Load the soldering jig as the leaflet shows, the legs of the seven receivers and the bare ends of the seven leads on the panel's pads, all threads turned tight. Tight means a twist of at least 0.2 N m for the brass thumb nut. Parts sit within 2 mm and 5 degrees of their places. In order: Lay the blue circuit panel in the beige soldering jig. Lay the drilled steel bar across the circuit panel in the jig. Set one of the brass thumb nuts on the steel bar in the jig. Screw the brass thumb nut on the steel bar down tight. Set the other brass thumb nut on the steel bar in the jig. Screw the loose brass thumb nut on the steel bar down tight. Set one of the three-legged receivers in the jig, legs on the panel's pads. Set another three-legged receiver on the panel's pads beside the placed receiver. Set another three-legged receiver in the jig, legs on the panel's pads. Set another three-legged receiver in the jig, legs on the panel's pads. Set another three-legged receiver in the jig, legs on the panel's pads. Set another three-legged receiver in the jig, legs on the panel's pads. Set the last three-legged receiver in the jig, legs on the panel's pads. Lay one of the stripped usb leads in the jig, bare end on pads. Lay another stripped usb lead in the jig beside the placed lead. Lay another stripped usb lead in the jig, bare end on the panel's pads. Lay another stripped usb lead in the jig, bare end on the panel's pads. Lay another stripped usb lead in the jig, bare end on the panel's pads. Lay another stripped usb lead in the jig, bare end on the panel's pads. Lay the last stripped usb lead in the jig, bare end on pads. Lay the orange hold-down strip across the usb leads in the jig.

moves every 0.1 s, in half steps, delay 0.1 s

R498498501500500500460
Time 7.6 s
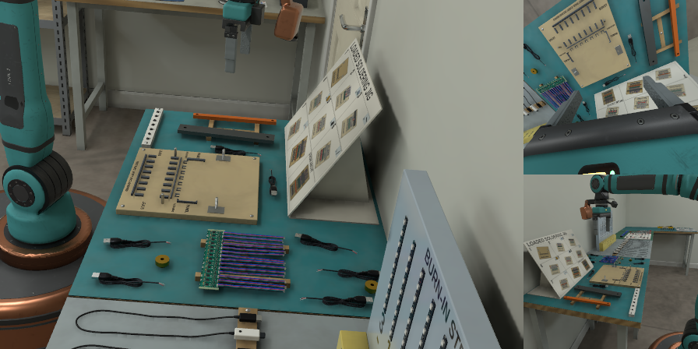C531 R499621564500600500523500597110

R497502490500490500460
R495510474500476500460
R494524447500454500469
R492536422500432500500
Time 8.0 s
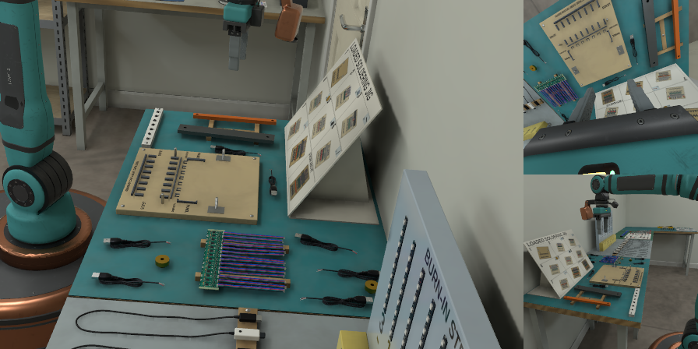C531 R499622562500600500517500599049

R491548398500412500500
R487556380500394500500
R486564369499384498500
R485566361499378498500
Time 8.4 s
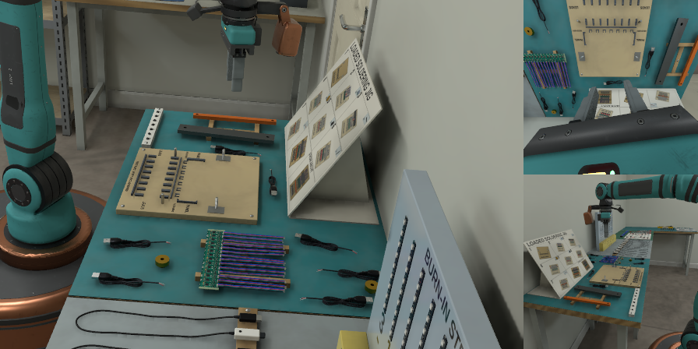C531 R497631544500600500464500593046

R486568359499376498500
R486568359500376500500
R487582363498378501500
R487596370498384501500
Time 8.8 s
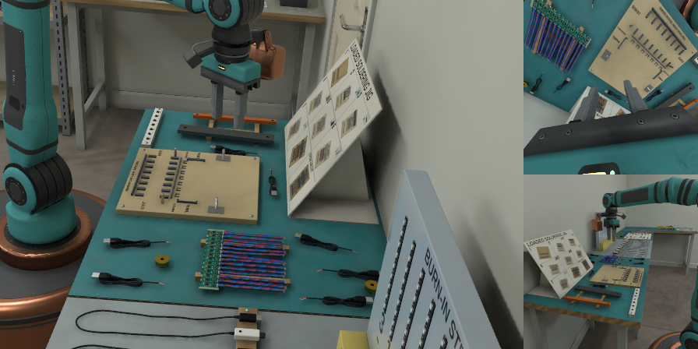C531 R496642523500600501415500552046

R489618389497400500500
R492636412499422498500
R493640442499448498500
R495634468498470501500
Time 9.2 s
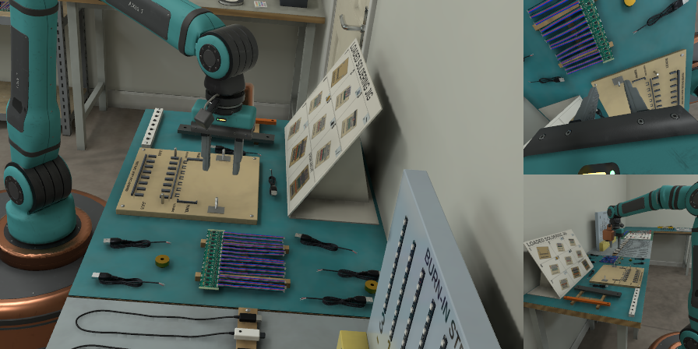C531 R494658508500600501401500511046

R496610488498486501500
R498584497
R498554501
hold
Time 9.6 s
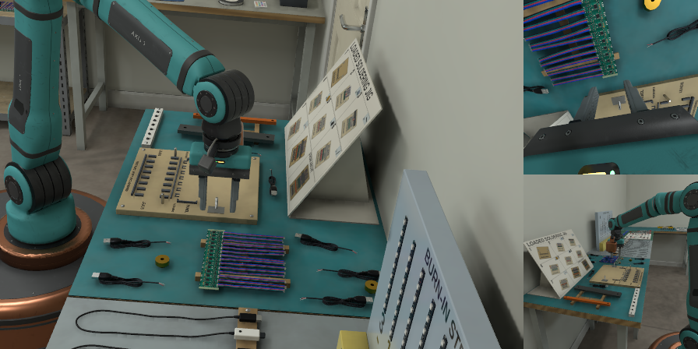C531 R494676505500600500400500502046

hold
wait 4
R498496504
hold
R498494504
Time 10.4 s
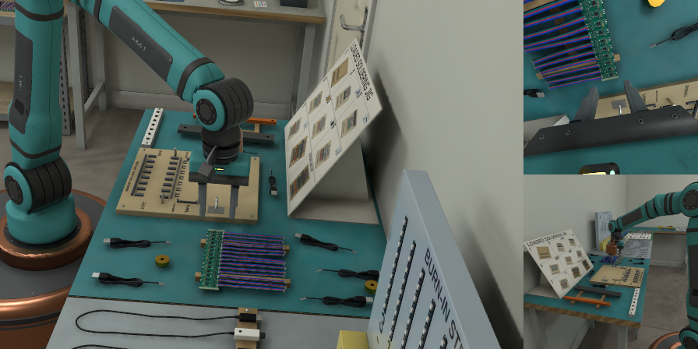C531 R494678505500600500400500502046

R498496504
hold
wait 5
R498516501
R500536500
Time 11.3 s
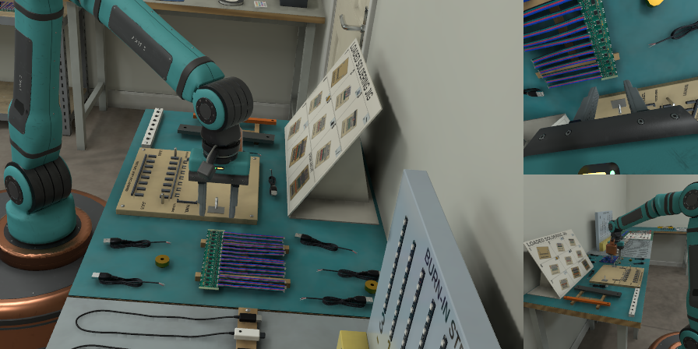C531 R494678505500600500400500502046

R500550500
R500548500
R498532501
hold
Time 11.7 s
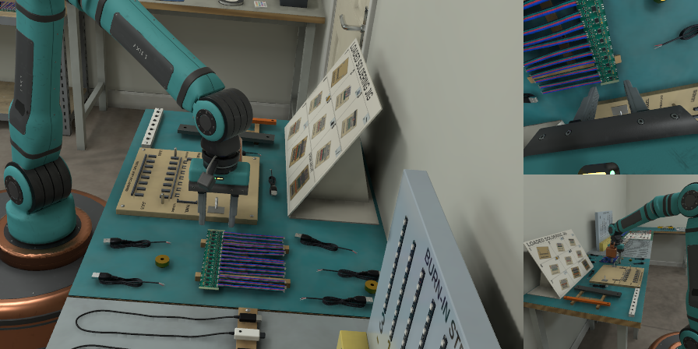C531 R494685505500600500400500502046

R500506503
R500500503
hold
hold
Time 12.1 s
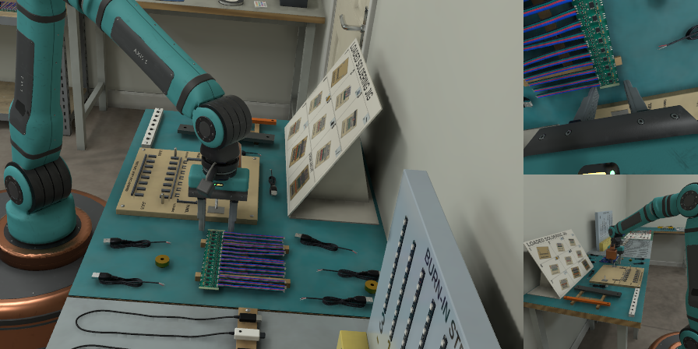C531 R494687505500600500400500502046

R498498501500500500475
hold
hold
hold
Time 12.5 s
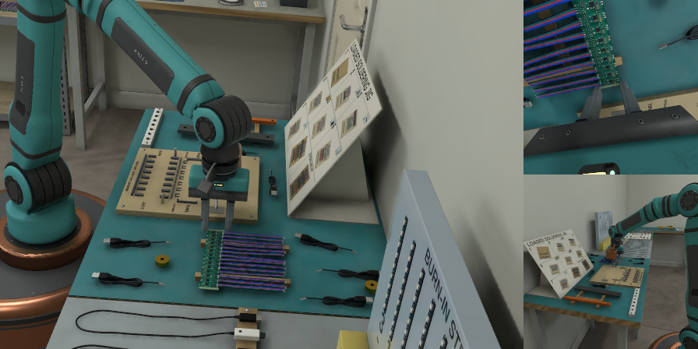C531 R494687505500600500400500502033

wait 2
R498486501
R500474503
R500466503
R500466503
R498476501
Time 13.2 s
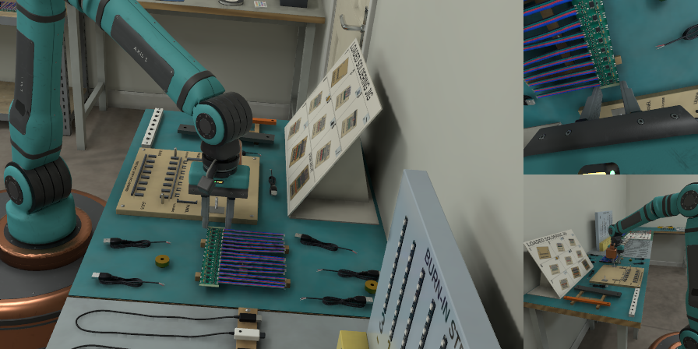C531 R494684505500600500400500502033

hold
hold
R498496501499500498500
hold
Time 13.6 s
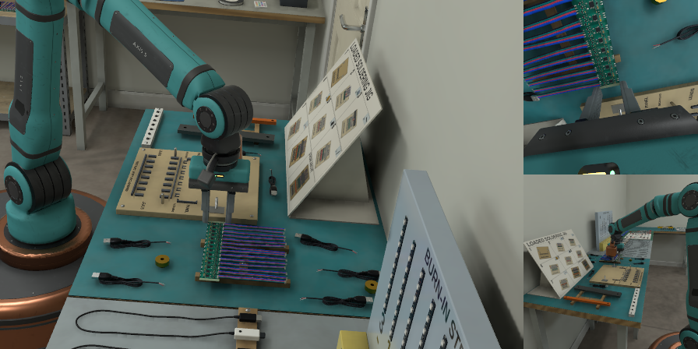C531 R494682505500600500400500502033

hold
R498476507
R496456514
R489440541
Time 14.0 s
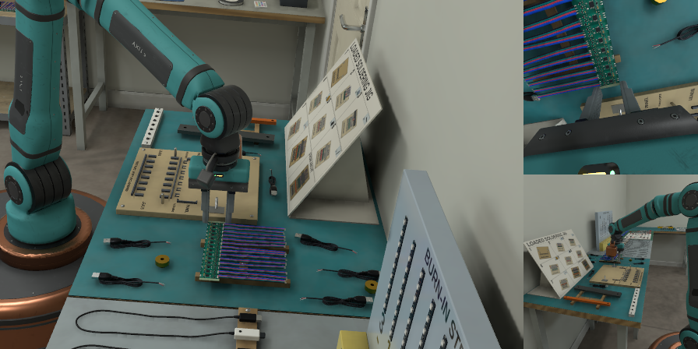C531 R494681505500600500400500502033

R481438576
R472454616
R465472647
R462488665
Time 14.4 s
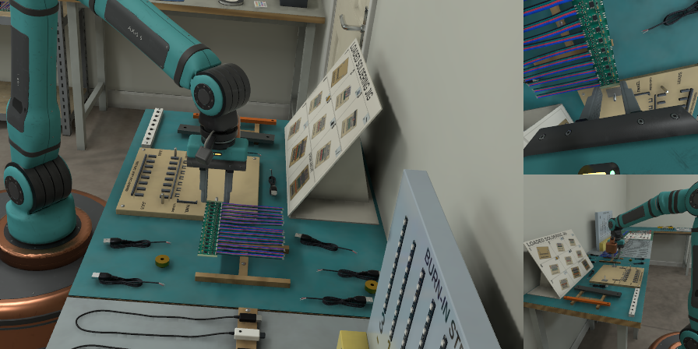C531 R491672517500600500400500502033

R459496672
R458498673
R458498673
R458502673
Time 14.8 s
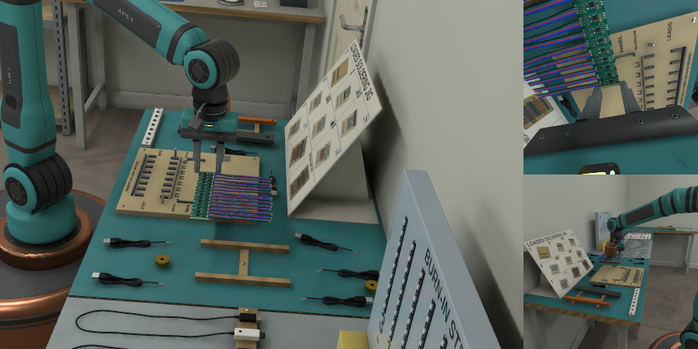C531 R486672542500600499400500502033

R460508666
R465530640
R473552605
R482562565
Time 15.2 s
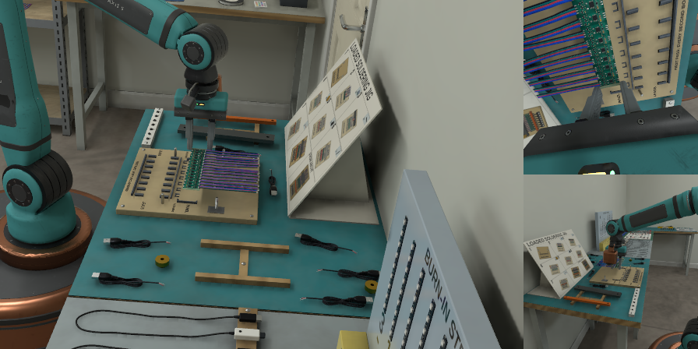C531 R480674566500600499400500502033

R492558535
R496536514
hold
R498506501
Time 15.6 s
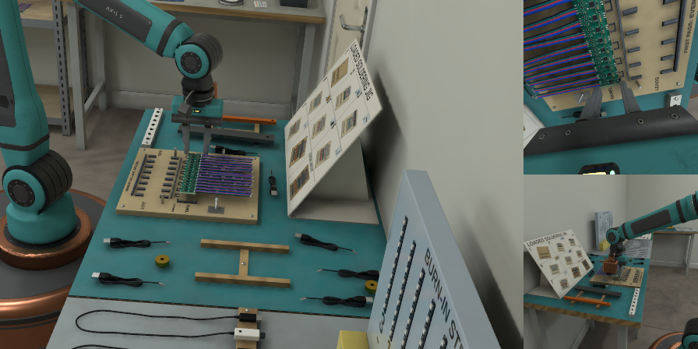C531 R478682572500600500400500502033

hold
hold
hold
hold
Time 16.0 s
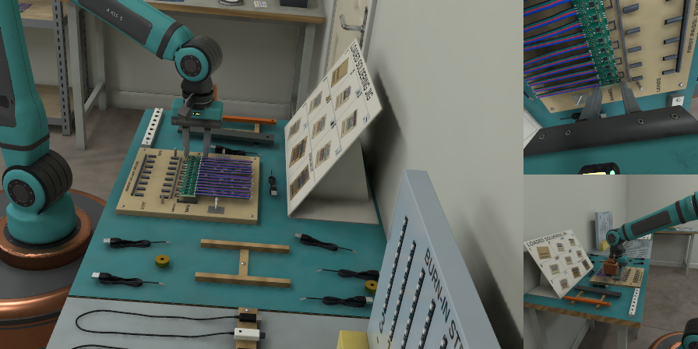C531 R478683572500600500400500502033

hold
hold
R499498498
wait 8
R497502500504500499500
R499506498507500499500
R499508498510500500500
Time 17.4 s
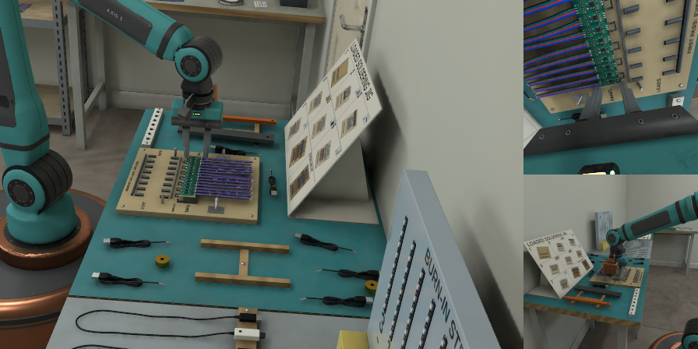C531 R478683572500600501400500502033

R500504500
hold
R498498501500500500500
hold
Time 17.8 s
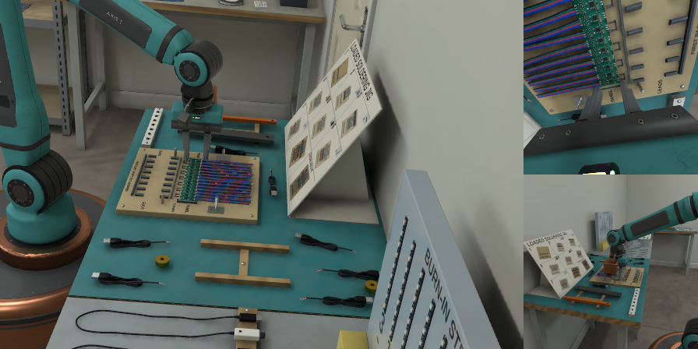C531 R479684572500600504400500502033

hold
R499498498500500500511
hold
hold
R498498501
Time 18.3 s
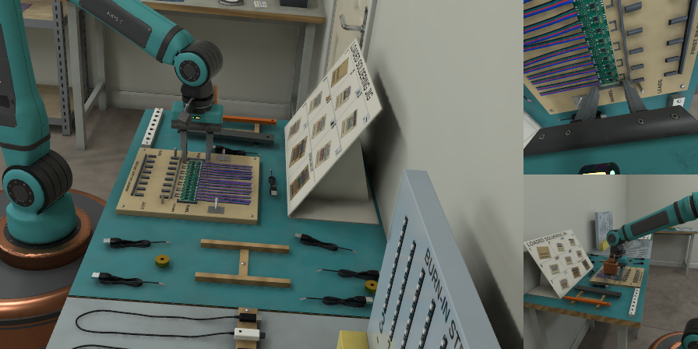C531 R479684572500600504400500502044

hold
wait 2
R498476501
R498452501500502500500
R499416506500506500500
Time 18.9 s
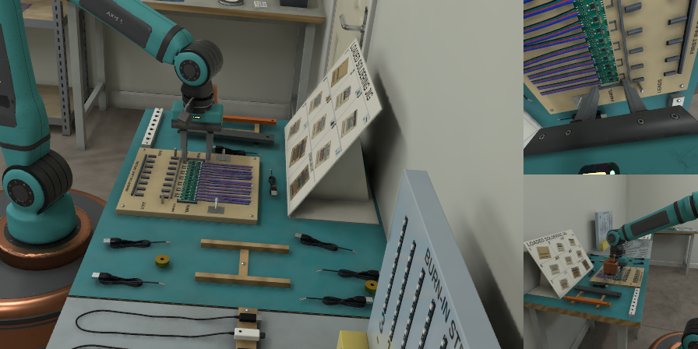C531 R479682572500600504400500502044

R501392512500516500500
R510392535497546500500
R519408559497580500500
R525440580498606501500
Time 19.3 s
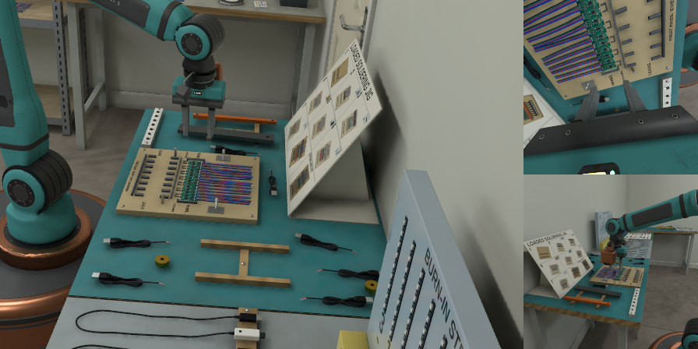C531 R479668574501600504401500514044

R528468590498618501500
R529486595498624501500
R529494595498624501500
R529498595498624501500
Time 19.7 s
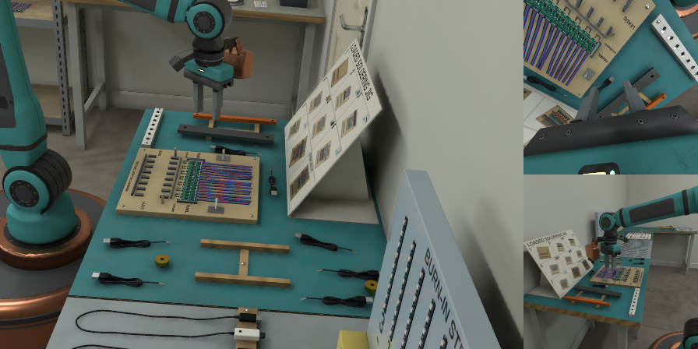C531 R484663588501600501427500569044

R528500590500622503500
R524506583501612502500
R521512572501596502500
R515520554500572500500
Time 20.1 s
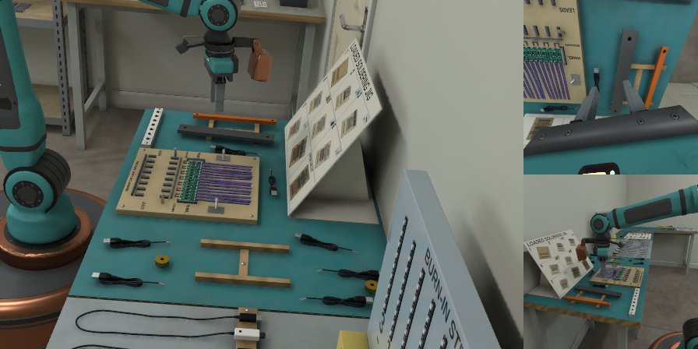C531 R489664602500600500488500599044

R508526537500548500500
R503522520500526500500
hold
hold
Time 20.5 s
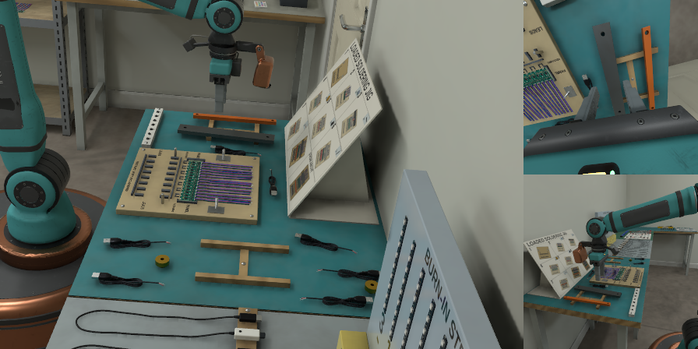C531 R490667607500600499508501600044

hold
hold
R499498498500500500506
hold
hold
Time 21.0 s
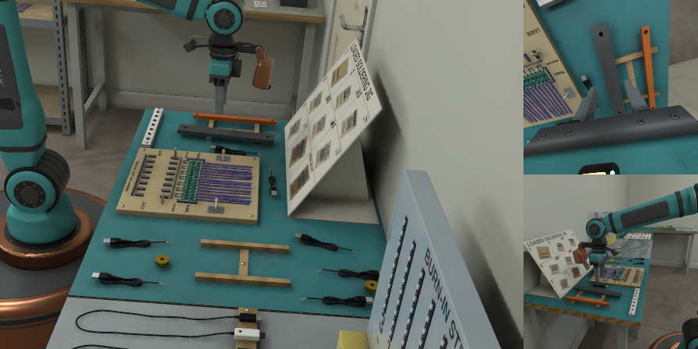C531 R490667607500600500509500600050

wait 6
R506512501
R513526500
R522548498
R526564497
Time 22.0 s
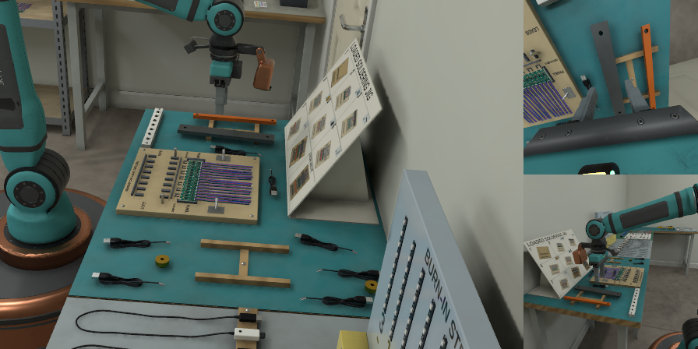C531 R491669607500600500509500600050

R522572498
R513572500
R503560500
R500544500
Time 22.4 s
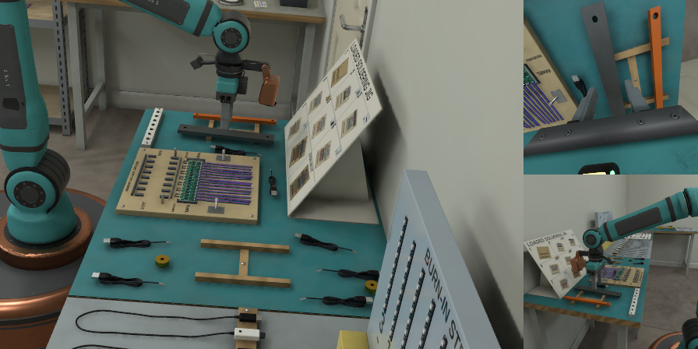C531 R495679607500600500509500600050

R497528500
hold
hold
hold
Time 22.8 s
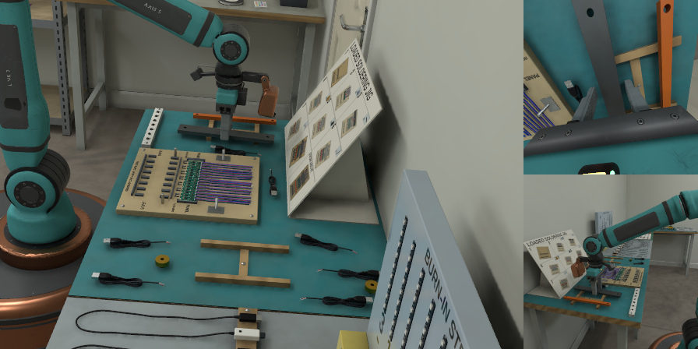C531 R495685607500600500509500600050

hold
R500498500500502500471
hold
hold
hold
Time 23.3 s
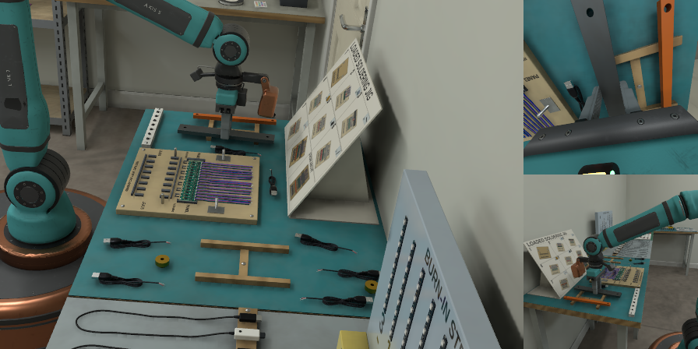C531 R495685607500600500509500600034

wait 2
R499476498
R499454496502502499500
R498426481502512499500
R496408462502528499500
R497416431500550500500
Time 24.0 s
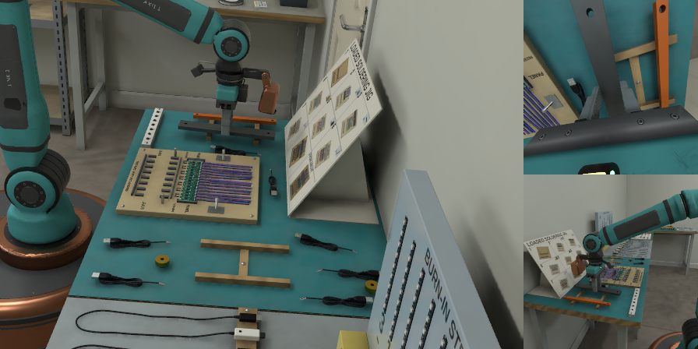C531 R495681606500600500511500599034

R497438406500568500500
R495464387500582500500
R496482378500588500500
R495490377498590501500
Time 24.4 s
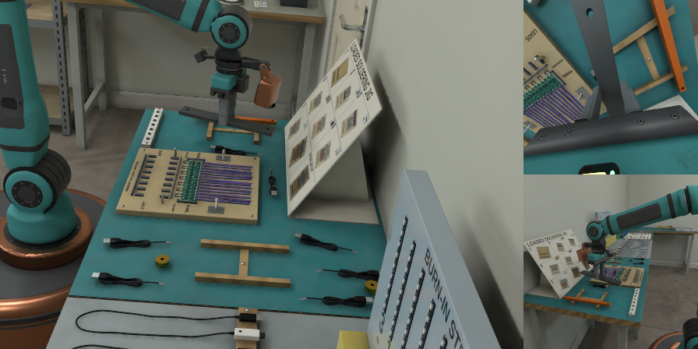C531 R495671594500600501540499591034

R496494376498590501500
R496494376498590501500
R496496376497590500500
R496496376498590501500
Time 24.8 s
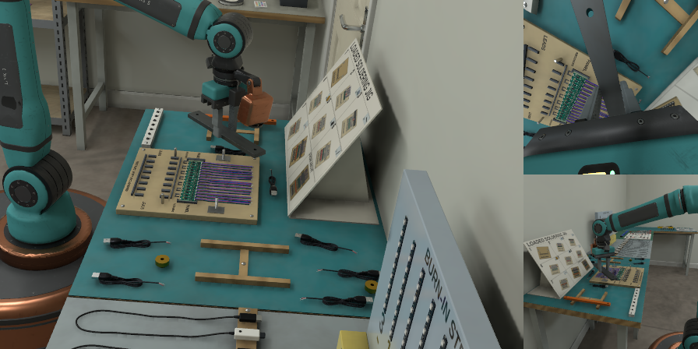C531 R494670573500600501582499558034

R497498380498588501500
R496504391500578500500
R497512408500566500500
R497522434497548500500
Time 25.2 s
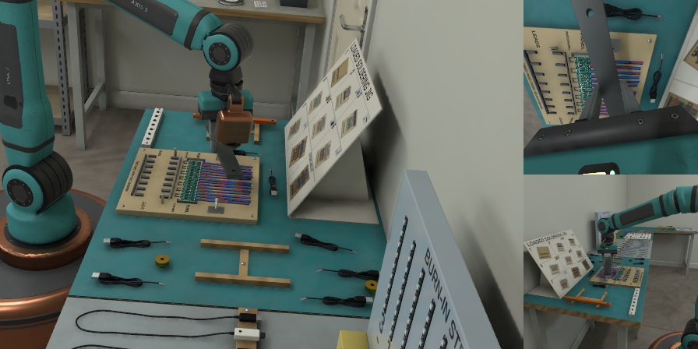C531 R494671557500600501598500520034

R498526458497530500500
R498522478498516501500
hold
hold
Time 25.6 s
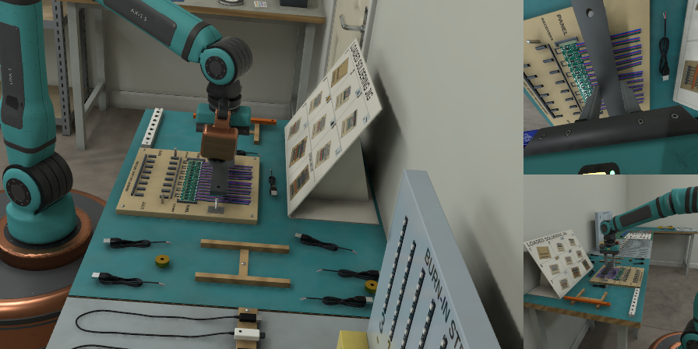C531 R494675548500600500600500499034

hold
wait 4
R498496501
R498502501
R498506501
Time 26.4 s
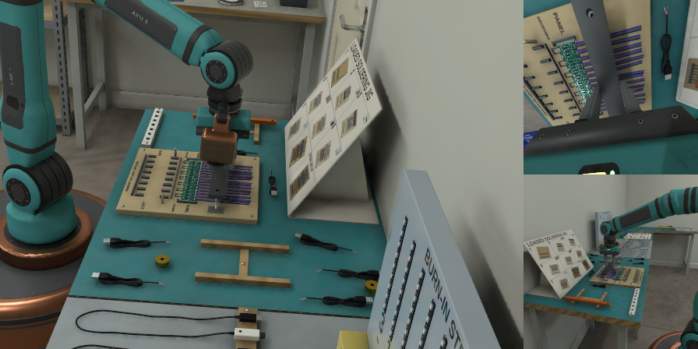C531 R494676548500600500600500498034

R498510501
R498510501
R498510501
R498510501
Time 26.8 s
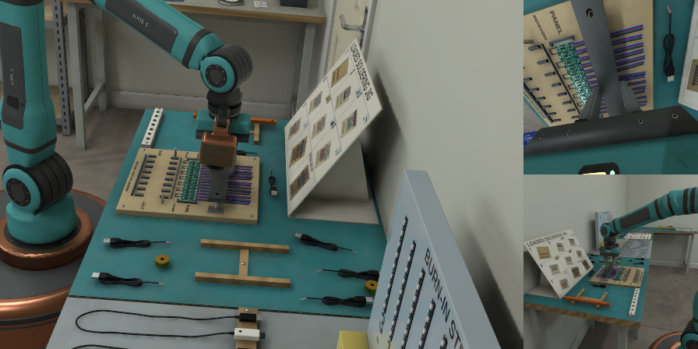C531 R494678548500600500600500498034

R498510501
R498510501
R497510502
R497510502
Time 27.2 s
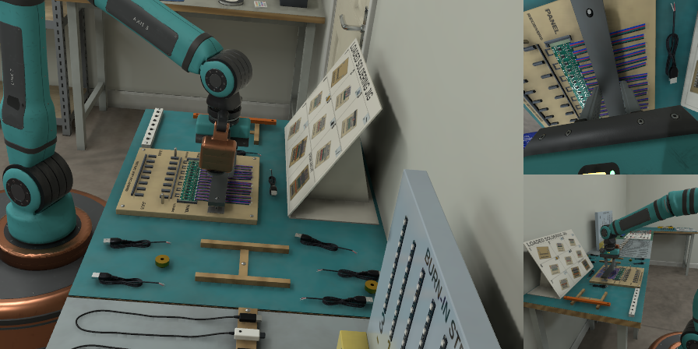C531 R494681548500600500600500498034

R497510502
R498510501
R498510501
R498508501
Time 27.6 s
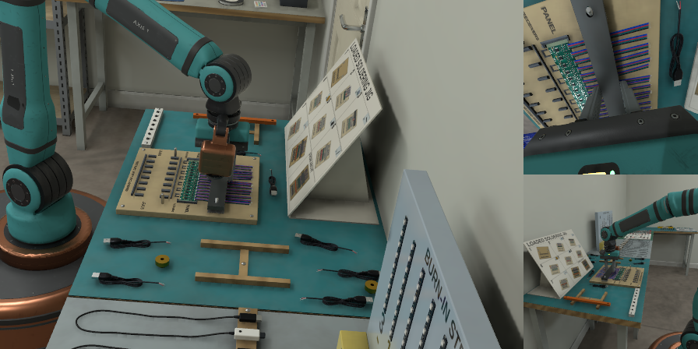C531 R493684548500600500600500498034

hold
hold
hold
hold
R498498501499500498512
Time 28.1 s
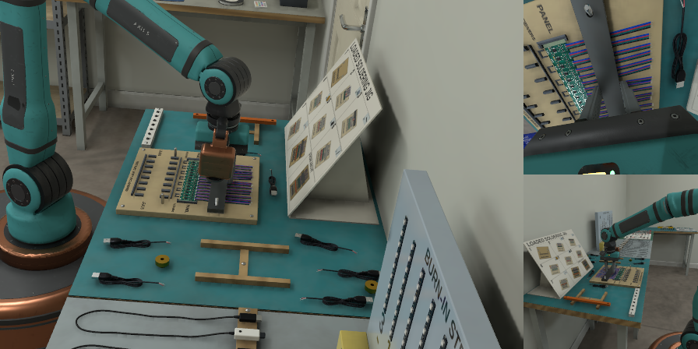C531 R493685548500600500600500498034

hold
hold
R500500500500500500500
hold
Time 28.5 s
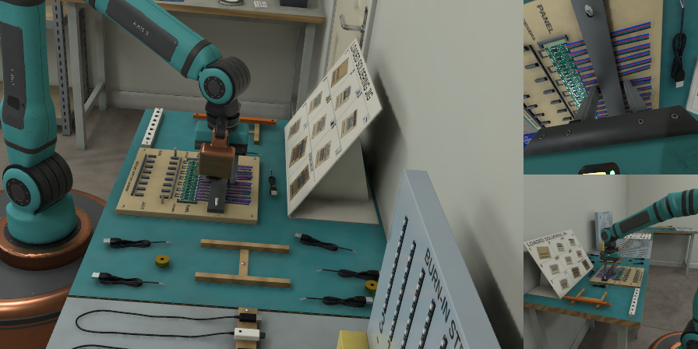C531 R493684548500600500600500498046

hold
R497478500500498500500
R495458494500492500500
R488440469500472500500
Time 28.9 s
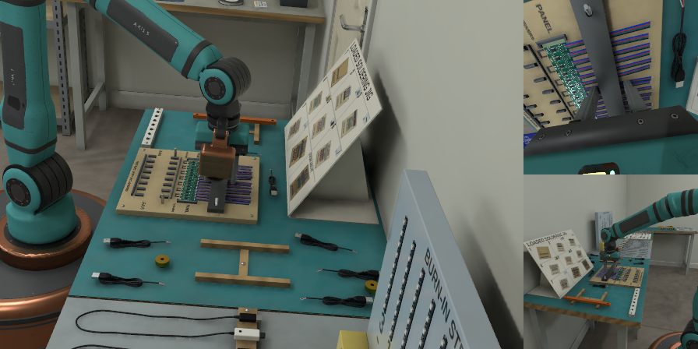C531 R494684548500600500600500498046

R479438438500448500500
R467454403500418500500
R459472377500398500500
R454488363500386500500
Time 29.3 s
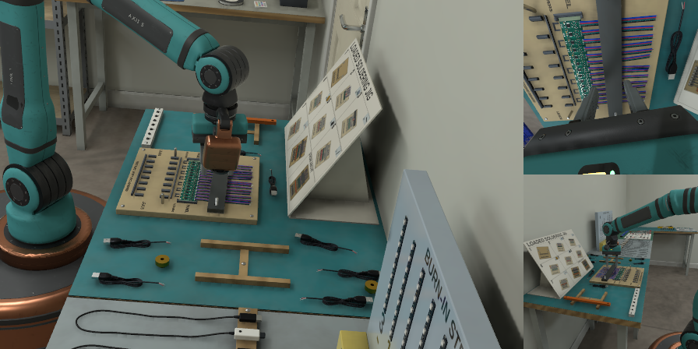C531 R491675539500600500597500526046

R452494357499380498500
R452498357499378498500
R450498356497378500500
R450498356497378500500
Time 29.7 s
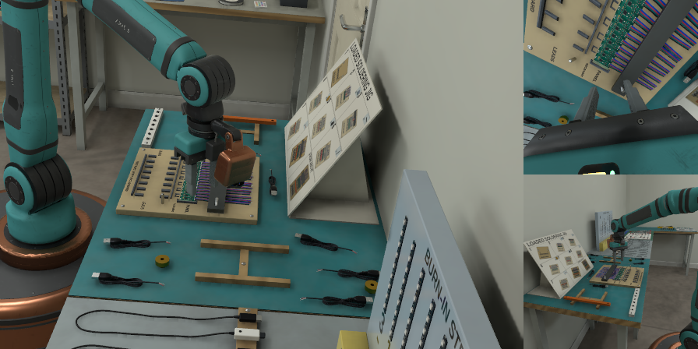C531 R485675520501600501569499572046

R452498357497378500500
R453498359497378500500
R454500363498382501500
R458508375498394501500
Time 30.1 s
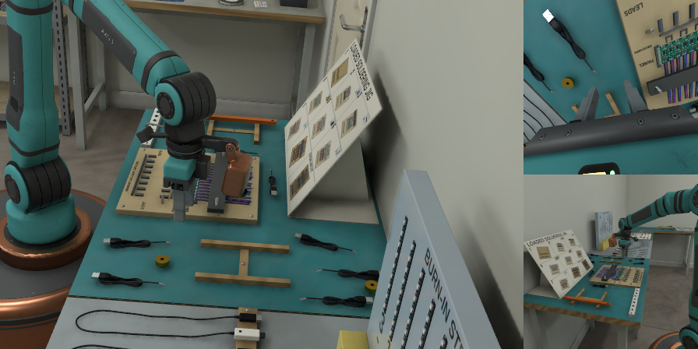C531 R477675498501600501512499599046

R463518394498410501500
R473528427498436501500
R484530457497460500500
R492524481
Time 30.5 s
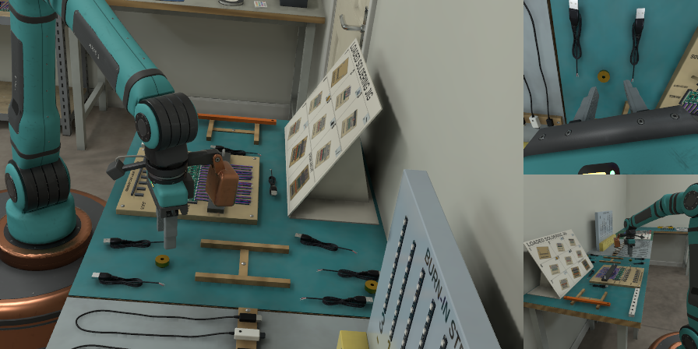C531 R471678479500600500459500591046

R495514494500492500500
hold
hold
hold
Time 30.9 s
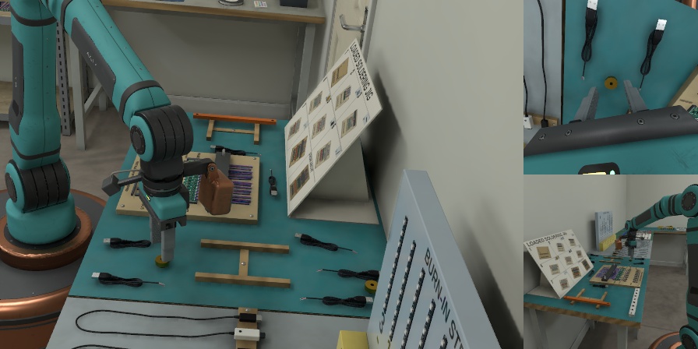C531 R471680478500600500454500589046

R500496503
hold
hold
R500496503
R501496504
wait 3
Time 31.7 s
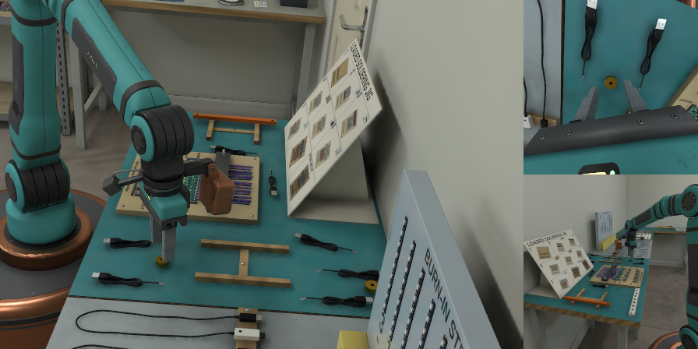C531 R471680478500600500454500589046

hold
R497496502500500500494
hold
hold
hold
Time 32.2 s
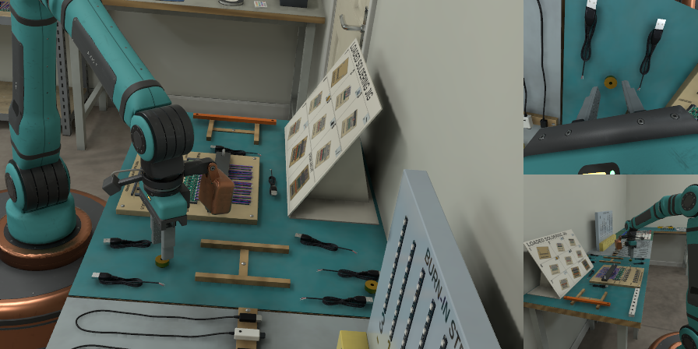C531 R471680478500600500454500589040

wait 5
R500516503
R498534501
R498546501
R498544501
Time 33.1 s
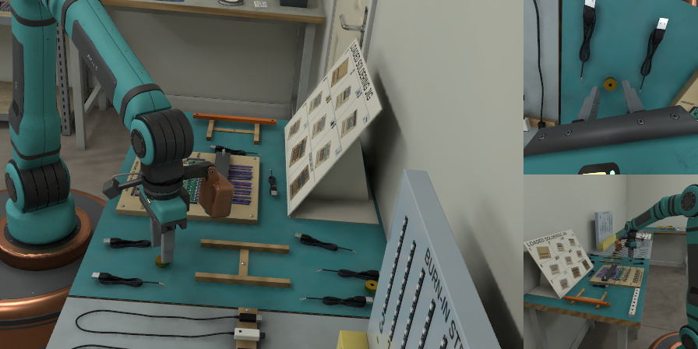C531 R471684478500600500454500589040

R498530504
hold
R500504503
hold
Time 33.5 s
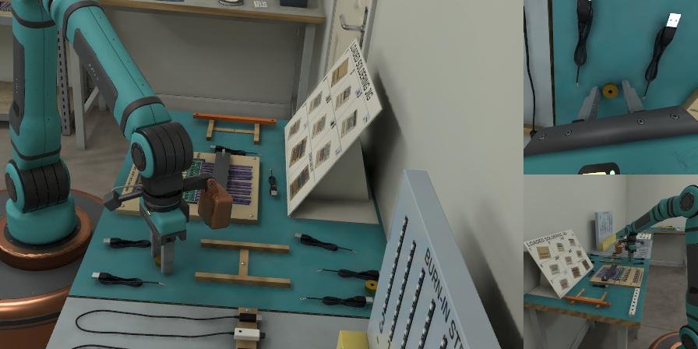C531 R471688478500600500454500589040

hold
hold
R498496501499500498472
hold
hold
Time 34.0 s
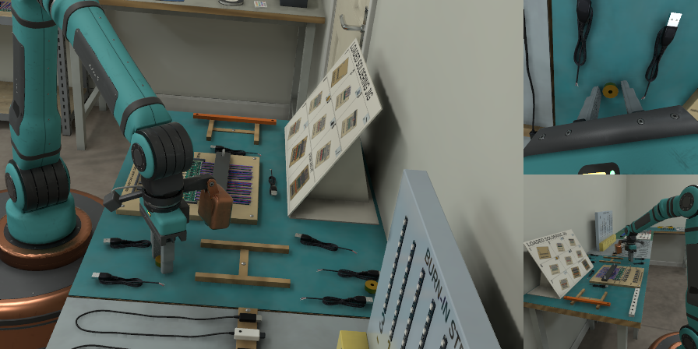C531 R471688478500600500454500589026

hold
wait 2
R498478501
R500454503500498500500
R504422512500490500500
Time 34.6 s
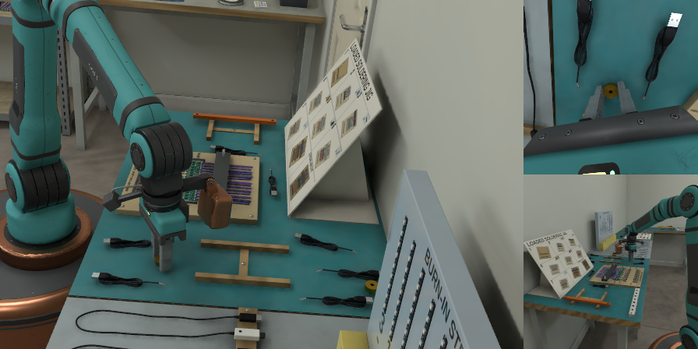C531 R471687478501600500454500589025

R510402525500474500500
R525408554500440500500
R539428582498408501500
R549458604500384500500
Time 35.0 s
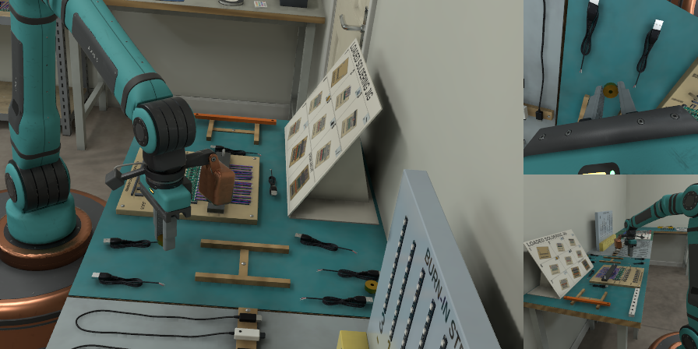C531 R473674482501600500439500579025

R555478615500372500500
R555490619500368500500
R557496618500366500500
R557496618500368500500
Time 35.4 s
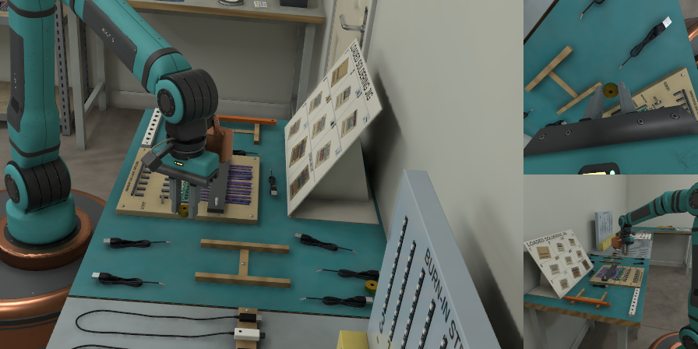C531 R480671497500600500406500533025

R555500615500372500500
R549506604502384499500
R541512588502400499500
R528522565502428499500
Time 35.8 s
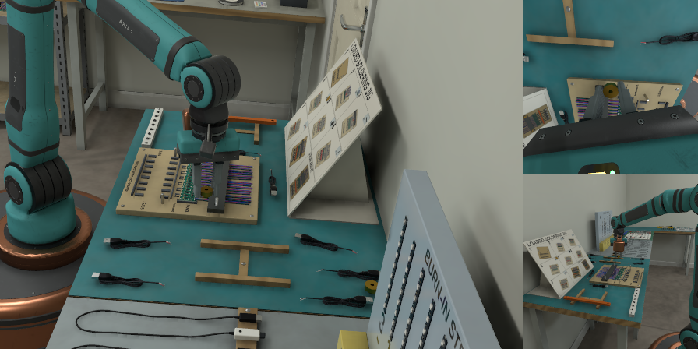C531 R490671516500600499408500460025

R519528541500454500500
R510522523500476500500
R503514510
hold
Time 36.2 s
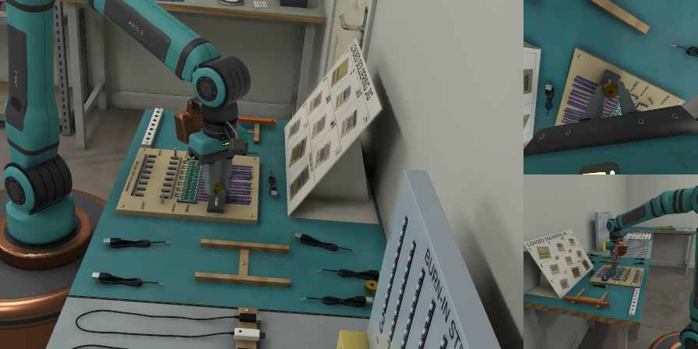C531 R493675522500600500422500438025

hold
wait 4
R497498500
hold
hold
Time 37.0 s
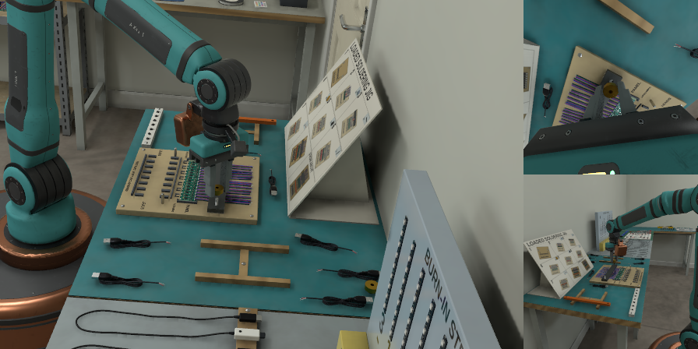C531 R493676522500600500423500437025

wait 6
R500500503
R500504503
R500508503
R498512501
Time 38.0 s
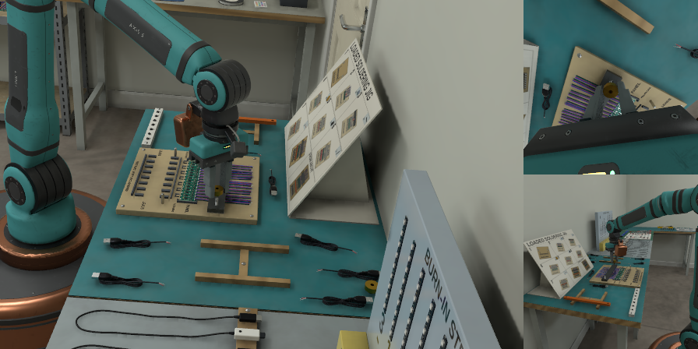C531 R493677522500600500423500437025

R498514501
R498514501
R500514500
R498514501
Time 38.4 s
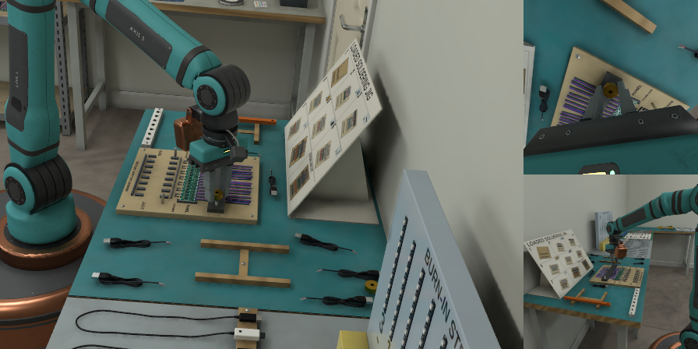C531 R493679522500600500423500437025

R498512501
R498508501
hold
hold
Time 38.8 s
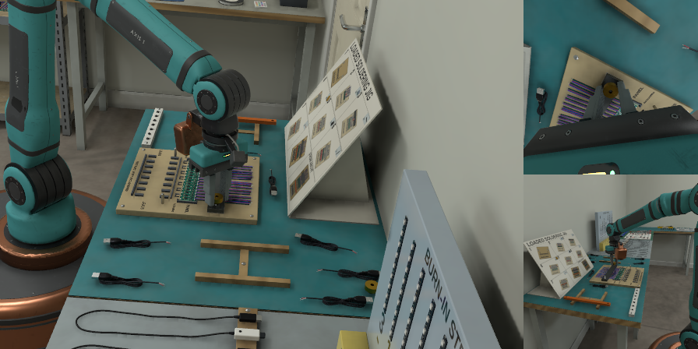C531 R493681522500600500423500437025

R498500501500546500500
R498500501500592500500
R498500501500632500500
R498500501500648500500
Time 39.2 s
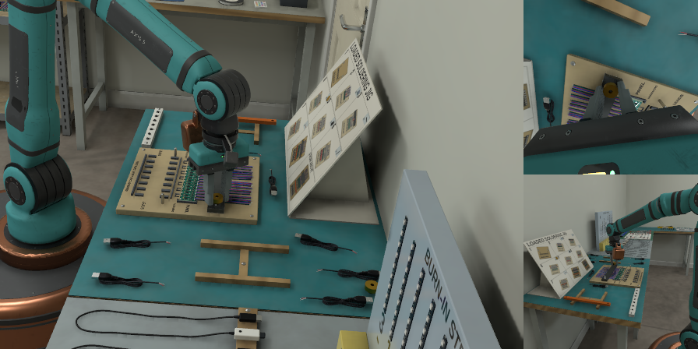C531 R493681522500600500409500458025

R498500501500654500500
R498498501500656500500
R498498501500656500500
R498498501500656500500
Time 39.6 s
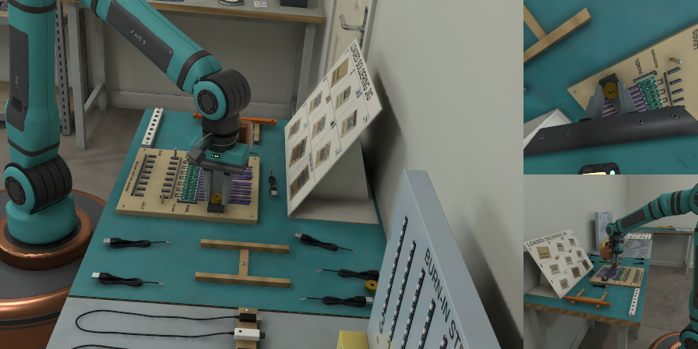C531 R493681522500600500407500536025

R498498501500656500500
R498498501502656499500
R498498501502656499500
R498498501500656500500
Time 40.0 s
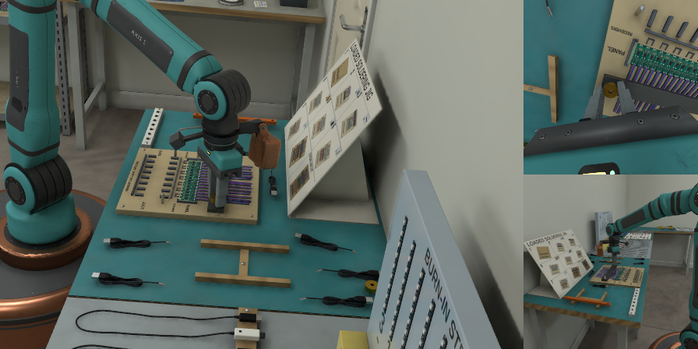C531 R493681522500600500473500596025

R498498501500656500500
R498498501500656500500
R498498501500656500500
R498498501500656500500
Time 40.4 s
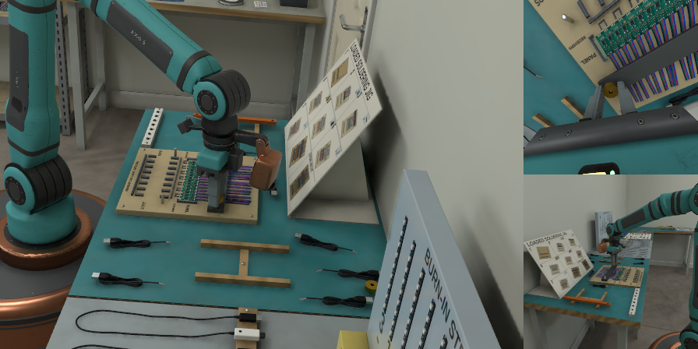C531 R493681522500600500552500585025

R498498501500656500500
R498498501500656500500
R498498501500654500500
R498498501500654500500
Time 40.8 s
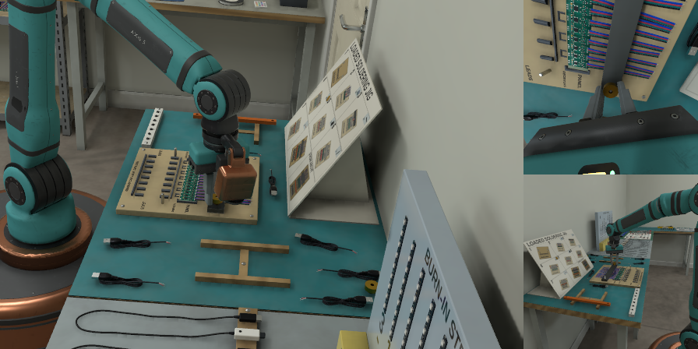C531 R493681522500600500596500530025

R498498501500656500500
R498498501502656499500
R498498501502656499500
R498498501502656499500
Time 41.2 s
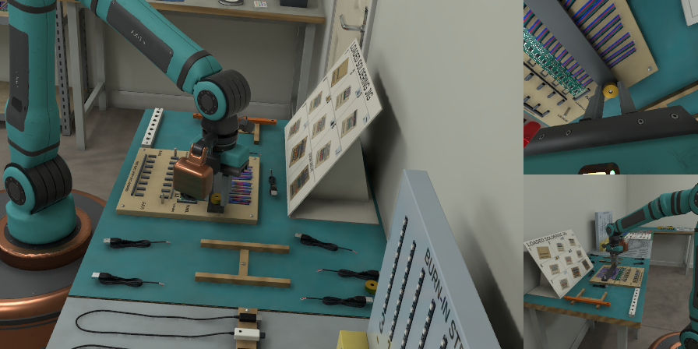C531 R493681522500600500581500442025

R498498501501656502500
R498498501501656502500
R498498501501656502500
R498498501500648500500
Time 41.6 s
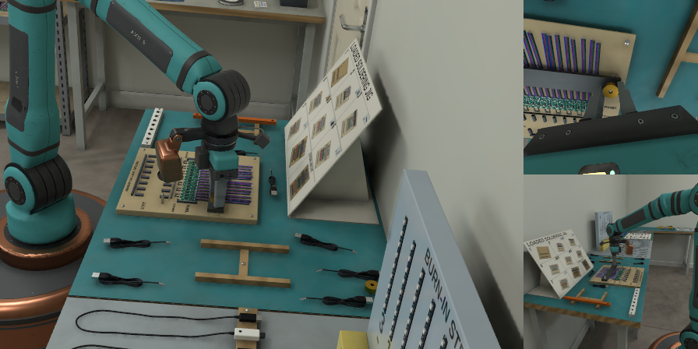C531 R493681522500600500512500401025

R498498501500610500500
hold
hold
hold
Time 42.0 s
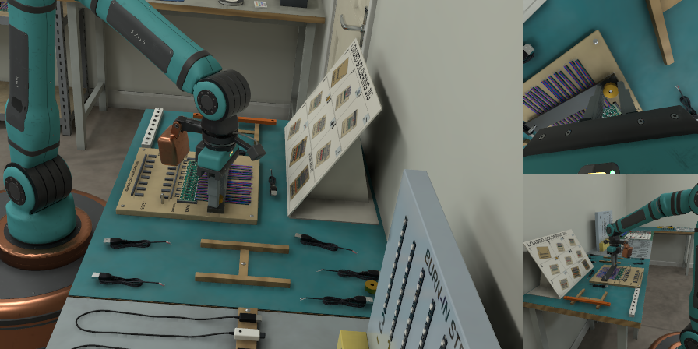C531 R493681522500600500466500406025

hold
hold
R498498501500500500510
R498498501500500500507
hold
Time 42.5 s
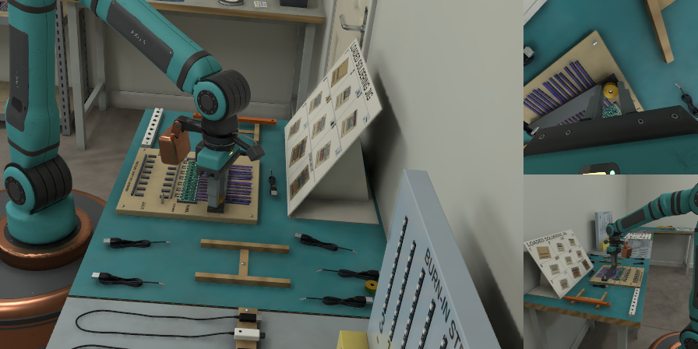C531 R493681522500600500465500406032

hold
R498496501500494500500
R498496501500458500500
R498496501500414500500
R500498503500378500500
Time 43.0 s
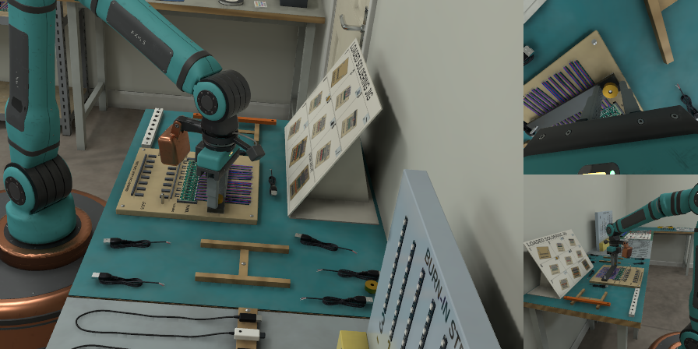C531 R493681522500600500469500405032

R500498503500360500500
R500498503500354500500
R498498501500352500500
R498498501499352498500
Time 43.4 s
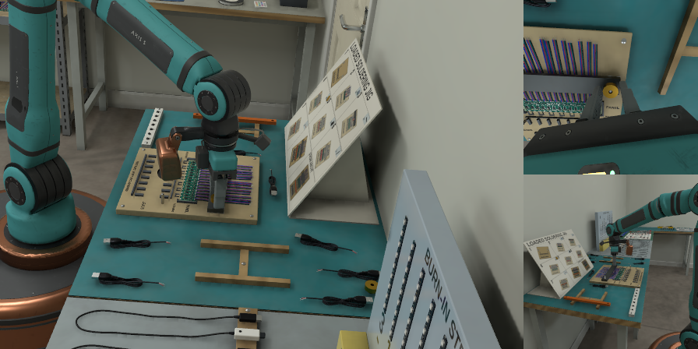C531 R493681522500600500535500406032

R498498501499352498500
R498496501499352498500
R497496502499352498500
R498496501500352500500
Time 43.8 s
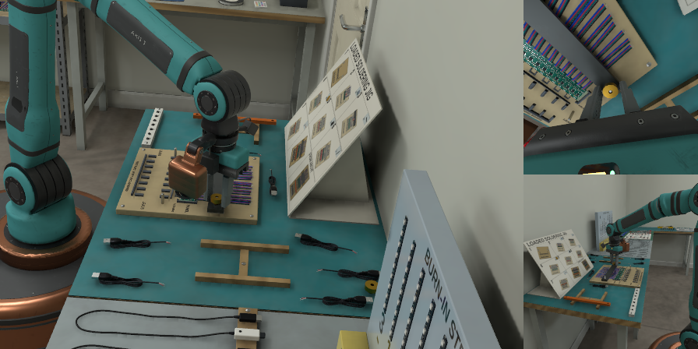C531 R493681522500600500594500467032

R498498501500352500500
R498498501500352500500
R500498503499352498500
R498498504499352498500
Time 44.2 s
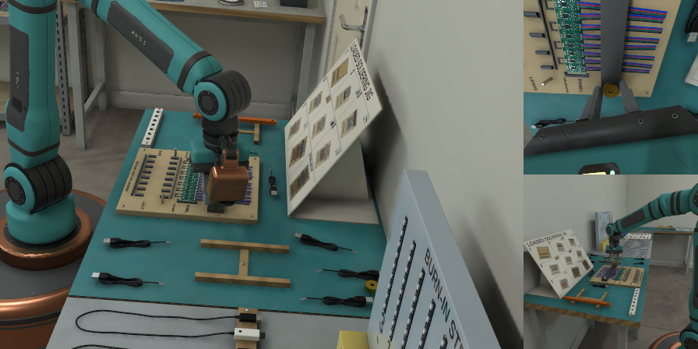C531 R493681522500600500594500534032

R498496501499352498500
R498498501500350500500
R498498501500350500500
R498498501500352500500
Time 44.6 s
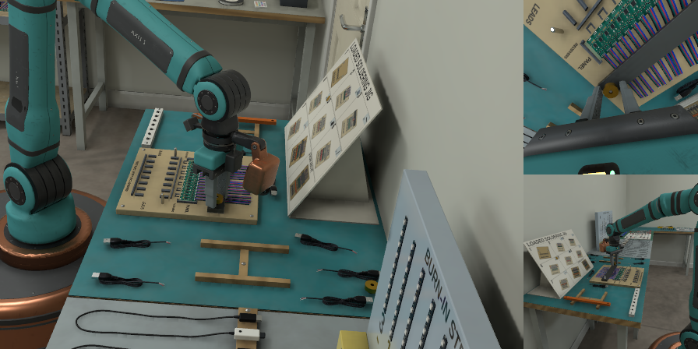C531 R493681522500600500542500591032

R498498501500352500500
R498496501500352500500
R498496501500352500500
R498496501502352499500
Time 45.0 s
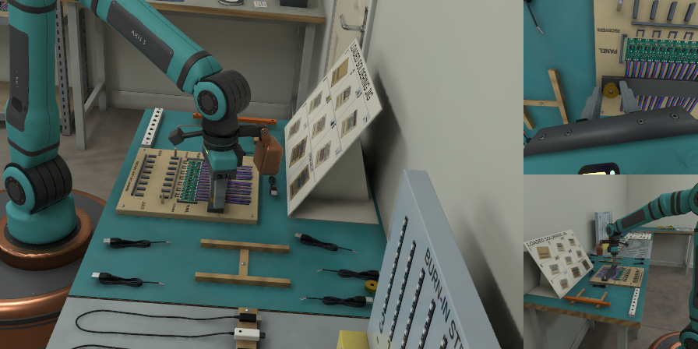C531 R493681522500600500465500594032

R498498501502352499500
R498498501500352500500
R500498503500358500500
R500498503500394500500
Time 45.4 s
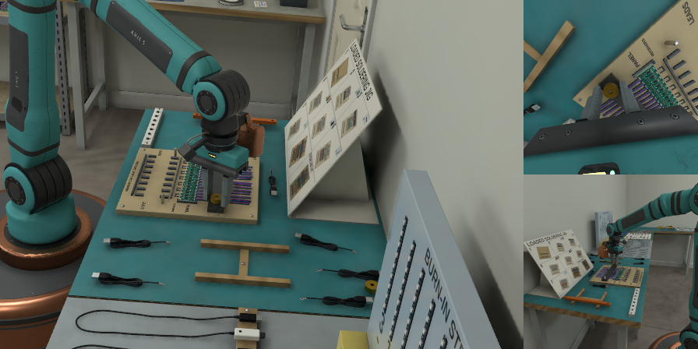C531 R493681522500600500406500533032

hold
R498498501500474500500
hold
hold
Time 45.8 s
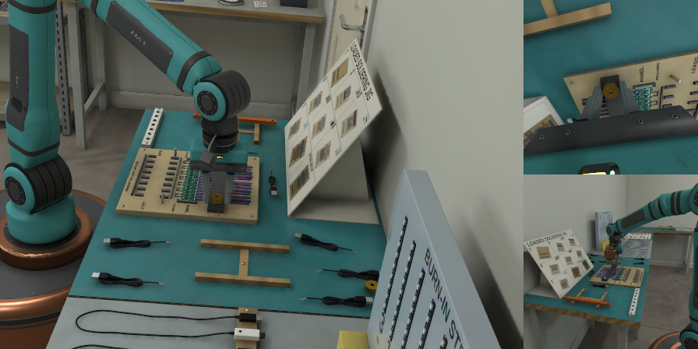C531 R493681522500600500400500497032

hold
R498496501500500500480
hold
hold
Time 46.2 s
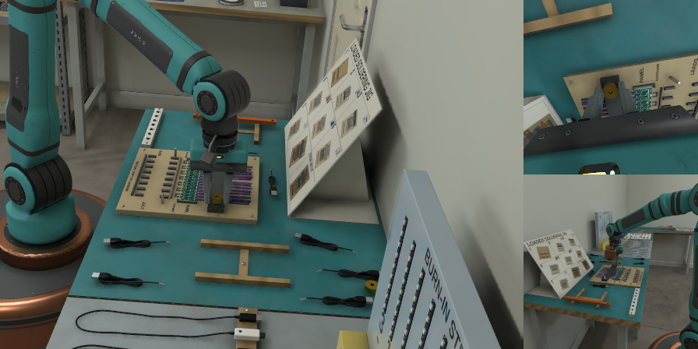C531 R493681522500600500400500497024

hold
R498498501500508500500
R498498501500544500500
R498498501500586500500
R498498501500622500500
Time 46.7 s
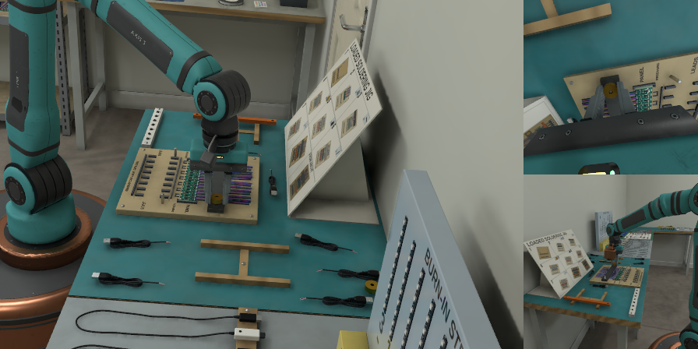C531 R493681522500600500400500501023

R498498501500640500500
R498498501500646500500
R498498501500648500500
R498498501500648500500
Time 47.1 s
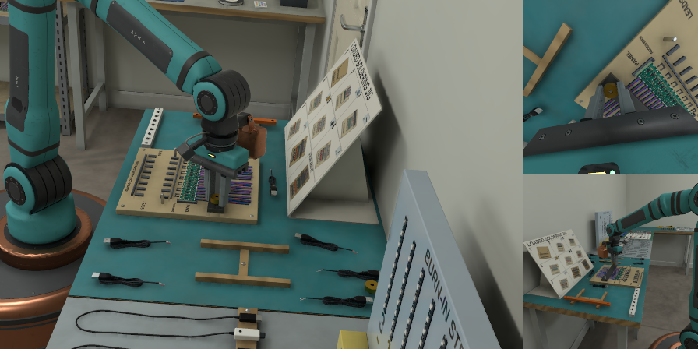C531 R493681522500600500422500563023

R498496501500648500500
R498496501500648500500
R498496501500648500500
R498496501500648500500
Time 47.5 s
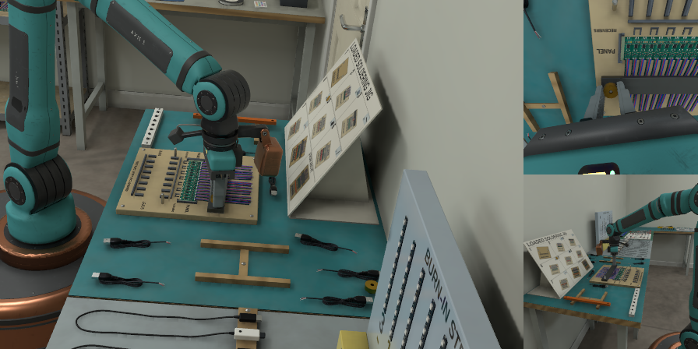C531 R493681522500600500499500600023

R498496501500648500500
R498496501500648500500
R498496501500650500500
R498496501502650499500
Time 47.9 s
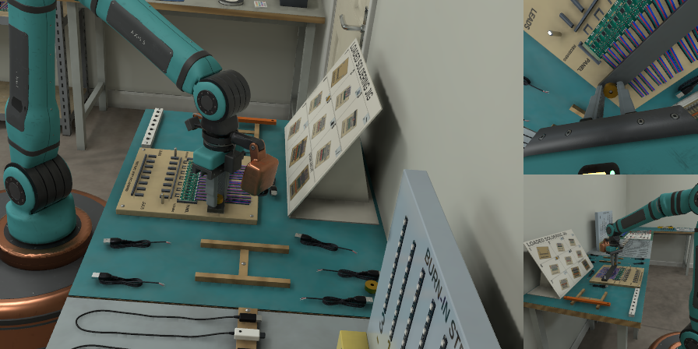C531 R493681522500600500563500578023

R498496501502650499500
R498496501502648499500
R498496501500648500500
R498496501500648500500
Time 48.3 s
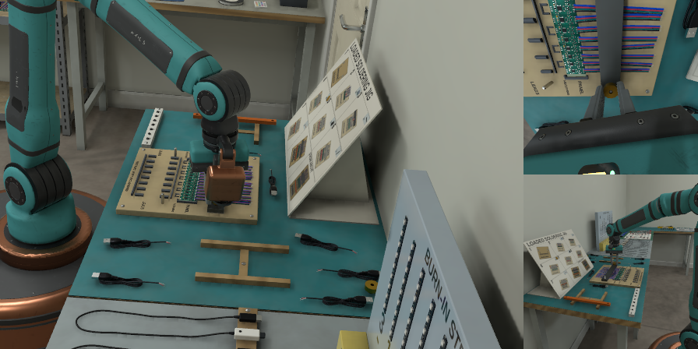C531 R493681522500600500600500500023

R498496501500644500500
R498496501501620502500
R498496501500590500500
R498496501500566500500
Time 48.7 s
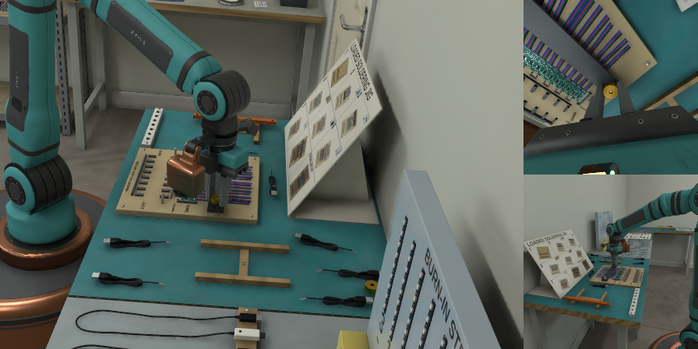C531 R493681522500600500579500439023

R498496501500554500500
R498496501500552500500
R498496501500554500500
R498496501500578500500
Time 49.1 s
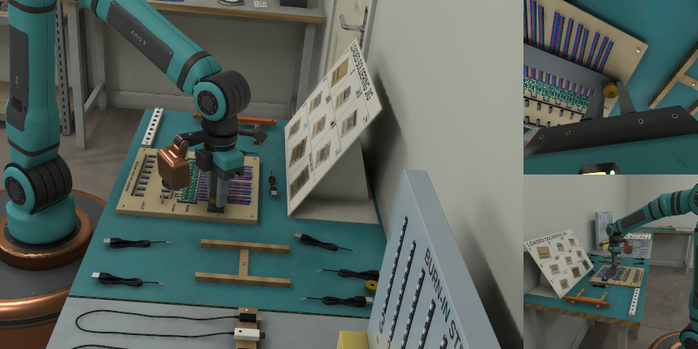C531 R493681522500600500555500416023

R498496501500606500500
R498496501502630499500
R498496501502636499500
R498496501502604499500
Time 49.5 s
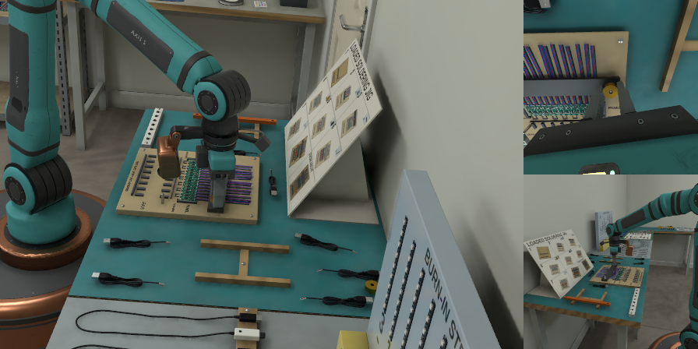C531 R493681522500600500500500400023

hold
hold
hold
hold
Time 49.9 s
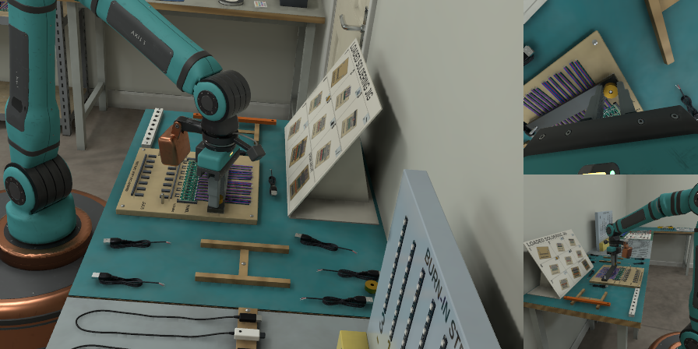C531 R493681522500600500466500406023

hold
R498496501500500500510
R498496501500500500509
hold
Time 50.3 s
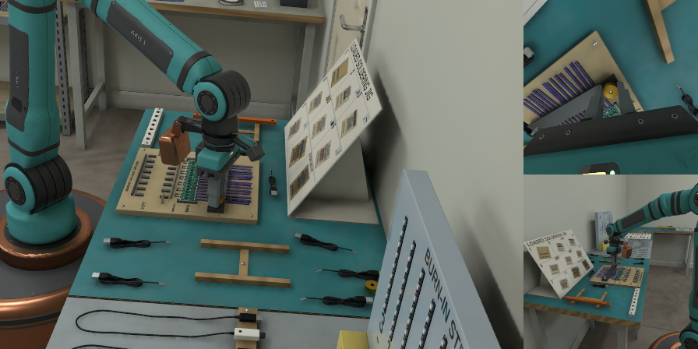C531 R493681522500600500465500406033

hold
R498498501500494500500
R497498502500458500500
R497498502500414500500
R498498501500378500500
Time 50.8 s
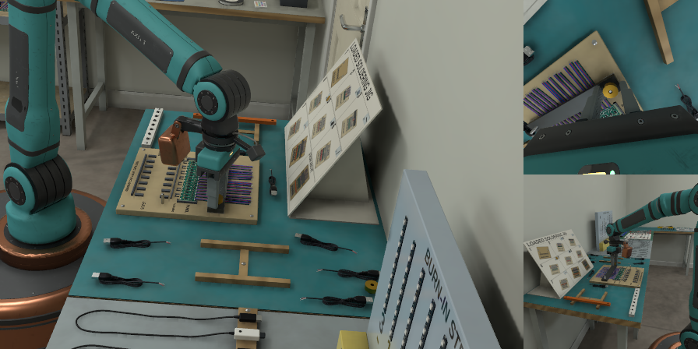C531 R493681522500600500474500404032

R498496501500360500500
R500496503500354500500
R500496503500352500500
R500498503500352500500
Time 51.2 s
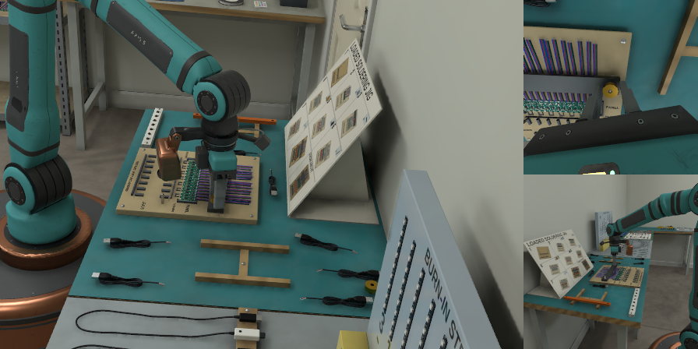C531 R493681522500600500535500406032

R498498501499352498500
R498498501499352498500
R497498502499352498500
R498498501499352498500
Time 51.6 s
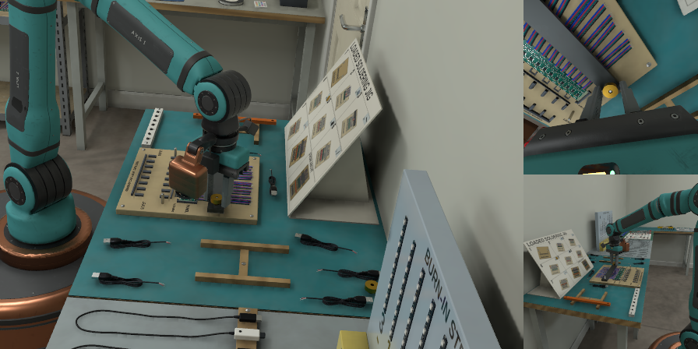C531 R493681522500600500591500458032

R498498501499352498500
R498496501499352498500
R498496501500352500500
R498496501500352500500
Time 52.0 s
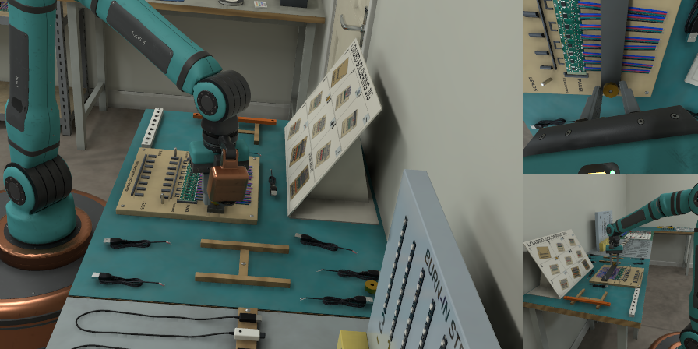C531 R493681522500600500594500534032

R498498501500352500500
R498498501499350498500
R497498502499350498500
R500498503499352498500
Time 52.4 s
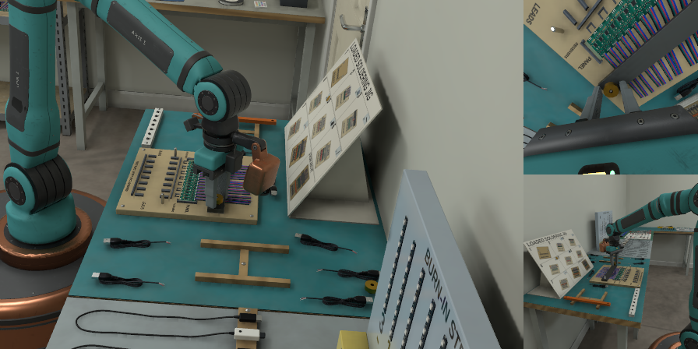C531 R493681522500600500542500591032

R500498503500352500500
R500498503500352500500
R498498501500352500500
R498496501500352500500
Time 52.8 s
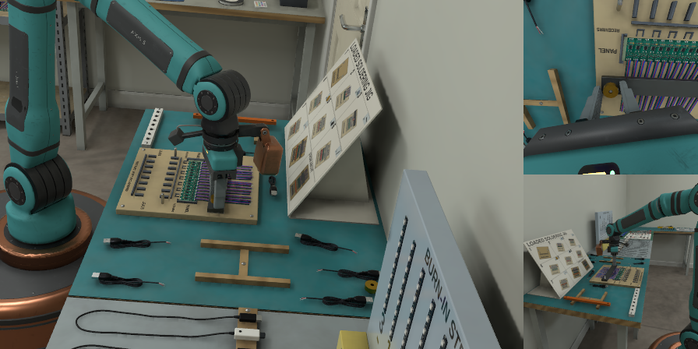C531 R493681522500600500465500594032

R498496501500352500500
R498496501500352500500
R498498501500352500500
R498498501500352500500
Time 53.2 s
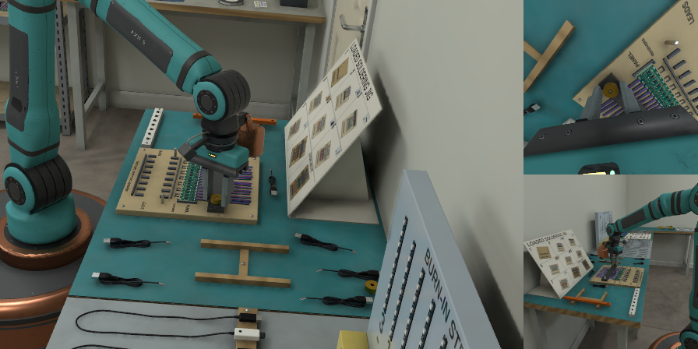C531 R493681522500600500406500533032

R498498501500358500500
R498498501500394500500
hold
hold
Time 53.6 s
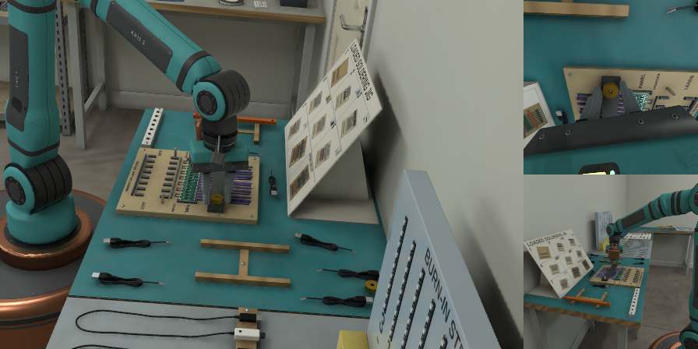C531 R493681522500600500406500465032

hold
hold
hold
R500498503500500500480
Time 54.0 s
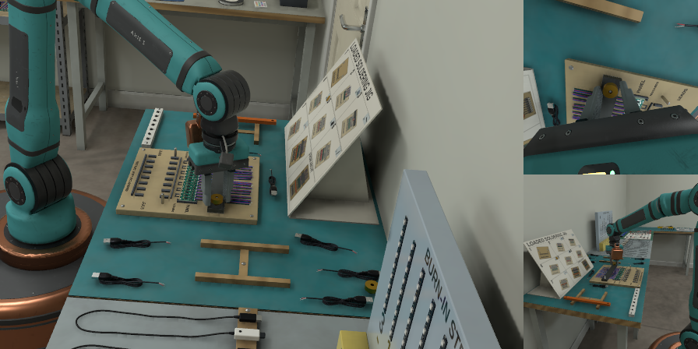C531 R493681522500600500409500459032

hold
hold
hold
R498496501500506500500
R498496501500544500500
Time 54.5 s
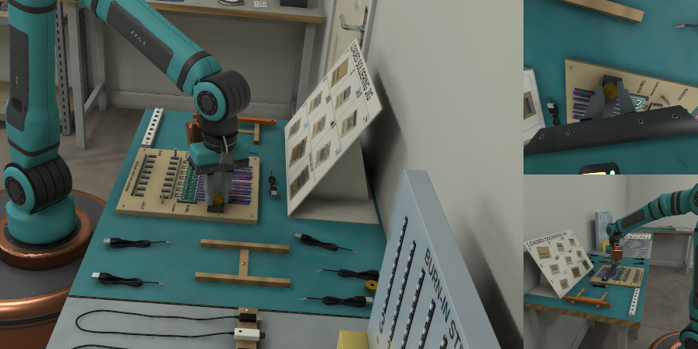C531 R493681522500600500409500459023

R498496501500586500500
R498496501500622500500
R498496501500640500500
R498496501500646500500
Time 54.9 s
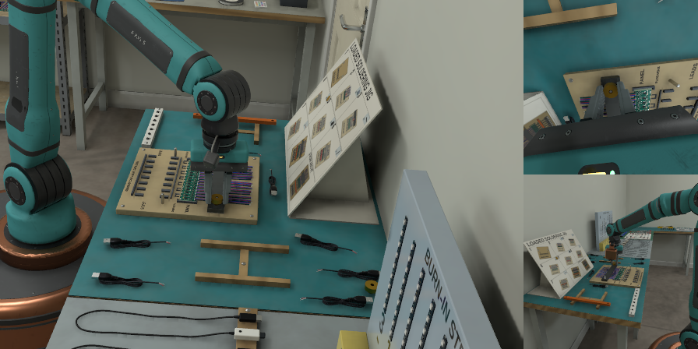C531 R493681522500600500400500510023

R498496501500648500500
R498496501500648500500
R498496501500648500500
R498496501500648500500
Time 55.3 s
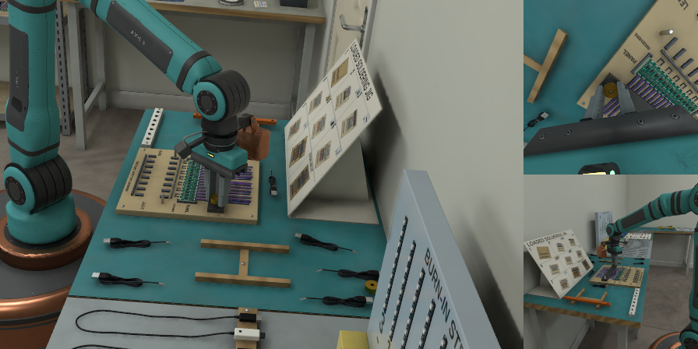C531 R493681522500600500436500577023

R498496501500648500500
R498496501500648500500
R498496501500648500500
R498496501502648499500
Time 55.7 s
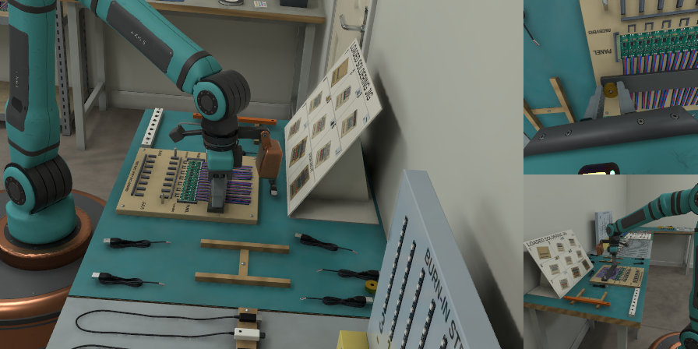C531 R493681522500600500509500600023

R498496501502648499500
R498496501502648499500
R498496501500650500500
R498496501500650500500
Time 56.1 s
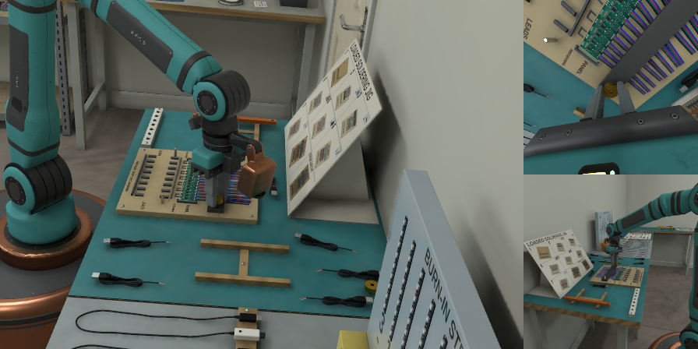C531 R493681522500600500570500571023

R498496501500650500500
R498496501500648500500
R498496501500648500500
R498496501500648500500
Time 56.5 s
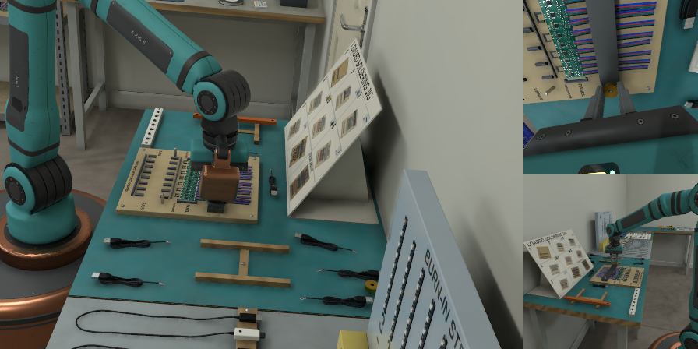C531 R493681522500600500600500500023

R498496501502648499500
R498496501502648499500
R498496501502648499500
R498496501501648502500
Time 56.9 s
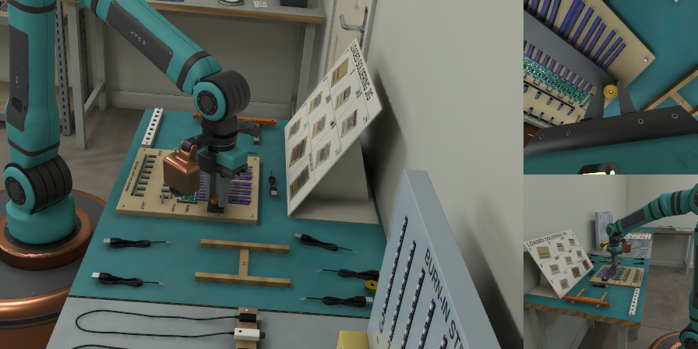C531 R493681522500600500571499430023

R498496501501648502500
R498496501501648502500
R498496501503642500500
R498496501503606500500
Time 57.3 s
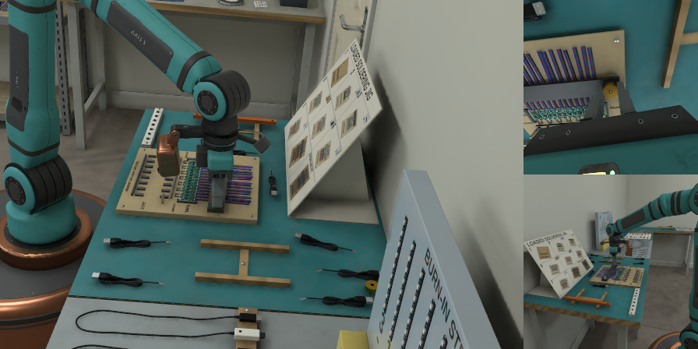C531 R493681522500600499501499400023

hold
hold
R498496501500508500500
hold
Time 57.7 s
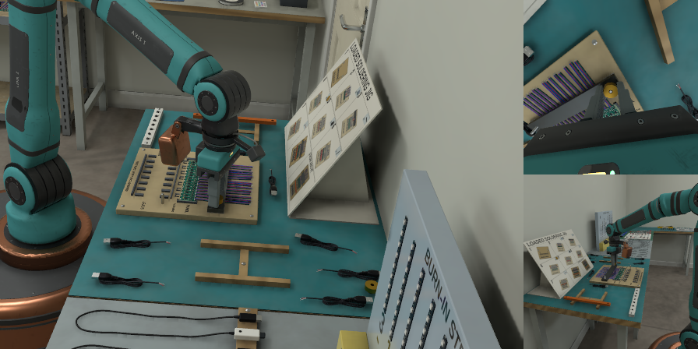C531 R493681522500600500465500406023

hold
hold
R498496501500500500510
R498496501500500500509
hold
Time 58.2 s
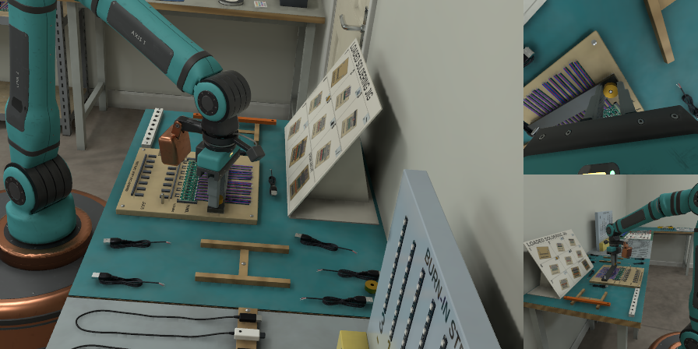C531 R493681522500600500465500406032

hold
R498498501500494500500
R498498501500458500500
R498498501500414500500
R498496501499378498500
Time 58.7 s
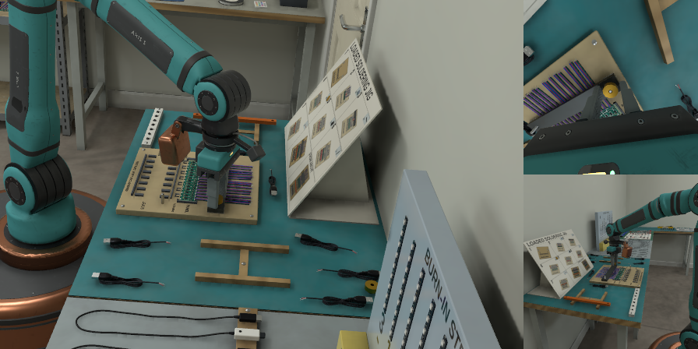C531 R493681522500600500474500404032

R497496502499360498500
R498496504499354498500
R498498504500352500500
R500498503500352500500
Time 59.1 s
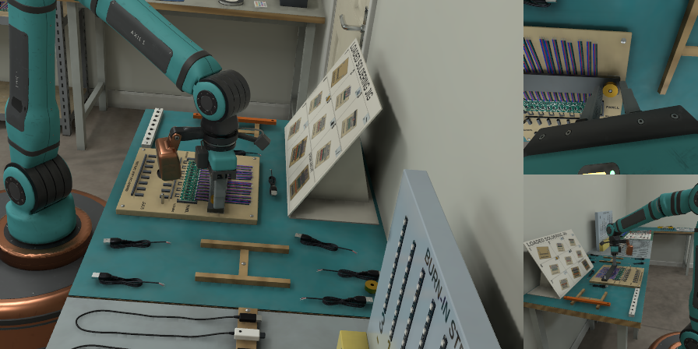C531 R493681522500600500535500406032

R498498501500352500500
R498498501499352498500
R498498501499352498500
R498498501499352498500
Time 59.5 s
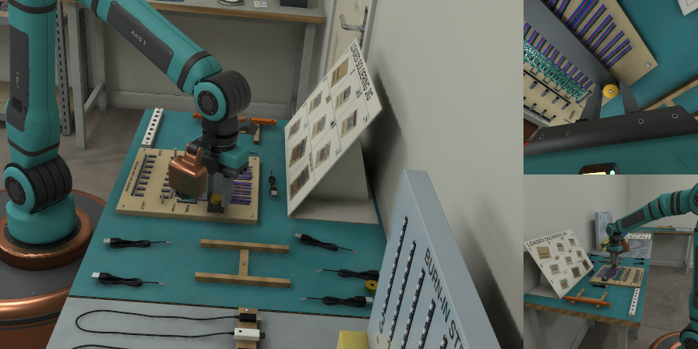C531 R493681522500600501591500458032

R498496501499352498500
R498496501499352498500
R498496501499350498500
R498498501500350500500
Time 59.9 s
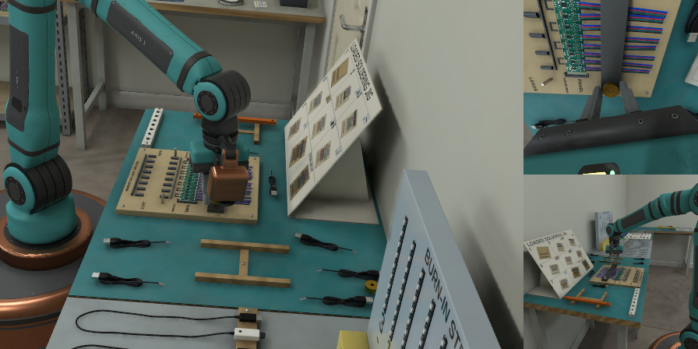C531 R493681522500600500594500534032

R498498501500352500500
R498498501500352500500
R498498501499352498500
R500498503499352498500
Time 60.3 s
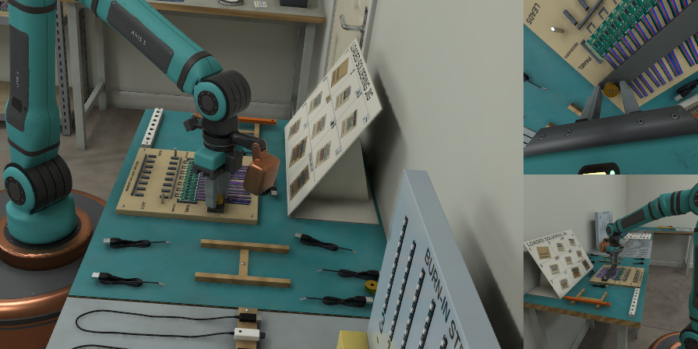C531 R493681522500600500533500594032

R500498503500352500500
R500496503500352500500
R498496501500352500500
R498496501500352500500
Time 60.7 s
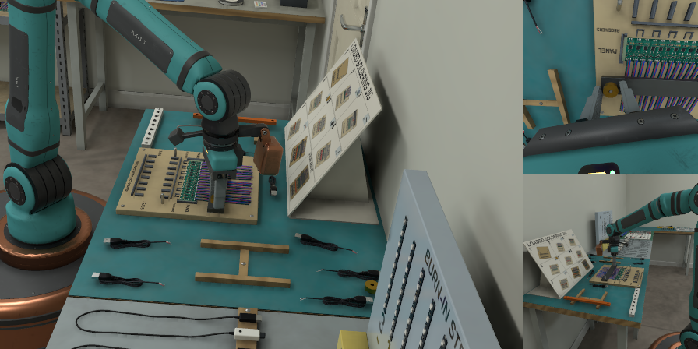C531 R493681522500600500466500594032

R498498501500352500500
R498498501500352500500
R498498501500352500500
R498498501500350500500
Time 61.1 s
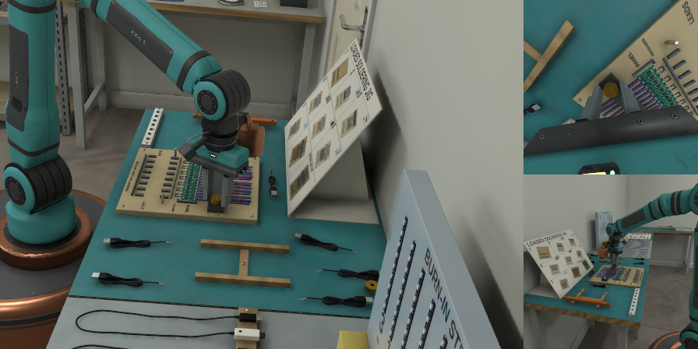C531 R493681522500600500409500542032

R498498501500358500500
R498498501500394500500
hold
hold
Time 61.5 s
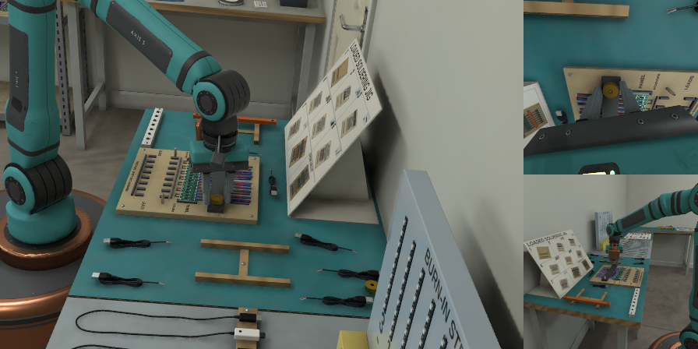C531 R493681522500600500406500465032

hold
hold
hold
R500496503500500500480
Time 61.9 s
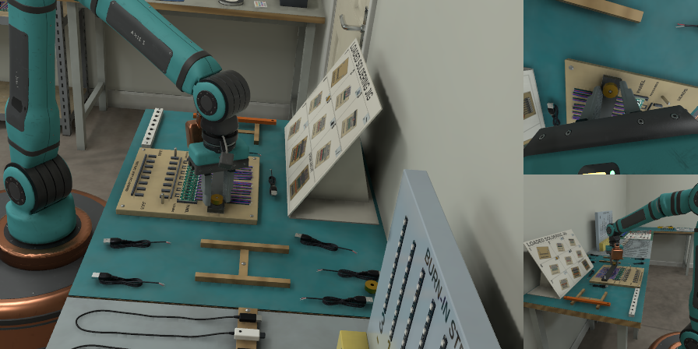C531 R493681522500600500409500459032

hold
hold
hold
R498498501500506500500
R498498501500544500500
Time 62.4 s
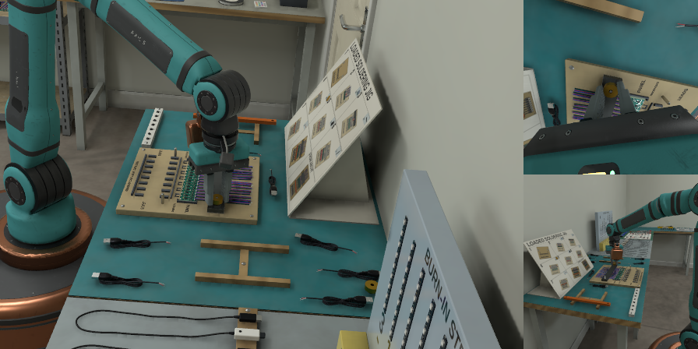C531 R493681522500600500409500459023

R498498501500586500500
R498498501500622500500
R498498501500640500500
R498498501500646500500
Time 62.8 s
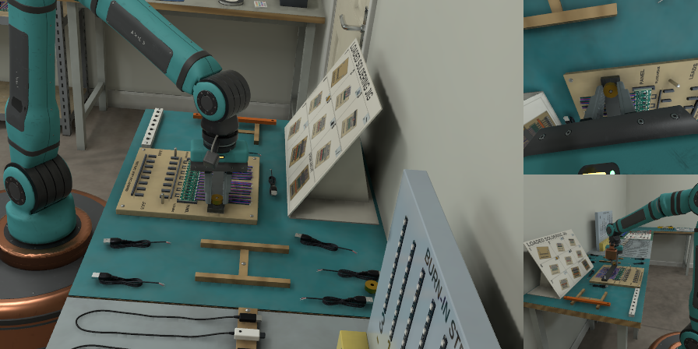C531 R493681522500600500400500500023

R498496501500648500500
R498496501500648500500
R498496501501648502500
R498496501501648502500
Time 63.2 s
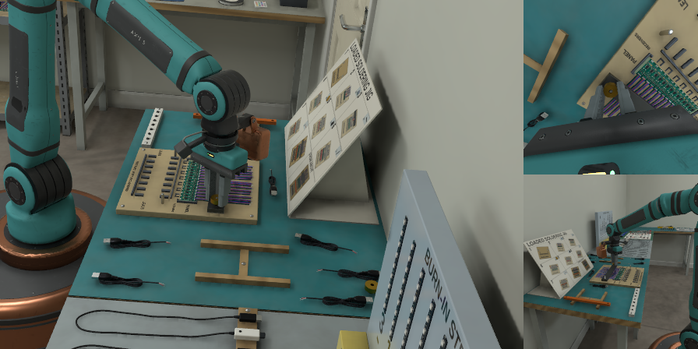C531 R493681522500600500436500577023

R498496501500648500500
R498496501500648500500
R498496501500648500500
R498496501500648500500
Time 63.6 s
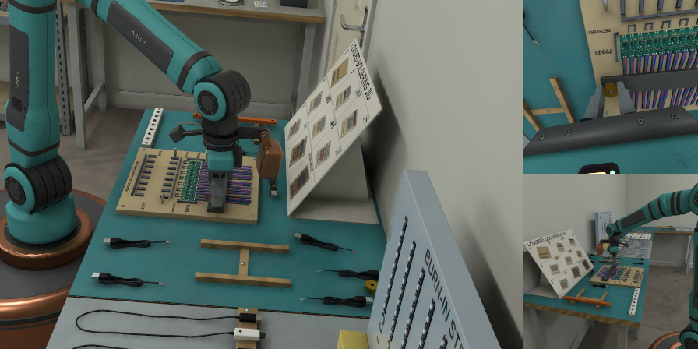C531 R493681522500600500499500600023

R498496501500648500500
R498496501500648500500
R498496501500644500500
R498496501500620500500
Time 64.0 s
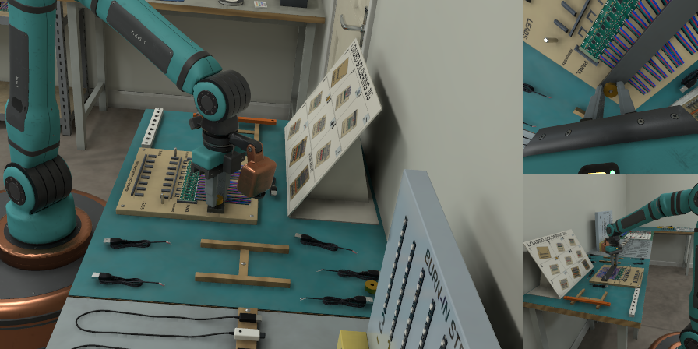C531 R493681522500600500570500571023

R498496501500592500500
R498496501500568500500
R498496501500556500500
R498496501500550500500
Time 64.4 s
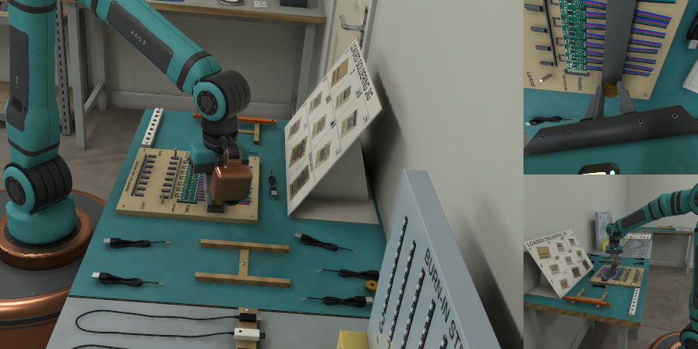C531 R493681522500600500597500525023

R498496501500554500500
R498496501500578500500
R498496501500606500500
R498496501500630500500
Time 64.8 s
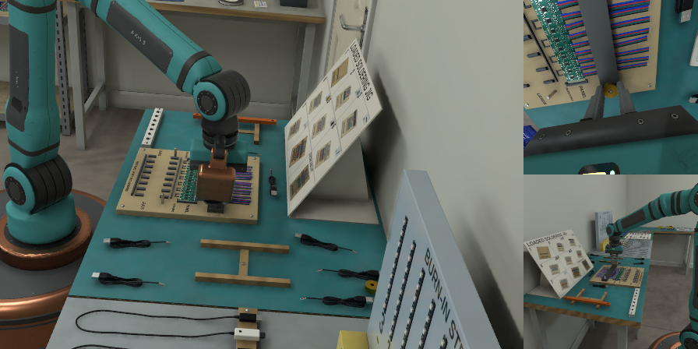C531 R493681522500600500600500496023

R498496501500642500500
R498496501500646500500
R498496501500648500500
R498496501500648500500
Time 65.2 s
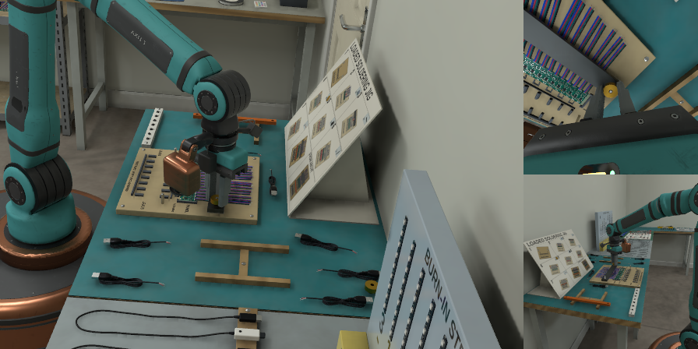C531 R493681522500600500564500423023

R498496501502644499500
R498496501502620499500
R498496501502592499500
R498496501500568500500
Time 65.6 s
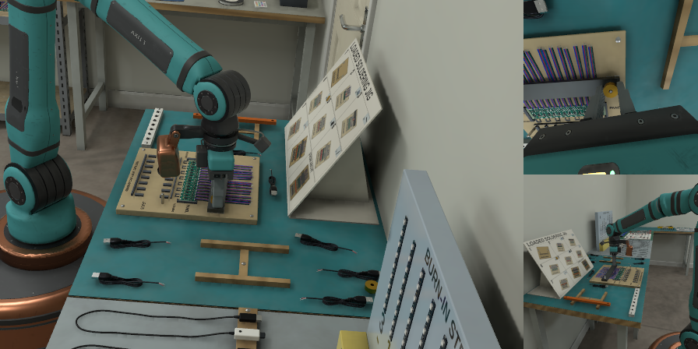C531 R493681522500600500502500400023

R498496501500556500500
R498496501500550500500
R498496501502546499500
R498496501502534499500
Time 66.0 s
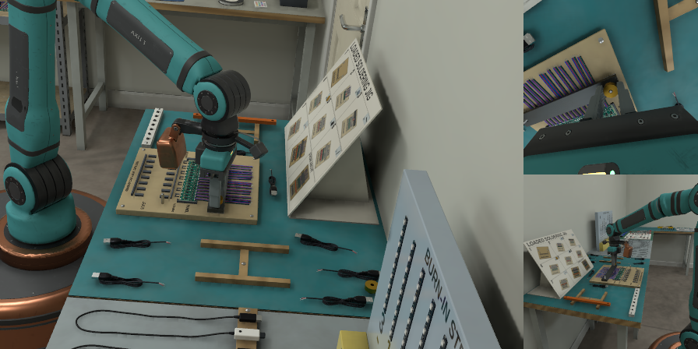C531 R493681522500600500473500404023

hold
hold
hold
hold
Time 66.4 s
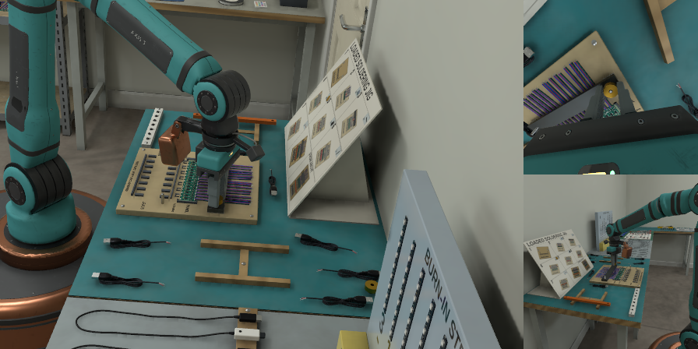C531 R493681522500600500465500406023

hold
R498496501500500500510
R498496501500500500509
hold
hold
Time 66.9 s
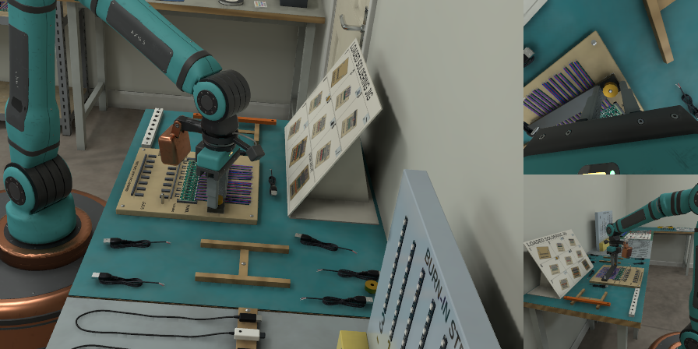C531 R493681522500600500465500406032

R498498501500478500500
R498498501500436500500
R498498501500394500500
R497498502500366500500
R498496504500356500500
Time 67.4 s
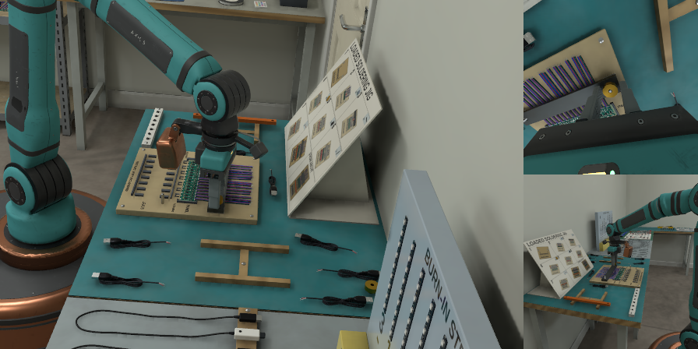C531 R493681522500600500488500401032

R498496504500352500500
R500496503500352500500
R498498501499352498500
R498498501499352498500
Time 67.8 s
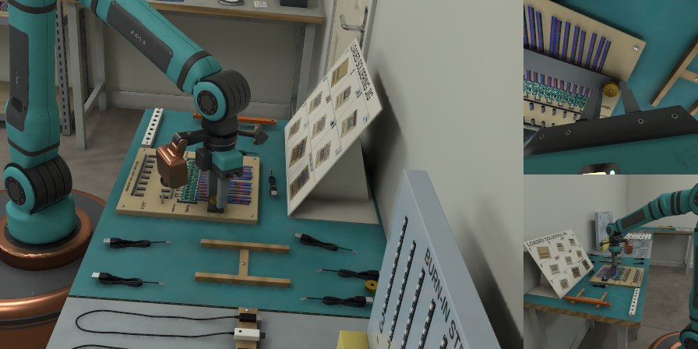C531 R493681522500600501568501427032

R498498501499352498500
R498498501499352498500
R498498501499352498500
R498498501499352498500
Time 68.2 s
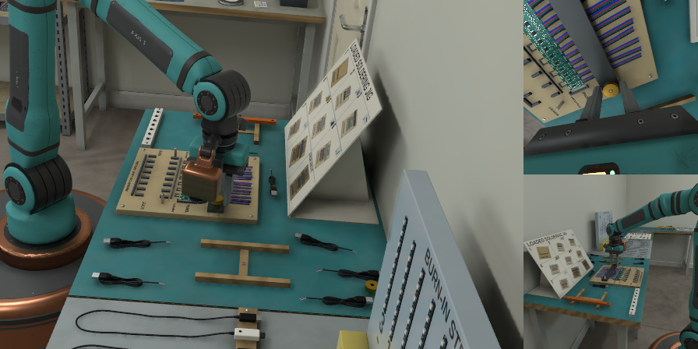C531 R493681522500600500600500496032

R498496501499352498500
R498496501499352498500
R498496501500352500500
R498498501500352500500
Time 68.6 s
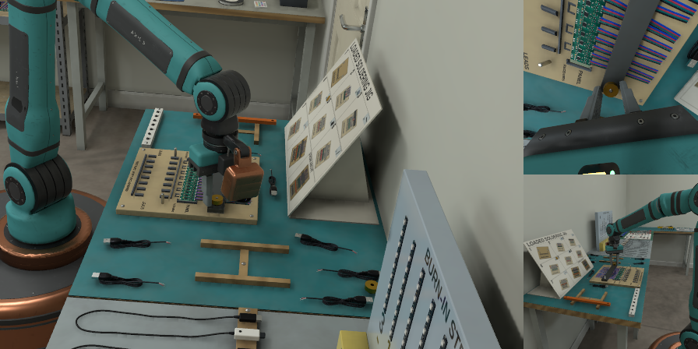C531 R493681522500600500580500560032

R498498501500350500500
R500498503499350498500
R500498503499352498500
R500496503500376500500
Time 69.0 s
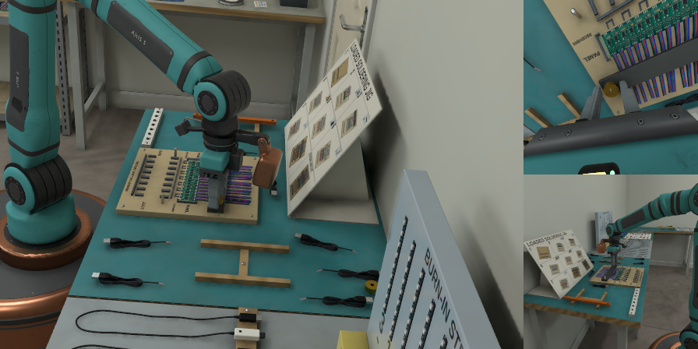C531 R493681522500600500514500599032

R498498501500418500500
R498498501500458500500
hold
hold
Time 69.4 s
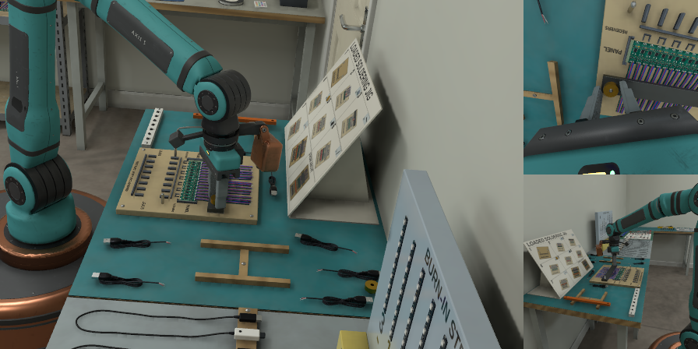C531 R493681522500600500460500591032

hold
hold
R498496501500500500480
hold
hold
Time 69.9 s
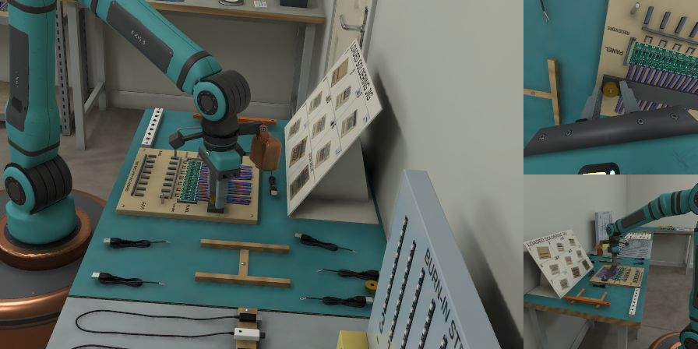C531 R493681522500600500459500591032

hold
R498498501500522500500
R498498501500562500500
R498498501500602500500
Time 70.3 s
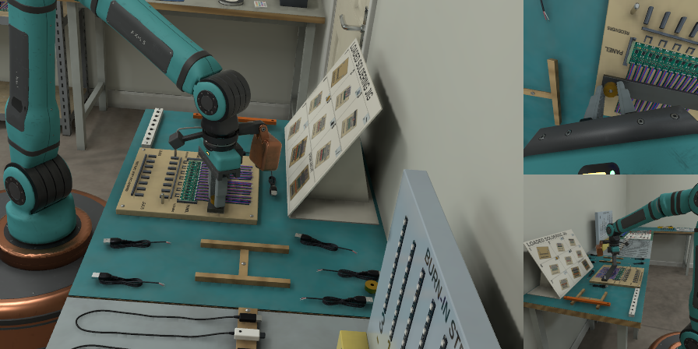C531 R493681522500600500460500592023

R498498501500626500500
R498496501500636500500
R498496501500640500500
R498496501500642500500
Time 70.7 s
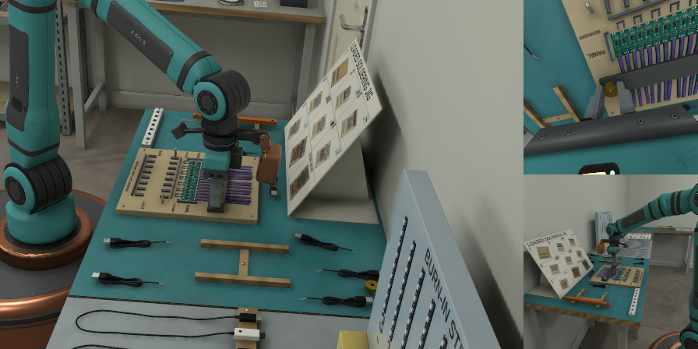C531 R493681522500600500516500599023

R498496501500642500500
R498496501500642500500
R498496501500640500500
R498496501500640500500
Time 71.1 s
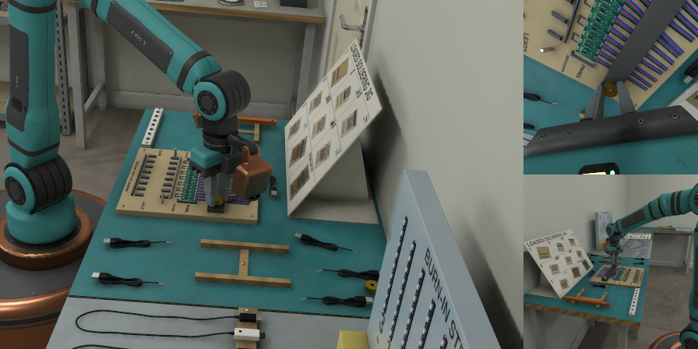C531 R493681522500600500584500554023

R498496501500640500500
R498496501500642500500
R498496501500642500500
R498496501500642500500
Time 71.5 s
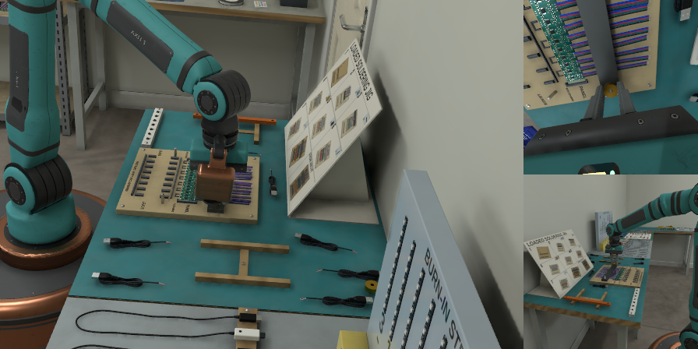C531 R493681522500600500598500482023

R498496501500642500500
R498496501502630499500
R498496501502606499500
R498496501502584499500
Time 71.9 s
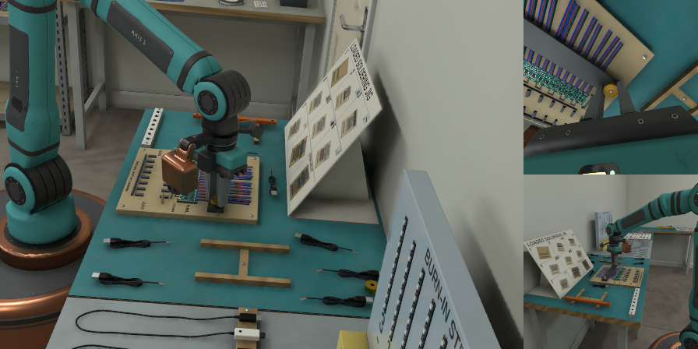C531 R493681522500600500568500426023

R498496501500570500500
R498496501500566500500
R498496501501564502500
R498496501501554502500
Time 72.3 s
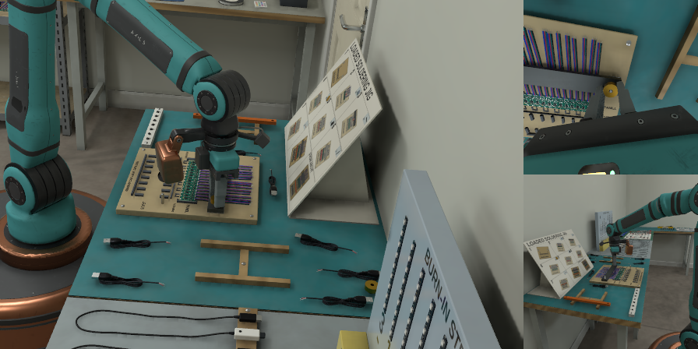C531 R493681522500600500531500405023

R498496501500536500500
hold
hold
R498496501500504500500
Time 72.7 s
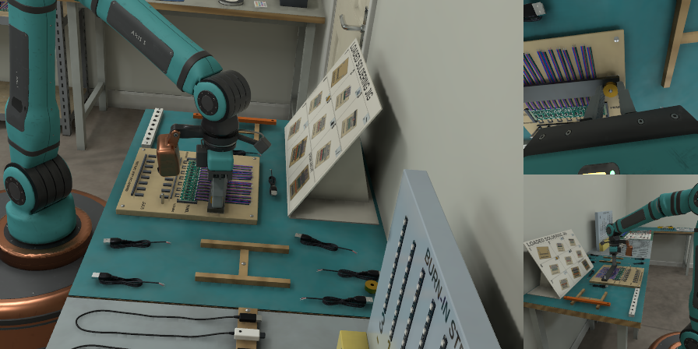C531 R493681522500600500509500400024

hold
hold
R498496501500502500510
hold
hold
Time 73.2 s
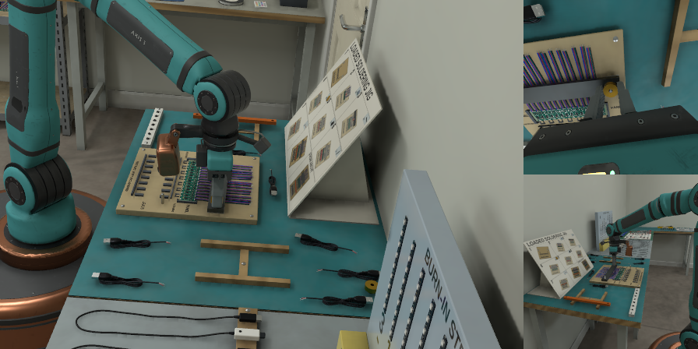C531 R493681522500600500508500400026

hold
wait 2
R503478498500498500500
R511460491499492498500
R539450469497474500500
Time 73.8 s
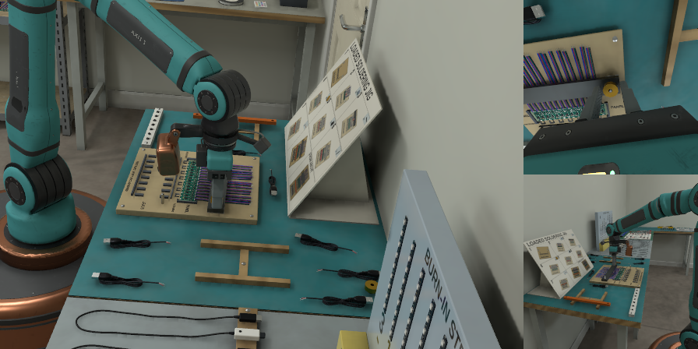C531 R493681522500600500508500400034

R570454447494452499500
R602470423493432498500
R624484405492416496500
R635492397491408495500
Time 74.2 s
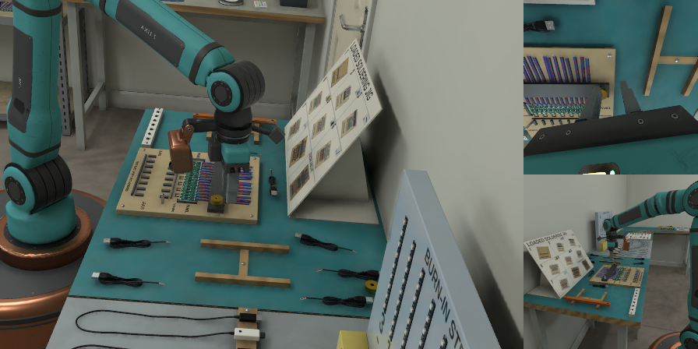C531 R504674514501600498532498405034

R641496392489406493500
R644498392491404492500
R644498392493404491500
R645498394493404491500
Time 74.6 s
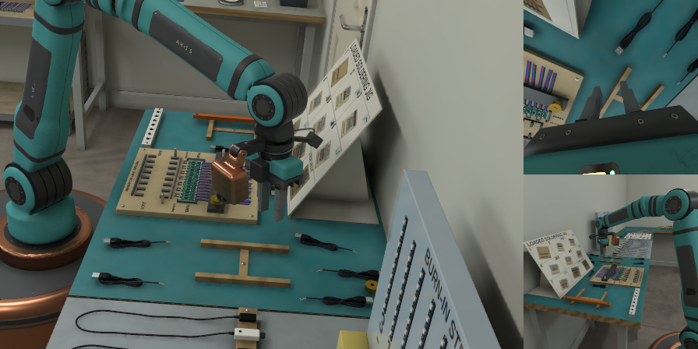C531 R525673497505600495573493432034

R645498394494404489500
R644498395495406487500
R639498398496408488500
R623508411499418488500
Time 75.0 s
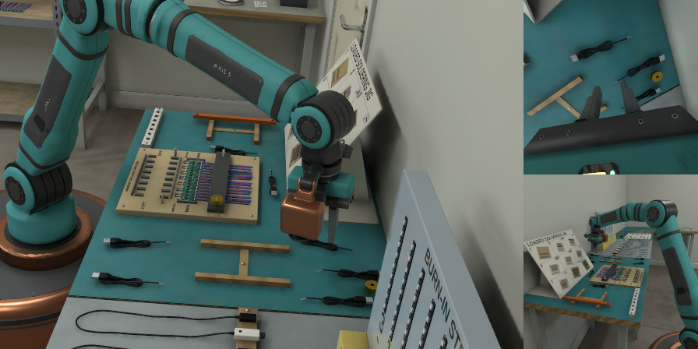C531 R547673481512599498596488476034

R604518426497430490500
R572530449499452493500
R542534469498470494500
R520526487
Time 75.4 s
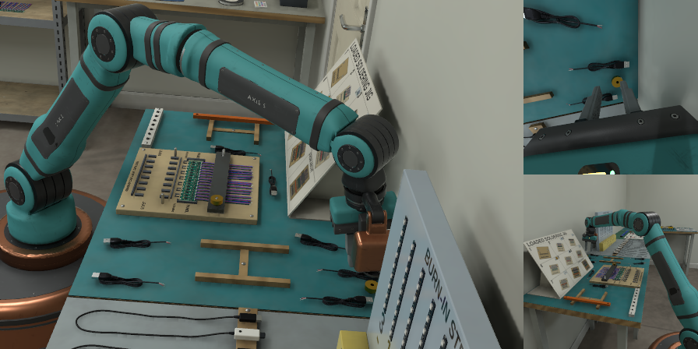C531 R562676470516599502598484510034

hold
hold
hold
hold
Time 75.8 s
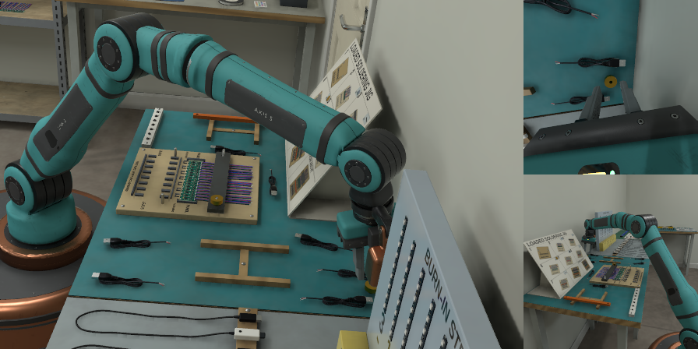C531 R565680468517598502597483516034

hold
R498496501500500500504
hold
hold
hold
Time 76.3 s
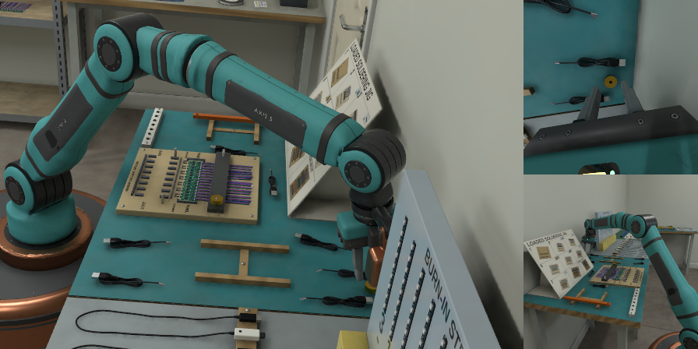C531 R565680468517598502597483516038

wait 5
R501514504500502500500
R504532505
R505544506
R507544505500502500500
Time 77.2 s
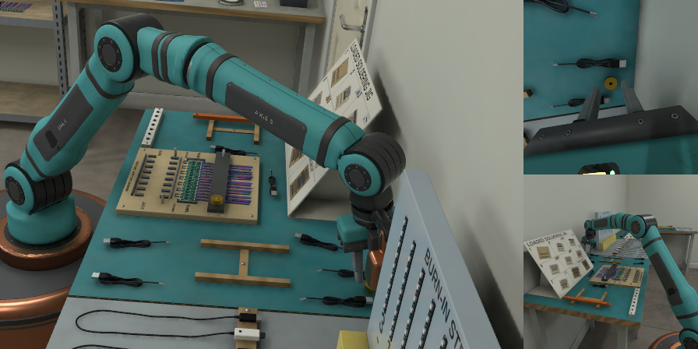C531 R565683468517598502597483515038

R504530505
hold
hold
hold
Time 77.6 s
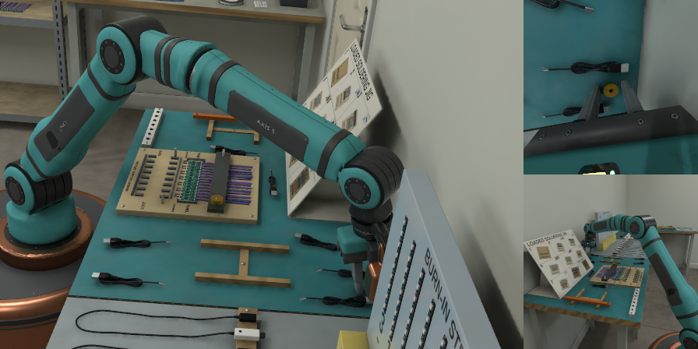C531 R566688469517598502597483514038

R498496501
hold
hold
hold
R498496501500500500474
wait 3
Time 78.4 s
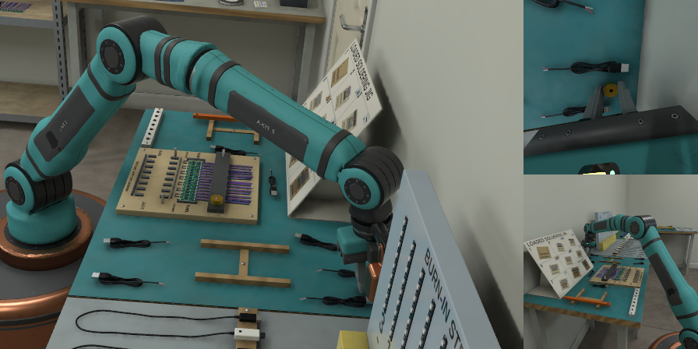C531 R566688469517598502597483514025

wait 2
R494476502
R490452503
R481416505
R470394516500498500500
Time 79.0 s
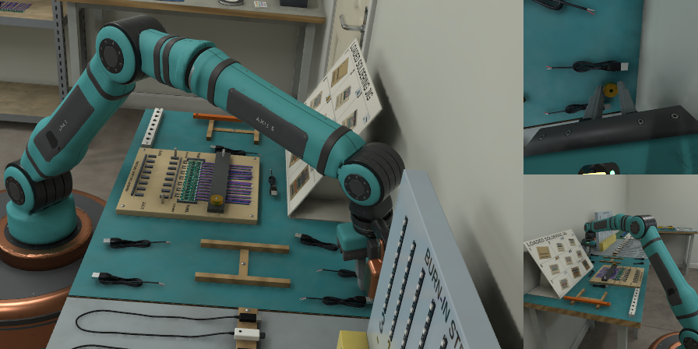C531 R565683469517598503597483514025

R446396545500496500500
R423416581500492500500
R405444613500488500500
R396468633500486500500
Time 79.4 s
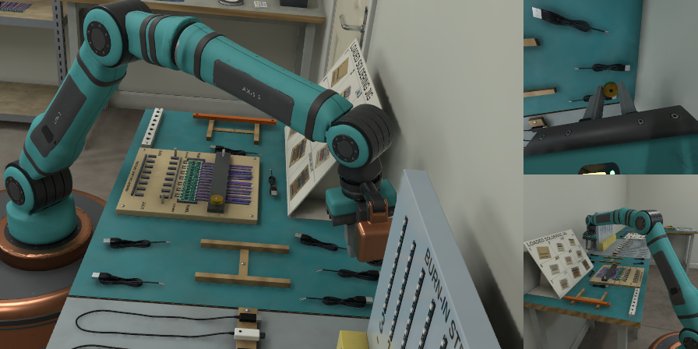C531 R556669478517598503597482517025

R392486641500484500500
R393496645500478500500
R391496646500464500500
R392498648500446500500
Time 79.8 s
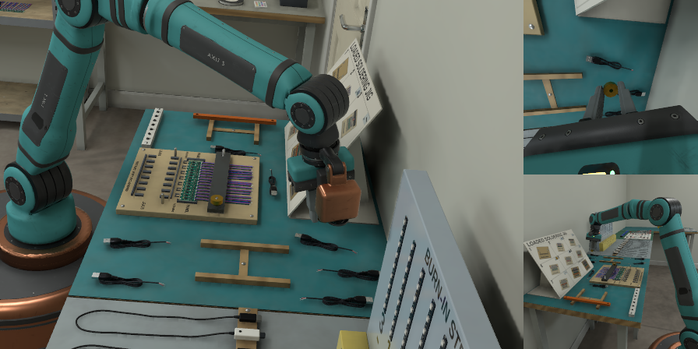C531 R539668499517598505594482528025

R396498650501420502500
R401498649501398502500
R409498643501380502500
R417496631500370500500
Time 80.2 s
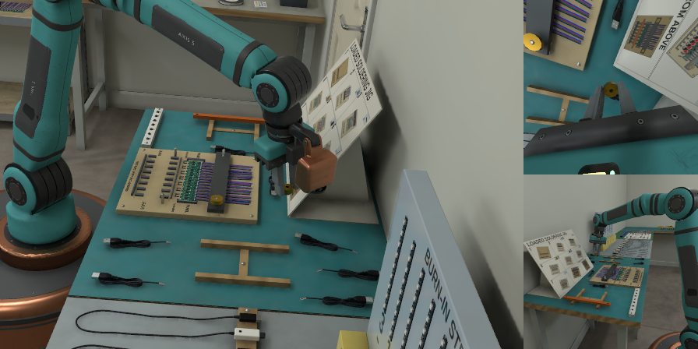C531 R526668519514599510577483561025

R427496618500364500500
R433496606500360500500
R443496596501360502500
R447496588501360502500
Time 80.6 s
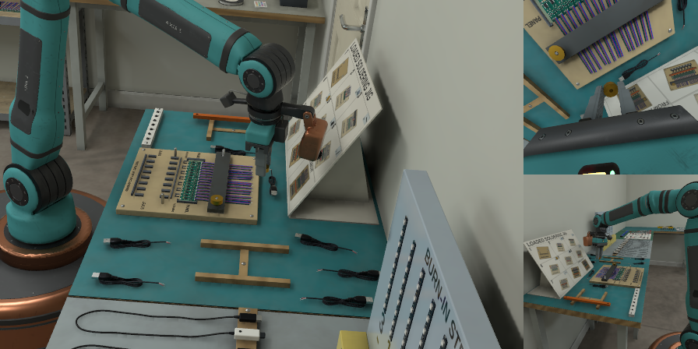C531 R515668537504599516518484597025

R452496581501360502500
R454496574501360502500
R459496571501360502500
R461496566501360502500
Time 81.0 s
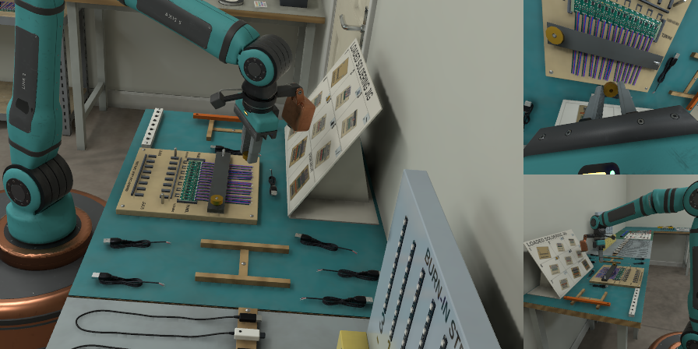C531 R506668550490599513441483579025

R462498565501360502500
R462498565501362502500
R463498567500362500500
R465498566500362500500
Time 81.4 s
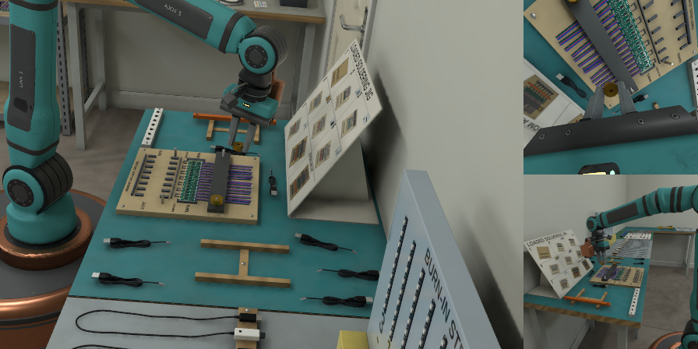C531 R501668559483599504405483527025

R467500564500362500500
R469504560500366500500
R472514555500378500500
R475524550501396502500
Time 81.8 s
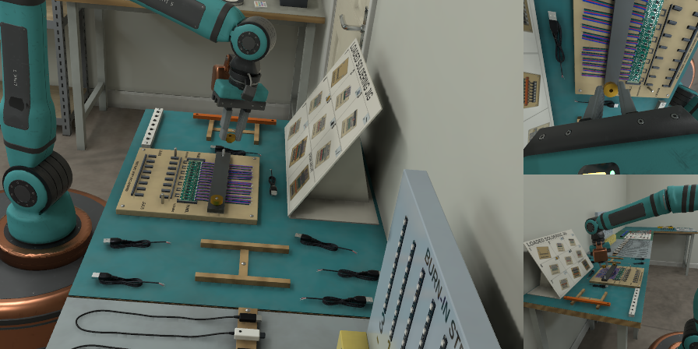C531 R496669570485599491415483450025

R483534536500424500500
R490538523500452500500
R493528511500476500500
R497516505
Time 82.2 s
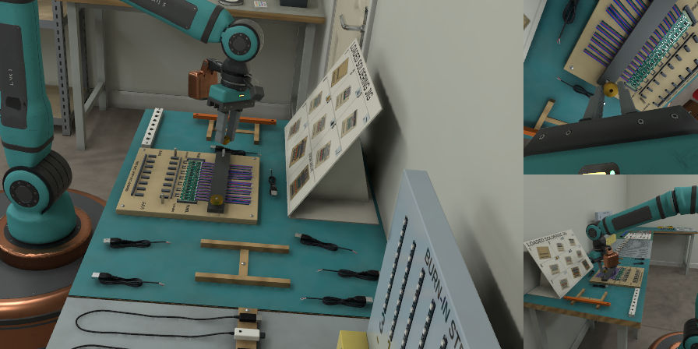C531 R494674574489598487436483425025

hold
hold
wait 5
R498500501
R498504501
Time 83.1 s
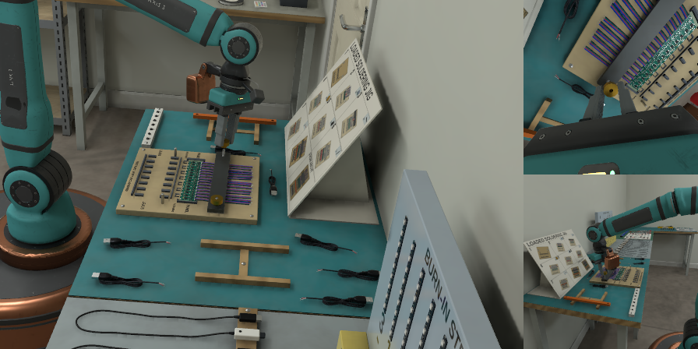C531 R494675574489598487437483424025

R497508500
R499512498
R499514498
R500514500
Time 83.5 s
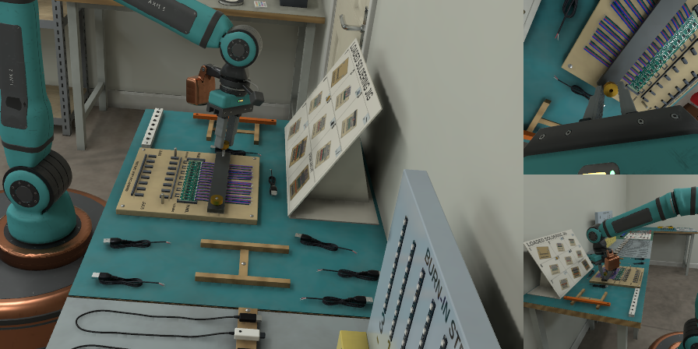C531 R494677574489598487437483424025

R498514501
R498514501
R498512501
hold
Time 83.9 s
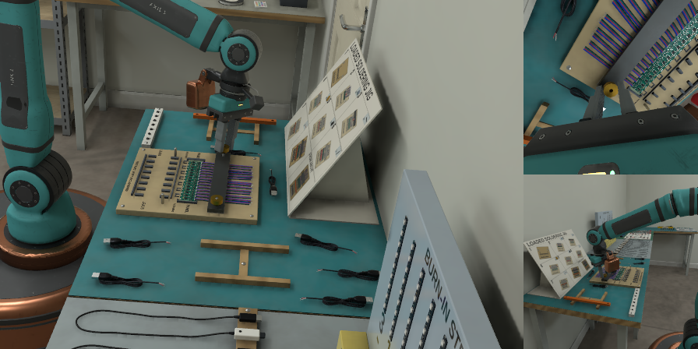C531 R494679574489598487437483424025

hold
hold
R497500500500500500510
R497500500500500500508
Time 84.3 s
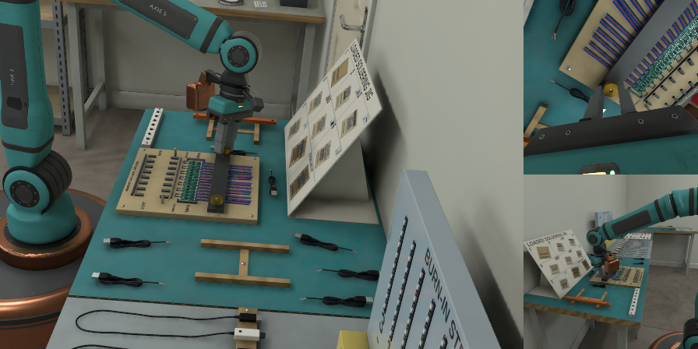C531 R494680574489598487437483424029

hold
hold
R500496500502500499500
R500498500508500494500
R501500502516500488500
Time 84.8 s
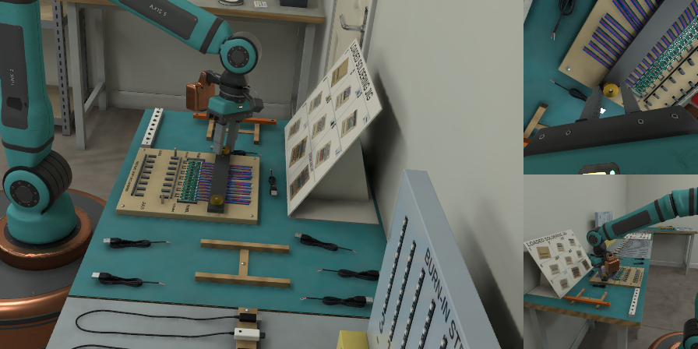C531 R494680574489598487437483424033

R498502501521500481500
R498502501522500480500
R500500500516500485500
hold
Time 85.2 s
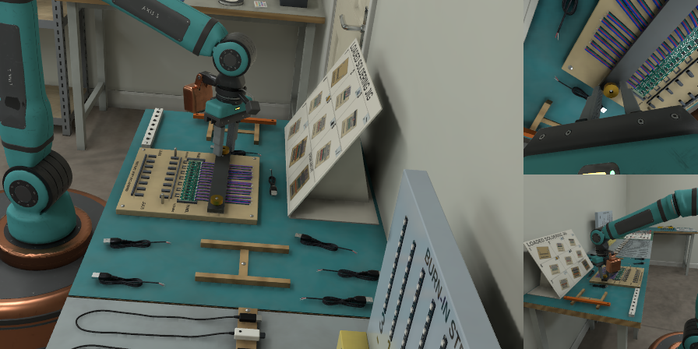C531 R494681574496600495436494423033

hold
R498498501502500499500
hold
hold
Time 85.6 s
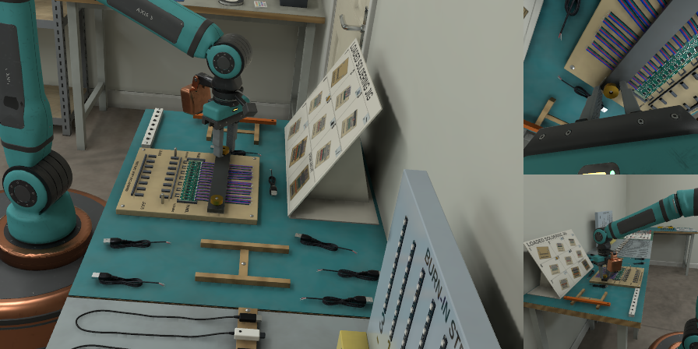C531 R494681574500600500436500423033

R498498501500500500479
hold
hold
hold
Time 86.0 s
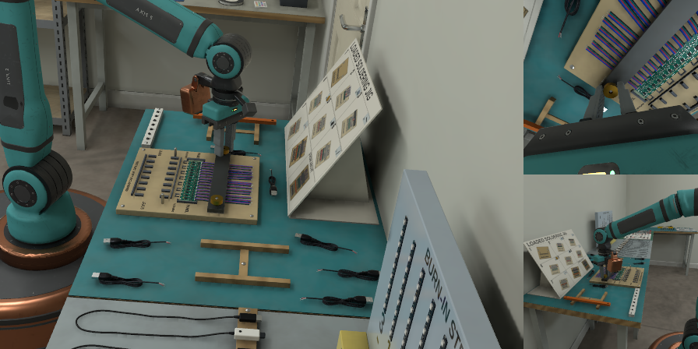C531 R494681574500600500436500423024

R498498501500506500500
R498500501500544500500
R498500501500588500500
R498500501500624500500
R498498501502642499500
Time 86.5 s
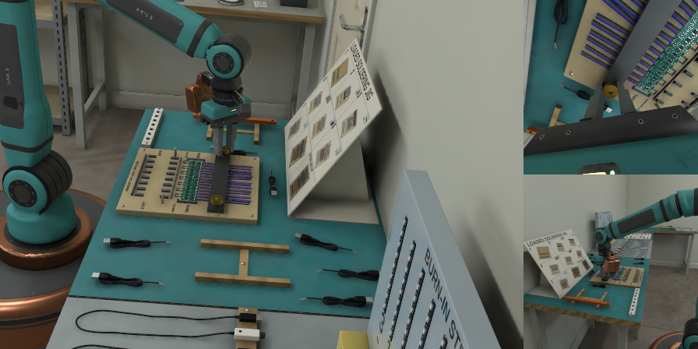C531 R494681574500600500419500441024

R498498501502648499500
R500498500502650499500
R500498500500652500500
R500498500500646500500
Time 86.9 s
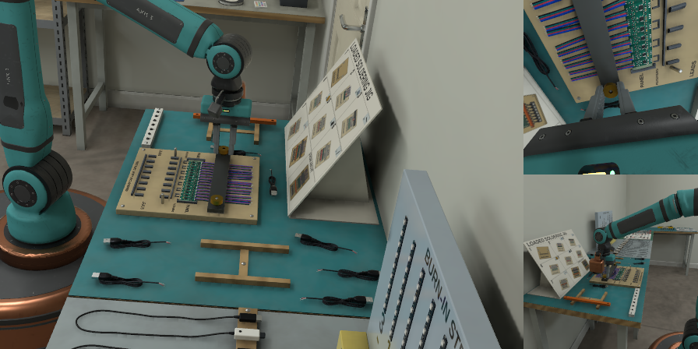C531 R494681575500600500401500514024

R500498500499622498500
R500498500499592498500
R500498500499568498500
R500498500500556500500
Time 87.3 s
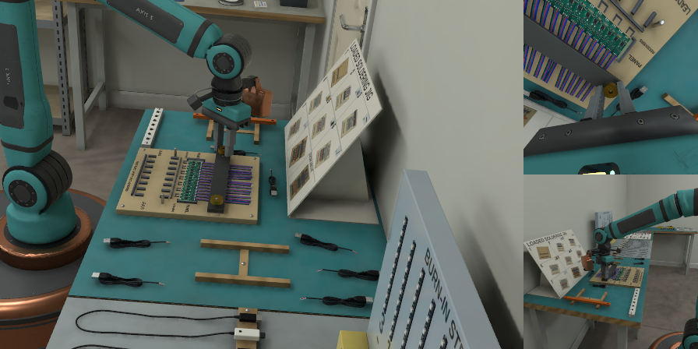C531 R494681575500600500429500570024

R500498500500552500500
R500498500499556498500
R500498500499580498500
R500498500499608498500
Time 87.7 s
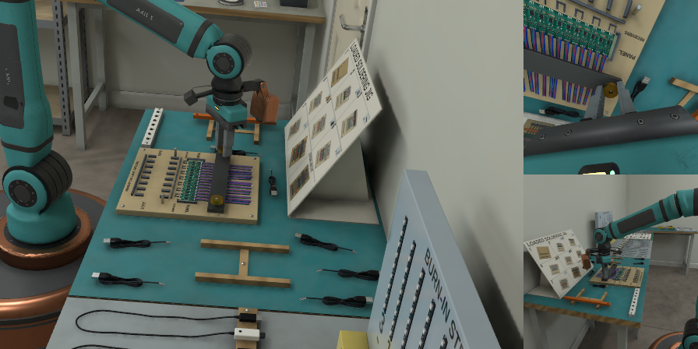C531 R494681575500600500457500590024

R500498500500632500500
R500498500499646498500
R500498500500650500500
R500498500499652498500
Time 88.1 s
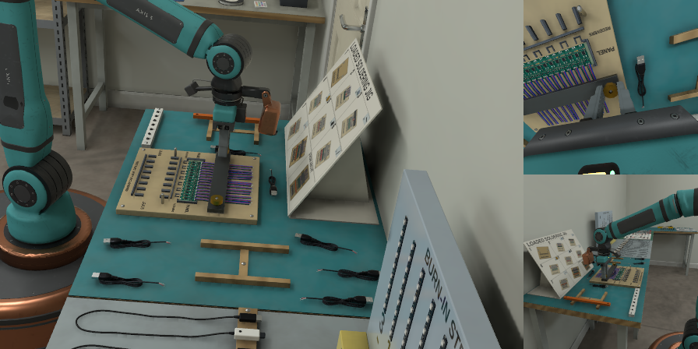C531 R494681575500600500517500598024

R500498500500652500500
R500498500500652500500
R500498500500650500500
R500498500500650500500
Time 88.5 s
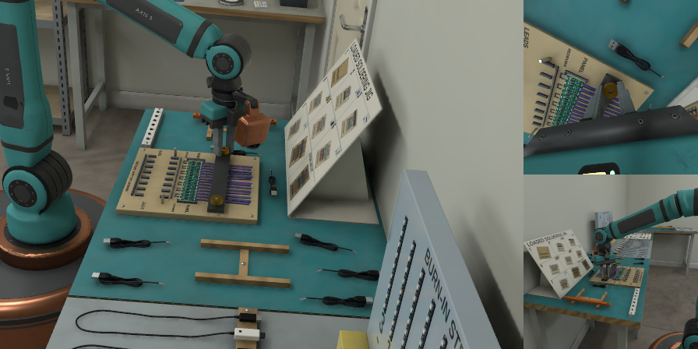C531 R494681575500600500588500547024

R500498500500650500500
R500498500500652500500
R500498500500652500500
R500498500500648500500
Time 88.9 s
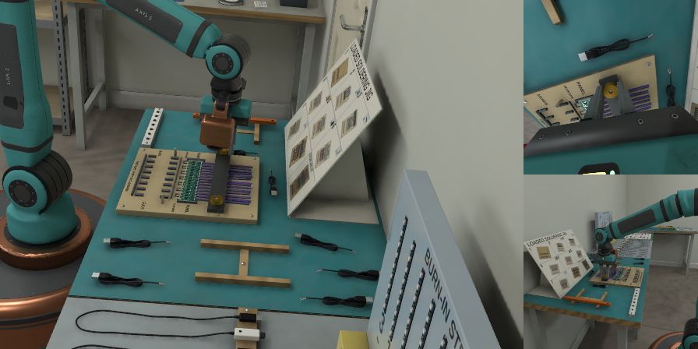C531 R494681574500600500598500480024

R500498500500622500500
R500498500500592500500
R500498500500568500500
R500498500500556500500
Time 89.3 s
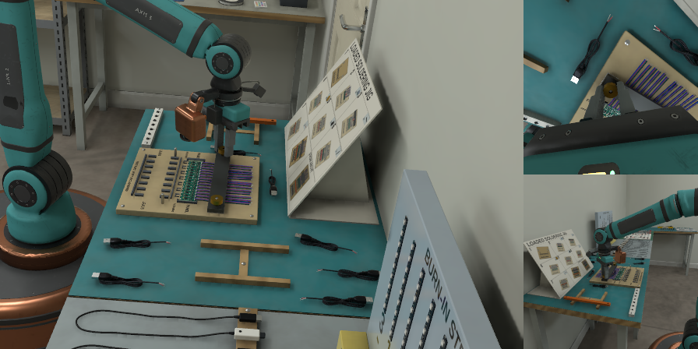C531 R494681574500600500567500425024

R500498500500552500500
R500498500500556500500
R500498500500580500500
R500498500500600500500
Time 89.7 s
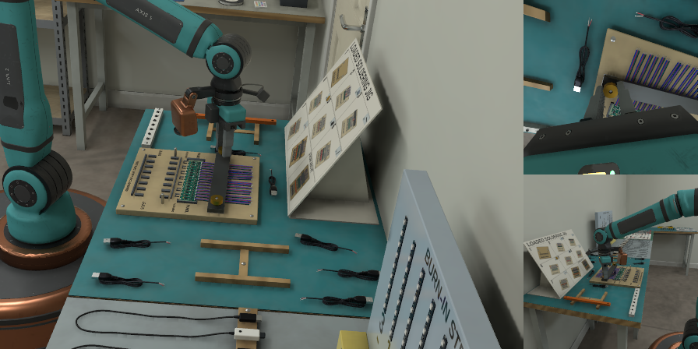C531 R494681574500600500542500409024

R500498500502588499500
hold
R500498500502526499500
hold
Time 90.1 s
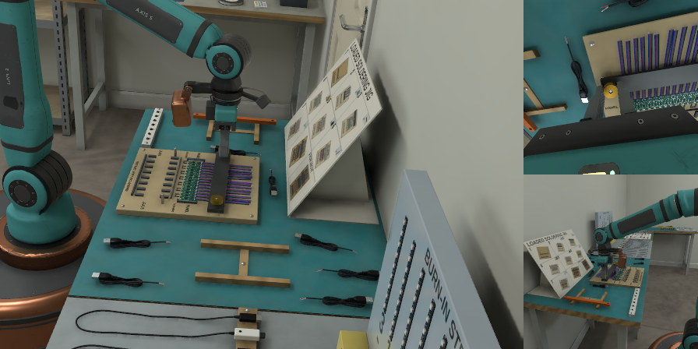C531 R494681574500600500501500400024

hold
hold
R500498500500498500510
R500498500500498500509
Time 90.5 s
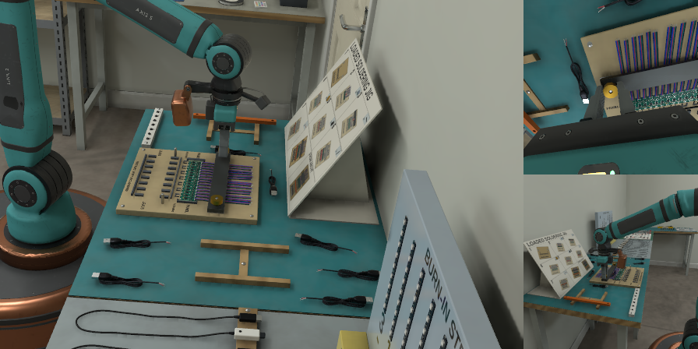C531 R494681574500600500498500400028

hold
hold
R497496500502492499500
R498496501500456500500
R498498501500414500500
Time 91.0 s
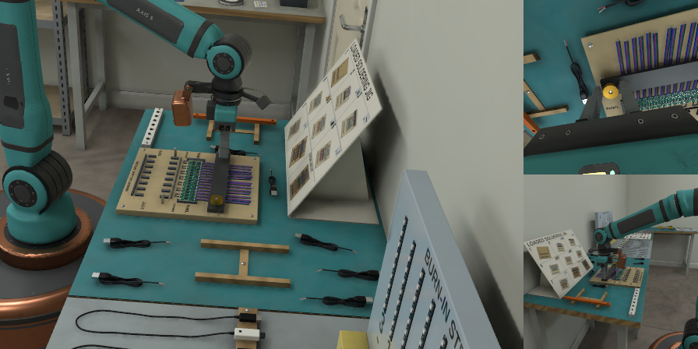C531 R494681574500600500500500400033

R498498501500378500500
R498498501500360500500
R497498500500354500500
R497498500499352498500
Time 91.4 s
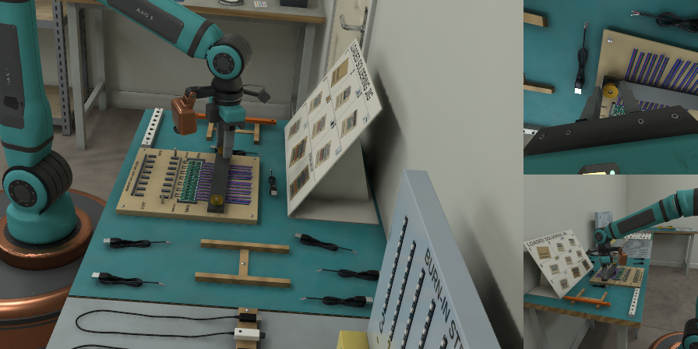C531 R494681574500600500549500413033

R498498501499352498500
R498498501499352498500
R498498501500352500500
R498498501500352500500
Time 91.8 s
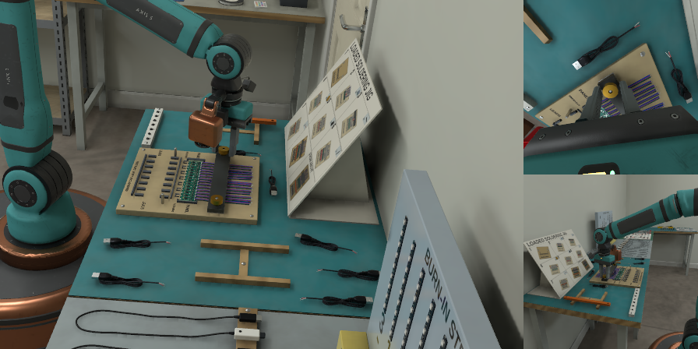C531 R494681574500600500596500473033

R497498500500352500500
R497498500500352500500
R497498500500352497500
R498498501502352499500
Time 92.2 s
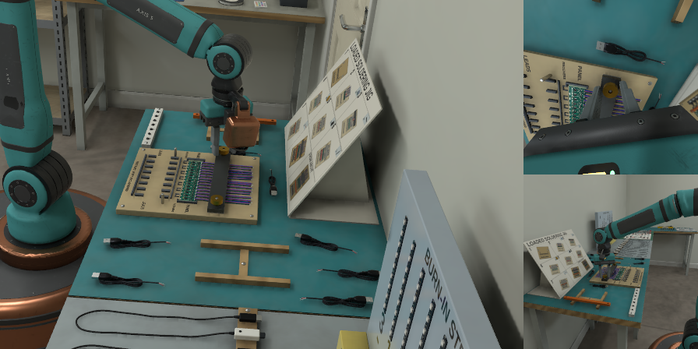C531 R494681574499600500582501557033

R498498501502352499500
R498496501500350500500
R500498500499350498500
R500498500499352498500
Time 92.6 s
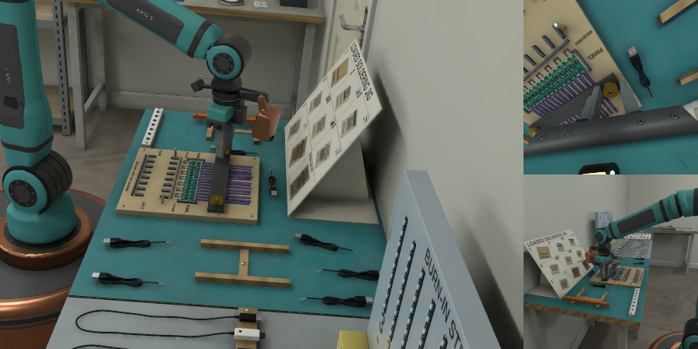C531 R494681575500600500528500596033

R497498500500352500500
R497498500500352500500
R497498500500352500500
R498498501500352500500
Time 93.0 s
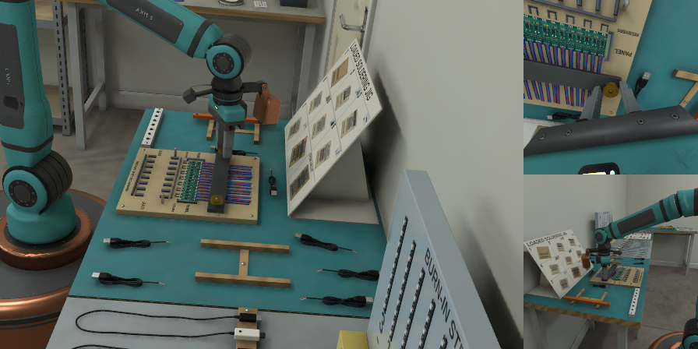C531 R494681574500600500451500587033

R500498500500352500500
R500498500500352500500
R500498500500352500500
R498498501500352500500
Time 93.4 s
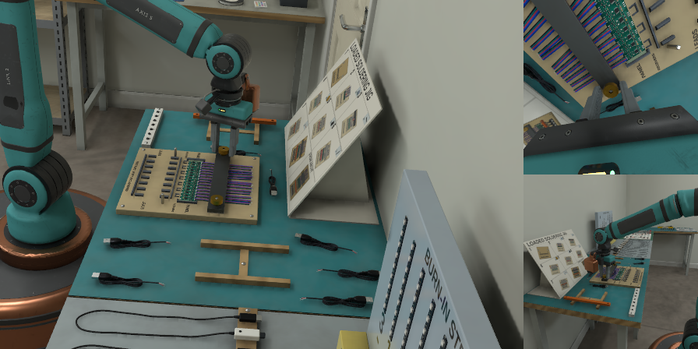C531 R494681574500600500402500518033

R498498501500352500500
R498498501500358500500
R497498500500394500500
hold
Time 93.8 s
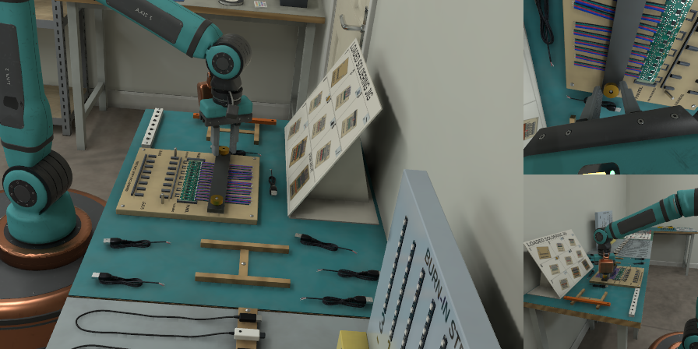C531 R494681575500600500417500444033

hold
hold
hold
hold
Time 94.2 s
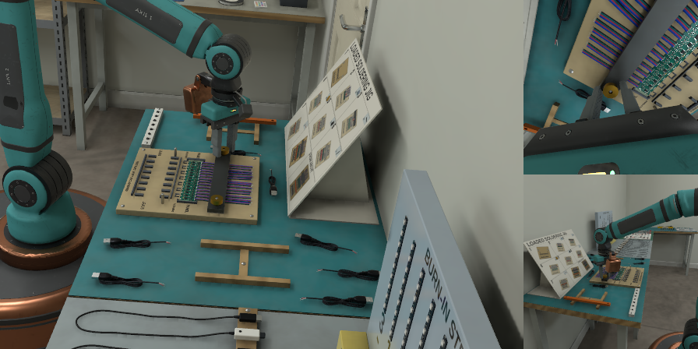C531 R494681574500600500429500430033

R498498501500500500480
hold
hold
hold
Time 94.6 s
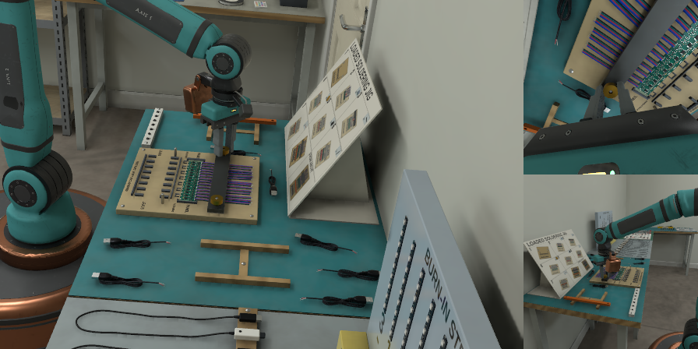C531 R494681574500600500429500430024

R498498501500506500500
R498498501500544500500
R498498501500586500500
R498498501500622500500
R498498501500640500500
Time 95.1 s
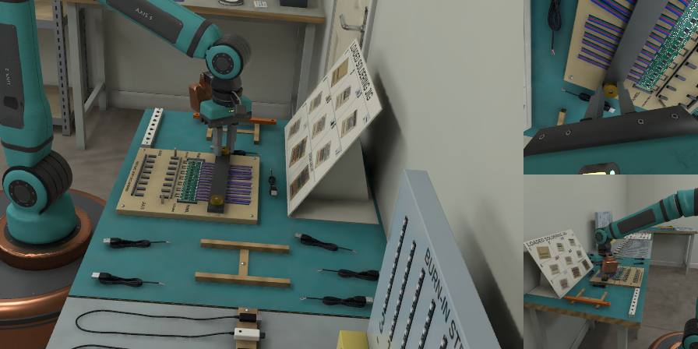C531 R494681574500600500414500449023

R498496501500646500500
R500496500500648500500
R500496500500648500500
R500496500500648500500
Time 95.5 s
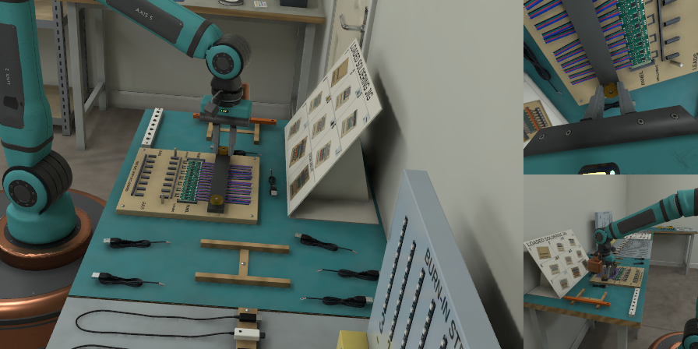C531 R494681574500600500405500533023

R500496500502648499500
R500496500502648499500
R500496500502648499500
R500496500500648500500
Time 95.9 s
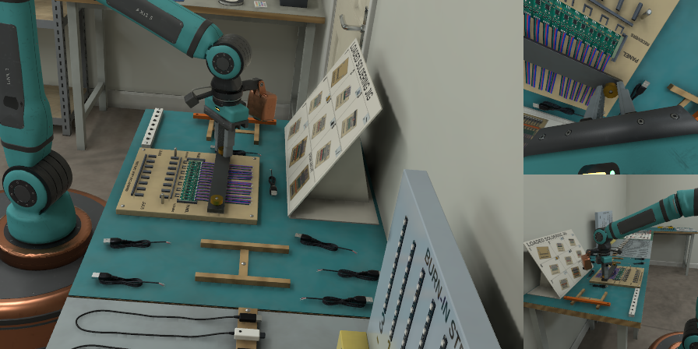C531 R494681574500600500456500590023

R500496500500648500500
R500496500500648500500
R500496500500650500500
R500496500500650500500
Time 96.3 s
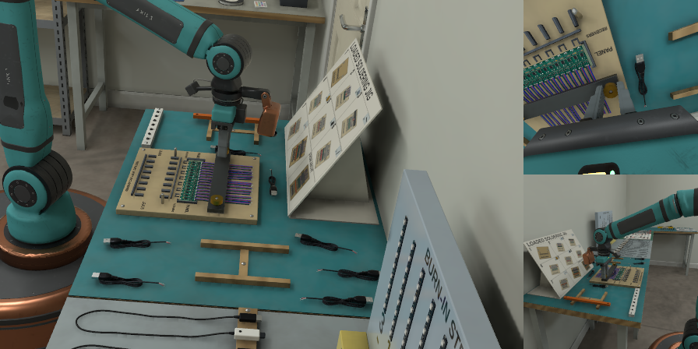C531 R494681575500600500532500595023

R500496500500650500500
R500496500500648500500
R500496500500648500500
R500496500500648500500
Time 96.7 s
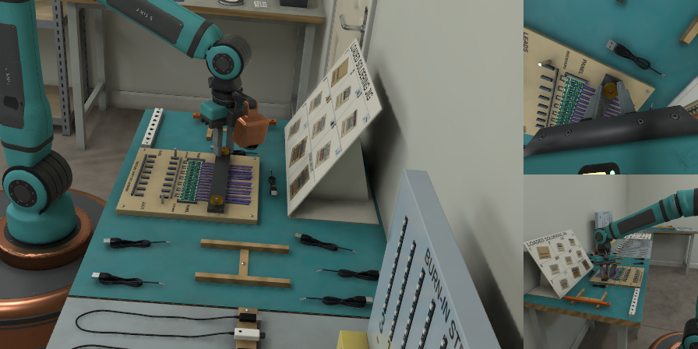C531 R494681575500600500585500552023

R500496500500648500500
R500496500500648500500
R500496500500648500500
R500496500500648500500
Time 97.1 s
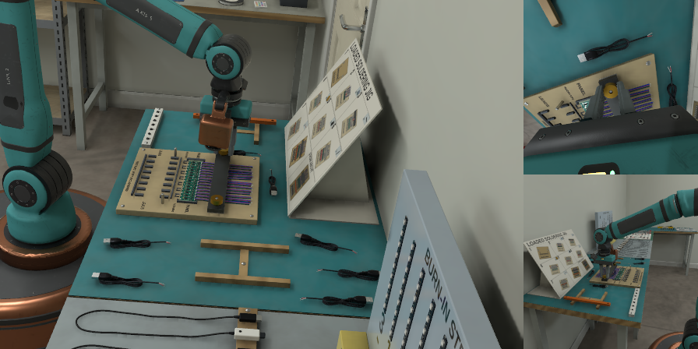C531 R494681575500600500595500468023

R500496500500648500500
R500496500500648500500
R500496500500650500500
R500496500500642500500
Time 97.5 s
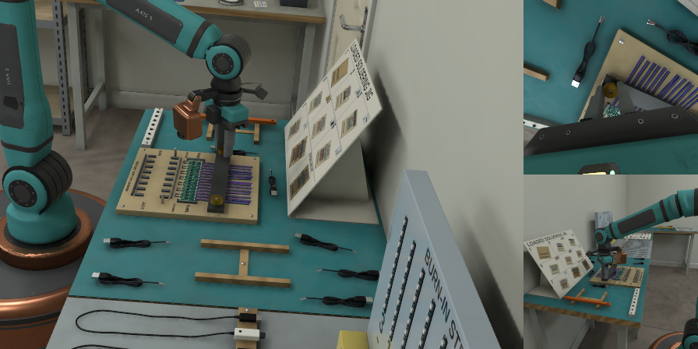C531 R494681575500600500553500415023

R500496500500606500500
hold
R500496500500526500500
hold
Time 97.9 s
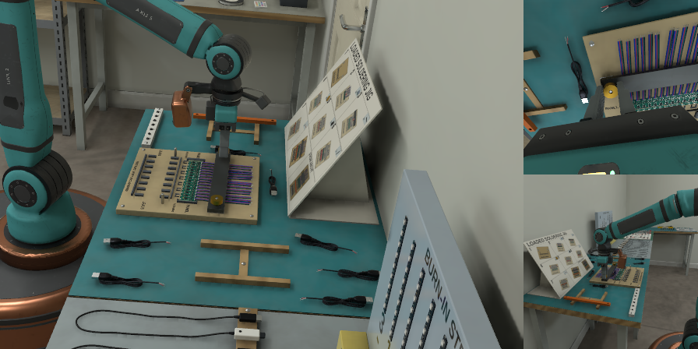C531 R494681574500600500501500400023

hold
hold
R500496500500500500510
R498496501500500500509
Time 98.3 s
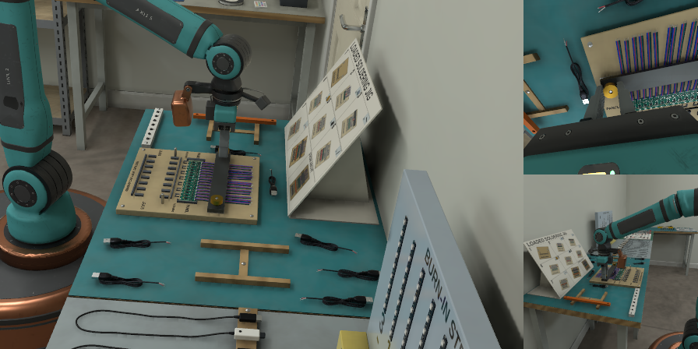C531 R494681574500600500499500400024

hold
hold
R497498500500492500500
R499498498500456500500
R499498498500412500500
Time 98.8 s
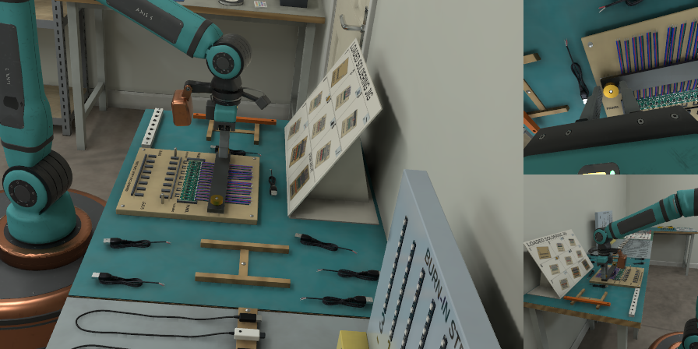C531 R494681575500600500499500400032

R498498501500378500500
R498498501500360500500
R498498501500354500500
R498498501500352500500
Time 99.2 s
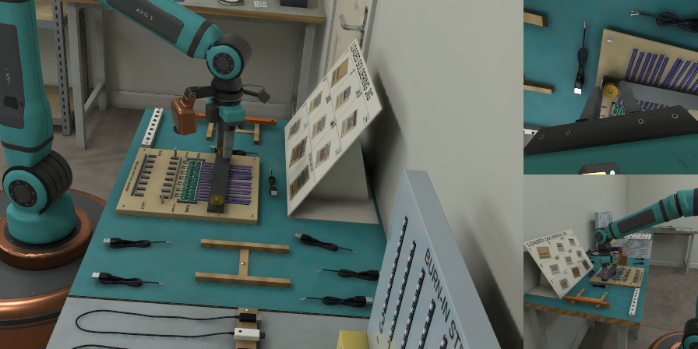C531 R494681574500600500549500413032

R498498501499352498500
R498496501499352498500
R497496500499352498500
R497498500500352500500
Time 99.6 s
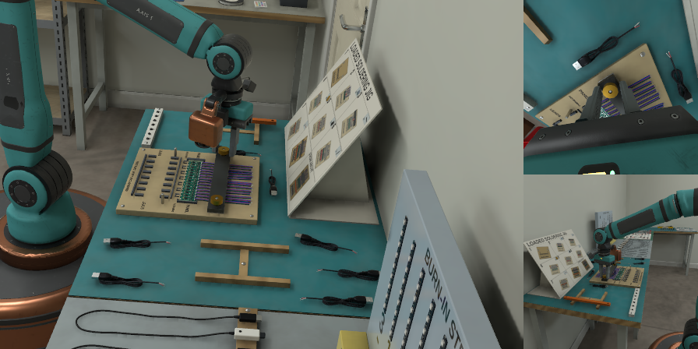C531 R494681575500600500596500473032

R497498500500352500500
R498498501500352500500
R498498501500350500500
R498498501500350500500
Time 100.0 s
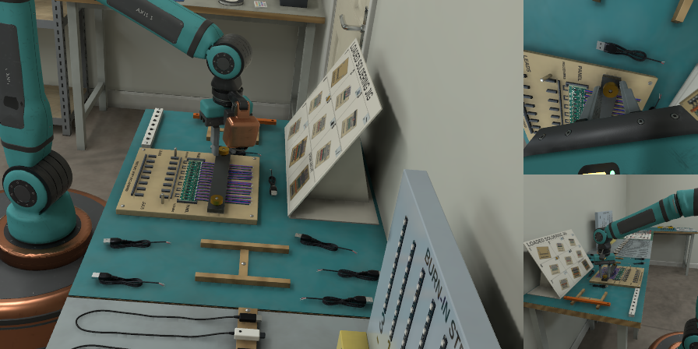C531 R494681574500600500582500557032

R500498500502352499500
R499498498502352499500
R499498498502352499500
R497498500499352498500
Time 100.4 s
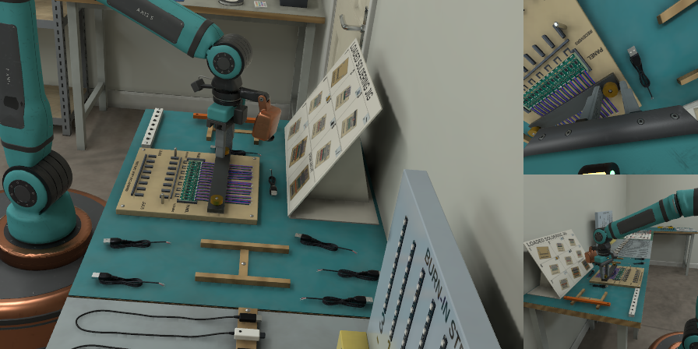C531 R494681574500600500527500596032

R498498501499352498500
R498498501500352500500
R498498501500352500500
R498498501500352500500
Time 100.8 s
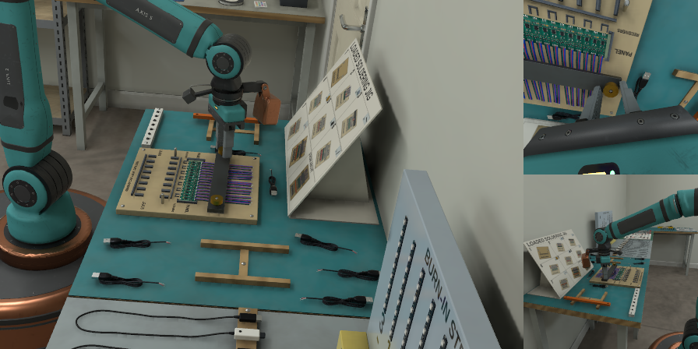C531 R494681574500600500451500587032

R498498501500352500500
R498498501500352500500
R500498500500352500500
R499498498500352500500
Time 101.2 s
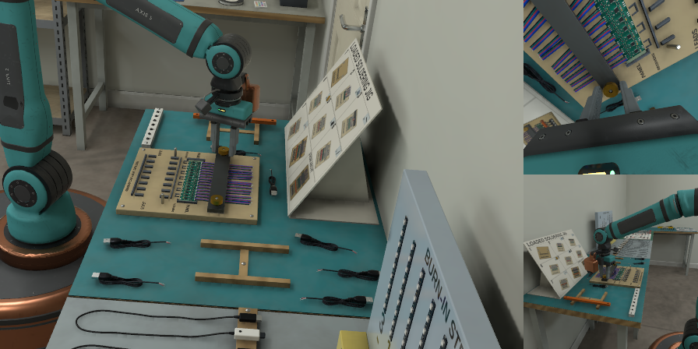C531 R494681575500600500402500518032

R499498498500350500500
R497498500500358500500
R498498501500394500500
hold
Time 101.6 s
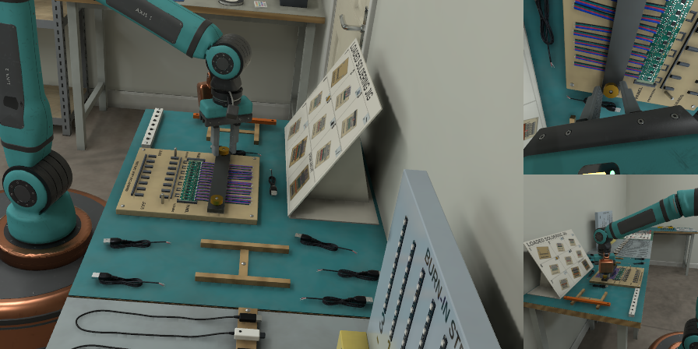C531 R494681574500600500413500452032

hold
hold
hold
hold
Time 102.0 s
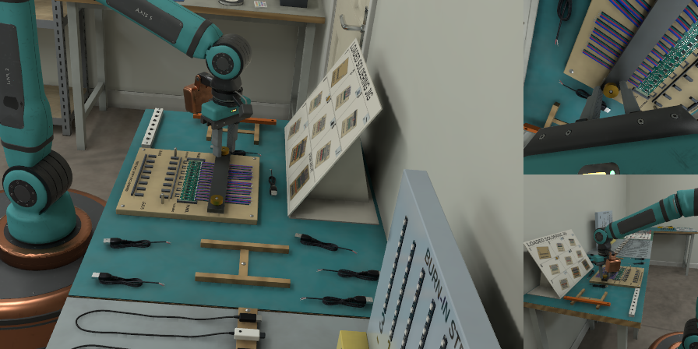C531 R494681574500600500429500430032

R497498500500500500480
hold
hold
hold
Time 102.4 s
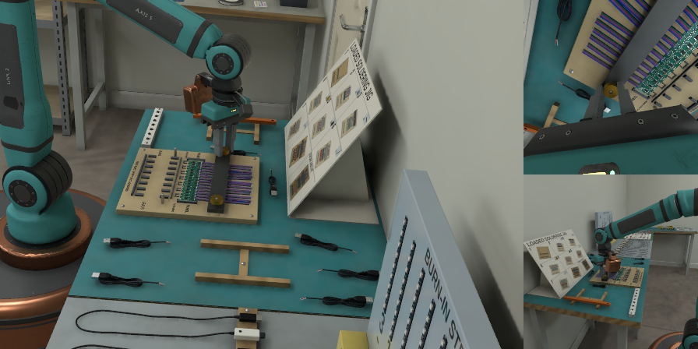C531 R494681574500600500429500430024

R498498501500506500500
R498498501500544500500
R498498501500586500500
R498496501500622500500
R498496501500640500500
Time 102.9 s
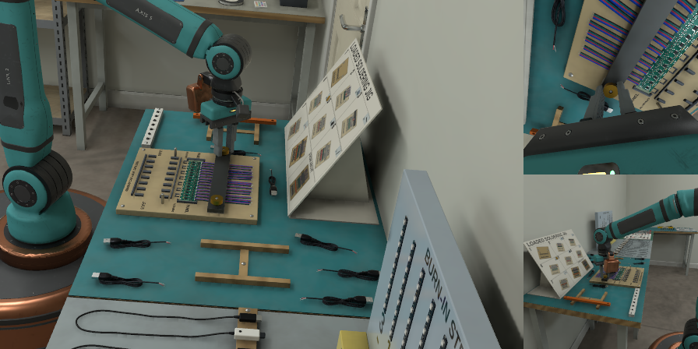C531 R494681574500600500418500443023

R498496501500646500500
R498496501500642500500
R498496501500618500500
R498496501500590500500
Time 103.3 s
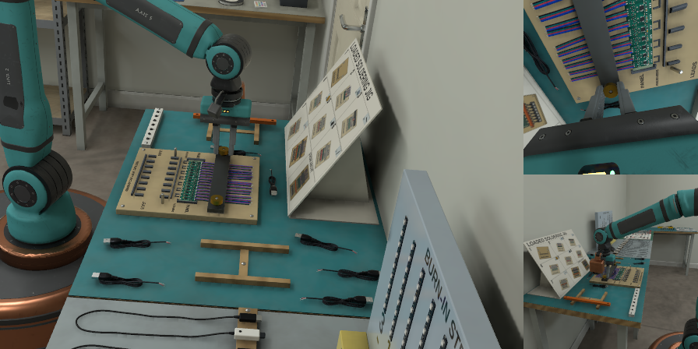C531 R494681574500600500401500513023

R500496500500568500500
R500496500500556500500
R500496500500552500500
R500496500500554500500
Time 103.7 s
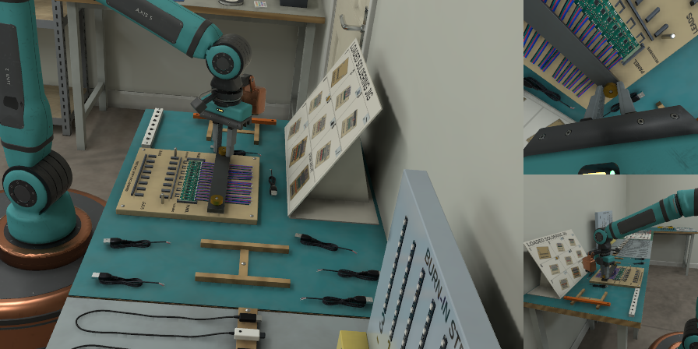C531 R494681574500600500416500554023

R500496500500578500500
R500496500500606500500
R500496500502630499500
R500496500500642500500
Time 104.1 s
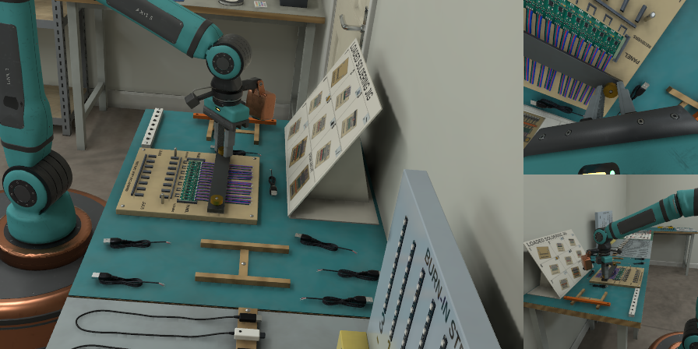C531 R494681574500600500442500581023

R500496500500646500500
R500496500500648500500
R500496500499648498500
R500496500499648498500
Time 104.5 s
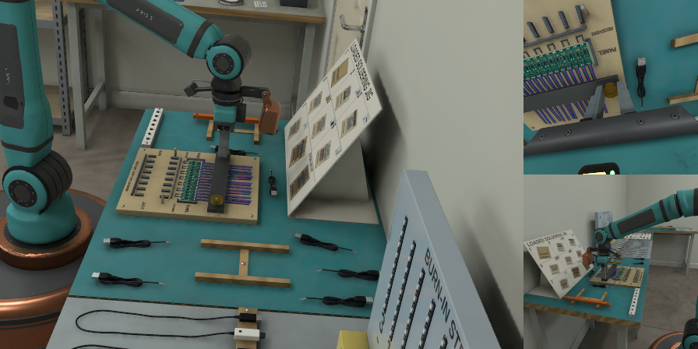C531 R494681575500600500523500597023

R500496500499648498500
R500496500500648500500
R500496500500650500500
R500496500500650500500
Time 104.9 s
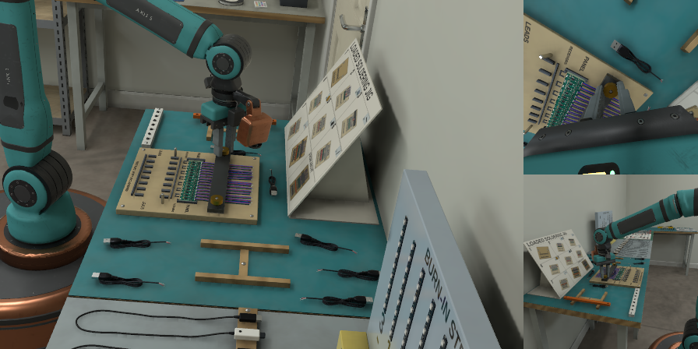C531 R494681575500600500585500553023

R500496500500648500500
R500496500500644500500
R499496498500620500500
R499496498500592500500
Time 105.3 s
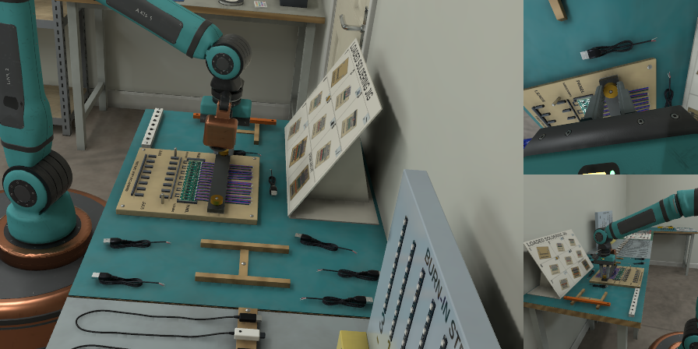C531 R494681575500600500598500478023

R499496498500566500500
R499496498500554500500
R499496498500550500500
R499496498500554500500
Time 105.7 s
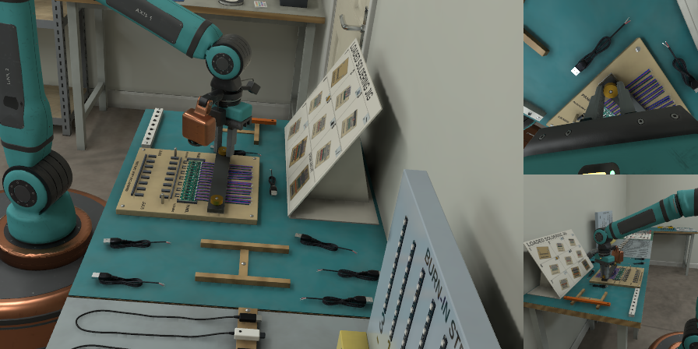C531 R494681575500600500584500446023

R499496498500578500500
R499496498500606500500
R499496498500630500500
R499496498500636500500
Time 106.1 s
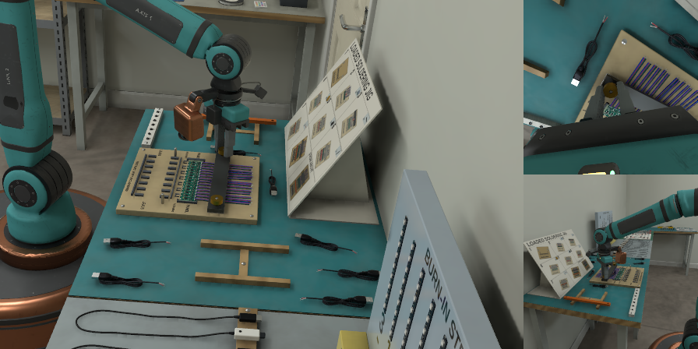C531 R494681575500600500551500414023

R497496500500604500500
hold
hold
hold
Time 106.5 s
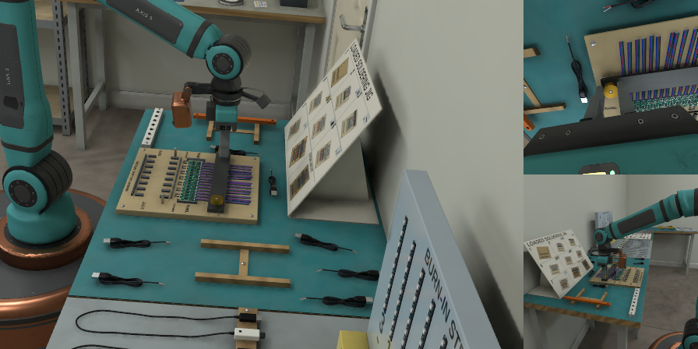C531 R494681574500600500503500400023

hold
hold
R498496501500500500510
R498496501500500500509
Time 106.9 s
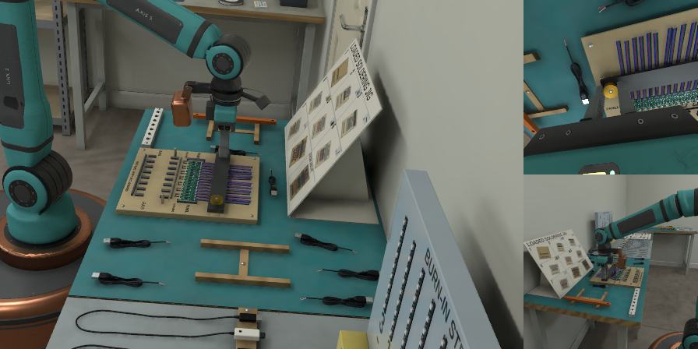C531 R494681574500600500499500400028

hold
hold
R499498498500492500500
R499498498500456500500
R497498500500414500500
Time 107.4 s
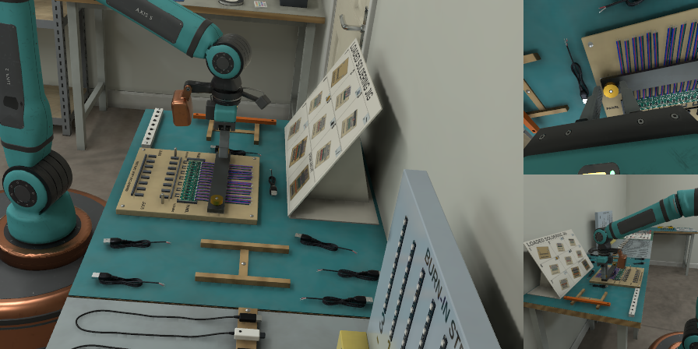C531 R494681575500600500500500400032

R498498501500378500500
R498498501500360500500
R498498501500354500500
R498498501500352500500
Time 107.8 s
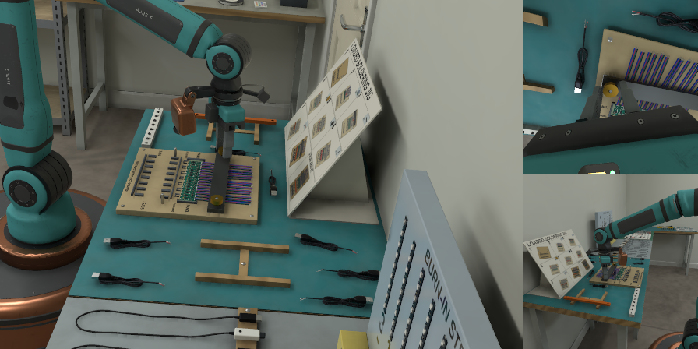C531 R494681574500600500549500413032

R498498501500352500500
R498498501499352498500
R497498500499352498500
R497498500499352498500
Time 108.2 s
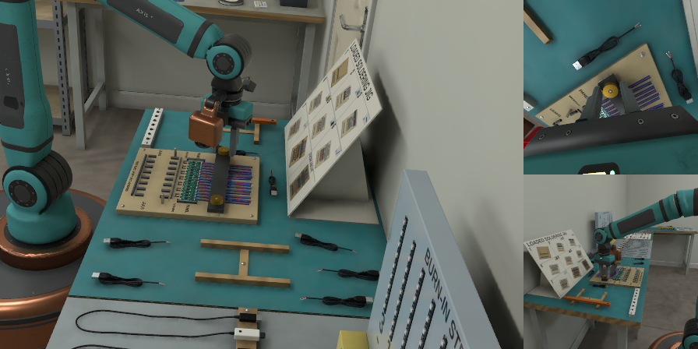C531 R494681575500600500596500473032

R497496500500352500500
R500498500500352500500
R500498500500352500500
R498498501499352498500
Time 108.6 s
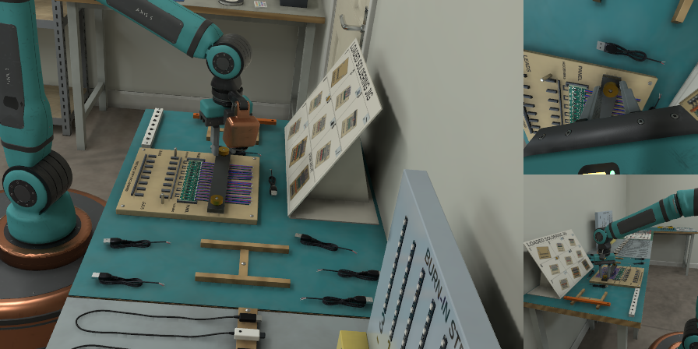C531 R494681574500600500587500549032

R498498501499352498500
R497498500502352499500
R497498500500352500500
R497498500500352500500
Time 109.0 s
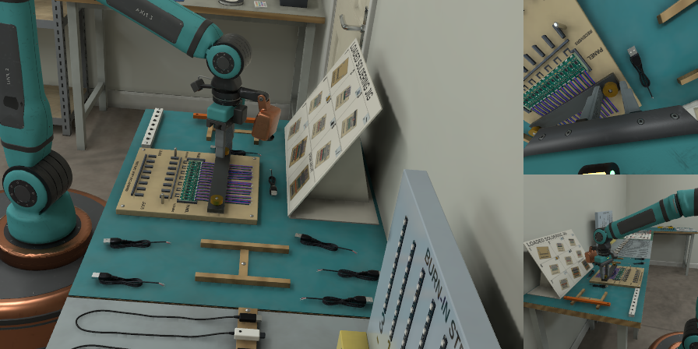C531 R494681575500600500518500598032

R498498501500352500500
R498498501500350500500
R500498500500350500500
R500498500500352500500
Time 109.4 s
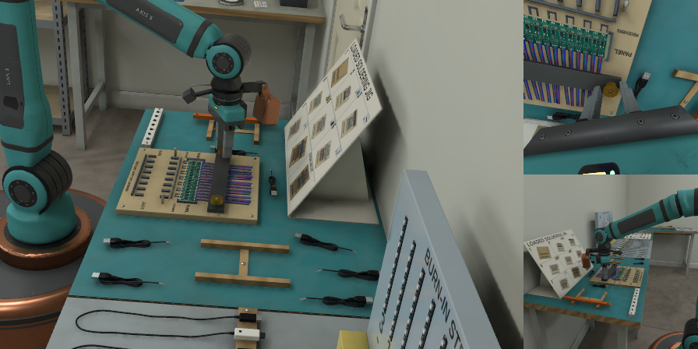C531 R494681575500600500451500587032

R498496501500352500500
R498498501500352500500
R497498500500352500500
R497498500500352500500
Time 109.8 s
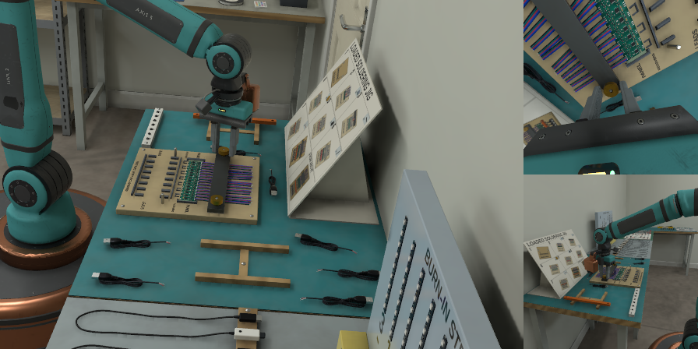C531 R494681575500600500404500527032

R499498498500352500500
R498498501500358500500
R500498500500394500500
hold
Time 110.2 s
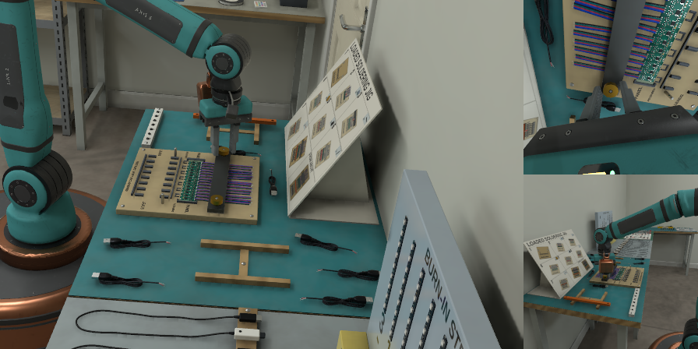C531 R494681574500600500412500452032

hold
hold
hold
hold
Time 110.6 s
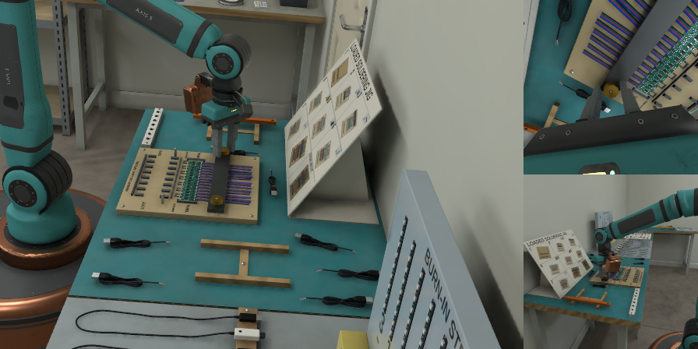C531 R494681574500600500429500430032

R498498501500500500480
hold
hold
hold
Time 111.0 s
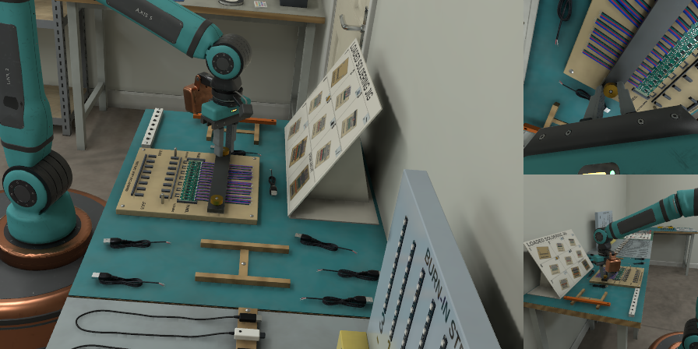C531 R494681574500600500429500430024

R498498501500508500500
R498498501500544500500
R498498501500586500500
R498498501500622500500
R498498501500638500500
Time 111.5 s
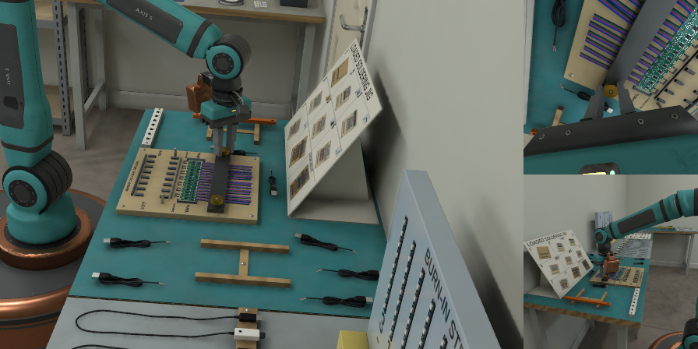C531 R494681574500600500418500443023

R498498501500646500500
R498498501500648500500
R498498501500648500500
R500498503500648500500
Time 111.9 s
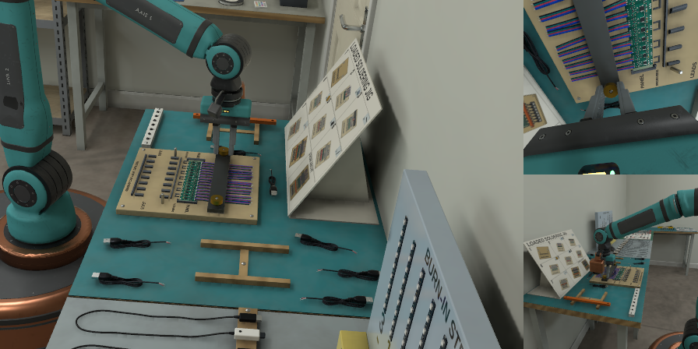C531 R494681574500600500403500523023

R500498503502648499500
R501498502502648499500
R501496502502648499500
R501496502502648499500
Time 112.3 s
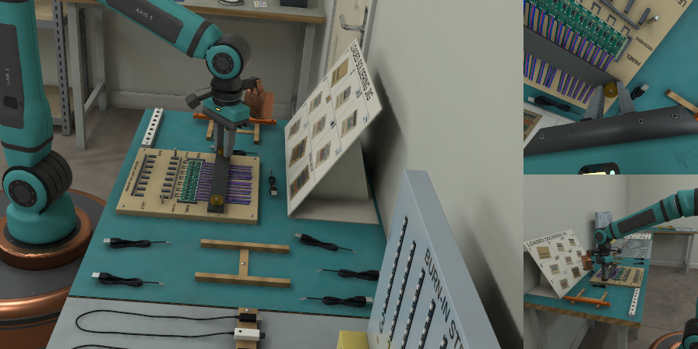C531 R494681574500600500439500579023

R501496502502648499500
R501496502502650499500
R500496500502650499500
R500496500500650500500
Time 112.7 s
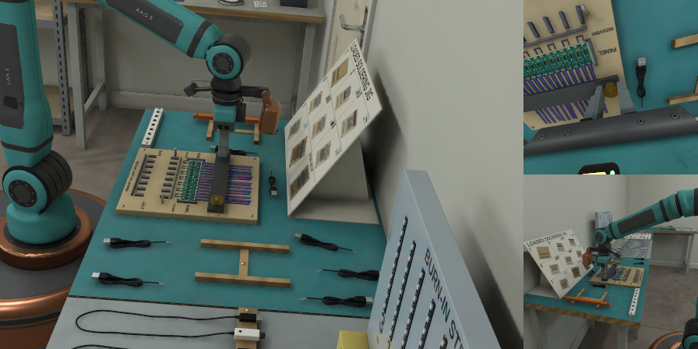C531 R494681575500600500513500599023

R500496500500648500500
R500496500500648500500
R502496499500648500500
R500496500500648500500
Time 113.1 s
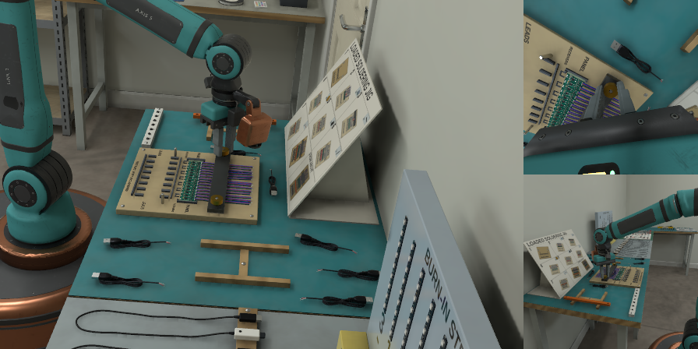C531 R494681575500600500585500553023

R500496500500648500500
R499496498500648500500
R499496498500648500500
R499496498500648500500
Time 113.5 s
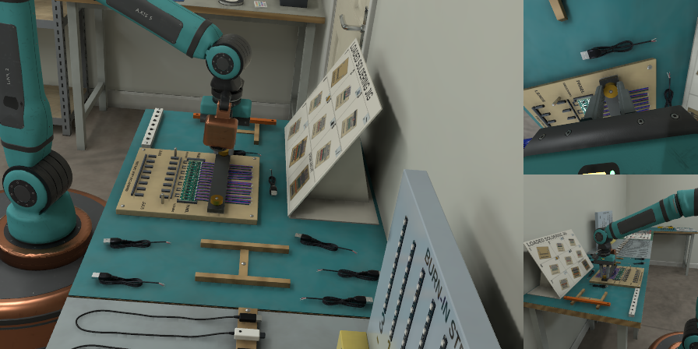C531 R494681575500600500599500487023

R499496498500650500500
R499496498500650500500
R499496498501650502500
R499496498501640502500
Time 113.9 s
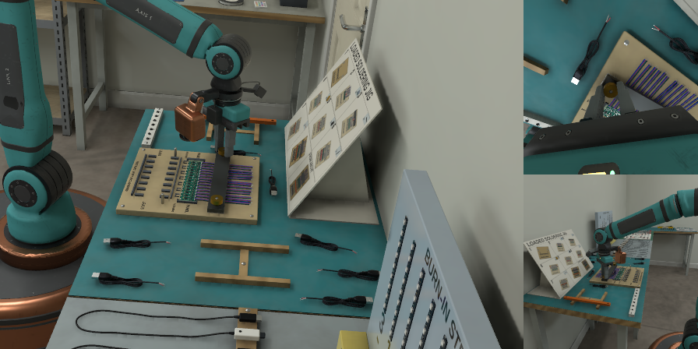C531 R494681575500600500552500415023

R497496500501604502500
R497496500500562500500
hold
hold
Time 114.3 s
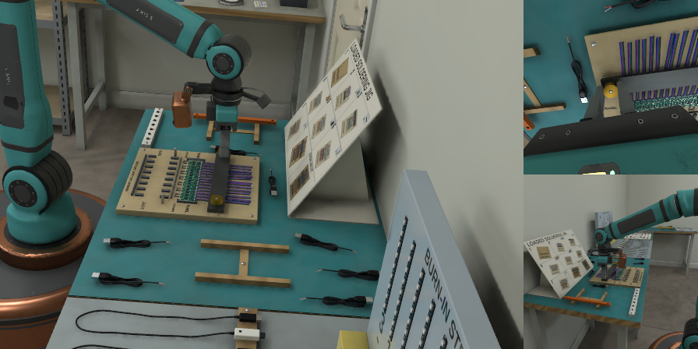C531 R494681574500600500501500400023

hold
hold
R497496500500500500510
R497496500500500500509
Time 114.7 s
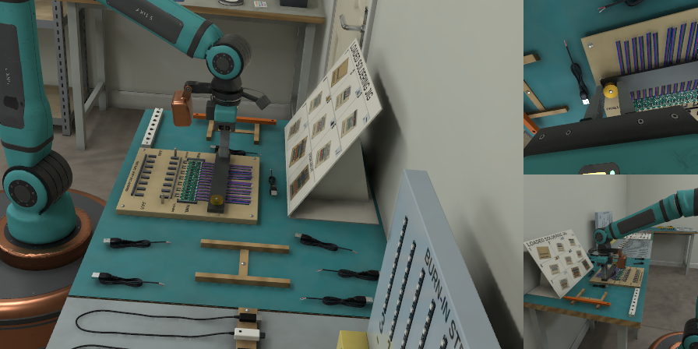C531 R494681574500600500499500400023

hold
hold
R500498500500492500500
R498498501500456500500
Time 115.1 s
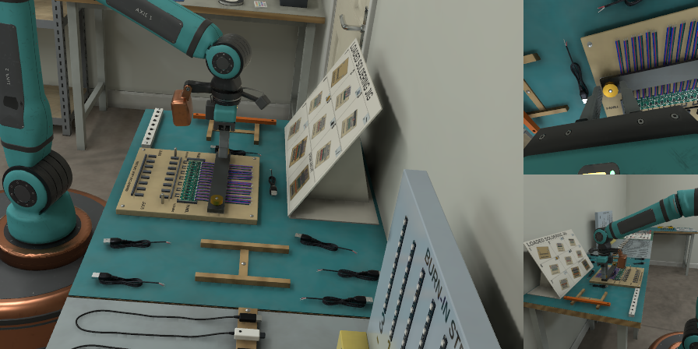C531 R494681574500600500499500400032

R498498501500412500500
R498498501500376500500
R498498501500360500500
R498498501500354500500
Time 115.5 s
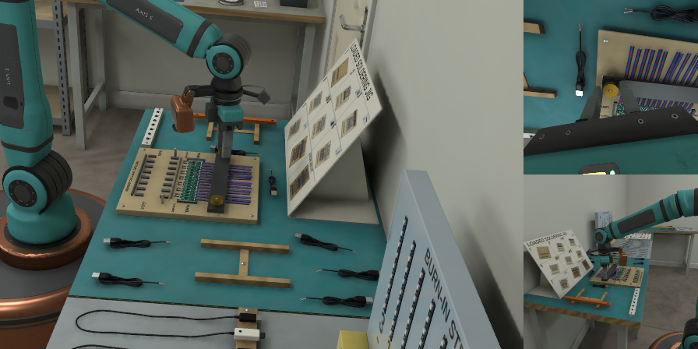C531 R494681574500600500541500409032

R498498501500352500500
R498498501499352498500
R497498500499352498500
R497498500499352498500
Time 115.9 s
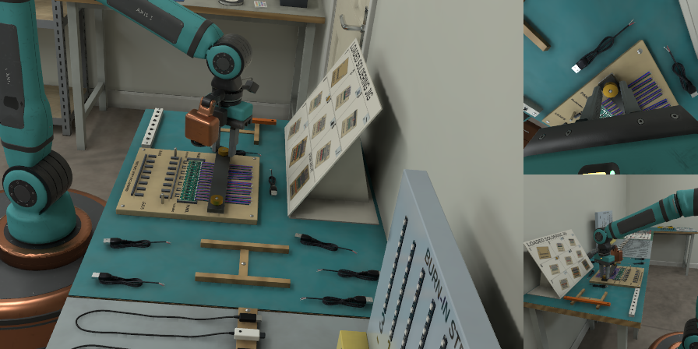C531 R494681575500600500593500463032

R497498500500352500500
R500498500500352500500
R500498500500352500500
R498498501500352500500
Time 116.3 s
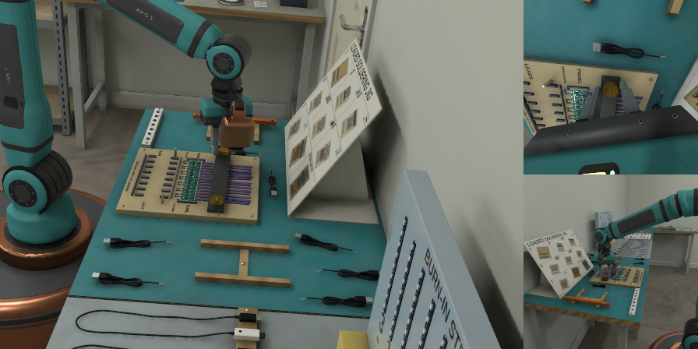C531 R494681574500600500587500549032

R498498501499352498500
R498498501500352497500
R497498500502352499500
R497498500500352500500
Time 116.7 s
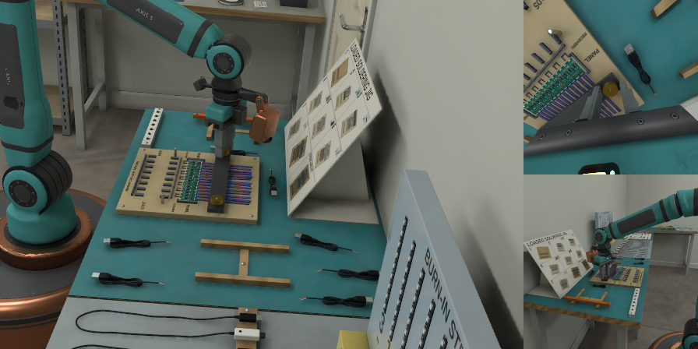C531 R494681575500600500528500596032

R497498500500352500500
R498496501500350500500
R498496501500358500500
R500498500500394500500
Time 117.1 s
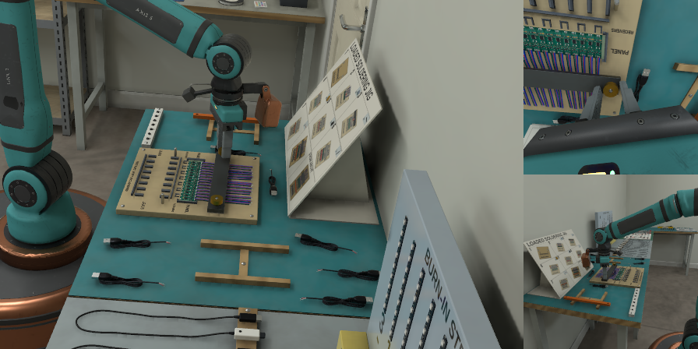C531 R494681575500600500452500587032

hold
hold
hold
hold
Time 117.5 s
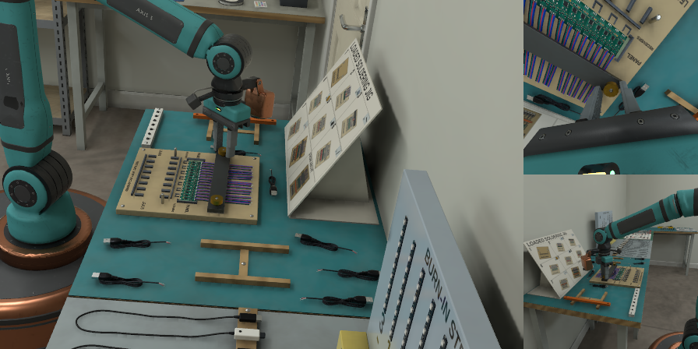C531 R494681574500600500430500571032

hold
R498496501500500500480
hold
hold
hold
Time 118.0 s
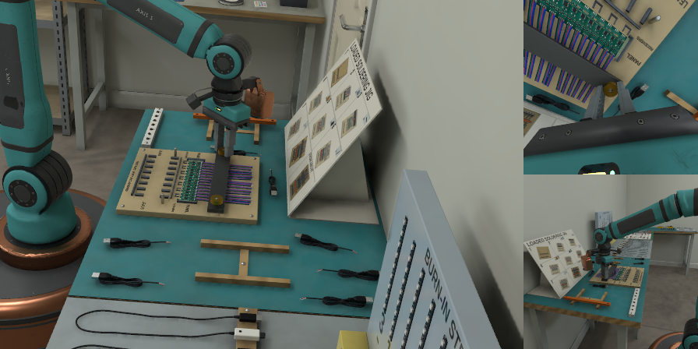C531 R494681575500600500430500571024

R499498498500506500500
R499498498500544500500
R499498498500586500500
R499496498500622500500
R499496498500640500500
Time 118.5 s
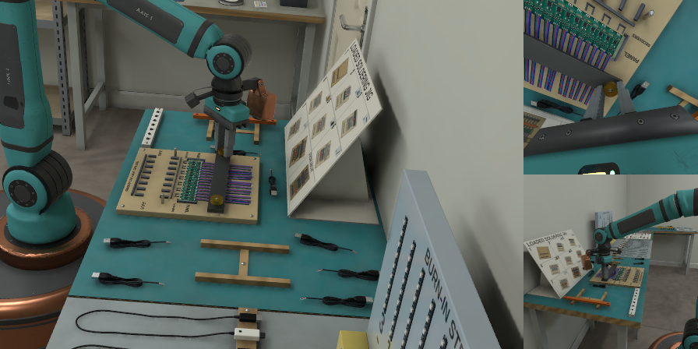C531 R494681575500600500449500586023

R498496501500648500500
R498496501500650500500
R498496501500650500500
R498496501500648500500
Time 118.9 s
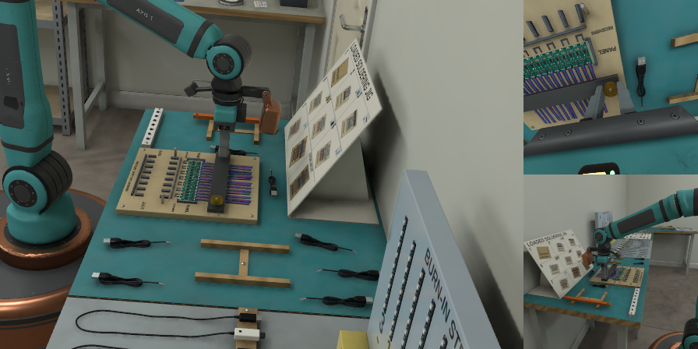C531 R494681574500600500513500599023

R498496501500648500500
R498496501500648500500
R498496501500648500500
R498496501500648500500
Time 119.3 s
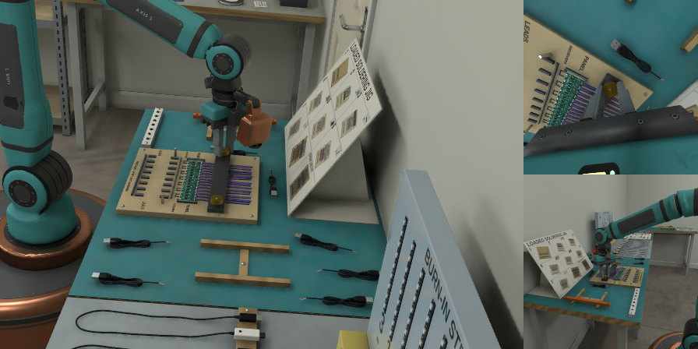C531 R494681574500600500579500561023

R498496501500650500500
R498496501500646500500
R498496501500624500500
R500496500500598500500
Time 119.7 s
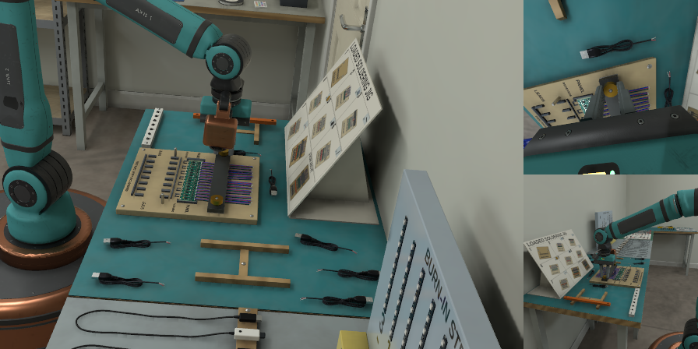C531 R494681574500600500599500487023

R500496500500578500500
R500496500500568500500
R500496500500564500500
R500496500500560500500
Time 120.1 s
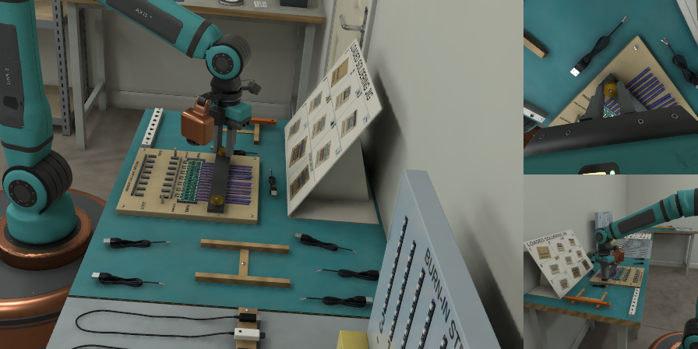C531 R494681574500600500581500442023

R500496500500546500500
hold
hold
hold
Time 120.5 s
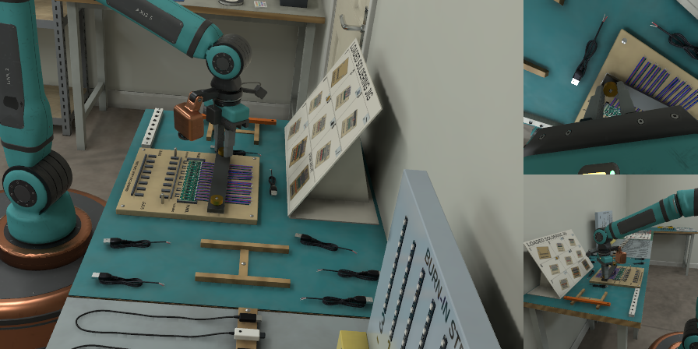C531 R494681574500600500564500423024

hold
hold
R500496500502502499510
hold
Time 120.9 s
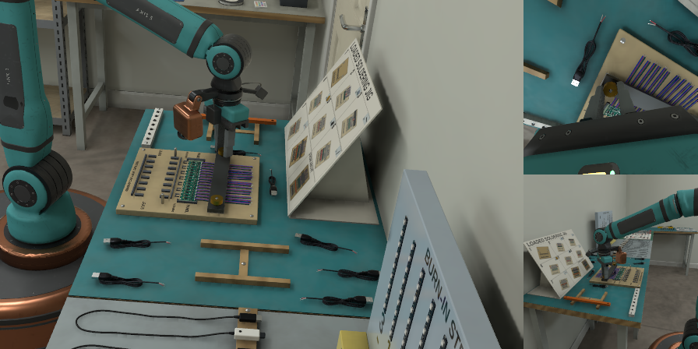C531 R494681574500600500562500422024

hold
hold
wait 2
R492480503500494500500
R482462509500484500500
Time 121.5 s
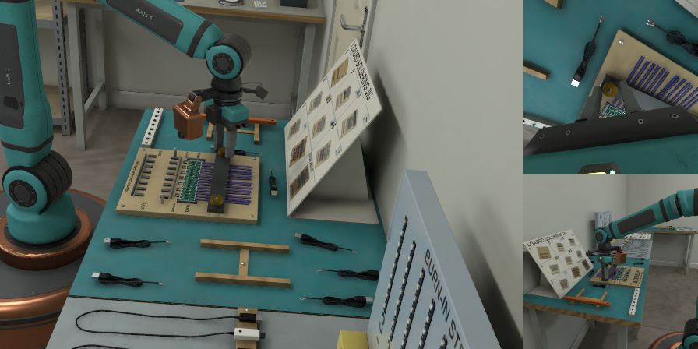C531 R494681574500600501562500421034

R457452523500460500500
R428458538499434498500
R403472551499408498500
R385486560499392498500
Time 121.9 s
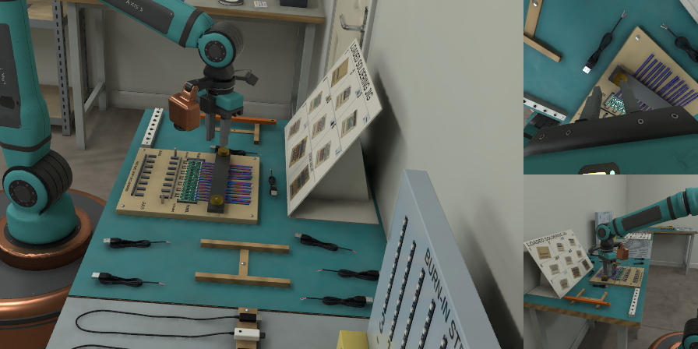C531 R488675578500600500577500436034

R375494565500382500500
R372498567500378500500
R372498567498376501500
R374500566500380500500
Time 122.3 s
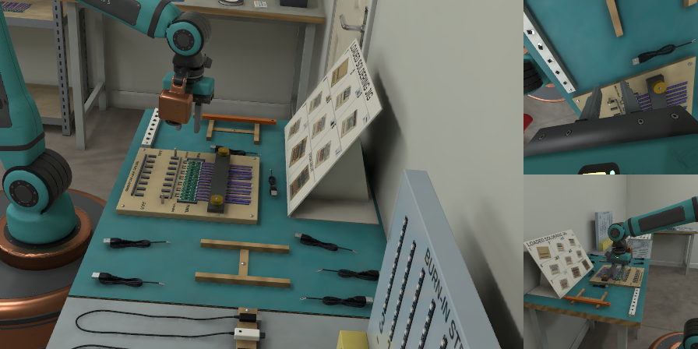C531 R467674589500600500600500501034

R386506559500390500500
R400514551500406500500
R427524537500432500500
R453530524500456500500
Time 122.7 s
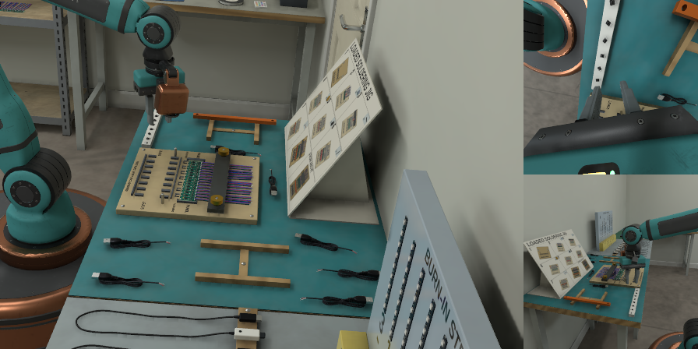C531 R453675597500600500588500548034

R477524513
R491514505
hold
hold
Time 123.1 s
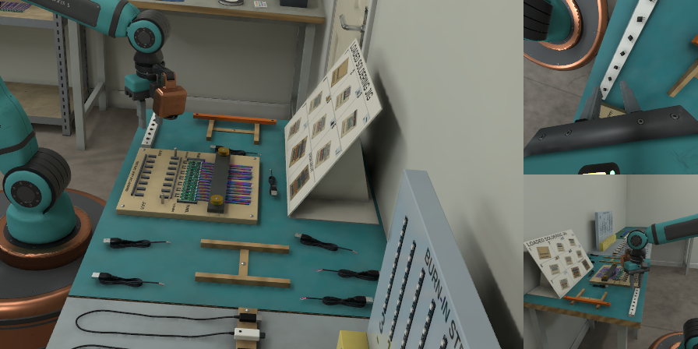C531 R448679599500600500580500560034

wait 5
R500500500
hold
hold
R499498498500500500477
hold
R498498501
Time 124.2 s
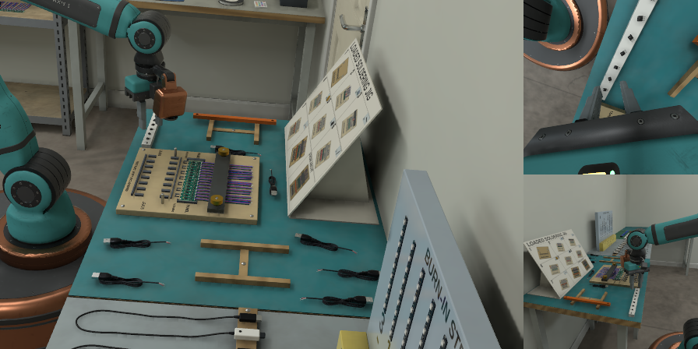C531 R449679599500600500580500560024

R498498501
hold
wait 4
R497514505
R492526509500502500500
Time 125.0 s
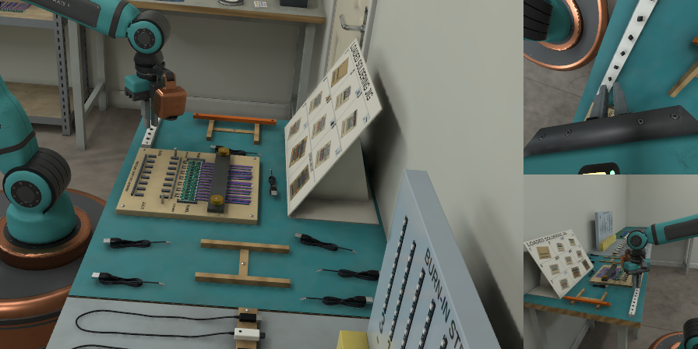C531 R448679599500600500580500560011

R492536509
R493534508
R495526504
hold
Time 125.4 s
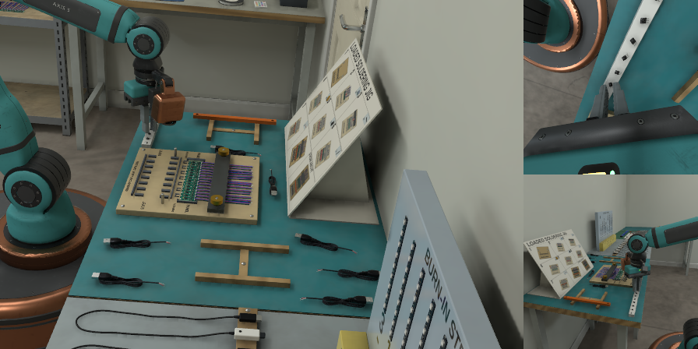C531 R448684600500600500581500559011

R498504501
hold
hold
R500498500500500500497
hold
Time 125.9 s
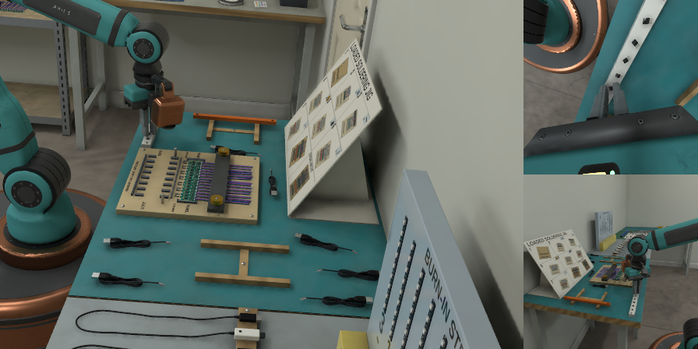C531 R447685600500600500581500559011

R500498500500500500497
hold
hold
R498498501500500500504
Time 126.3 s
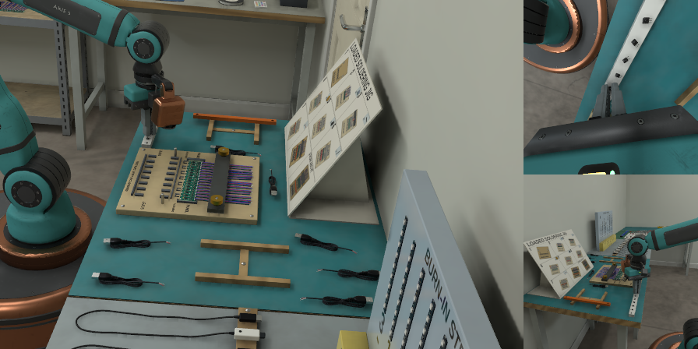C531 R448685600500600500581500559005

hold
hold
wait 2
R500480497500498500500
R503460488500496500500
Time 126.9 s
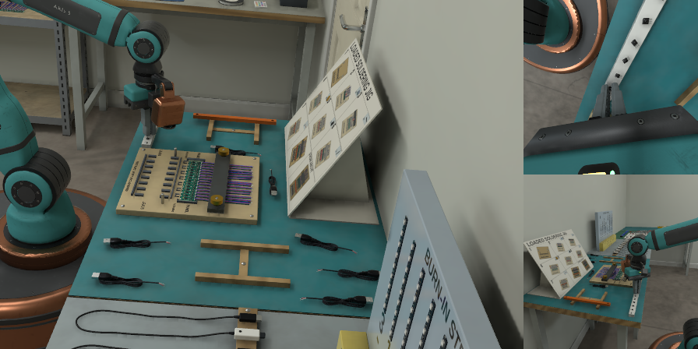C531 R447685600500600500581500559005

R513448459500484500500
R528448425500472500500
R542464388500456500500
R551478361500446500500
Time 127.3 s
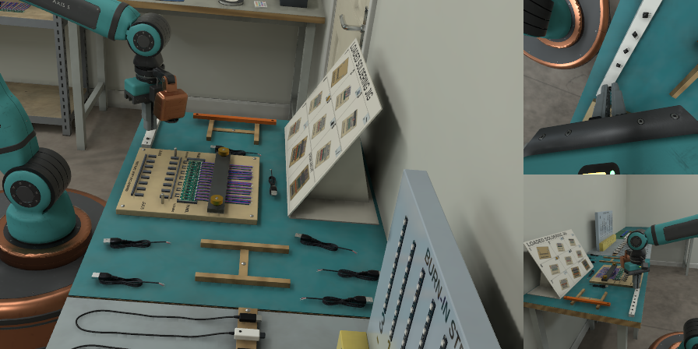C531 R449679596500600500577500564005

R556492344497440500500
R558498335497438500500
R559500332497436500500
R559500332497436500500
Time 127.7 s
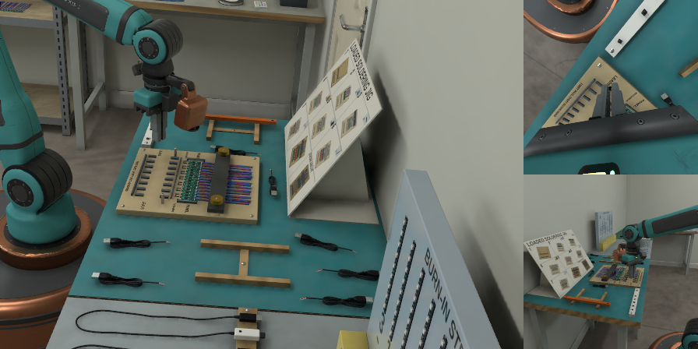C531 R459677571500600501552499585005

R558500335497436500500
R556500339497438500500
R550508356497444500500
R542518378499452498500
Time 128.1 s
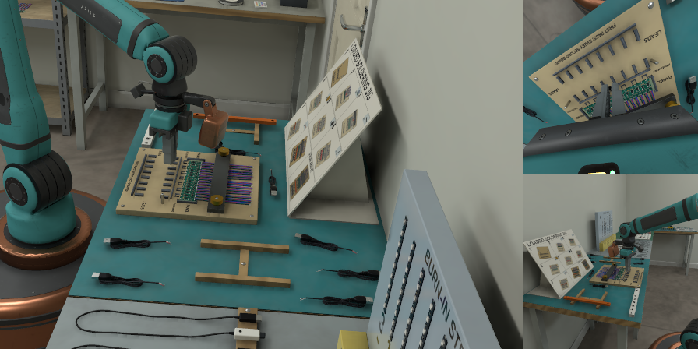C531 R467677549500600501525499597005

R529528417499466498500
R518534448
R507526477
R502516493498496501500
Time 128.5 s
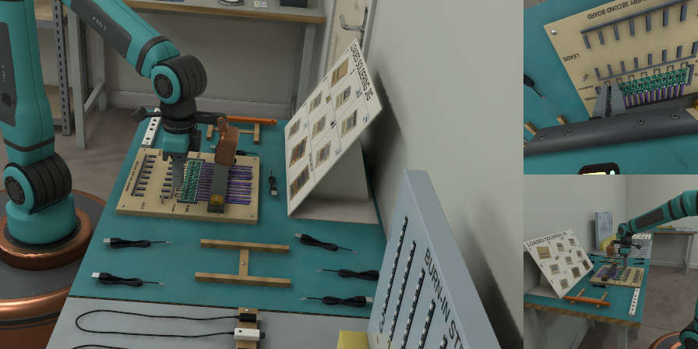C531 R472681533500600501503499600005

hold
hold
hold
hold
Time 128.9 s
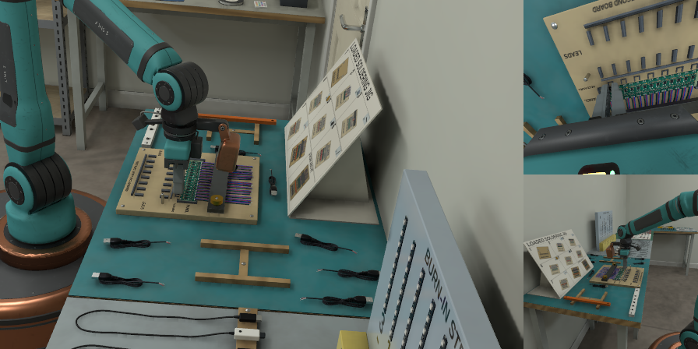C531 R473683532500600500502500600005

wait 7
R497502502
R497508502
R497512502
R497514502
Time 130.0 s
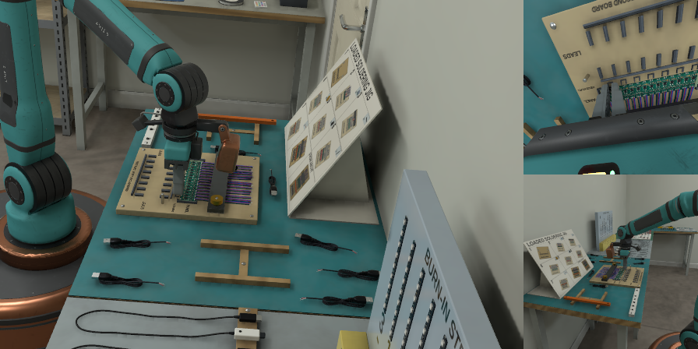C531 R472684532500600500502500600005

hold
hold
hold
R498500501
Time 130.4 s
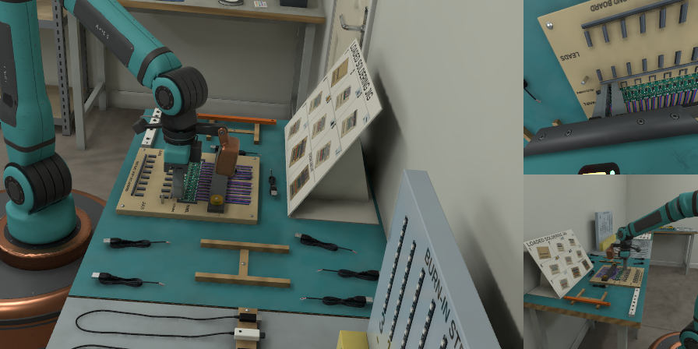C531 R472685532500600500502500600005

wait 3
R498498501500500500510
R498498501500500500506
hold
hold
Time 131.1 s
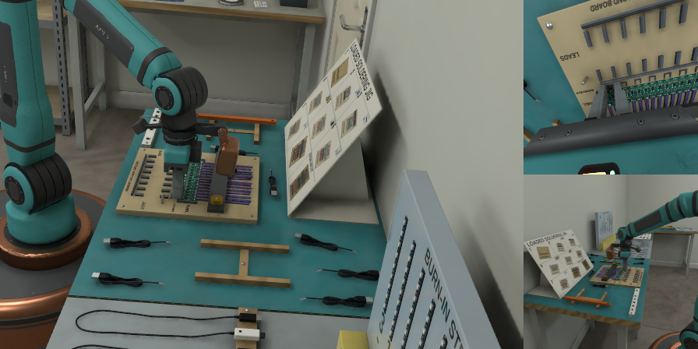C531 R472685532500600500502500600011

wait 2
R498480501
R497458505
R490436526
R482426555500498500500
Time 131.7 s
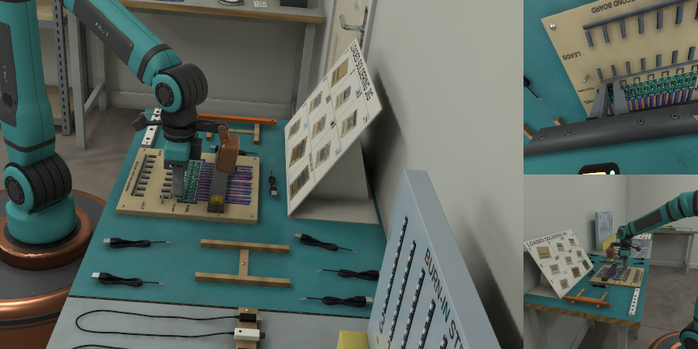C531 R472681533500600500502500600011

R472440593
R461460625500496500500
R452480647500496500500
R450490656502494499500
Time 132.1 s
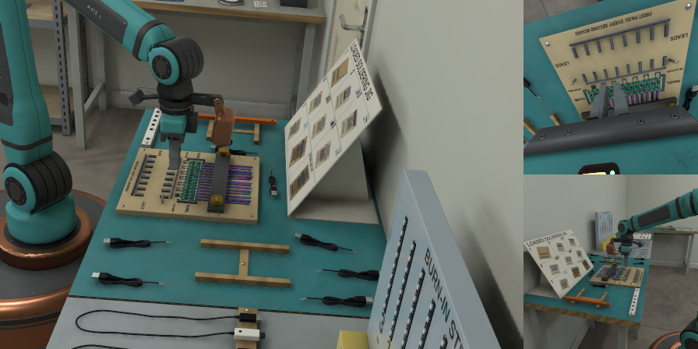C531 R467673549500600500501500600011

R448496660502494499500
R446500662
R446500662502496499500
R448500660502496499500
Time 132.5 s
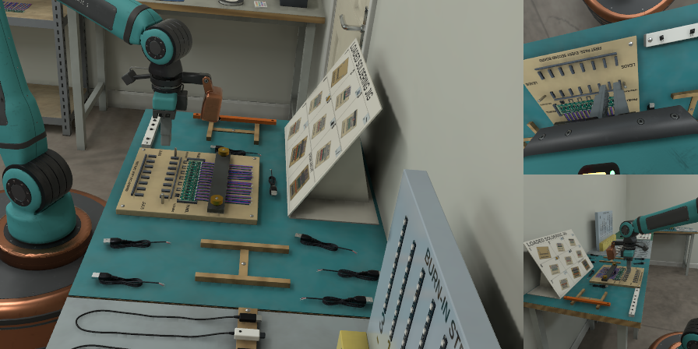C531 R460673573500600499498501600011

R450500659502494499500
R450502654
R457510636503496500500
R462520614503496500500
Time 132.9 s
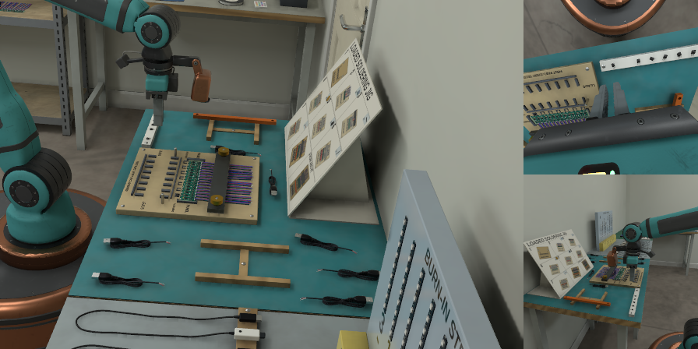C531 R452674597501600499495501600011

R475530578
R484534548
R493526523
hold
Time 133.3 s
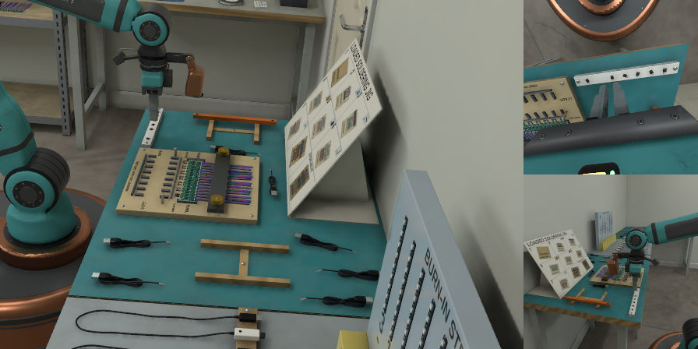C531 R449678606500600500494500600011

hold
R498500501
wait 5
R494512499
R492526499
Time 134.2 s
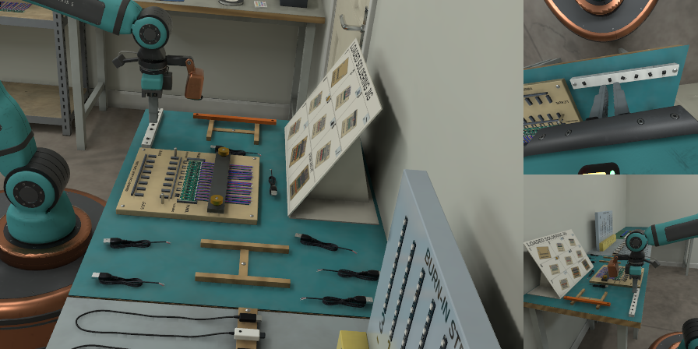C531 R449679607500600500494500600011

R489536499500498500500
R492534499
R494524499
hold
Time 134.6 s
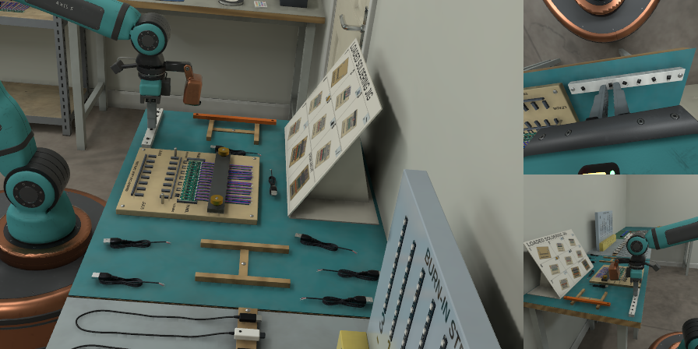C531 R448684607500600500493500600011

hold
hold
R498500501
hold
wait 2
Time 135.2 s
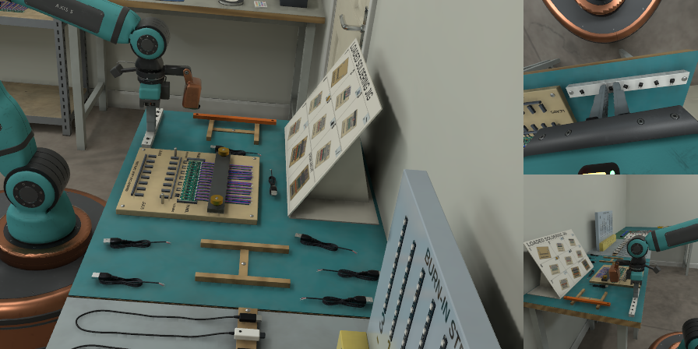C531 R448685607500600500493500600011

R500498500500500500497
R500498500500500500497
R500498500500500500497
hold
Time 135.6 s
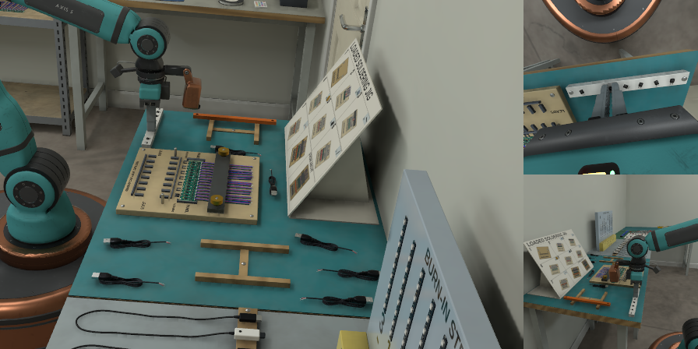C531 R448685607500600500493500600005

hold
hold
hold
R498498501500500500504
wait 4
R500480497
R503460488
R513446459500502500500
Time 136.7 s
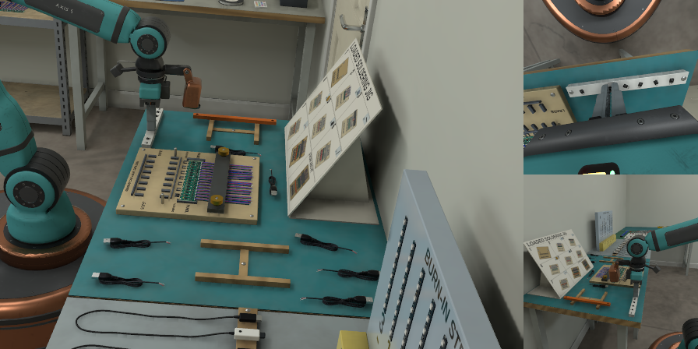C531 R448683606500600500493500600005

R525448425500504500500
R540464389
R549478365498506501500
R554490348497506500500
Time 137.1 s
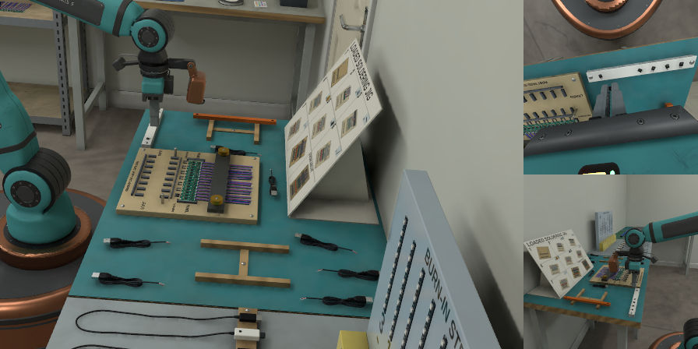C531 R453677593500600501495499600005

R555496337497506500500
R557498333497506500500
R556500332497506500500
R557500333497506500500
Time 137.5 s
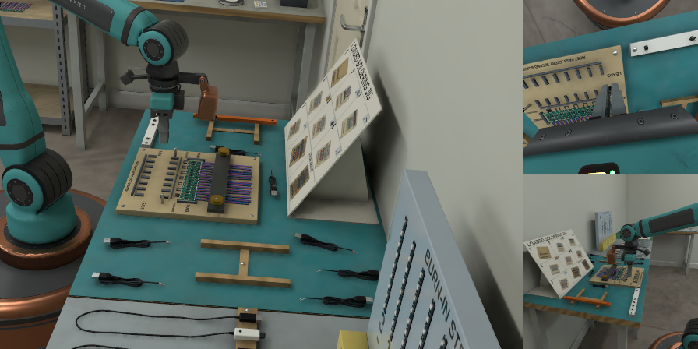C531 R462676569500600501498499600005

R555502337497506500500
R549508352
R542518373498504501500
R529528411
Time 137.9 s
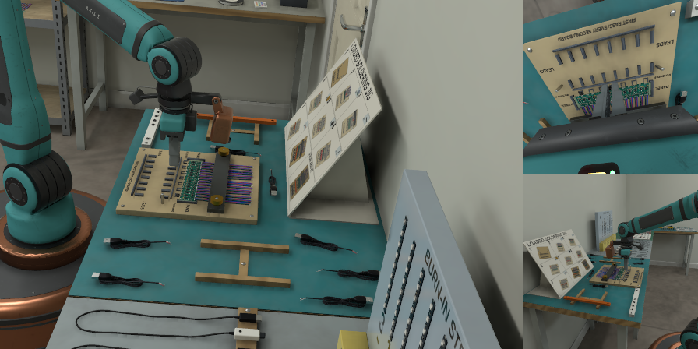C531 R470677545500600501501499600005

R518534445
R507528474497502500500
hold
hold
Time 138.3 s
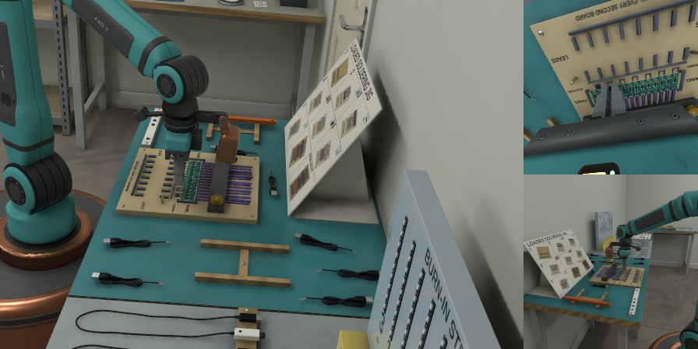C531 R472682538500600500502500600005

hold
hold
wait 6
R498504501
R498510501
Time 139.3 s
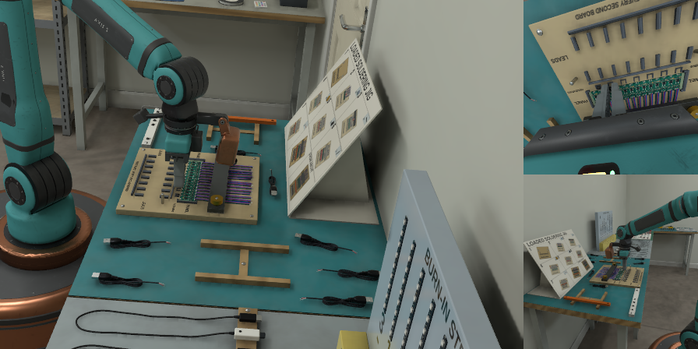C531 R472682538500600500502500600005

R498516501
R500516503
hold
hold
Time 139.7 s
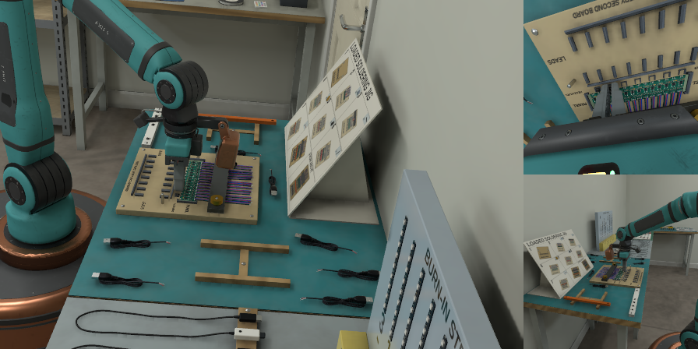C531 R472685538500600500502500600005

R500500500
hold
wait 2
R498498501500500500510
R498498501500500500506
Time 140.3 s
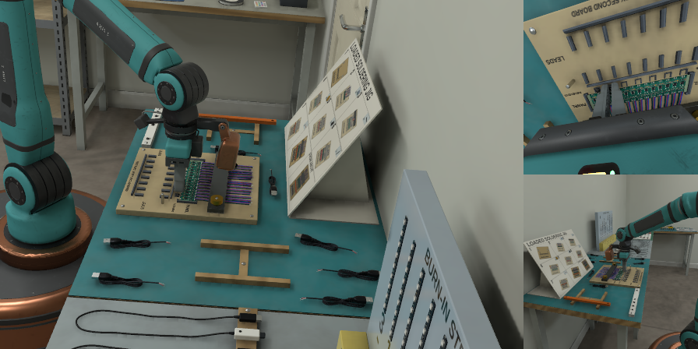C531 R472685538500600500502500600006

hold
hold
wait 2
R497476502
R495454509499498498500
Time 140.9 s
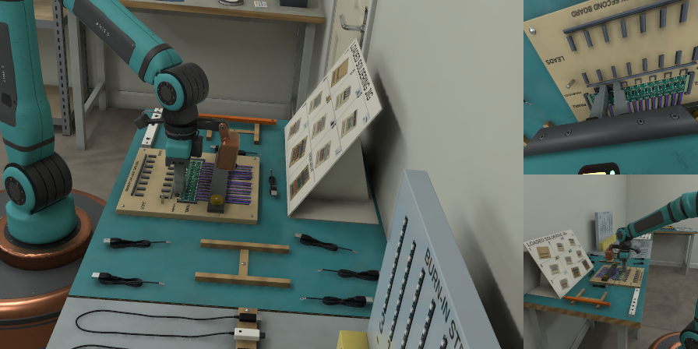C531 R472685538500600500502500600011

R486432534501494494500
R473428567500490490500
R457444607500486484500
R446464639501482479500
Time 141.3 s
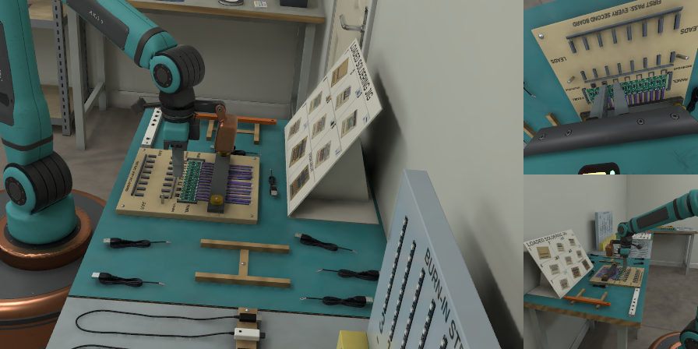C531 R471676544503600500499500600011

R438484658501478476500
R436494667503476475500
R434498669503476475500
R434500666506478475500
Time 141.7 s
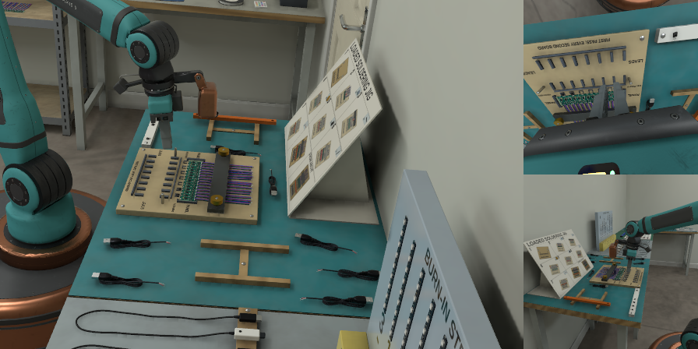C531 R461673570516599501487501599011

R441506651507480477500
R449514629507482479500
R463524592504486486500
R476532557504492492500
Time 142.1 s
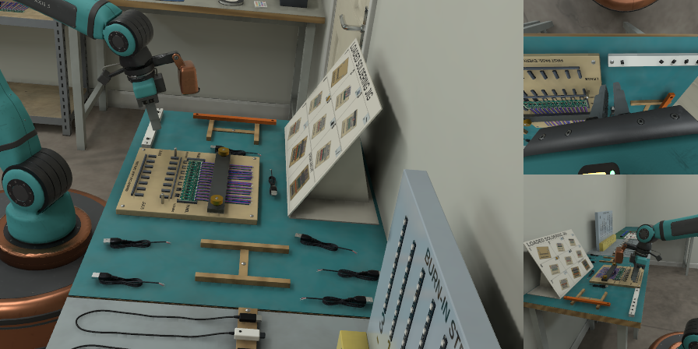C531 R453674589526596505478501598011

R489528529
hold
hold
hold
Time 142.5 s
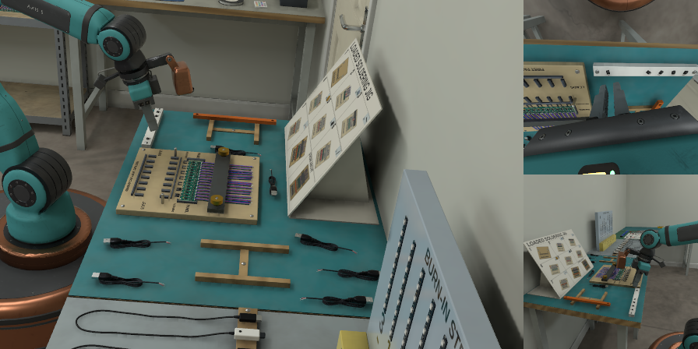C531 R451678595528596507476500597011

hold
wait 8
R495514497
R492528496
R491536495500502500500
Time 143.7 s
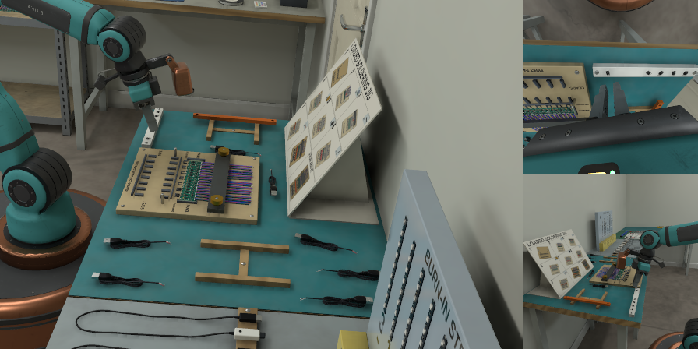C531 R451680594528596507475500597011

R493534498
R496524498
hold
hold
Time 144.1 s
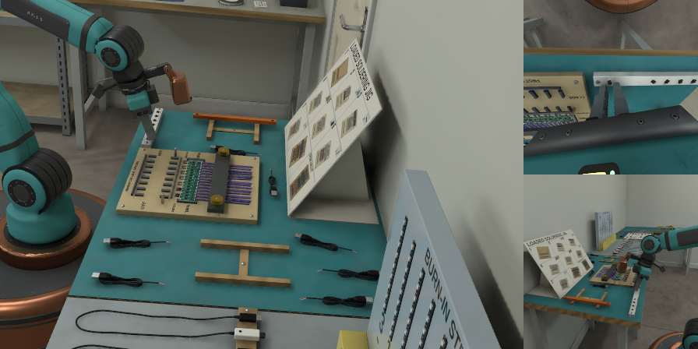C531 R450684594528596507476500597011

hold
hold
R500500500500500500497
R500500500500500500497
R500500500500500500497
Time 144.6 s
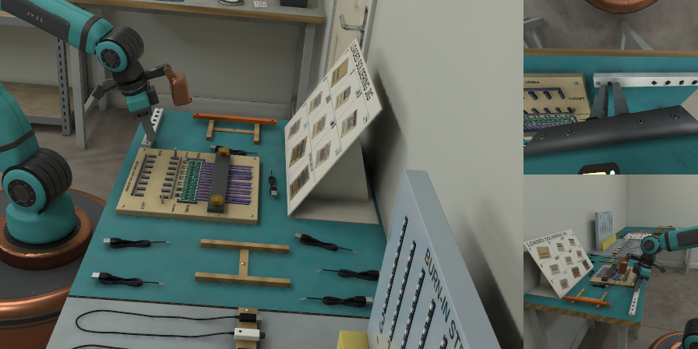C531 R450685594528596507476500597006

R498498501500500500497
hold
hold
hold
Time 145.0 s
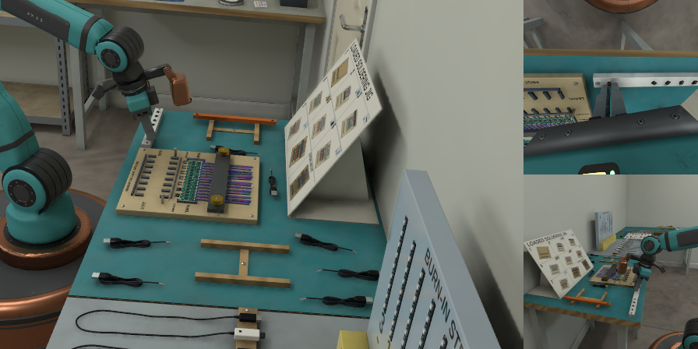C531 R450685594528596507476500597005

hold
R502480496500500500504
R506462488500502500500
R519450462500506500500
R534452433500510500500
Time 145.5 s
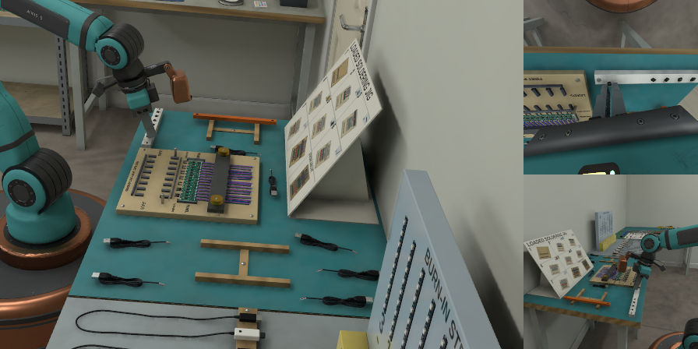C531 R450681593528596507477500597005

R551466399500514500500
R564480374499518498500
R571492358499522498500
R574498351497524500500
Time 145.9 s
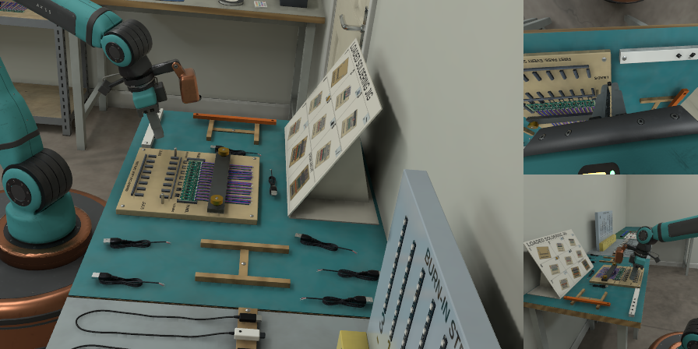C531 R458677579529596506484499599005

R574500351498522501500
R570502356498522501500
R564508371498520501500
R553516392497516500500
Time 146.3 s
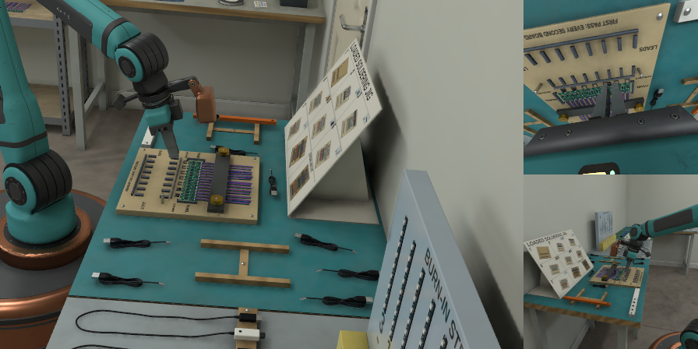C531 R469677557529596502495499600005

R536526426499512498500
R521530456
R508524478
hold
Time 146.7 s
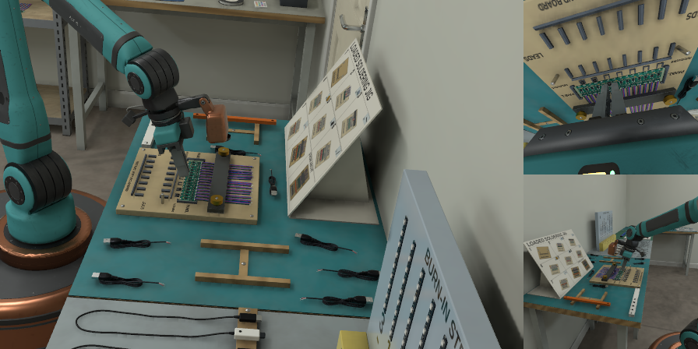C531 R475681544529596500502499600005

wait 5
R500496503
hold
hold
R498498501
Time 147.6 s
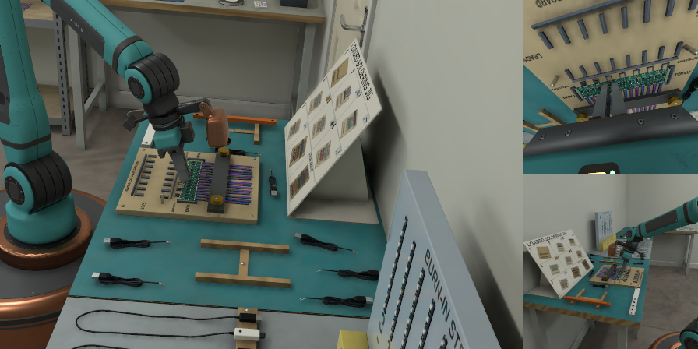C531 R475682544529596500502500600005

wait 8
R498504501
R498510501
R498514501
R498514501
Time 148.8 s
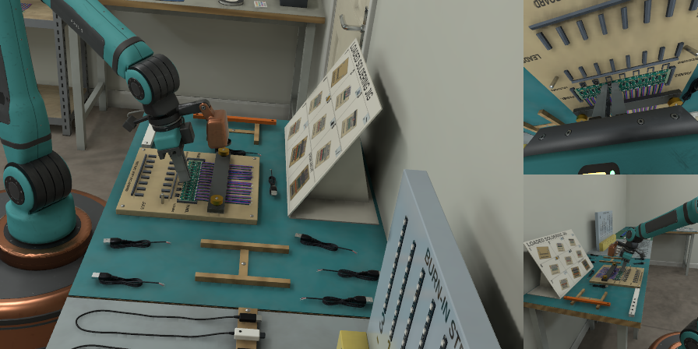C531 R475683544529596500502500600005

R497510500
hold
hold
R498500501
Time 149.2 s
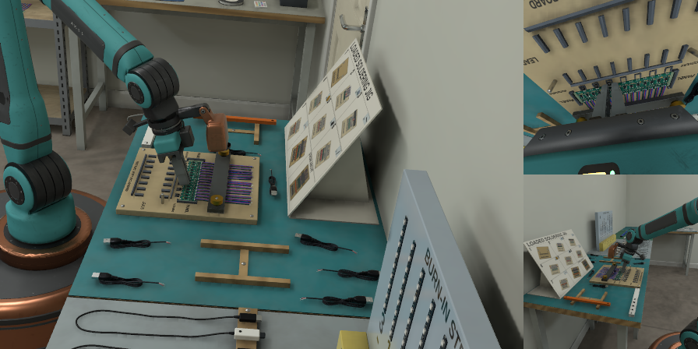C531 R475684544529596500502500600005

hold
hold
R498500501500500500510
R498500501500500500506
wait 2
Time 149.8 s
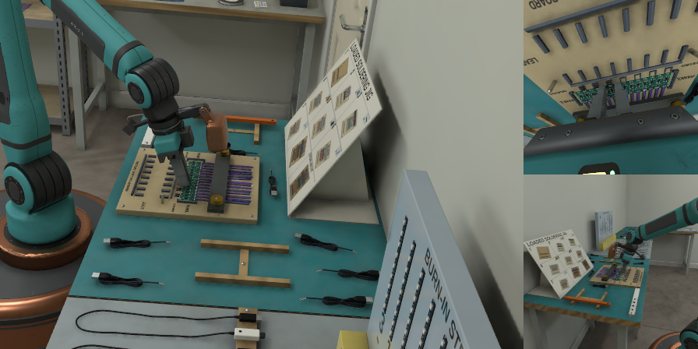C531 R475685544529596500502500600012

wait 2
R498476504
R495454509498496501500
R486432537498484504500
R473428572499470508500
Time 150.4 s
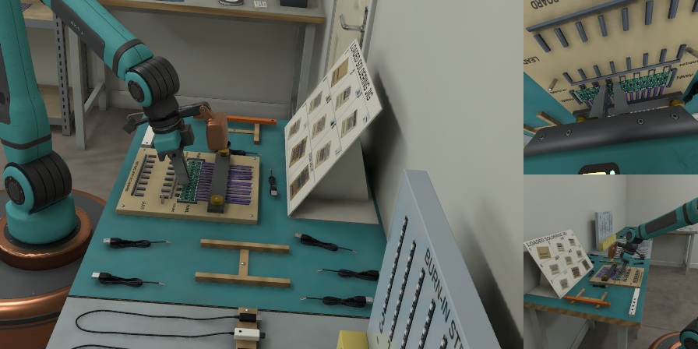C531 R475683544529596500502500600011

R458444615498454514500
R446468644498440517500
R438486663496432518500
R434496672495428519500
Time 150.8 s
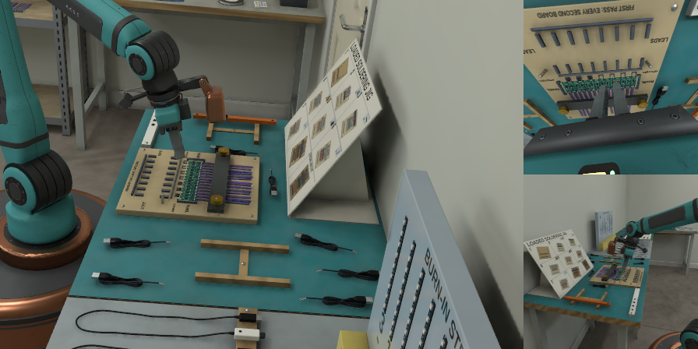C531 R470674558523597503482501598011

R434498669492428519500
R435500663492430519500
R439500652492434516500
R442500643491438515500
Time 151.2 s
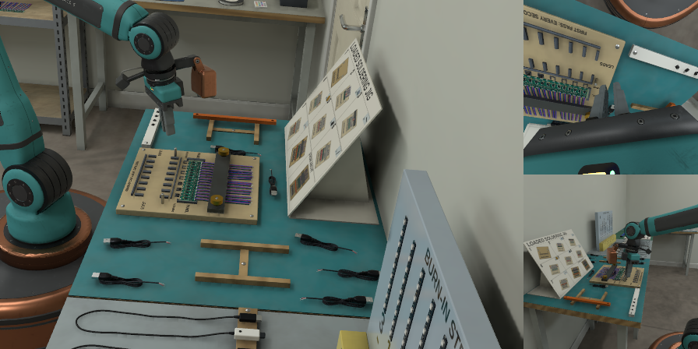C531 R461673584512599506448501585011

R447504633491444512500
R451510622490448510500
R459520606492454509500
R469532577495466507500
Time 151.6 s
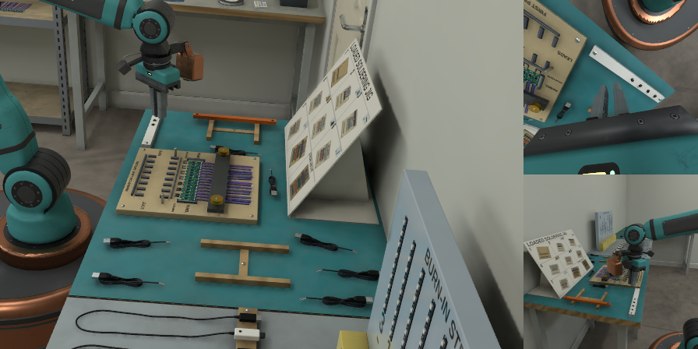C531 R452674607503600501422501562011

R480534549498478504500
R491526525
R496516511
R498506504
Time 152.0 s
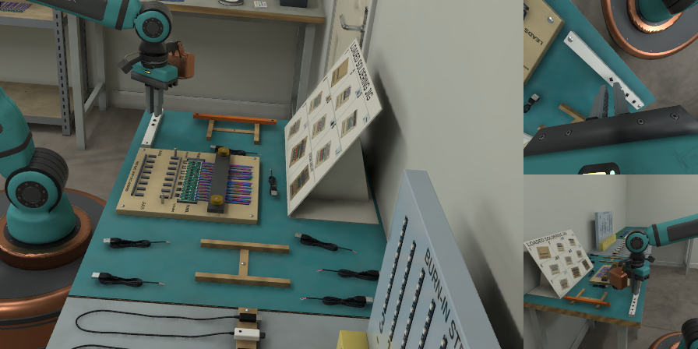C531 R449678614500600499415501553011

hold
hold
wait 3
R498512497
R497526492
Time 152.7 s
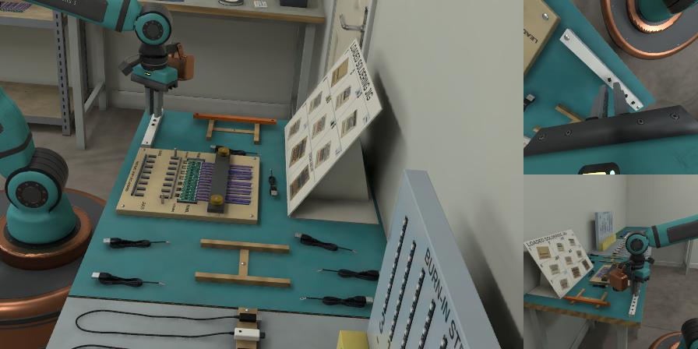C531 R449679615500600500415500552011

R495536491
R495534494
R496524498500498500500
R497512500
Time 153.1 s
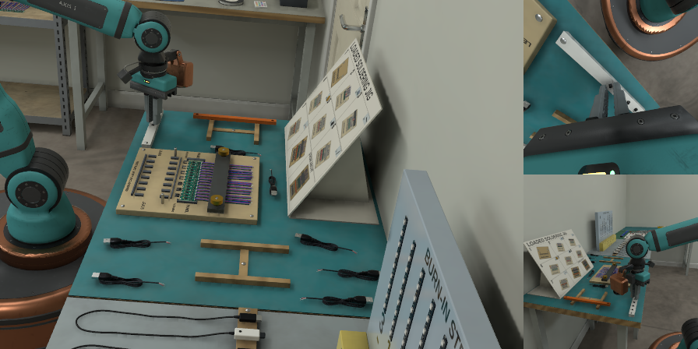C531 R448684613500600500415500552011

hold
hold
hold
R500500500500500500497
R500498500500500500497
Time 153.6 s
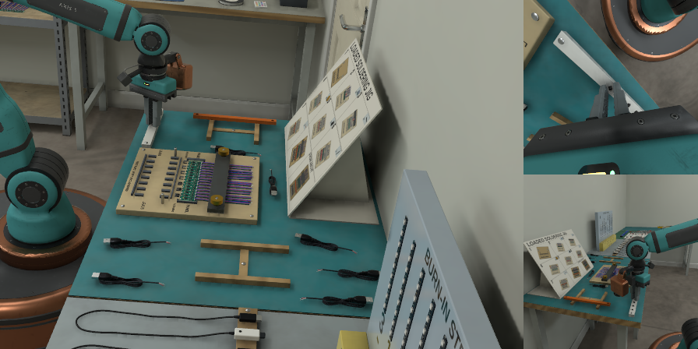C531 R448685613500600500414500551009

R500498500500500500497
hold
hold
R497500500500500500497
hold
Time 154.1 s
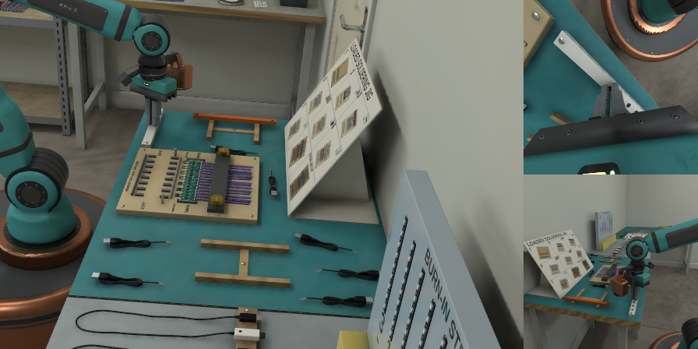C531 R448685613500600500414500551005

hold
R498498501500500500504
R500496500
R500480497500502500500
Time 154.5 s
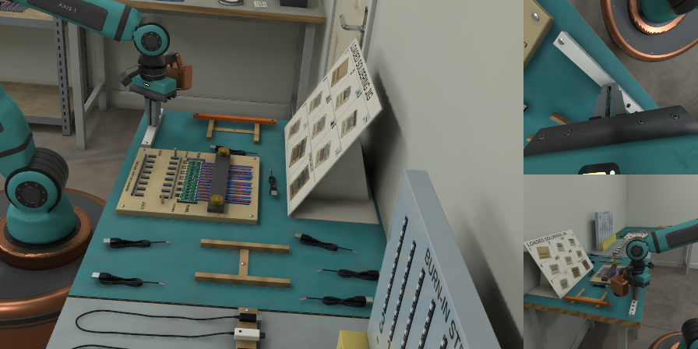C531 R448685613500600500414500551005

R504462489500506500500
R513448465500518500500
R525448435500532500500
R539462398500548500500
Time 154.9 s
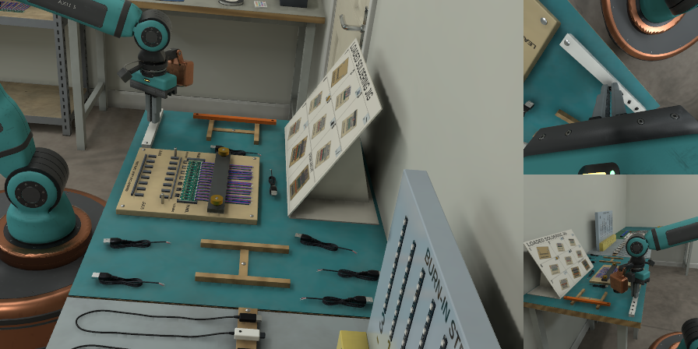C531 R449681612500600500416500554005

R551478371497562500500
R558490353497570500500
R560498346497574500500
R560500343497574500500
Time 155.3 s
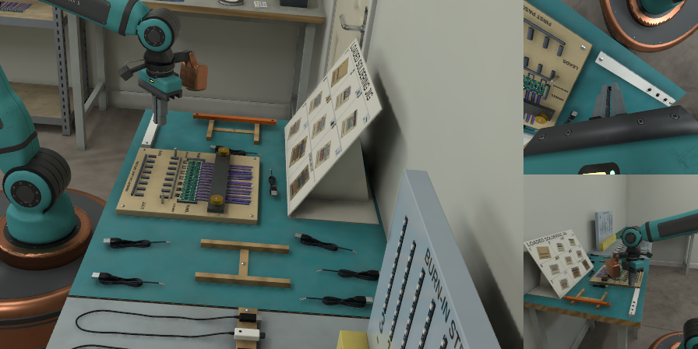C531 R455677595500600501434499575005

R559500342497574500500
R559500342498572501500
R557502349498570501500
R550510366498564501500
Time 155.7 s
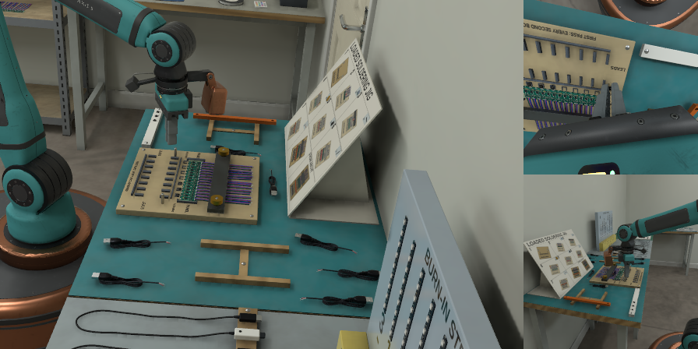C531 R466677569500600501472499596005

R542518388497554500500
R528528422497536500500
R516532452497522500500
R506526478
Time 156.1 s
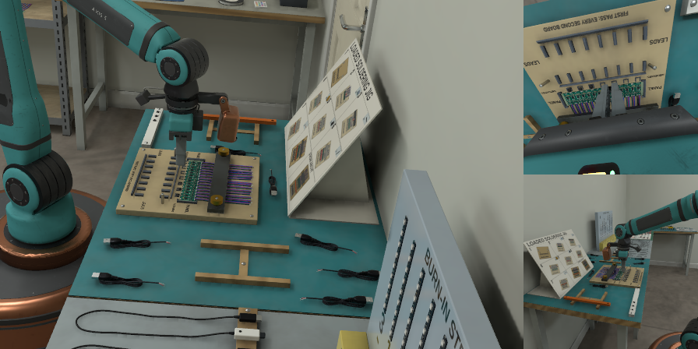C531 R472679553500600501498499600005

hold
hold
hold
hold
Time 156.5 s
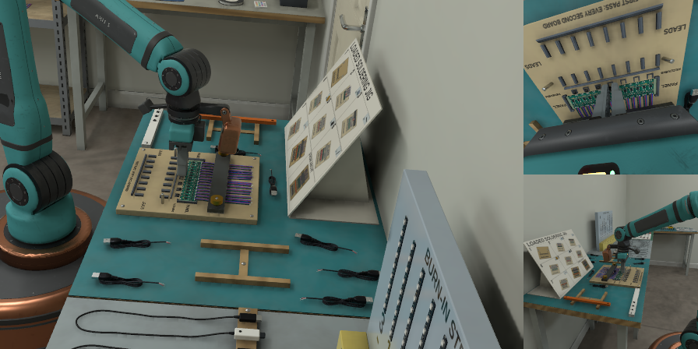C531 R473682550500600500502500600005

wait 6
R498504501
R498510501
R498514501
R500514500
R498510501
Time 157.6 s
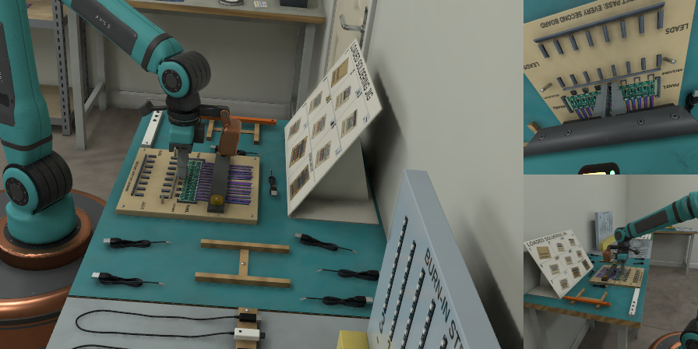C531 R473684550500600500502500600005

R498506501
hold
hold
R498500501500500500510
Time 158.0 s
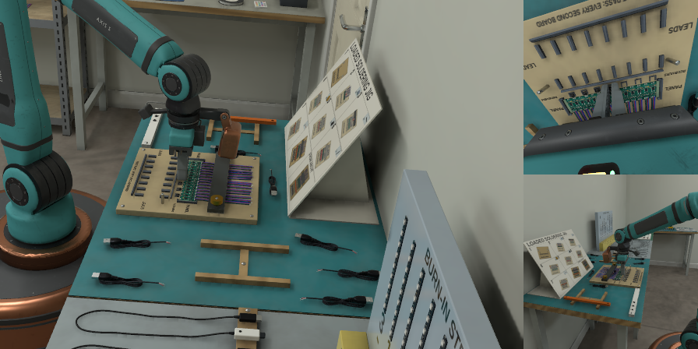C531 R473685550500600500502500600005

R498500501500500500506
hold
hold
hold
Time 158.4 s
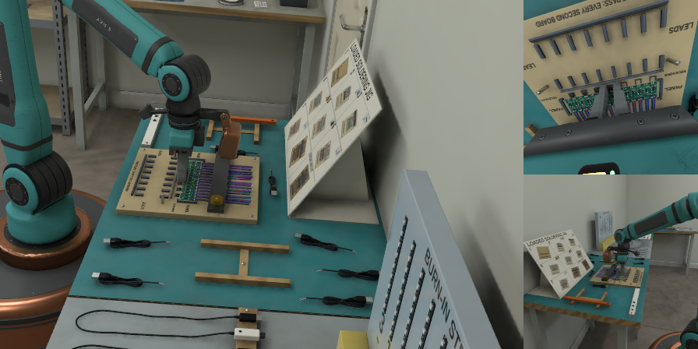C531 R473685550500600500502500600011

hold
R498476501
R496454508499502498500
R488432533499506498500
R476426567500510500500
R463442608500514500500
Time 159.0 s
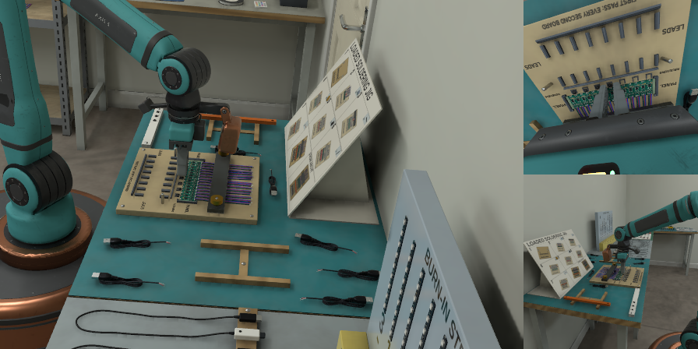C531 R472679552501600500503500600011

R451464638500518500500
R444484658500522500500
R440494667502524499500
R440498669503524500500
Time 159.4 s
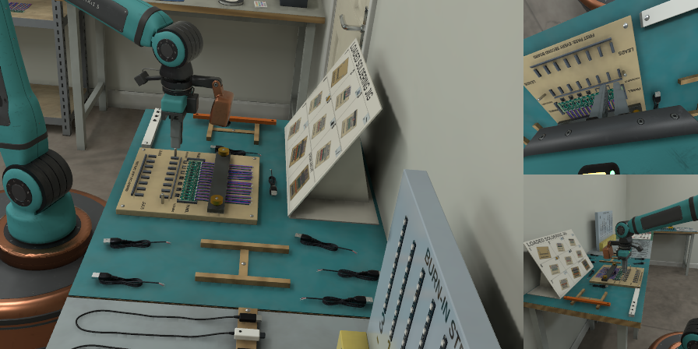C531 R465673572500600499513501599011

R440500669503524500500
R442500665503524500500
R444502658503522500500
R447506643503520500500
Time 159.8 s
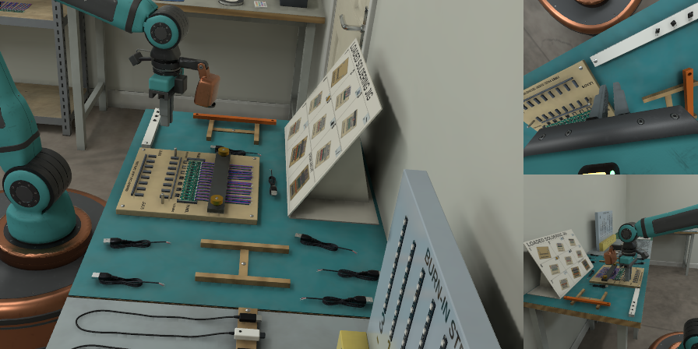C531 R457673598500600499525501597011

R454516625503518500500
R464526594503514500500
R478534563
R489530531
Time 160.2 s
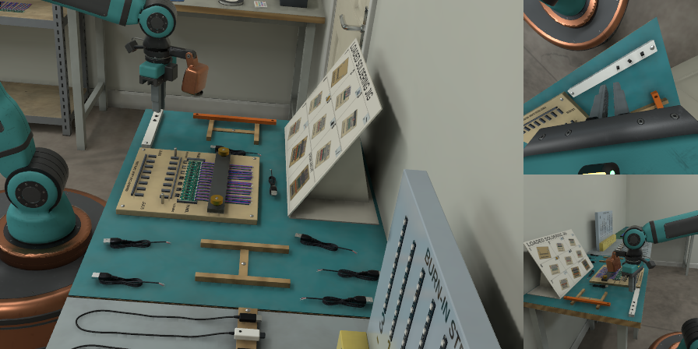C531 R451675615500600499533501594011

hold
hold
hold
R498500501
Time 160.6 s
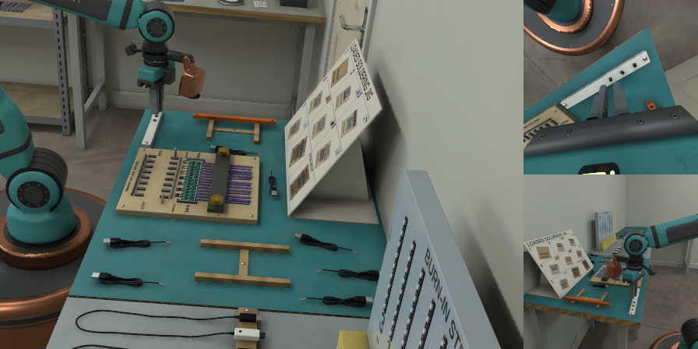C531 R449679619500600500535500594011

hold
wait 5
R495512504500502500500
R491526505
R491536505
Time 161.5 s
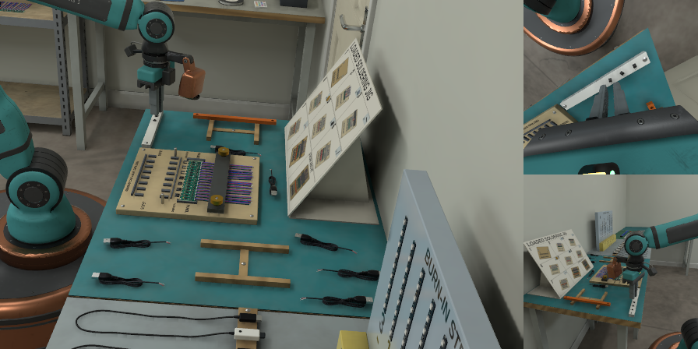C531 R449680619500600500535500594011

R492534503
R496524501
hold
hold
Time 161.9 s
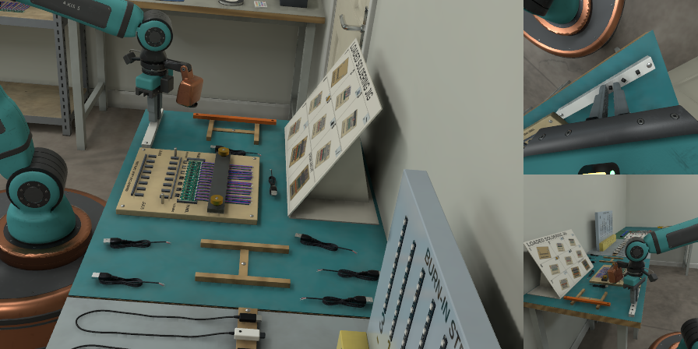C531 R448685619500600500536500593011

R498500501
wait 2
R500498500500500500497
R500498500500500500497
R500498500500500500497
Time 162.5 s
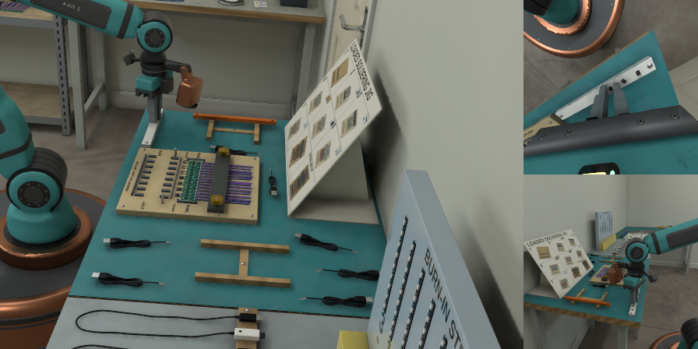C531 R448685620500600500536500593007

hold
hold
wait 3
R499480498
R503462490
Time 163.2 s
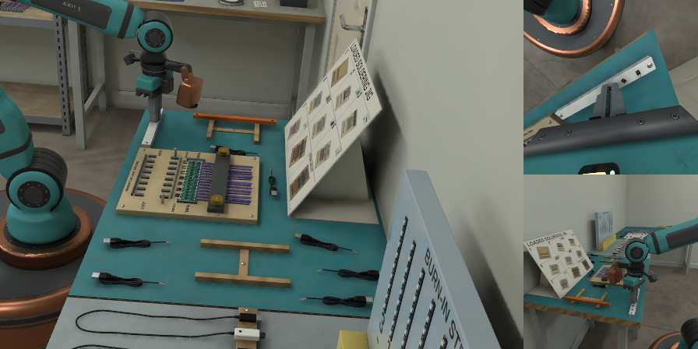C531 R448685620500600500536500593005

R513448465499494498500
R525448432500490500500
R538464399498484501500
R549478375498480501500
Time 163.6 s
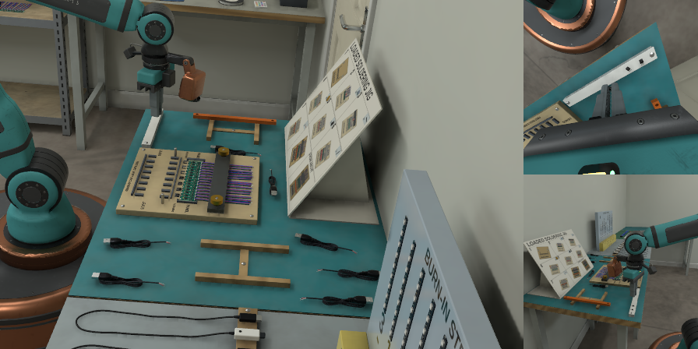C531 R450678614500600501533499594005

R554492358497478500500
R558496347497476500500
R557498343497476500500
R559500342497476500500
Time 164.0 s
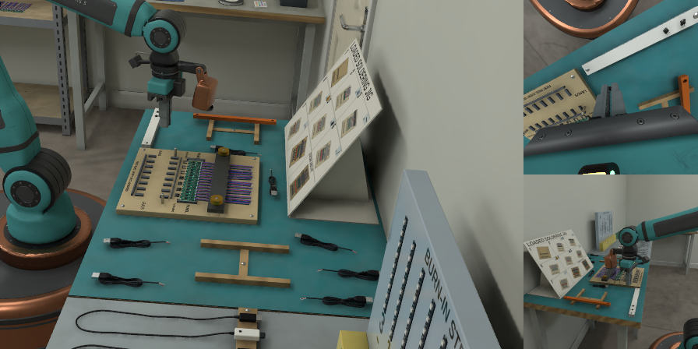C531 R459677593500600501522499598005

R559500345497476500500
R558502347497476500500
R551508364497478500500
R541518384499482498500
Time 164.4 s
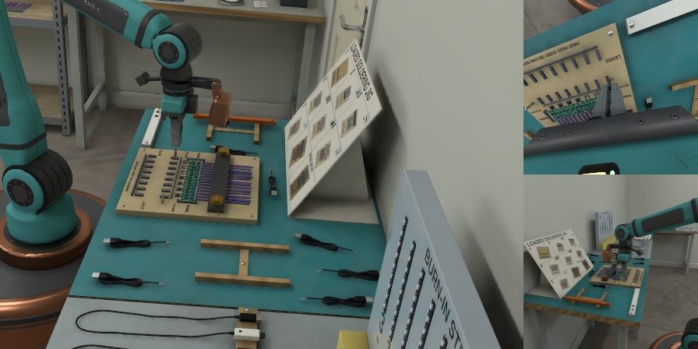C531 R468677570500600501510500600005

R530528418499486498500
R517534451
R509526475
hold
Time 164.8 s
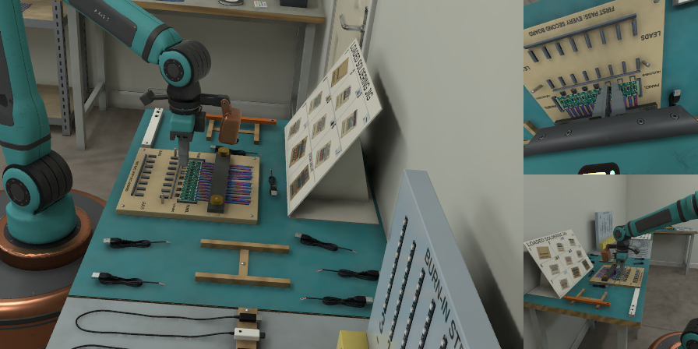C531 R473681557500600500502500600005

hold
hold
R498500501
hold
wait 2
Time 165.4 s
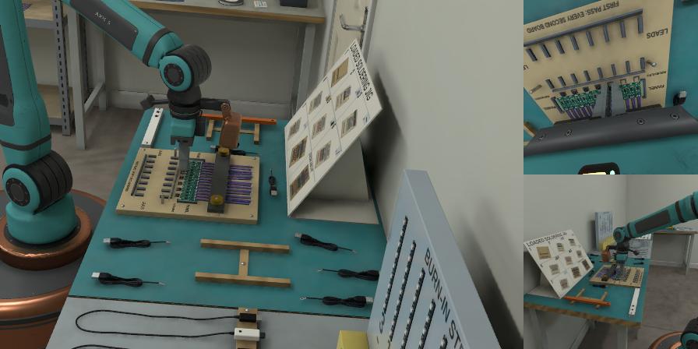C531 R473682556500600500502500600005

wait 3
R498504501
R498510501
R498514501
R500516500
hold
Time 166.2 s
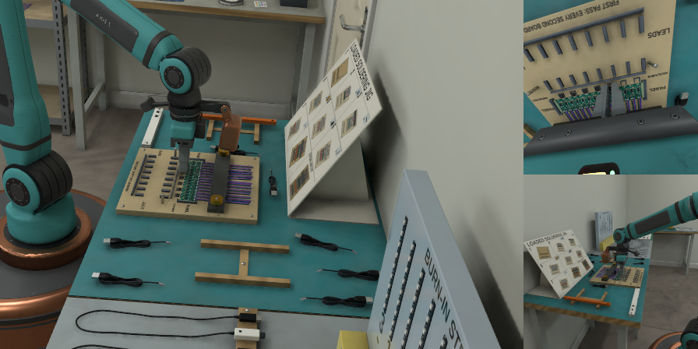C531 R473684556500600500502500600005

hold
hold
R498500501500500500510
R498500501500500500506
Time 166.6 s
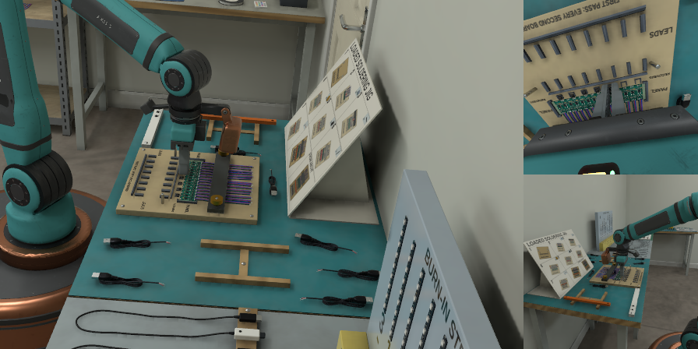C531 R473685556500600500502500600005

hold
hold
hold
hold
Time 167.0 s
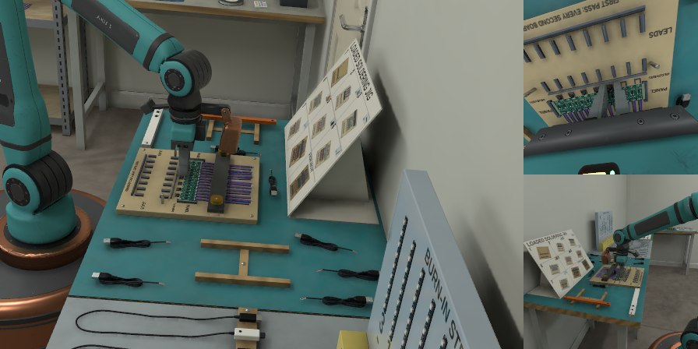C531 R473685556500600500502500600011

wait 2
R497478502
R495456509500498500500
R486432534500494500500
R475426568500488500500
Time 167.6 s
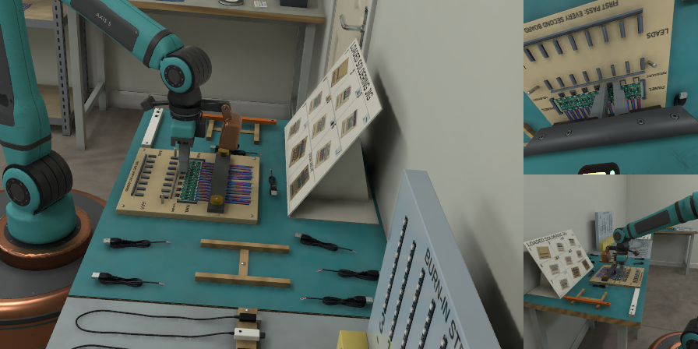C531 R473682557500600500502500600011

R462442611500480500500
R452464642500474500500
R445484663500472500500
R441494671500470500500
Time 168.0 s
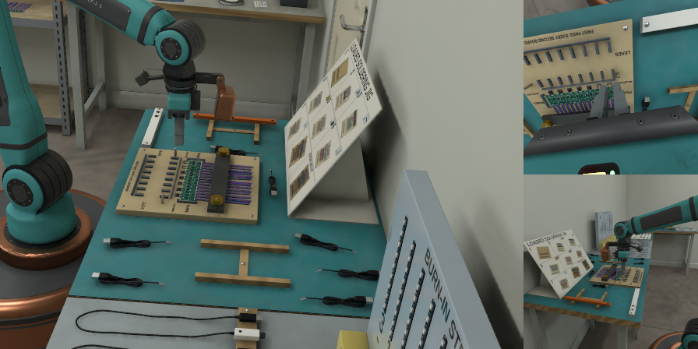C531 R468674573500600499492501600011

R441498671502470499500
R441500668503470500500
R444500661503472500500
R445500657503472500500
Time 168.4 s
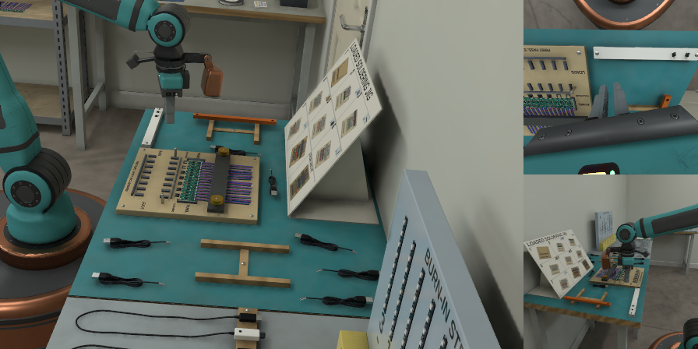C531 R459673598500600499476501597011

R448506645503474500500
R453514631503476500500
R463526602503482500500
R476534570503488500500
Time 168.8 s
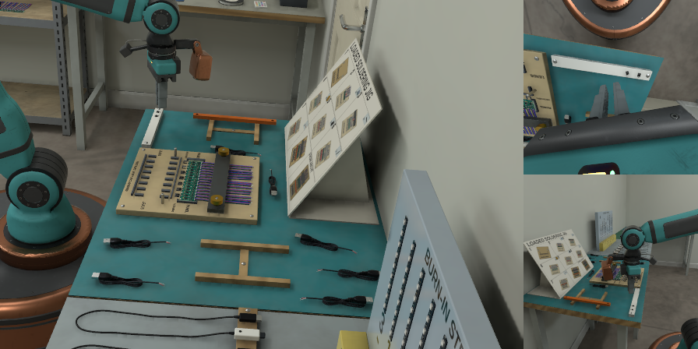C531 R452674620500600499463501593011

R485532540
R494522518
R496510508
hold
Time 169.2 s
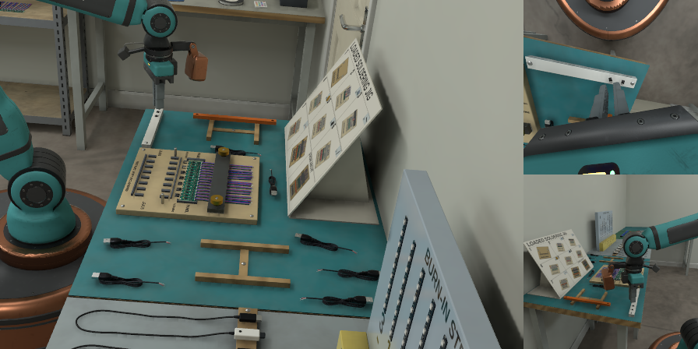C531 R450679627500600500460500591011

hold
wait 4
R496512498
R492526496
R492536496
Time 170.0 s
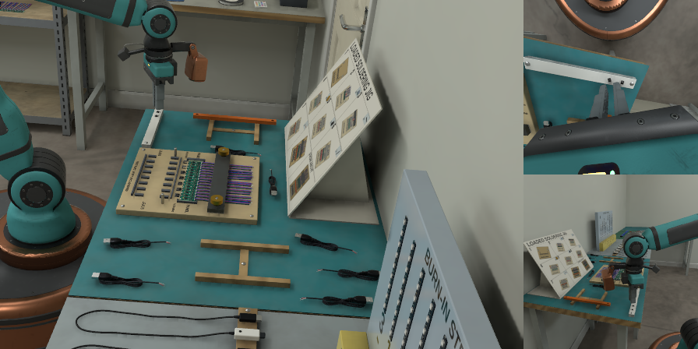C531 R449679627500600500460500592011

R493534498
R496524498
hold
hold
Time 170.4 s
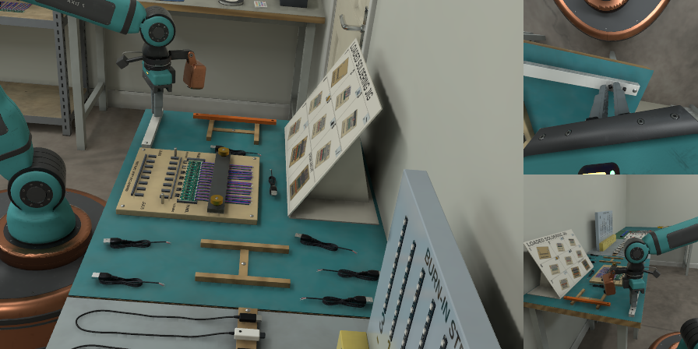C531 R448685626500600500460500592011

hold
hold
R498498501500500500497
R498498501500500500497
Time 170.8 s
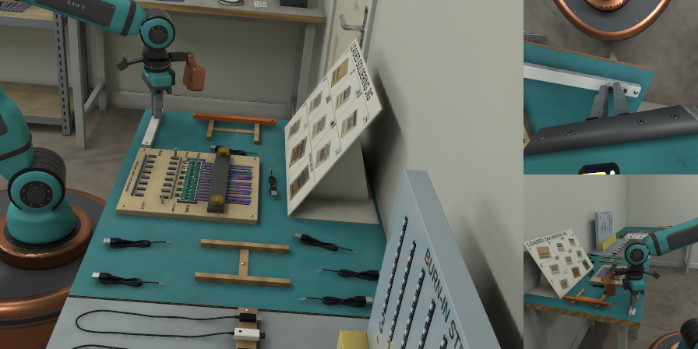C531 R448685626500600500460500592009

R498498501500500500497
hold
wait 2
R500480497
R504462489500502500504
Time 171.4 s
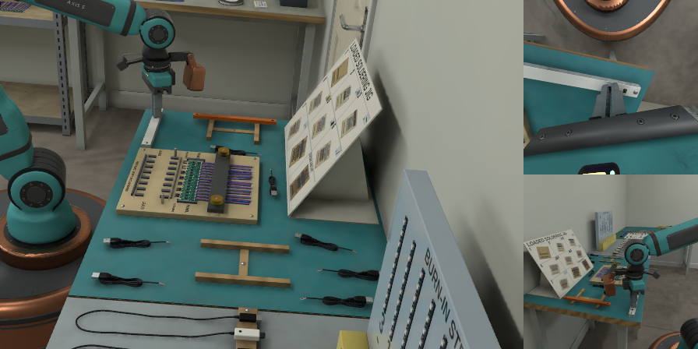C531 R448685626500600500460500592005

R514448463500508500500
R525450432500514500500
R538462399498520501500
R546478377497524500500
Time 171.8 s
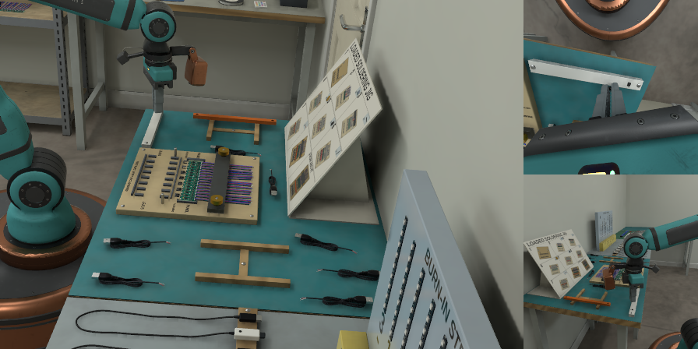C531 R450679622500600501462499593005

R554490361497528500500
R556496352497530500500
R557500343497530500500
R558500340497530500500
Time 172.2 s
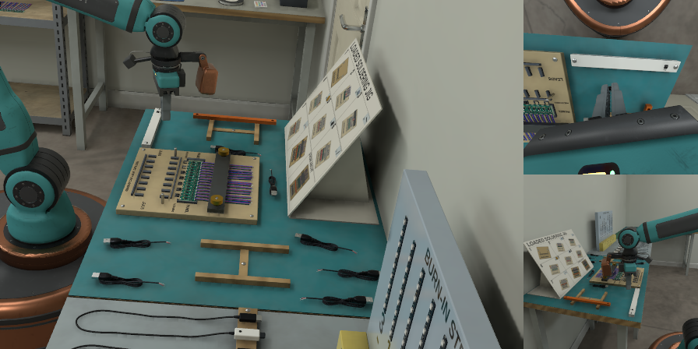C531 R458677603500600501475499597005

R558500340497530500500
R557500346497530500500
R551508361497526500500
R543516380497522500500
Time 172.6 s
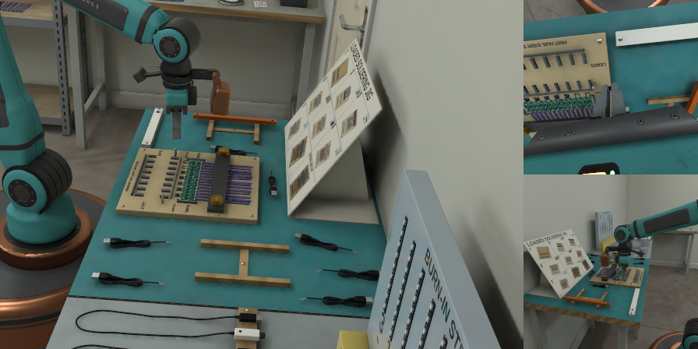C531 R468677577500600501493499600005

R530528413497516500500
R518532445
R509528473
hold
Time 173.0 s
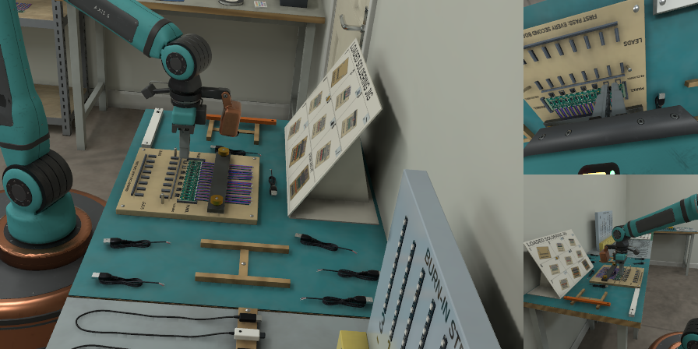C531 R473681563500600500501500600005

hold
hold
hold
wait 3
R498504501
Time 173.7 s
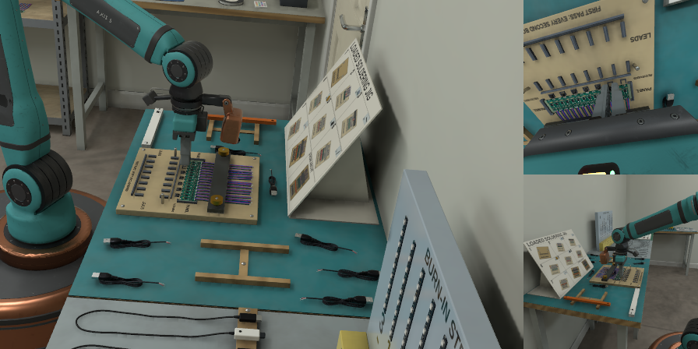C531 R473683562500600500502500600005

R498510501
R498514501
R498514501
R498510501
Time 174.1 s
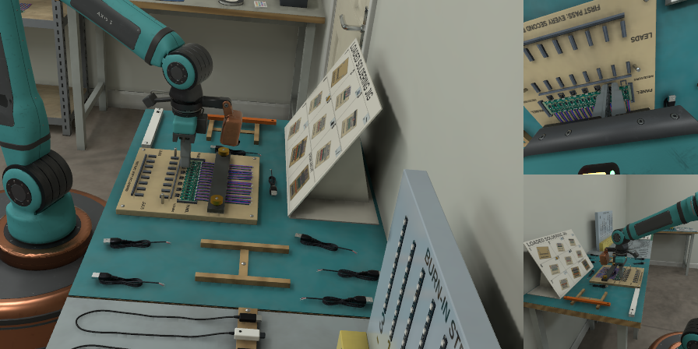C531 R473684562500600500502500600005

hold
hold
hold
R498500501500502500510
R498500501500502500506
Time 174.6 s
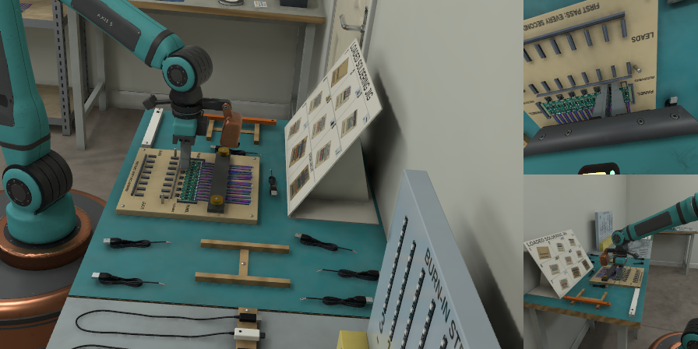C531 R473685562500600500502500600005

hold
hold
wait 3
R498480501
R497460505
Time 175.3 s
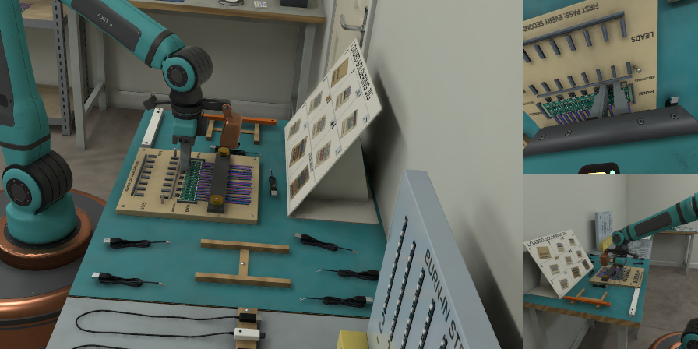C531 R473685562500600500503500600012

R490436523501498502500
R481424548501498504500
R467438584500498510500
R455458617501500514500
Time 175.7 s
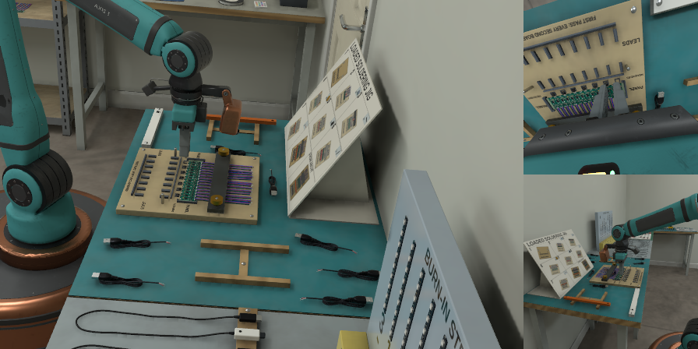C531 R471676568498600500502500600011

R445478640501500517500
R441490651502500519500
R439496655500500520500
R439498655500500520500
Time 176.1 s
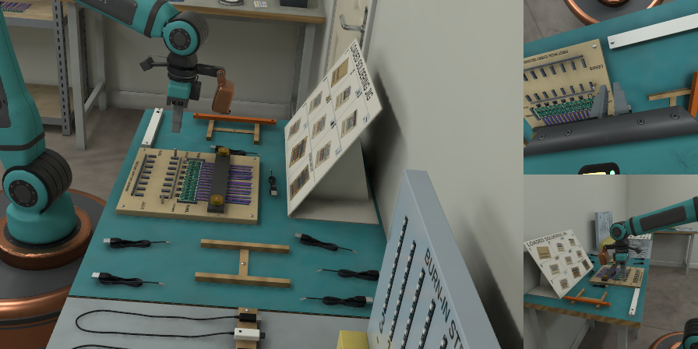C531 R464673587490600500502500600011

R439498655502500519500
R439500655502500519500
R440500654502500519500
R442502647502500519500
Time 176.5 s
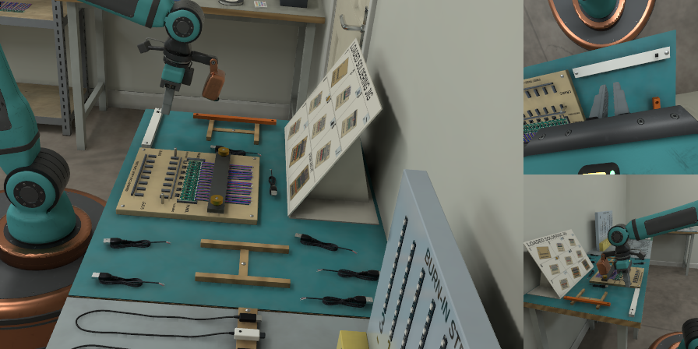C531 R454673613479598499501501600011

R449510629502500516500
R457520607503500513500
R470528575
R480532546502500506500
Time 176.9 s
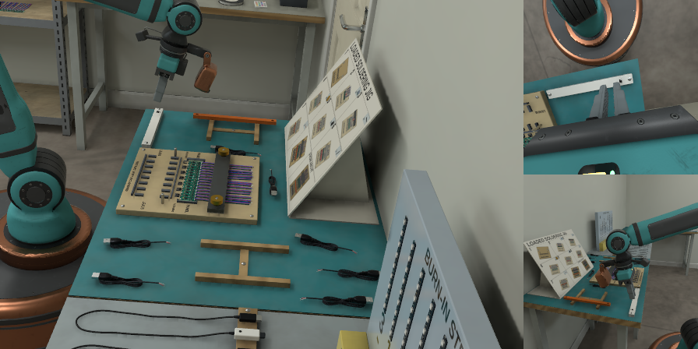C531 R448675629473596499501501600011

R490526523
hold
hold
hold
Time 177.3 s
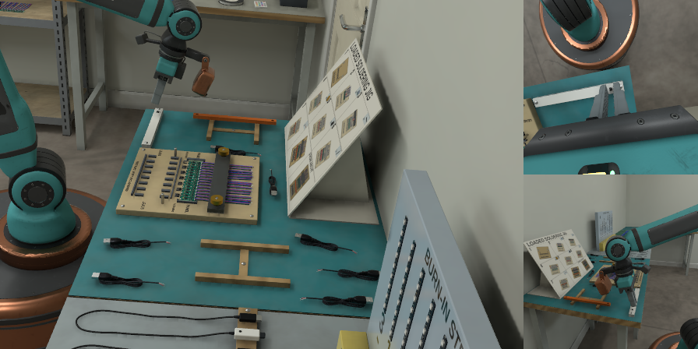C531 R447679634471596500501500600011

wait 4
R499498498
hold
hold
R497498500500500500503
hold
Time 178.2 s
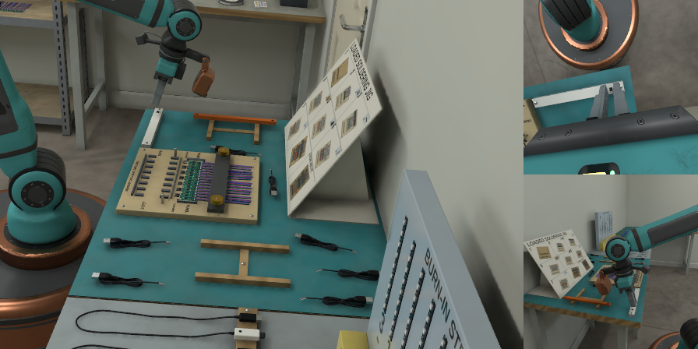C531 R447679633471596500501500600012

R497498500500500500495
hold
hold
hold
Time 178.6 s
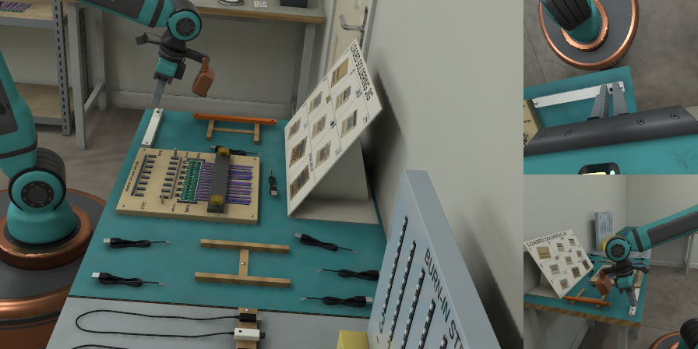C531 R446679633471596500501500600009

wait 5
R496514498
R493528495
R493536495
R495534497
R496522498
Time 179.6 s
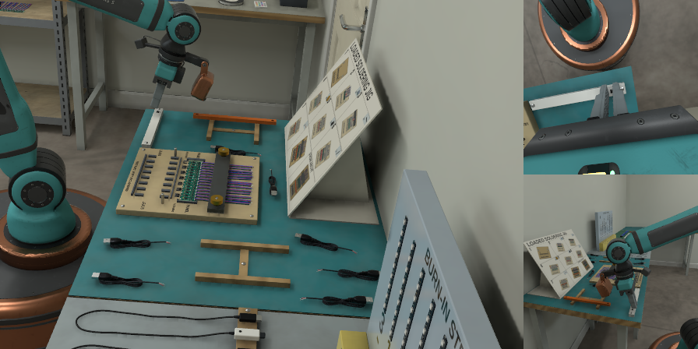C531 R446682633471596500501500600009

R497512500
hold
hold
hold
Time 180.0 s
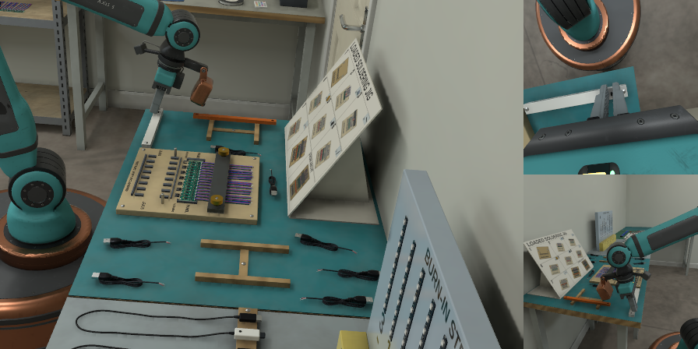C531 R446685633471596500501500600009

R497498500500500500497
hold
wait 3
R500498500500500500497
hold
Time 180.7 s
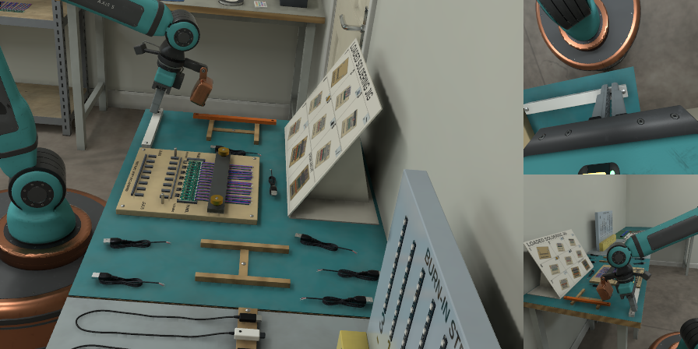C531 R446685632471596500501500600005

hold
R500480497500500500504
R503462490
R512448463
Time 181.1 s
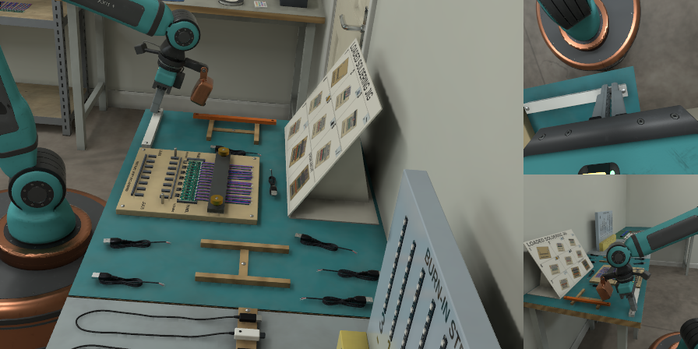C531 R446683632471596500501500600005

R524450430
R538462394
R549478368
R555490353
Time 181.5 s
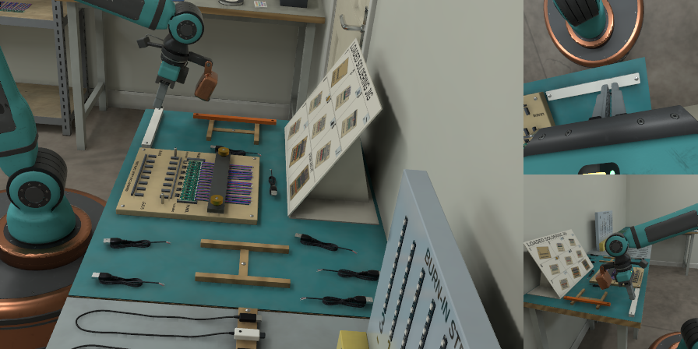C531 R451677619470596501501499600005

R557496343
R558500340497500500500
R559498339
R557500343
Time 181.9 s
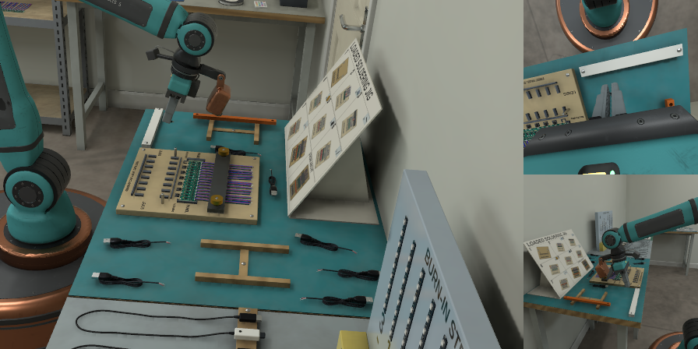C531 R459676599470596501501499600005

R555502347497500500500
R548510363
R541518384
R528528419
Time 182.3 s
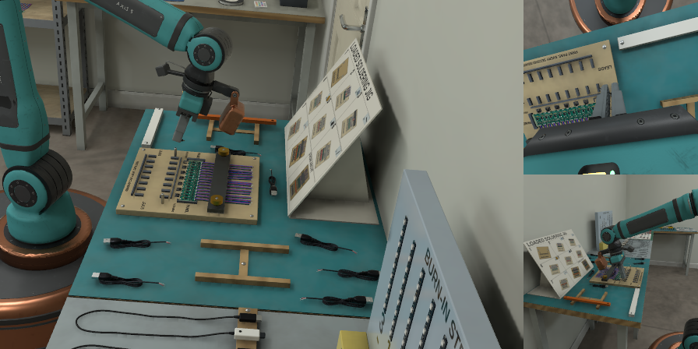C531 R467677576470596501502499600005

R517532451499500498500
R507526477
hold
hold
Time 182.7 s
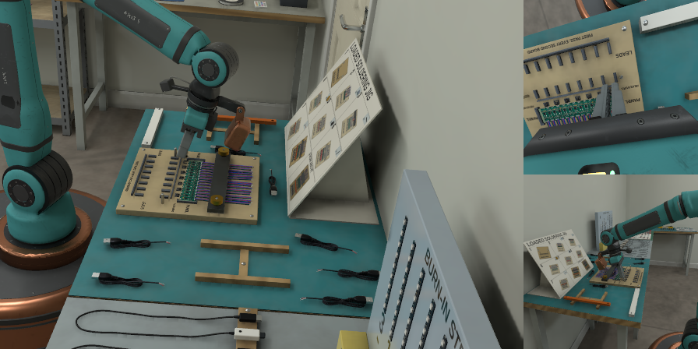C531 R470681568471596501502500600005

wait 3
R498498501
hold
hold
R498504501
R498510501
R498514501
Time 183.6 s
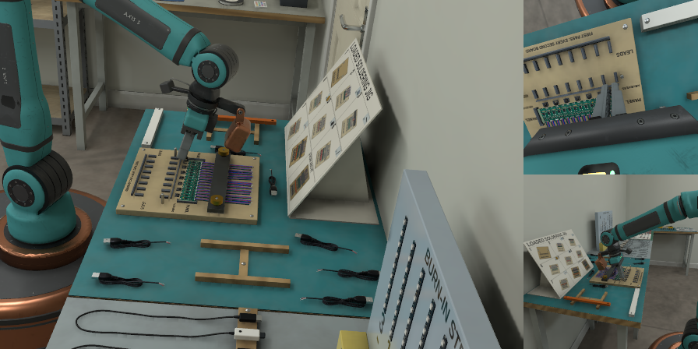C531 R470682568471596501502500600005

R498514501
R498510501
hold
hold
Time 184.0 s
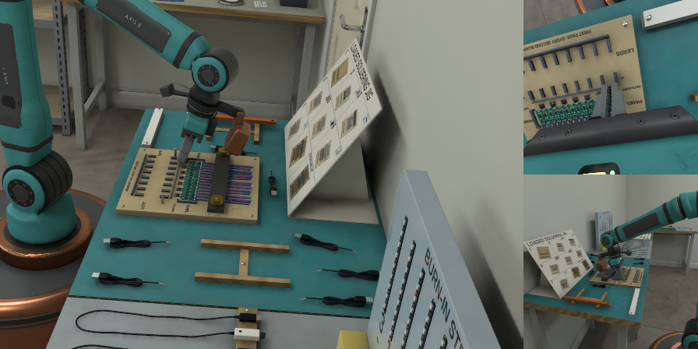C531 R470684568471596501502500600005

R498500501500500500510
R498500501500500500506
hold
hold
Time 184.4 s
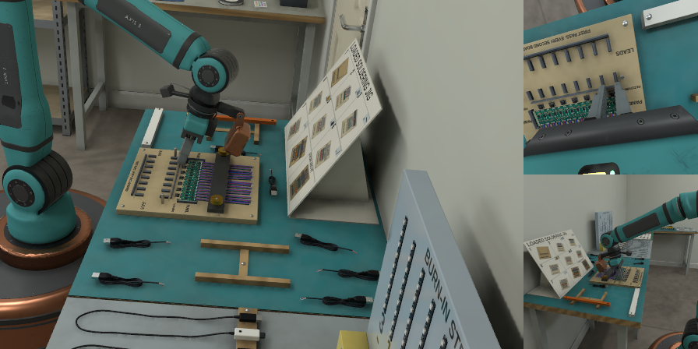C531 R470685568471596501502500600015

hold
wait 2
R499478498500502500500
R503456495500506500500
R520432477500522500500
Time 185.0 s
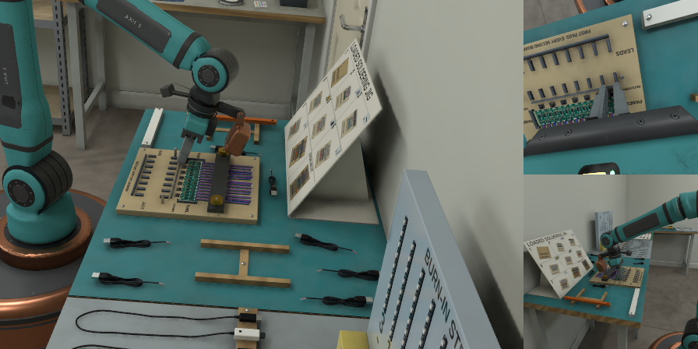C531 R470684568471596501502500600011

R543426451500544500500
R571442419501572502500
R592464394501594504500
R607484378501606504500
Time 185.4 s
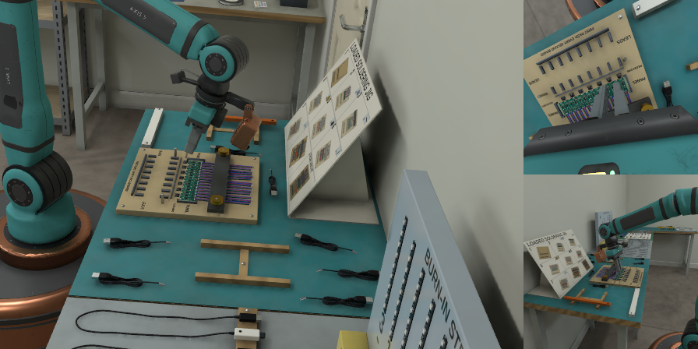C531 R479673559472596510532500595011

R614494370501612504500
R617498367502614503500
R619498366501616502500
R620498365503616500500
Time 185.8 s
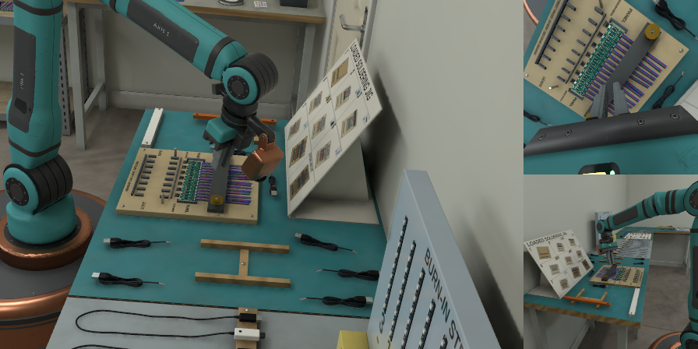C531 R495673541479595524575500566011

R620498365503616500500
R622498364503616500500
R622498364503616500500
R622498361502616499500
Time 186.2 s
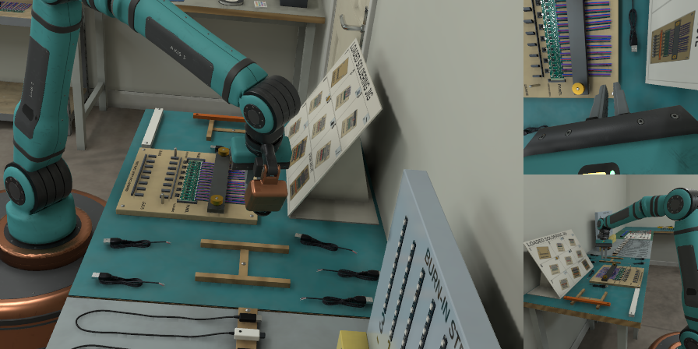C531 R513673520496594533599500510011

R622498361502616499500
R622498358503616498500
R624496357502616496500
R623496355502616496500
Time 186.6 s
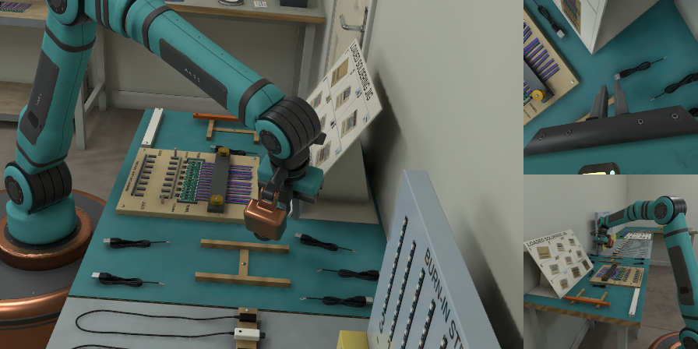C531 R532673499516594530587501451011

R623496355500616497500
R621496356500616497500
R615500359499614496500
R600512375499600496500
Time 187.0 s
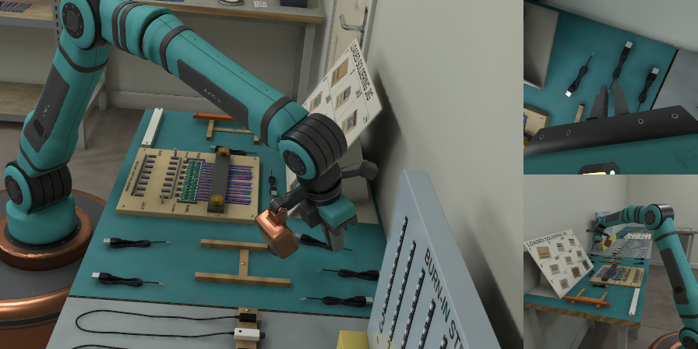C531 R551673476531594516543501410011

R582526397498582494500
R555538431499556496500
R533540461498532497500
R513528485
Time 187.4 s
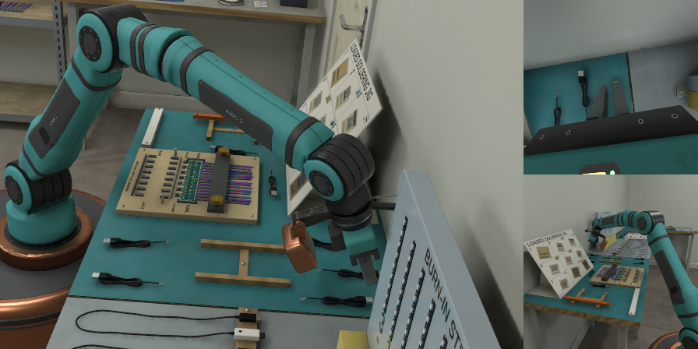C531 R563677460537593502502501400011

R505516496
R501506502499502498500
R500500503
hold
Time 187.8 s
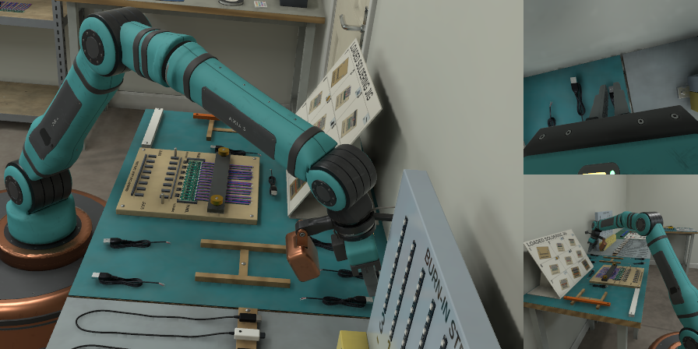C531 R564680459538593499498500400011

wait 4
R498494504
hold
hold
R500496503500500500513
hold
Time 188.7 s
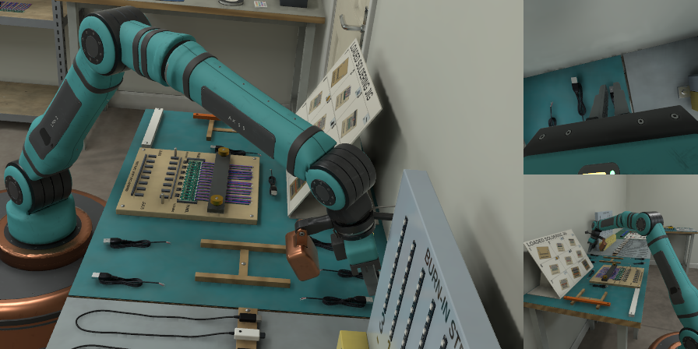C531 R564680459538593499498500400012

hold
hold
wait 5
R501510502
R503522500
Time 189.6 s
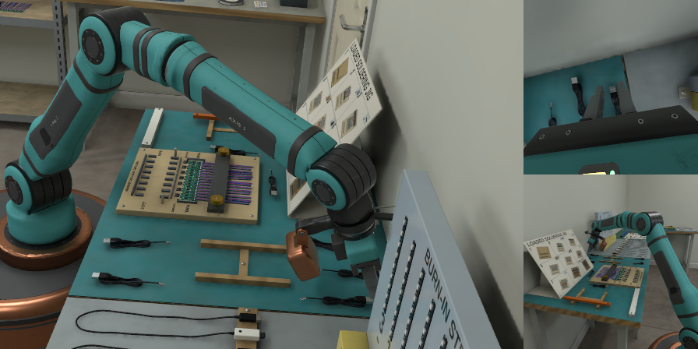C531 R564680459538593499498500400024

R504532499
R503530500
R501520502
hold
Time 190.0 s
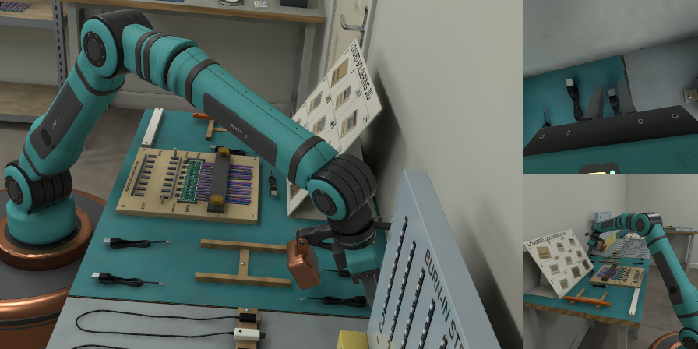C531 R565685459538593499498500400024

hold
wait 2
R498496501500500500476
hold
hold
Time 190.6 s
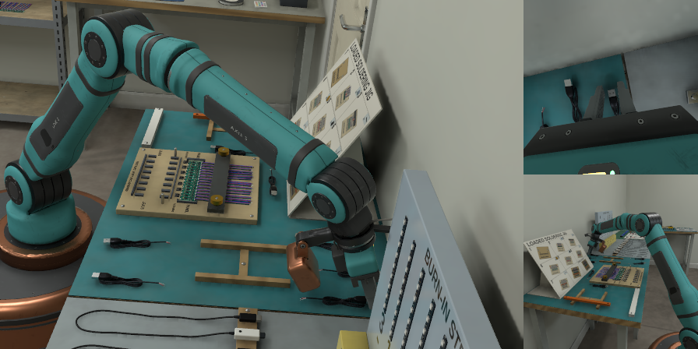C531 R565686459538593499498500400024

hold
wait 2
R498476504
R495452507498496501500
R478424517498484501500
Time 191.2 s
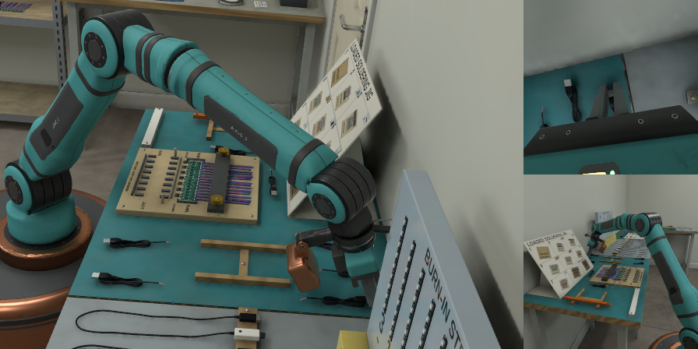C531 R565686459538593500498500400011

R453412534500466500500
R417426560500438500500
R385450583500412500500
R361474599500394500500
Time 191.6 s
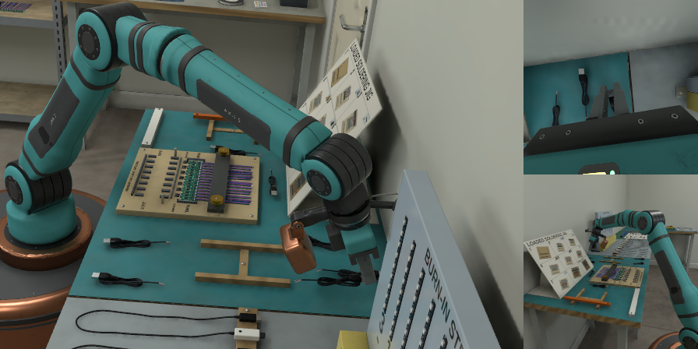C531 R560675463537593504512500401011

R352488606500384500500
R345494607500382500500
R342496606501380502500
R339498606501380502500
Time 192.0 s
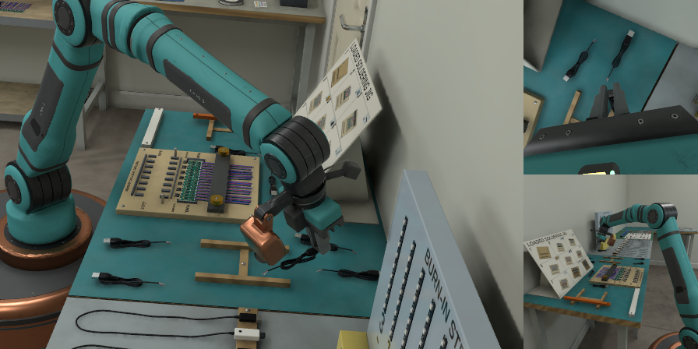C531 R536672479527593525569499428011

R339498606501380502500
R338498604501380502500
R337498603501380502500
R337498600500380503500
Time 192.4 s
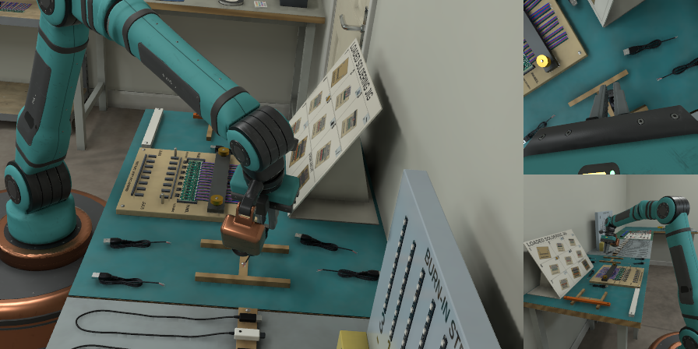C531 R512672495507593536598499482011

R336498598500380503500
R336498596500380503500
R338498594500380503500
R338498592500380503500
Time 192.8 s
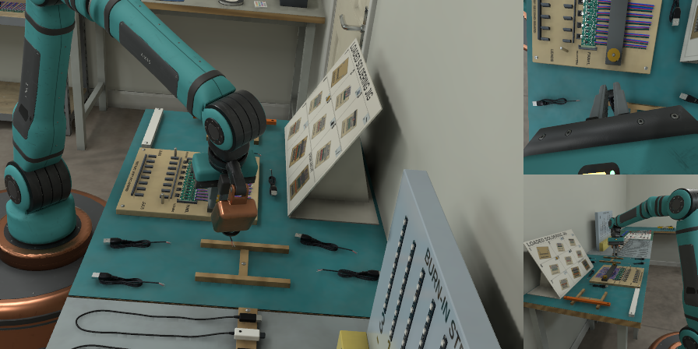C531 R487672510484593534590499544011

R341498589498382501500
R343498588500382500500
R350502585500386500500
R367514574498398501500
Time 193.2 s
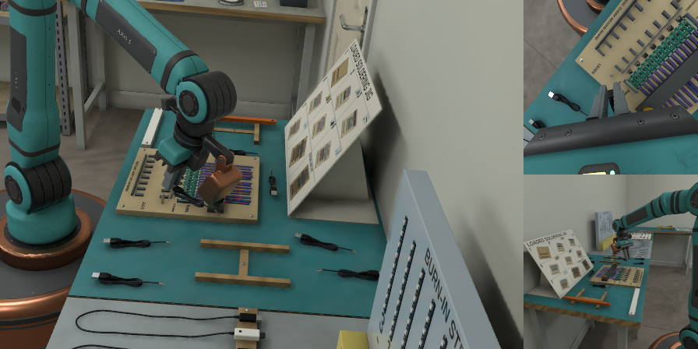C531 R463672523468593518547500588011

R393528561498418501500
R428540541500444503500
R460542524501468502500
R482530509
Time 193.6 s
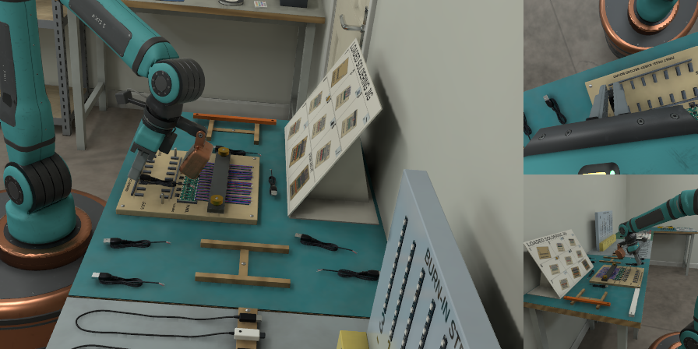C531 R447676532463593502506500600011

R492516503
hold
R498500501
hold
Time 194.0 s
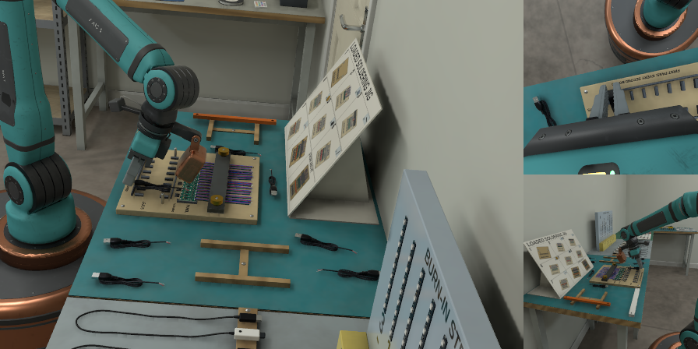C531 R446679533462593501502500600011

hold
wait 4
R498504501
R497510502
R497514502
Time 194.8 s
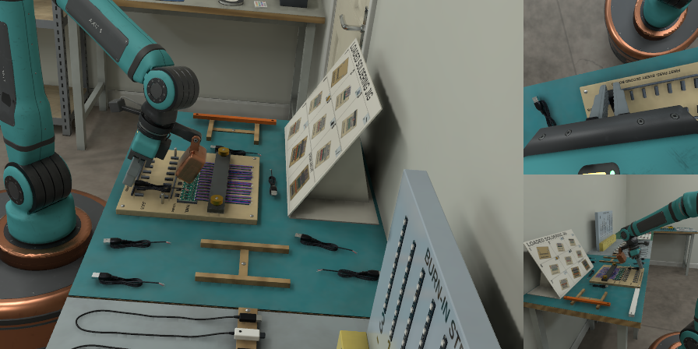C531 R446680533462593501502500600011

R497516502
hold
hold
hold
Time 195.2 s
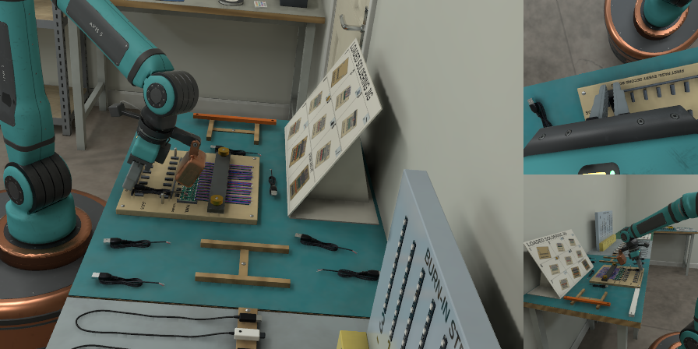C531 R446682533462593501502500600011

hold
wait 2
R498498501500500500510
R498498501500500500503
hold
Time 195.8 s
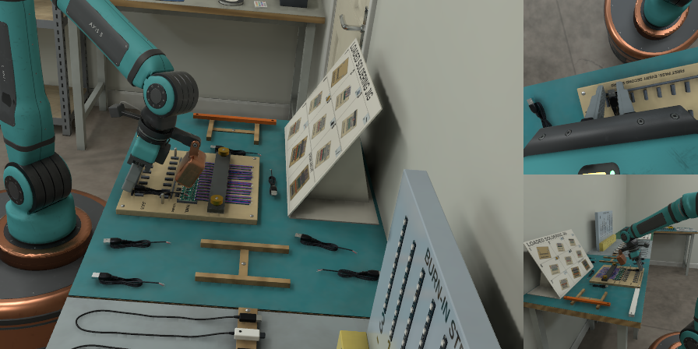C531 R446682533462593501502500600021

hold
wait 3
R499480496
R500462487499500498500
R498452458499500493500
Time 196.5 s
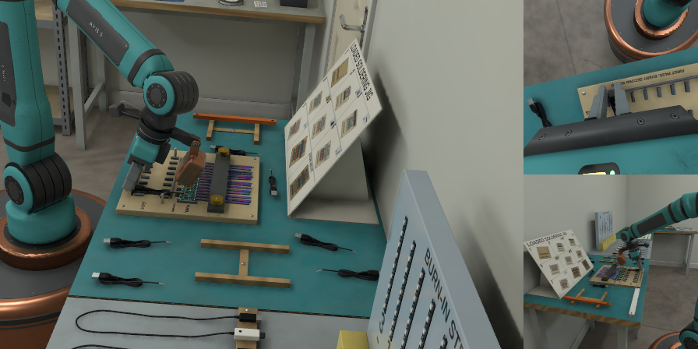C531 R446681533462593501502500600014

R496456424500500487500
R492472387500500480500
R493484358500500477500
R492494344497500474500
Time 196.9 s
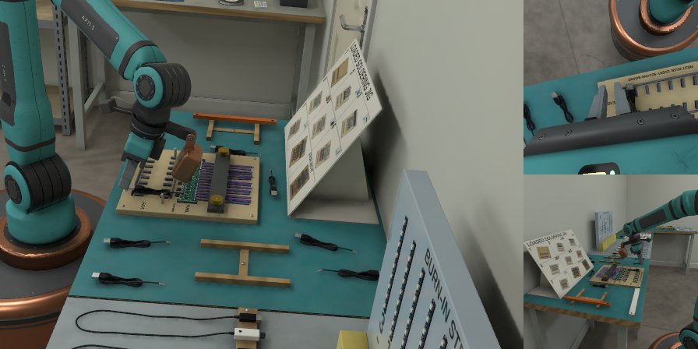C531 R446675518470596502502499600014

R493498335497500474500
R492498334497500474500
R490500332497500474500
R490500335497500474500
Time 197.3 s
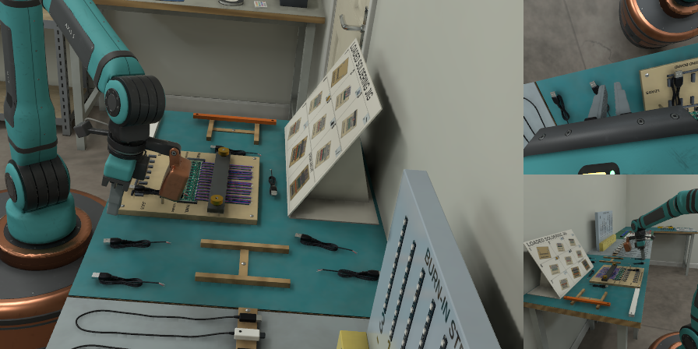C531 R445675493484599501502499600014

R492502341497502474500
R493508358497502477500
R494518382497500480500
R495526420
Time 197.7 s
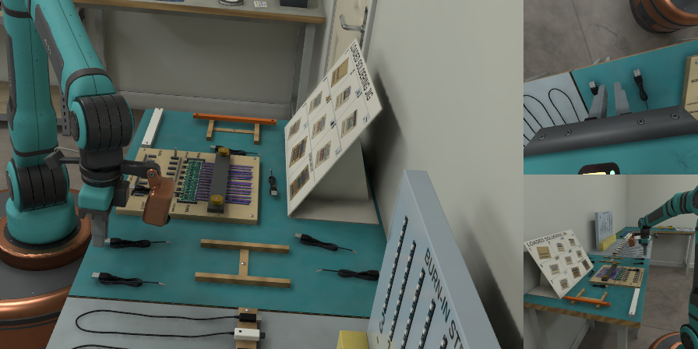C531 R444676471496600501503499600014

R497530451497500492500
R498524478
hold
R500504500499500498500
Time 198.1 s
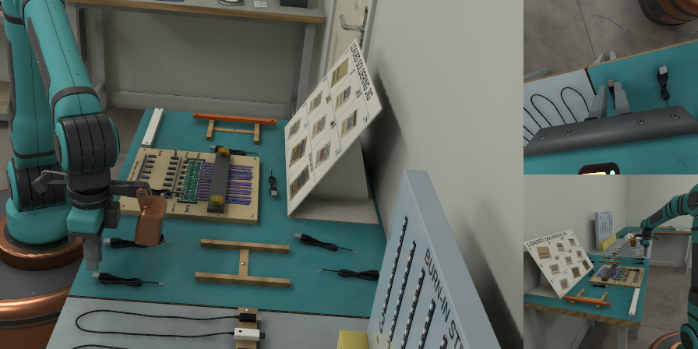C531 R443680464500600500503500600014

hold
hold
hold
R498498501500500500510
hold
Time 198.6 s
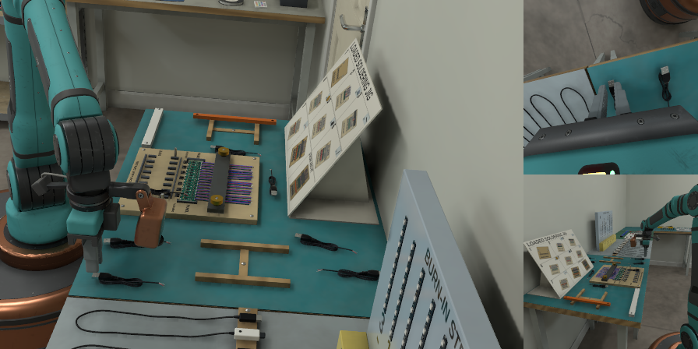C531 R443681464500600500503500600014

hold
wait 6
R495510504
R491524505
R489534506
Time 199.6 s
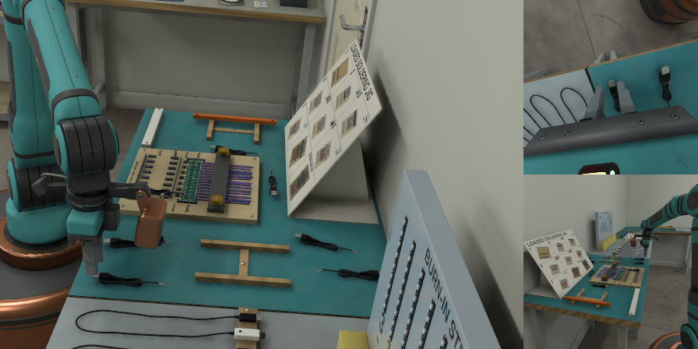C531 R443681464500600500503500600024

R491532505
R495522504
hold
hold
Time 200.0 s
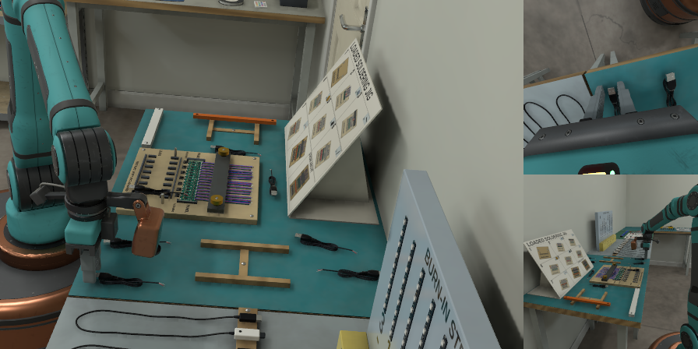C531 R442686465500600500503500600024

hold
hold
R498496501500498500476
hold
hold
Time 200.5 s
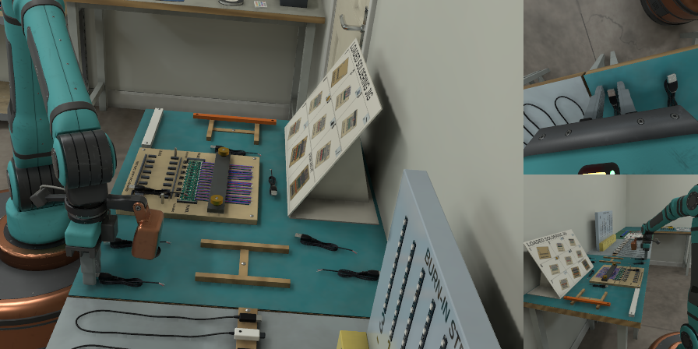C531 R442687465500600500503500600022

hold
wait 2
R500478503
R501458507
R501432524
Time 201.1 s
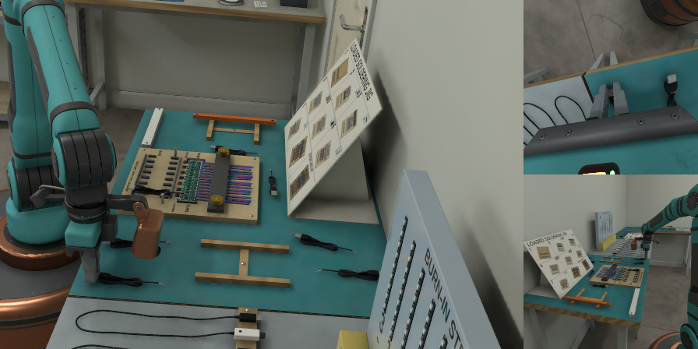C531 R442687465500600500502500600011

R501420550
R504430589
R505450623
R506476650
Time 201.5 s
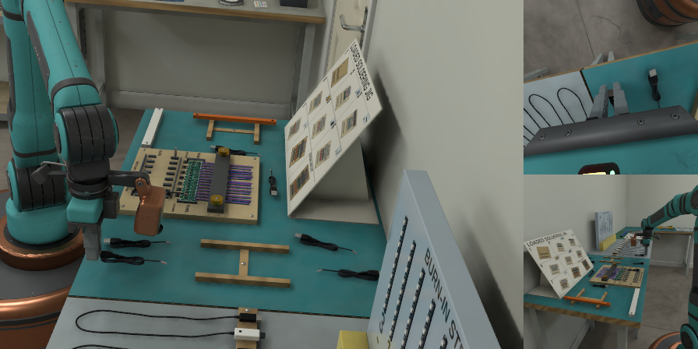C531 R443675472500600500502500600011

R508490662
R508496666
R510496668
R508498669
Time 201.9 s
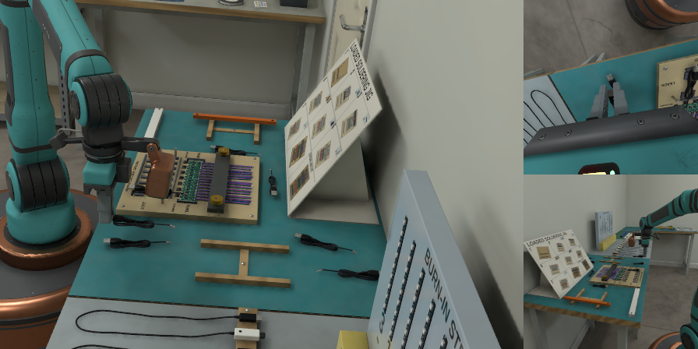C531 R444674496500600499502501600011

R508498669
R507500665
R508502659
R507512639
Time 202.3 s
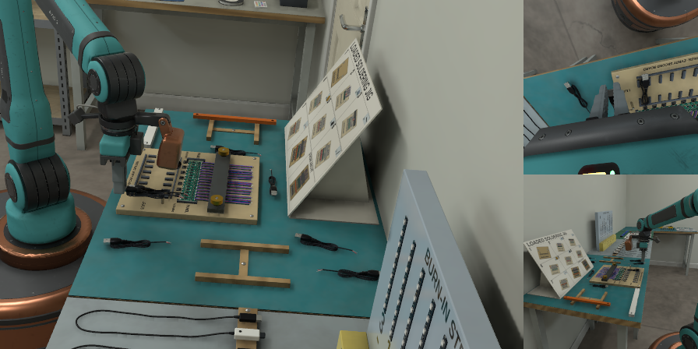C531 R445674518500600499502501600011

R505524613
R502534577
R502538544
R500528520
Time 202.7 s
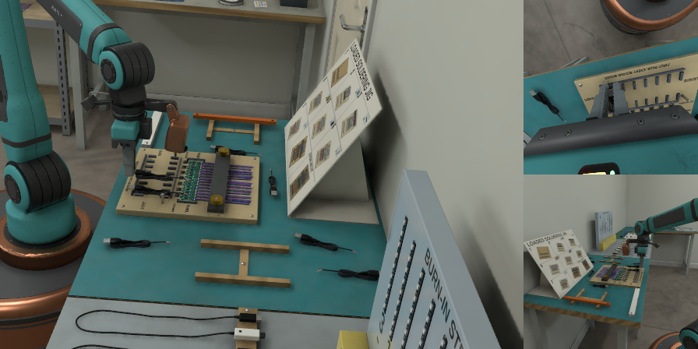C531 R447677538500600499502501600011

R499516508
hold
hold
hold
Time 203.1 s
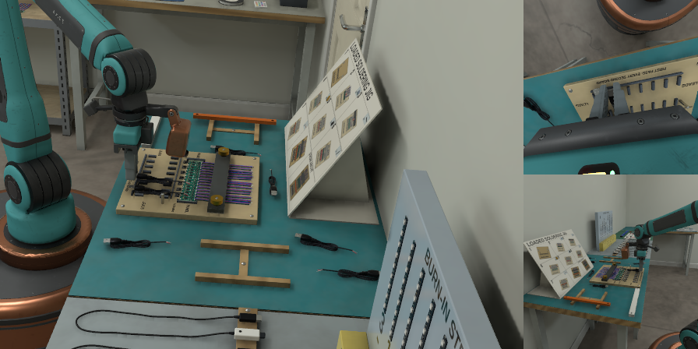C531 R447680540500600500502500600011

hold
hold
hold
R499500498
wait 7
R499504498
R498508497
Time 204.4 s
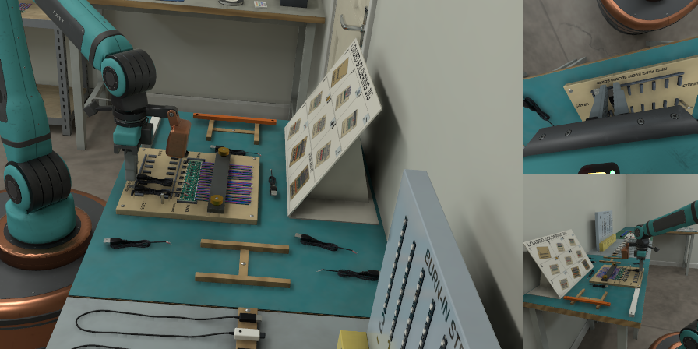C531 R447681540500600500502500600011

R498514497
R498516497
hold
hold
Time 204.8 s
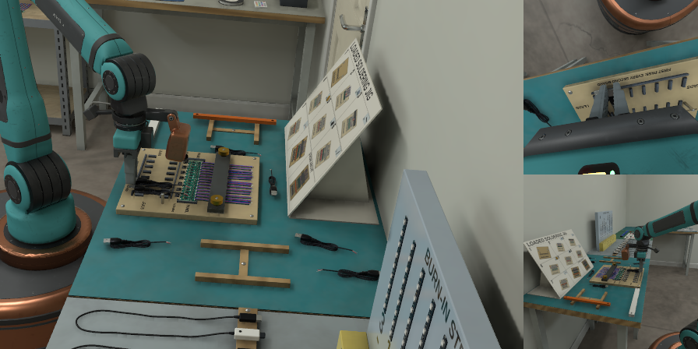C531 R447683539500600500502500600011

R497502500500498500500
hold
hold
hold
R498498501500500500510
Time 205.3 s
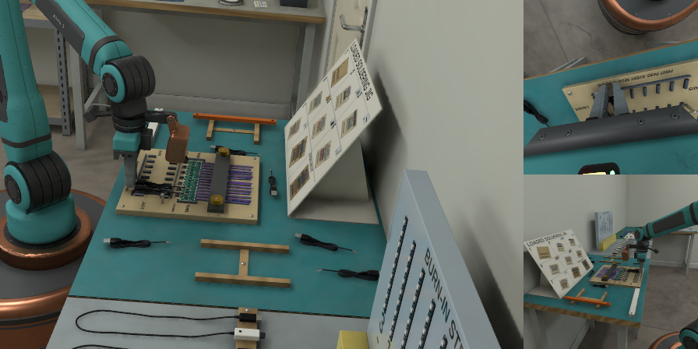C531 R447684539500600500501500600011

R498498501500500500503
hold
hold
hold
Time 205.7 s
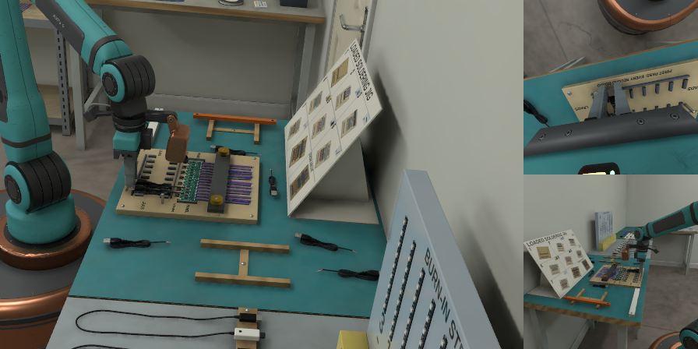C531 R447683539500600500501500600014

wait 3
R498478494
R496460482
R495450448500496500500
R492456409500490500500
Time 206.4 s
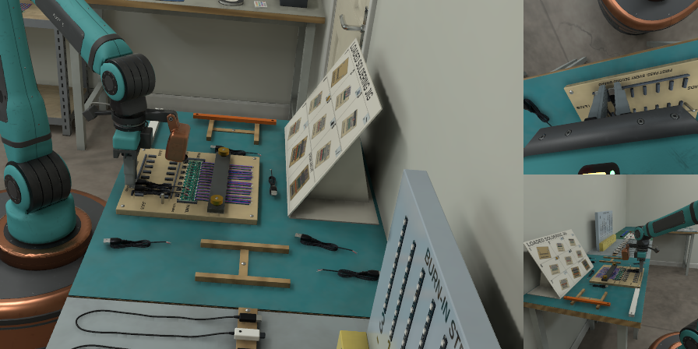C531 R446682538500600500501500600014

R492472369500486500500
R488486342500484500500
R485494329500484500500
R485498326500482500500
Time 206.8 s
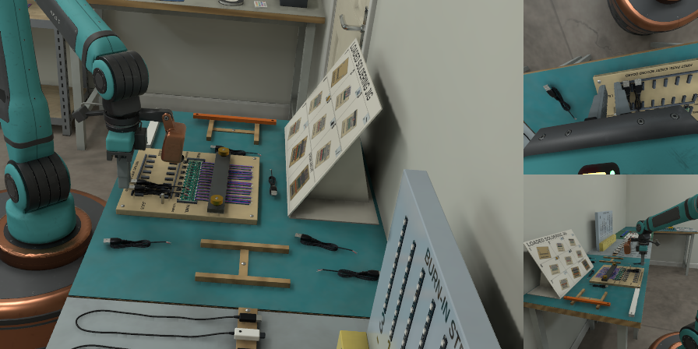C531 R446676522500600500496500600014

R486506340498484501500
R487514363497486500500
R490524403497490500500
R493528439
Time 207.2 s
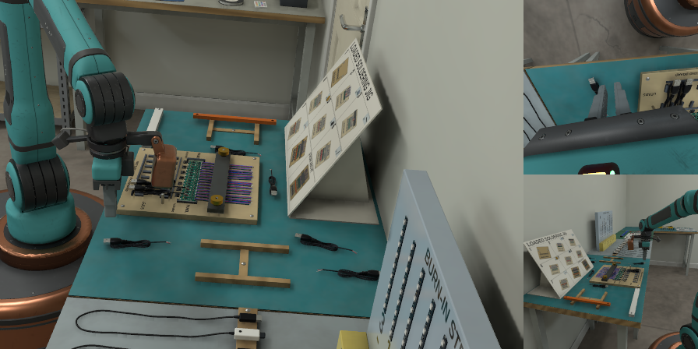C531 R443677495500600501486499599014

R498524471
R499514488498498501500
hold
hold
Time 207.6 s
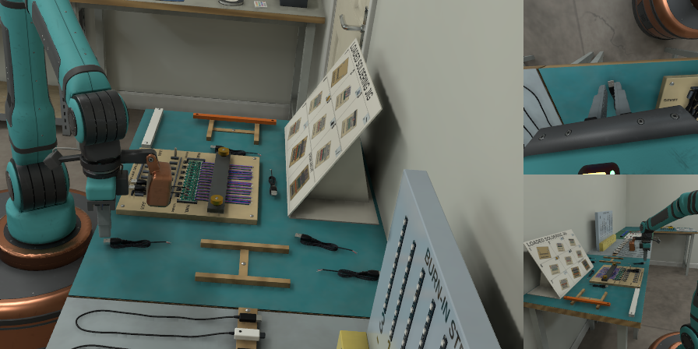C531 R443681489500600500484500599014

hold
R498498501500500500510
hold
hold
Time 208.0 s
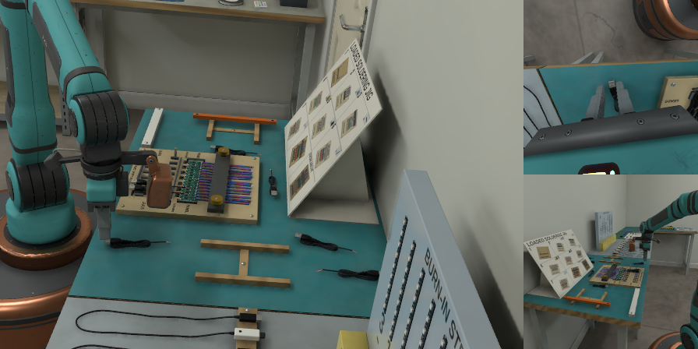C531 R443681489500600500484500599024

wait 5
R498496504
hold
hold
hold
hold
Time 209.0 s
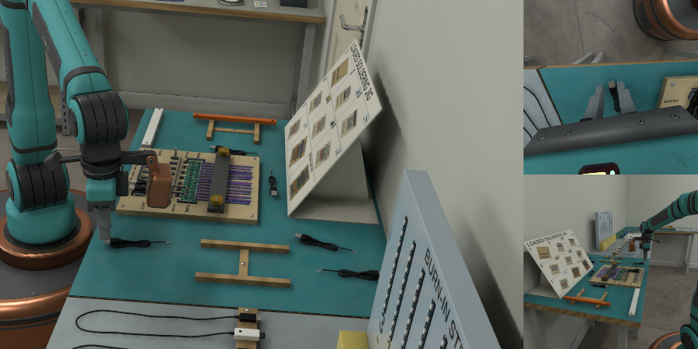C531 R443681489500600500484500599024

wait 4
R495510504
R492524503
R492534503
R494532502
R497522502
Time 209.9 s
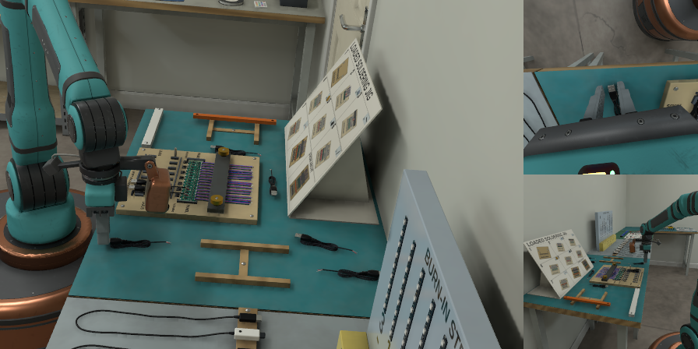C531 R442685489500600500484500599024

hold
hold
hold
hold
R498498501500500500476
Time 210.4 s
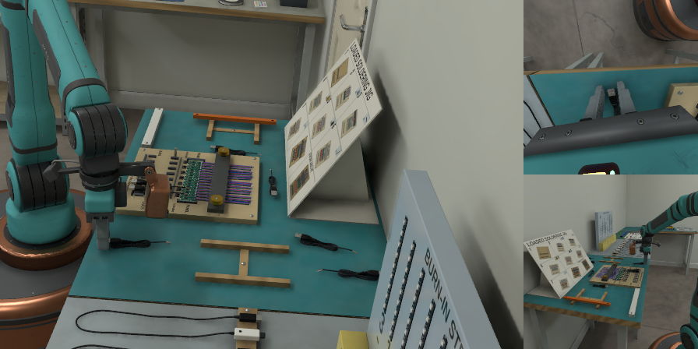C531 R442687489500600500484500599024

hold
hold
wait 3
R498476504
R499454508
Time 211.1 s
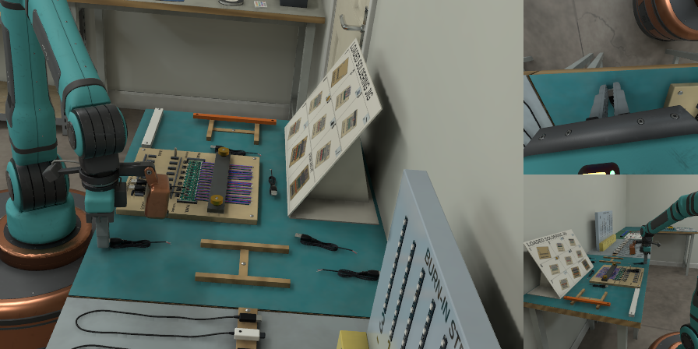C531 R442687489500600501484499599011

R502430532499502498500
R504420563499506498500
R507436606500510500500
R510458642500512500500
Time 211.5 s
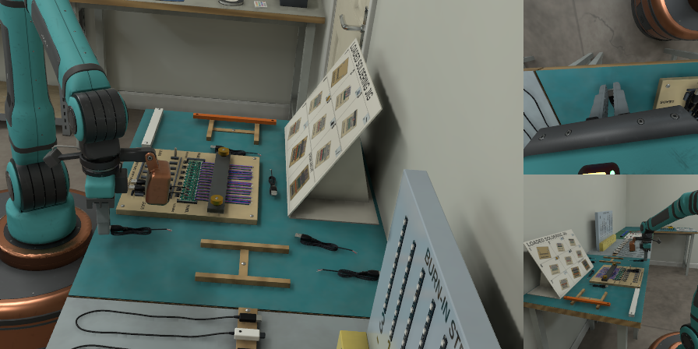C531 R442679492500600500485500599011

R513480665500514500500
R513492675500516500500
R514496677502516499500
R513500673502516499500
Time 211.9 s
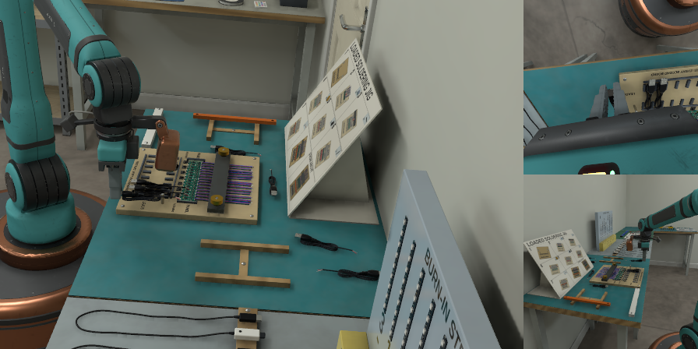C531 R444674515500600499492501600011

R510510655502514499500
R508522631502512499500
R506532592
R505536555
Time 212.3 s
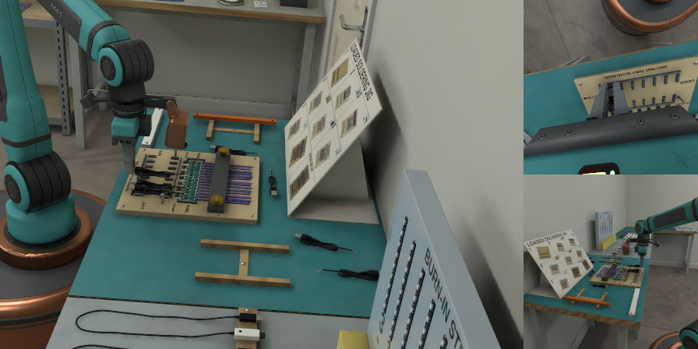C531 R446676541500600499501501600011

R501528527
hold
R498506504
R498500501500502500500
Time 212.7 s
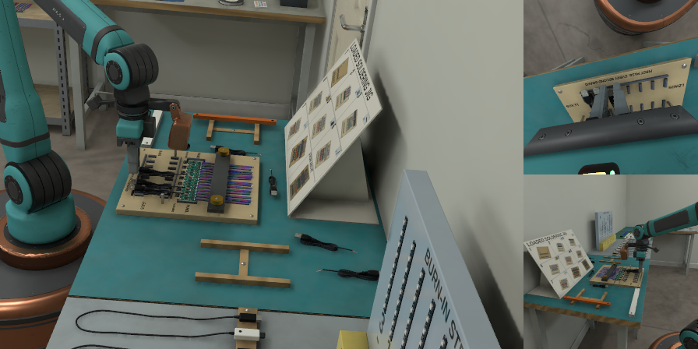C531 R447680546500600500502500600011

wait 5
R497498500
hold
hold
R499498498
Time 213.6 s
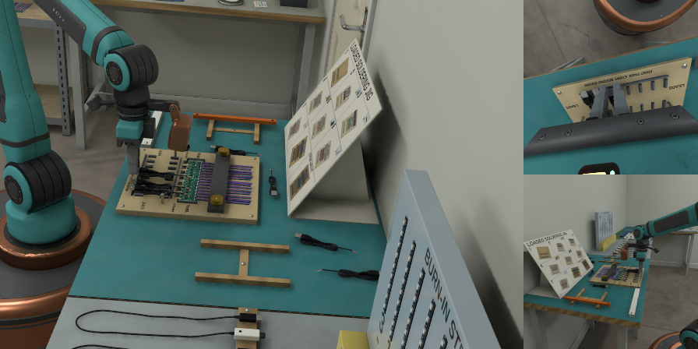C531 R447680546500600500502500600011

hold
hold
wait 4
R497504500
R498510497
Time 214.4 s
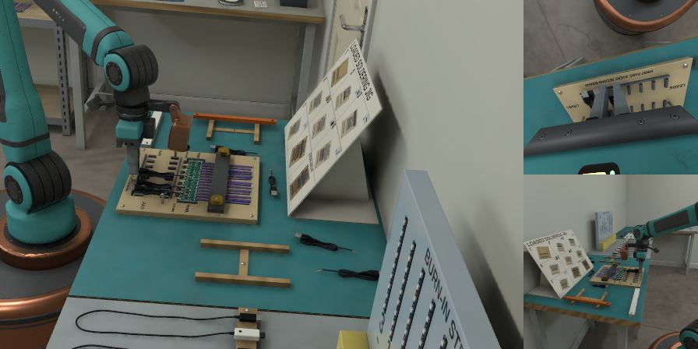C531 R447680546500600500502500600011

R499516496
R499518496
hold
hold
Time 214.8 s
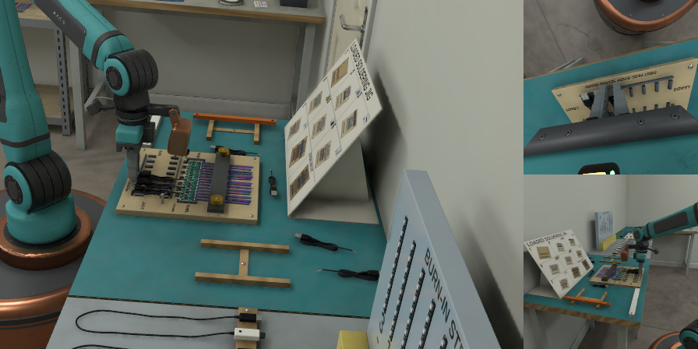C531 R447683545500600500503500600011

hold
hold
R497498500500498500510
R497498500500498500503
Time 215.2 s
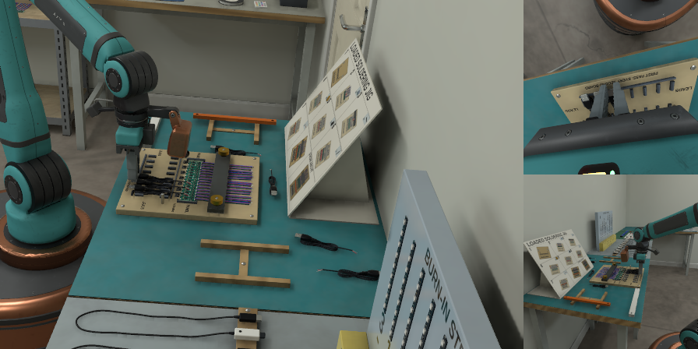C531 R447683545500600500502500600020

hold
hold
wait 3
R503478500
R510460497500502500500
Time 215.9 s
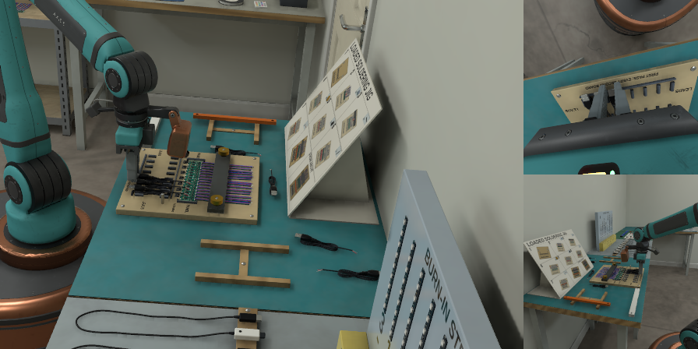C531 R447684545500600500502500600014

R538446483500504500500
R568446467500506500500
R603462450500508500500
R629478437500512500500
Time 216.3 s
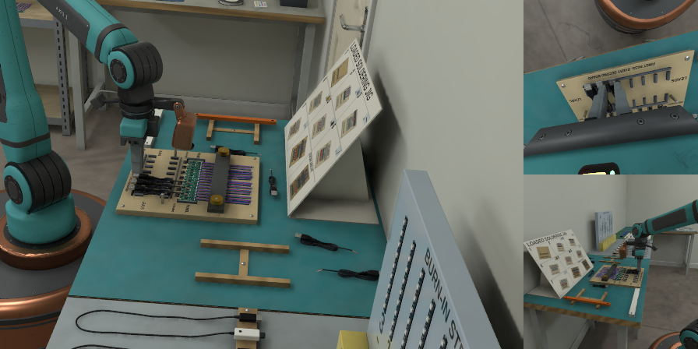C531 R451677543500600500503500600014

R644490430500512500500
R652496429500514500500
R654498427499512498500
R654498427500512497500
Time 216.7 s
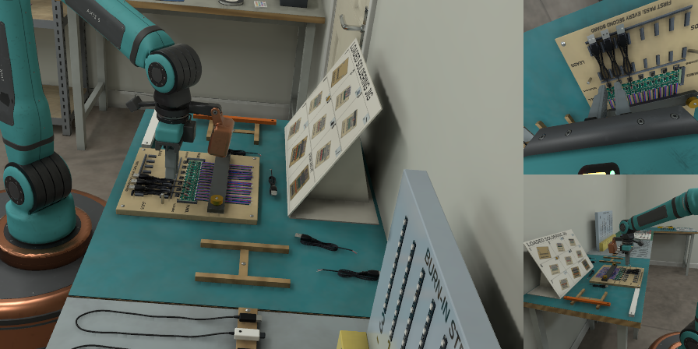C531 R471675533499600500509500600014

R654500427500512497500
R654498427500514497500
R654498427499514498500
R655498429499514498500
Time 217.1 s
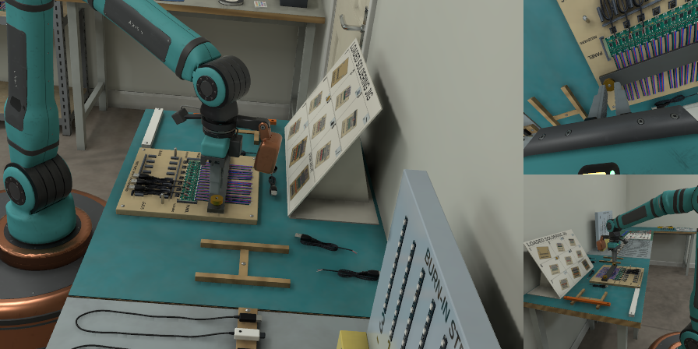C531 R498675520500600500517500599014

R652498429500512500500
R647502431500512500500
R630512439500510500500
R609522450499508498500
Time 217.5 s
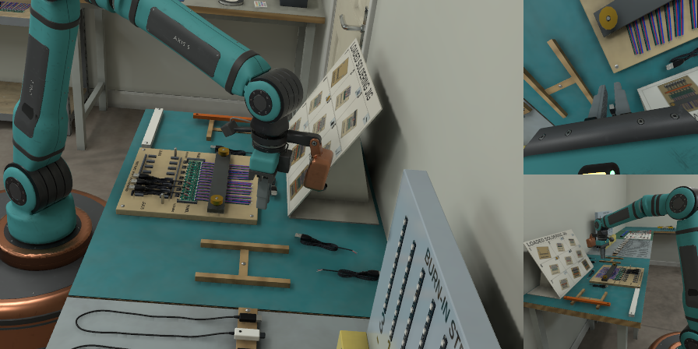C531 R522675509499600501524500597014

R574532468499506498500
R544534481
R518526494
hold
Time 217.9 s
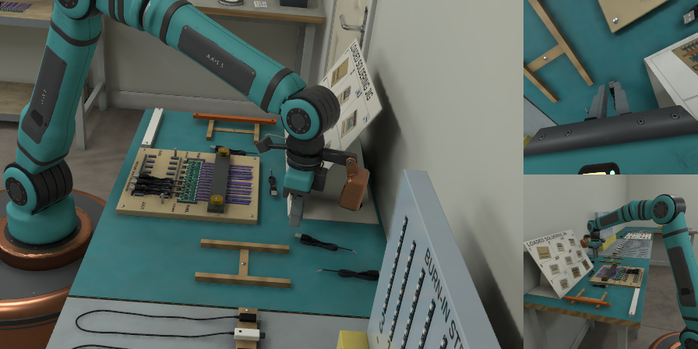C531 R533680503500600500527500596014

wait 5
R500496503
hold
hold
R500496503500500500510
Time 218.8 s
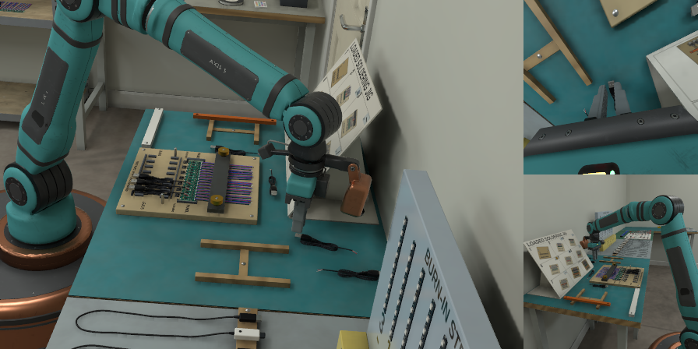C531 R534681503500600500527500596014

hold
hold
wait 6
R495510504
R491524505
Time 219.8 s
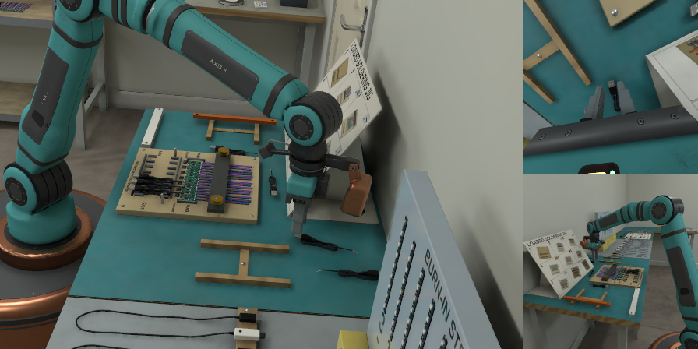C531 R534681503500600500527500596024

R491532505
R492532503
R495522504
hold
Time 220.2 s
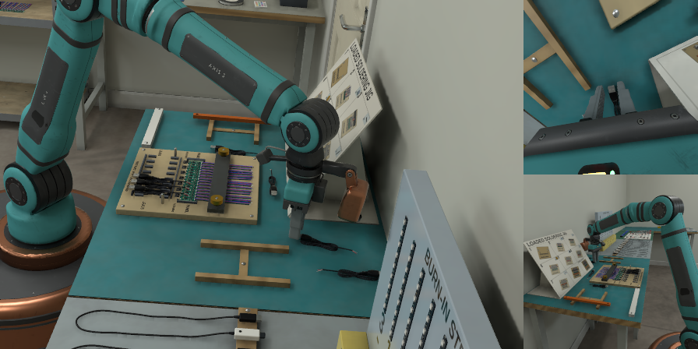C531 R533686504500600500527500596024

hold
hold
hold
R498496501500500500476
hold
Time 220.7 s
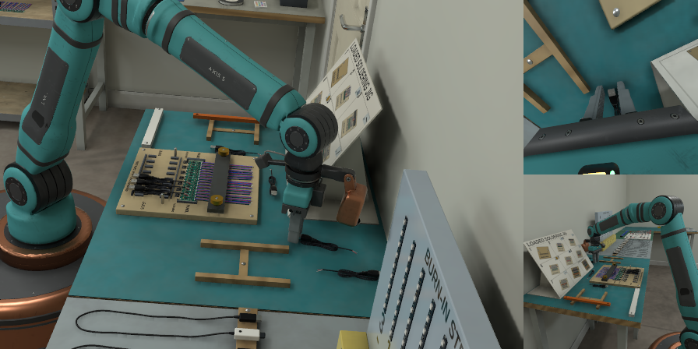C531 R533687504500600500527500596024

hold
hold
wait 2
R498476504
R494454505
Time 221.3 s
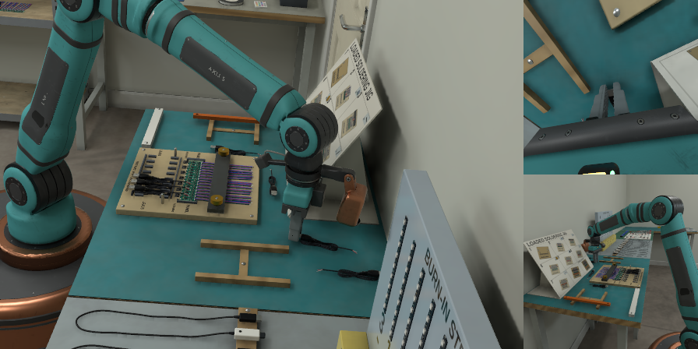C531 R533687504500600500527500596011

R472428517499498498500
R446418532499494498500
R407432553500492500500
R376456572500490500500
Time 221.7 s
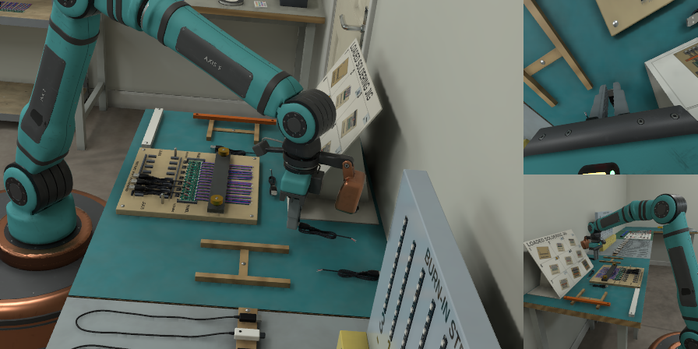C531 R529678506500600500525500597011

R353480582500488500500
R346492588500488500500
R343496588500486500500
R341498589501488502500
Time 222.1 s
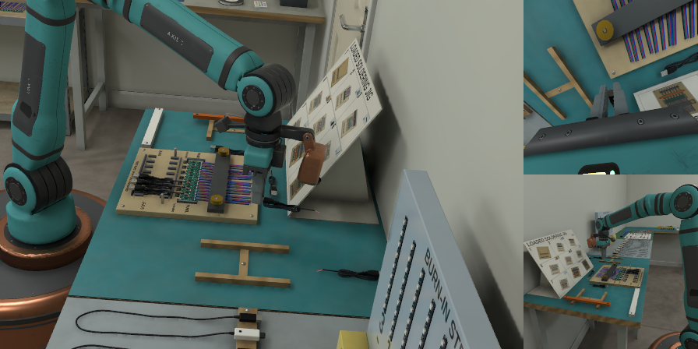C531 R510674516501600500520500598011

R341498589500486503500
R341498589500488503500
R341498589498488501500
R341498589500488500500
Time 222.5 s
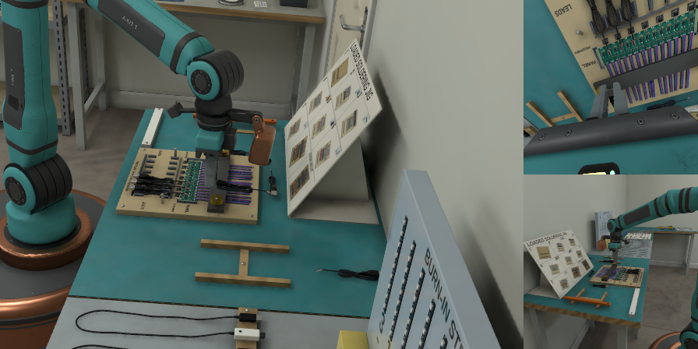C531 R486674530500600500513500599011

R344498589500488500500
R349500586501488502500
R365510578501488502500
R385522565501490502500
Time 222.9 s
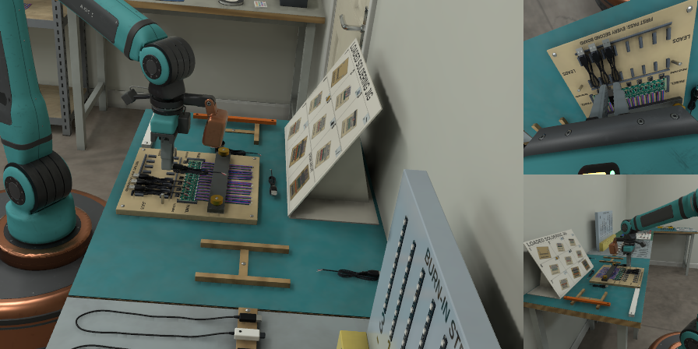C531 R463674543501600499507501600011

R421534545
R451538525
R477528513500498500500
R491516505
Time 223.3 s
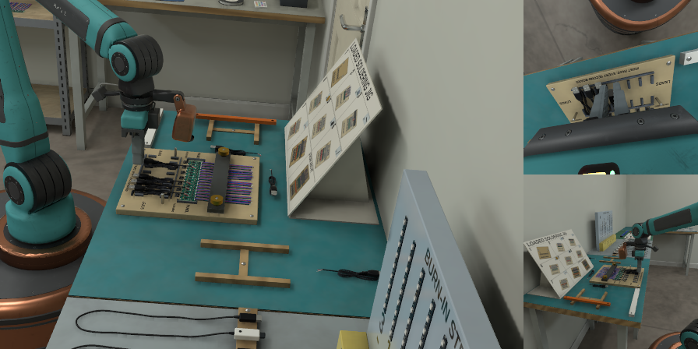C531 R448678551500600500503500600011

hold
hold
hold
hold
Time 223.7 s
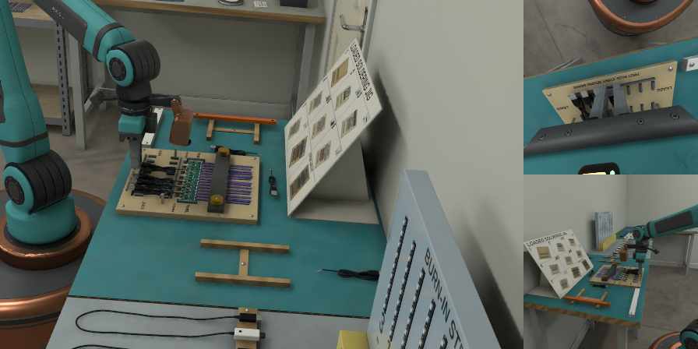C531 R447680552500600500502500600011

hold
hold
R497500500
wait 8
R499504498
R499510496
R498514494
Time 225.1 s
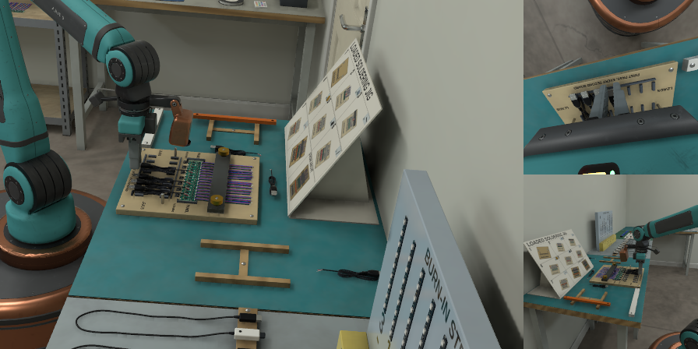C531 R447681552500600500502500600011

R498516494
hold
R499506498
hold
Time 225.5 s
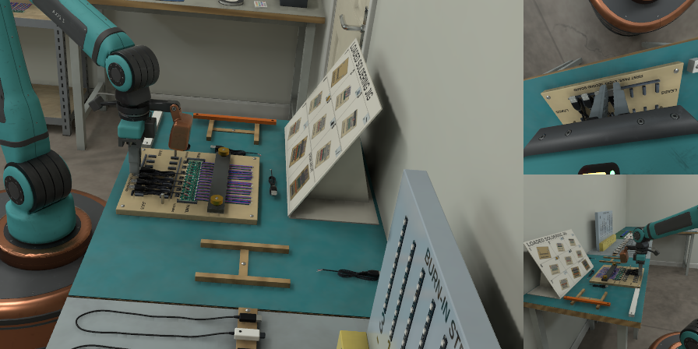C531 R447683551500600500502500600011

hold
hold
R498498501500500500510
R498498501500500500503
hold
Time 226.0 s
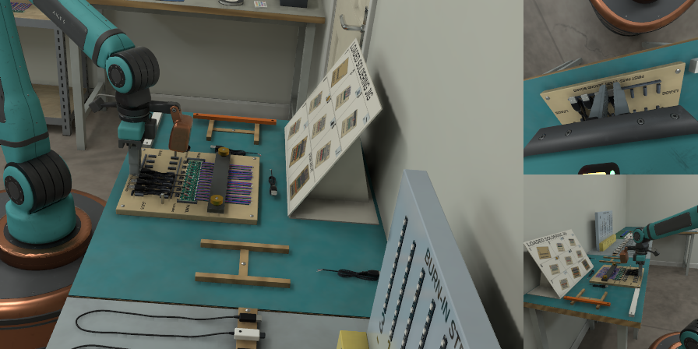C531 R447683551500600500502500600016

R499500498
hold
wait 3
R503478500500498500500
R514458499500492500500
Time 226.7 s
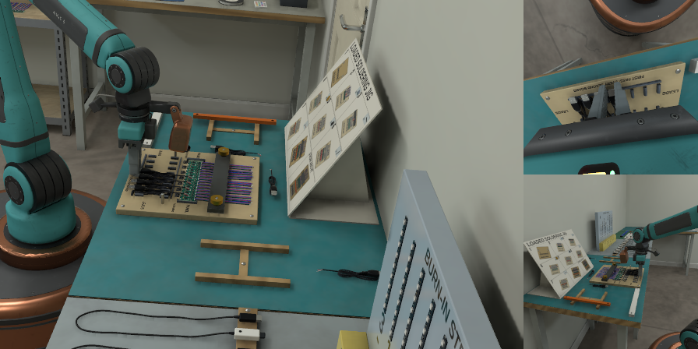C531 R447683551500600500502500600014

R549446495500470500500
R588452489500446500500
R629468486500420500500
R656484482500404500500
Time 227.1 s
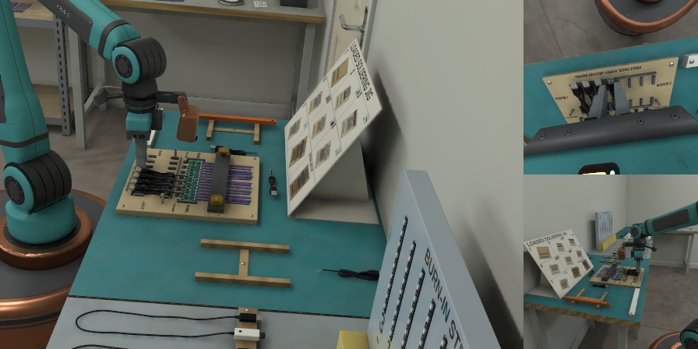C531 R452677550500600500491500600014

R672492482500396500500
R679496482500392500500
R680498480502390499500
R680498480502390499500
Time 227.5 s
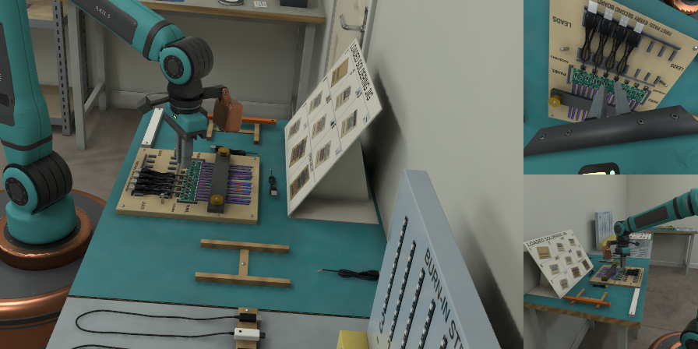C531 R477675547499600500443500582014

R680500480502390499500
R676500481500394497500
R657508483500404497500
R634518486499418498500
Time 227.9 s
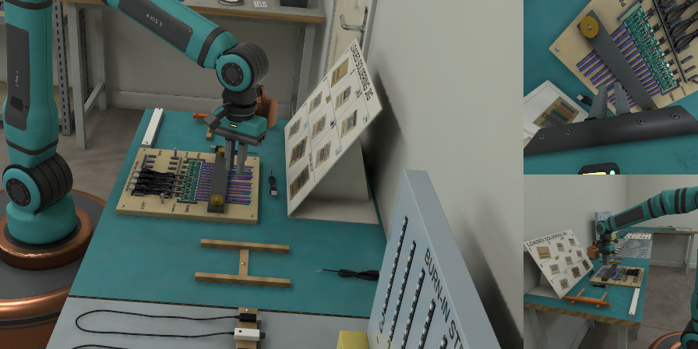C531 R508675544500600500405500530014

R594528490499442498500
R556534494500464500500
R526526497500482500500
hold
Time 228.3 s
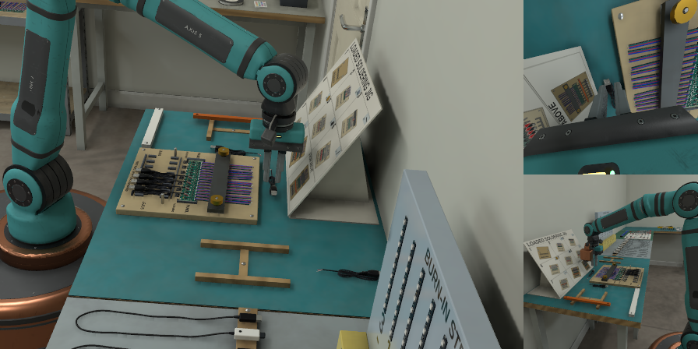C531 R522679542500600500400500500014

hold
hold
hold
R498498501500500500510
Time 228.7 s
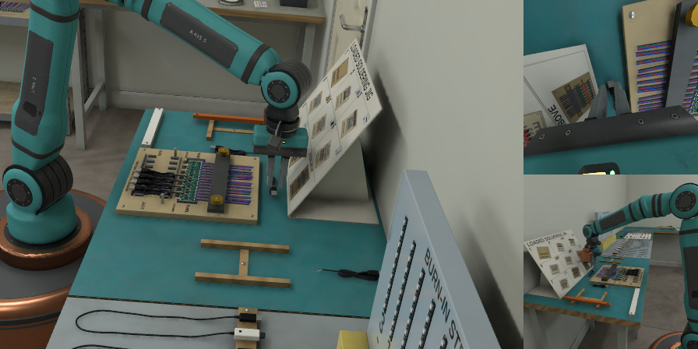C531 R524681542500600500400500497014

hold
hold
R498498501
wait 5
R499512498
R498524494
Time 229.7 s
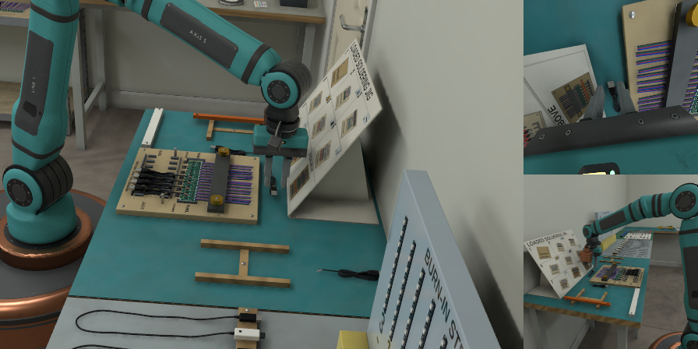C531 R524681542499600500400499497024

R498534494
R498532494
R499522498
hold
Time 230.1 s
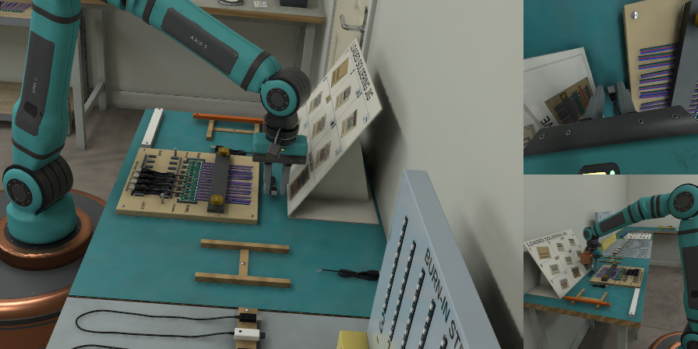C531 R523686541499600500400499497024

hold
R498498501
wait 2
R498498501499500498476
hold
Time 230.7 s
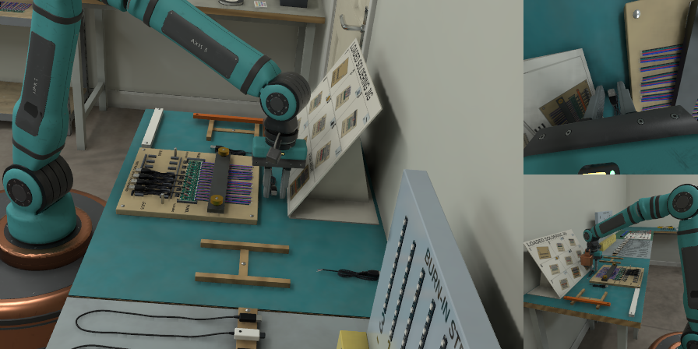C531 R524687541499600500400499497024

hold
hold
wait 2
R497478502
R492458503500502500500
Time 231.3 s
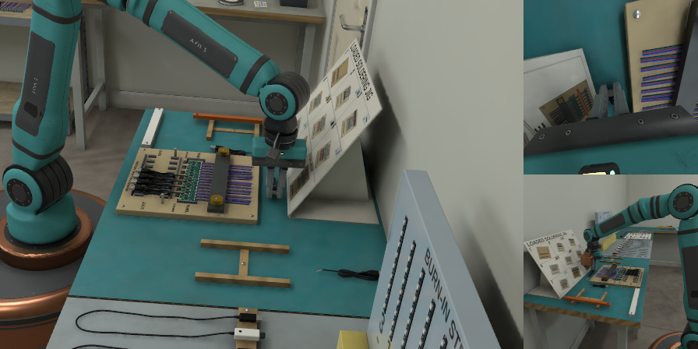C531 R523687541500600500400500497011

R472434507500516500500
R446424512500532500500
R406436520500556500500
R373456529500576500500
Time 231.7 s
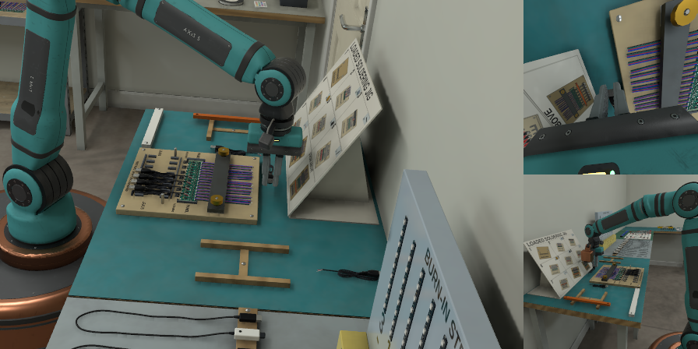C531 R519679541500600500400500506011

R349480535500590500500
R339492538500596500500
R336496537500600500500
R334498538500600500500
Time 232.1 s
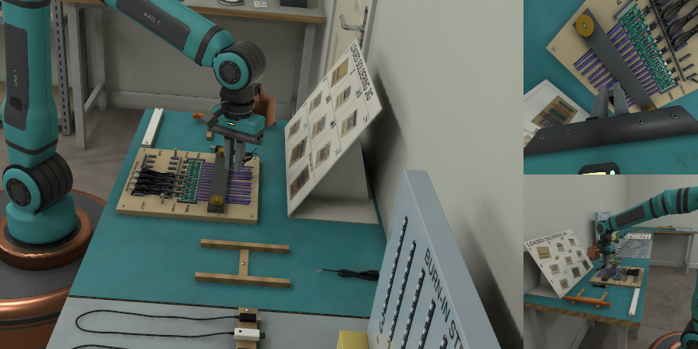C531 R494675547500600500417500555011

R334498538500602500500
R334498538500600500500
R337500539501598502500
R343502537501594502500
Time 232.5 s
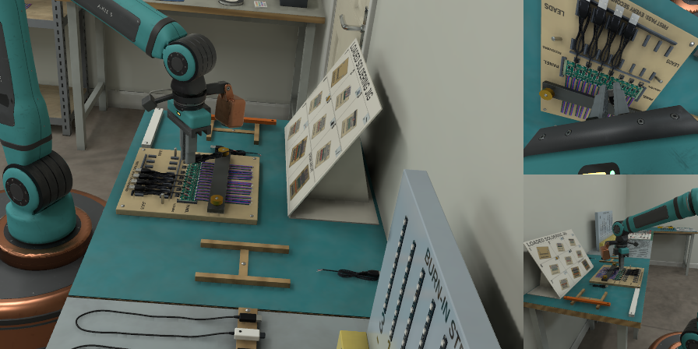C531 R472675552500600500451501587011

R361510533500584500500
R383520526500572500500
R420528517500550500500
R452532510
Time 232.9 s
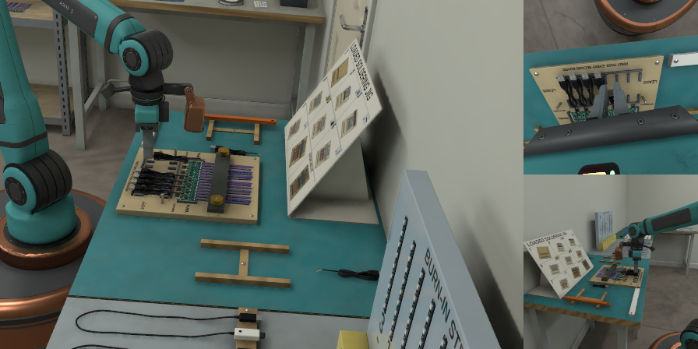C531 R450677557501600500496500600011

R478524504500514500500
R490514503
R496504501500502500500
hold
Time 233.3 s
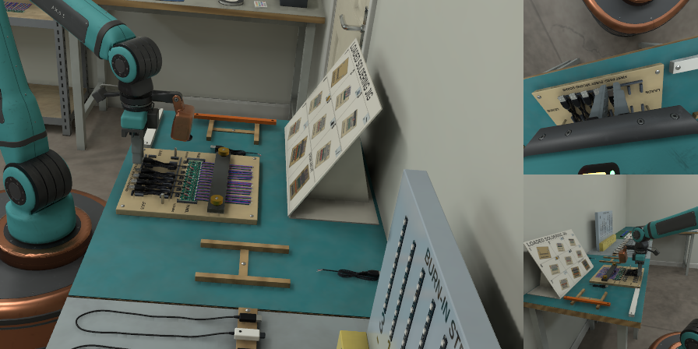C531 R447681558500600500502500600011

hold
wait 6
R499504498500500497500
R498510497499500493500
R496516495
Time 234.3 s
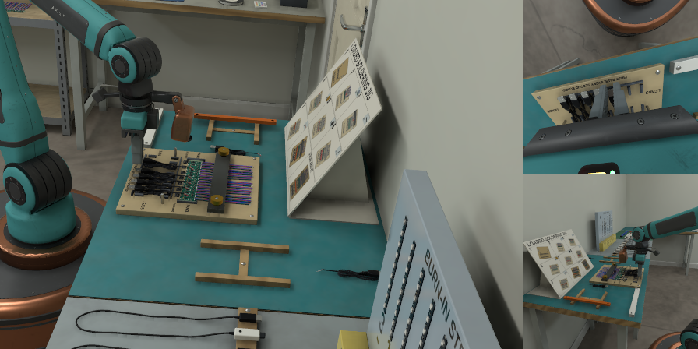C531 R447681557501600500502500600011

R496516495498500491500
R498512497
hold
hold
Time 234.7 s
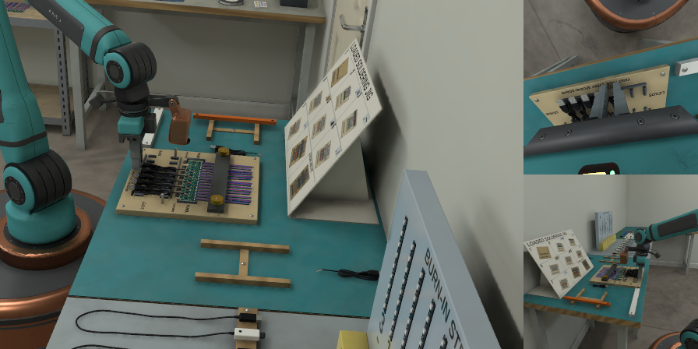C531 R447684557504600500502500600011

hold
R498498501500500500510
R498498501500500500503
hold
hold
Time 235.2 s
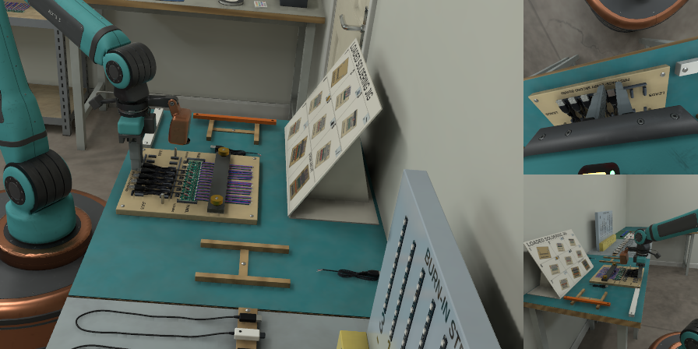C531 R447684557505600500502500600015

hold
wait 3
R501480502
R508464507
R527452525
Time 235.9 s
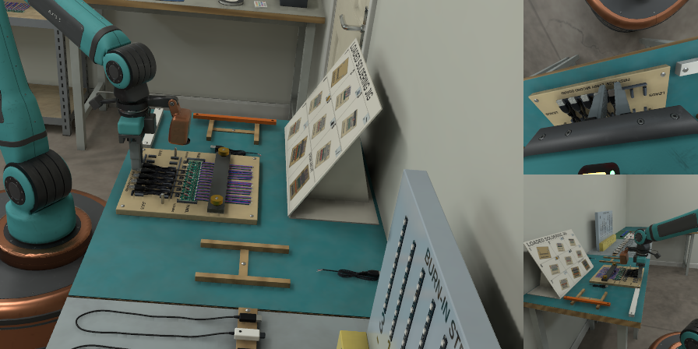C531 R447683557505600500502500600014

R550454544501502502500
R579468568
R599482585501504504500
R611492596
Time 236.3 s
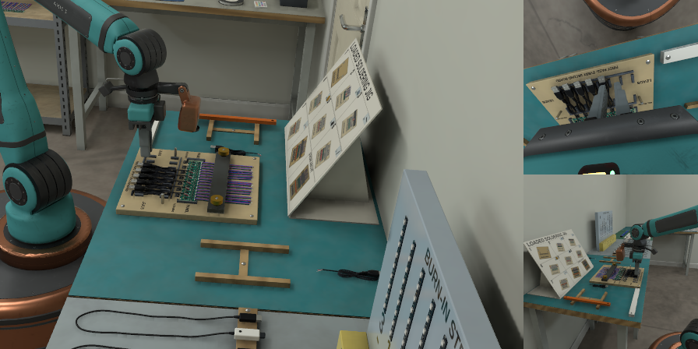C531 R453677562504600500503500600014

R617496601501504504500
R617498601
R612502598502504503500
R599510587
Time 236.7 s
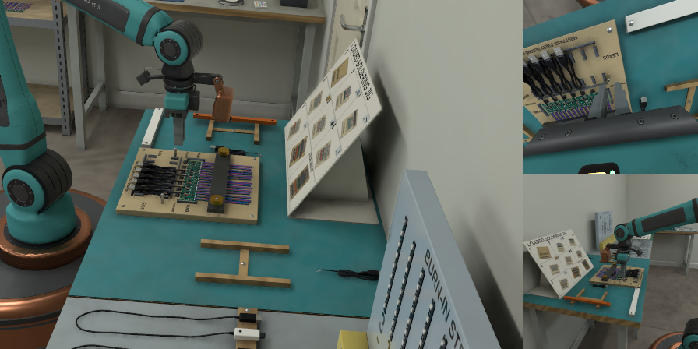C531 R471676576502600499505501600014

R582518573501504502500
R558524551
R535528531
R514522514
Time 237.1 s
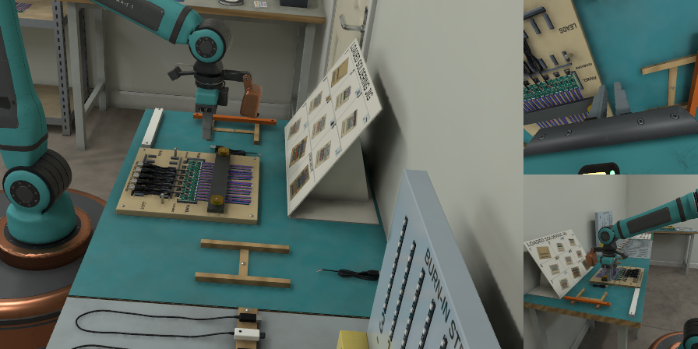C531 R485679589500600499506501600014

hold
hold
R498500501
hold
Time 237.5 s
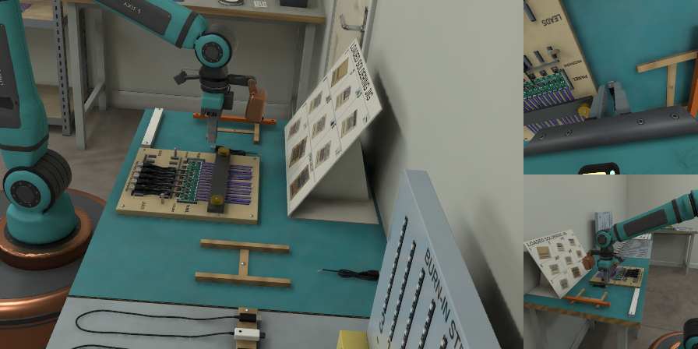C531 R487681590500600500507500600014

hold
R498498501500500500510
hold
hold
hold
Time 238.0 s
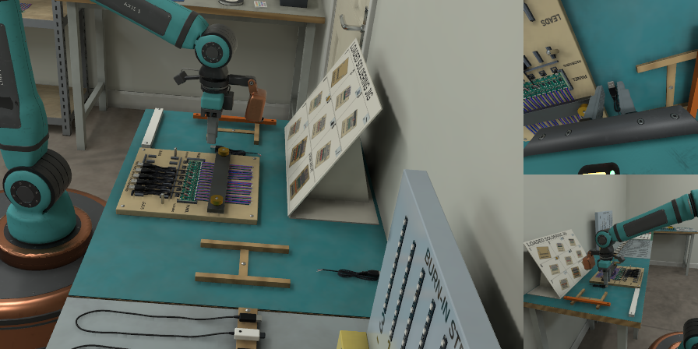C531 R487681590500600500507500600024

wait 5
R497512500
R493526501
R493534501
R494532499
R496520501
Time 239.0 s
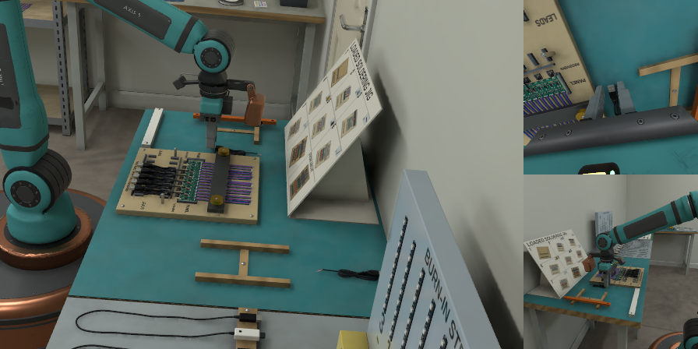C531 R486685590500600500507500600024

R497512500
hold
hold
hold
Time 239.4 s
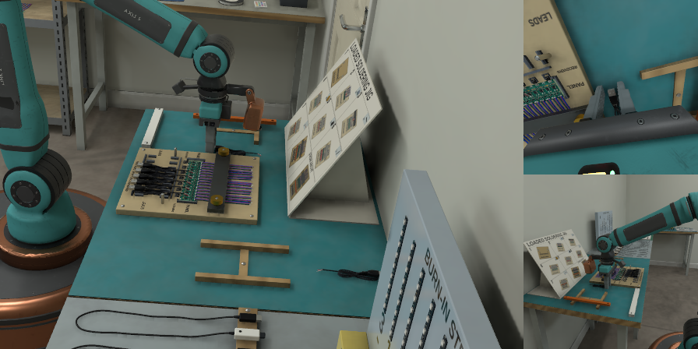C531 R486687590500600500507500600024

hold
R498498501500498500476
hold
hold
hold
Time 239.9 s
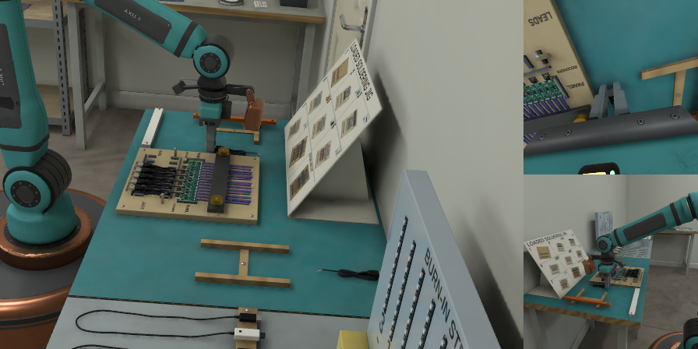C531 R486687590500600500506500600011

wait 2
R497478500
R496458498
R484430490
R467418478
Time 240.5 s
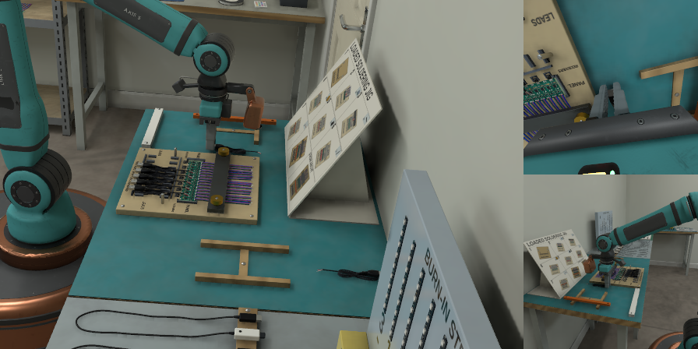C531 R486685590500600500506500600011

R435426457
R404446436500498500500
R380470421500496500500
R368486413
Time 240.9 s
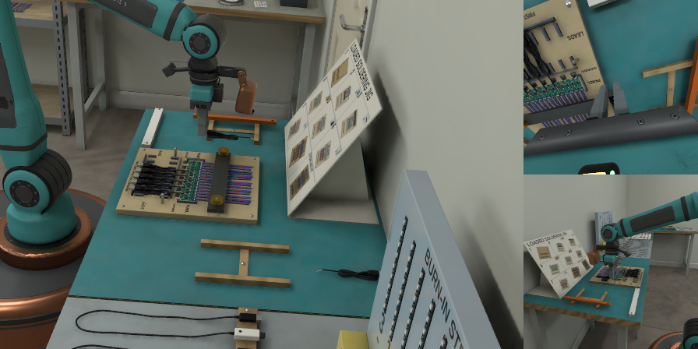C531 R479674585501600500506500600011

R367496411498496501500
R372504415498496501500
R389520427
R412534442498496501500
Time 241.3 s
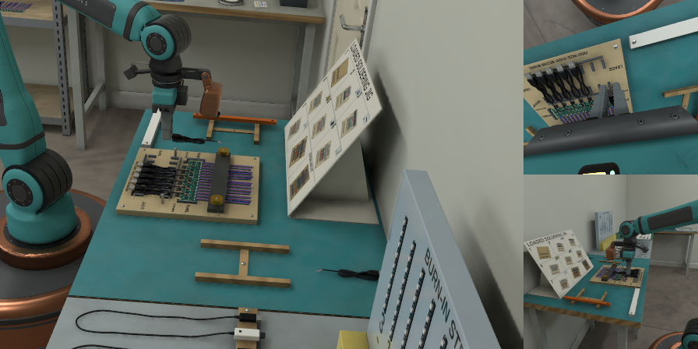C531 R459673572501600501504499600011

R442544462
R467542478
R484530490
hold
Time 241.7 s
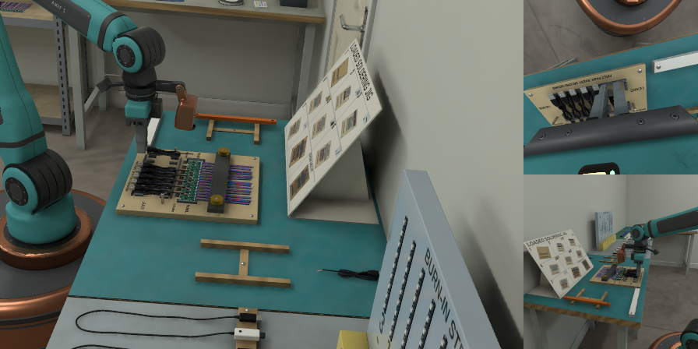C531 R448678564501600500502500600011

R497506500
hold
hold
hold
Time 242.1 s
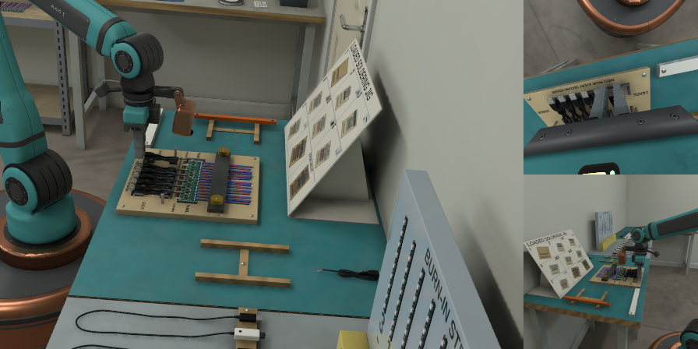C531 R447681564500600500502500600011

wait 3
R498504497
R498510497
R498516494
R498516494
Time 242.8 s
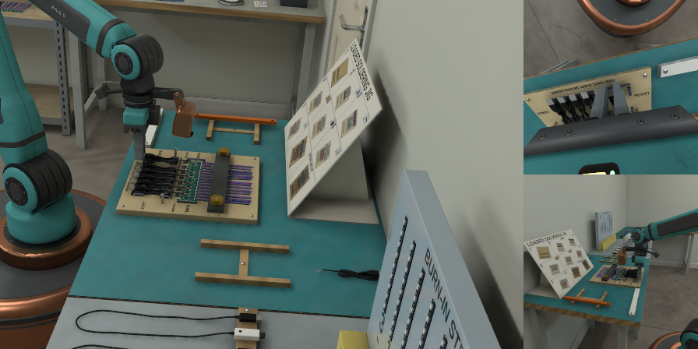C531 R447682563500600500502500600011

hold
R499506498
hold
hold
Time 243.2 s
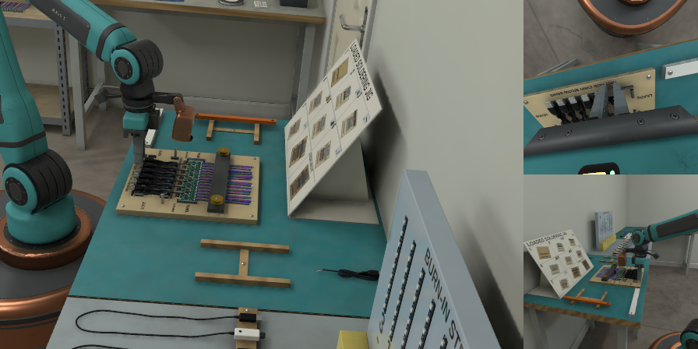C531 R447684563500600500502500600011

hold
R498498501500502500510
R498498501500502500503
hold
R498500497500500500500
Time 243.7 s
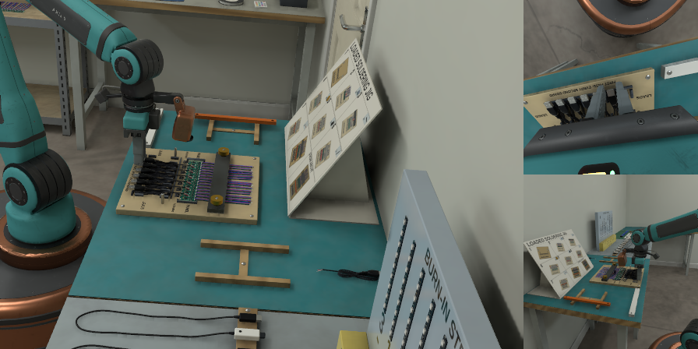C531 R447684563500600500502500600020

hold
hold
R498498501
hold
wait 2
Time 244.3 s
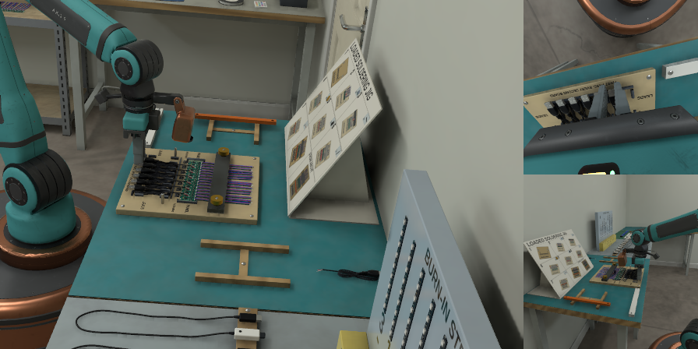C531 R447684563500600500502500600014

hold
R500476500500502500500
R506454495500506500500
R528434478500524503500
R558432457502548506500
R594448432503576510500
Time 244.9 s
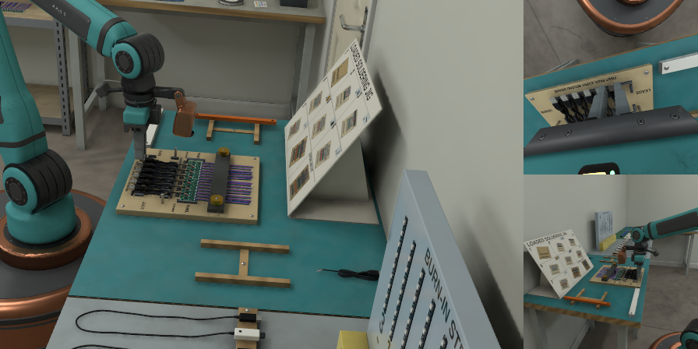C531 R449677561500600500508500600014

R622470412504598512500
R636488401505610513500
R643496398507616512500
R646498398509616511500
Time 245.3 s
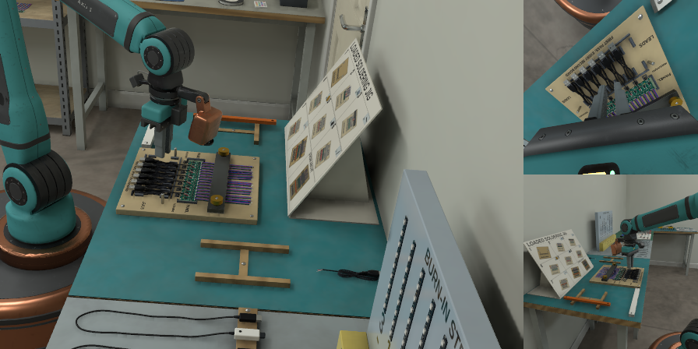C531 R467672549494600504555500584014

R646498398509616508500
R649498398512616506500
R651500397514618504500
R651498397514618502500
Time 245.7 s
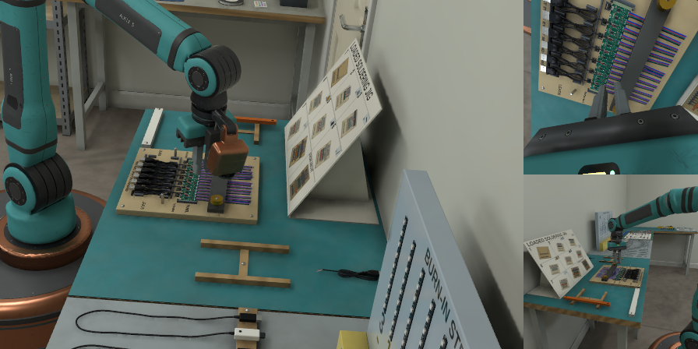C531 R487672535494599512590500544014

R653498397513618500500
R653498397513618497500
R655498396513618497500
R655498393513618495500
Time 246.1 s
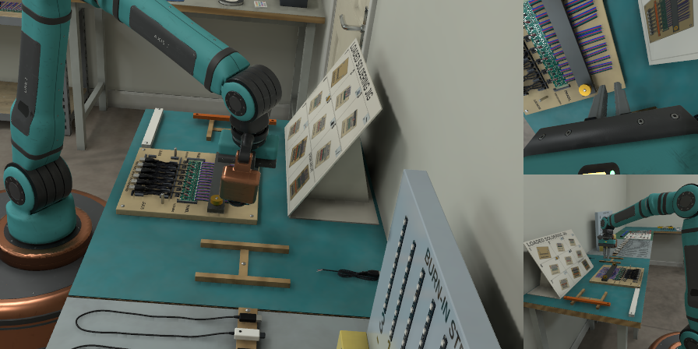C531 R513672517505598521597500475014

R655496393511618491500
R654496392510618490500
R654494392507618487500
R654496389506616485500
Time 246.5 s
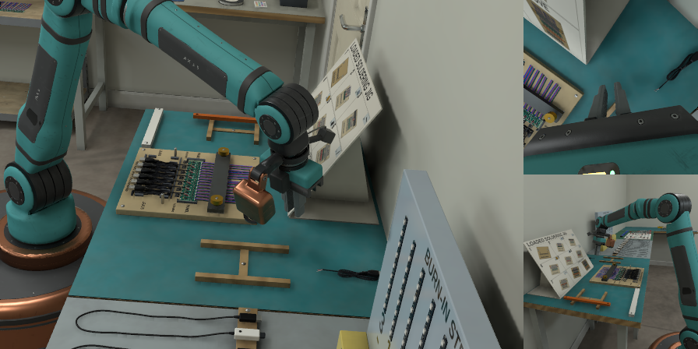C531 R537672500521596518564500423014

R650498390503614485500
R631512402502602486500
R609526419500584487500
R573538448500558490500
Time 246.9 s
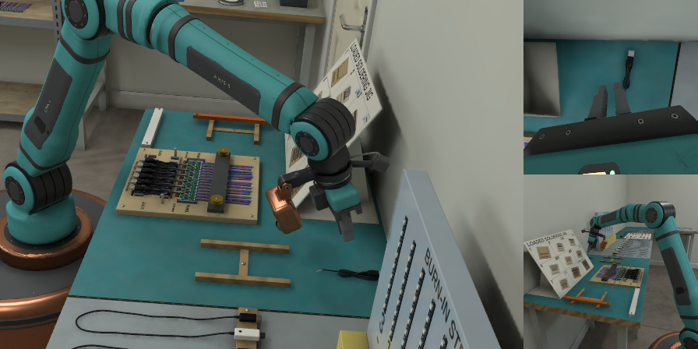C531 R557673485533594506517500401014

R541540471
R517528489499516496500
hold
hold
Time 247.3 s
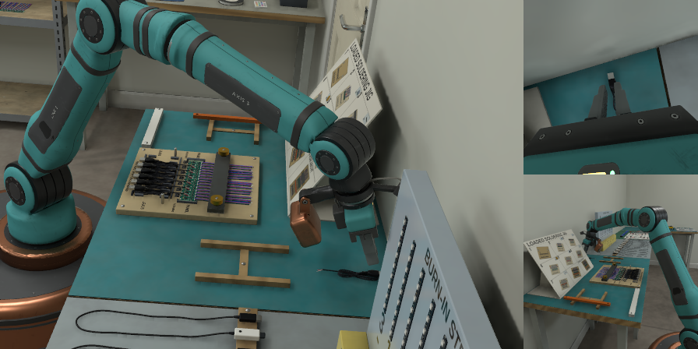C531 R567679478537593497492500400014

hold
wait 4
R498496504
hold
hold
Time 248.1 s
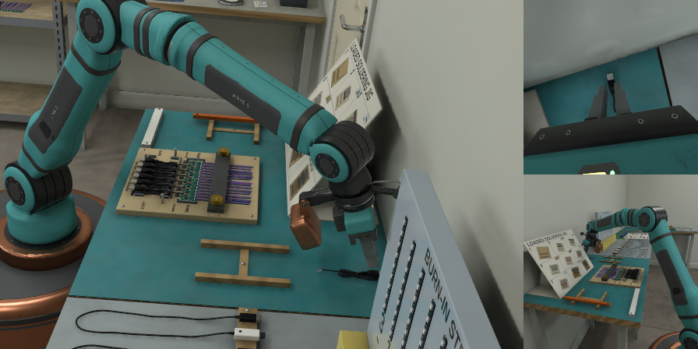C531 R567680478538593497491500400014

R500496503500500500510
hold
hold
hold
hold
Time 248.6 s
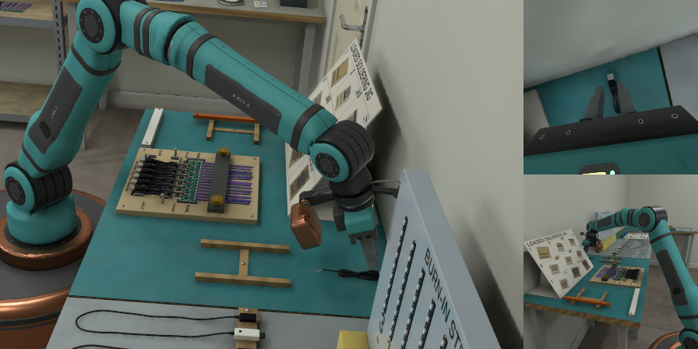C531 R567680478538593497491500400024

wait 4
R500510500500498500500
R503524498
R503534498
R503532500
R501522502
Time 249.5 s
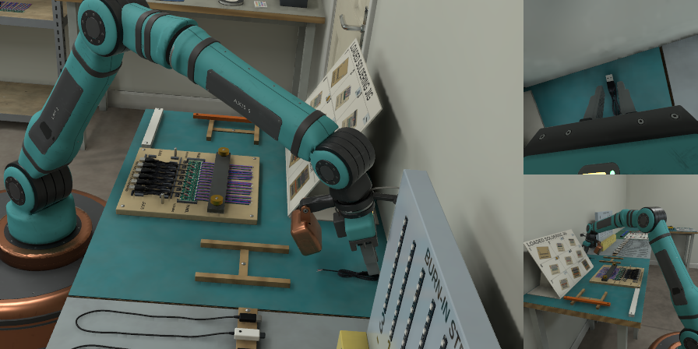C531 R568684478537593497491500400024

R500510503
hold
hold
hold
R498496501500500500476
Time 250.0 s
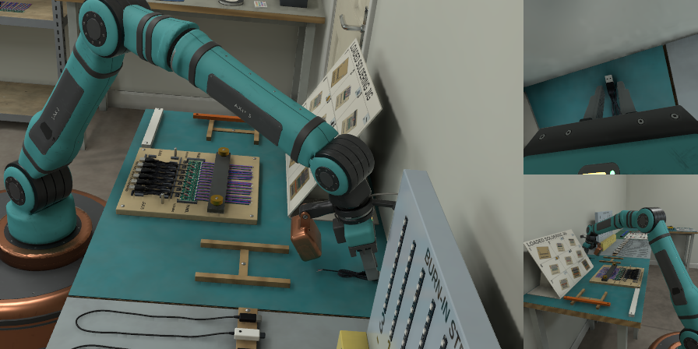C531 R568686478538593497491500400024

hold
hold
hold
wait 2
R500476503
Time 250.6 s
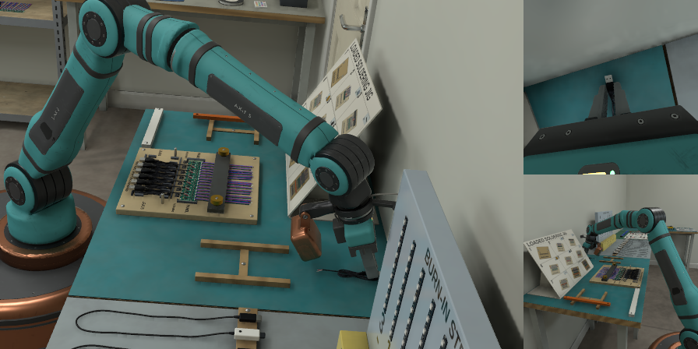C531 R568686478537593497491500400013

R497454505500498500500
R484426518500486500500
R463414534500470500500
R433424563500444500500
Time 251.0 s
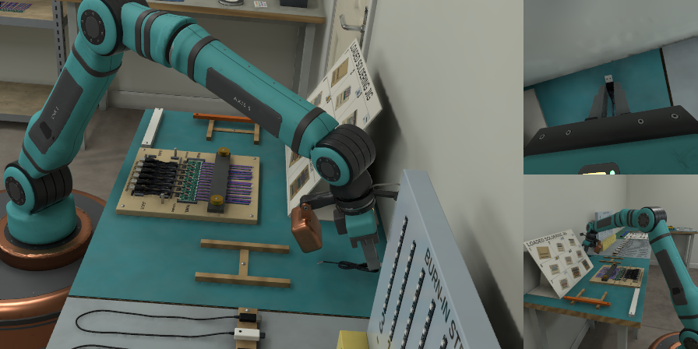C531 R566678479537593499497500400013

R402446589500420500500
R380472609500402500500
R369486618500394500500
R363494620500390500500
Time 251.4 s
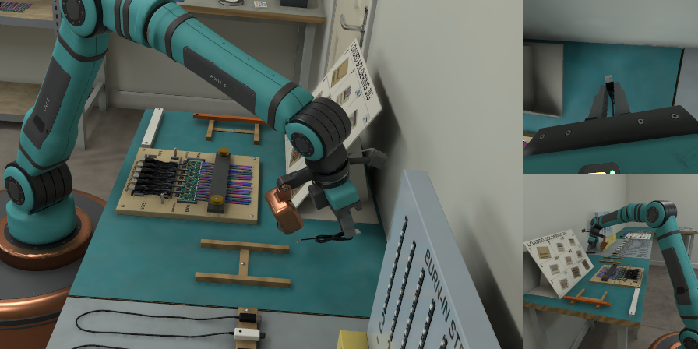C531 R550671494534593515541500409013

R360496620500388500500
R359498621500388500500
R357498620501388502500
R355498619501388502500
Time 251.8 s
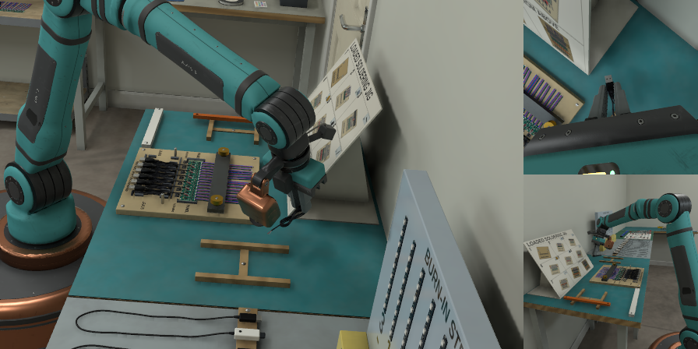C531 R529671512521593531584499446013

R355498616501388502500
R354498615501388502500
R355498614498388501500
R356498611498388501500
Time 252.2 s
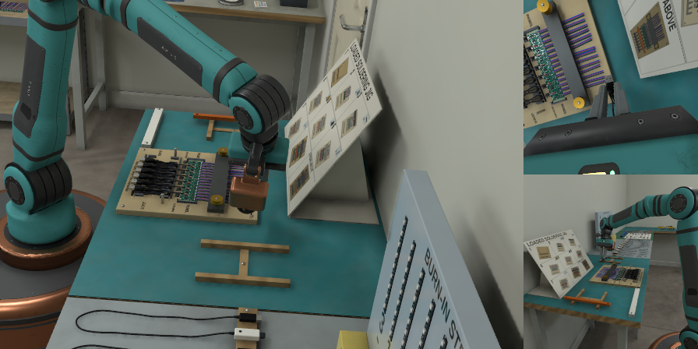C531 R511671527503593537600499495013

R356498611498388501500
R356498608500388503500
R356498608500388503500
R356498605500388503500
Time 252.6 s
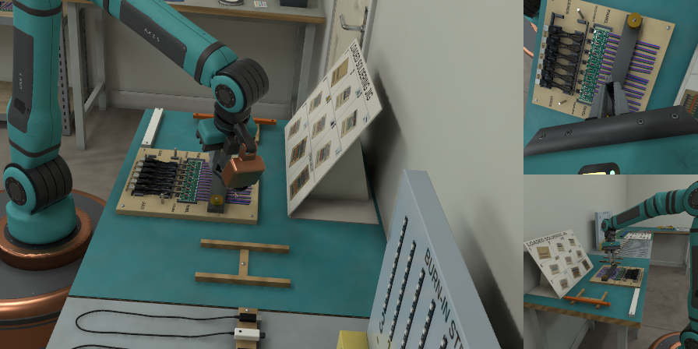C531 R489671543482593532586500551013

R358498604501388502500
R363498600500390500500
R369502595500394500500
R386516582500408500500
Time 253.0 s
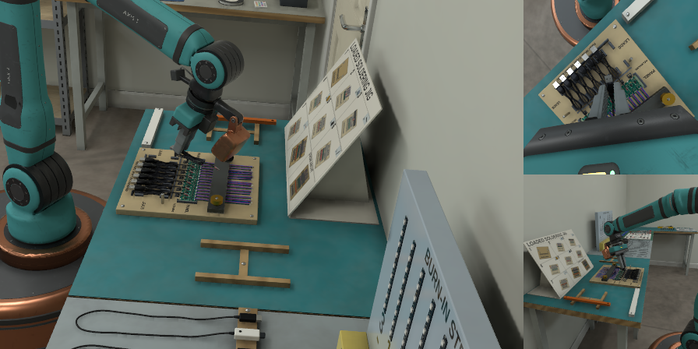C531 R465671561466593514537500593013

R408532567500426500500
R441542544501450502500
R466542524
R485530510
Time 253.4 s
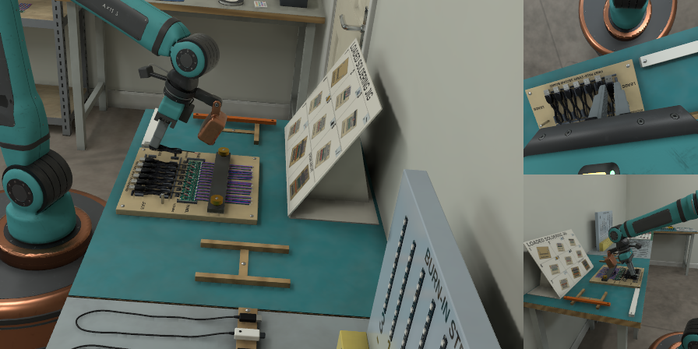C531 R454677569463593502504500600013

R492516503500496500500
hold
hold
hold
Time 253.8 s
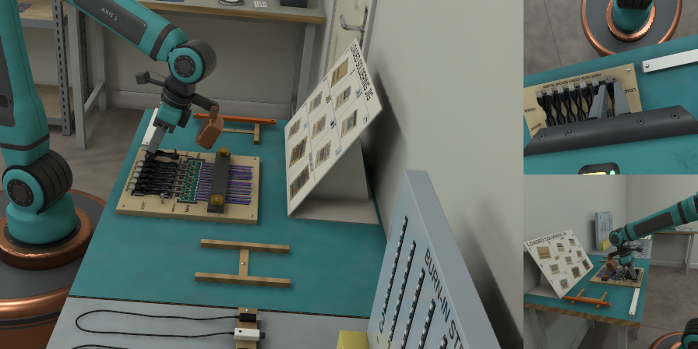C531 R453679570462593501502500600013

hold
hold
R500498500
R500500500
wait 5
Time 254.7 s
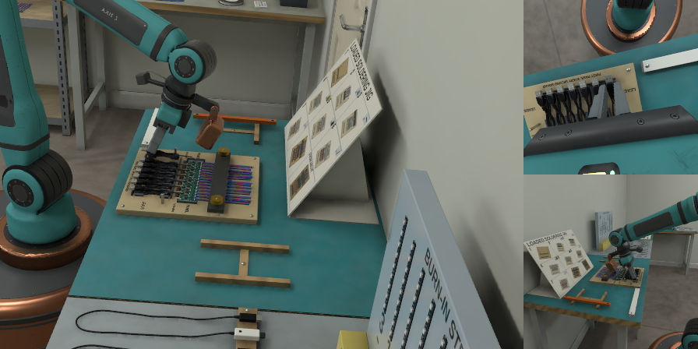C531 R453679570462593501502500600013

hold
R499504498
R498508497
R498514494
R496516495499500498500
hold
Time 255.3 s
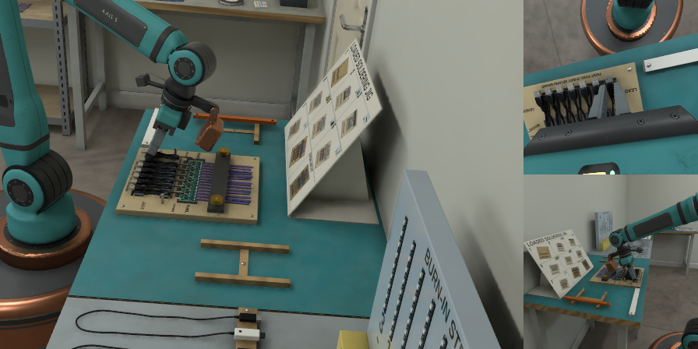C531 R453681569463593501502500600013

hold
hold
hold
R498500501500500500510
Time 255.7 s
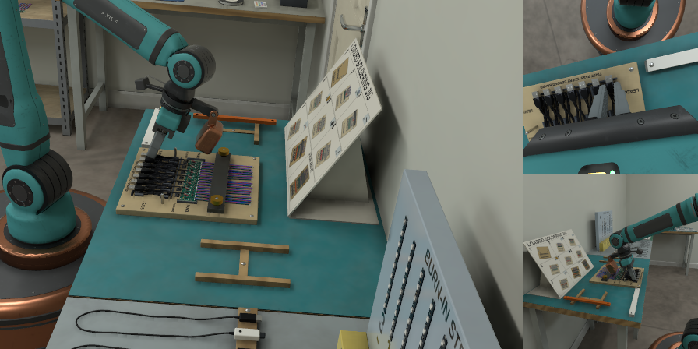C531 R453682569463593500502500600013

R498500501500500500503
hold
hold
hold
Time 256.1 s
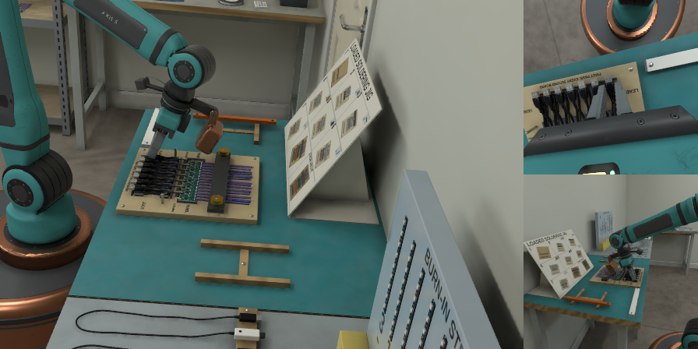C531 R453682569463593501502500600016

hold
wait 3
R500478500
R500454500
R501420502
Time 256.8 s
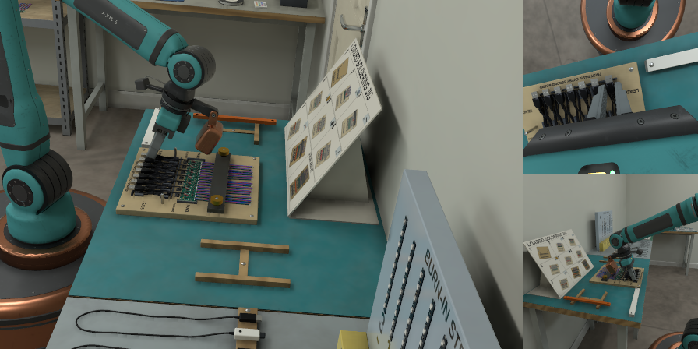C531 R453682569463593500502500600016

R506398511500500497500
R525396541501500492500
R549408576500500487500
R571438610501500482500
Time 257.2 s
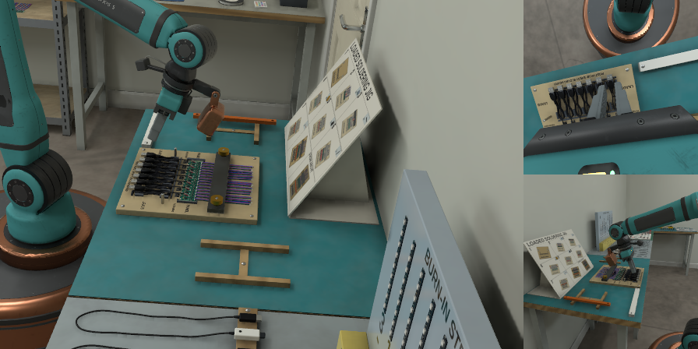C531 R454669570464593501502500600016

R586466629500500477500
R593486641500500474500
R596498646500500474500
R596500648502500473500
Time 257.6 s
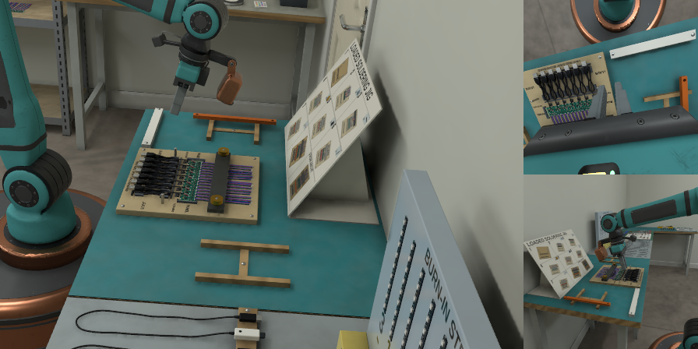C531 R466661587474597500502501600016

R597500650502500473500
R595502647502502473500
R594502642502502473500
R584510627501502476500
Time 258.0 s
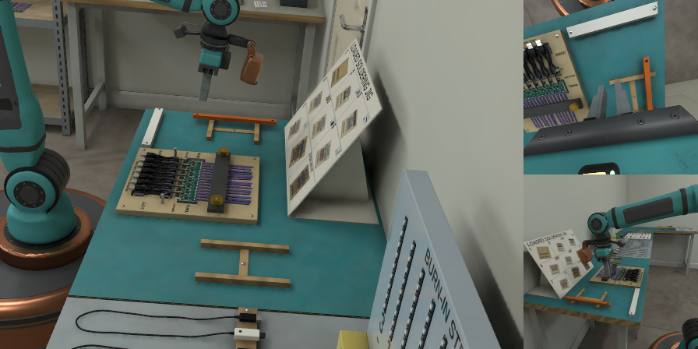C531 R481662609487599499502501600016

R571520607502500480500
R548530574502500486500
R529534546
R512528521
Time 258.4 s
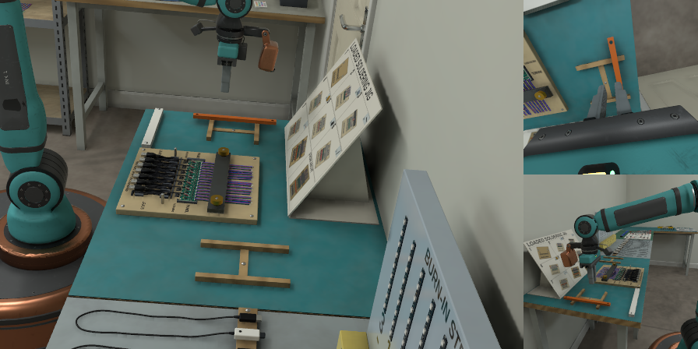C531 R493664627498600499502501600016

R505516509
hold
hold
hold
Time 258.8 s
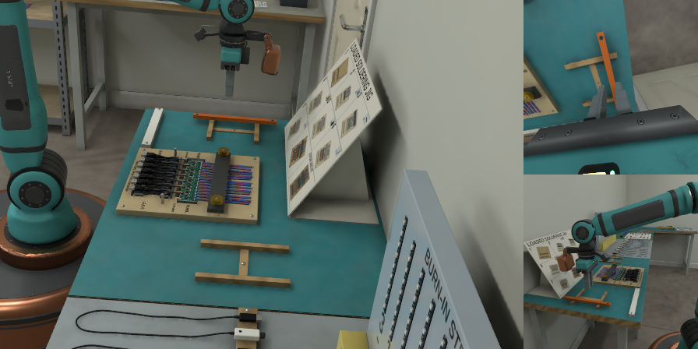C531 R495667630500600500502500600016

hold
hold
hold
R498498497
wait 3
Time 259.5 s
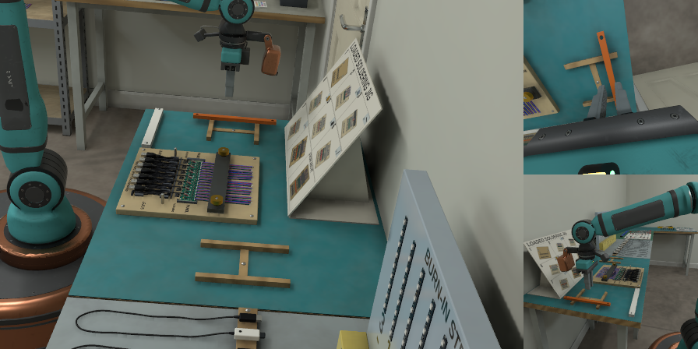C531 R495668629500600500502500600016

hold
R497498500500500500514
hold
hold
hold
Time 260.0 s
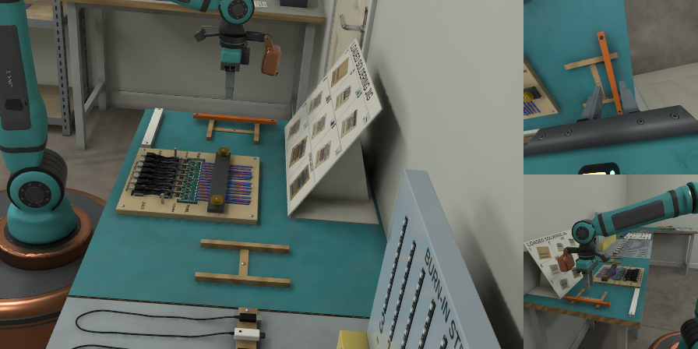C531 R495668629499600500502500600030

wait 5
R506510501
R513526500
R522548498
R526564497
R522572498
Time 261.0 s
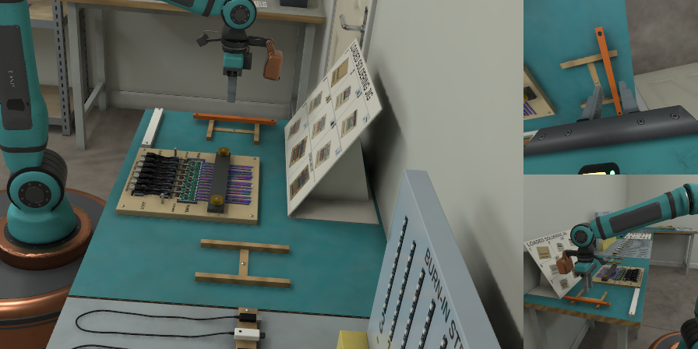C531 R497673629499600500502500600030

R513572500
R504560499
R500546500
R499526498
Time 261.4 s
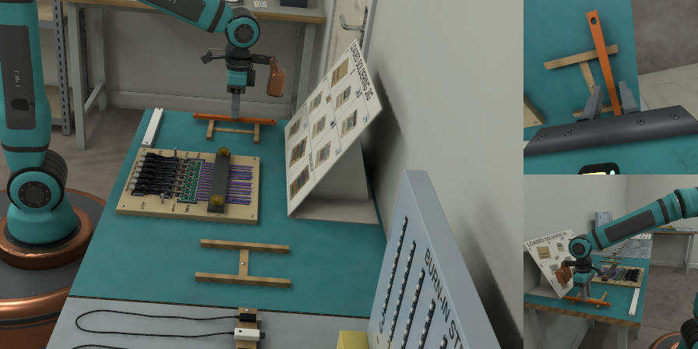C531 R499683629499600500502500600030

hold
hold
hold
hold
R498498501502500499470
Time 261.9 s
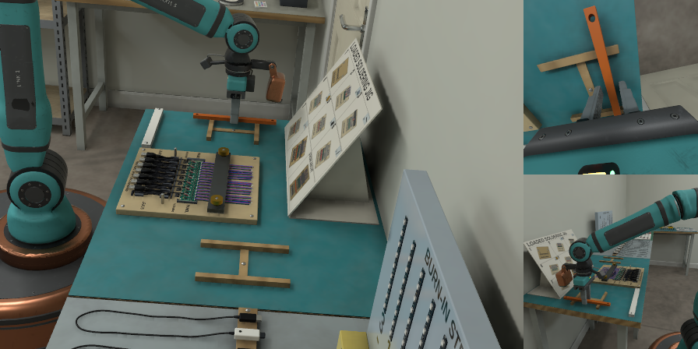C531 R499685629499600500502500600030

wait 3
R499498498
hold
hold
R499478498
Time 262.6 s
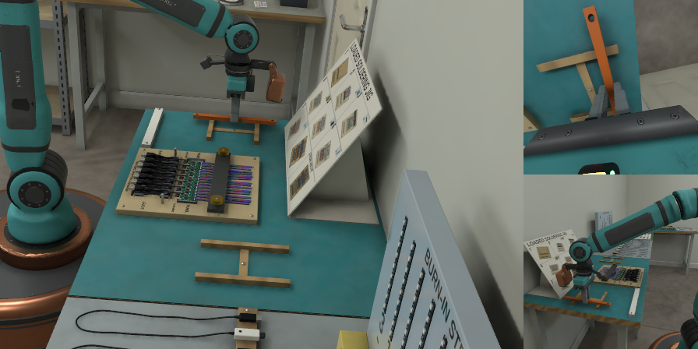C531 R499685629500600501502499600013

R496456495499498498500
R492428483499490498500
R482414464500480500500
R469424428500460500500
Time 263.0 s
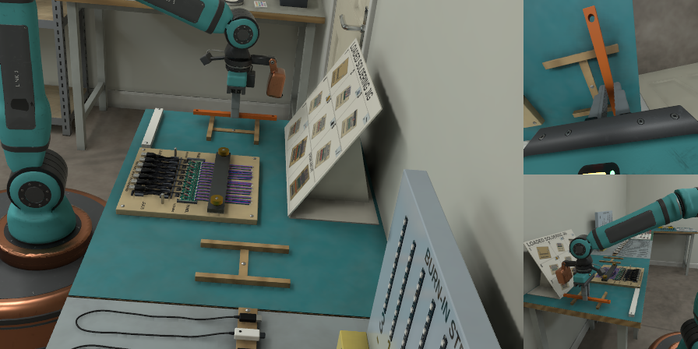C531 R499679628500600500500500600013

R453446392500442500500
R442470365500426500500
R437484351499418498500
R433494347497414500500
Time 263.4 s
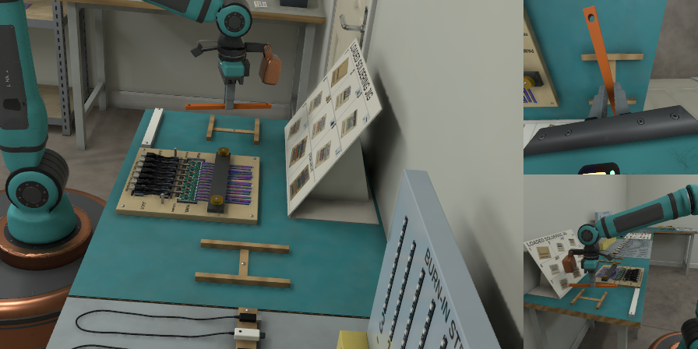C531 R493671613500600501471499596013

R432496345497414500500
R432500345497414500500
R433500344498414501500
R433500344497414500500
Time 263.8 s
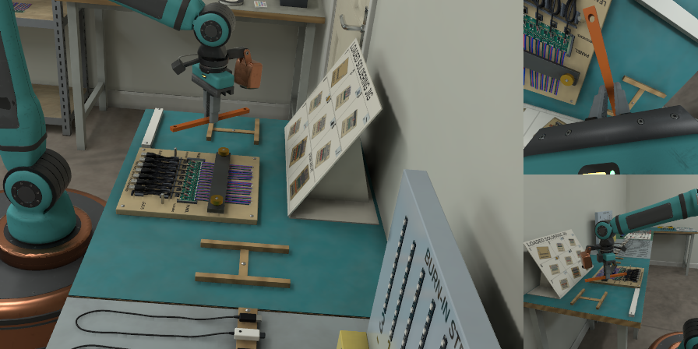C531 R483671590501600501432500573013

R435500345498414501500
R434498348497416500500
R436500354497418500500
R444510371497428500500
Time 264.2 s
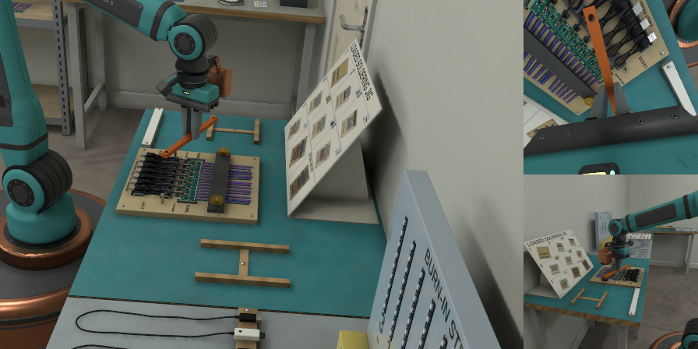C531 R473671566501600501407500536013

R453522392496440501500
R468532426497460502500
R480534455497476502500
R490526480498488501500
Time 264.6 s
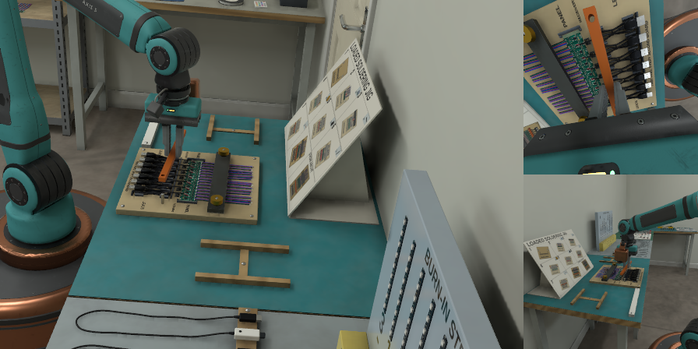C531 R467673551501600501400501507013

hold
hold
hold
hold
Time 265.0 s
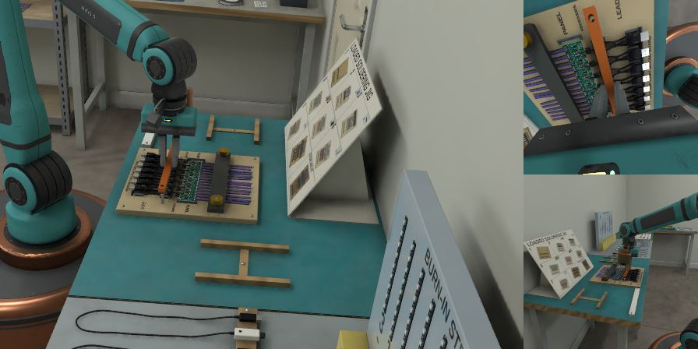C531 R465677549500600500400500502013

hold
hold
hold
hold
R500498503
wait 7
R499500498
R499506498
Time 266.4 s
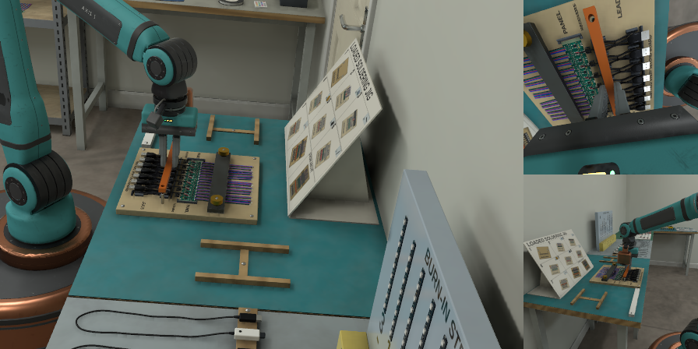C531 R466677549500600500400500502013

R497510500
R498514501
R498514501
R498514501
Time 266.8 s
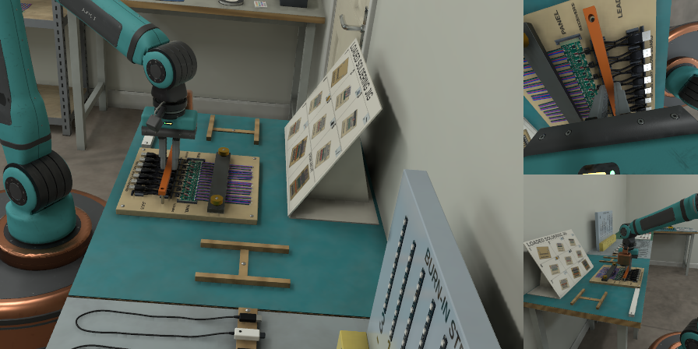C531 R466679549500600500400500502013

R498514501
R498514501
R498514501
R498514501
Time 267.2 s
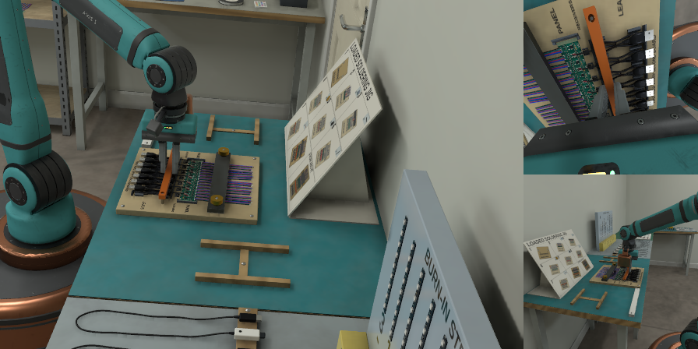C531 R466682549500600500400500502013

hold
hold
R500500500
hold
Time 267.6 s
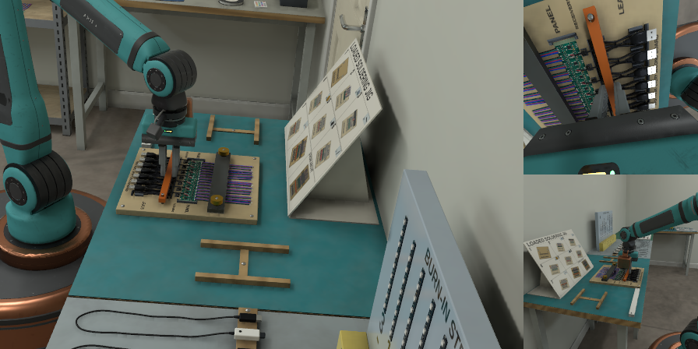C531 R466683549500600500400500502013

hold
hold
R498498501500500500511
hold
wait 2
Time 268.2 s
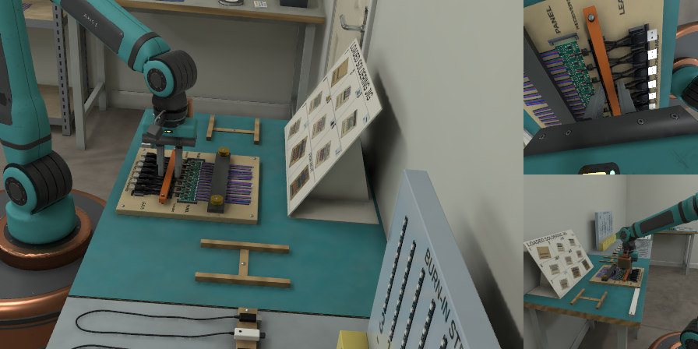C531 R466683549500600500400500502024

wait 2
R498476501
R497450500
R490412500
R480386500
R460364501
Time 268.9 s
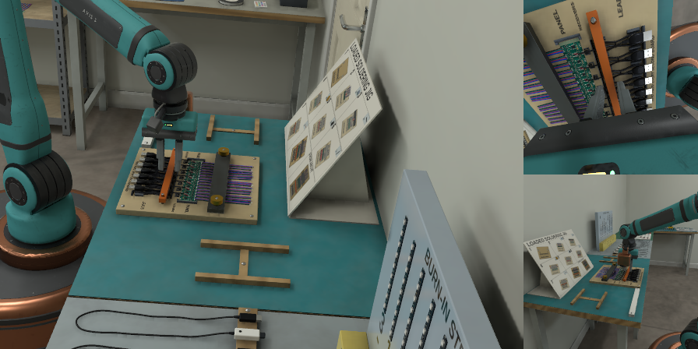C531 R466678549500600500400500502024

R438358503
R424368504
R420388505
R428418503
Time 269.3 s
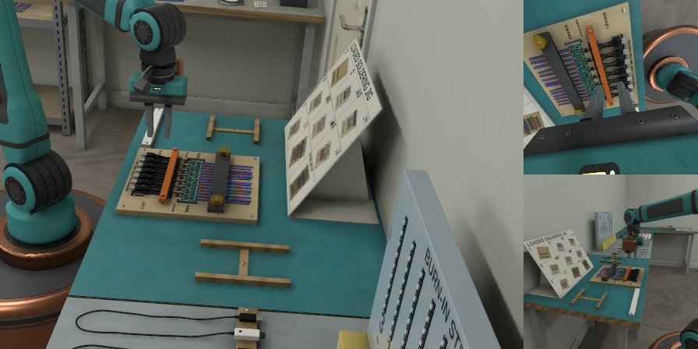C531 R457655549500600500400500502024

R444442503
R466466502
hold
hold
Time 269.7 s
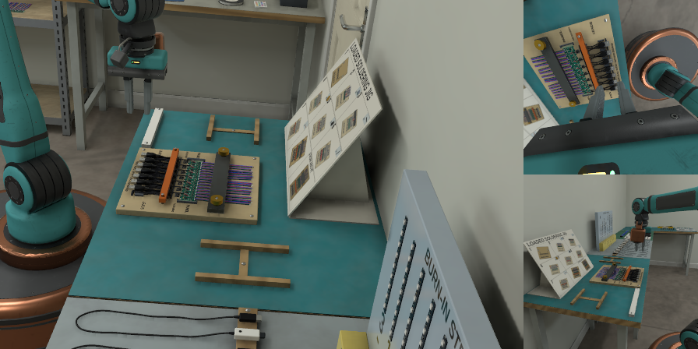C531 R449646549500600500400500502024

hold
R497498500
hold
hold
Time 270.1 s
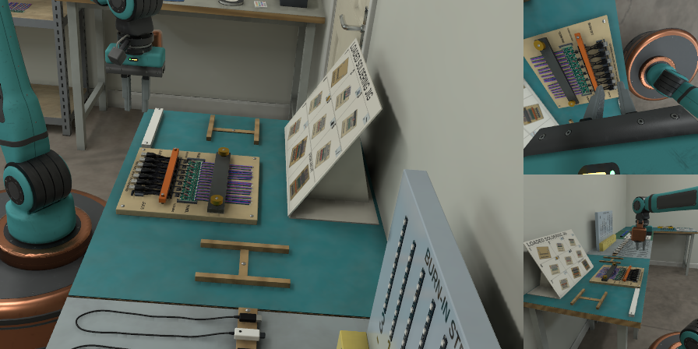C531 R448646549500600500400500502024

hold
hold
hold
hold
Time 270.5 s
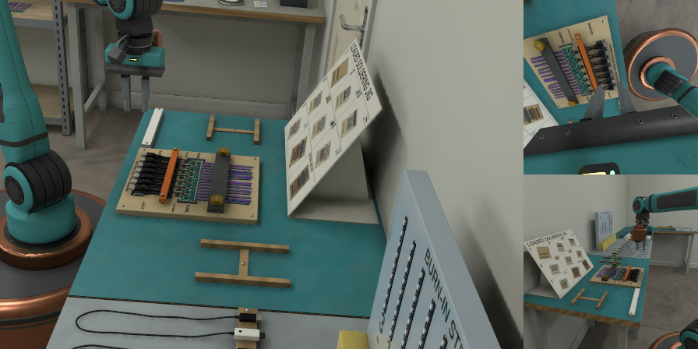C531 R448646549500600500400500502024

done
